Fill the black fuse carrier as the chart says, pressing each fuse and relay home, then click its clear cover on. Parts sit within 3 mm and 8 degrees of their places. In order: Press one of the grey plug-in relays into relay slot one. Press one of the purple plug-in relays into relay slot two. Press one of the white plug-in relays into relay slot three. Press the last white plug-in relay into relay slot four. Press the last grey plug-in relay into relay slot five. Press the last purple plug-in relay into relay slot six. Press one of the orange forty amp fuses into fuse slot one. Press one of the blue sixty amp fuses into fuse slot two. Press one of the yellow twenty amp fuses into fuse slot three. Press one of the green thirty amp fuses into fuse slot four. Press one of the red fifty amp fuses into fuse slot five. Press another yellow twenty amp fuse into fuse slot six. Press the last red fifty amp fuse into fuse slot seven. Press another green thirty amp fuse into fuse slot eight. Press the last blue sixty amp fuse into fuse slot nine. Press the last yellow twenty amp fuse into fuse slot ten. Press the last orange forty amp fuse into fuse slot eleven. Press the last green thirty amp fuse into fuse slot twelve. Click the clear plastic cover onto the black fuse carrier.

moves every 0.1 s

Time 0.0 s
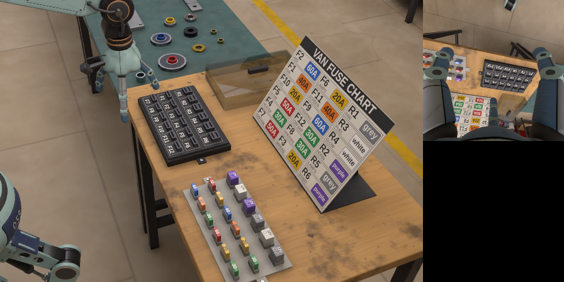C543 R446691499501600500493500600142t500418647i571541647m429541647e367606471

hold
B503501502
B512504509
B524509518
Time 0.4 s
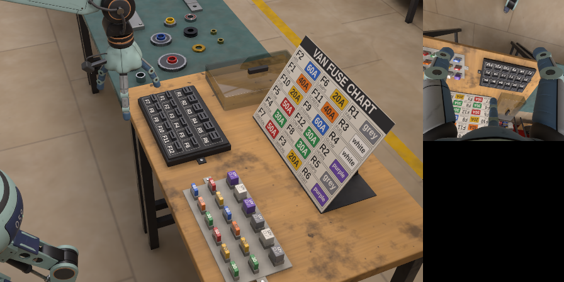C543 R448690502501600501491500600142t500418647i571541647m429541647e369606472

B536514526
B546518533
B553520538
B557522541
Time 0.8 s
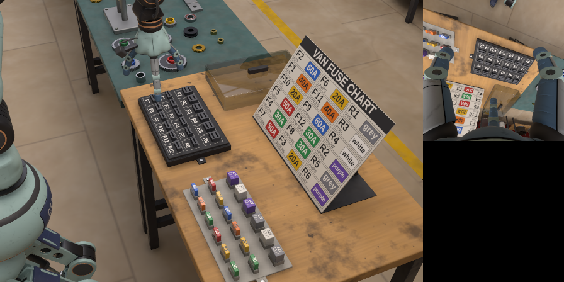C543 R465691521501600500481500598142t500418647i571541647m429541647e387606482

B558523543
B558524543
B555523541
B550520536
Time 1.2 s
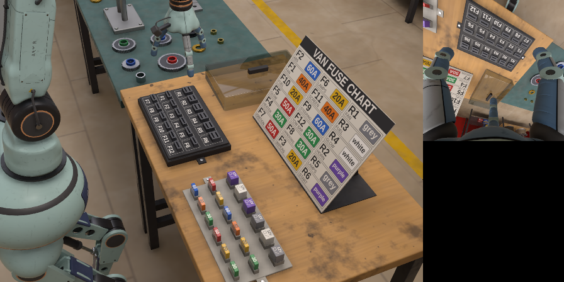C543 R481691548500600500469500595142t500418647i571541647m429541647e408606499

B541516531
B530511523
B519507514
B508503506
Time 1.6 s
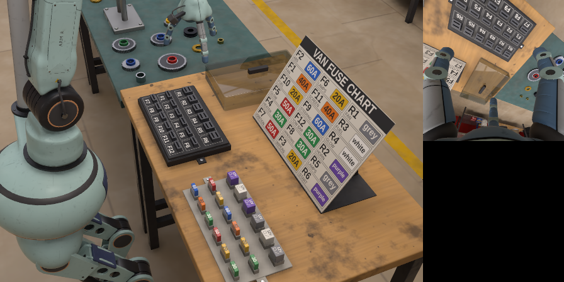C543 R487691561500600500463500593142t500418647i571541647m429541647e420606510

hold
hold
hold
hold
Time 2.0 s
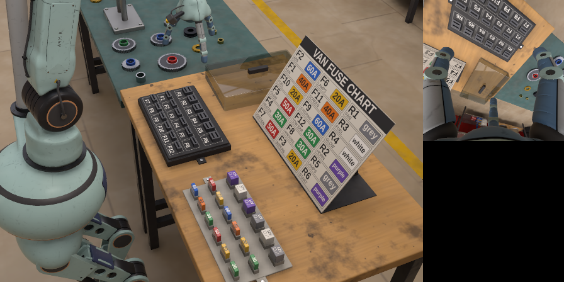C543 R487691560500600501463500593142t500418647i571541647m429541647e420606510

hold
hold
hold
R502501495t500512500i490494500m510494500
R504503490
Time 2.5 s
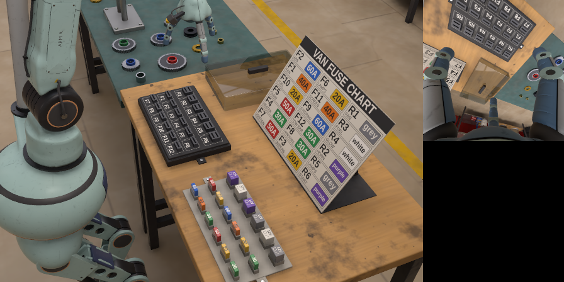C543 R487691559500600501463500593134t500425647i565537647m435537647e420606509

R506506482500501500500t500510499i491495499m509495499
R509508475500504500500t500507499i491495499m509495499
R512510469500508500500t500506500i490495500m510495500
R513511465500511500500t500505500i490494500m510494500
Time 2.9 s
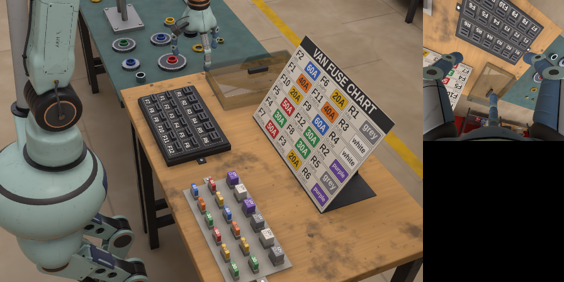C543 R491694550500600501469499595112t500434646i555532647m445532646e419606508

R514512463500513500500t500506500i489494500m511494500
R514512463499515500500t500507500i490494500m510494500
R514513463499516500500t500508500i490494500m510494500
R514512463499516499500t500508500i490494500m510494500
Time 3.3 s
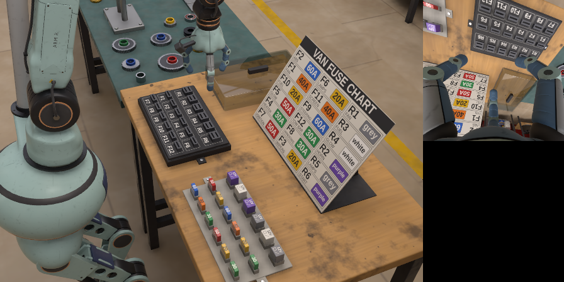C543 R497700534500600501490499600088t500442647i543525647m457525647e421606507

R514512462499516499500t500509500i490494500m510494500
R513512463499517500500t500509500i490494500m510494500
R514512463500518500500t500511500i490494500m510494500
R514512464500518500500t500512500i496497500m504497500
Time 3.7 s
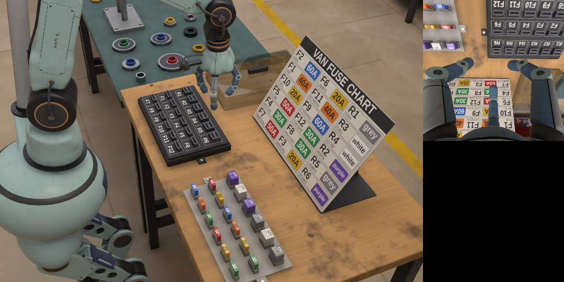C543 R504705517500600501516499599062t500454647i531518647m469518647e425607506

R514512463499518500500t500512500i496498500m504498500
R514512463499518500500i499500500m501500500
R514512463499518500500t500508498i486492496m514492496
R514512463499519500500t500504500i499499500m501499500
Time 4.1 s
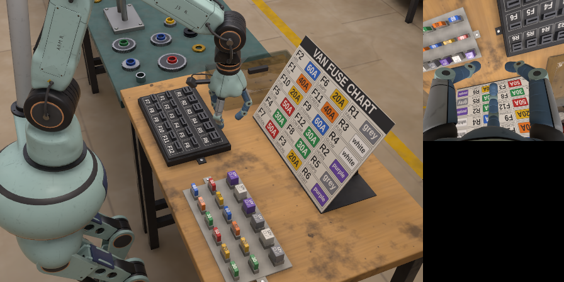C543 R510710501500600501543499591046t500466646i525515646m474515646e433609504

R513512463499518499500t500511497i487492495m513492495
R514512463499518499500t500501501i505503502m495503502
R514512464499518500500
R514512464500518500500
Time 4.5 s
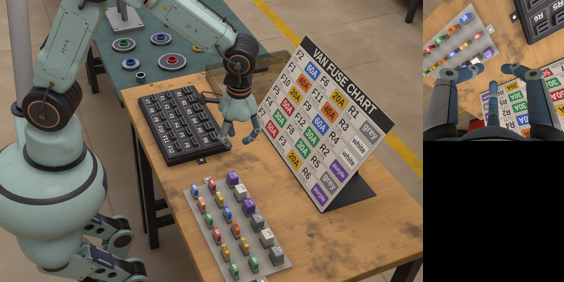C543 R516716485500600500566500575039t500471646i523513646m477513646e441613499

R514512463500517500500
R514512463499516500500t500499500
R514513463499516500500
R513514464499515499500
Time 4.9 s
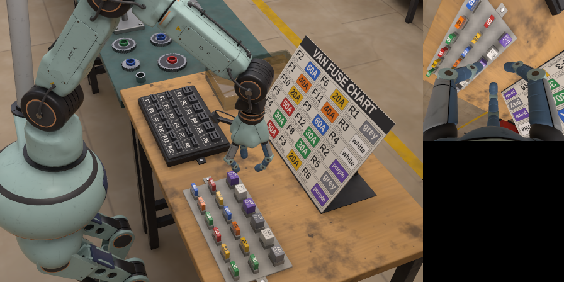C543 R523721469500600501583500556045t500469646i526515647m474515647e450618493

R513516465499514499500
R513518465500513500500
R512520468500510500500
R511521473499506499500
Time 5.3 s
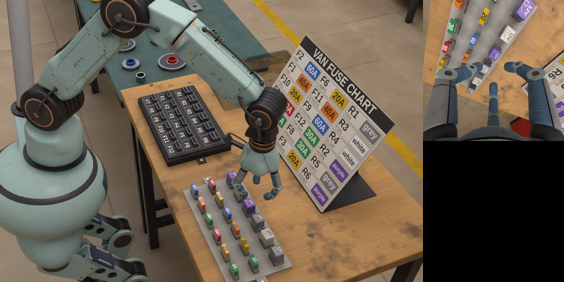C543 R528729454500600501592500540045t500469646i526515647m474515647e459626485

R508520481499503499500
R504518487
R502514493
R501510498
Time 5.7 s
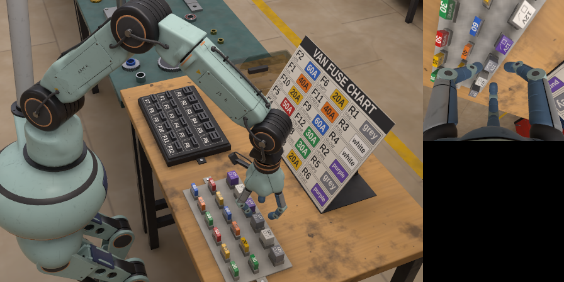C543 R531737447500600500593500537045t500469646i526515647m474515647e463631480

R500505500
hold
hold
hold
hold
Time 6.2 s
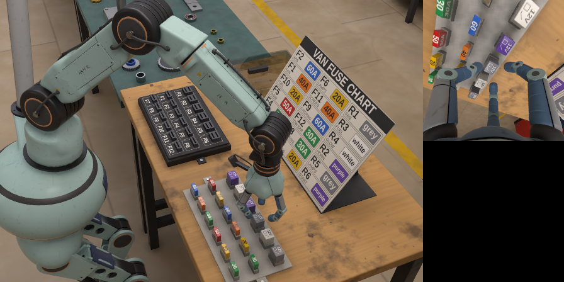C543 R531738447500600500593500537045t500469646i526515647m474515647e464631480

R502511501
R503521501t500506500i494497500m506497500
R503521501t500512500i489494500m511494500
R501513500t500512500i489493499m511493499
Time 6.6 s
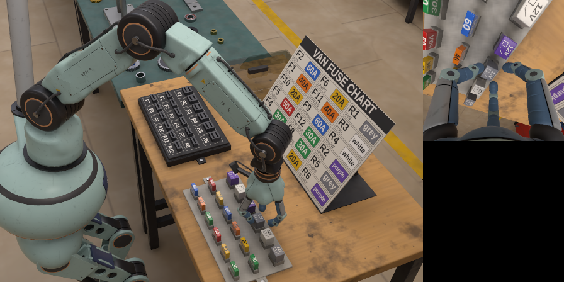C543 R532745448500600500593500538031t500476647i520512647m480512647e467635479

R500506500t500498500i489493499m511493499
Rt500510495i490494494m511494494
Rt500525487i476486482m525485482
Rt500538477i466480468m532480469
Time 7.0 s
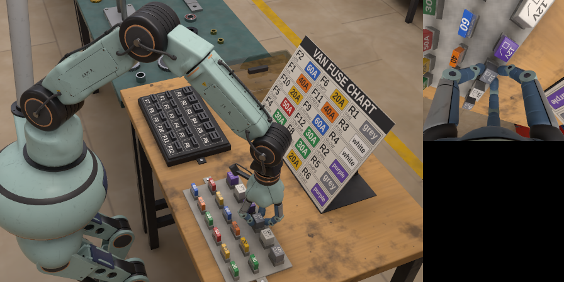C543 R532746448500600500593500538019t500475647i512509644m490508644e467635479

Rt500538476i470479471m527480473
Rt500538476i479479479m521479479
Rt500535478i476480475m525480474
hold
hold
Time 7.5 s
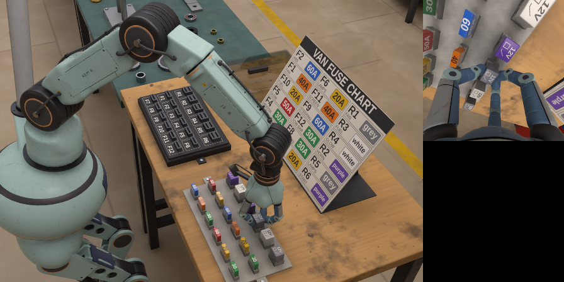C543 R532746448500600500593500538014t500476646i505509641m494509641e467635479

hold
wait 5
R501491500
R501481502
R498470508
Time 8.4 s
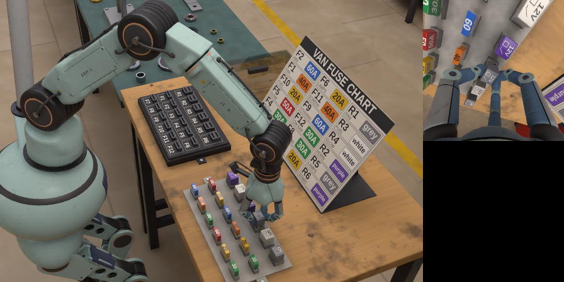C543 R532742448500600500593500538014t500477646i505509641m495509641e466633480

R494463517t500534479
R489467530
R485477542
R482486549
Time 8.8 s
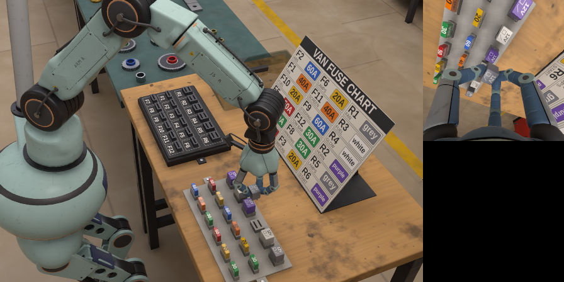C543 R527729460501600500593499538014t500477645i505509641m495509641e457624488

R481493550
R481497550
R481498550
R481498550
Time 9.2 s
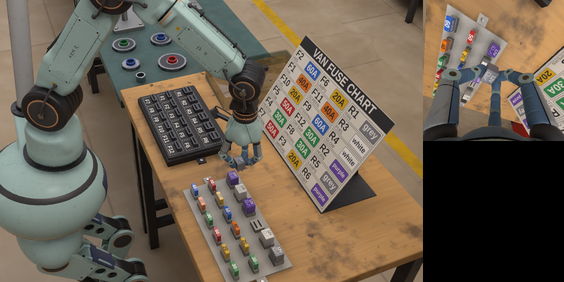C543 R519727482501600499593499537014t500477645i505509641m495509641e448617498

R482499551500500501500
R482499551
R481499550
R481499550
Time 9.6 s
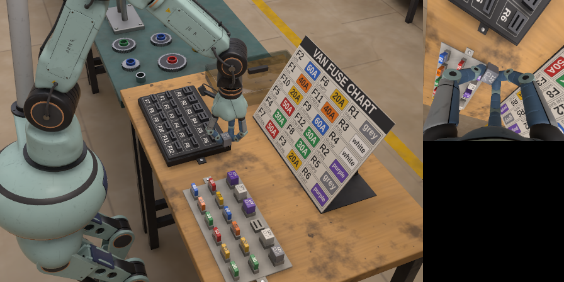C543 R510727504500600499593500537014t500477645i505509641m495509641e441613505

R481499551
R482499551
R482499550501500501500
R482499550
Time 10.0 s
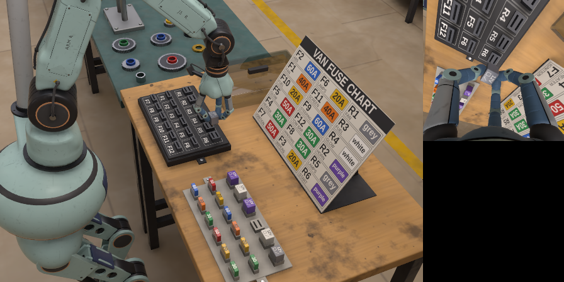C543 R502727526500600499593501537014t500477645i505509641m495509641e435611510

R481499551
R481499551
R481499550
R482499550
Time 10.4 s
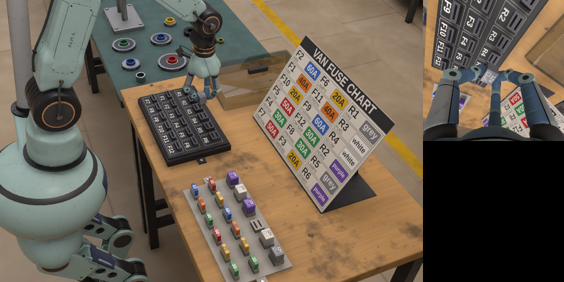C543 R493726548500600499593501537014t500477645i505509641m495509641e433611515

R482500550
R482501551
R483504549
R486510540
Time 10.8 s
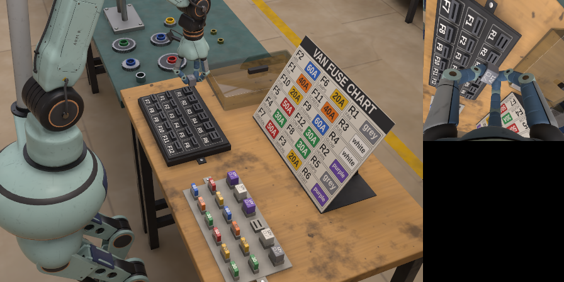C543 R485727570500600499593501537014t500477645i505509641m495509641e434613523

R489517529
R494518517
R498514506
R500508501
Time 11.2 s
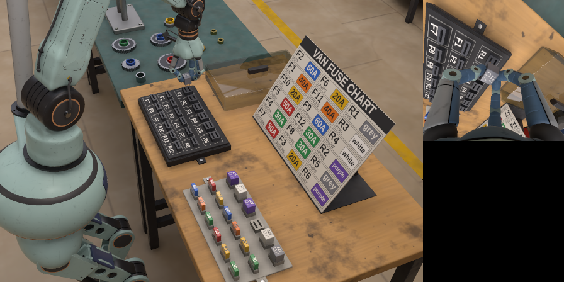C543 R482733578499600499593501537014t500477645i505509641m495509641e437616529

hold
hold
hold
hold
R501505501499499499500
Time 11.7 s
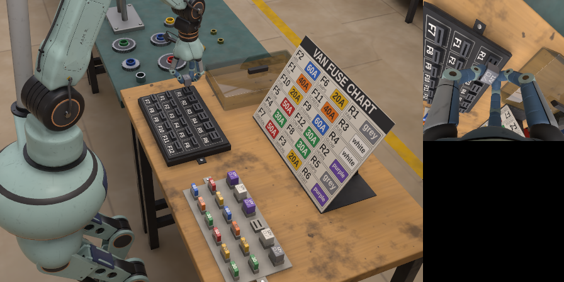C543 R482734578499600500593501537014t500477645i505510641m495509641e437616529

R501510503498499499500
R500510503
R500508501
R500506499500500499500
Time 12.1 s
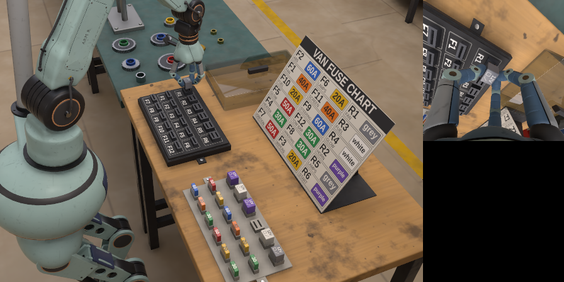C543 R482738579500600498592501538014t500477645i505509641m495509641e439618531

R500506500
R500506500
hold
hold
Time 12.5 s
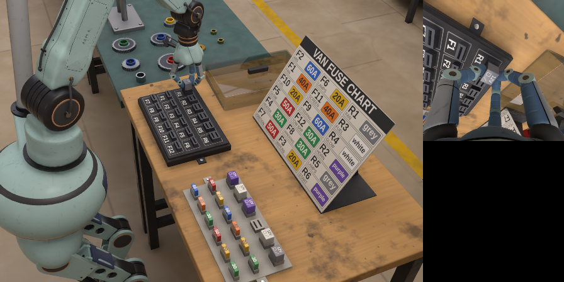C543 R482739579501600498592500538014t500477645i505510641m495509641e439618532

R500512500
R500519500
R500518500
hold
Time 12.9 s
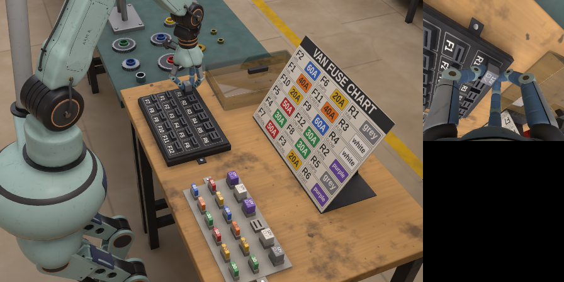C543 R482741579501600498592500538014t500477645i504510640m495510641e440619533

hold
R501505500
R501499500
R501498500
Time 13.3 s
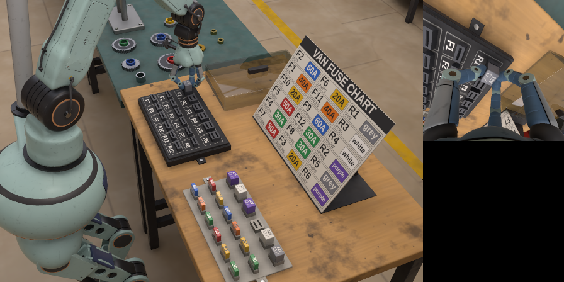C543 R482741579500600498592501538014t500477645i504510640m495510641e440619533

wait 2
Rt500518492i487488490m514488489
R501500500t500499500i499500500m501500500
Rt500498500i502501500m498501500
Rt500497500i503502500m497502500
Rt500491500i513506502m486506502
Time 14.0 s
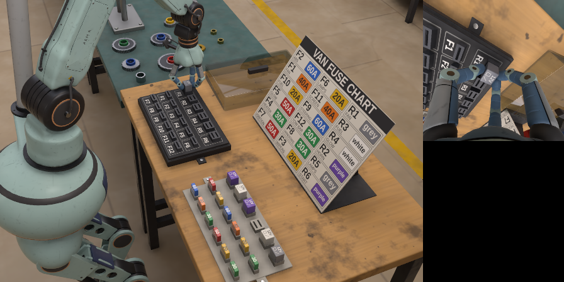C543 R482740579501600498593500538019t500474645i507511641m492511642e440619532

R500499500t500488501i517506504m483506504
R500493500t500491501i517504504m484505504
R500485499t500499500i512502503m489502502
R503476492t500503500i507501502m494501501
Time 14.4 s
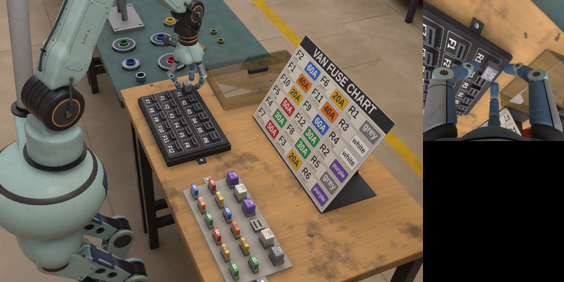C543 R482737579501600498593500538048t500463646i525516645m475517646e438618531

R506471482t500504500i502499501m498499501
R511477468t500504501
R516488457t500503500i495496499m505496499
R518496452t500513496i482489493m518489493
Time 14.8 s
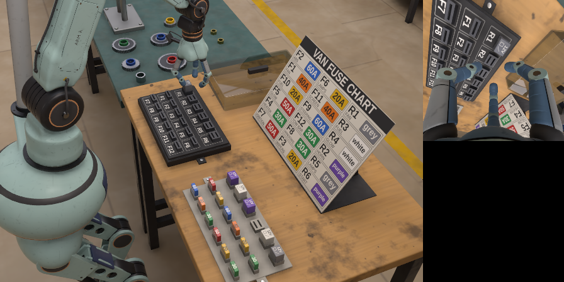C543 R487728566501600499592500538046t500468647i526515646m473515646e434613522

R517500452500500501500t500501500i501500500m499500500
R517502452m495503502
R518502452t500494502
R518501452
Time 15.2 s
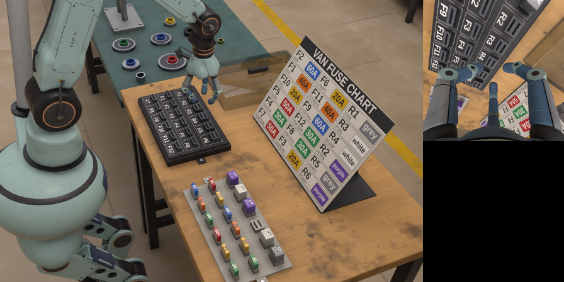C543 R495728545500600499592500538043t500470646i525514646m475514646e435611515

R517501451
R517502451500501500500
R517502452
R518502451
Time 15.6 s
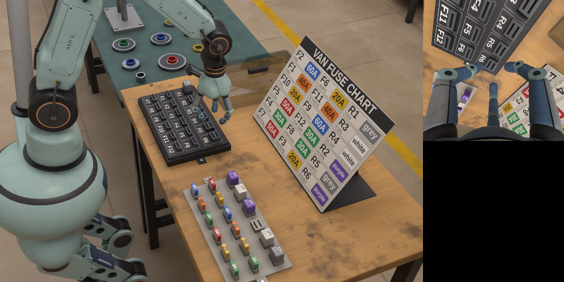C543 R502729524500600500593500537045t500469646i527515646m474515647e437612510

R518502451
R518502451
R517502453500500499500
R517505453
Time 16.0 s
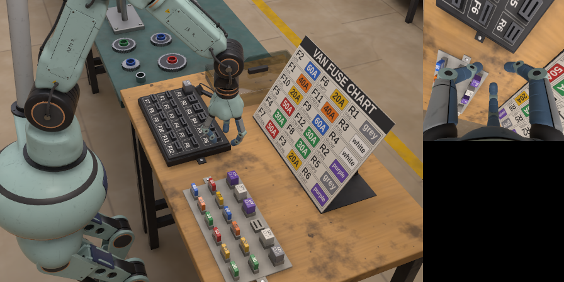C543 R510730503500600500593500537045t500469647i527515646m474515647e442614504

R517508454
R515512461
R511514471
R506514482499500500500
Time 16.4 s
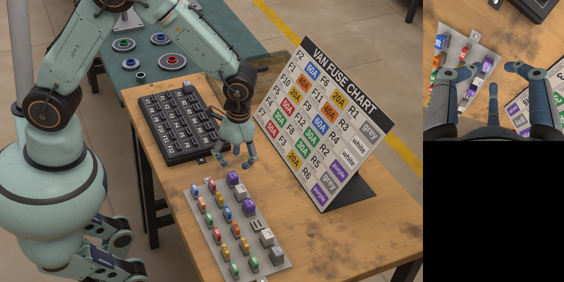C543 R517735486500600500593500537045t500469647i527515646m474515647e450618498

R502511493
R500507499
R500503500
hold
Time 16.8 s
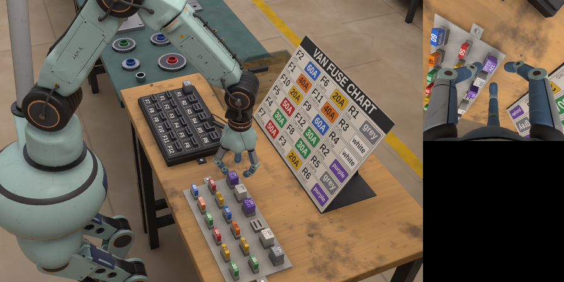C543 R517738484500600500593500537045t500469647i527515646m474515647e452619498

hold
hold
R500512500
R501522500t500506500i496498501m505497500
R501521500t500512500i490495501m511494500
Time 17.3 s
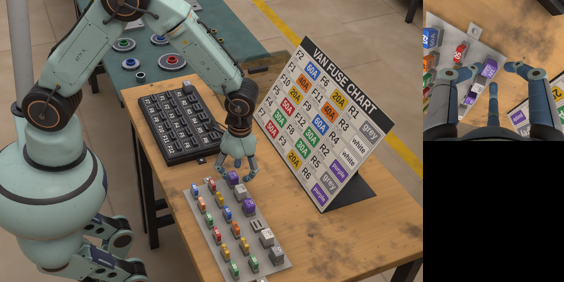C543 R518744484500600500593500537041t500472647i525514647m476514647e455621497

R500513500t500512500i490495500m511494500
R499506500t500499500i489494500m511494500
R501503500t500505498i496497498m504498498
Rt500520490i482489488m518489487
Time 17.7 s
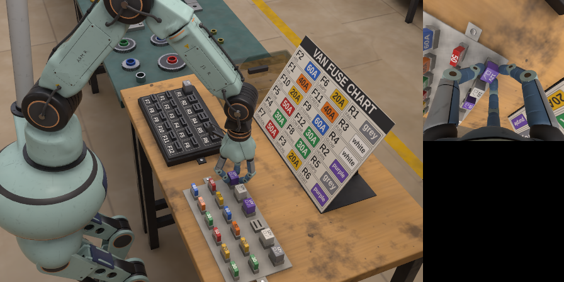C543 R517746484500600500593500537025t500474647i516509646m485509647e457623497

Rt500534481i469482474m530481473
Rt500539476i466479469m533479469
Rt500539475i476480477m524479476
Ri476480475m526480474
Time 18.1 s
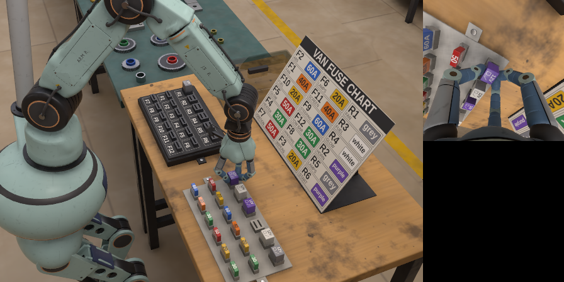C543 R517746483500600500593500537014t500476646i505509641m494509641e457623497

Rt500536477m525480475
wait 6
Rt500535478i476478474
hold
Rm524479474
hold
R502498501
R502492501
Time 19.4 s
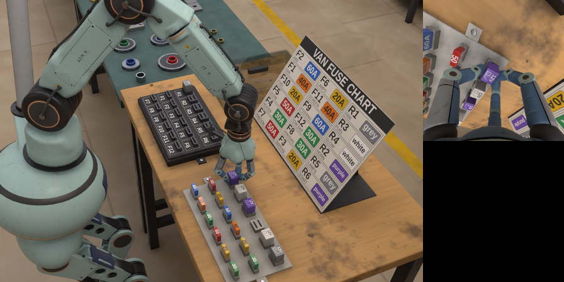C543 R517746484500600500593501537014t500476646i505509641m494509641e457623497

R501483502
R500470507t500535479i477477474m524478474
R496462515
R490466527
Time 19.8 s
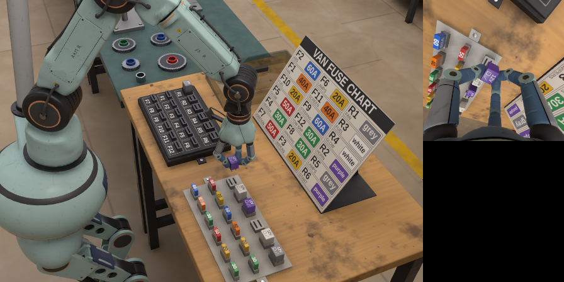C543 R516733488501600499593500537014t500476646i505509641m494509641e450618499

R486475539
R483485547
R483492549
R482496550
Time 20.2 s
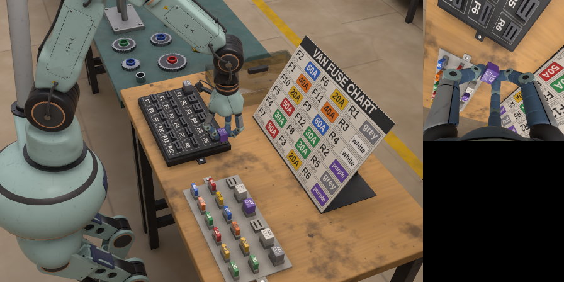C543 R508727508501600499593500537014t500476646i505509641m494509641e440613505

R482498550i477476473
R482499550501500501500
R482499549
R483499550
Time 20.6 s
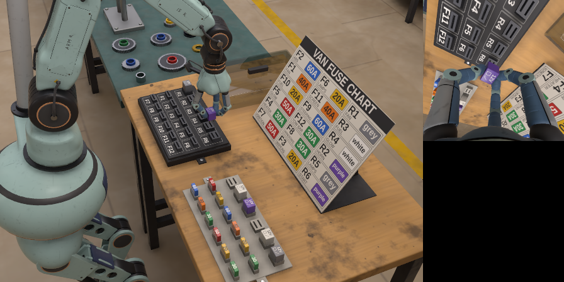C543 R500726530500600499593500537014t500476646i505509641m494509641e435611510

R482499551
R482499551
R482499550
R483500549500500501500
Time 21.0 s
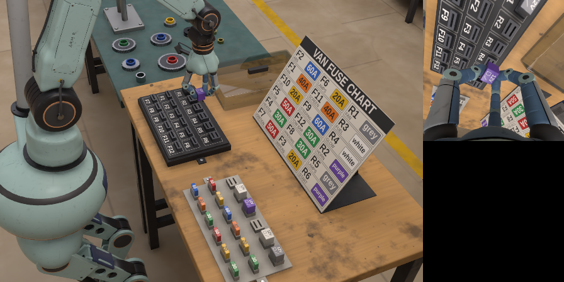C543 R492726552500600499593501537014t500476646i505509641m494509641e433611516

R484503548t501535480i477475473m523478475
R486511539
R490517529
R495517516
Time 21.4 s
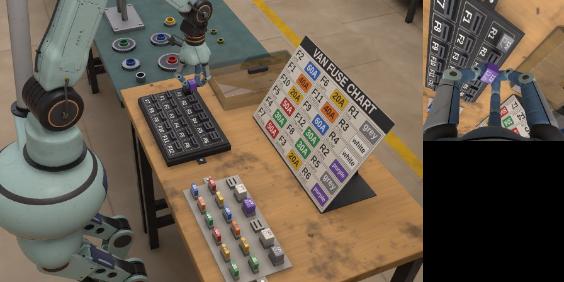C543 R486731567499600499593501537014t500476646i505509641m494509641e436614523

R498514506
R499508500
hold
R500500500
hold
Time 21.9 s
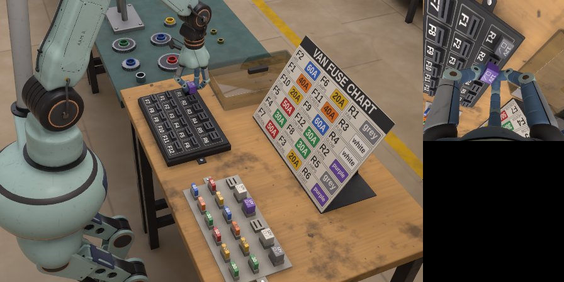C543 R486734568499600499593501537014t500476646i505509641m494509641e437615525

hold
Rt501535480i478474472m522478476
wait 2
R501505500499499499500t500537477i475480475m525480474
R502509500498499498500
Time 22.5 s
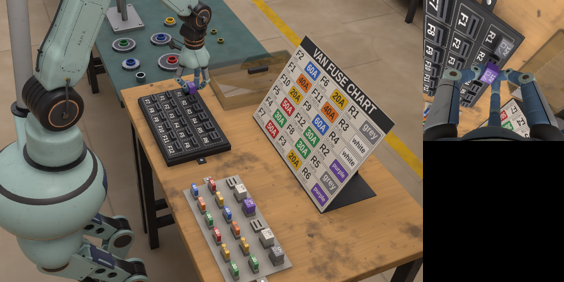C543 R486735568500600499593501538014t500476646i505509641m495509641e438615525

R501510500
R500508500
R500507500
R500506500t500535478m525479474
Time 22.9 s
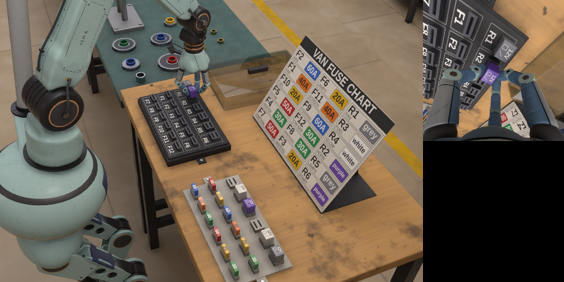C543 R486738568501600498592500538014t500477646i505510641m495510641e439617527

hold
R501504500t500535478
hold
hold
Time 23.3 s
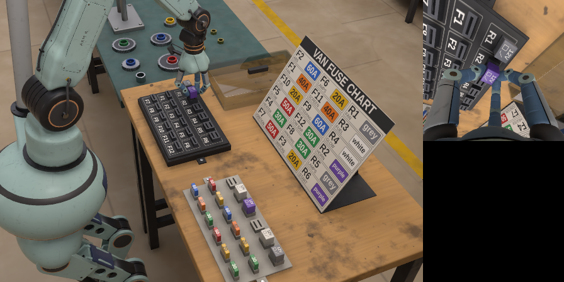C543 R486739568501600498593500538014t500477646i505510641m495510641e440617527

R501513500
R501520500
R501517500
hold
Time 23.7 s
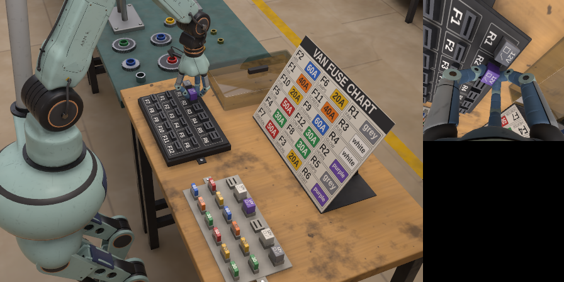C543 R486741567500600498592500538014t500478645i504510640m495510641e441618528

R501512501i477479476
hold
R501511500
R502505501
R502499501
R502498501
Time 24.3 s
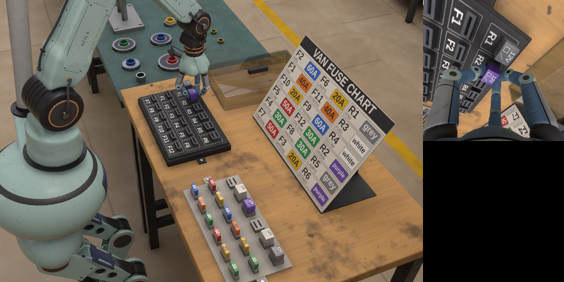C543 R486741567500600497592501538014t500477645i505510640m495510641e441618528

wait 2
Rt500519492i487488490m514488489
R502500501t500500501i499500500m501500500
Rt500498500i502501500m498501500
Rt500497499i503502500m497502500
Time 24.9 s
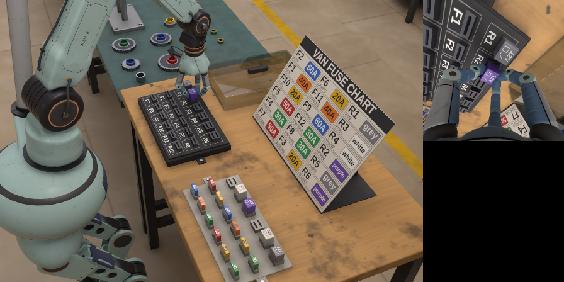C543 R487740568500600498592501538018t500474647i506511642m493511642e440617528

Rt500491499i513506502m487506502
R500499500t500488500i517506504m483506504
R500493500i517505504m484505504
R500485498t500499501i512502503m489502503
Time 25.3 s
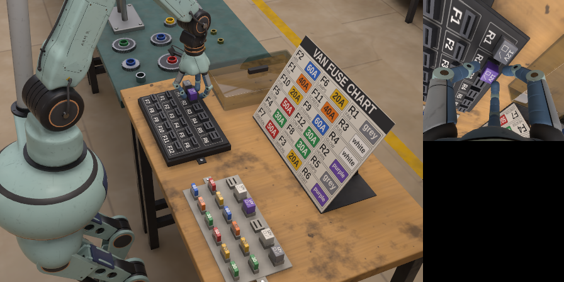C543 R487739568501600498592500538045t500463646i521516645m478516645e440617527

R503476491t500503501i507501502m493501502
R507471481i502499501m498499500
R512478468t500502500i501499500m500499500
R515488457t500507498i491494497m510494497
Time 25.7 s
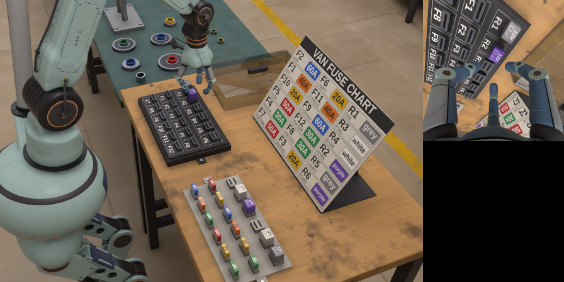C543 R490729560501600498592500538049t500466647i528516646m473516646e435613520

R517497452t500503500i499499500m500499500
R518500451500500500500t500508498i491495497m509495497
R518502451t500499501i504502502m496502502
R517502450500501500500m496502501
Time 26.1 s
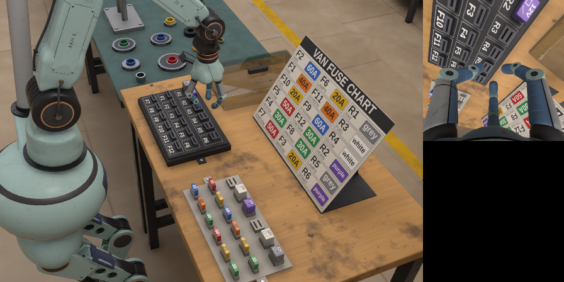C543 R498728539501600499592500538035t500473645i522512645m479512645e435611514

R517502451i505503502
R518502451
R517502452
R517502451500500500500
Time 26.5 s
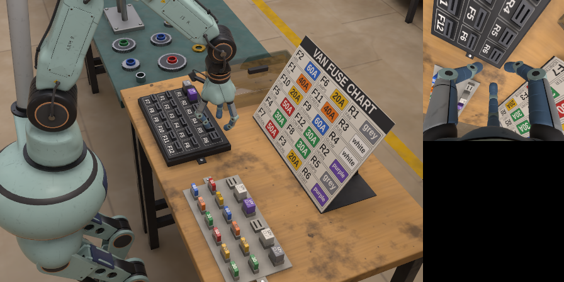C543 R505729517500600499593500537045t500469647i526515647m473515646e438612508

R518501451
R518502451
R518502451
R517503452500500500500
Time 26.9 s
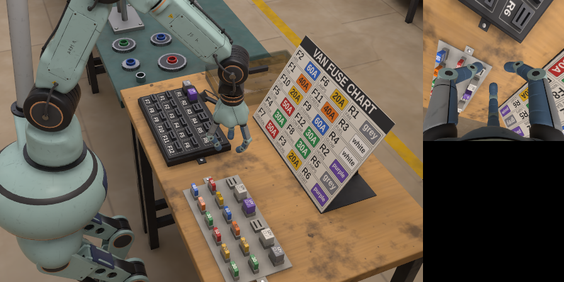C543 R513730496500600500593500538045t500469647i526515647m473515646e445615502

R517505453
R516508454
R514512461
R511515470
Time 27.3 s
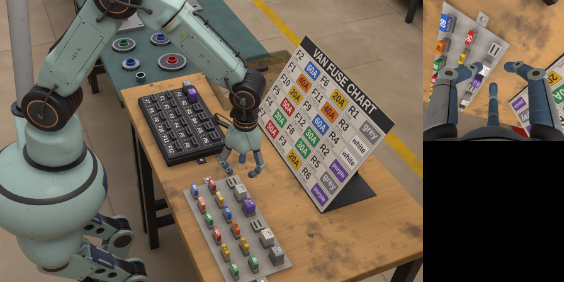C543 R521733476500600501593500538045t500469647i526515647m473515646e453620495

R506514483
R502511492
R501506498
R500503500
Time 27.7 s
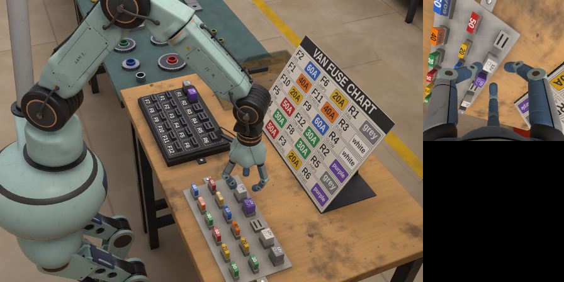C543 R522738471500600500593500537045t500469647i526515647m473515646e457623492

hold
hold
hold
R500511501
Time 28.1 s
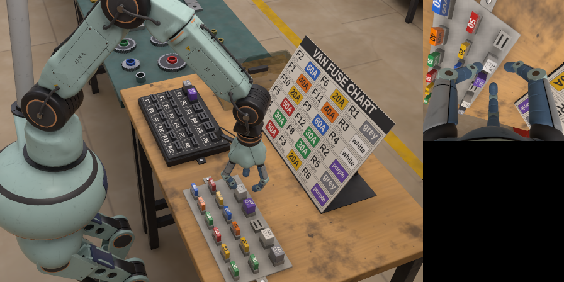C543 R522739472500600500593500537045t500469647i526515647m473515646e457623492

R499521501t500506500i494497500m505497500
R500520500t500512500i489494500m510494500
R500513500t500512500i489494500m510494500
R500506500t500499500i489493500m511494500
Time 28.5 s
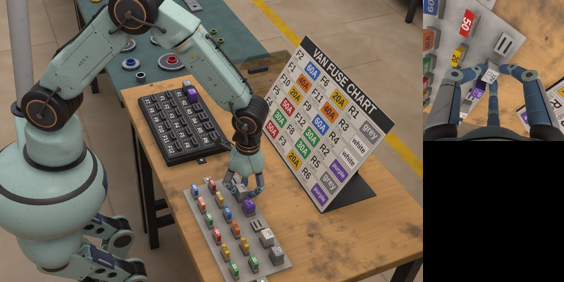C543 R522746472500600500593500537028t500476648i517510647m482510647e460626491

Ri497498500m505498500
Rt500518492i484490490m515491491
Rt500533483i471483476m527483478
Rt500542474i463478464m534478467
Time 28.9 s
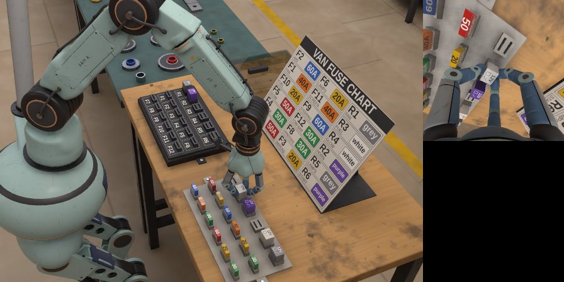C543 R522746472500600500593500538014t500476647i505509642m493509642e461626491

Ri472477472m528478473
Rt500540474i478476476m528479472
Rt500538476i474478472
hold
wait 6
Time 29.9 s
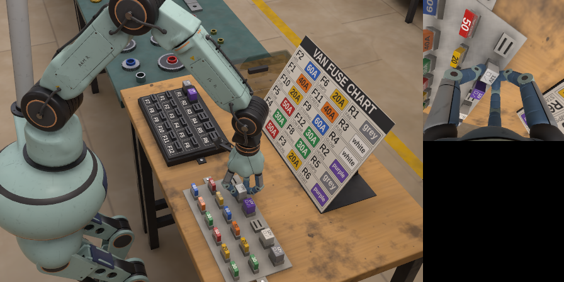C543 R522746472500600500593500538014t500477647i504509642m494509642e461626491

R502492501
R502482502
R500470507
R496462515
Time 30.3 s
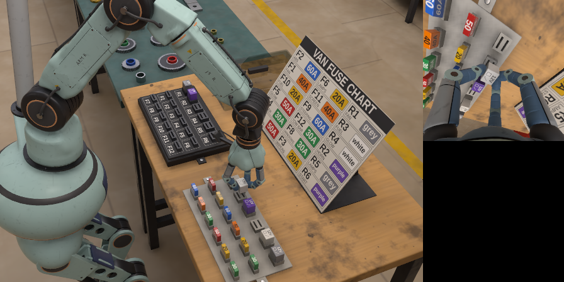C543 R522739473500600500593500538014t500477646i504510642m494510642e457623493

R490466528
R485475540
R483485547500500501500
R482492549
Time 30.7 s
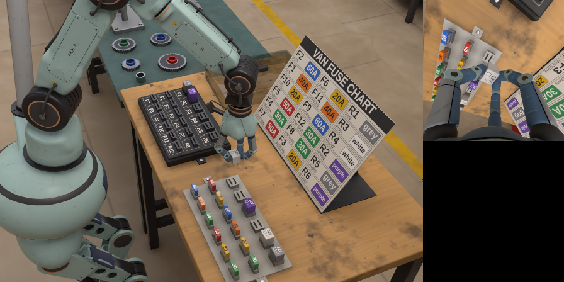C543 R516728488500600500593500537014t500477646i504510642m494510642e446615500

R482496551
R482498550
R482499550
R482499551
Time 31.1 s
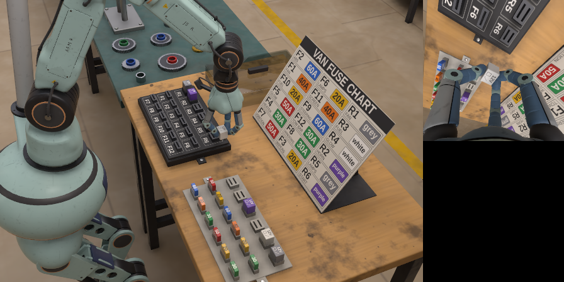C543 R508727511500600499593500537014t500477646i504510642m494510642e439612507

R483498550
R483498550
R482499549500500501500
R482499550
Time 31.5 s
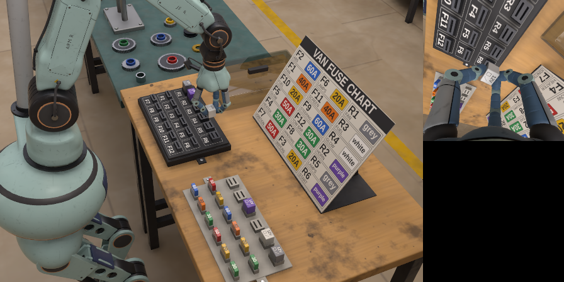C543 R500726532500600499593501537014t500477646i504510642m494510642e435611512

R483500550
R484503548
R486511540
R490517529
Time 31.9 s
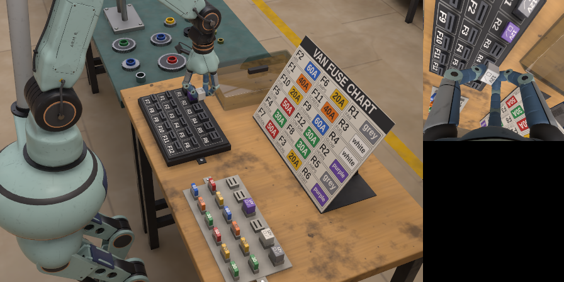C543 R492728552499600499593501537014t500477646i504510642m494510642e435612517

R494517515
R498513506
R500508501
R500503500
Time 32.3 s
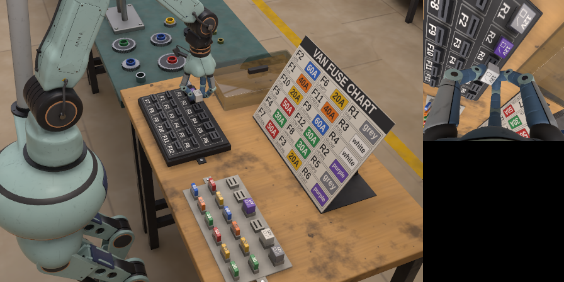C543 R491734557499600499593501537014t500477646i504510642m494510642e438614521

hold
R500500500
hold
hold
R500506500
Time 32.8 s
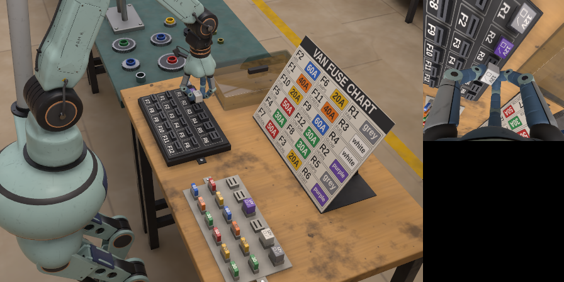C543 R491734557499600500593501537014t500477646i504510642m494510642e438614521

R500511500499500501500
R501511500
R501508500
R500507500
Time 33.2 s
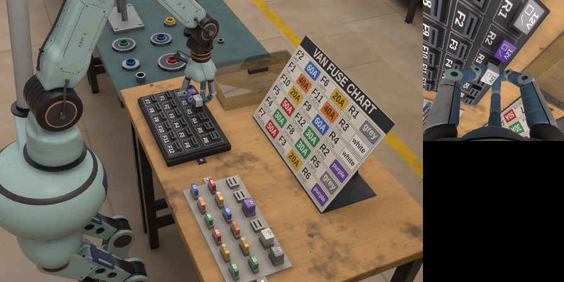C543 R491738557498600499593502537014t500477646i504510642m494510642e440616522

R500507500m527478472
hold
hold
hold
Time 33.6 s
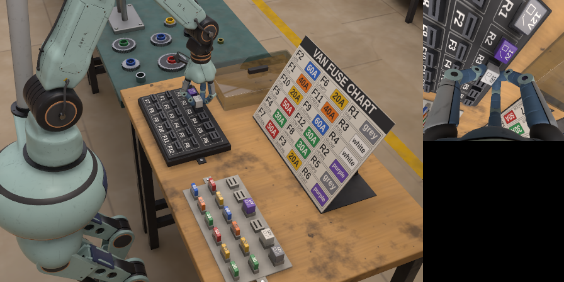C543 R491739557498600499593502537014t500478646i504510641m494510642e441616523

R500512500
R500520500
R501518500
R501514500
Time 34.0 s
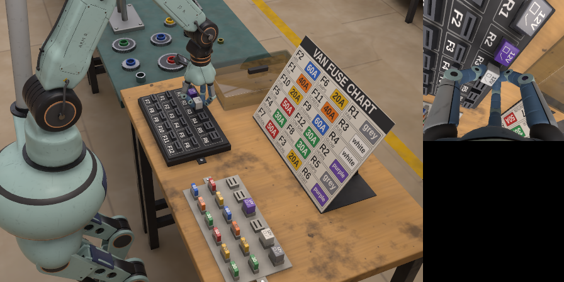C543 R491741557498600499593502537014t500478646i504510641m494510641e442617523

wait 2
R501506500
R501499501
R501498501
hold
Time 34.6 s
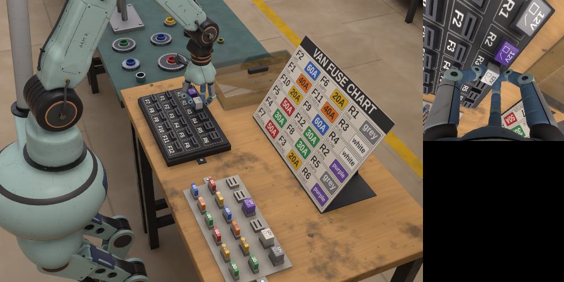C543 R491741557498600498593503537014t500478646i504510641m494510642e442617523

hold
Rt500520491i485487488m515487488
R501500500t500499500i499500500m501500500
Rt500498500i502501500m498501500
Rt500497500i503502500m497502500
Rt500491500i513506502m488505502
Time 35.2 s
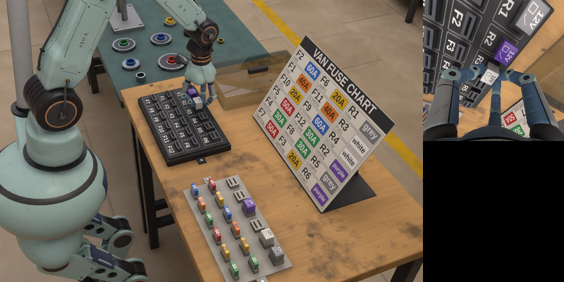C543 R491741557498600499593502537020t500474647i506512642m492512643e442617523

R500499500t500487500i518507504m483506503
R500492500t500491500i518504504m484504503
R501484499t500499500i513502502m489502502
R504475491i507500501m493501501
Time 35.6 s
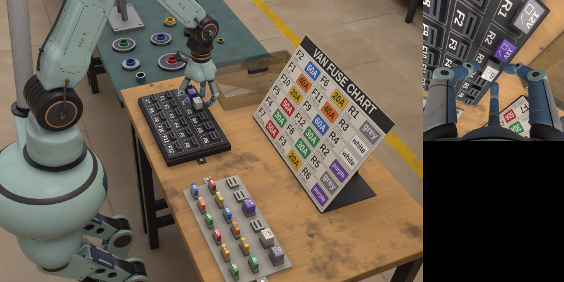C543 R491737556498600499593502537048t500464647i525517646m475516646e440615522

R507471479t500505500i502499501m498499501
R512478465t500503499i496496499m504497499
R516489455t500513496i483489494m517489494
R519497451t500506499i493496498m507496498
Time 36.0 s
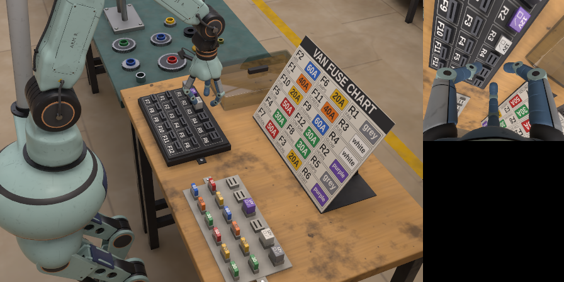C543 R497728540498600499593502537030t500474645i519511644m481511644e436612513

R519501450t500499501i505503502m495503502
R518502450t500494502
R518502450i507504502
R518502450500500499500
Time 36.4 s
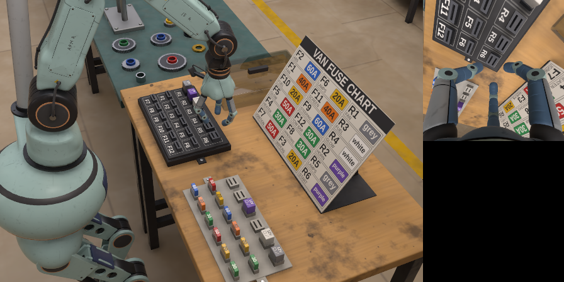C543 R504728521498600499593502537044t500470646i526515647m474515647e439612509

R518501450
R518501450
R518502451
R519502451
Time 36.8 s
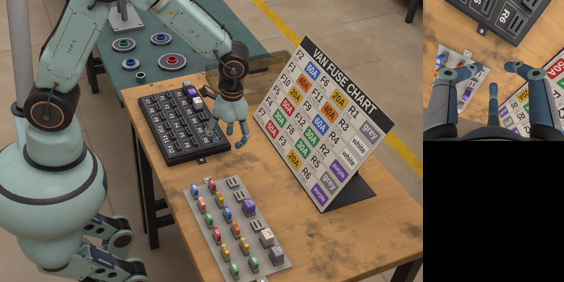C543 R513729499499600500593501537046t500469646i526515647m473516647e444615503

R519502450
R518502450
R518501451500500499500
R519501450
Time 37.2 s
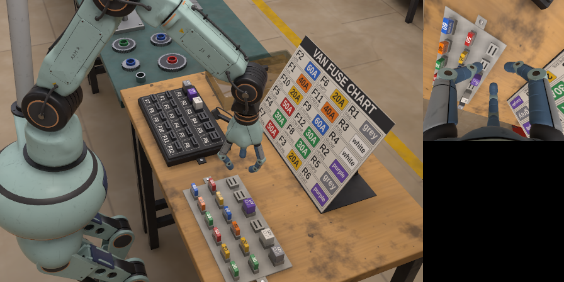C543 R521729478499600500593501537046t500469646i527515647m473516647e452619495

R519502450
R519502449
R518502450
R518504451500500499500
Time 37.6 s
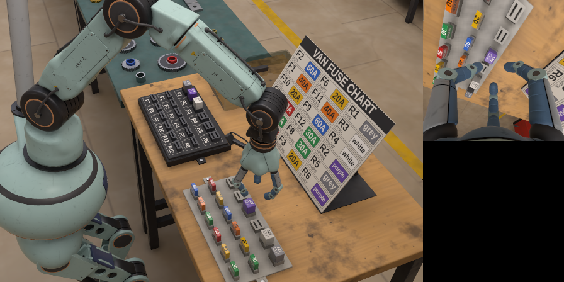C543 R529730456499600500593501538046t500469646i527515647m473516647e460626485

R517507453
R515512460
R512515468
R507515481
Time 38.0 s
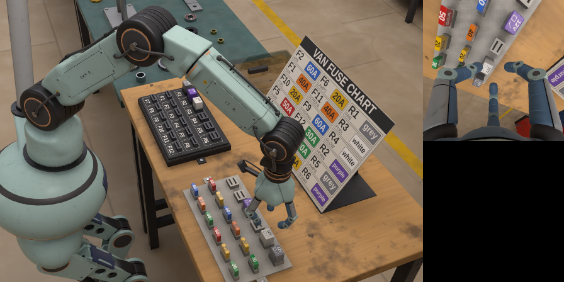C543 R536735438500600501593500538046t500469646i527515647m473516647e467636475

R503512492
R501507498
hold
hold
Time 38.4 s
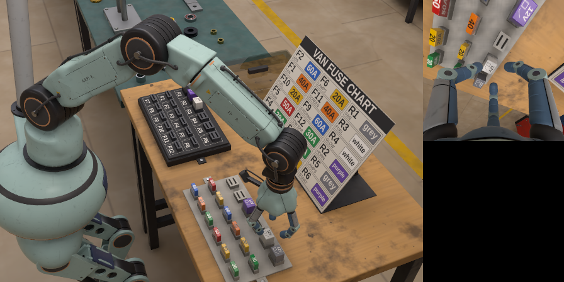C543 R537738436500600500593500538046t500469646i527515647m473516647e468639473

R500500500
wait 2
R500510500
R500520500t500505500i495497500m505497500
R500520500t500511500i490494500m511494500
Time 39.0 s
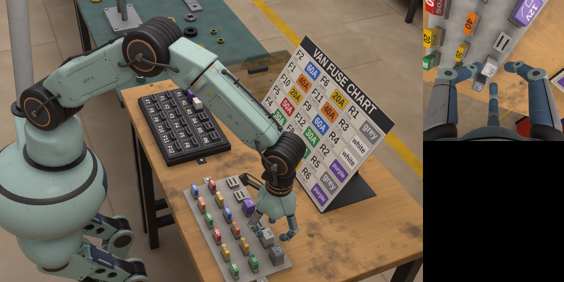C543 R537742436500600500593500538044t500470646i526515647m474515647e470640473

R500513500t500511500i490494500m511494500
R500506500t500498500i489494500m511493500
Rt500504498i496498498m504497498
Rt500519491i482490488m518489488
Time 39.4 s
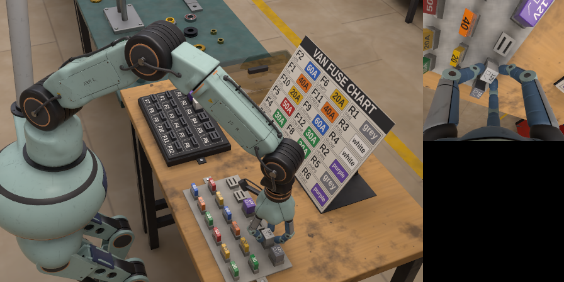C543 R537746436500600500593500538026t500473647i516509647m484509647e471642472

Rt500533482i471482475m530482474
Rt500538476i468479470m532479469
Rt500538476i477480478m524480477
Rt500538475i475480474m526480473
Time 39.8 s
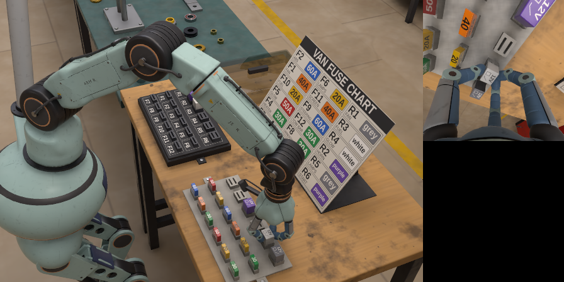C543 R537746435500600500593500538014t500476646i505509641m494509641e471642472

Rt500536478
Rm526479473
hold
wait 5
R502491501
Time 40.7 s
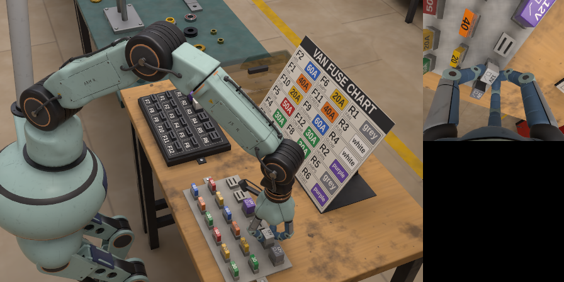C543 R537746435499600500593500538014t500476645i505509641m495509641e471642472

R501481502
R499469509
R494463518
R488466531
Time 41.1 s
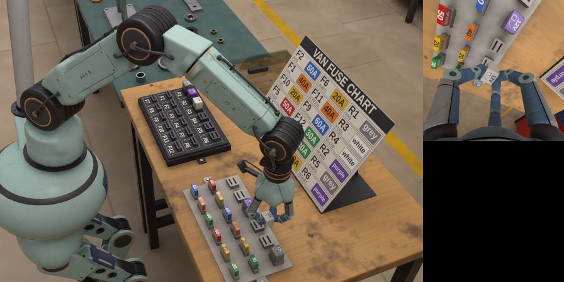C543 R535733441500600500593500538014t500477645i505509641m495509641e466635476

R484477542
R483486549
R482493552
R481497552500500501500
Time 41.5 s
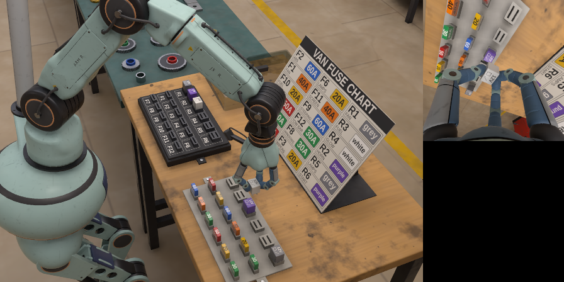C543 R527727462500600500593500538014t500477645i505509641m495509641e457624488

R481498551
R481498552
R482499551
R481499550
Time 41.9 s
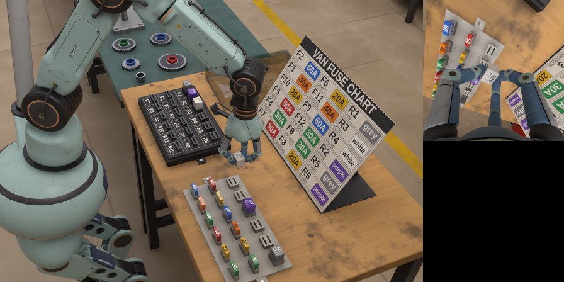C543 R517727487500600499593500538014t500477645i505509641m495509641e447616500

R482498550
R481498551
R482499551
R481499551
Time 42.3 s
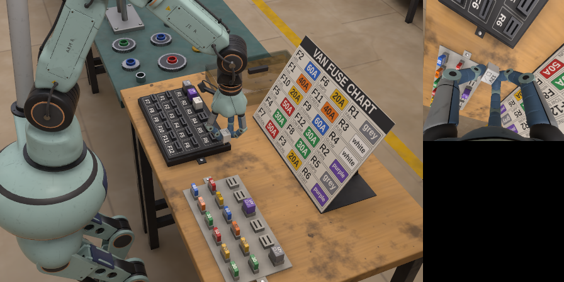C543 R510726507500600499593500538014t500477645i505509641m495509641e441613505

R482499550
R482499551
R482499551500500501500
R481500551
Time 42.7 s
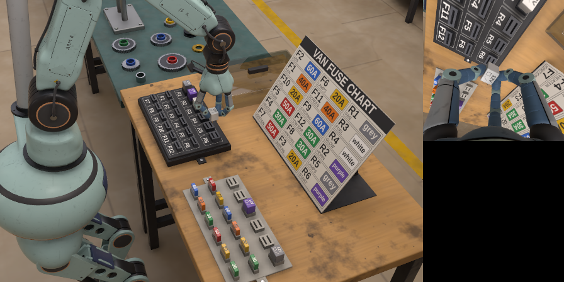C543 R502726529499600499593501537014t500477645i505509641m495509641e436611510

R482503550
R485510541
R489517530
R494518517
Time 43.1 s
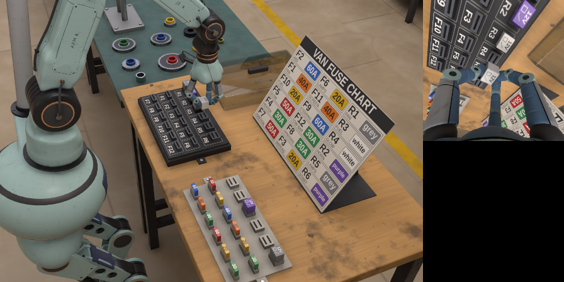C543 R495731545499600499593501537014t500477645i505509641m495509641e436612516

R498514507
R500508501
R500503500
hold
hold
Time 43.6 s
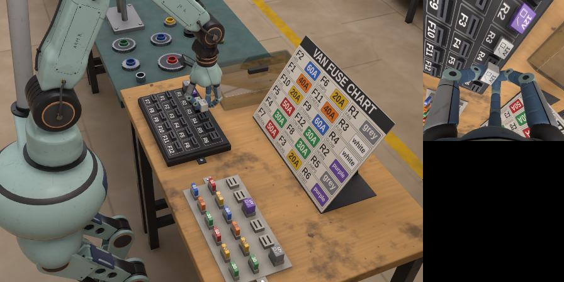C543 R495734546499600499593501537014t500477645i505509641m495509641e439614517

hold
R501506500
R501511500
R501511500
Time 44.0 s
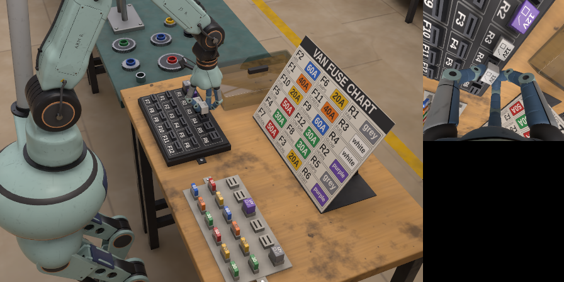C543 R496737546499600500593501537014t500477645i505509641m495509641e440614518

R500508499
R500507499
R500506500
R500505501
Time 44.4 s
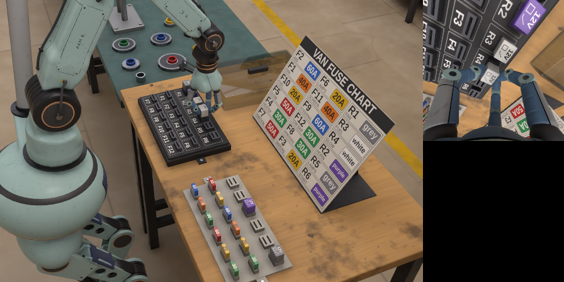C543 R496739546499600500593501537014t500477645i505509641m495509641e442615518

hold
Ri475479475
hold
R501505500
R501512500
R500519500
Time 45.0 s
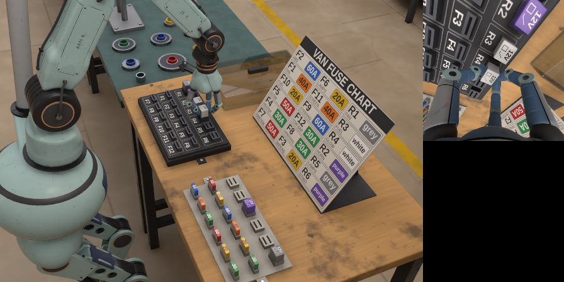C543 R495740546499600499593501537014t500477645i505510641m495510641e442616519

R500518500t500535479
hold
R501514501m525478474
hold
R501513501
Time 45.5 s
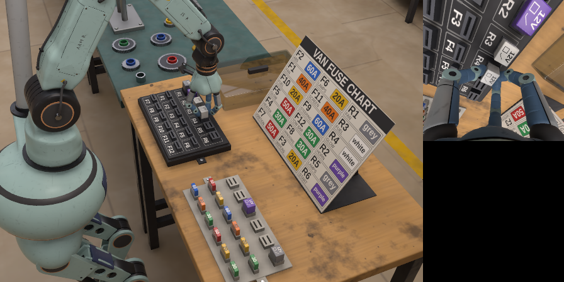C543 R495741546499600499593501537014t500478645i504510640m495510641e443616519

R501506501
R501499501
R501498501
R501499501500501499500m526478473
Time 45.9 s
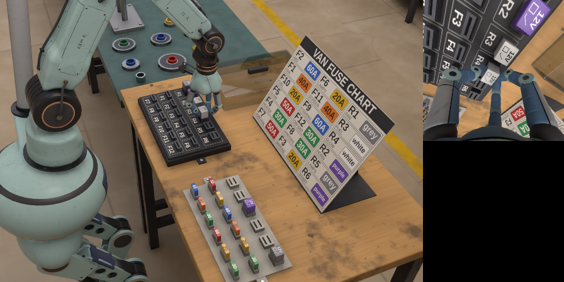C543 R495741546498600499593502537014t500477645i505510641m495510641e443616519

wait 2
R501500501t500527486i480484482m521483481
Rt500510496i493494495m508493495
Rt500499500i501500500m499500500
R501501501500500500500t500497500i502502500m498502500
Rt500496500i504502500m496502500
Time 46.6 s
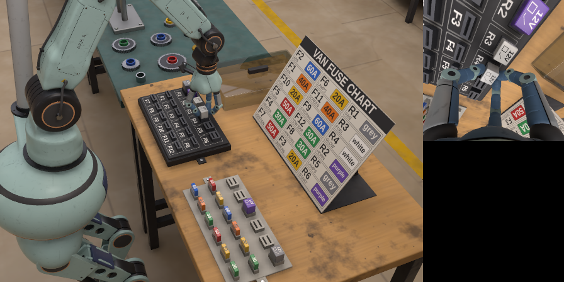C543 R496741546499600499593501537018t500474646i507511641m493511642e443616519

R501500500t500489500i516506503m484506503
R500492500t500487501i518505505m482506504
R500483498t500493501i516504504m484504503
R503474490t500501501i510502503m490502502
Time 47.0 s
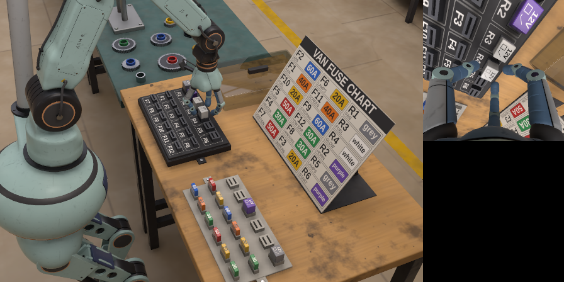C543 R496737546499600499593501537047t500462646i523516645m477516645e441615518

R508470480t500504500i504500501m497499501
R513478466t500505500
R517489455t500504499i495496499m504497499
R519497451t500512496i484491494m515491494
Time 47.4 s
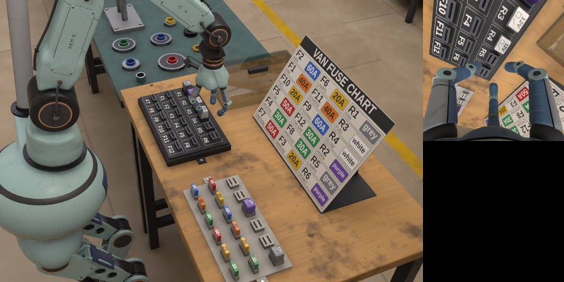C543 R501728532499600500593501537046t500468646i526515646m474515646e437612512

R518501449t500505499i494496499m505497499
R518502449t500498502i505503502m495503502
R518501450t500494502
R519502450
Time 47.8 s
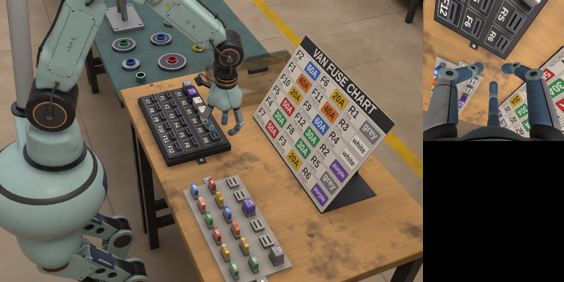C543 R509728510499600500593501537041t500470647i524514646m475514646e441613506

R519502449500500499500t500499500
R519502449
R518501450
R518502450
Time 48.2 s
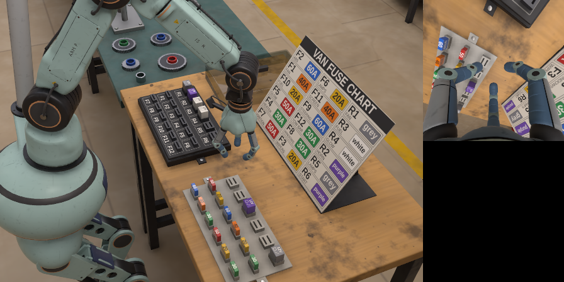C543 R518729488499600500593501537046t500469646i526515647m473516647e448617499

R519502450
R518502450
R518501450
R519501449
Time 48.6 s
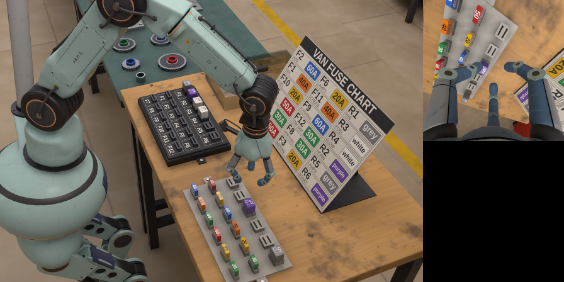C543 R526729466499600500593501537046t500469646i526515647m473516647e456623490

R519502450
R519502450500500499500
R518502451
R518504451
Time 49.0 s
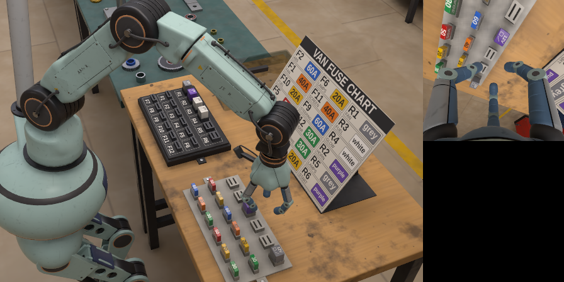C543 R534730444500600501593500537046t500469646i526515647m473516647e464632479

R518507452
R515512459
R512515467
R507514480
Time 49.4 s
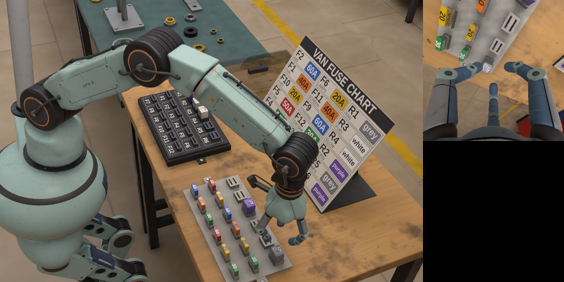C543 R541734426499600501593500537046t500469646i526515647m473516647e471644467

R503512491
R501507498
hold
R500501500
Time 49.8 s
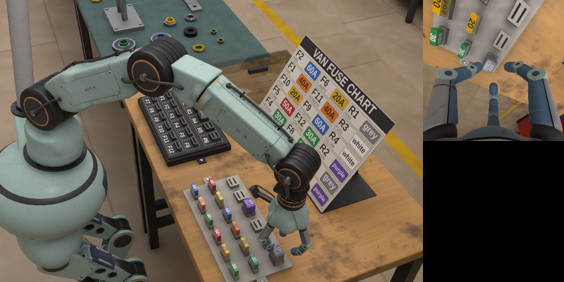C543 R542738423500600500593500537046t500469646i526515647m473516647e472647466

hold
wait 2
R500511500
R500521500t500506500i494496500m505497500
R500520500t500512500i489493500m510494500
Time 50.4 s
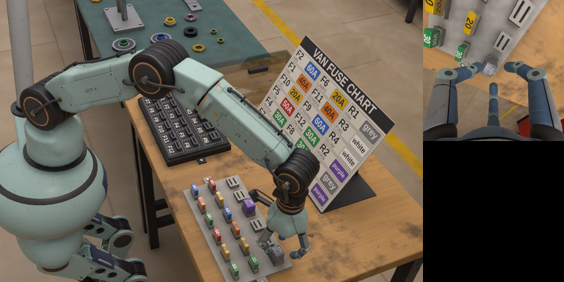C543 R542742423500600500593500537044t500470646i526515647m474515647e473649465

R500513500t500512500i489493500m511494500
R500507501t500498500i489494499m511494500
R501503501t500508497i492495496m507496497
Rt500524489i477487485m521488486
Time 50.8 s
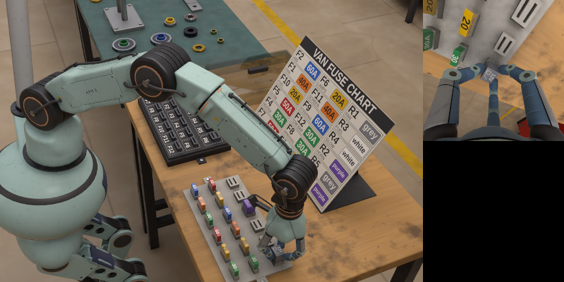C543 R542746423500600500593500537025t500474647i515509647m485509647e473650465

Rt500537479i467480471m532481472
Rt500539475i468478469m531479470
Rt500537476i472478470m527479472
Rm526479473
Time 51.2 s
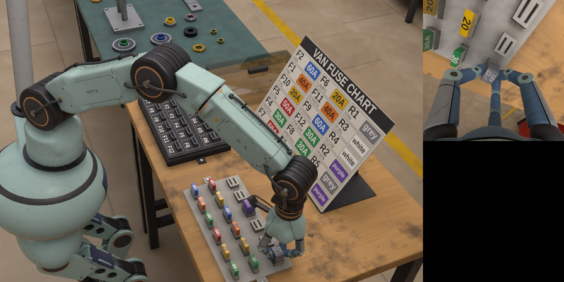C543 R541746423499600500593501537014t500477646i506509642m494509641e474650465

Rt500536477
Ri473478471
hold
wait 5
R502491501
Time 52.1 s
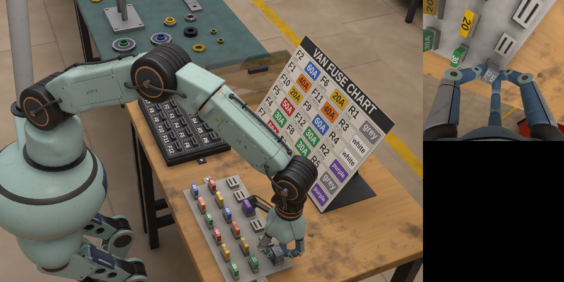C543 R541746423499600500593501537014t500477646i505510642m495510641e474650465

R502481502
R499469509
R494462519
R488466532
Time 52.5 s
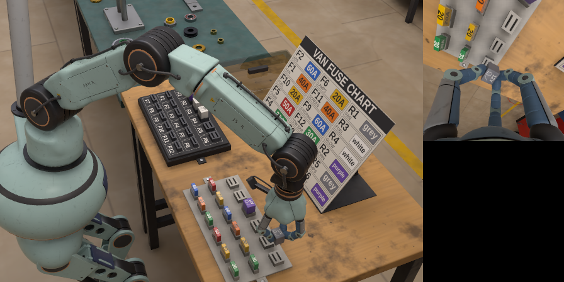C543 R540733429500600500593500537014t500477646i505510642m495510641e470643469

R484476544
R482487550
R482494551
R482497551
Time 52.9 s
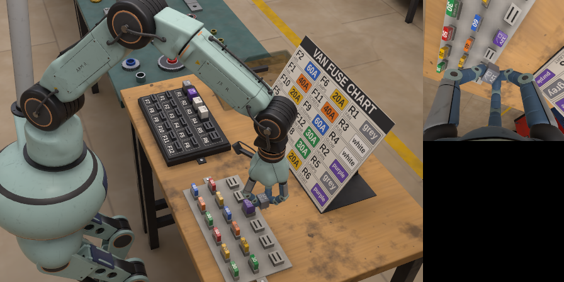C543 R532728450501600500593500537014t500477646i505510642m495510641e461629481

R481498551
R481498551500499501500
R481498552
R481499551
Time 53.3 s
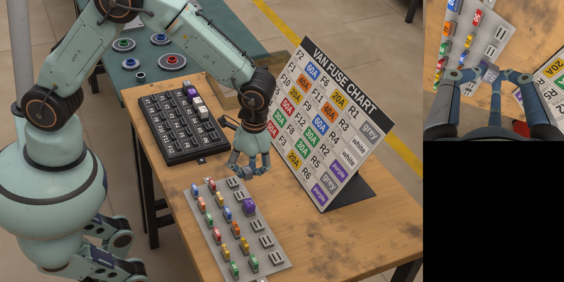C543 R523727473500600499593500538014t500477646i505510642m495510641e453620493

R481499551
R481499551
R482498552
R482498552
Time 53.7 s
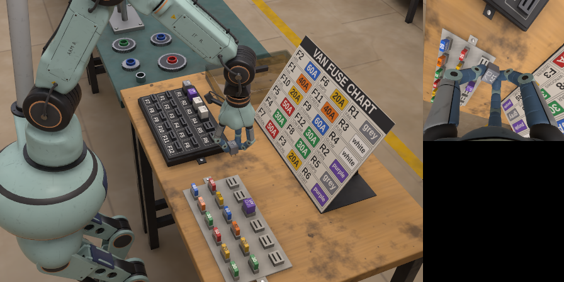C543 R515726495500600499593500538014t500477646i505510642m495510641e445615501

R481499551
R481499551
R482499550
R482500550
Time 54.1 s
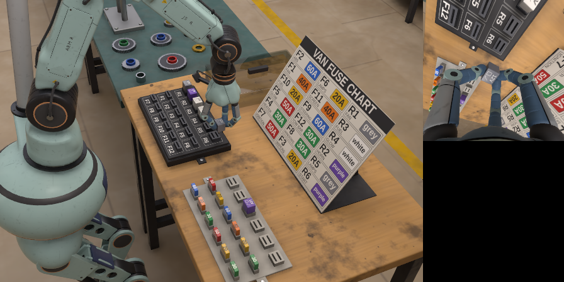C543 R506726518500600499593500538014t500477646i505510642m495510641e438612508

R482503550
R485510542
R489517532
R494517517
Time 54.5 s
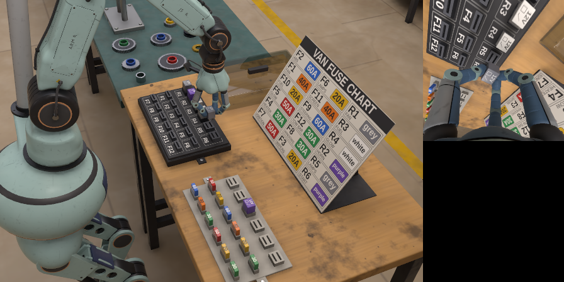C543 R500731534500600499593501538014t500477646i505510642m495510641e437612513

R497514507
R499508501
R500504500
hold
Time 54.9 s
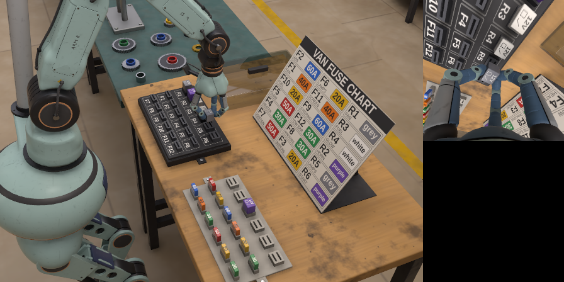C543 R500734535500600500593500538014t500477646i505510642m495510641e440613514

hold
hold
R501505500
R501510500499500500500
R500510499
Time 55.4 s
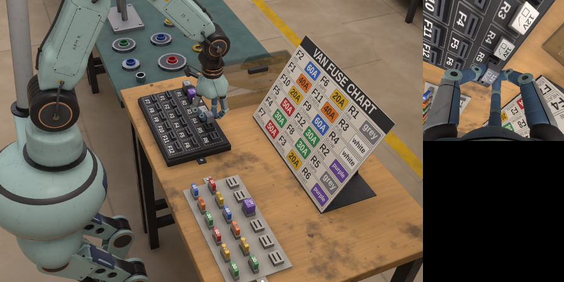C543 R500737535499600499593501538014t500477646i505510642m495510641e441614514

R500507500
R500507500
R501507500
R501506500t500535478
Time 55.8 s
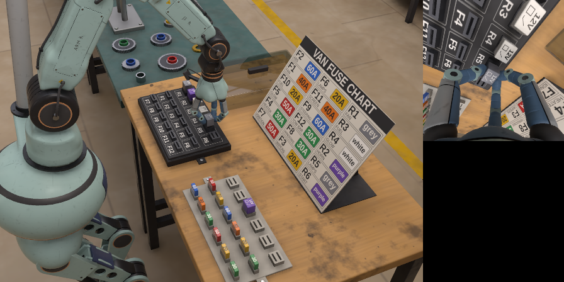C543 R500739535499600499593501538014t500478646i505510642m495510641e443615515

hold
hold
R500512500
R500520500
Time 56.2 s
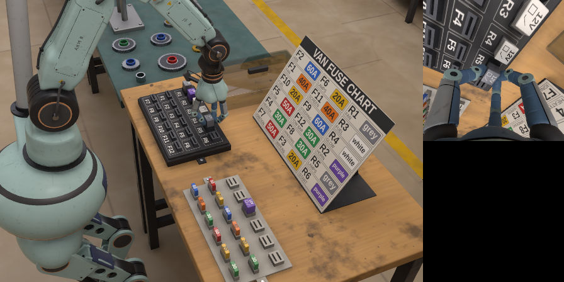C543 R500741535500600499593501538014t500478646i505510642m495510641e443615515

R501519501
Rm524478475
hold
hold
R501506500
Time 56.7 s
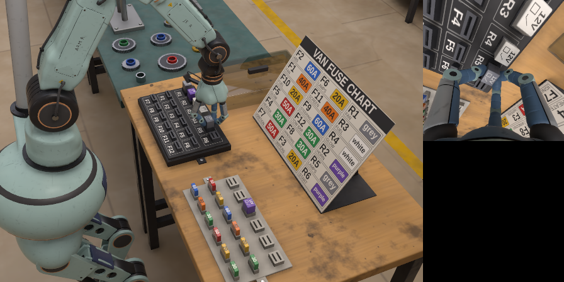C543 R500741535499600499593501538014t500478645i505510641m495510641e444616516

R501499501
R501498501
Rm525478474
hold
hold
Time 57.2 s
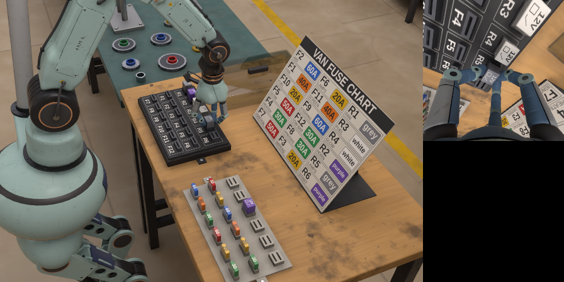C543 R500741535499600499593501538015t500477646i505510642m494510641e444616515

Rt500519491i485487488m514488489
R501500501t500501500i499500500m501500500
Rt500498500i502501500m498501500
Rt500496500i503502500m497502500
Rt500490500i514506502m487506502
R500500500t500487500i517506503m483506504
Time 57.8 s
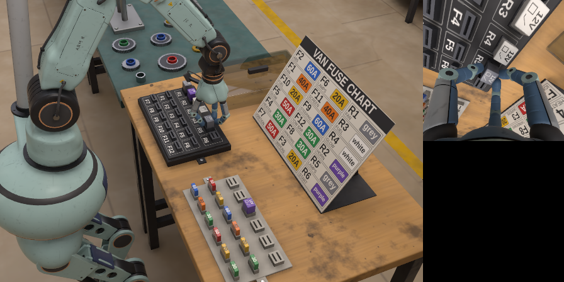C543 R500741535500600499593501538031t500469646i513514644m487514643e444616515

R500493500t500491500i517504503m484504504
R500485498t500500501i512502502m489502502
R503475491m493501501
R506470482t500504500i502499501m498499501
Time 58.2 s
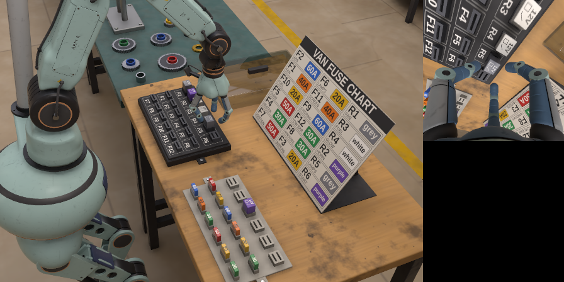C543 R501733532500600499593501538050t500466647i528517646m473517646e440614514

R511477468t500503499i497497500m503497500
R515490457t500512496i484490494m516490494
R518497452t500506499i493496498m506496498
R518501451500500500500t500499501i504502501m496502501
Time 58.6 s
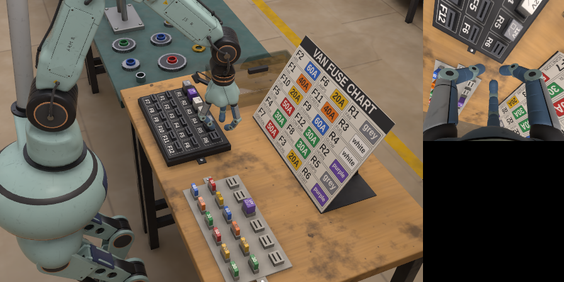C543 R508728514499600500593501538030t500474645i518511644m482511643e439612508

R517502451
R516502451
R517502450
R517503451
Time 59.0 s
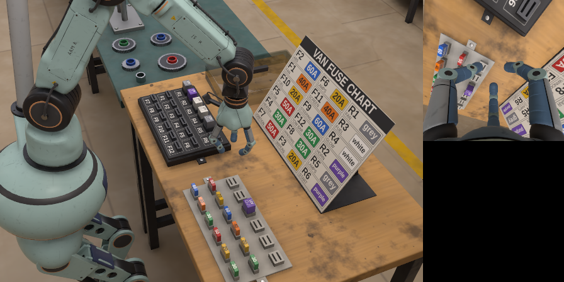C543 R515729492499600500593501538045t500469646i526515646m474515646e445615502

R518503451
R518503451
R517505452500501499500
R516508454
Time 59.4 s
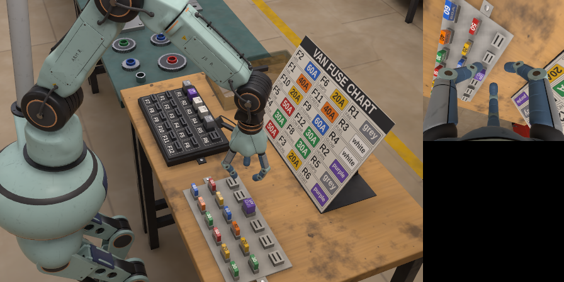C543 R523731471500600501593500537045t500469646i526515646m474515646e453620494

R513513461
R510516470
R506514482
R503511492
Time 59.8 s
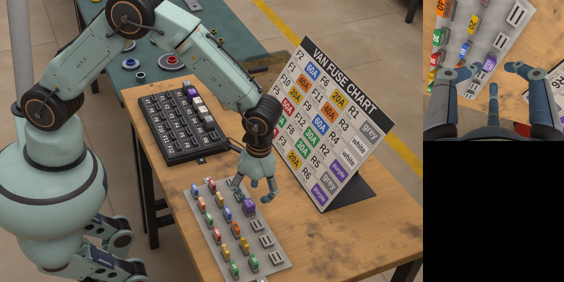C543 R527736460500600500593500537045t500469646i526515646m474515646e460626487

R501507498
R500503500
hold
hold
hold
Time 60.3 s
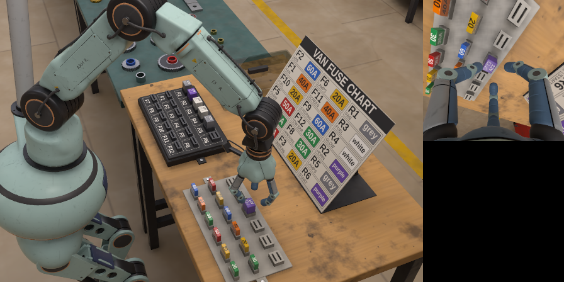C543 R527738459500600500593500537045t500469646i526515646m474515646e461627486

R500512500
R499522500t500505500i496497500m504497500
R500521501t500511500i490494500m509494500
R500512500t500512500m509494500
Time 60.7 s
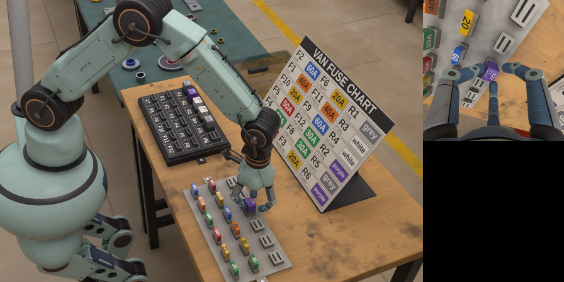C543 R527745460500600500593500537033t500476647i521512646m479512646e463629486

R500506500t500501500i490494500m510495500
Rt500502499i497499500m503499500
Rt500516492i485491491m515492491
Rt500531484i472483478m528483478
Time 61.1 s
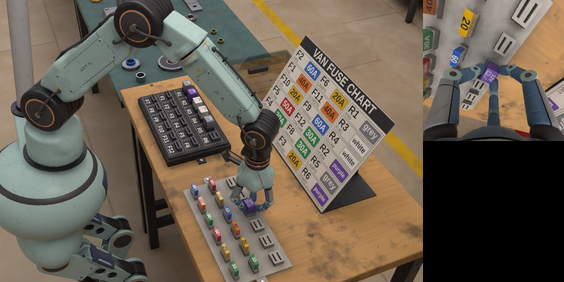C543 R527746459500600500593500537022t500476647i514509645m487509644e464630485

Rt500539476i464478467m535478468
Rt500538476i472479473m526479475
Rt500536477i475480474m524480475
hold
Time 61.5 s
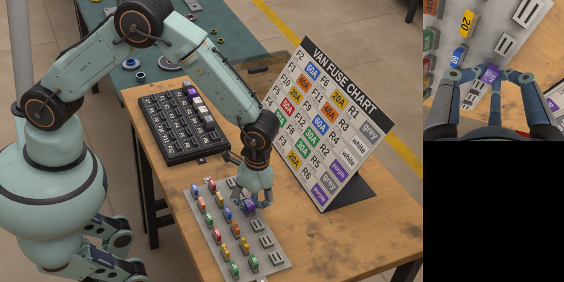C543 R527746459500600500593500537014t500477646i506509641m495509641e464630485

hold
hold
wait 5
R502491501
R501482502
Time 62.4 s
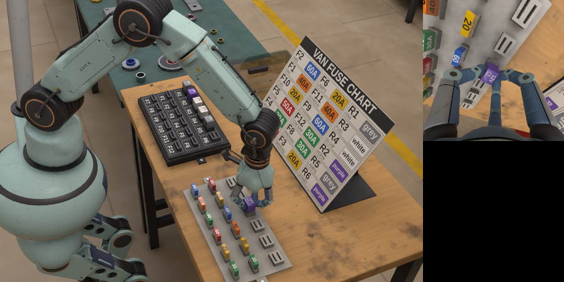C543 R527744459500600500593500537014t500477646i506510641m495510641e463630485

R499470508
R496463517t500535478
R490467530
R486476542500500501500
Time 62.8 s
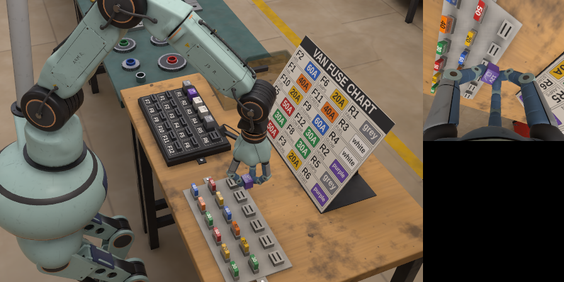C543 R524730469500600500593500537014t500477646i505510641m495510641e455622491

R484485548
R483492550
R482496551
R482498551
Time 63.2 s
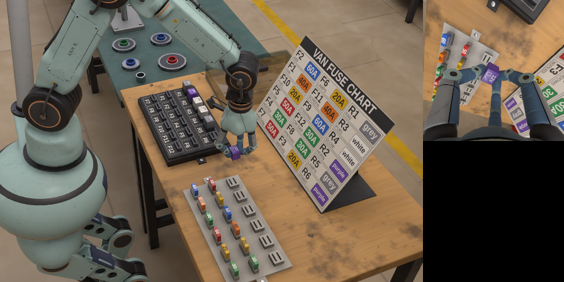C543 R516727491500600499593500537014t500477646i505510641m495510641e446616500

R483498551
R483498550
R483500550
R484503549500499501500
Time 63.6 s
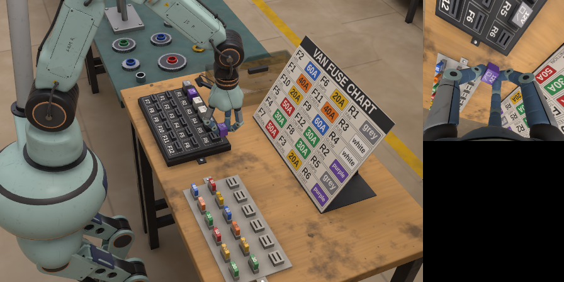C543 R508727513500600499593501537014t500477646i505510641m495510641e440613507

R487510540
R490516530
R494517516
R497514506
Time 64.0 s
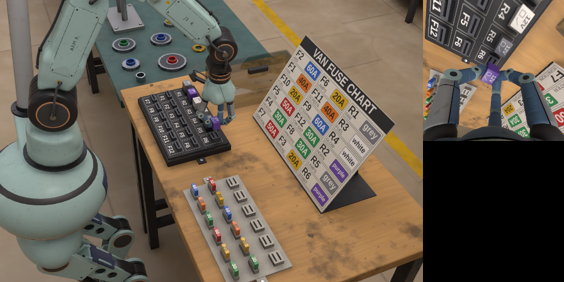C543 R504733524499600499593502538014t500477646i505510641m495510641e441613511

R500507501
R500502500
R500501499
hold
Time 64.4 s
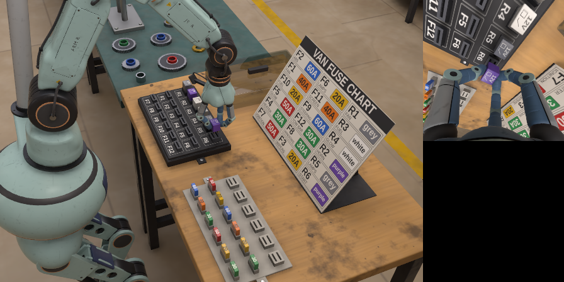C543 R504735524499600499593501538014t500477646i505510641m495510641e442614511

hold
hold
R500505500500501500500
R500509500499501500500
R500510499
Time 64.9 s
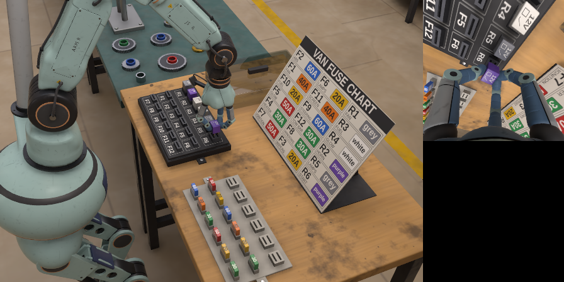C543 R504737524499600499593502537014t500477646i505510641m495510641e443615511

R500508499
R500506500
R500506500
R500506500
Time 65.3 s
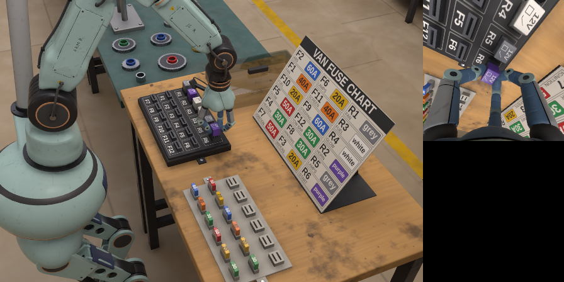C543 R504739524499600498593502537014t500477646i505510641m495510641e445616512

hold
hold
R500512500
R500520500
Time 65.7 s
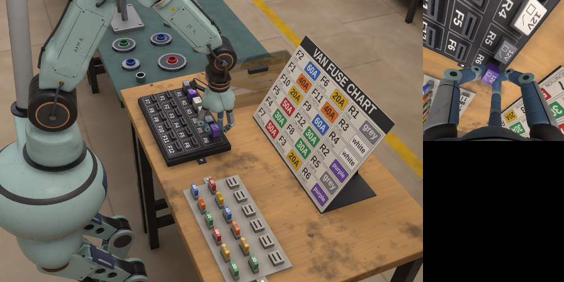C543 R504740524499600498593502537014t500478645i505510641m495510640e446616512

R500518500m523479476
hold
hold
R501506500
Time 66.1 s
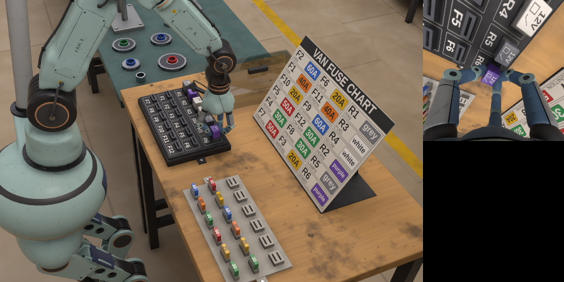C543 R504741524499600498593502537014t500478645i505511641m495511640e446617512

R501499500
R501498500
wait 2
Rt500518492i486488489m513488490
R501500500t500499500i499500500m501500500
Rt500498500i502501500m498501500
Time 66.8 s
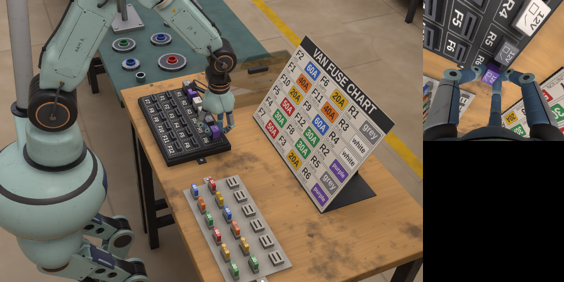C543 R504741524499600498593502537016t500477645i506511641m495511641e446616512

Rt500497500i503502500m497502500
R500501500t500490500i513506502m487506502
R500500500t500488500i516506503m484506504
R500494500t500491501i516504504m483504505
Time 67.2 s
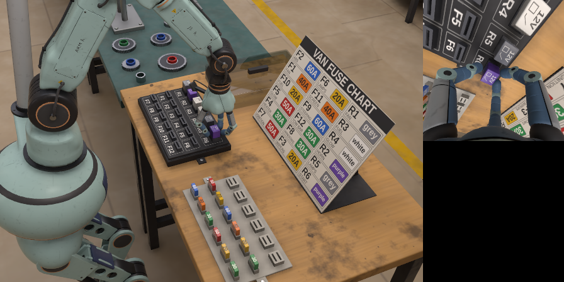C543 R504741524499600498593502537036t500467646i516516643m484516643e446616512

R500485499t500499501i511501503m488501503
R499476493i507500502m492500502
R498471484t500505500i499497501m501497501
R495477470t500512500
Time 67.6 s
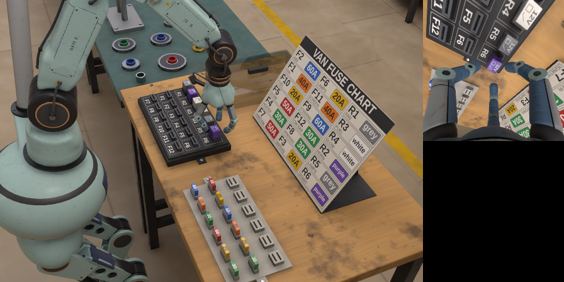C543 R504731520499600499593501537049t500466647i527516646m473516646e440613510

R493488458i496497500
R492497452500500500500t500505500i496497500m504497500
R493500450t500502500i496497500m504497500
R492502450500500500500t500504498i495497498m505497498
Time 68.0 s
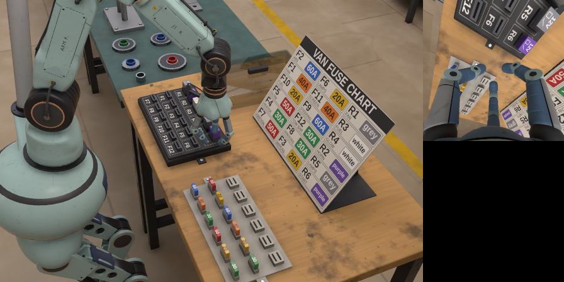C543 R501728501499600499593501537034t500476647i522513647m478513647e435610504

R493503450t500514495i485491493m515491493
R493503450500500500500t500504499i494497498m506496498
R492504451t500508496i488493494m513493494
R492507452t500492503i507504504m493504504
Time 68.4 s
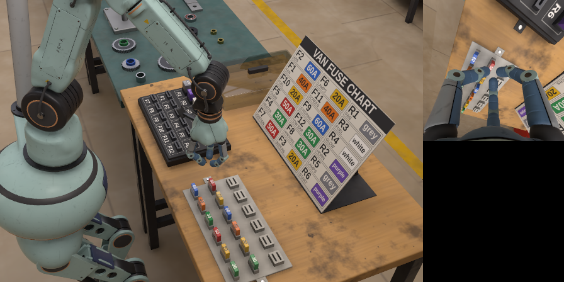C543 R498730479500600500593500537012t500485644i512507642m488506643e436610499

R493510454m492505504
R495514463500500500500
R496516473
R497515484
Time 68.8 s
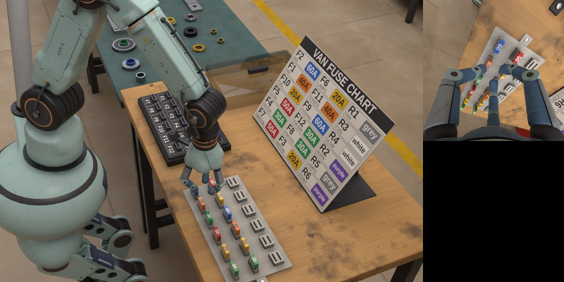C543 R496735462500600501593500537028t500477646i519511646m481511646e441613492

R499512494
hold
R500502501
R500501500
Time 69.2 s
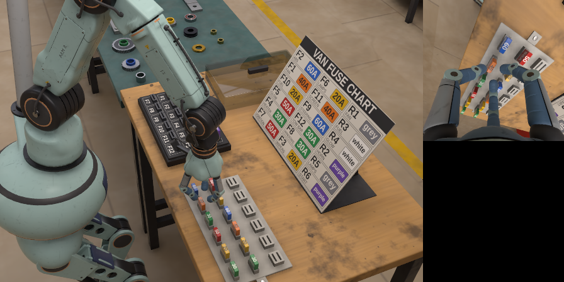C543 R495738461500600500593500537029t500477646i519511646m481511646e443614491

hold
hold
hold
R500512500
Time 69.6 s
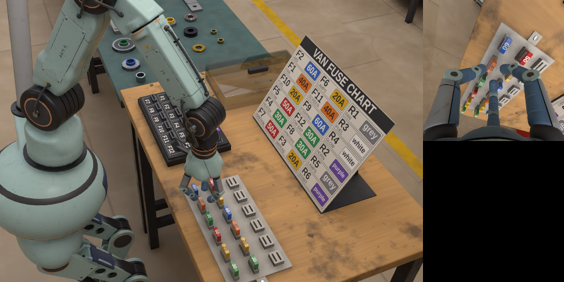C543 R496739461500600500593500537029t500477646i519511646m481511646e443614491

R499522499t500506500i495497500m505497500
R500520499t500506499i496498499m504498499
R500513500t500514493i482490490m518490490
R500506501t500504500i496498500m504498500
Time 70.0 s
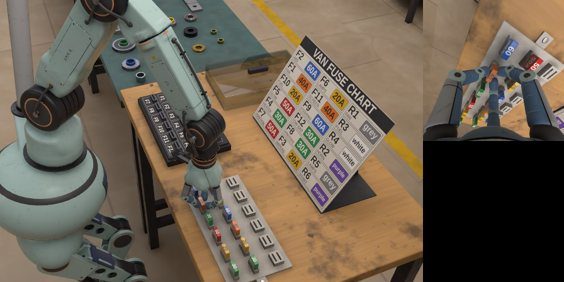C543 R495747461500600500593500537010t500485644i510507643m490507643e448617488

Rt500499501i501500501m499500501
Rt500512495i490491494m510491494
Rt500526483i474482477m526482477
Rt500530478i467480467m533480467
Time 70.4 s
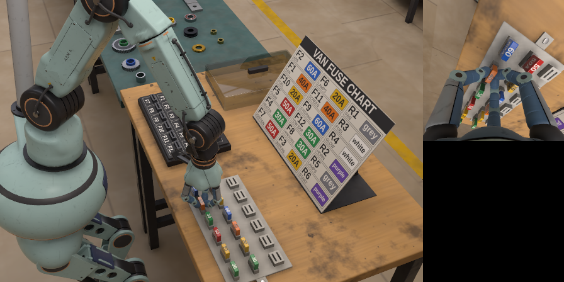C543 R495747461500600500593500537004t500486645i505506642m494506642e448617488

Rt500530478i472481471m528481471
Rt500530479i471480470m529480471
R500498500
R500492500
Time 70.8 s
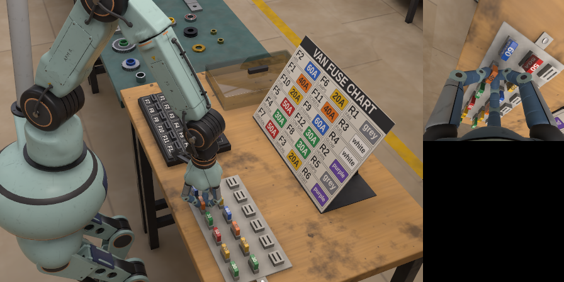C543 R495746461500600500593500537004t500487644i505507642m495506642e448617488

R500483501
R498472507
R496464517
R492468531
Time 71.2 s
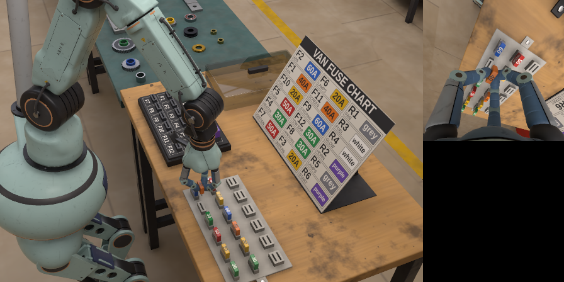C543 R494734466500600500593500537004t500487644i505507642m495506642e440612493

R489477542500500500500
R488486549
R488493551
R487497552
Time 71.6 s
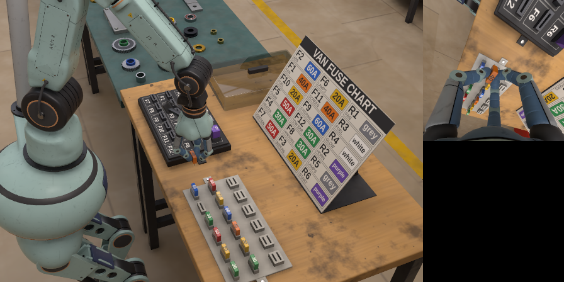C543 R489728487500600499593500537004t500487644i505507642m495506642e427607501

R487499552
R487499553
R487499553
R487500552
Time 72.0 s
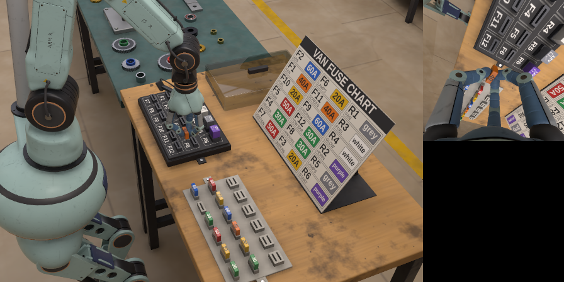C543 R483728510500600499593500537004t500487644i505507642m495506642e420606505

R488500552
R488499553
R487499553501500500500
R487500553
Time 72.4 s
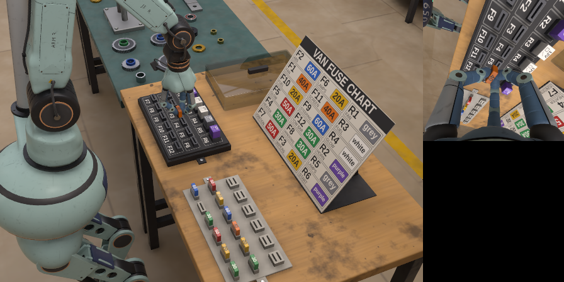C543 R477727532501600499593500537004t500487644i505507642m495506642e418605507

R487500553
R488500552
R488500553
R488501553
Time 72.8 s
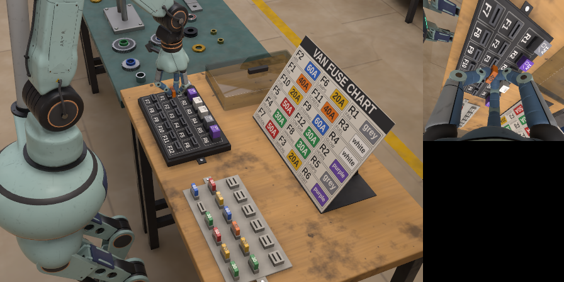C543 R471727555501600499593500537004t500487644i505507642m495506642e422607511

R488504551
R490512542
R492518532
R496518518
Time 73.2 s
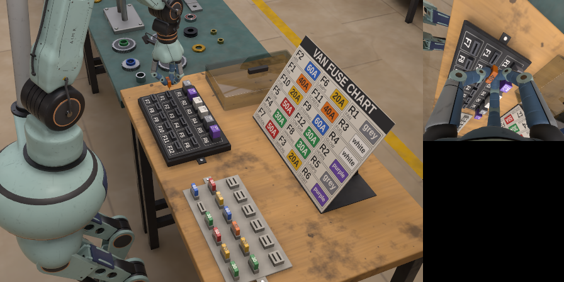C543 R467732571500600500593500537004t500487644i505507642m495506642e427610520

R499514507
R500508502
R500503500
R500501500
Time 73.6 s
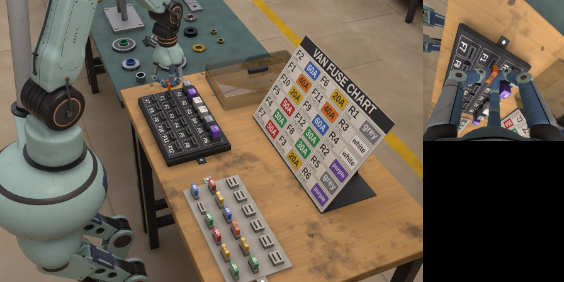C543 R467735572500600500593500537004t500487644i505507642m495506642e429611523

hold
hold
R499506500498498499500
R499511501496497499500
R499511501
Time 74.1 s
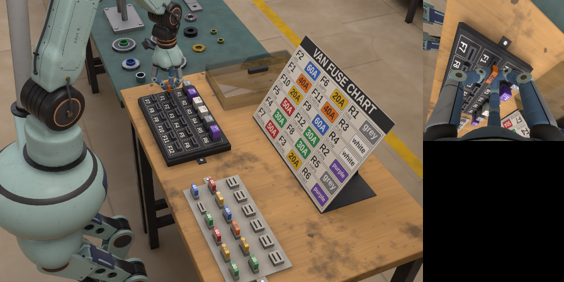C543 R466737572501600498592500539004t500487644i505507642m495506642e430612525

R500508500
R500506499
R500506499
R500506500
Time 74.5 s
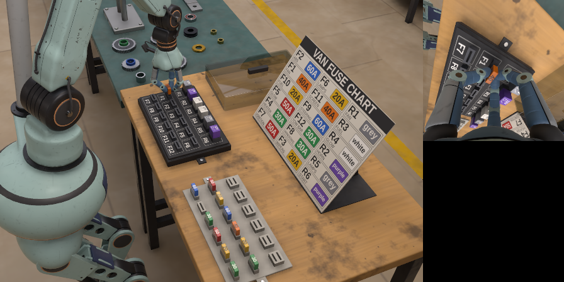C543 R466740572501600497592500539004t500487644i505507642m495506642e432613527

hold
hold
R500509499
R500514499
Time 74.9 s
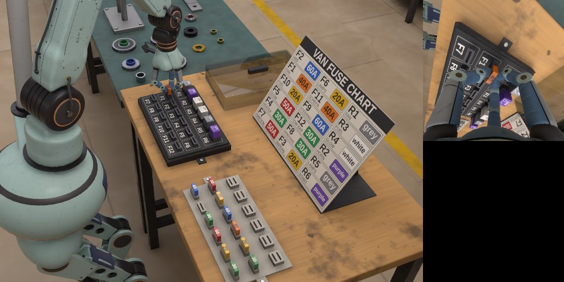C543 R466740572501600497592500539004t500487644i505507642m494506642e432614527

R500513499
Ri472480471
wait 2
R500504500
R500500500
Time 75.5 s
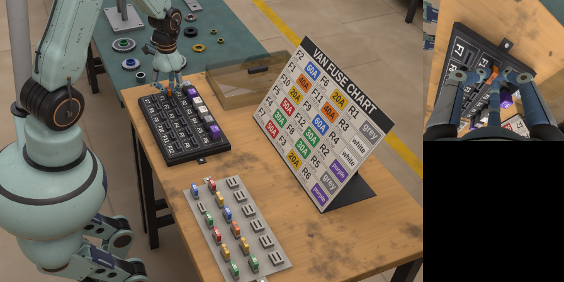C543 R466742572501600497592500539004t500487643i504507641m495507642e432614528

R500499500i472479471
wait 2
R501500500t500516491i484488487m517488487
R501501500t500501500i499500500m501500500
Rt500498500i501501500m498501500
Rt500497500i503502500m497502500
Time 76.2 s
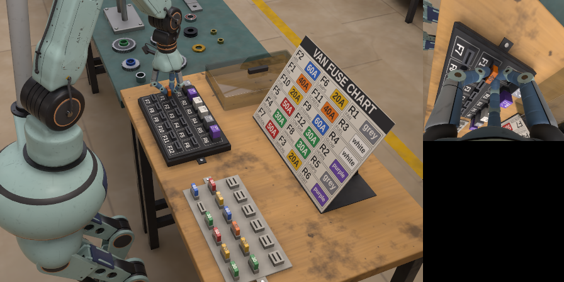C543 R466741572501600497592500539009t500485644i506508643m493508643e432614528

Rt500492500i509504501m491504501
R500500500t500489502i512504503m489504503
R500493500i512503503m489503503
R500484499t500497502i508502503
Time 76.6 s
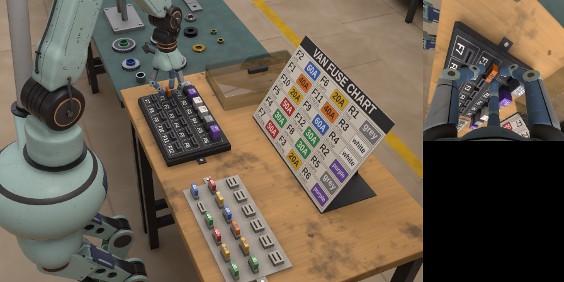C543 R467740572501600497592500539030t500474646i518512645m482512645e432613527

R502474492i505501502m495501502
R504469482t500503500i501499501m499500501
R507476468t500507497i491494496m509495496
R510487456t500501500i499499500m501499500
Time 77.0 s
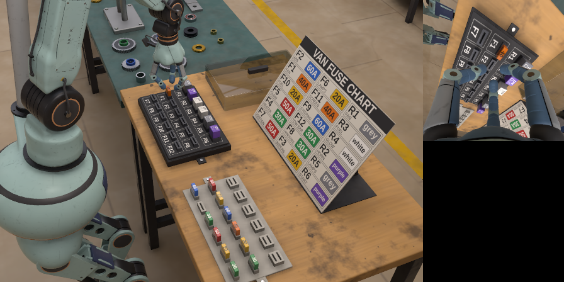C543 R469729562501600497592500539024t500479645i516510645m483510645e425609517

R512496450t500508497i490494495m510494495
R512500449500501500500t500497501i503502502m497502502
R511502448t500498501i504502502m496502502
R511502448500500500500t500496502
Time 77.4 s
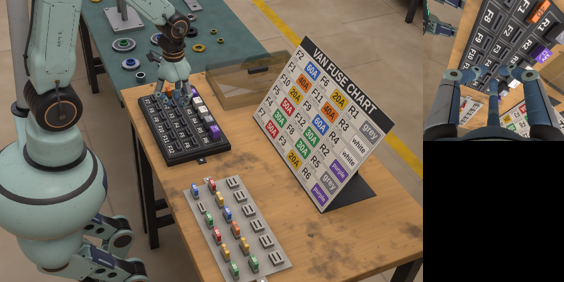C543 R474729539501600498592500539026t500478646i518510646m482510646e421606509

R512502449500500500500
R512502449
R512502449500501500500
R512501449
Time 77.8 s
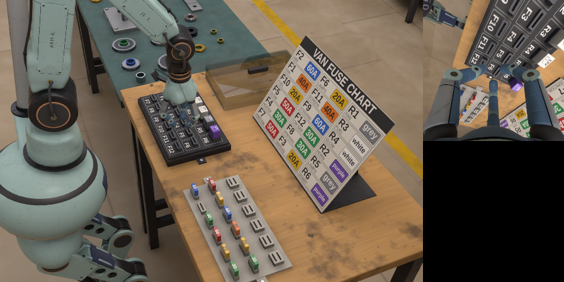C543 R480729517501600500592500538029t500477646i519511646m480511647e419605506

R512502448
R512502449499500500500
R513502449
R513503449
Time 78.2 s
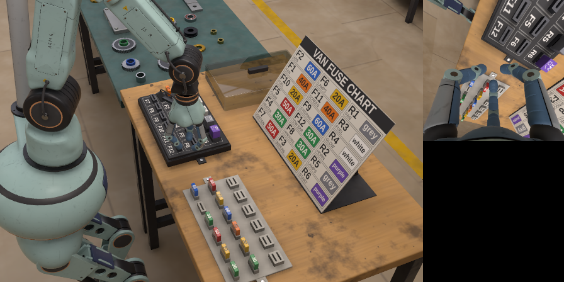C543 R485730495500600500592500538029t500477646i519511646m480511647e423606504

R512506449500501500500
R512509451
R510513458
R507516468
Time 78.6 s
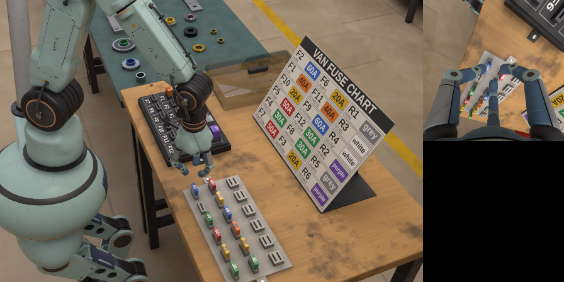C543 R490734476500600501593499537029t500477646i519511646m480511647e432609499

R504516481
R502513493
R501507499
R500503500
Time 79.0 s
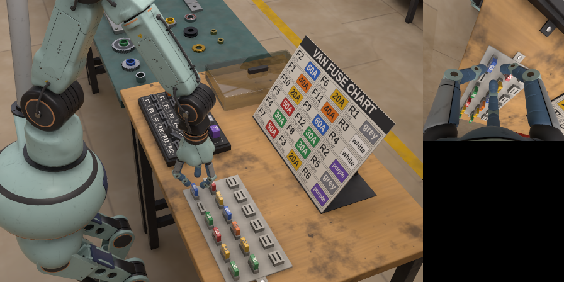C543 R491739473500600500593500537029t500477646i519511646m480511647e438611496

R500501500
hold
hold
R500511500
R500522500t500506500i495497500m505497500
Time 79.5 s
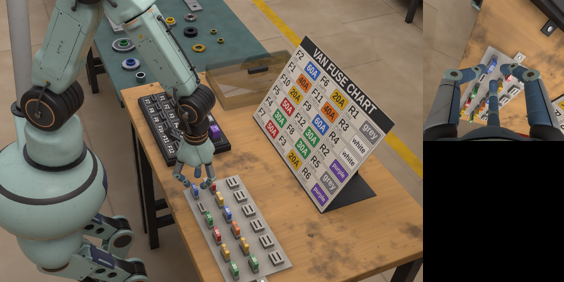C543 R491740473501600500593500537029t500477646i519511646m480511647e439612495

R500521500t500506499i496498498m504498498
R500513501t500514493i482490490m518490490
Rt500504500i496498500m504498500
R499501500t500497501i504502502m496502502
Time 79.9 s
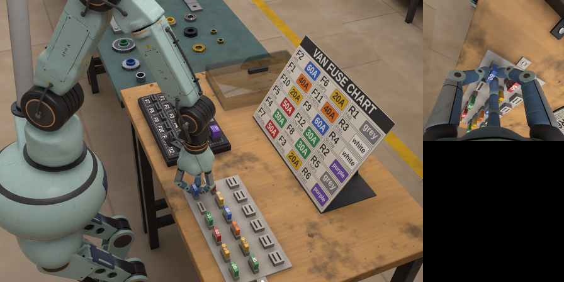C543 R491747473500600500593500537010t500485644i509507643m490507643e444614494

Rt500511495i492493495m508493495
Rt500524485i474483478m526484478
Rt500532478i465479466m535479466
Ri473480473m527480473
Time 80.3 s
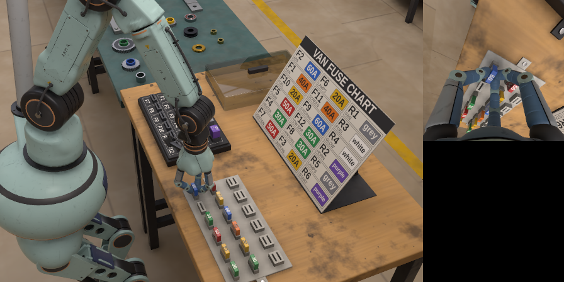C543 R490747473500600500593500537004t500486644i505506641m495506641e444614494

Rt500530479i473481472m527481473
R501499500
R501493500
R500484501
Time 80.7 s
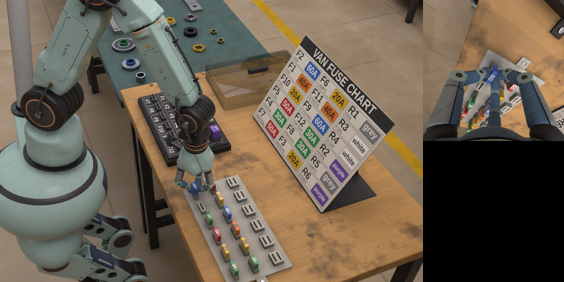C543 R491746473500600500593500537004t500487644i505507641m495507641e443614494

R498471508
R496464517
R493468530
R491477542
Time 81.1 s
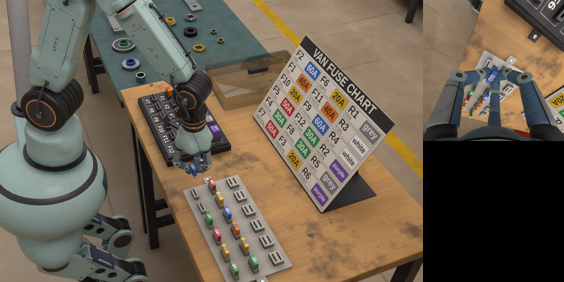C543 R489732480501600500593499537004t500487644i505507641m495507641e431608500

R490486549
R489493551
R489497552
R489498552
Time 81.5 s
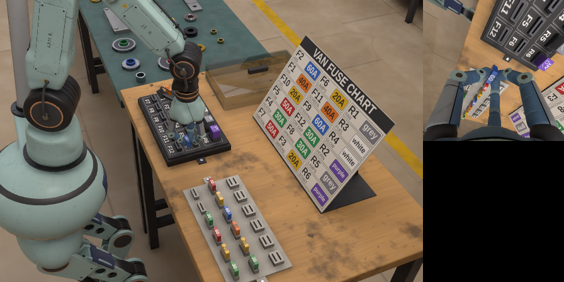C543 R484728502501600499593500537004t500487644i505507641m495507641e421606505

R489499553
R489499553
R489499552
R489499553
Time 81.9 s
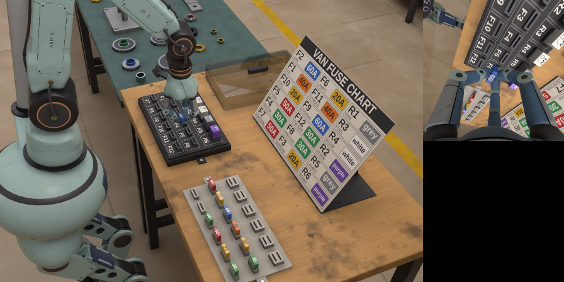C543 R479727524501600499593500537004t500487644i505507641m495507641e418605506

R489500553
R489500553
R489501553
R489504551
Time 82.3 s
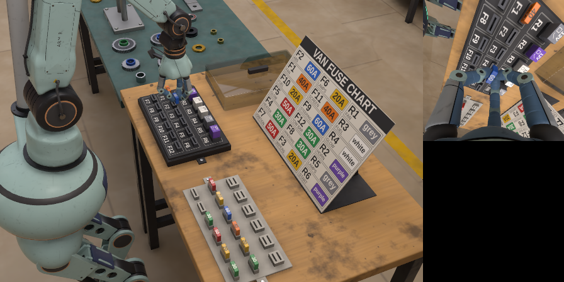C543 R474727547501600499593500537004t500487644i505507641m495507641e421606510

R491512542
R494518531
R497518518
R499514507
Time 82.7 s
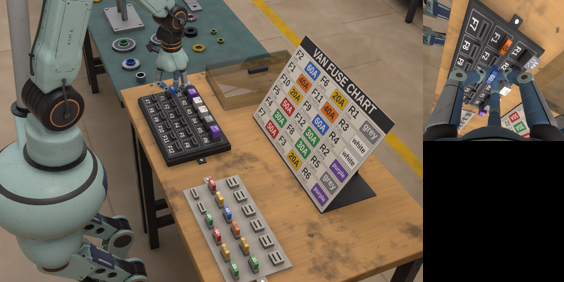C543 R471733561500600500593500537004t500487644i505507641m495507641e427609518

R499508501500500500500
R500503500
hold
hold
hold
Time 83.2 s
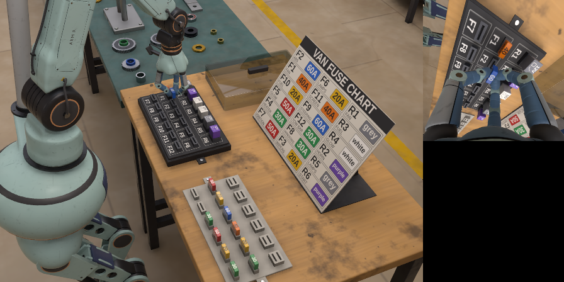C543 R471735561500600500593500537004t500487644i505507641m495507641e429610519

R501506499
R501511499501500499500
R501511500
R500508500
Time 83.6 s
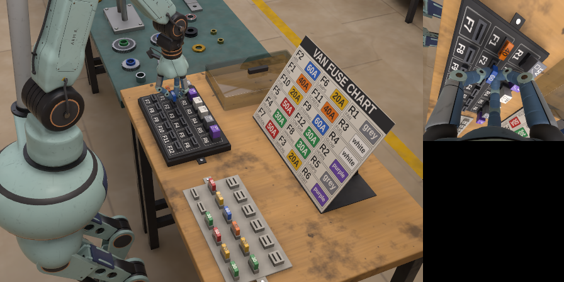C543 R471739561501600501593499537004t500487644i505507641m495507641e430611520

R500506500
R501506500
R501505500
hold
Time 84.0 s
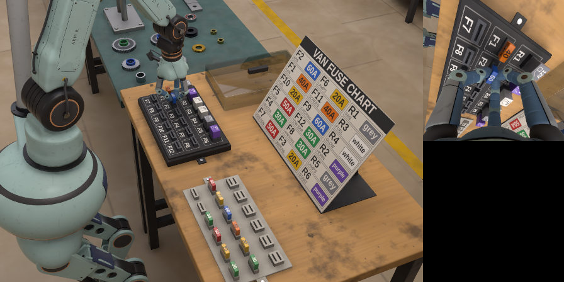C543 R471740561501600501593499537004t500487644i505507641m496507640e431611521

hold
R501509500
R500513500
R501512500
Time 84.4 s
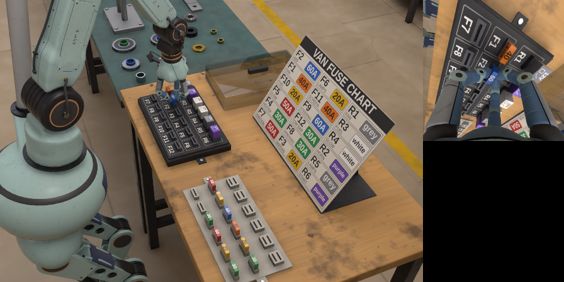C543 R471742561501600501593499537004t500487644i505507641m496507640e432612522

hold
hold
R501503500
R501499500
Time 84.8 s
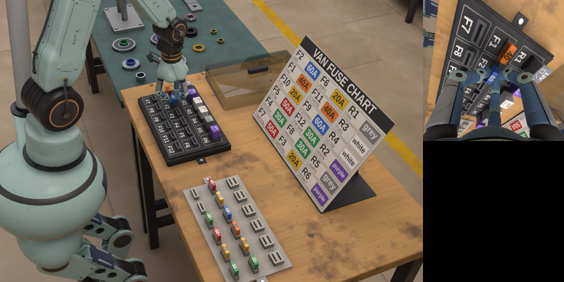C543 R471741561501600501593499537004t500487644i505507641m496507640e432612522

R501499500
R501499500i472480472
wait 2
R501500501t500516491i484489488m515489488
Rt500500499i499500500m501500500
R501501500t500498500i502501500m499501500
R501501500t500497500i503502500m497502500
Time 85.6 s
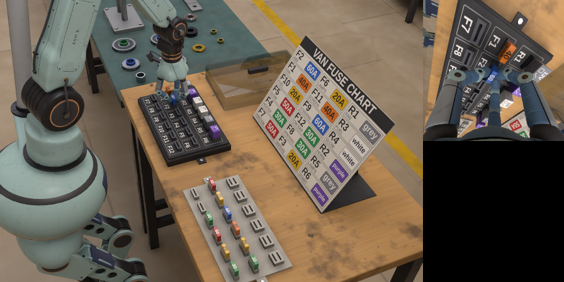C543 R471741561501600501593499537008t500485644i507508642m494508642e432612522

Rt500493500i508504501m492504501
R500499500t500490502i510504503m489504504
R500493500i511503504m489503504
R500485499t500496502i508502503m491502503
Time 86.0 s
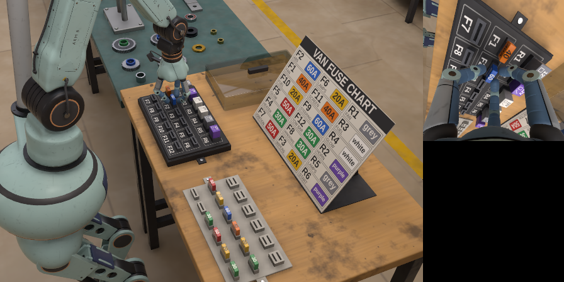C543 R471740561501600501593499537027t500475646i516512645m484512645e431611521

R503475492i505501502m494501502
R507469482t500503500i501499501m498499501
R511477468t500507498i492495497m508495497
R516488457t500502500i499499500m501499500
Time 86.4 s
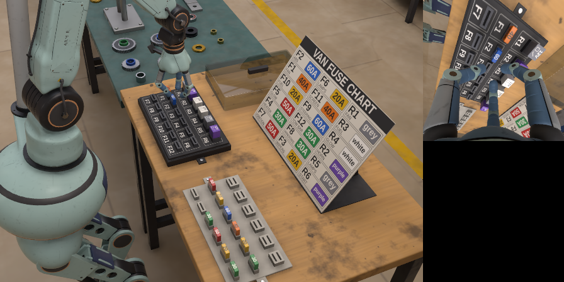C543 R474729553501600501593498537028t500477646i519511646m481511646e424607513

R518497452t500508497i489494495m511494495
R518500451t500498501i503502502m497502502
R518502451
R518502450
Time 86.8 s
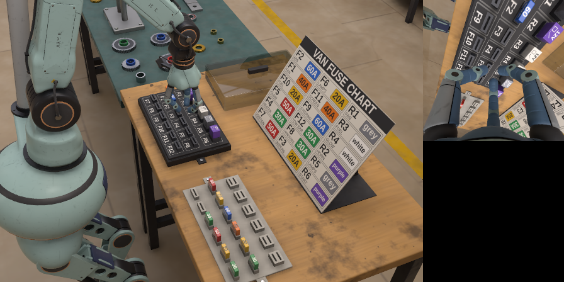C543 R482728532501600501593498537024t500479646i517510646m483510646e423607508

R518502450
R518502450499500501500
R518503451
R518503451
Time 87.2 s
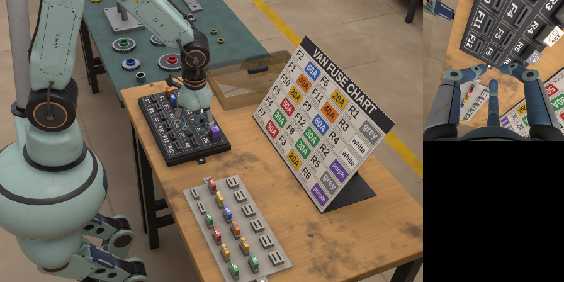C543 R490729511500600501593499537029t500477646i519511647m481511647e427607506

R518502450
R518502450
R518503450
R519504450
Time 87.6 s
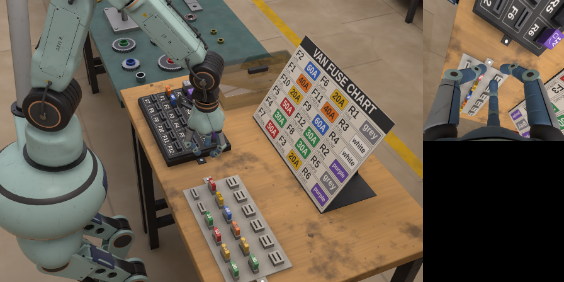C543 R498730490500600501593500537029t500477646i519511647m481511647e434610501

R519506451
R517509453
R514513460
R511516470
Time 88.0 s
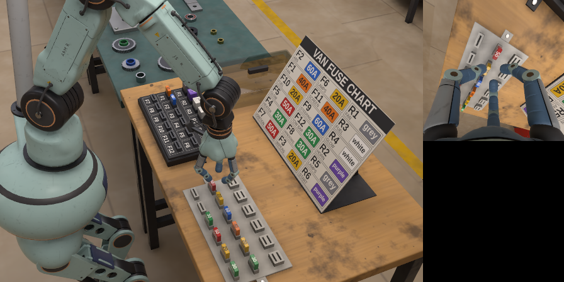C543 R505733470500600501593500537029t500477646i519511647m481511647e444615494

R507516483
R503513493
R501507499
R500503500
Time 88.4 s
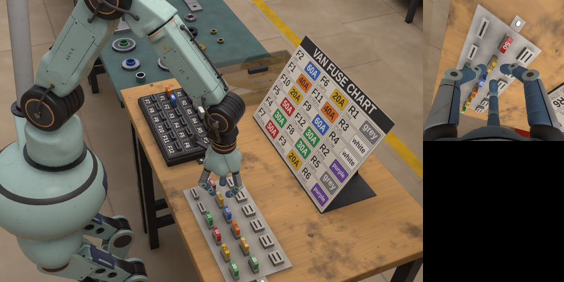C543 R507739465500600500593500537029t500477646i519511647m481511647e449617491

hold
hold
hold
R499511501
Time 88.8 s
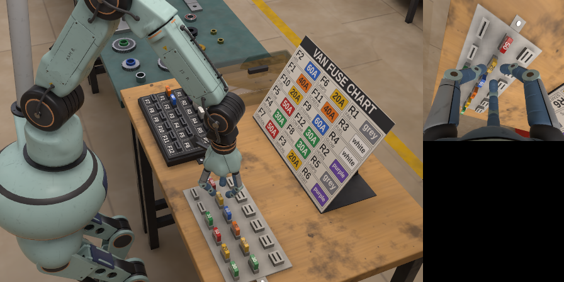C543 R507739465500600500593500537029t500477646i519511647m481511647e449618491

R499521501t500506500i494497500m505497500
R500520500t500506499i495497498m504498498
R500513500t500514494i481489490m518489490
R500505500t500504500i496497500m504498500
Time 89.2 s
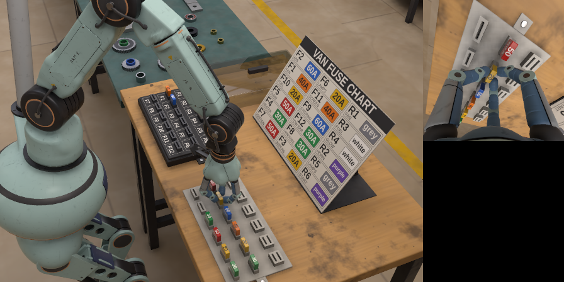C543 R507747466500600500593500537010t500485645i509507643m490507643e453620490

R500502500t500497501i504502502
R500501500t500496502m497500504
Rt500510495i487491492m512492493
Rt500525486i470482477m528483478
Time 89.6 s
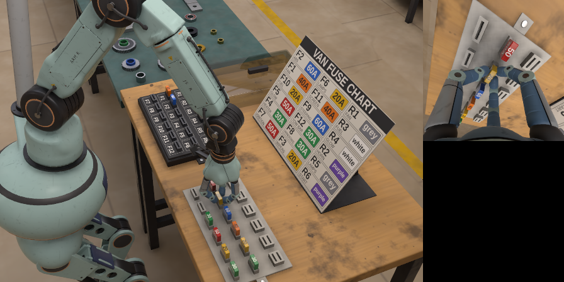C543 R507747466500600500593500537007t500484645i508506643m493506644e453621490

Rt500533477i463478464m535479464
Ri469480468m530480468
R500499500t500531478
R500492500t500530479m530480468
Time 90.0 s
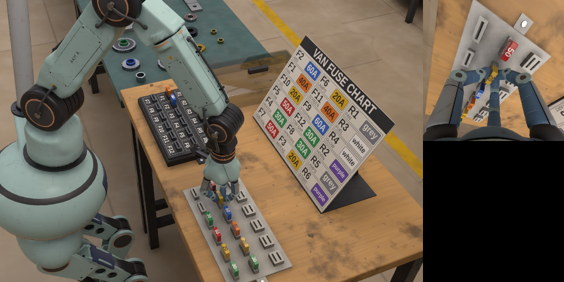C543 R507746466500600500593500537004t500486644i504506642m495506643e453621490

R499483501
R497472507
R495465516
R490467529
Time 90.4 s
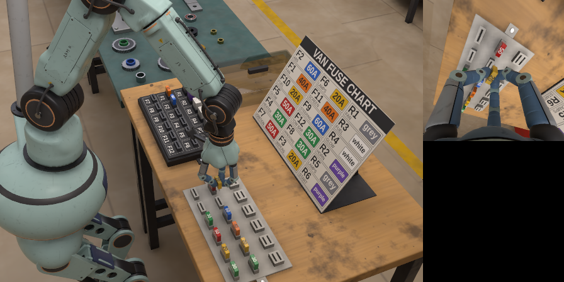C543 R505734470501600500593499537003t500486644i504506642m495506643e446615493

R485476541
R483486547
R483492549
R483496549
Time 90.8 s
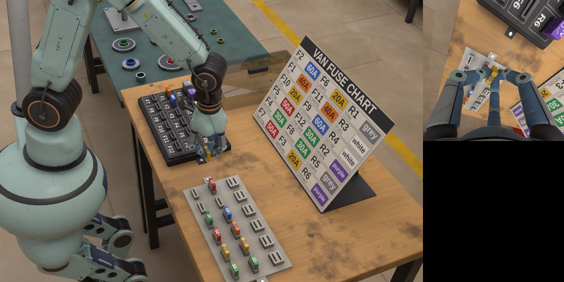C543 R496728494501600499593500537003t500486644i504506642m495506643e431609503

R482498550
R482499550
R482499550
R482499550
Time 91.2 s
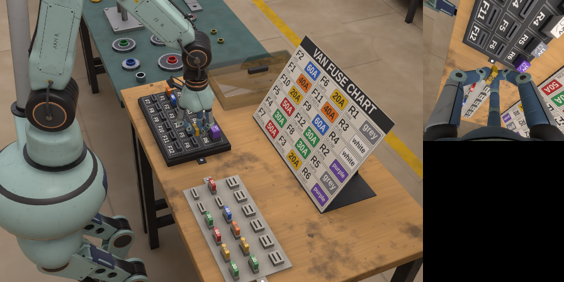C543 R489727513501600499593500537003t500486644i504506642m495506643e426607506

R482499551
R482499550
R482500551
R482501551
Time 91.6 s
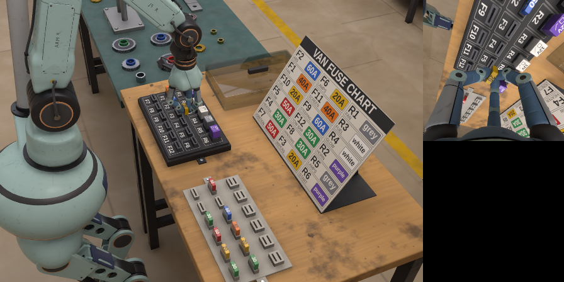C543 R481727534501600500593500537003t500486644i504506642m495506643e422606508

R483504548
R486511540
R490517530
R495517518
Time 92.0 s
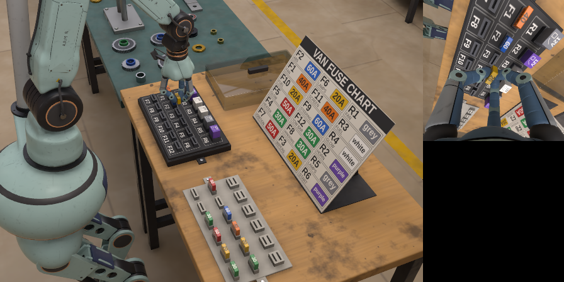C543 R475732550500600500593500537003t500486644i504506642m495506643e425608513

R498514507
R499508501
R500503500500500500500
hold
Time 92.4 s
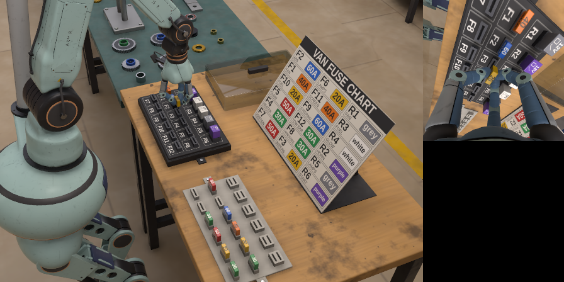C543 R475735550500600500593500537003t500486644i504506642m495506643e428609515

hold
hold
R501507499
R501513499500499500500
R501512500
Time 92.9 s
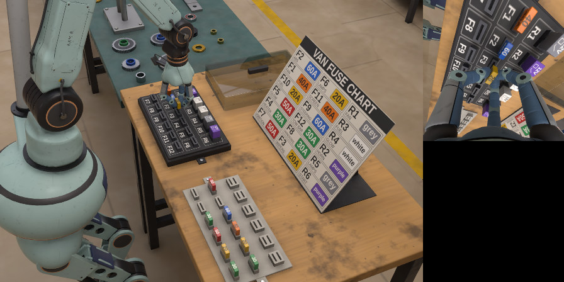C543 R475738550500600500593500538003t500486644i504506642m495506643e430610516

R501509500
R500507500
R500505500
R500504500
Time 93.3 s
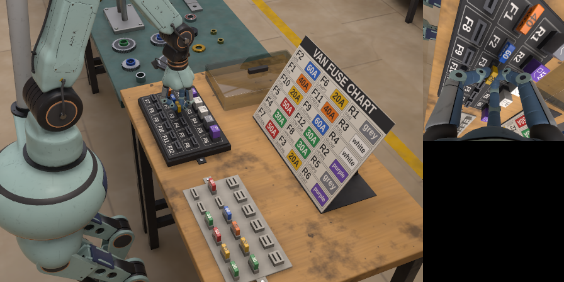C543 R476740550500600500592500538003t500487644i504506642m495506643e432611517

hold
hold
R500508500
R500513500
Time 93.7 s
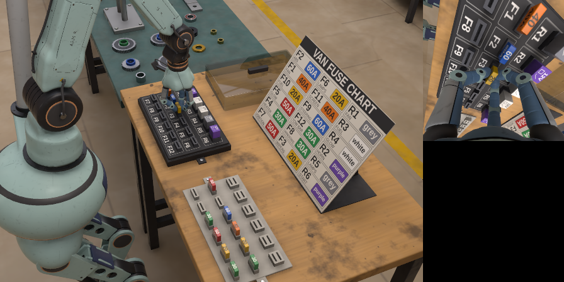C543 R475742550500600500592500538003t500487644i504506642m495506643e432611518

R500511500
hold
hold
R500503500
R500499500
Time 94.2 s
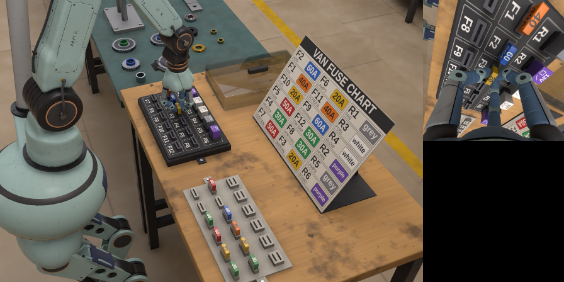C543 R475742550500600500592500538003t500487644i504506642m495506643e433611518

R501498500
hold
hold
R500500501t500516491i483488486m517488486
Rt500501500i499500500m501500500
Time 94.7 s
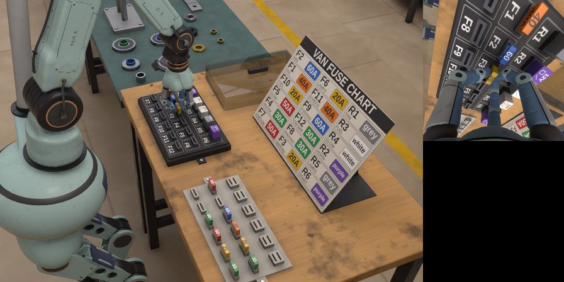C543 R475742550500600500592500538004t500487644i504506642m495506643e433611518

Rt500498500i502501500m499501500
R501501500t500496500i503502500m497502500
Rt500491500i510504501m490505501
R500499500t500489501i512504503m488505502
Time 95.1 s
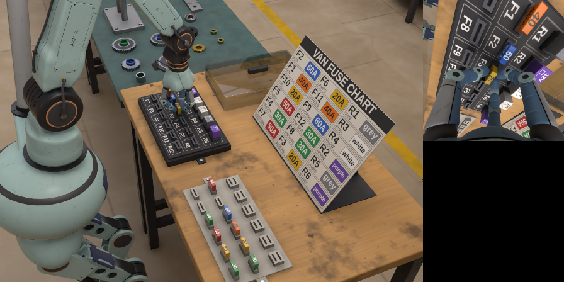C543 R476742550500600500592500538014t500481645i509509643m490509644e433611518

R499492500i512504503m489504502
R500484499t500498501
R502474492t500501501i505501501m496501501
R504469482t500503501i501499501m500499501
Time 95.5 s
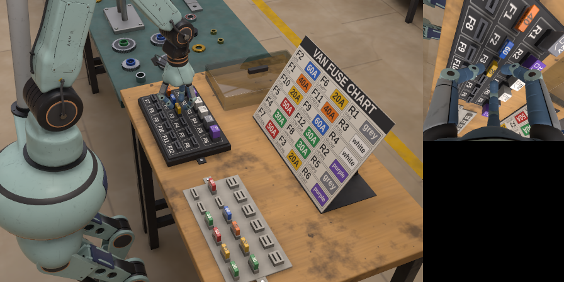C543 R476735549500600500592500538033t500474646i520512646m480513646e428609515

R508475467t500499500i500499500m499499500
R511487454t500508497i488493495m511493495
R512497449t500501500i499500500m501499500
R512501448t500510497i489494495m512493495
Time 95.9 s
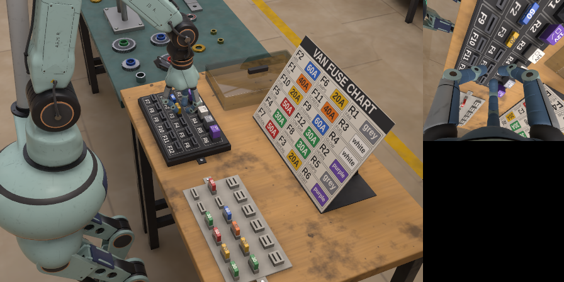C543 R480728531500600501592500538021t500479645i515508644m485509644e422606508

R512502448t500498502i505503503m496503503
R512502447
R512502447m493504503
R512502448
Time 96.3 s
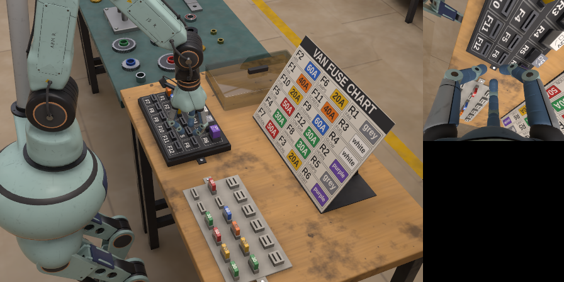C543 R486729509500600501592500538028t500477647i519511647m482511646e423606505

R512503447499501500500
R513503447
R513502447
R512502448
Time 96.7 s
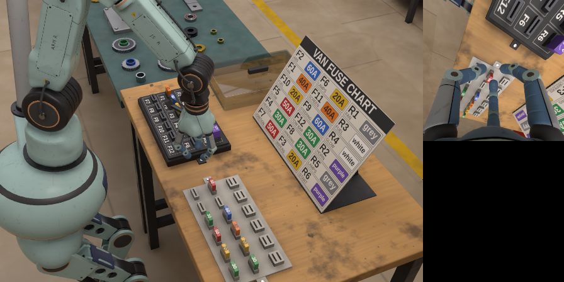C543 R491729486500600501593500537029t500477647i519511647m480511647e429608501

R512503447
R512504447
R512506448
R512509450
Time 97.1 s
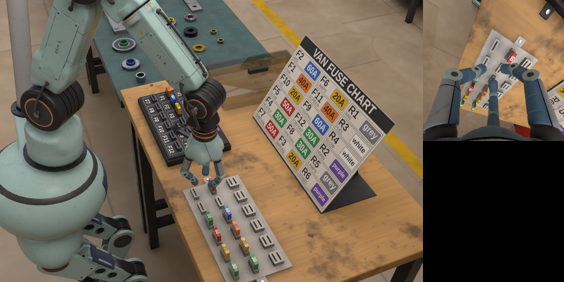C543 R496731464500600501593500537029t500477647i519511647m480511647e438612493

R510514457
R508517467
R504516481
R502513492
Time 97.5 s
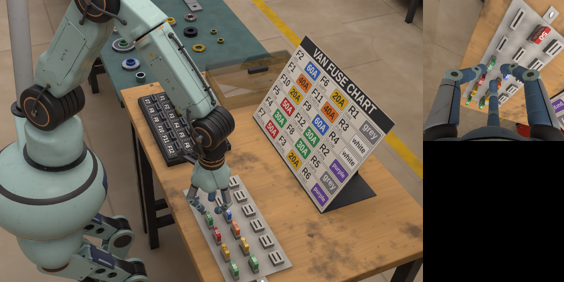C543 R500737449500600500593500537029t500477647i519511647m480511647e446617485

R500508498
R500503500500500500500
hold
R500501500
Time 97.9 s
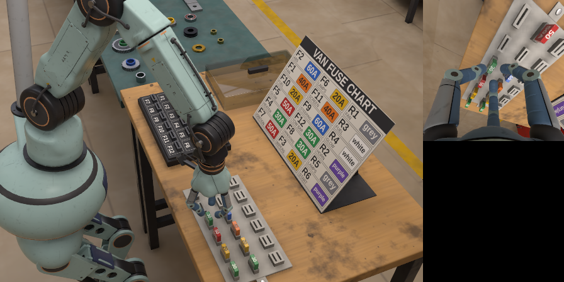C543 R500739449500600500593500537029t500477647i519511647m480511647e447618484

hold
hold
hold
R500511500
R500521500t500507500i494497500m505497500
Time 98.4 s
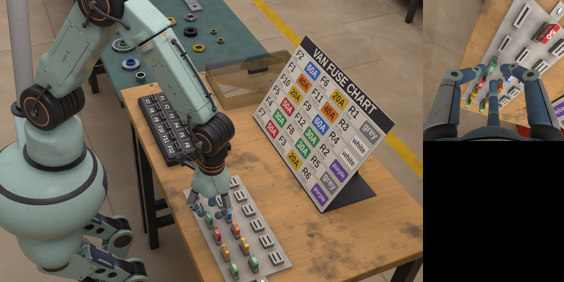C543 R500741449500600500593500537029t500477647i519511647m480511647e448618484

R501520500t500506498i495497498m504498498
R501512500t500515493i481489490m518489490
R500506500t500505500i496497500m504498500
Rt500496502i504502502m499500503
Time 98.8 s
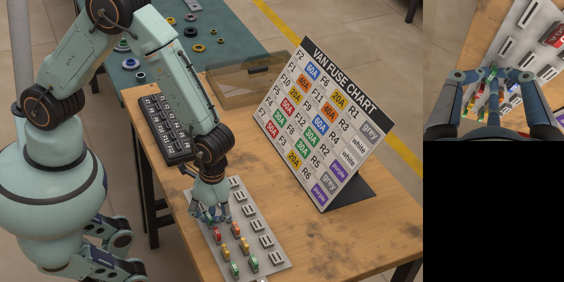C543 R500747449500600500593500537009t500485645i509507643m491507643e452621482

Rm497500504
Rm501498501
Rt500511496i488493494m511493494
Rt500525487i472483480m526485480
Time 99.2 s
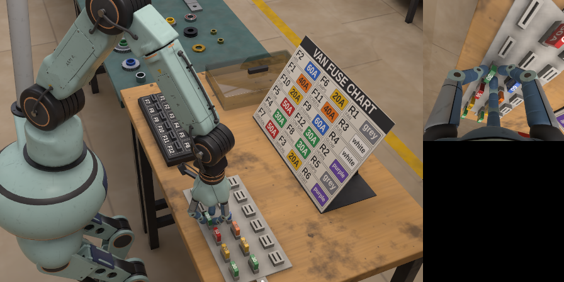C543 R500747449500600500593500537013t500483646i513508645m490506646e452621482

Rt500499500i498499501m498500501
R500498500t500499500i504500503m495500502
R500492500t500514493i490492493m512491492
R499483501t500528483i474483476m528482474
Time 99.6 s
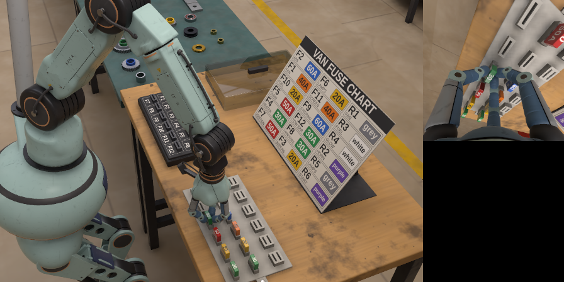C543 R500746449500600500593500537007t500484646i507506644m493506644e451620482

R498471508t500533477i467480465m534479464
R496464518i469480468m532479466
R493467532
R491477543
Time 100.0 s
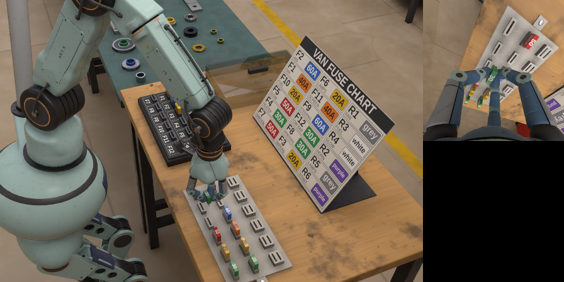C543 R498732456500600500593500537004t500486645i506506643m496506643e441614490

R490486550
R489493553
R488497554
R488499553
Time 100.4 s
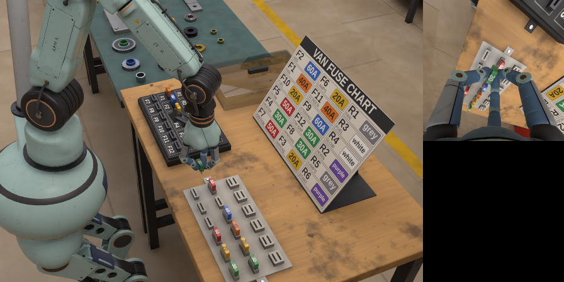C543 R493728479500600499593500537004t500487645i506506643m496506643e431609500

R489499553
R489499553
R489499553
R489499554
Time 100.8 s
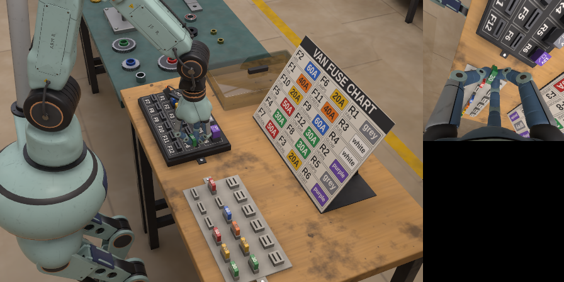C543 R488727502500600499593500537004t500487645i506506643m496506643e424607505

R489499553
R489499554501500500500
R489500554
R489503552
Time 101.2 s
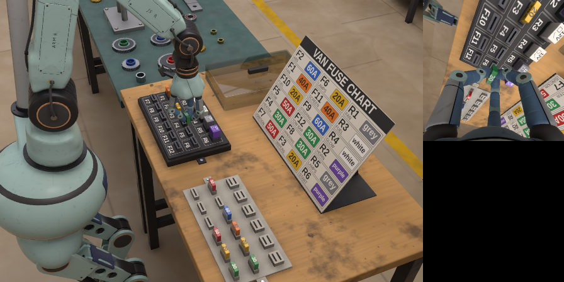C543 R483727525501600499593500537004t500487645i506506643m496506643e421606507

R491511543
R493518533
R496518519
R499514507
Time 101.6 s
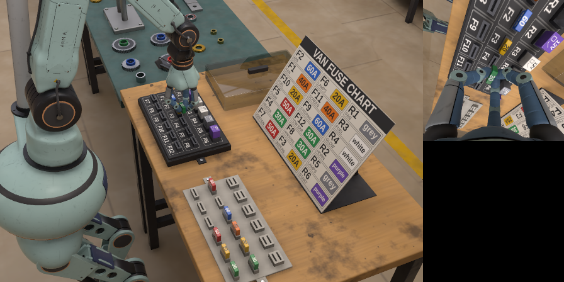C543 R480733539500600500593500537004t500487645i506506643m496506643e426608511

R500508501
hold
R500501500
hold
hold
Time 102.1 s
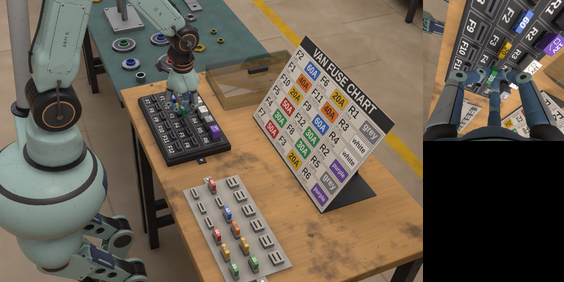C543 R480735540500600500593500537004t500487645i506506643m496506643e428608512

hold
R500506500501502501500
R500511499503505502500
R501511499503504502500
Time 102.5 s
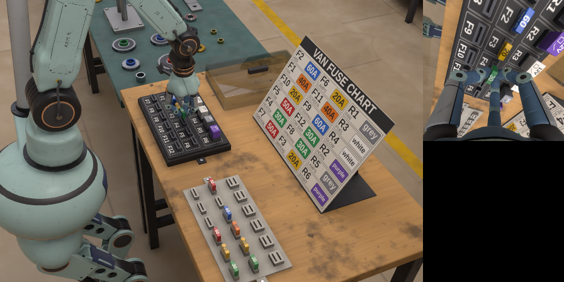C543 R480738539498600503594501533004t500487645i506506643m496506643e430609513

R501508499
R500506500
R499505500
R499504500
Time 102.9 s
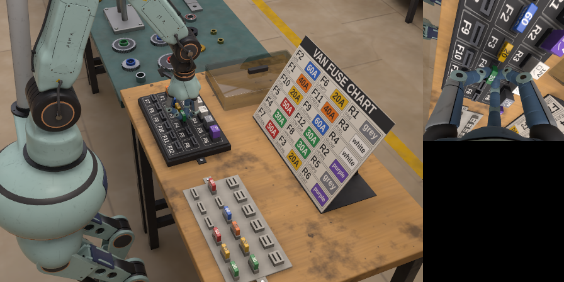C543 R480740539498600504594501533004t500487644i506506643m496506643e432610513

hold
hold
R499508500
R499513500
R499511500
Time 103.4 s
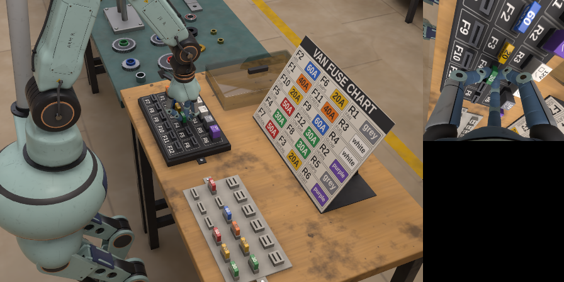C543 R480742539498600504594500533003t500487644i506506643m496507643e434611514

R499507500
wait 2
R499503500
R499499500
R499499500
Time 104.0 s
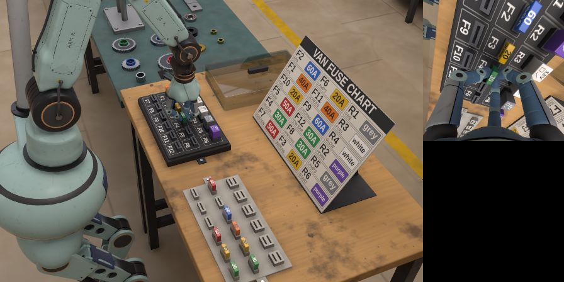C543 R480742539498600504594501533004t500487644i506506643m496507643e433611514

R499499500
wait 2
Rt500516491i482488486m518487486
R499500500t500500501i499500500m501500500
Rt500498500i502501500m498501500
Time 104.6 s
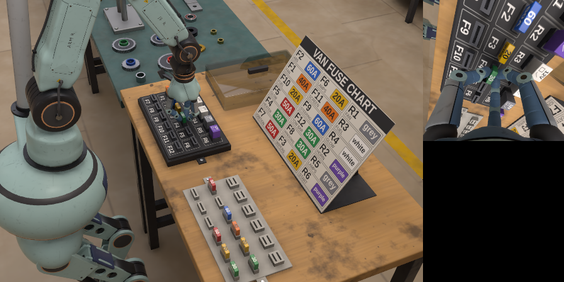C543 R480742539498600504594501533007t500486645i507508644m495508644e433611514

R500501500t500496500i503502500m497502500
Rt500490500i509504501m489504501
R500499500t500488501i511504502m485504502
R500493500t500494501i511503502m486504502
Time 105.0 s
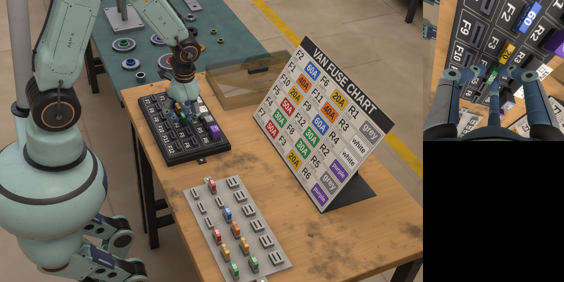C543 R480741539498600504594501533027t500475646i516511645m484512645e433611514

R500485499t500498501i507502502m492502502
R502475494i504501501
R506468486499499500500t500503501i500499501m501498501
R511475471t500508497i490494496m510494496
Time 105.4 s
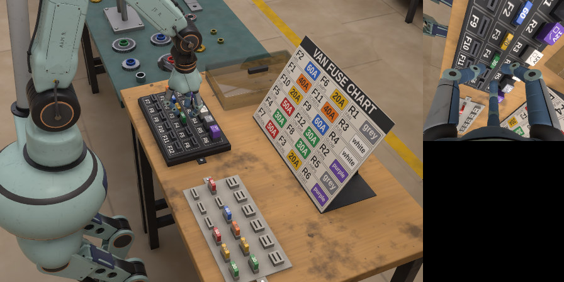C543 R481730535498600503594501534032t500476647i520512646m479512647e426608510

R515487458499499499500t500502500i499499500m502499500
R517497452
R517501451499499500500m496502502
R517502452498499500500
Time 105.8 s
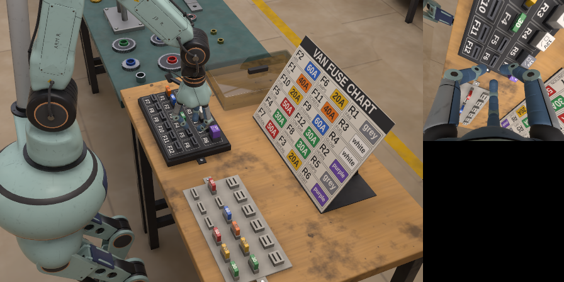C543 R489729514499600503594500535029t500477646i519511646m481511647e426607507

R517503451498499499500
R517504451
R518504451498499499500
R517507452
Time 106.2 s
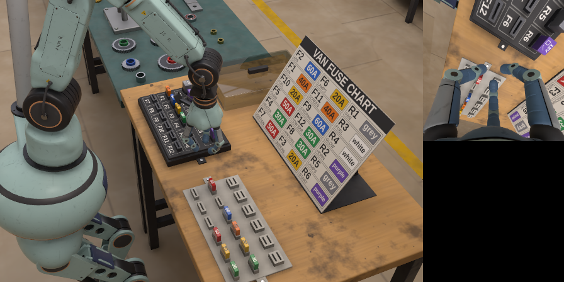C543 R496730493500600501593500537029t500477646i519511646m480511647e432609503

R516510454499499500500
R514514461499499499500
R511517471
R506516484
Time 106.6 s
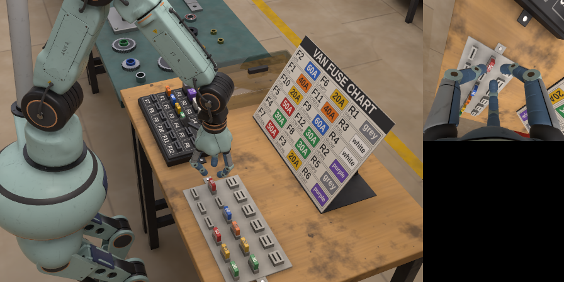C543 R502736478500600501593500537029t500477646i519511646m480511647e441613497

R502513494
R500507498499500500500
R500503499
R500501500
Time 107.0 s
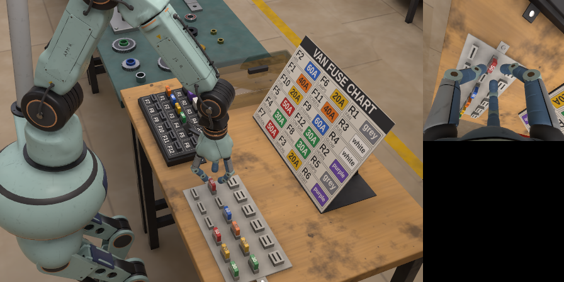C543 R502739477500600500593500538029t500477646i519511646m480511647e444615496

hold
hold
R500511501
R500521501t500506500i496497500m505497500
R500520500t500506499i496498499m504497498
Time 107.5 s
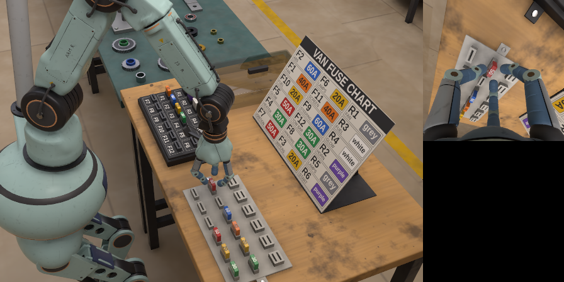C543 R502743478500600500593500537028t500478646i519511646m481511647e447616496

R500513500t500514494i482490491m518489490
R499506500t500504500i496498500m504498500
Rt500499501i501500501m498501501
Rt500513493i490491493m510492493
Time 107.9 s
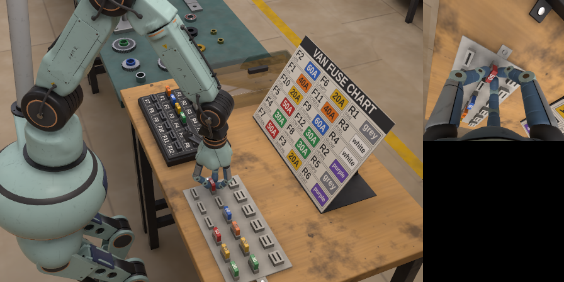C543 R502747478500600500593500537013t500484646i511508645m489508645e449618495

Rt500526483i474482477m526482477
Rt500531478i468479469m532479469
Rt500529479i473481472m527481473
Rt500530479i472481472m527481473
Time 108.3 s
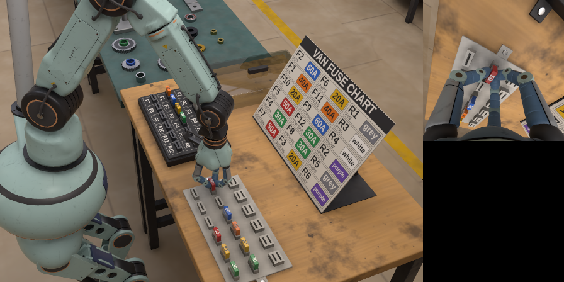C543 R502747478500600500593500537004t500487644i505507641m495507641e449618495

R500499500
R500493500
R500485501
R498473507
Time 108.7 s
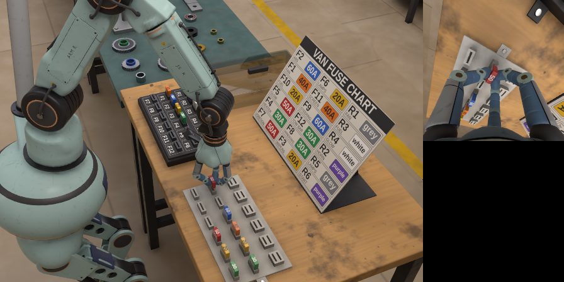C543 R502744478500600500593500537004t500487644i505507641m495507641e447616496

R495465515
R491467528
R487475539
R485484546
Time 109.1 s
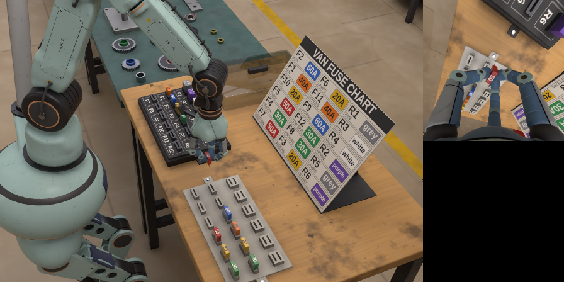C543 R498730489500600500593500537004t500487644i505507641m495507641e434610501

R483491549
R483495550
R484497549
R484500549
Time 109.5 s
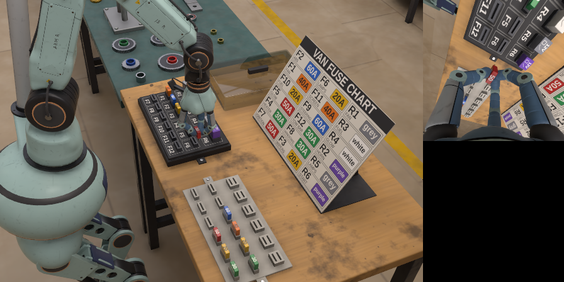C543 R490727510500600499593500537004t500487644i505507641m495507641e426607506

R484504548
R487511539
R490517529
R495517515
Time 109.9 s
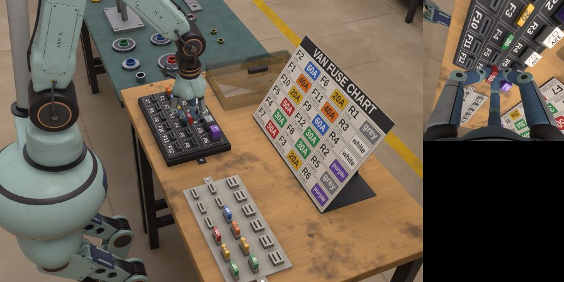C543 R484731527500600499593500537004t500487644i505507641m495507641e426608509

R498513505
R500507501
R500503500
R500501500
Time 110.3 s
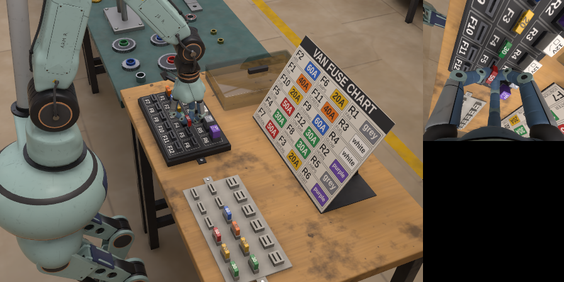C543 R484735529500600500593500537004t500487644i505507641m495507641e429608510

hold
hold
R500505500
R500509500500499501500
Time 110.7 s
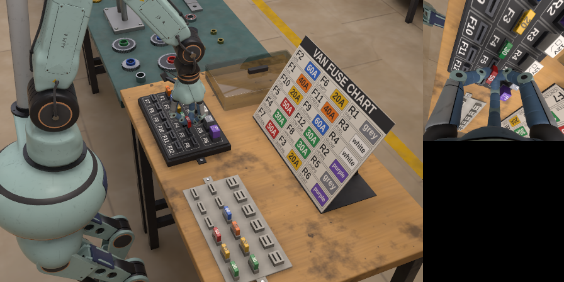C543 R484737529499600500593501538004t500487644i505507641m495507641e431609510

R500509500
R500507500
R499507500
R499506500m527480473
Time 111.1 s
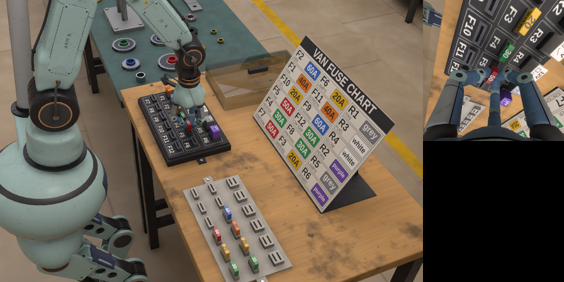C543 R484739529499600500592501538004t500487644i505507641m495507641e432610511

hold
hold
hold
R499508500
R499512500
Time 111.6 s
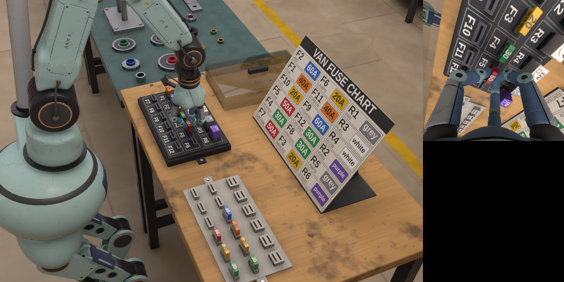C543 R484740529499600500592500538004t500487644i505507641m495507641e433610511

R499511500
hold
hold
R499503500
R499499500
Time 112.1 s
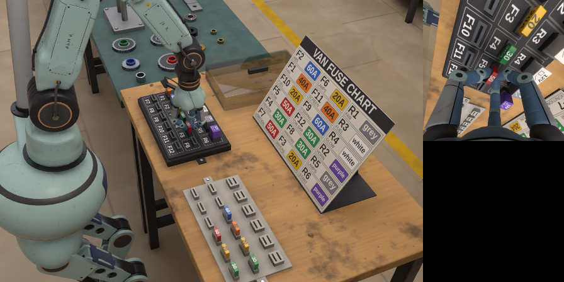C543 R484741529499600500592500538004t500488644i505507641m495507641e434611512

hold
R499499500
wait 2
R499500500t500515491i484488488m515488488
Rt500499500i499500500m501500500
R499501501t500498500i502501500m498501500
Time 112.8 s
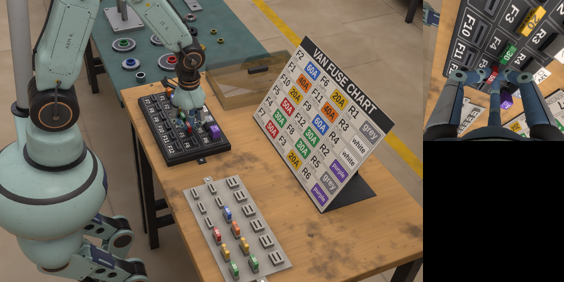C543 R484741529499600500592501538006t500487644i505508642m494508642e434610511

Rt500496500i503502500m497502500
R500501500t500492500i508503501m493503501
R500499500t500490502i512503503m489503503
R500492500t500493502i513503504m488503504
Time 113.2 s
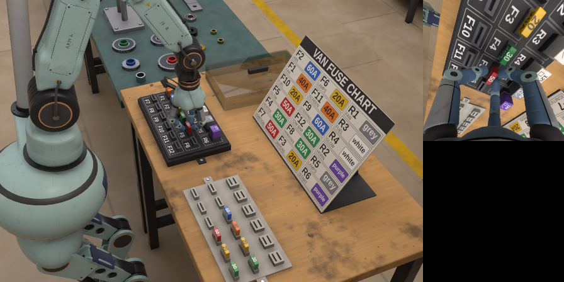C543 R484741529499600500592501538021t500478645i513511643m488511643e434611512

R501483498m491502503
R504474490t500499501m495501502
R508469481i502500501
R513477467t500507497i490494496m509494496
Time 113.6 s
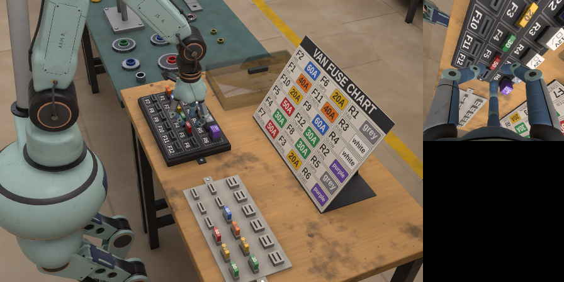C543 R485731524499600501592501538034t500475646i521513646m479513646e426608508

R516489456t500502500i498499500m501499500
R519497451t500510496i487492494m512492494
R519501449t500497502i503501502m497502502
R519502449t500507498i491494496m509495497
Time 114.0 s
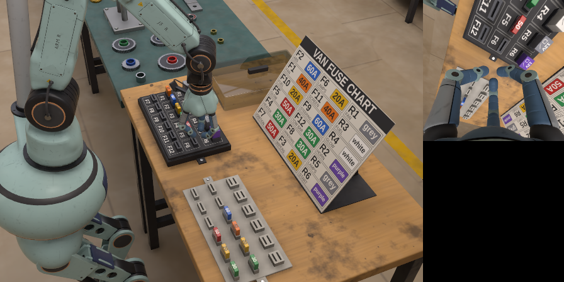C543 R493728504499600501592501538016t500482644i513507643m487507643e429608505

R518502450t500495503i507504504m493504504
R519503449
R519503448499501499500t500495502i508505503m493504503
R519502448
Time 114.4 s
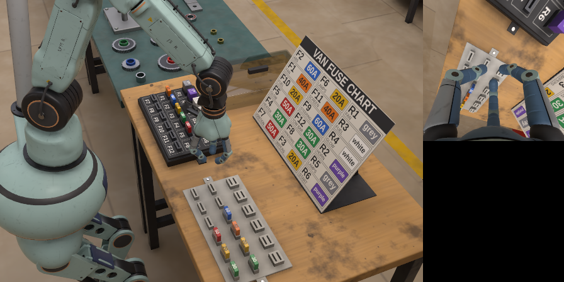C543 R501729482499600501593500538027t500478647i518511647m481511646e437611499

R519502449
R519503449
R519503450
R519502450
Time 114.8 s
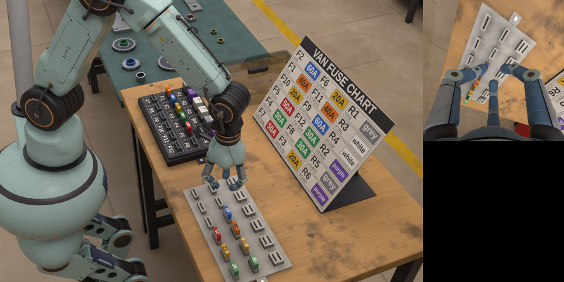C543 R510730460499600501593500538029t500478647i520512647m481511647e447616490

R518503450
R518505450
R518508452
R515513459
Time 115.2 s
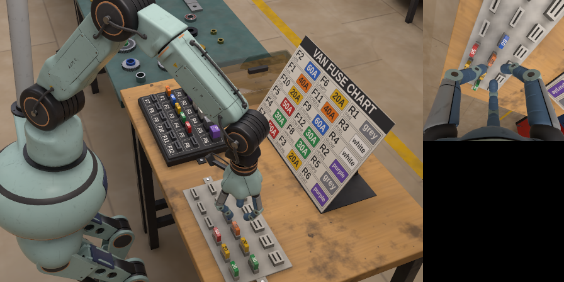C543 R518732439499600501593500538029t500478647i520512647m481511647e456625478

R512516469499500499500
R507516483
R503513493
R500507498
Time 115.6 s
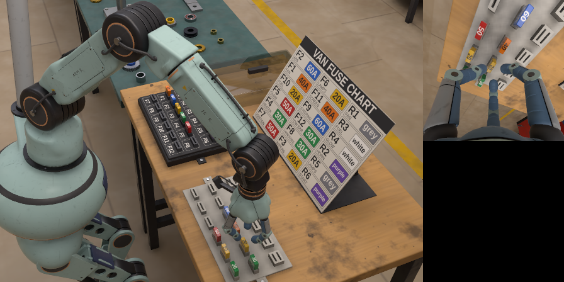C543 R522738430500600500593500538029t500478647i520512647m481511647e461631472

R500503500
hold
hold
R500500500
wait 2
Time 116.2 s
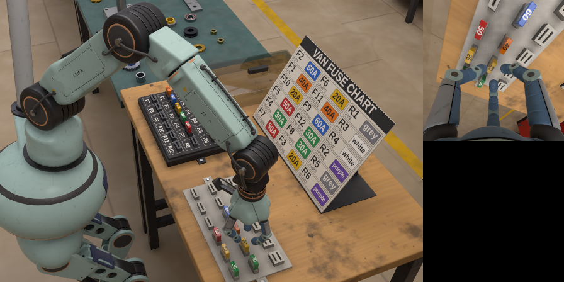C543 R522739430500600500593500538029t500478647i520512647m481511647e461631472

R500511500
R500520500t500506500i495497500m505497500
R500519500t500505499i495497499m504498499
R500513500t500515493i482489490m518489490
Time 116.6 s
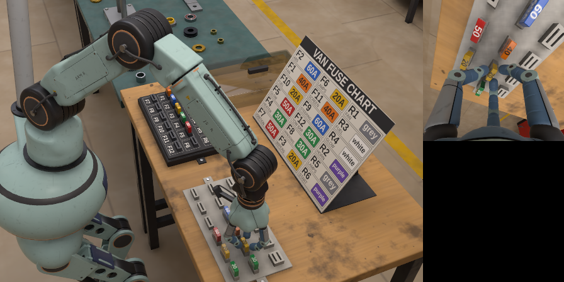C543 R522746429500600500593500538020t500483646i516509646m485509646e463634471

Rt500505500i496497500m504497500
Rt500498501i502501501m498501501
Rt500512494i490492494m510492494
Rt500525483i473483477m526483477
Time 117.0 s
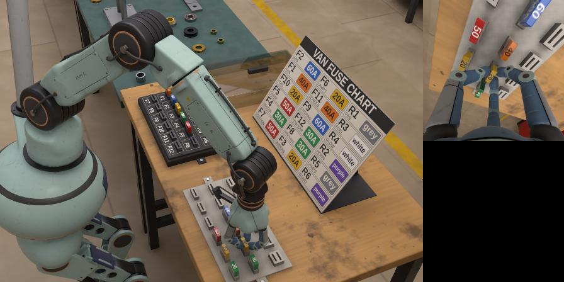C543 R522746429500600500593500538008t500485645i508507643m492507643e463634471

R500501500t500531477i467479467m533479467
Ri474480474m526480473
Rt500530479i472480471m529480471
R500498500
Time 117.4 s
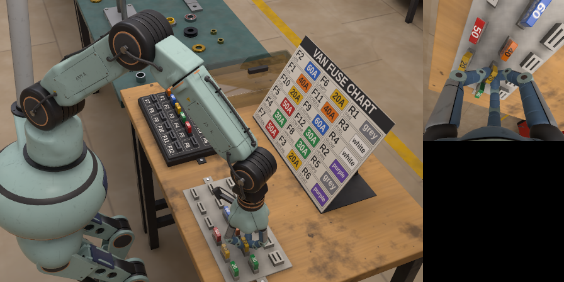C543 R522746429500600500593500538004t500487644i505507641m495507642e463634470

R500492500
R500483501
R497471508
R493464518
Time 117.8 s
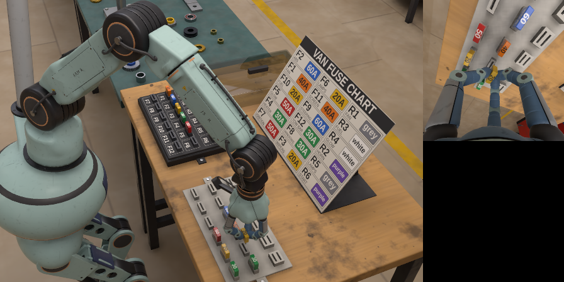C543 R521737432500600500593500538004t500487644i505507641m495507642e460631473

R489468532
R485478543
R482487549
R481493551
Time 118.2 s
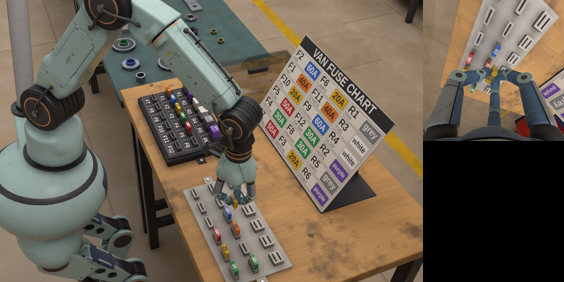C543 R514728451501600499593500538004t500487644i505507641m495507642e451620484

R482497551
R481498552
R481498552
R482498550
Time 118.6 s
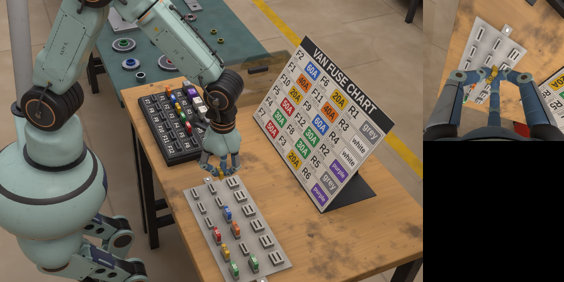C543 R505728473501600499593500537004t500487644i505507641m495507642e441613495

R481499551
R481499551
R482498551
R482499552
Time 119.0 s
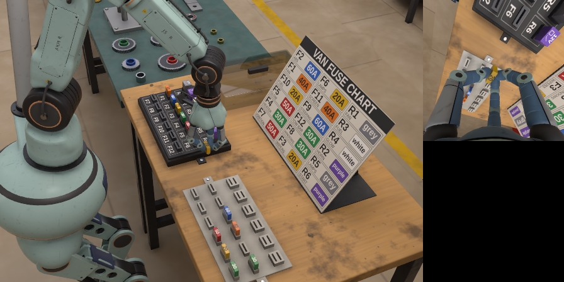C543 R497727495501600499593500537004t500487644i505507641m495507642e432609503

R482500551
R482503549
R485510541
R489517531
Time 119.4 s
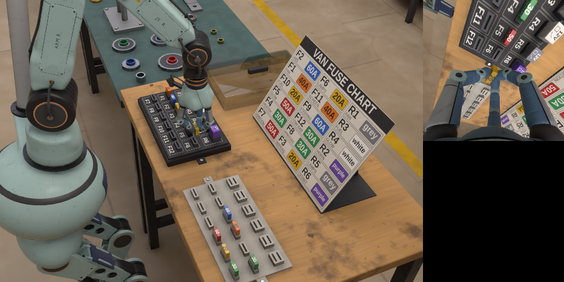C543 R489730515500600499593500537004t500487644i505507641m495507642e427607506

R494518517
R498514507
R500508501
hold
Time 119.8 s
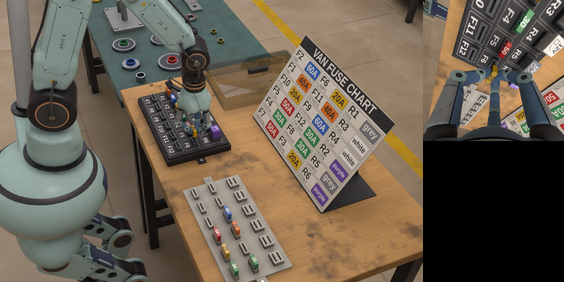C543 R488735518500600500593500537004t500487644i505507641m495507642e430609508

hold
R500500500
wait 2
R501505500499498500500
R502510500
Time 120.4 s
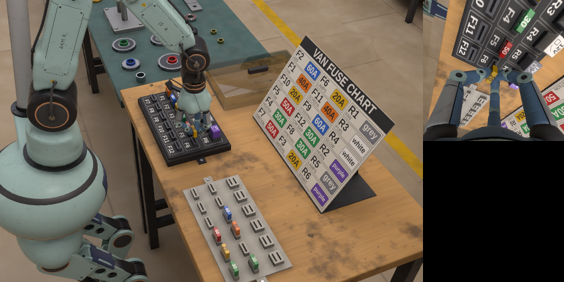C543 R489736518500600500592500538004t500487644i505507641m495507642e431609508

R501511501499498500500
R500508500
R500506500500500500500
R500506500
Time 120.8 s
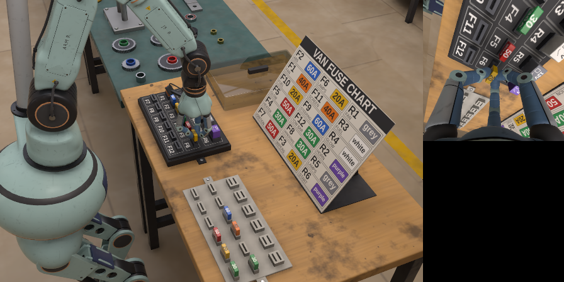C543 R489739518500600499592500540004t500487644i505507641m495507642e434610509

hold
hold
R500509500
R500514500
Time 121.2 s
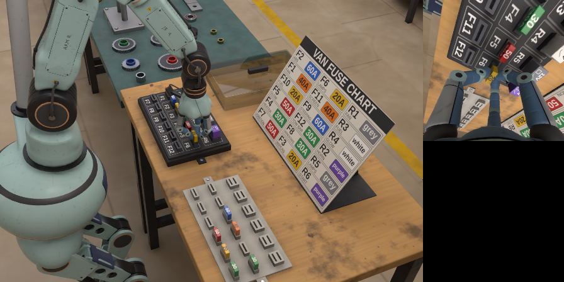C543 R489740518500600499592500540004t500487644i505507641m495507642e435611509

R500512500t500529480
Ri473480472
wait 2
R501503500
R501499500
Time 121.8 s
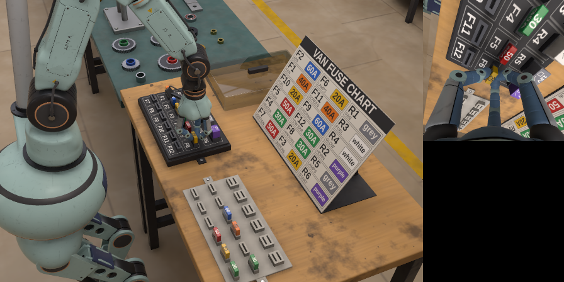C543 R489741518500600499592500540004t500487643i504507641m495507642e436611509

R501498500
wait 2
R501500500t500516491i484488488m516488487
Rt500501500i499500500m501500500
Rt500498500i502501500m498501500
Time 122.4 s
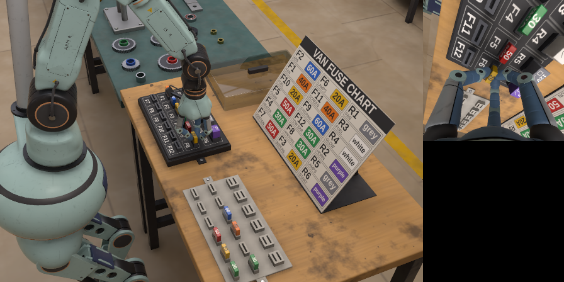C543 R489741518500600499592500540007t500485645i506508642m494507643e435611509

Rt500497500i503502500m497502500
Rt500492500i508504501m491504501
R500500500t500490501i511504503m489504503
R500493500t500492502i511503504m489504503
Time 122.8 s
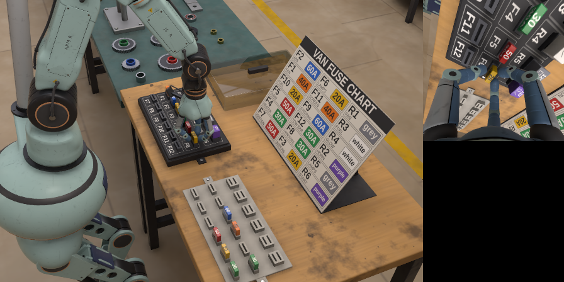C543 R489741518500600499592500540025t500476645i514511644m485511645e435611509

R500484498t500497501i509502503m492502502
R502474490t500499501m495501501
R504469480t500503501i501499501m499499501
R506477466t500507497i490494496m509494496
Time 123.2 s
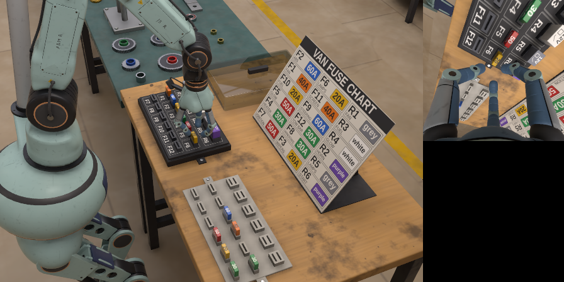C543 R490729512500600499592500540032t500476647i520512646m479512646e428608507

R509489454t500502500i499499500m501499500
R511497447500501501500t500511496i487492494m513493494
R511501446t500497502i503502502m497502502
R510503447t500497501i505503502
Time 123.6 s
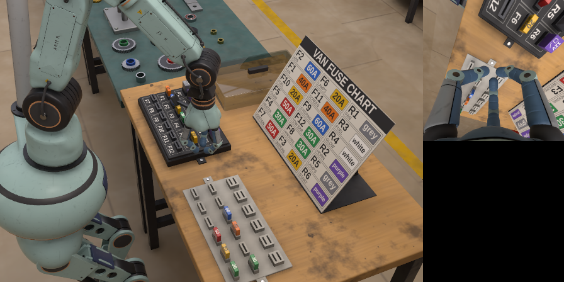C543 R495728489500600500592500539018t500481645i514508644m486508644e430608502

R510503447t500494502
R510503446m496502502
R510503446500501499500
R510503446
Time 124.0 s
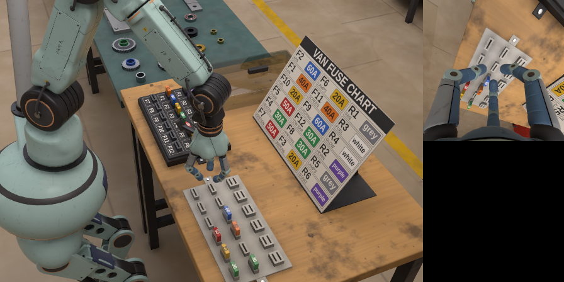C543 R500729463500600501592499538029t500477646i519511646m480511647e439612493

R510504446
R510506448
R510509450
R509513457
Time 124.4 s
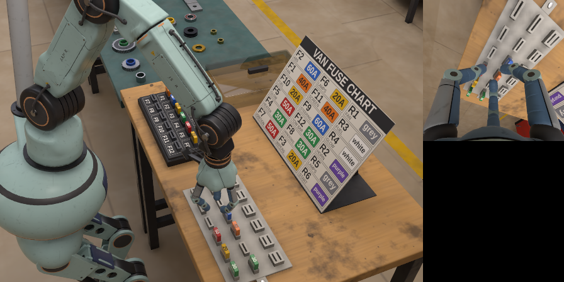C543 R504732444500600501592500538030t500477646i520511646m480511647e446617485

R507517466
R504516481
R501513493
R500507499
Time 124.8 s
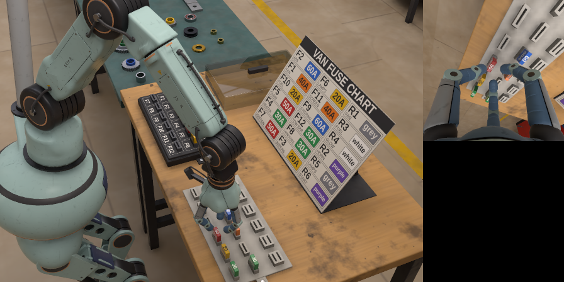C543 R505738437500600500592500538030t500477646i520511646m480511647e451621478

R500503500
R500501500
hold
hold
R500511500500501500500
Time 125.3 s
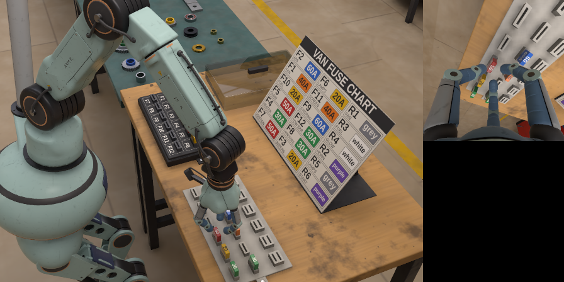C543 R505738437500600500592500538030t500477646i520511646m480511647e451622478

R500522500t500505500i496497500m506497500
R500521500t500511500i490494500m510494500
R500513500t500505500i497498500m503498499
R499506500t500509496i488493494m513493493
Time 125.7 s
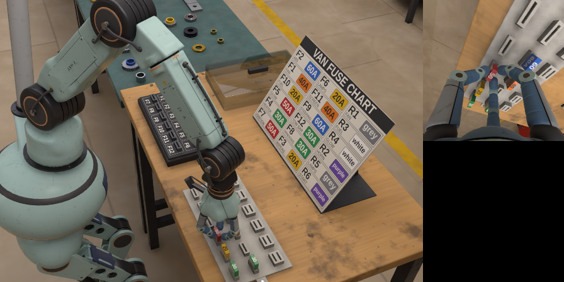C543 R505746437500600500593500538016t500484647i514508647m487508647e455625476

Rt500521487i474485481m527484480
R500501500t500531478i464479467m536478467
Rt500531478i469480469m531479468
Rt500531478
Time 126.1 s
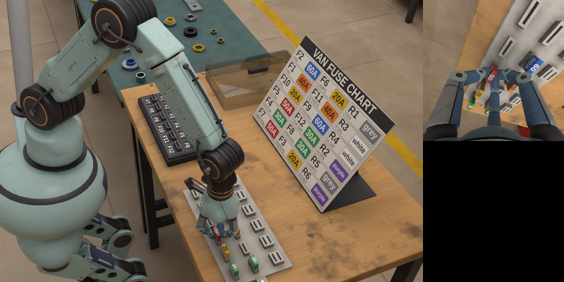C543 R505747437500600500593500537004t500486645i505506642m495506642e455625476

hold
hold
R500498500
R500492500
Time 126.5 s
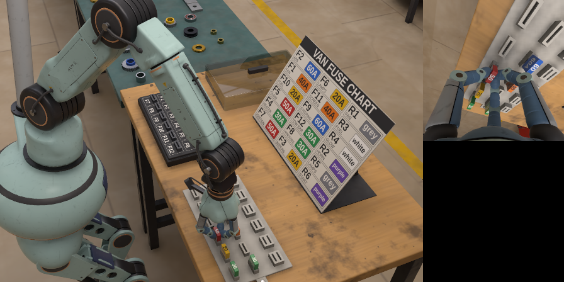C543 R505746437500600500593500538004t500487644i505506642m495506642e455625476

R499483501
R497471508
R494464517
R489468531
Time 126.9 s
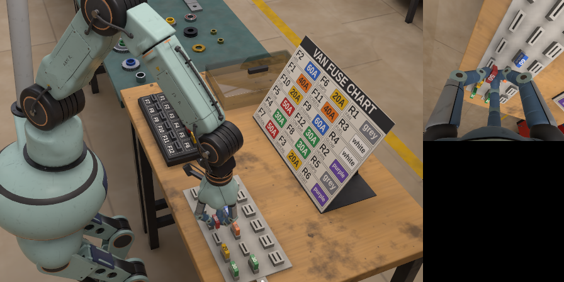C543 R504735440501600500593500537004t500487644i505506642m495506642e449619481

R485477542
R482487548
R481493549
R481497550
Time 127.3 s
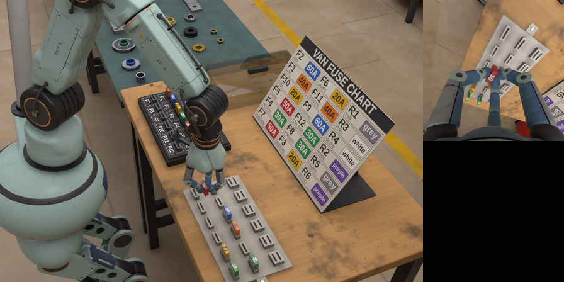C543 R496728460501600499593500538004t500487644i505506642m495506642e437611493

R482499550
R482499551
R481499551
R481499550
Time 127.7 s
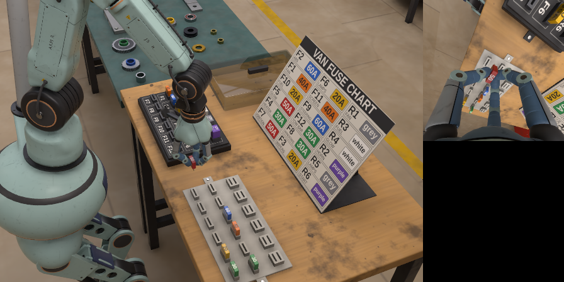C543 R488728482501600499593500537004t500487644i505506642m495506642e426607501

R481499551
R482499551
R482499551
R482499551
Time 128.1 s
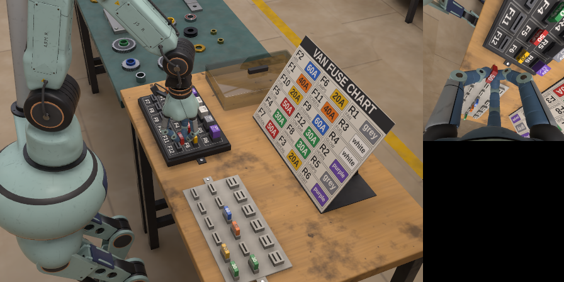C543 R479727504501600499593500537004t500487644i505506642m495506642e416605505

R481500551
R481500551
R481499552
R482499551
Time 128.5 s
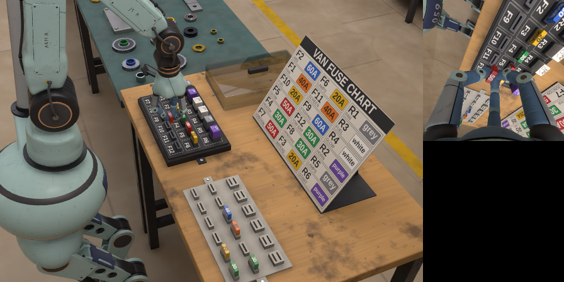C543 R471727526501600499593500537004t500487644i505506642m495506642e412604504

R482499551
R482499552
R482500552
R482501552
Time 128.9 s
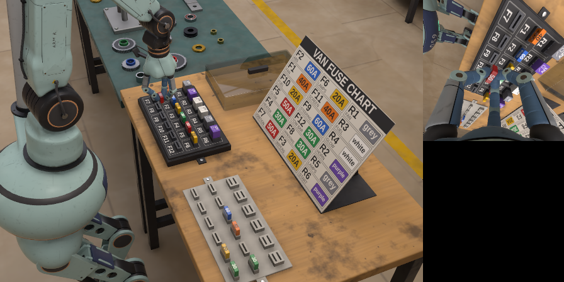C543 R462727548501600499593500537004t500487644i505506642m495506642e415605506

R482504550
R485511542
R489518532
R494518519501500500500
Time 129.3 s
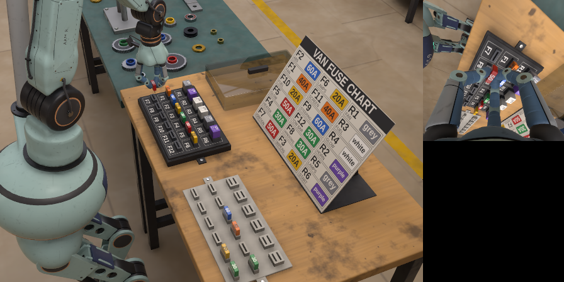C543 R455731565500600500593500537004t500487644i505506642m495506642e421607515

R498514507
R500508501
R500503500
R500501500
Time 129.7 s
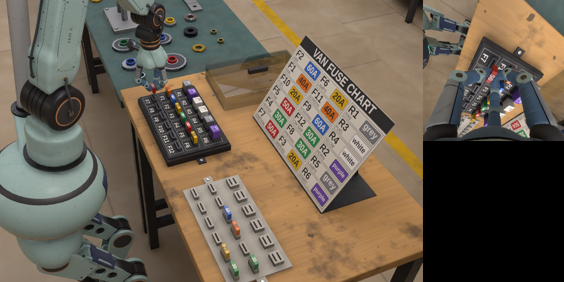C543 R455735567501600500593499537004t500487644i505506642m495506642e423608518

hold
hold
R499505501498499499500
R498510501497498498500
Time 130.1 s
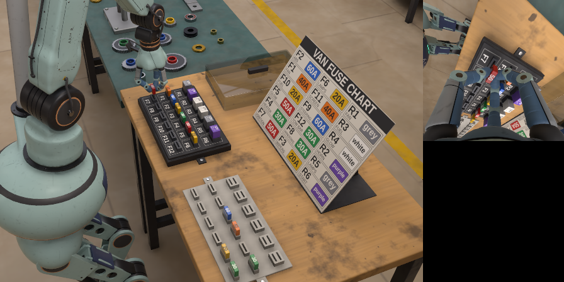C543 R455736567501600499592499538004t500487644i505506642m495506642e424609519

R499510501
R500508500
R500506500
R500505500
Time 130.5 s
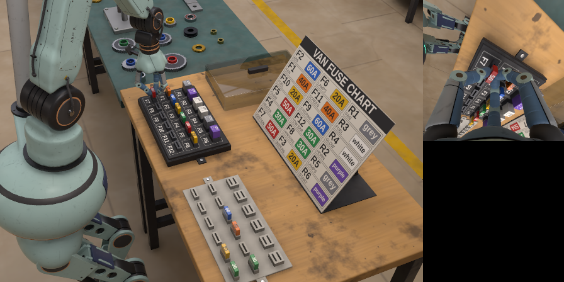C543 R455739568502600498592499539004t500487644i505507642m495506642e425610522

R500504500
hold
hold
R500508500
R500513500
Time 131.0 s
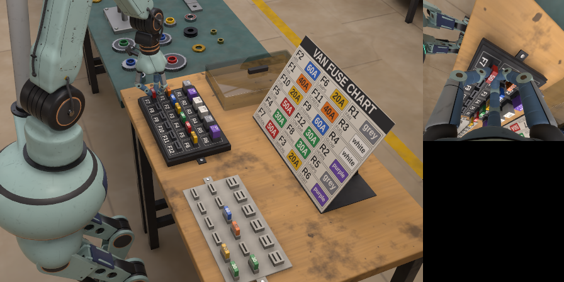C543 R455740568502600498592499539004t500487644i505507642m495506642e426610523

R500512499
hold
hold
R500503500
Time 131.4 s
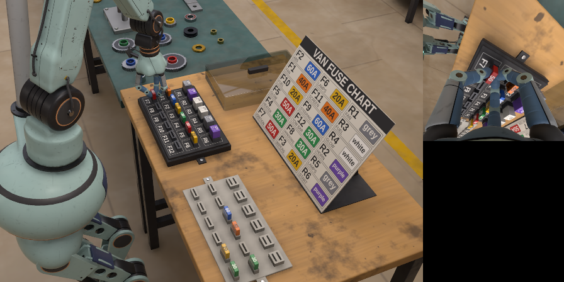C543 R455741568502600498592498539004t500487644i505507642m495507642e426610523

R500499500
R500499500
R500499500
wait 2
R500500500t500516491i484488487m517488486
Rt500501500i499500500m501500500
Rt500498500i502501500m498501500
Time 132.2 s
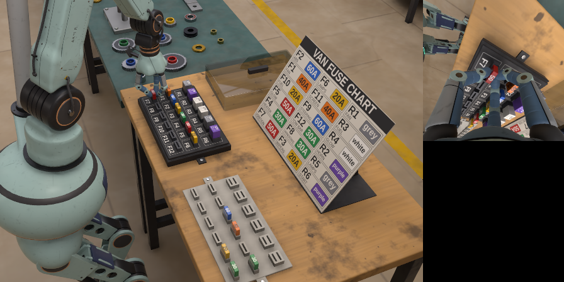C543 R455741568502600498592499539005t500486644i505507642m494507643e426610523

R500501500t500496500i503502500m497502500
Rt500491500i509504501m490504501
R500499500t500488501i511504502m488504502
R500492500t500493502i512503504m489503503
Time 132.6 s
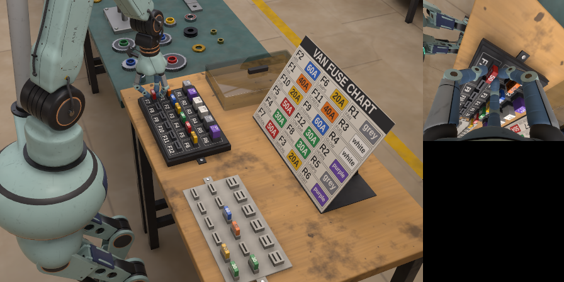C543 R455741568502600498592499539023t500477645i513511644m486511644e426610523

R501483499m493502502
R504474491i505501502m496501502
R509469480t500503501i500499501m500499501
R516477466t500506498i492495497m507495497
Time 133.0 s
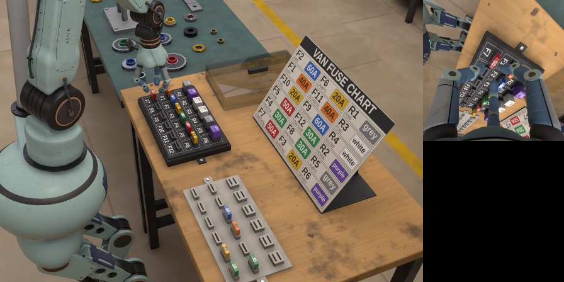C543 R457731563502600498592499539033t500475647i521513647m479513647e421607514

R521489456t500501500i499499500m501499500
R522497453t500500501
R522500452t500499501
R523501451500501500500
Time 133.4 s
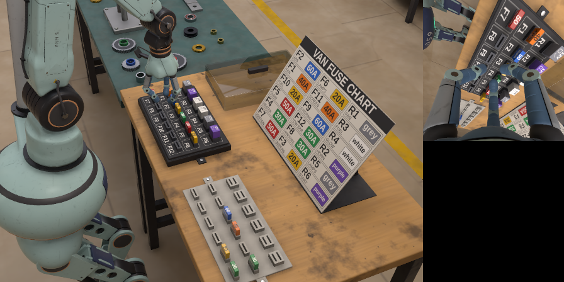C543 R466728544502600499592499539029t500477647i519511646m481511646e416605507

R523501450
R523502450499500500500
R523502450
R524502450499500500500
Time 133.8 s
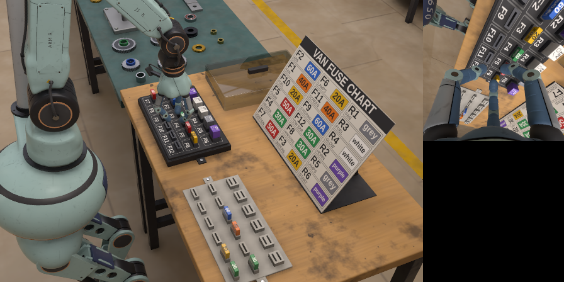C543 R476728522501600499592499539029t500478647i519512647m481511647e416605505

R524501451
R524502450
R523502450499500500500
R523502450
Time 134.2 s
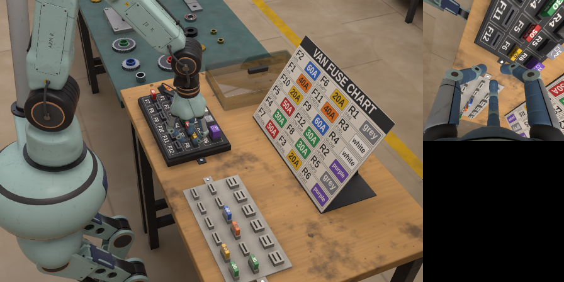C543 R486729501501600500592499538029t500478647i519512647m481511647e423606504

R523502450
R524502450499501500500
R524502450
R524502450500500500500
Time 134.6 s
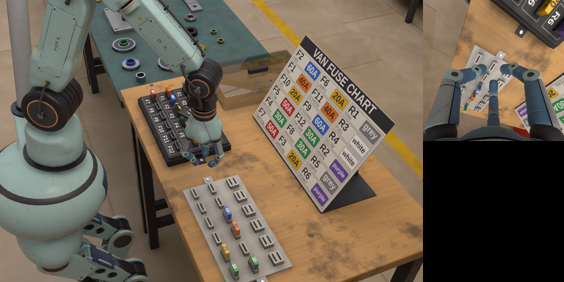C543 R497729480501600500593500538029t500477647i519512647m481511647e434610499

R523502451
R523502450
R523502450
R524502450
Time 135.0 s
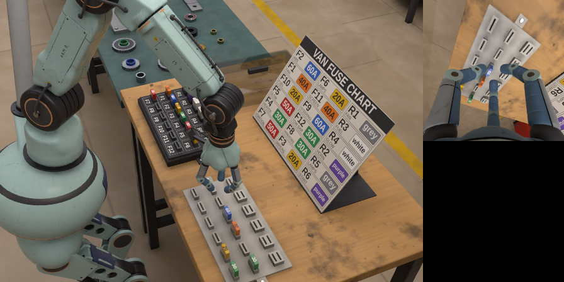C543 R507729458501600500592499538029t500478647i519512647m481511647e445615490

R523502451
R523502452
R523503452500501500500
R523505452
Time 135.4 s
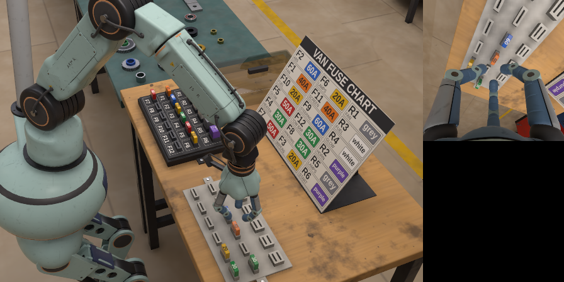C543 R517730437500600500593500538029t500478647i519512647m481511647e455624478

R522507452499500500500
R518512460
R515516469
R509516482
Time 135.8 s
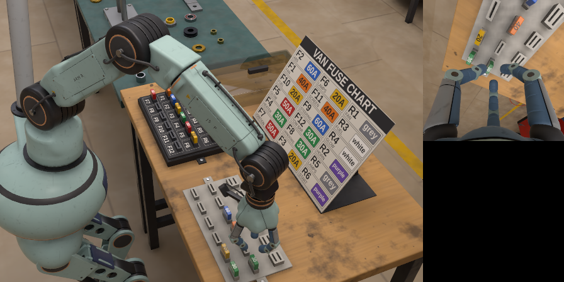C543 R526735419500600500593500538029t500478647i519512647m481511647e463636466

R504513492
R501508498
R500503500
hold
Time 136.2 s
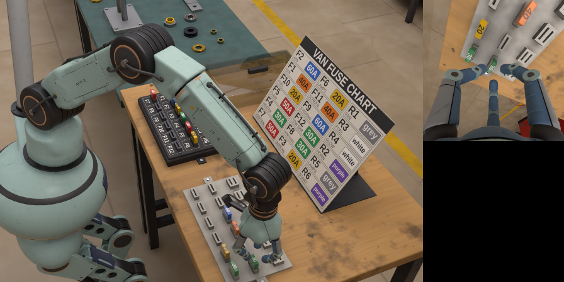C543 R527739417500600500593500538029t500477647i519512647m481511647e464639465

hold
hold
R500511501
R500521501t500506500i495497500m505497500
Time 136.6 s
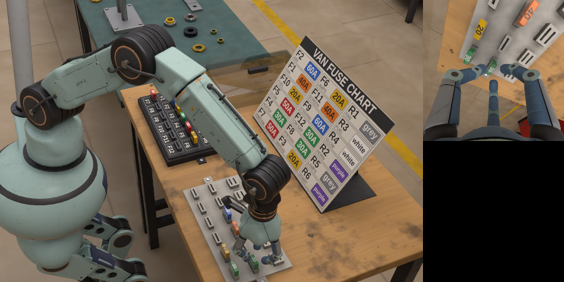C543 R527742418500600500593500538029t500478647i519511647m481511647e465639464

R500520500t500505499i496497499m504497499
R500512500t500515493i482489490m518489490
R500506500t500505500i496497500m504498500
R500502500t500500501i501500501m499500501
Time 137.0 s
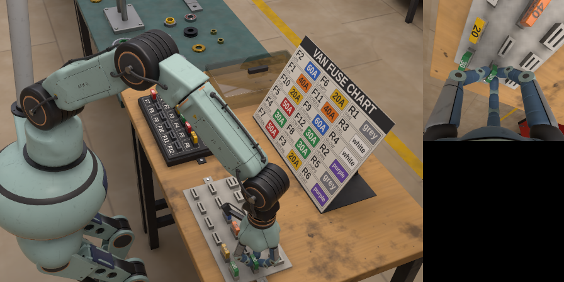C543 R527746417500600500593500538013t500484646i511508645m489508645e466642463

Rt500513494i489491493m511491493
Rt500526482i473482476m527482476
Rt500531477i468479468m532479468
Rt500531477i474480473m526480473
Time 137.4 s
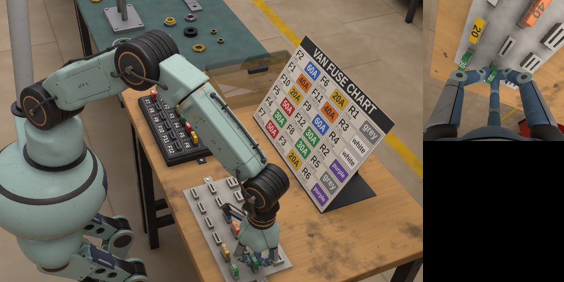C543 R527746417500600500593500538004t500487645i505506642m495506642e466642463

Rt500531478i471480471m529480471
R500498500
R500491500
R499483502m529480470
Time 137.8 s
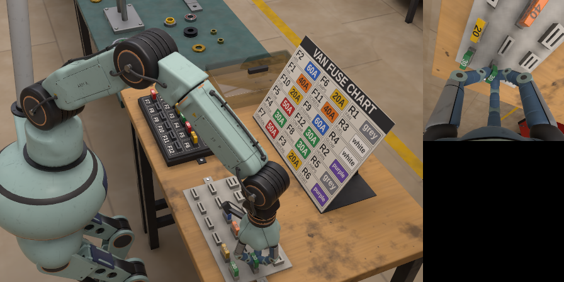C543 R527744418500600500593500538004t500487644i505507642m495507642e466641464

R496472509
R491464519
R485469532
R480479542
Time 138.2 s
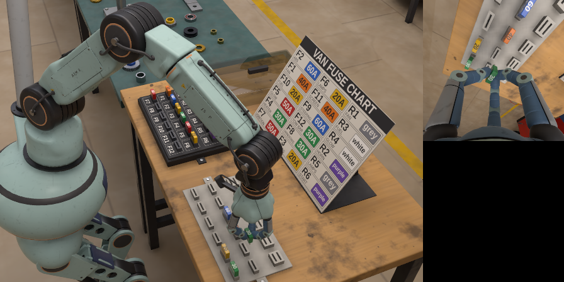C543 R522731428501600499593500538004t500487644i505507642m495507642e460631471

R478488547
R477494548
R476497549
R476498550
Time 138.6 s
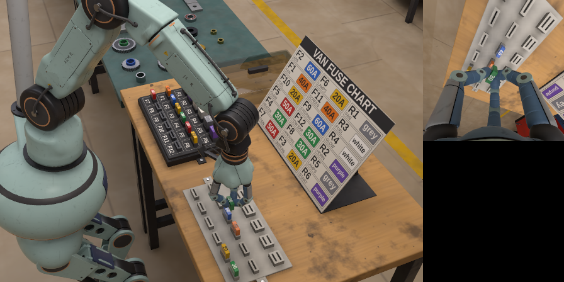C543 R511728449501600499593500538004t500487644i505507642m495506642e450619484

R477499550
R477499550
R477499549
R476499549
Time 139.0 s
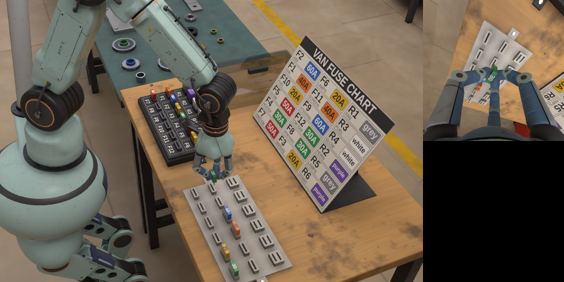C543 R501728470501600499593500538004t500487644i505507642m495506642e439612495

R477499549
R477499550
R477499549
R477499549
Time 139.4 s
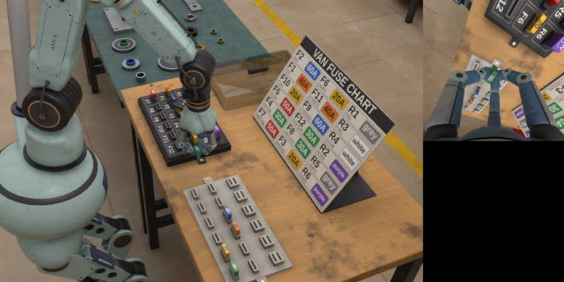C543 R490728492501600499593500538004t500487644i505507642m495506642e428608502

R477498549
R477498549
R477499549
R478499549
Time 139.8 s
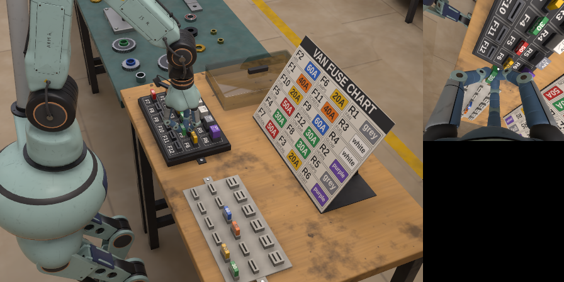C543 R480727513501600499593500538004t500487644i505507642m495506642e418605505

R478499550
R477499551
R477499550
R478500549
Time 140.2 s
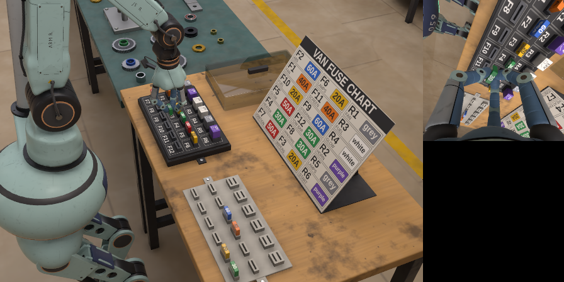C543 R469727535501600499593500538004t500487644i505507642m495506642e414605505

R478501550
R479503549
R482510541501500500500
R486517531
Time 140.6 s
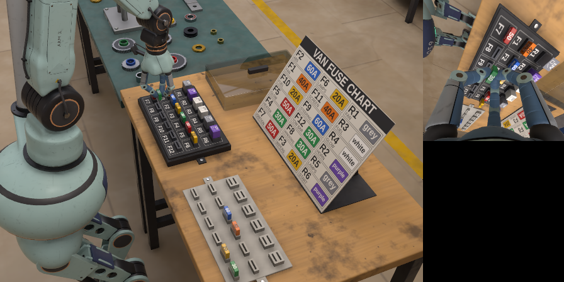C543 R460730553501600499593499537004t500487644i505507642m495506642e417605508

R492518518
R498514507
R500508502
hold
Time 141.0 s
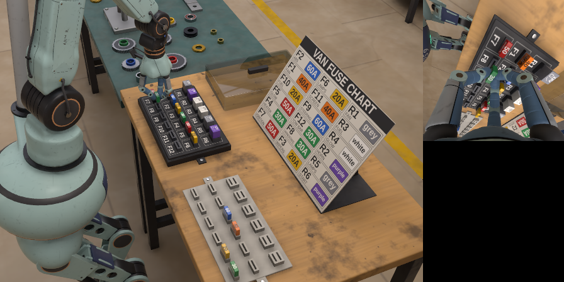C543 R459735557500600500593500537004t500487644i505507642m495506642e422607514

R500501500
hold
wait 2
R501506500500498499500
R501511501500497499500
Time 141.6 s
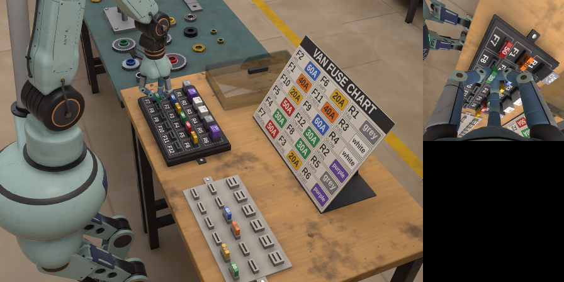C543 R459736556501600500592499539004t500487644i505507642m495506642e422607514

R501510501499498499500
R501508500
R501506500
R501506500
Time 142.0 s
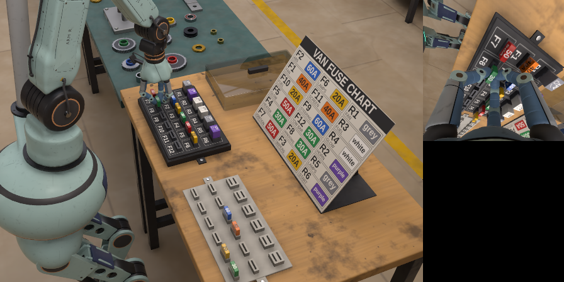C543 R459740557502600499592499540004t500487644i505507642m495506642e425608517

R501505500
hold
hold
R501509500
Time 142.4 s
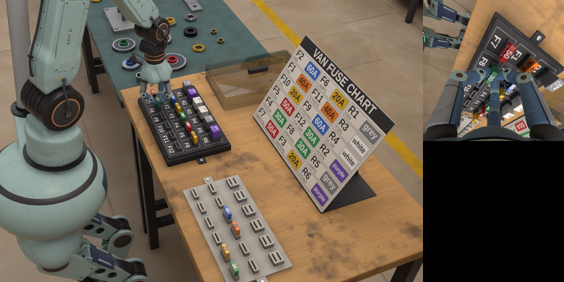C543 R459740557502600499592499540004t500487644i505507642m495506642e425608517

R500514500
R501512500
hold
hold
R501504500
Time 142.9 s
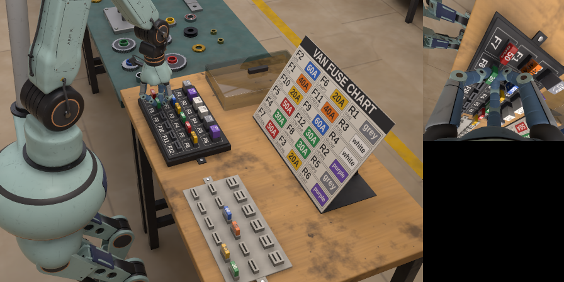C543 R459741557502600499592498540004t500487644i504507641m495507642e426609518

R501499500
R501498500
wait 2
Rt500516491i484488487m517488487
R501500500t500501500i499500500m501500500
Rt500498500i502501500m498501500
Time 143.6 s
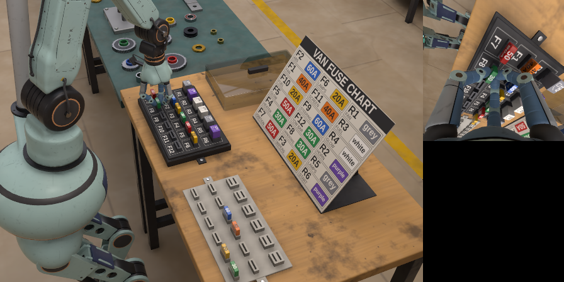C543 R459741557502600499592499540007t500485645i505508643m494507643e425609517

R501501500t500497500i503502500m497502500
Rt500492500i509504501m491504501
R501499500t500489501i511504503m489504503
R500492500t500492501i511503503m489503503
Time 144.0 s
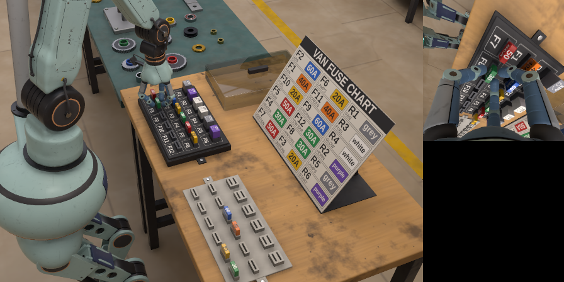C543 R460741557502600499592499540025t500476646i515512644m484511645e426609517

R500484499t500497501i508502502m492502502
R504474492i506501502
R509469483t500503501i501499502m500500501
R515476470t500507497i491494496m510494496
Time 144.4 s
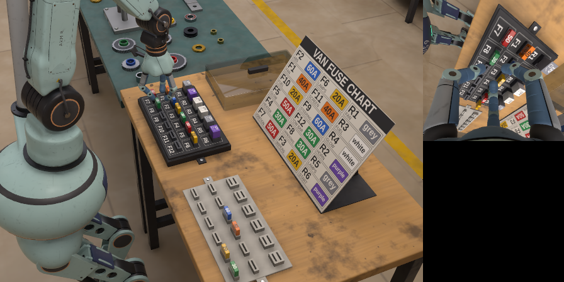C543 R462729551502600500592498540032t500476646i520512647m480512646e419606510

R520488459500501501500t500502500i499499500m501499500
R523497454t500510496i487492494m512493494
R524500452t500498502i504502502m496502502
R524502451
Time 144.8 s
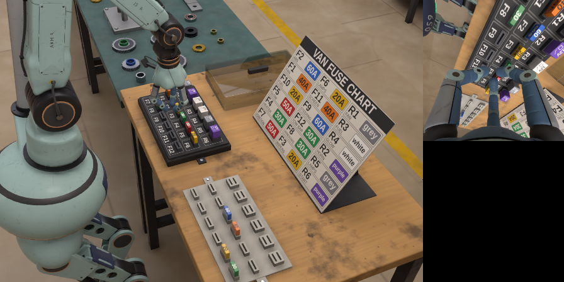C543 R472728531501600500592499539019t500481645i514508644m486509644e415605506

R524502452
R524502453499501500500
R524502452
R524503451
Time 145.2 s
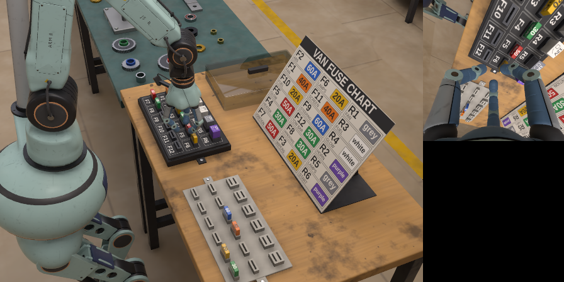C543 R483728511501600500592499539029t500477647i519511646m481511646e419605505

R524503451499500500500
R524502452
R524502452
R524503452499501500500
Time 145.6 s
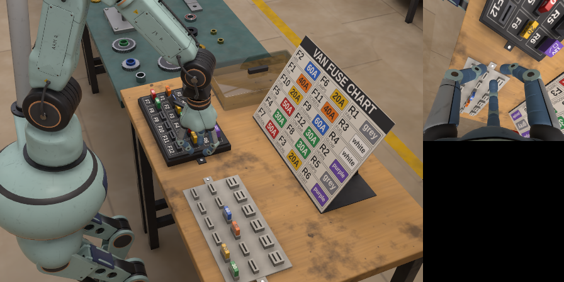C543 R493729490500600500592499539029t500477647i519511646m481511646e429608503

R524503452
R524503451
R524503452
R524506453
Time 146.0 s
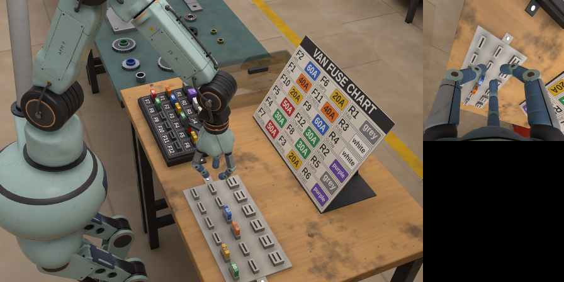C543 R504730470500600500592500538029t500477647i519511646m481511646e440612496

R523509454500500500500
R519513461
R515516470
R509516483
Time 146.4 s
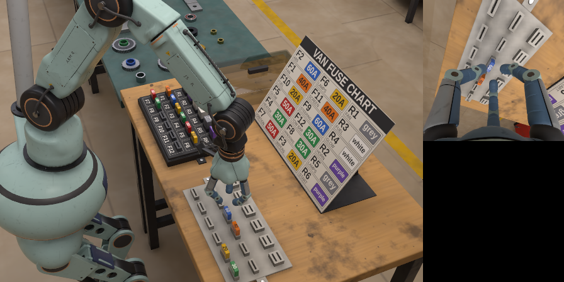C543 R512735454500600501592500538029t500477647i519511646m481511646e450619487

R503513494
R500508499
hold
R500501500
hold
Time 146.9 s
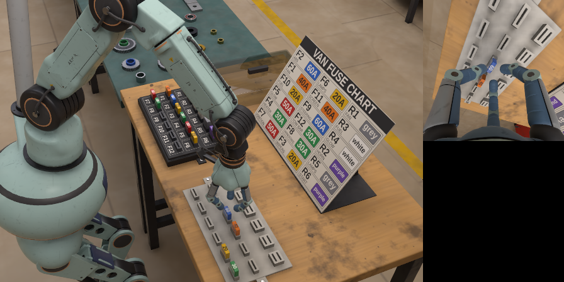C543 R512738454500600500592500538029t500477647i519511646m481511646e453621485

hold
hold
R500512500
R500522500t500506500i496497501m504498501
R500521499t500506499i496498499m504498499
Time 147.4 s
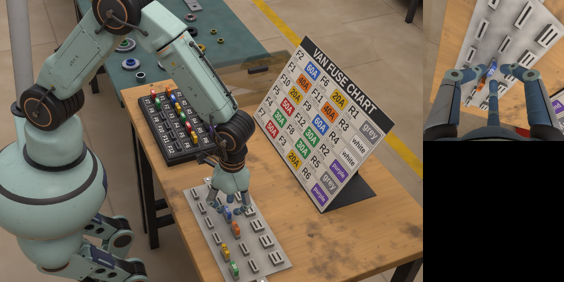C543 R512743454500600500593500538027t500479647i519511647m481511647e455623484

R500513499t500515493i482490490m518490490
R499506500t500505500i495497500m504497500
Rt500497501i504502502
Rt500496502m498499503
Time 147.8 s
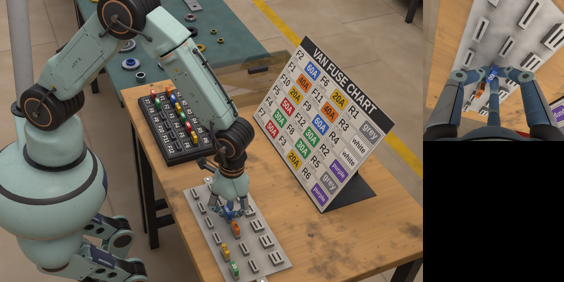C543 R512747453500600500592500538014t500484646i512508646m488508646e457624483

Rt500505498i495496498m504496498
Rt500520490i476486485m521487485
Rt500531480i464479469m533481469
Rt500533476i468479468m532479466
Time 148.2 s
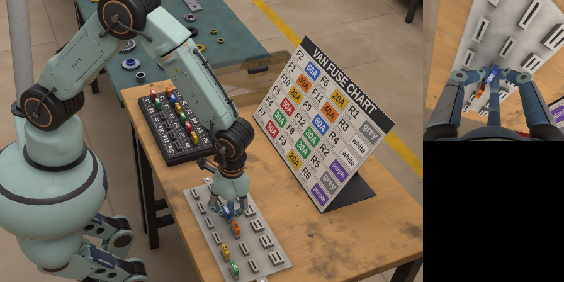C543 R512747453500600500592500538004t500486645i505506642m494506643e457624483

R500499500i470479468m530480468
R500492500t500532478
R500483501t500531478
R497472508
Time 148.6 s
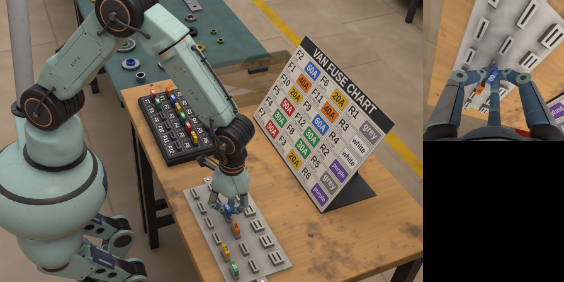C543 R512743454500600500592500538004t500487645i504507642m495507643e455623484

R492464516
R485468529
R479476540
R477486546
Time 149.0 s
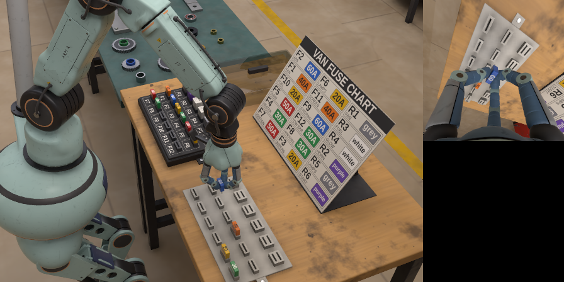C543 R506730465501600500592499538004t500487645i504507642m495507643e443614493

R476493548
R475497548500500501500
R476498548
R476499548
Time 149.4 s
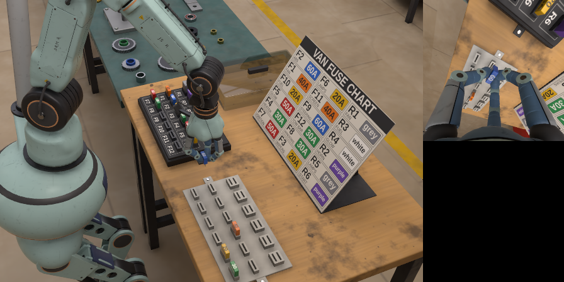C543 R495728486500600499593500538004t500487645i504507642m495507643e431609501

R475499548
R475499549
R475499548
R476499548
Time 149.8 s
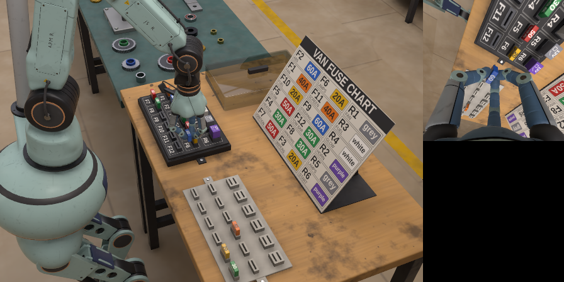C543 R484727507500600499593500538004t500487645i504507642m495507643e420606505

R476499548501501500500
R476499549
R476499549
R476501548
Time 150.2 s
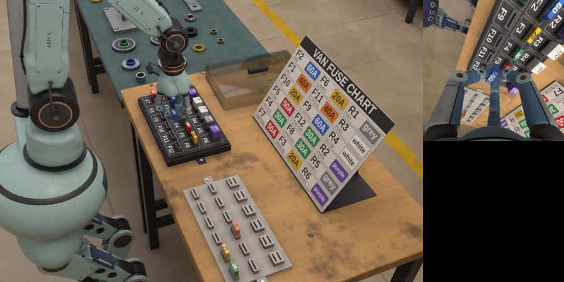C543 R473727527501600499593500537004t500487645i504507642m495507643e414605505

R477504547
R481511539
R485517529
R492518517
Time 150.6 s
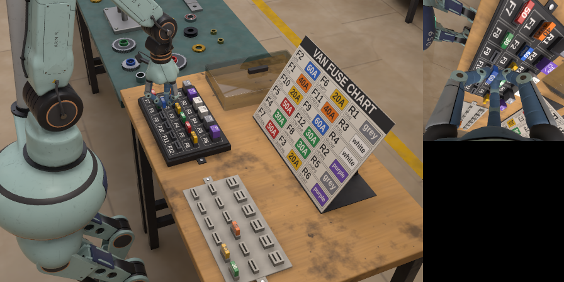C543 R464731544501600499593500537004t500487645i504507642m495507643e418605508

R497514506
R499508501
R500503500
hold
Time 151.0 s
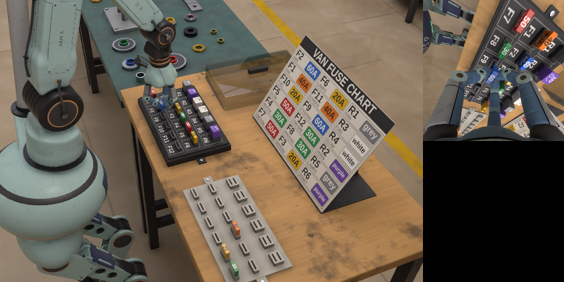C543 R463735546500600500593500537004t500487645i504507642m495507643e421606510

hold
hold
R502506500500499500500
R503512499499498499500
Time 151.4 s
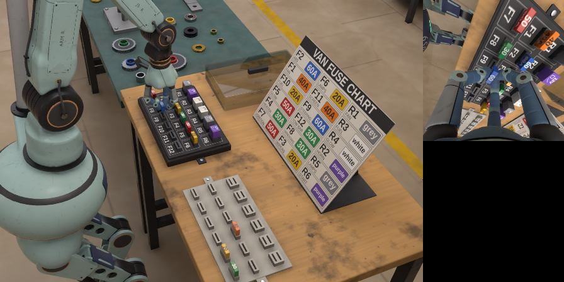C543 R464737546500600500593500538004t500487645i504507642m495507643e421606511

R502512499
R500509500500499500500
R499508500i471479469
R500509500
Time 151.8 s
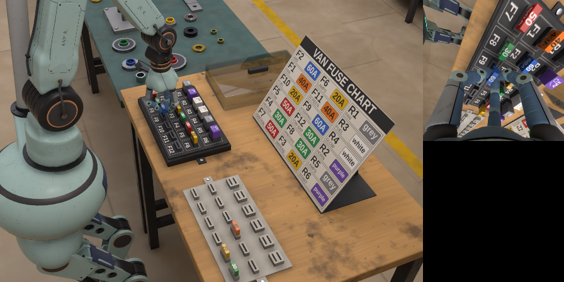C543 R464739546501600500592499539004t500488644i504508642m495507643e424607513

hold
hold
R499504500
R499499500
R500495500
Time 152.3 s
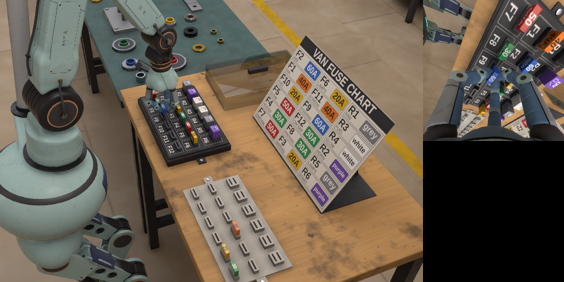C543 R464739546501600500592500539004t500488644i504508642m495507643e423607512

R500492500
hold
hold
hold
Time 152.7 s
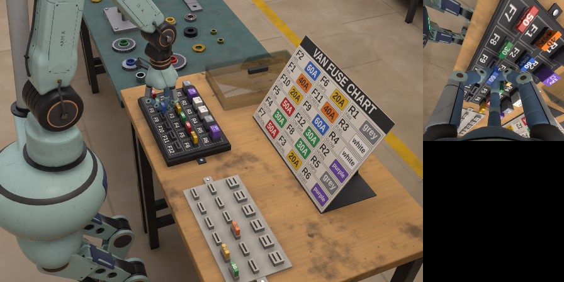C543 R464737546501600500592499539004t500488644i504508642m495507643e422607511

hold
hold
R499502500499500500500
R497505501498499499500
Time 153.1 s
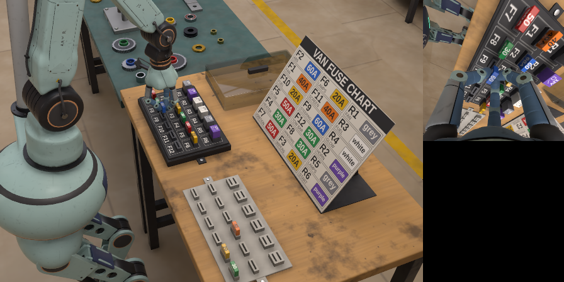C543 R464737546501600499592500539004t500488644i504508642m495507643e422607511

R498506501
R499506500
R500506500
R500505500
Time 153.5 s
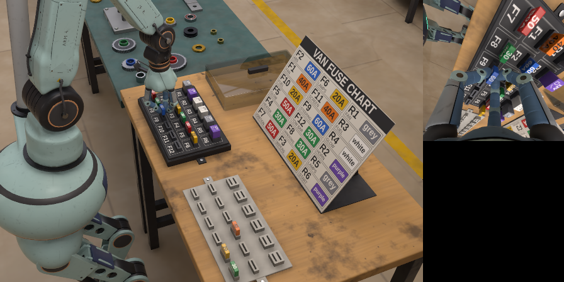C543 R464740546502600498592499540004t500488644i504507642m495507643e424607513

R500504500
hold
hold
hold
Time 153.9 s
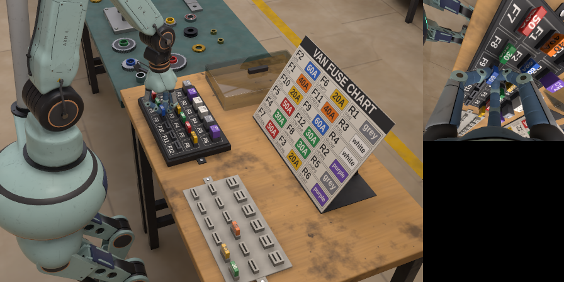C543 R464740546502600498592499540004t500488644i504507642m495507643e424608513

R500507500
R500512500
R500511500
R500508500
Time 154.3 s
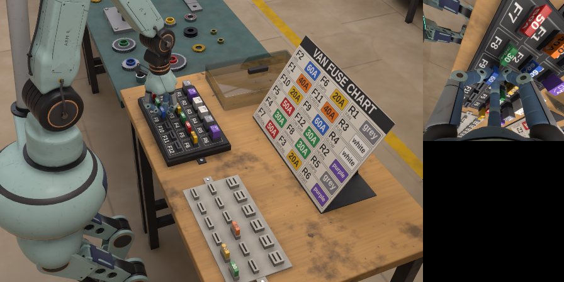C543 R464742546502600498592499540004t500488644i504507642m495507643e426608514

hold
hold
R500502500
R500499500
R500499500
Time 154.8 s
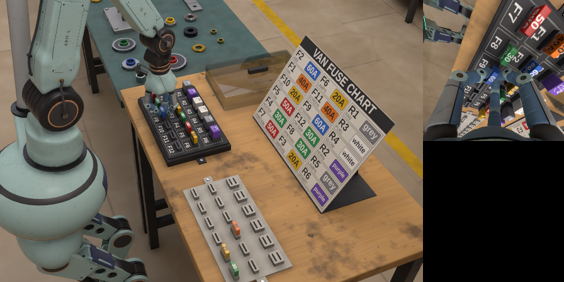C543 R464742546502600498592499540004t500488644i504508642m495507643e425608514

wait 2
Rt500516491i483487487m517488487
R500500501t500501500i499500500m501500500
Rt500498500i502501500m498501500
R500501500t500496500i503502500m497502500
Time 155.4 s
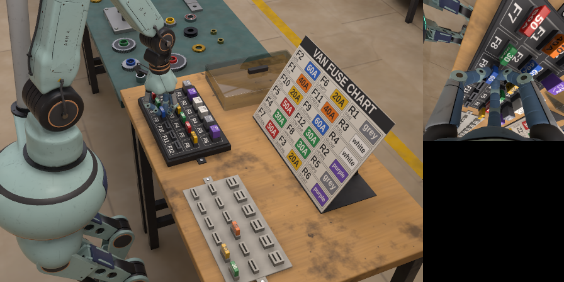C543 R464741546502600498592499540008t500486645i505509643m493509644e425608514

Rt500491500i510504501m491504501
R500500500t500488501i512503502m489504502
R500492500t500493501i512503503m489503502
R500483499t500497501i508501502
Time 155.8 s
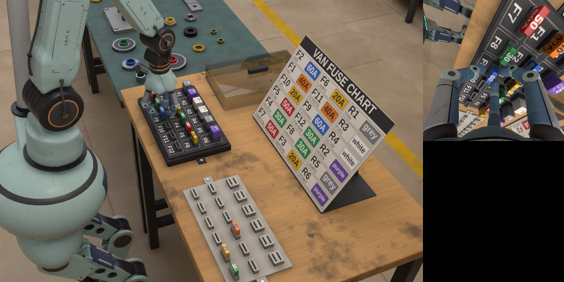C543 R464740546502600498592499540029t500475646i517512645m483512645e424608513

R503473491i505501502m496501501
R507468481t500503501i501499501m500499501
R512476468t500507497i490494496m509494496
R517488456t500502500i499499500m501499500
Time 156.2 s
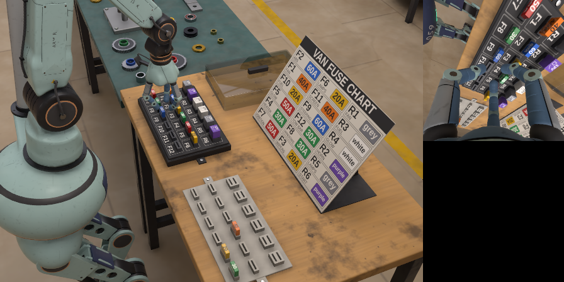C543 R466729538502600498592499540028t500478646i519511646m481511646e415605505

R519497451500501501500t500510496i487492494m512492494
R520501449t500497502i503501502m497502502
R519502449t500497502i505503502m496502502
R519502449
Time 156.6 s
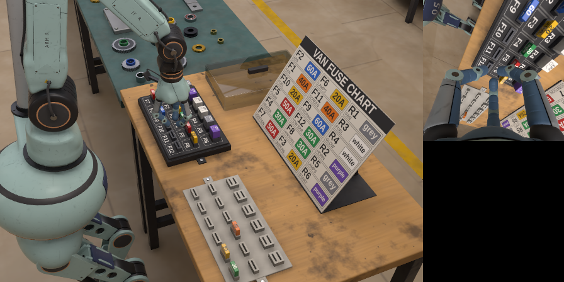C543 R475728516501600499592500539022t500479646i516509645m484509645e414604505

R519502449
R520502448499501500500
R520502449
R519502449
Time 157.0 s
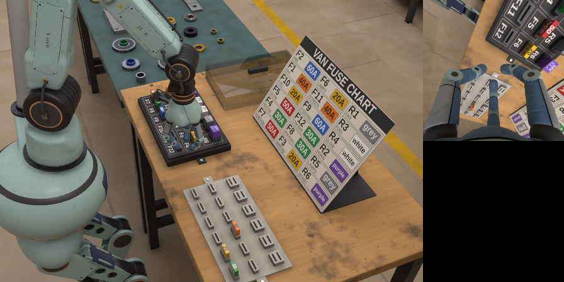C543 R484729492501600499592500539029t500477647i520512646m481511646e424606503

R518502449500500500500
R519502448
R520503448
R519503449499501500500
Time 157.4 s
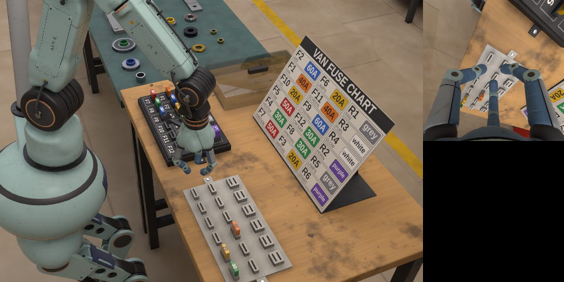C543 R492729472500600500592500539029t500477647i520512646m481511646e432609498

R519503449
R519502449
R520502449
R519503449
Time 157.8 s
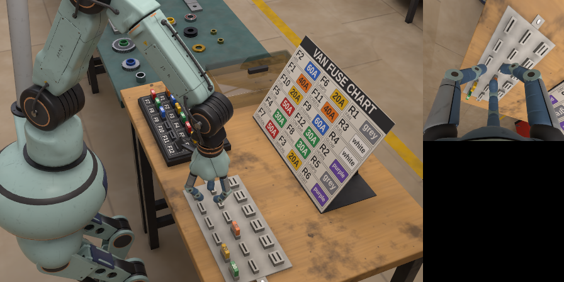C543 R500730450500600500592500538029t500477647i520512646m481511646e442614488

R519506449
R518508451500500500500
R515513458
R512517468
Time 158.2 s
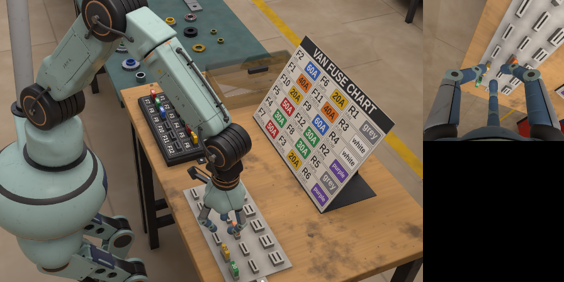C543 R508733430500600501592500538029t500477647i520512646m481511646e452623475

R507516481
R503513493
R501508499
hold
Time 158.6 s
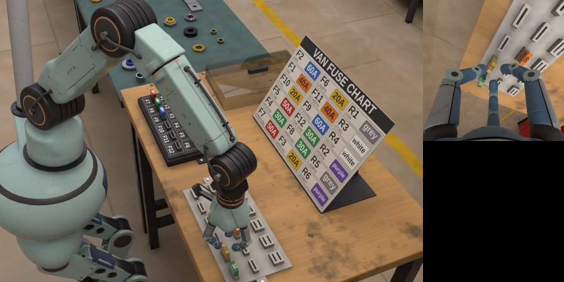C543 R510739425500600500592500538029t500477647i520512646m481511646e456627471

hold
hold
hold
R500511500
R499521500500501500500t500506500i495497501m504498501
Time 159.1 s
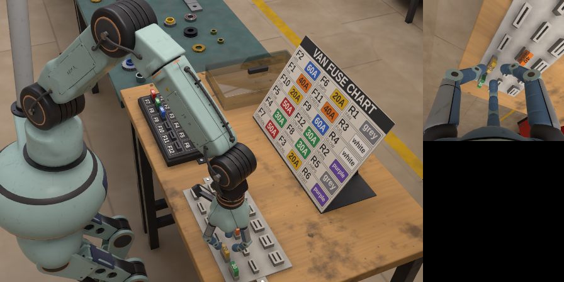C543 R510740425500600500592500538029t500477647i520512646m481511646e456628470

R499520500i496498500m503498500
R500512500t500511495i488493494m512493494
R500506500t500505500i495497500m504498500
R500502500t500499501i500500501m500500501
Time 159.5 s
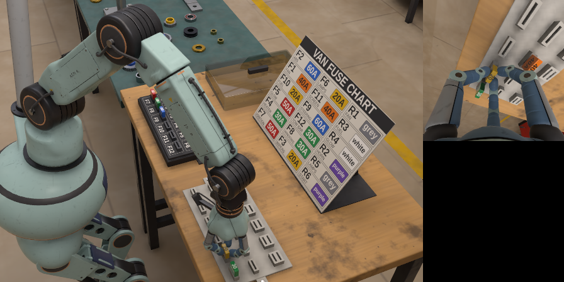C543 R510746425500600500593500537013t500485645i512508645m488508644e458630469

Rt500511495i488492493m511492494
Rt500525484i473482477m527483478
Rt500532476i466478466m534479466
Ri474480473m527480472
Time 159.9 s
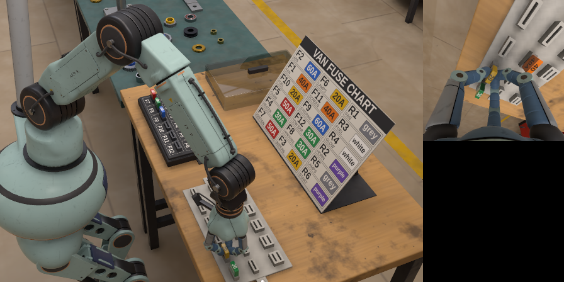C543 R510747425500600500593500537004t500487645i505507642m494506642e458630469

Rt500532477i471480470m529480470
R500498500t500531478i472480471
R500492500
R500483501i472479471
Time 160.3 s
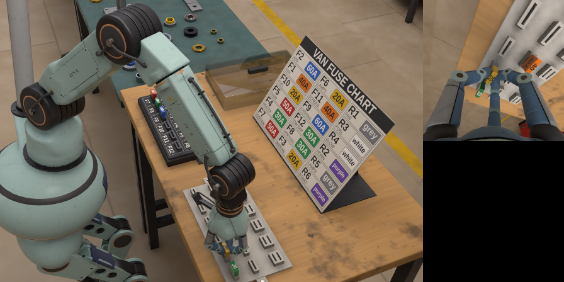C543 R510745425500600500593500537004t500487645i505507642m495507642e458630469

R497471509
R493463519
R488468532
R485478542
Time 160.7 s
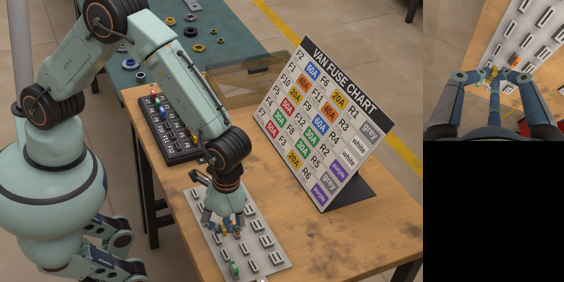C543 R507732433501600500593500537004t500487645i504507642m495507642e450621477

R483487549
R482494550
R481497551
R481498551
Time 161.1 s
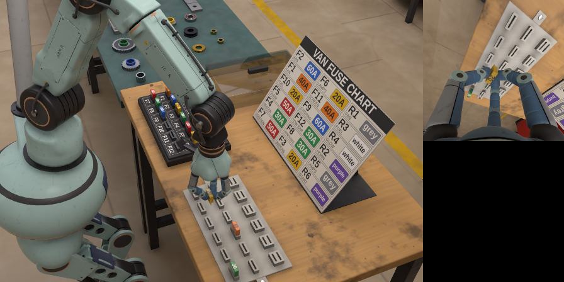C543 R499728454501600500593500537004t500487645i504507642m495507642e440613490

R481499551
R481499551
R481499551
R481499551
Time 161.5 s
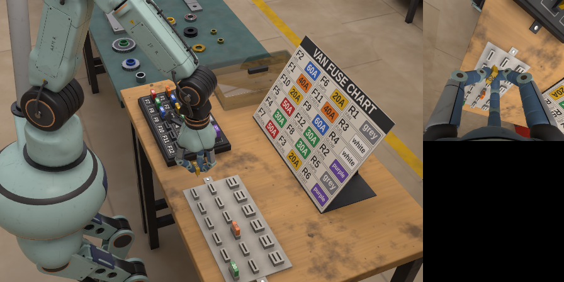C543 R490728476500600500593500537004t500487645i504507642m495507642e429608500

R482499551
R482499552
R482499551
R481498551
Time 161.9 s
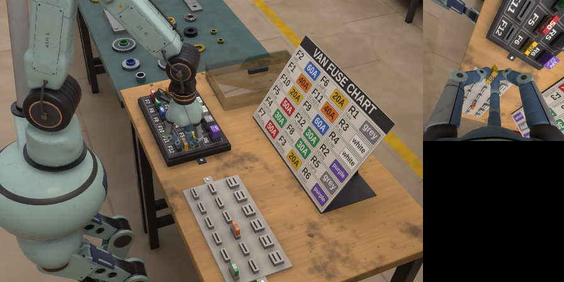C543 R482727498500600499593500537004t500487645i504507642m495507642e419605504

R481498552
R482499551
R483501551
R483504549500500500500
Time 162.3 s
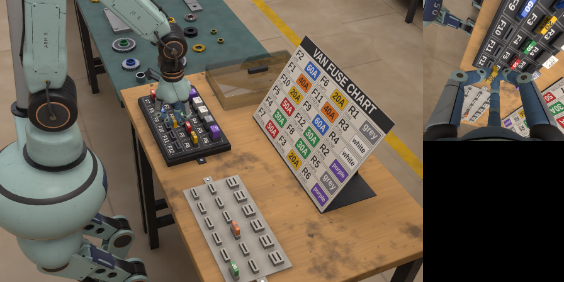C543 R473727521501600500593500537004t500487645i504507642m495507642e413604505

R485510542
R489516532
R494518519
R498515507
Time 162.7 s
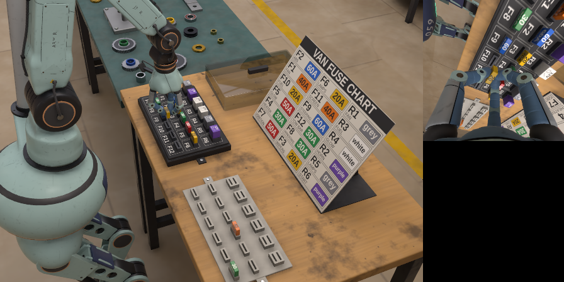C543 R468733535501600499593500537004t500487645i504507642m495507642e418605507

R500508501
R501503500
hold
hold
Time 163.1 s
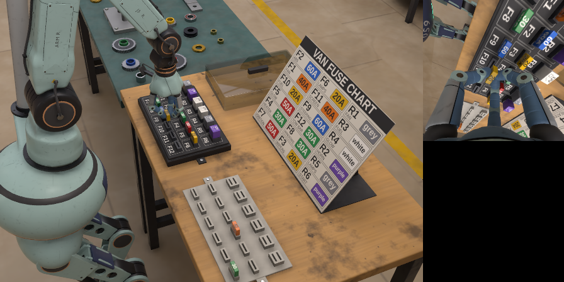C543 R468735535500600500593500537004t500487645i504507642m495507642e420606508

R500500500
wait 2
R500505500500498500500
R500510500500497501500
R500511500
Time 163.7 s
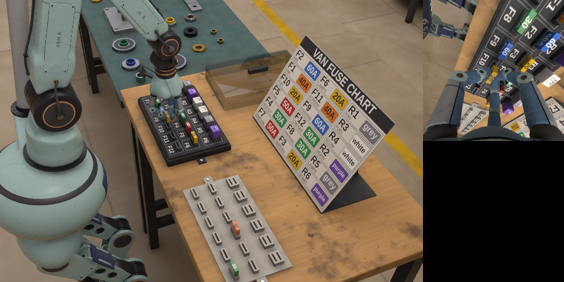C543 R468737535500600500592500539004t500487645i504507642m495507642e422606509

R500508500
R500506500
R500505500
R501504500
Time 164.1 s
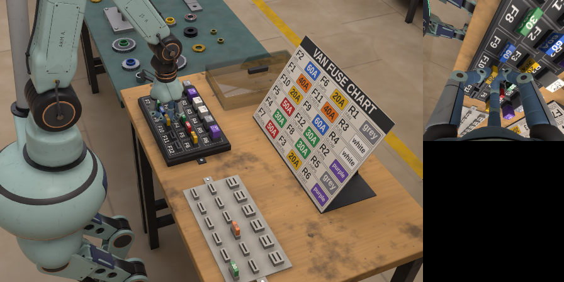C543 R468740535500600500592501539004t500487645i504507641m495507642e424607510

hold
hold
R500508500
R500513500
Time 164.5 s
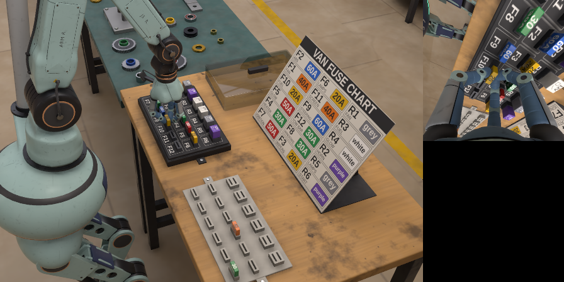C543 R468741535500600500592501539004t500487644i504507641m495507642e425607511

R500511500
Rm529480471
hold
hold
R501503500
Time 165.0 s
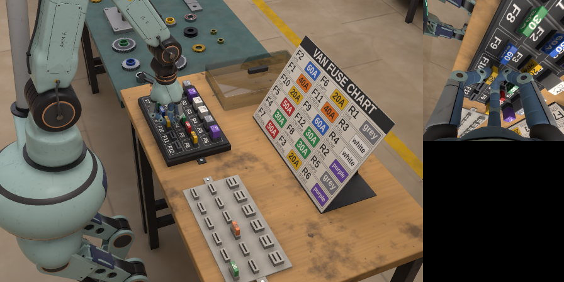C543 R468742535500600500592500539004t500488644i504507641m495507642e426608511

R501499501
R501499501
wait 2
Rt500517491i484488488m517488488
R501501500t500501500i499500500m501500500
Rt500498500i502501500m498501500
Rt500496500i503502500m497502500
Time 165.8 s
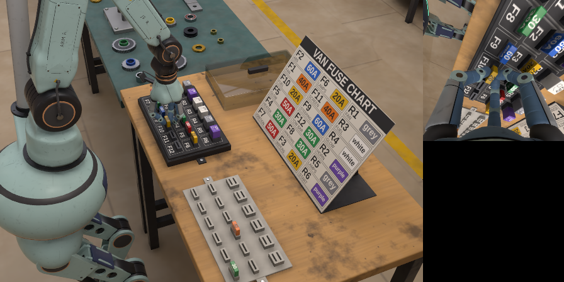C543 R468741535500600500592500539008t500485645i506508643m493508643e425608511

Rt500492500i509504501m492504501
R500499500t500489501i512504503m489504503
R500492500t500492501i512503503m489503503
R501483499t500497501i508502503m492502502
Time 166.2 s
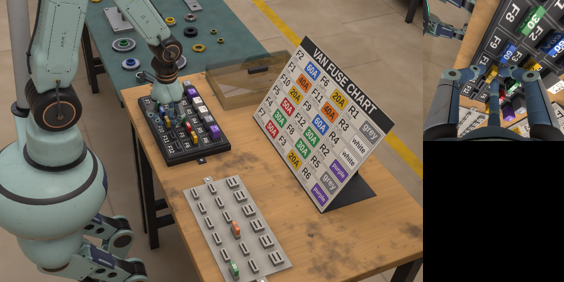C543 R468740535500600500592501539028t500475646i517512645m483512645e424607510

R504474493i505501502
R509468483t500503500i501499501m500499501
R515476469t500507498i492494497m509494497
R521488458t500502500i499499500m501499500
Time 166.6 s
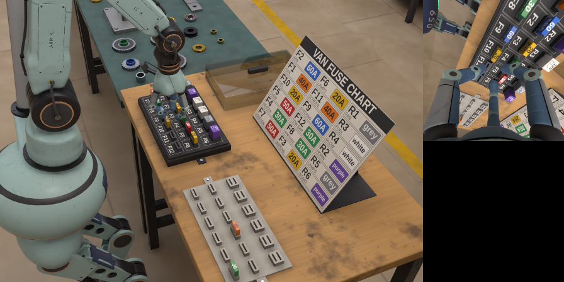C543 R472729527500600500592500540028t500478646i519511646m481511646e415605505

R524497453t500509497i488493495m511493495
R525501452t500498501i503502502m496502502
R525502452499501500500
R524503452
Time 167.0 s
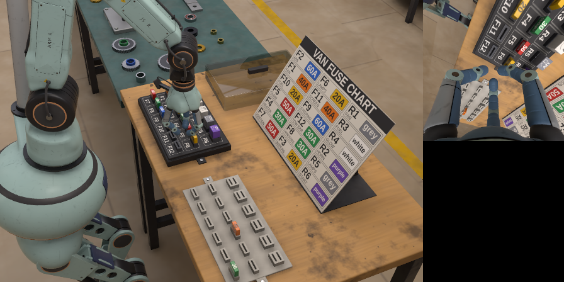C543 R483728507499600500592500539024t500479646i517510646m483510646e420606505

R524503451
R525503451
R525503451
R524503452
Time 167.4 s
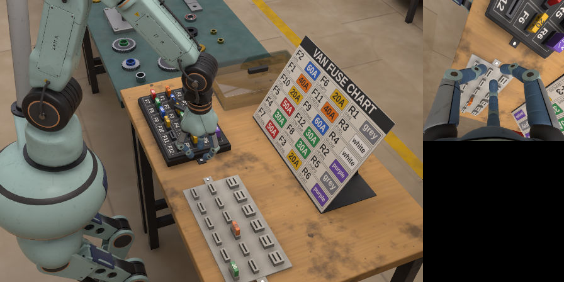C543 R494729486499600500592501539029t500477646i519511647m480511647e431609501

R524502452499501499500
R525502451
R525503452
R524504452
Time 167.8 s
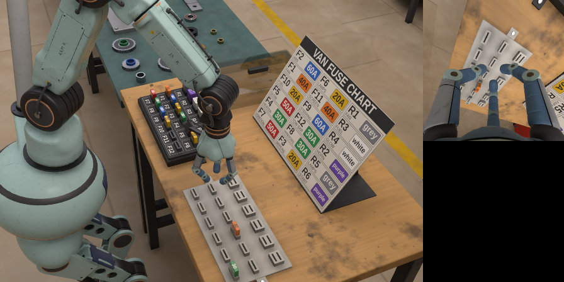C543 R504729465500600500593500538029t500477646i519511647m480511647e442614493

R524506452
R523509454500500500500
R520513461
R516516470
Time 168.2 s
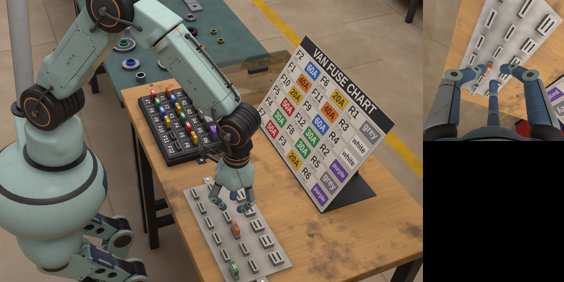C543 R514733446499600501592500538029t500477646i519511647m480511647e453622482

R509516483
R503513493
R501508498
R500503500
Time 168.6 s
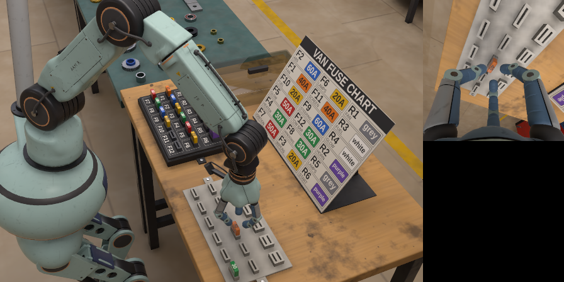C543 R517738441500600500592500538029t500477646i519511647m480511647e457626479

hold
hold
hold
R500512501
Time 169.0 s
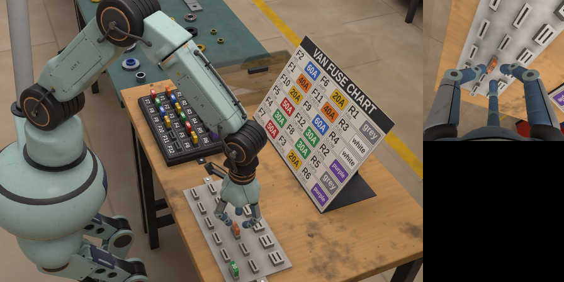C543 R517739441500600500592500538029t500477646i519511647m480511647e457626479

R500522501500501500500t500505500i494497500m505497500
R500520500t500505499i496497498m504498498
R499513500t500514494i481489490m518489490
R499506500t500504500i496497500m504498500
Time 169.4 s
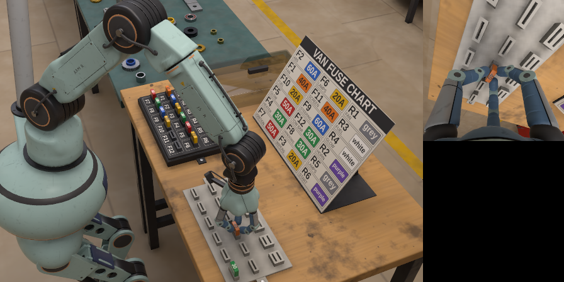C543 R517746441500600500593500537010t500485644i509507643m490507643e460629477

Rt500496502i504502503
Ri508503503m498500503
R500501500m501498501
Rt500513494i484490491m514491491
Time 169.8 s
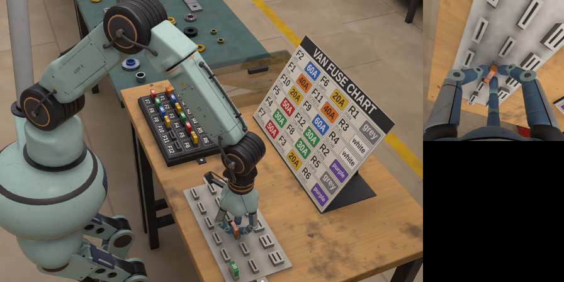C543 R517747441500600500593500537017t500481647i515509646m489507646e460629477

Rt500527485i468481476m528484477
Rt500534477i461478463m534480464
R500499500t500531478i469480468m530480468
R500492500i469479468
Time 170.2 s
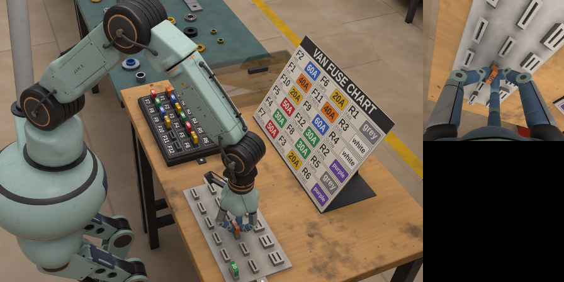C543 R517746442500600500593500537004t500487644i505506642m495506643e460629477

R499483501
R496471508
R492464517
R485467530
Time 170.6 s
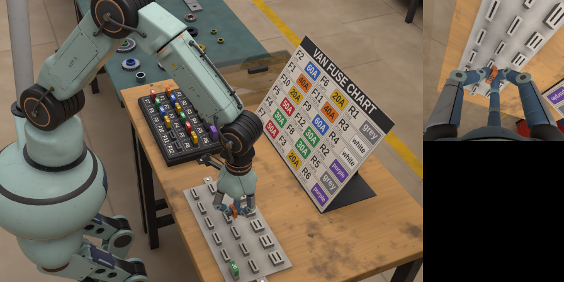C543 R514733447500600500593500537004t500487644i505506643m495506643e454623482

R479477540
R476487545
R476494547
R475497548
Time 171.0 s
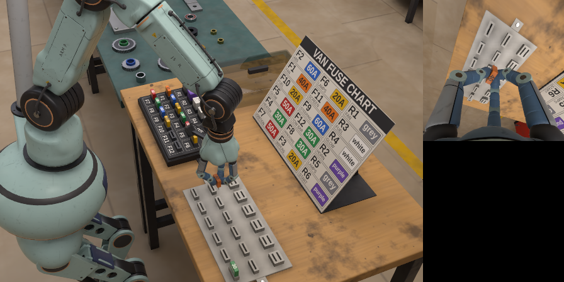C543 R503728466500600500593500537004t500487644i505506643m495506643e442614493

R474498549
R475498548
R475498548
R475498548
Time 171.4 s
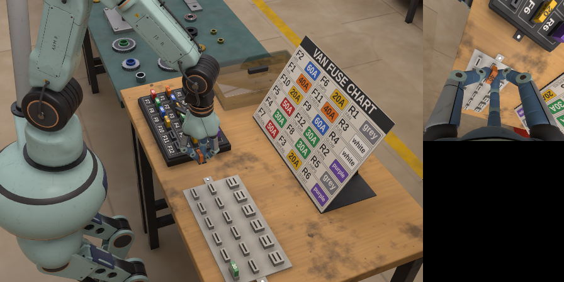C543 R492728487500600499593500537004t500487644i505506643m495506643e430608501

R475499549
R476499549
R476499548
R475500548
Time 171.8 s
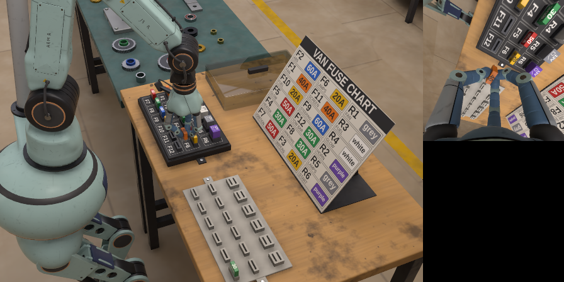C543 R481727508500600499593500537004t500487644i505506643m495506643e419605505

R476502547
R480510539
R485517530501500500500
R492518517
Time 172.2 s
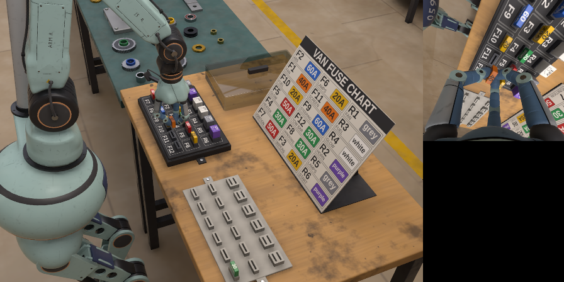C543 R473732523500600500593500537004t500487644i505506643m495506643e417605506

R498514507
R500508501
hold
R500501500
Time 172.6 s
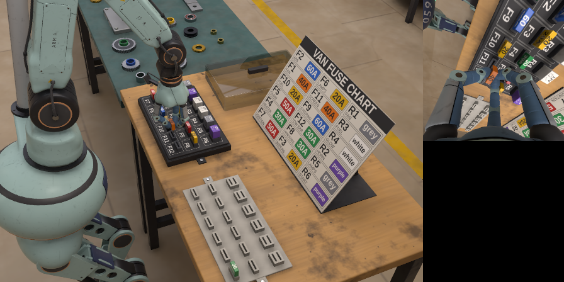C543 R473735524500600500593500537004t500487644i505506643m495506643e420606507

hold
hold
hold
R500506500501501501500
R501511499503501502500
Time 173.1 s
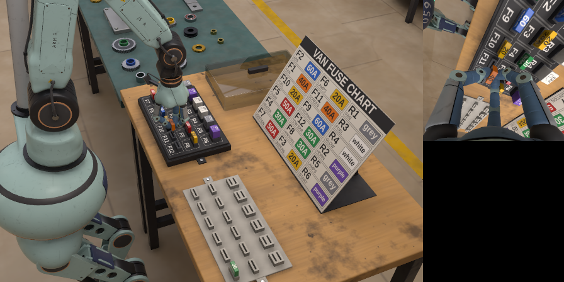C543 R473736524500600501593500537004t500487644i505506643m495506643e421606507

R501511499503501502500
R500508500
R499506500
R500505500
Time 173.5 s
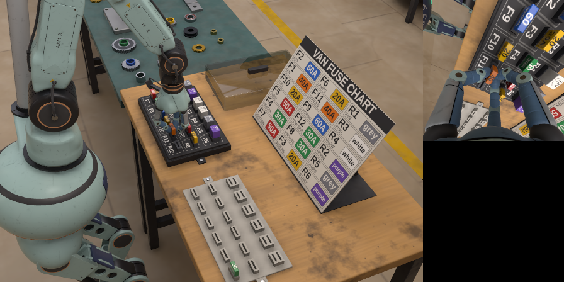C543 R473740524498600504593501536004t500487644i505506642m495506643e425607508

R500505500t500529480
hold
hold
R500508500
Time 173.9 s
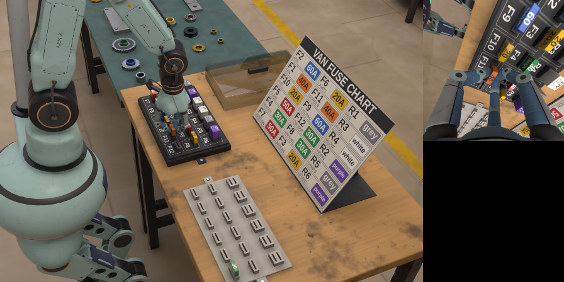C543 R473740524498600504593501536004t500487644i505506643m495506642e426607508

R499513500
R499512500
hold
hold
R500503500
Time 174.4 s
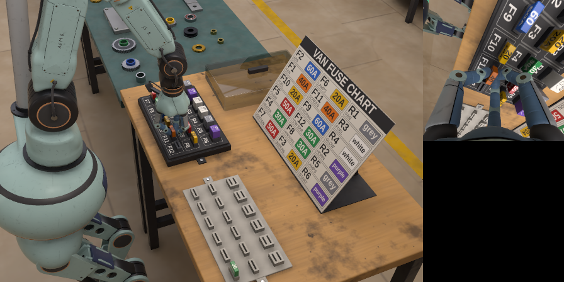C543 R473742524498600504593500536004t500487644i505507643m495507642e427608509

R500499501
R500498501
hold
hold
R500500500t500516491i482488486m517488486
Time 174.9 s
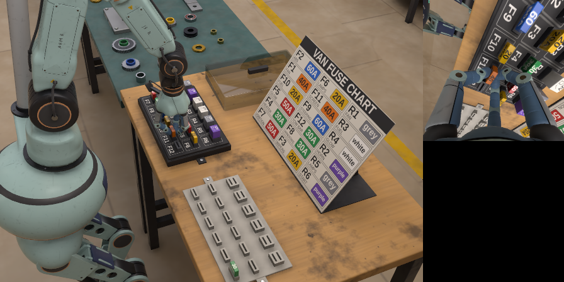C543 R473742524498600504593501536004t500487644i505506643m495507642e427608508

Rt500501500i499500500m501500500
Rt500498500i502501500m498501500
Rt500496500i503502500m497502500
Rt500491500i510504501m490504501
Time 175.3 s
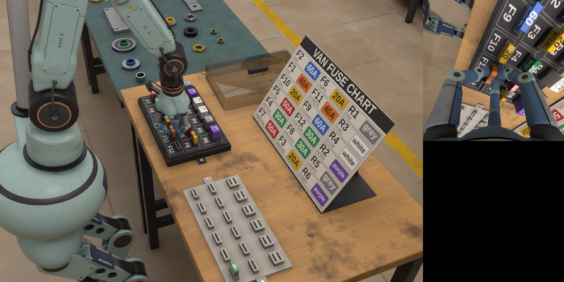C543 R473742524498600504593501536011t500483644i508509643m492509643e427608508

R500499501t500488501i512504502m488504502
R500492500t500493502i511504503m489503503
R501484499i508502502m493502502
R503474492m495501501
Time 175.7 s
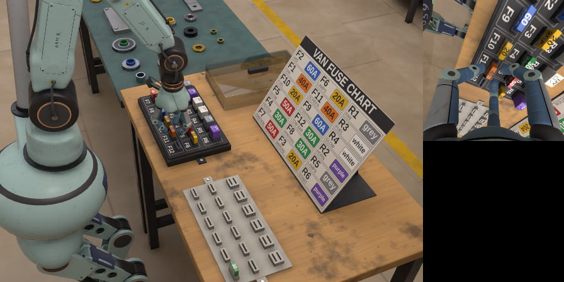C543 R473737523498600504593501536033t500474646i520512646m480512646e424607508

R507467482t500503501i500499501m499499501
R512475467499500500500t500507498i491494497m508494497
R517488455t500502500i499499500m501499500
R519497450
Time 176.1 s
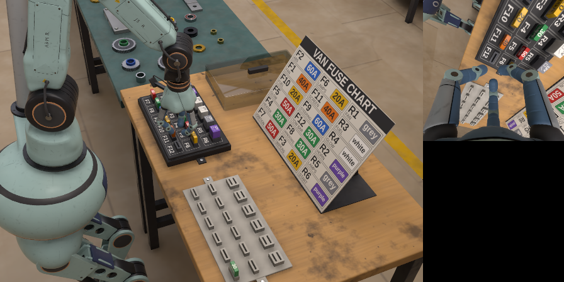C543 R479728508498600503593500536025t500478646i517510646m483510645e417605505

R519501449
R518502449
R519502448498500499500
R519503449
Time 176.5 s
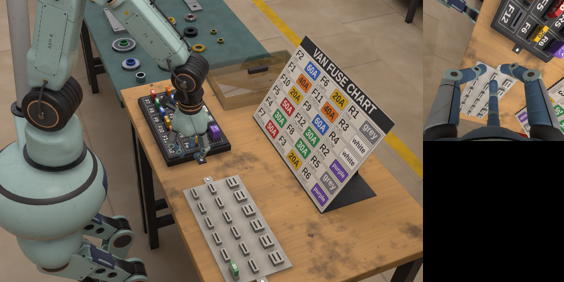C543 R487728486499600503593500536030t500477647i520511646m480511646e425607502

R519503448
R519503448499499500500
R519503448
R519502448498500499500
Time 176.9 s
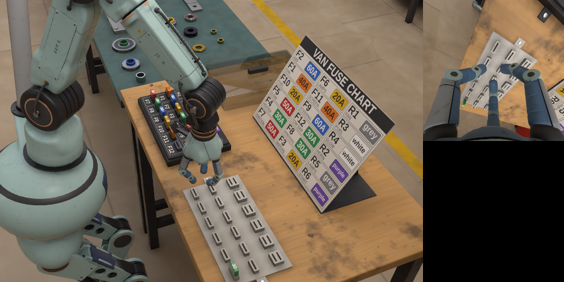C543 R496729463499600502593500537030t500477647i520511646m480511646e436611495

R519502449498500499500
R519503449
R519503448
R519503449
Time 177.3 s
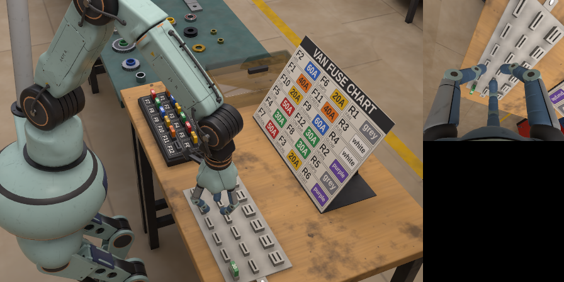C543 R504729441499600502593500537030t500477647i520511646m480511646e446617484

R519503449498499499500
R518505450
R518508451
R515513458
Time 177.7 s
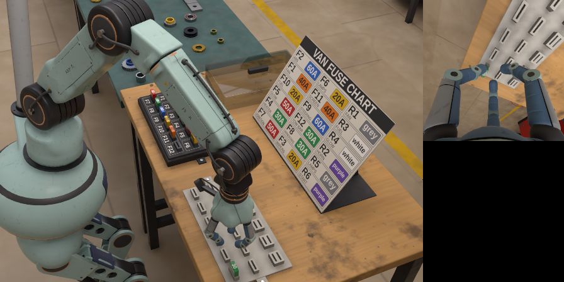C543 R512732420499600500593500538030t500477647i520511646m480511646e454626471

R512516468
R507516481
R503513493
R501507499
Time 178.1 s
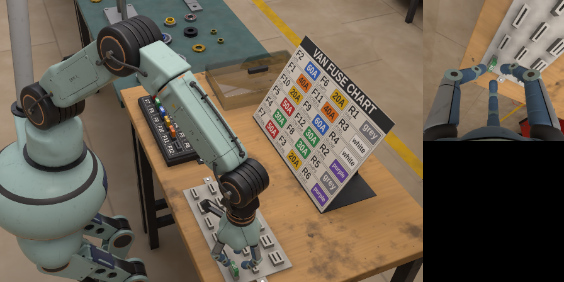C543 R515738413500600500593500538030t500477647i520511646m480511646e459633463

R500503500
hold
hold
hold
R500511500
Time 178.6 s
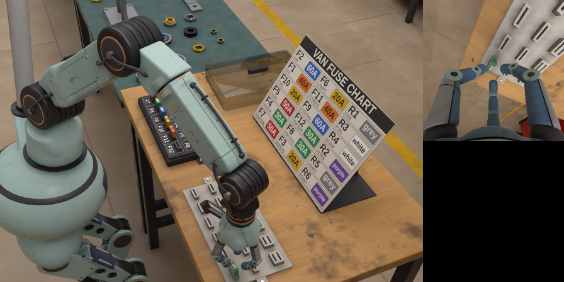C543 R515738413500600500593500538030t500477647i520511646m480511646e459634463

R500522500t500506500i495497500m504498500
R500521500t500512500i490494500m510495500
R500513500t500509500i493496500m508496500
R500505500t500509496i488493494m512493495
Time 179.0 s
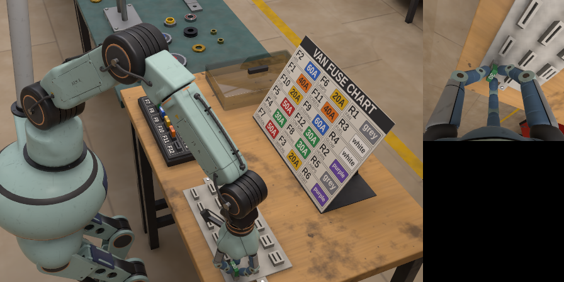C543 R515746412500600500593500538015t500485647i513508647m487509647e461637462

Rt500520487i475485481m524485482
R500501500t500530477i466479467m533479468
Rt500532476i472479471m528480471
Rt500532477i470479469m530479469
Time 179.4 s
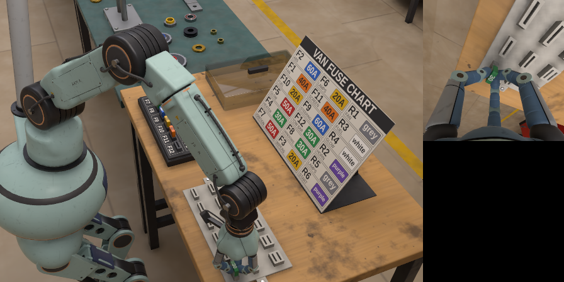C543 R515747412500600500593500538004t500487645i505507642m494507642e461637462

Rt500531478
hold
R500498500
R500491500
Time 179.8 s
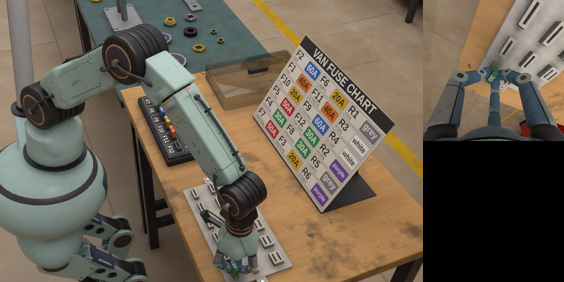C543 R515746412500600500593500538004t500488645i504507642m494507643e461637462

R500483501
R497472509
R493464519
R488468533
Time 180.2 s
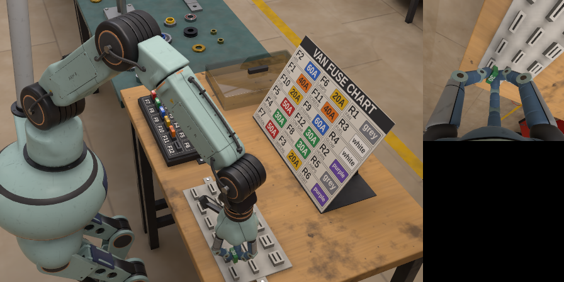C543 R513735416500600500593500538004t500488645i504507642m494507643e457630467

R484478544
R482487550
R481493552
R481497551
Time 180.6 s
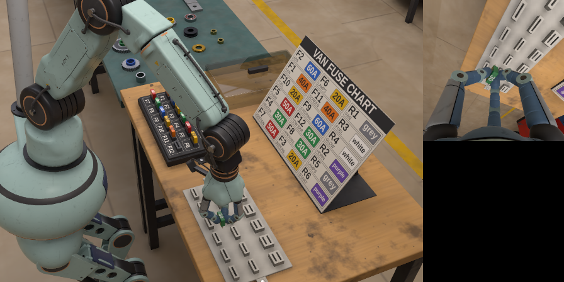C543 R506728437500600499593500538004t500488645i504507642m494507643e448618481

R481499552
R481499552
R481499552
R481498552
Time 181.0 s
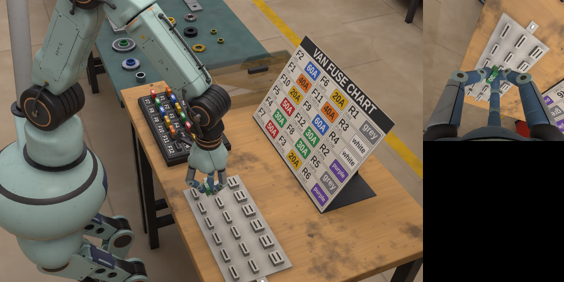C543 R497728460500600499593500538004t500488645i504507642m494507643e438611493

R481498551
R482499551
R481499552
R482498551
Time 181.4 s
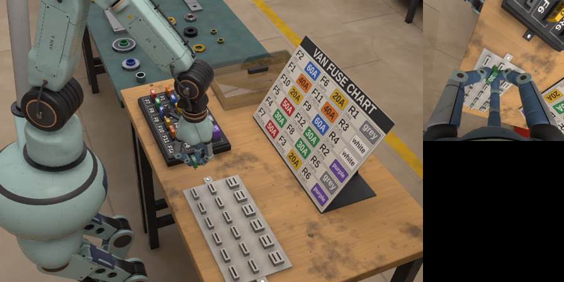C543 R489727482500600499593500538004t500488645i504507642m494507643e427607501

R482499551
R481500552
R482503550
R485510541501500500500
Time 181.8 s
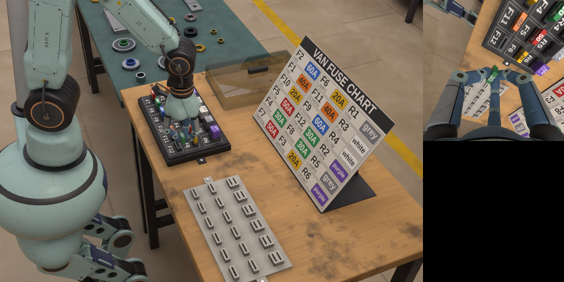C543 R480728504500600499593500538004t500488645i504507642m494507643e418605505

R489517532
R495517518
R498514507
R500508502
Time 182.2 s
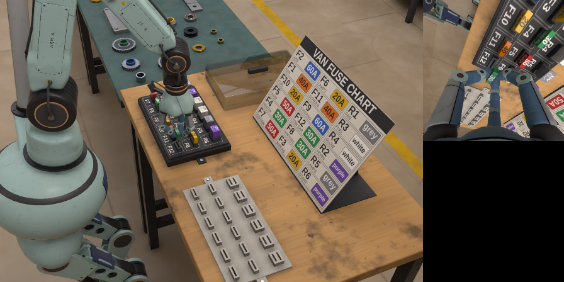C543 R477734513500600500593500538004t500488645i504507642m494507643e421606506

hold
hold
hold
hold
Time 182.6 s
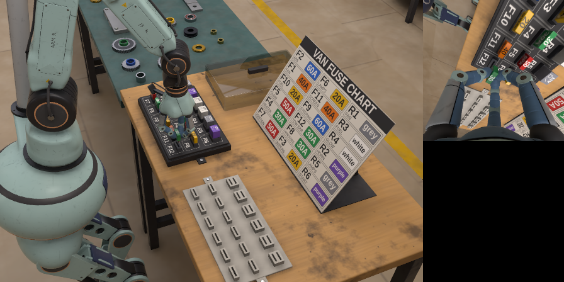C543 R477735513500600500593500538004t500488645i504507642m494507643e422606506

R500505500498498500500
R500510500497496500500
R500510500
R499507500499499500500
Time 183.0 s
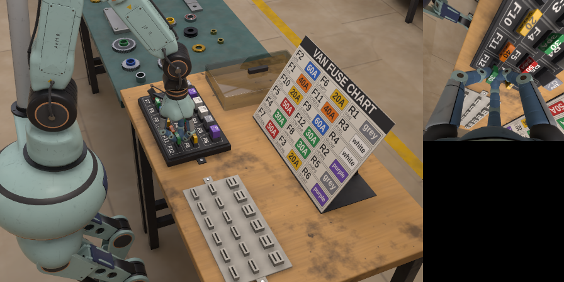C543 R477739513500600497591501541004t500488645i504507642m494507643e425607507

R500506500
R500505500
R500504500
hold
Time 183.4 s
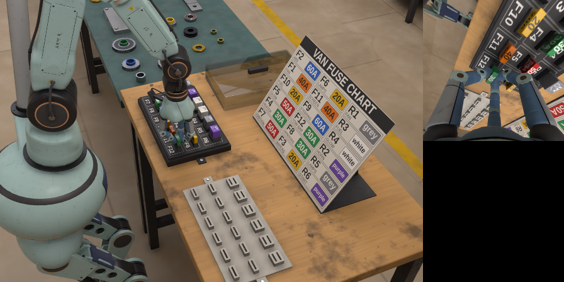C543 R477740513500600497591501541004t500488645i504507642m494507643e426607507

hold
R500507500
R500512500
R500511500
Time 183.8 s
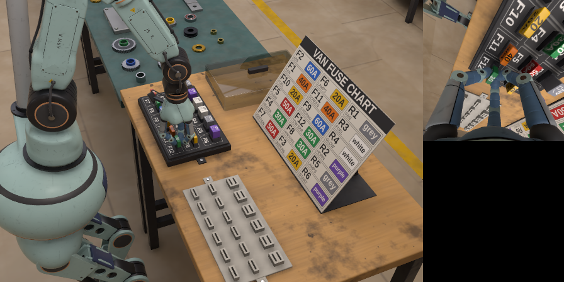C543 R477742513500600497591501541004t500488644i504507642m494507642e428608507

hold
hold
R500502500
R500499500
R500499500
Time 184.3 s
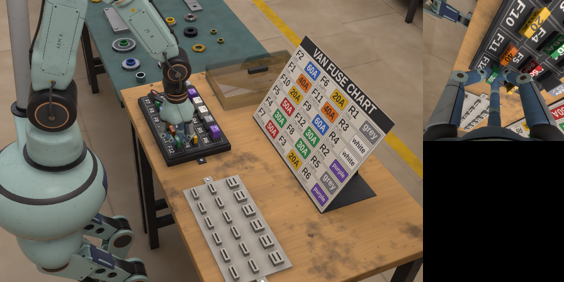C543 R477741513500600497591501541004t500488644i504508642m494507643e428608507

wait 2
Rt500517491i483487487m517488487
R500500500t500501500i499500500m501500500
Rt500498500i502501500m498501500
Rt500496500i503502500m497502500
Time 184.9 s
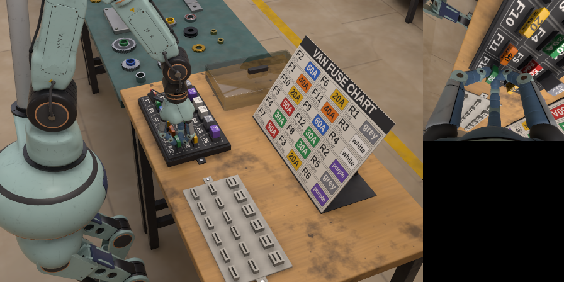C543 R477741513500600497591501541008t500486646i505509643m493509644e427608507

Rt500491500i510504501m491504501
Rt500488500i512504502m489504502
R500496500t500492501i512503503m490503503
R500489500500501500500t500497501i508501502m493501502
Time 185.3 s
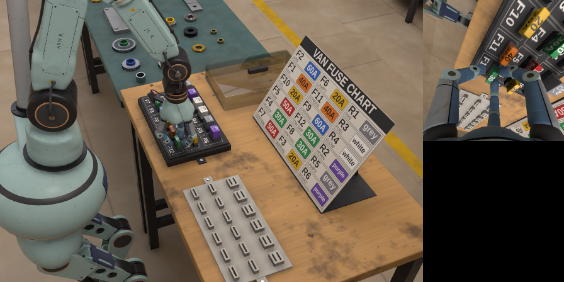C543 R477741513500600497591501541029t500475646i516512645m483512645e427608507

R501480500500504499500i505500502m496501501
R501474502500507500500t500498500i505501501m495502500
R506471508500510500500t500498500
R512472516500513500500m497501500
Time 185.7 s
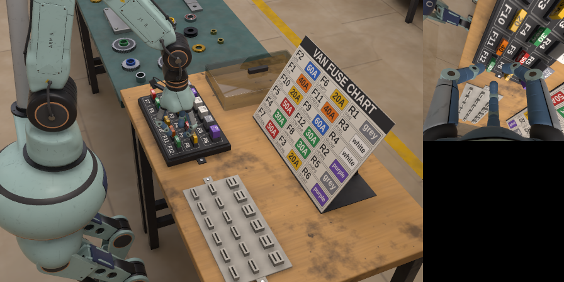C543 R478730514501600497595500532037t500473646i523513647m477514646e418605506

R518479524500514500500
R523487530500515500500
R525494532500516500500
R525498533501517500500
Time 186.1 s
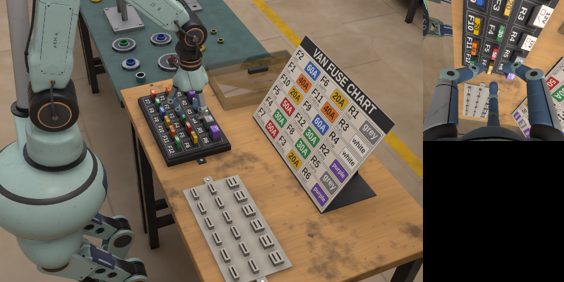C543 R487723526500600496600500509039t500473646i524514647m476514646e423607508

R525499533501517499500
R525498533501517499500
R525498533501518499500
R525499532501518499500
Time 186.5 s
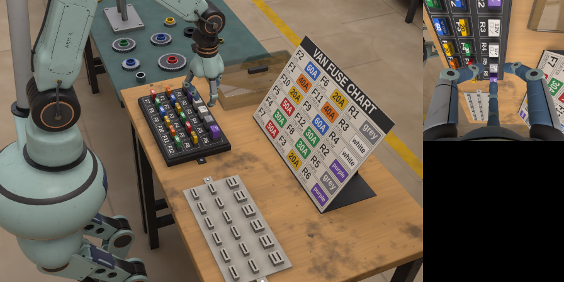C543 R497723541500600497599500483039t500473646i524514647m476514646e433610513

R525499533501518499500
R525499533501518500500
R525499533501519500500
R524499533500519499500
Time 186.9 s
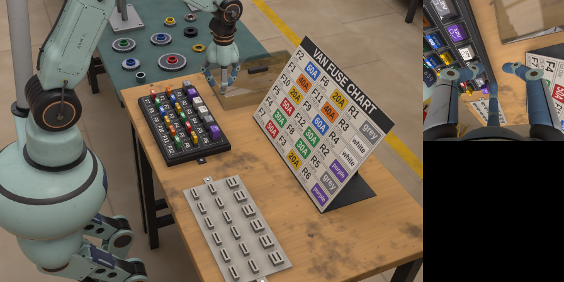C543 R508722556499600498590500456039t500473646i524514647m476514646e443617521

R525498533500518499500
R525498533501518499500
R525499533501518499500
R524499532501517499500
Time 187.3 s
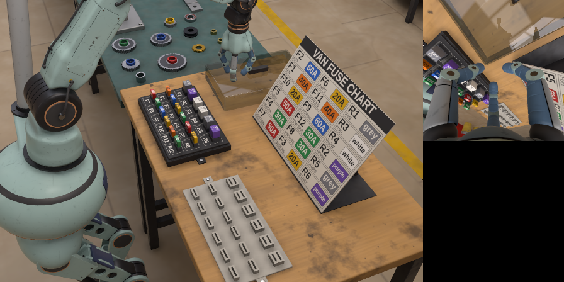C543 R519721570499600499574500433039t500473646i524514647m476514646e452625529

R525499533501517499500
R525499533500517499500
R525501533500516499500
R525504532501515499500
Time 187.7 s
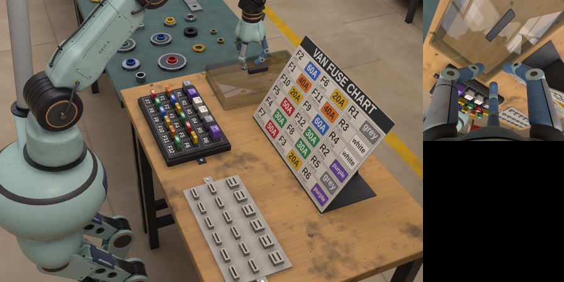C543 R529721585499600499555499417039t500473646i524514647m476514646e461637538

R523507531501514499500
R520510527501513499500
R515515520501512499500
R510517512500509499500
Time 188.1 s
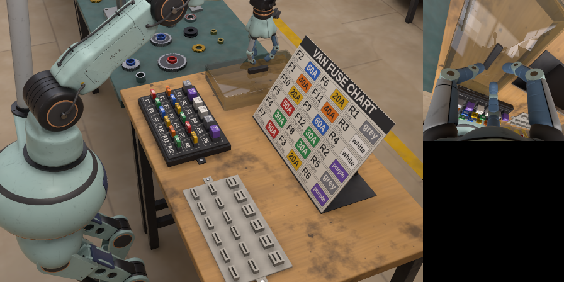C543 R538725596500600500537500407039t500473646i524514647m476514646e468653546

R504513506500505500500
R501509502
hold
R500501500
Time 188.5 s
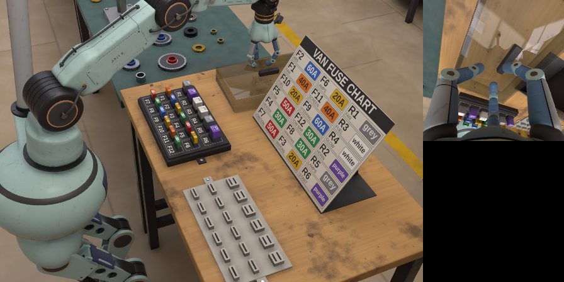C543 R539729598500600500533500406039t500473646i524514647m476514646e470657547

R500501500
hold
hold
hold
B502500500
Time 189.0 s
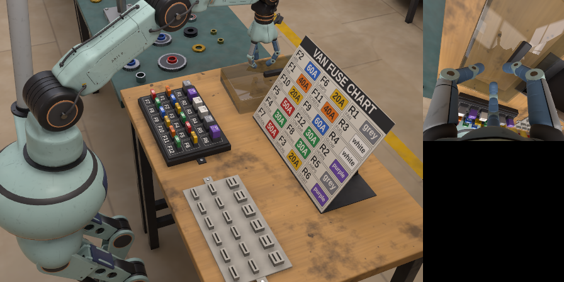C543 R539730598500600500533500406039t500473646i524514647m476514646e470657547

B508500500
B512500500
R502501501500500500500 B509500500
hold
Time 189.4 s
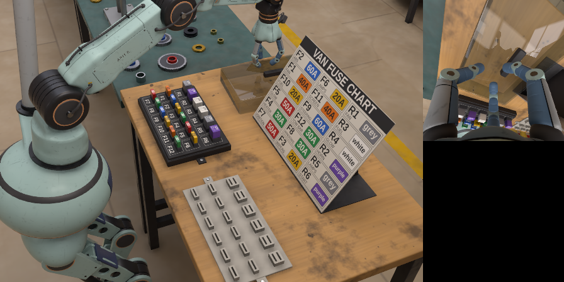C543 R543730599500600500533500406039t500473646i524514647m476514646e473657549

hold
hold
R501501500
hold
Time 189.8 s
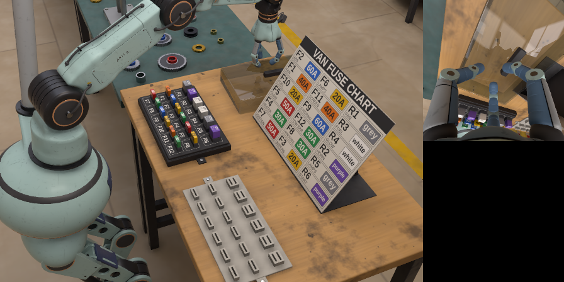C543 R542730599500600500533500406039t500473646i524514647m476514646e473657548

hold
hold
R505500497
R511499494500501500500
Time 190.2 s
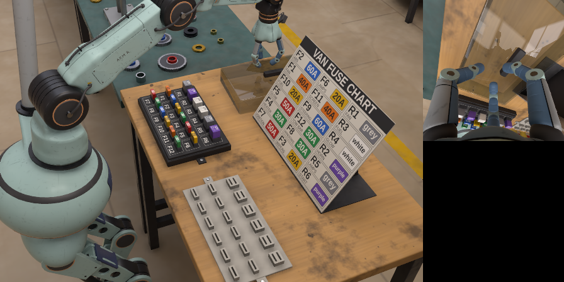C543 R543730599500600500533500406039t500473646i524514647m476514646e473657548

R517499490
R520499488500501500500
R517499490500501500500
R511499494
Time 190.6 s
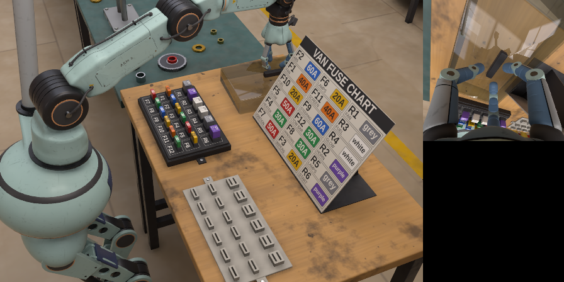C543 R551729594500600500532500405039t500473646i524514647m476514646e478665547

hold
R501500500
hold
hold
hold
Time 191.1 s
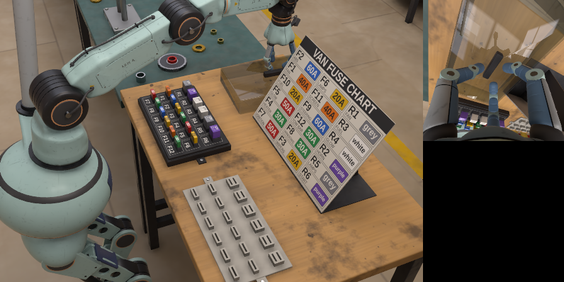C543 R552729594500600500532500405039t500473646i524514647m476514646e479667547

R499510500
R498518500
R499518500
R500513500
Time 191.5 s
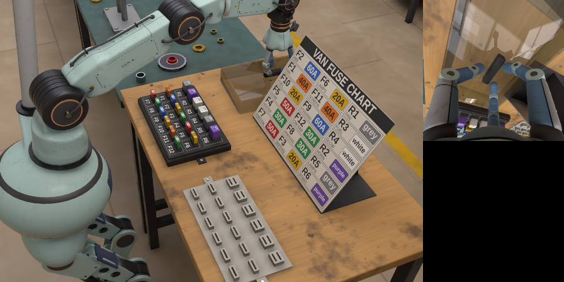C543 R551735594500600500532500405039t500473646i524514647m476514646e479667547

R500509500
R500505500i501500500
hold
R500501500
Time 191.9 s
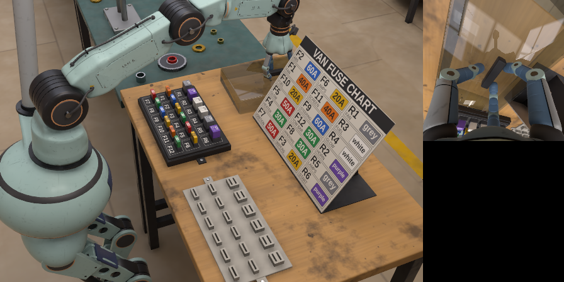C543 R551737594500600500532500405040t500472646i524514647m476514646e479667547

Rt500505500i495497500m504497500
Rt500511500i490494500m510494500
Rt500511500i489494500
Rt500501499i495497498m503498498
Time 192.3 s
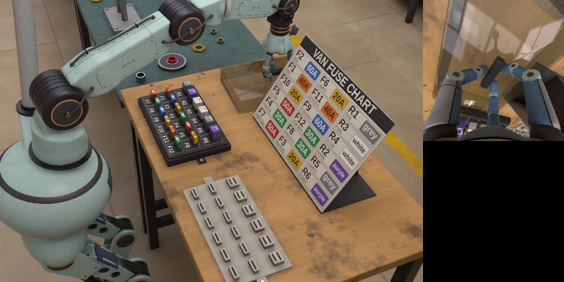C543 R552737594500600500531500405025t500481647i519511648m482511647e479667547

Rt500509493i483490489m515491490
Rt500523485i470482476m529483477
Rt500530479i467480470m533480471
Ri476481478m524482479
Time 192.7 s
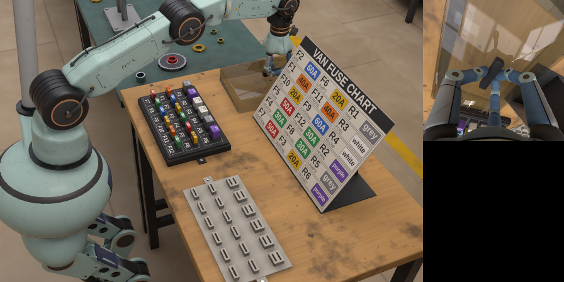C543 R551738594500600500532500405009t500482644i506508641m494508640e479667547

Rt500532479i478479480m521480481
Rt500532479m520479481
Rt500532478i479478479m520478480
hold
Ri480477478m519478479
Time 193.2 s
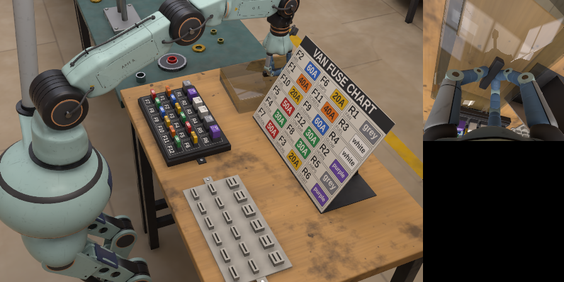C543 R551738594500600500532500405009t500482644i506508641m494508641e479667547

hold
R500498500i481477479m518477480
hold
Rt500532478i482476479
Rm517476481
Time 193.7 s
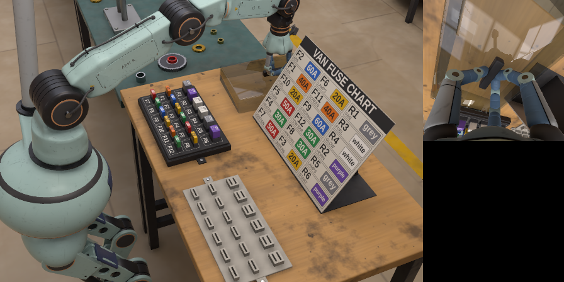C543 R552737594500600500532500405009t500482644i506508642m494508641e479667547

Ri483476480
R499497500
R497494500i484475481m515476482
R495490502
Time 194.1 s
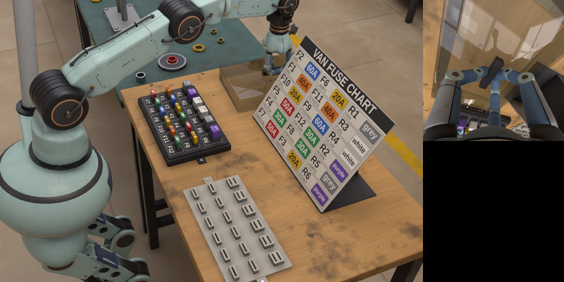C543 R551736594500600500531500405009t500482644i506507642m494508641e478666547

R494484503
R491477504t500533477i486475482m514475483
R488473504
R483473505500498500500i487474482m513475483
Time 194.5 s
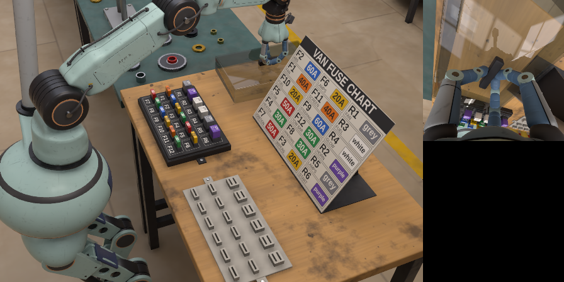C543 R546726596500600500532500405009t500482644i506507642m494507641e475660547

R477476505500493500500
R472481505500489500500t500533476i488474483m511475484
R469486503500486500500
R468490499500485501500
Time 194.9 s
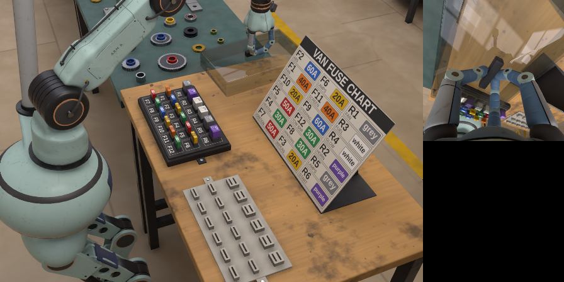C543 R534720597501600500548500412008t500481644i506507642m494507641e467645545

R467492495500485501500
R467493491500484500500
R468494488500483500500
R470495485499483501500t500532480i474481473m525482474
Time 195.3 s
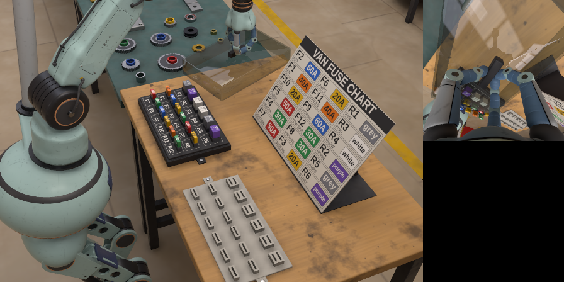C543 R520717593501600500568499427008t500481644i506507642m494507641e457632540

R471495483499482501500
R472496481500481501500
R473496479500482501500
R474497477500482500500
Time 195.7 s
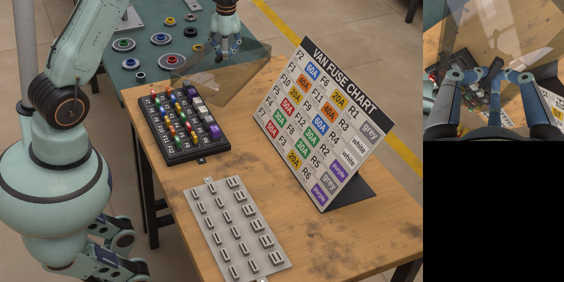C543 R508716584501600500585499448009t500482644i506508642m495508641e448622533

R475498476500481500500
R476498475499481501500
R477498475499481501500
R478499474499481500500
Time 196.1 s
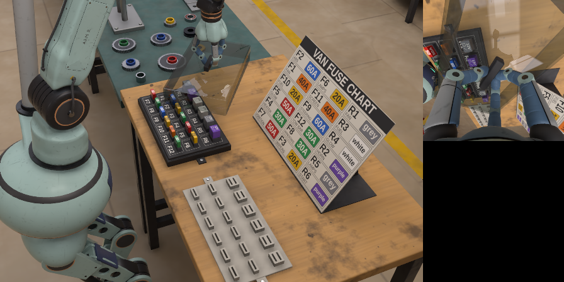C543 R498716573501600499597499475009t500482644i506508642m495508641e440614525

R479499473500482500500
R479499473500482501500
R480499473499482501500
R481499473499483500500
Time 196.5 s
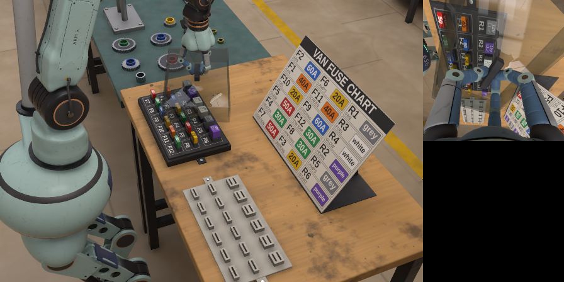C543 R489716561502600499600498502009t500482644i506508642m495508641e431609517

R481500473499484500500
R482500474500484501500
R485500477500485501500
R487499481499486500500
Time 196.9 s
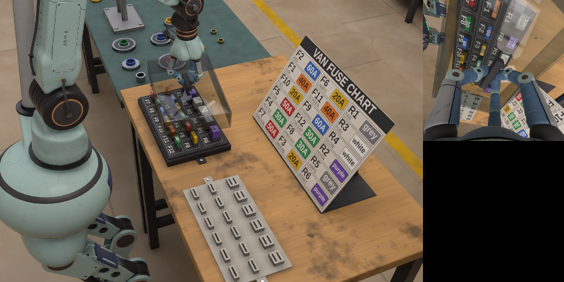C543 R482717550502600500597498525009t500482644i506508642m495508641e423606510

R490499485499487500500
R492499489500489500500
R495499492500494501500
R497499495m524480474
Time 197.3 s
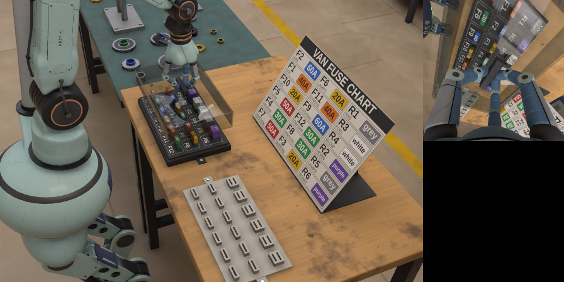C543 R479717546501600500593499538009t500482644i506508642m495508641e419605507

R499499498499500500500
hold
hold
R500500500
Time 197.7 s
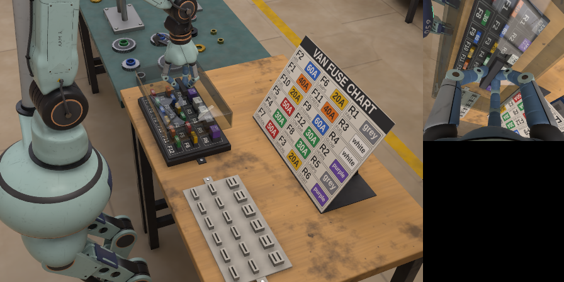C543 R479717546502600499593499538009t500482644i506508642m495508641e418605507

hold
hold
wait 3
R500500501
hold
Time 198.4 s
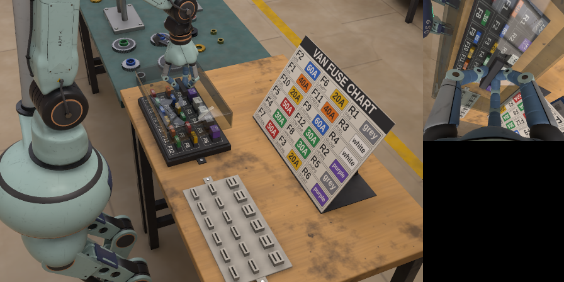C543 R479717546502600499593499538009t500482644i506508642m495508641e419605507

hold
hold
R498504500
R497510500500501500500i475479472m524479474
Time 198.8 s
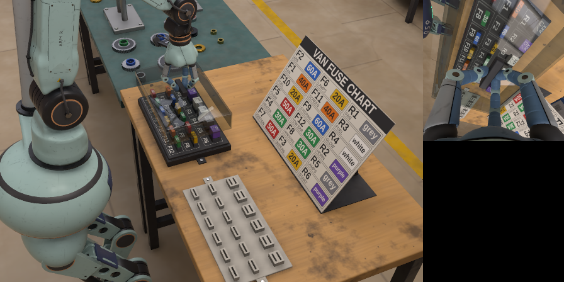C543 R478719546502600499593499537009t500482644i506508642m495508641e420605508

R498516500
R500520500
R500521500
R500519500
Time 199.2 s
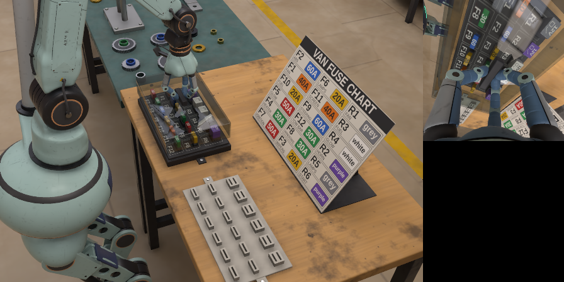C543 R478727546502600499593499537009t500482644i506508642m495508641e424606510

R499516500
R500511500
R500508500
R500506500
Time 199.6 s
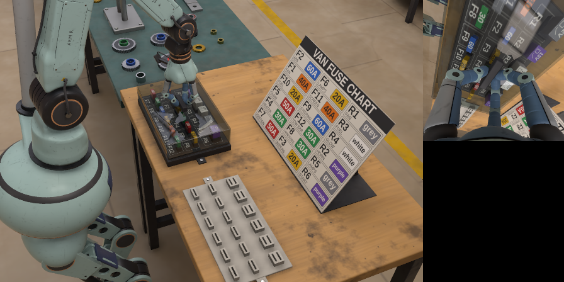C543 R478732546502600499593499537009t500482644i505508641m495508641e427607513

R499509500
R499512501
R499512500i475481474m524481475
hold
R499511501t500530481i475480474
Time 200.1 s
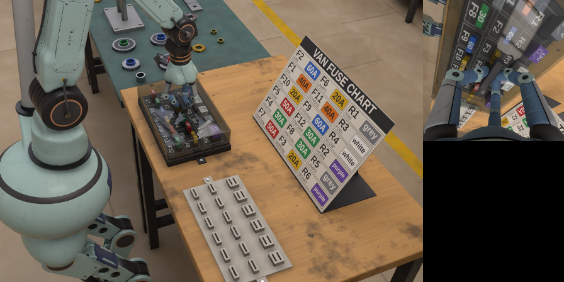C543 R478733546502600499593499537009t500483644i505509641m495509640e428608513

hold
R499509501
R499504501
R499498501
R499496501
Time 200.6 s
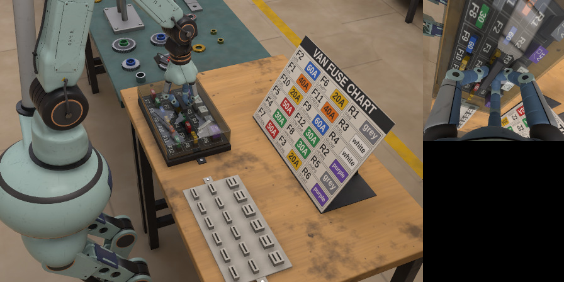C543 R478733546502600499593499537009t500483644i505509641m495509641e428608513

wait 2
R499499501t500523486i480484481m520485482
R499500501t500508496i492494495m507494495
Rt500499500i501500500m499500500
Rt500497500i502501500m498501500
Rt500496500i504502500m497502500
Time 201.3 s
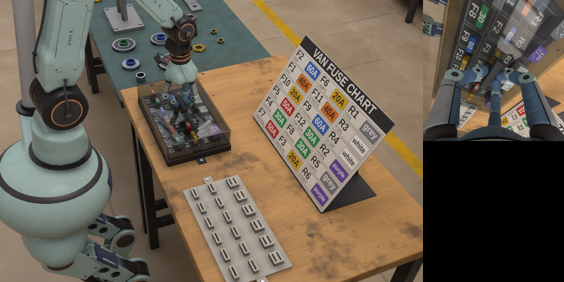C543 R478733546502600499593499537013t500480644i506510642m493510641e428607513

R500499501t500491501i514504503m488504503
R500494500t500492502i518506505m484505505
R500486500t500493502i516504504m484504505
R499473500t500491501i514505502m486505502
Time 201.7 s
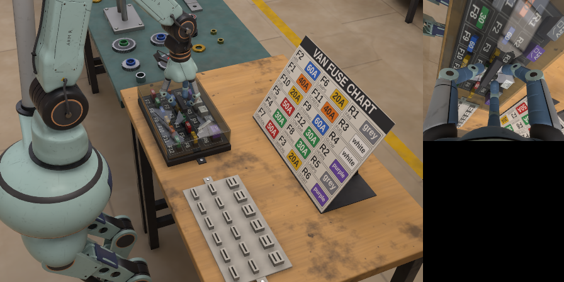C543 R478730546502600499593499537038t500472646i522515646m478515646e426607512

R498463499
R494456496
R488455493t500498500m497501500
R481458489
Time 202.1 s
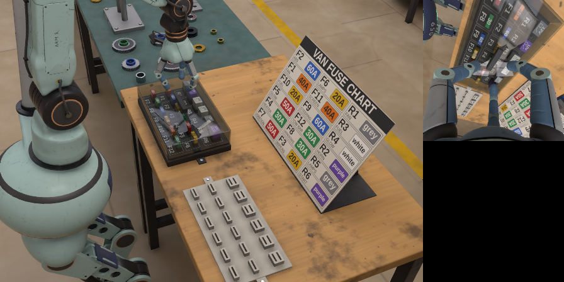C543 R475712544502600499593498537055t500464646i531518646m470518646e413604504

R477462486
R477469486
R480477488
R485485491
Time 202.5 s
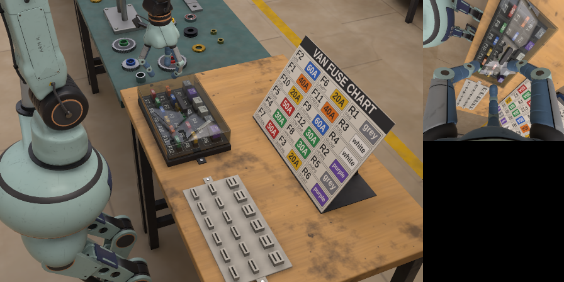C543 R466698538502600499593498537056t500464646i531518646m469518646e398604494

R491491494
R496495497
hold
hold
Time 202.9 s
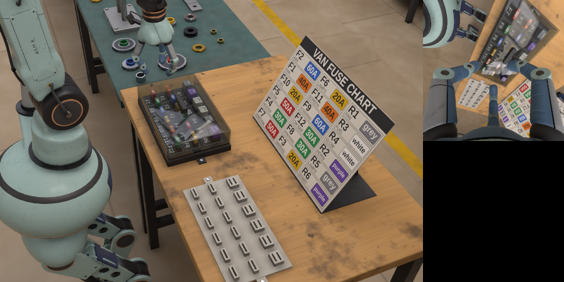C543 R463695537502600499593499537056t500464646i531518646m469518646e395604491

hold
hold
hold
hold
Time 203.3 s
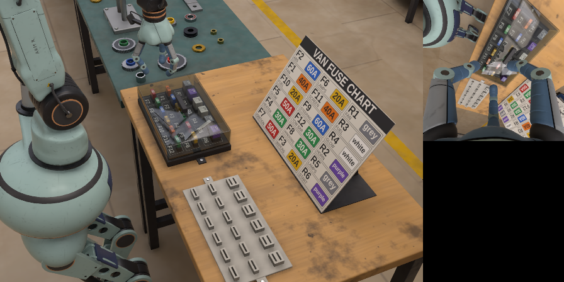C543 R463695537502600499593499537056t500464646i531518646m469518646e395604492

hold
hold
hold
hold
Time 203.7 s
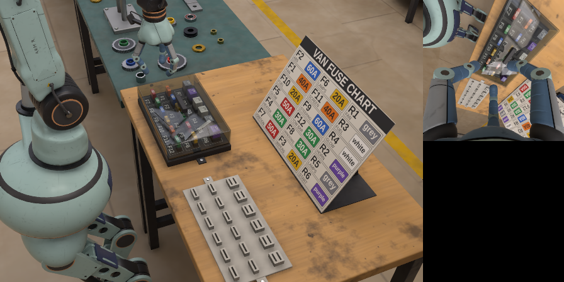C543 R463695537502600499593499537056t500464646i531518646m469518646e395604492

done
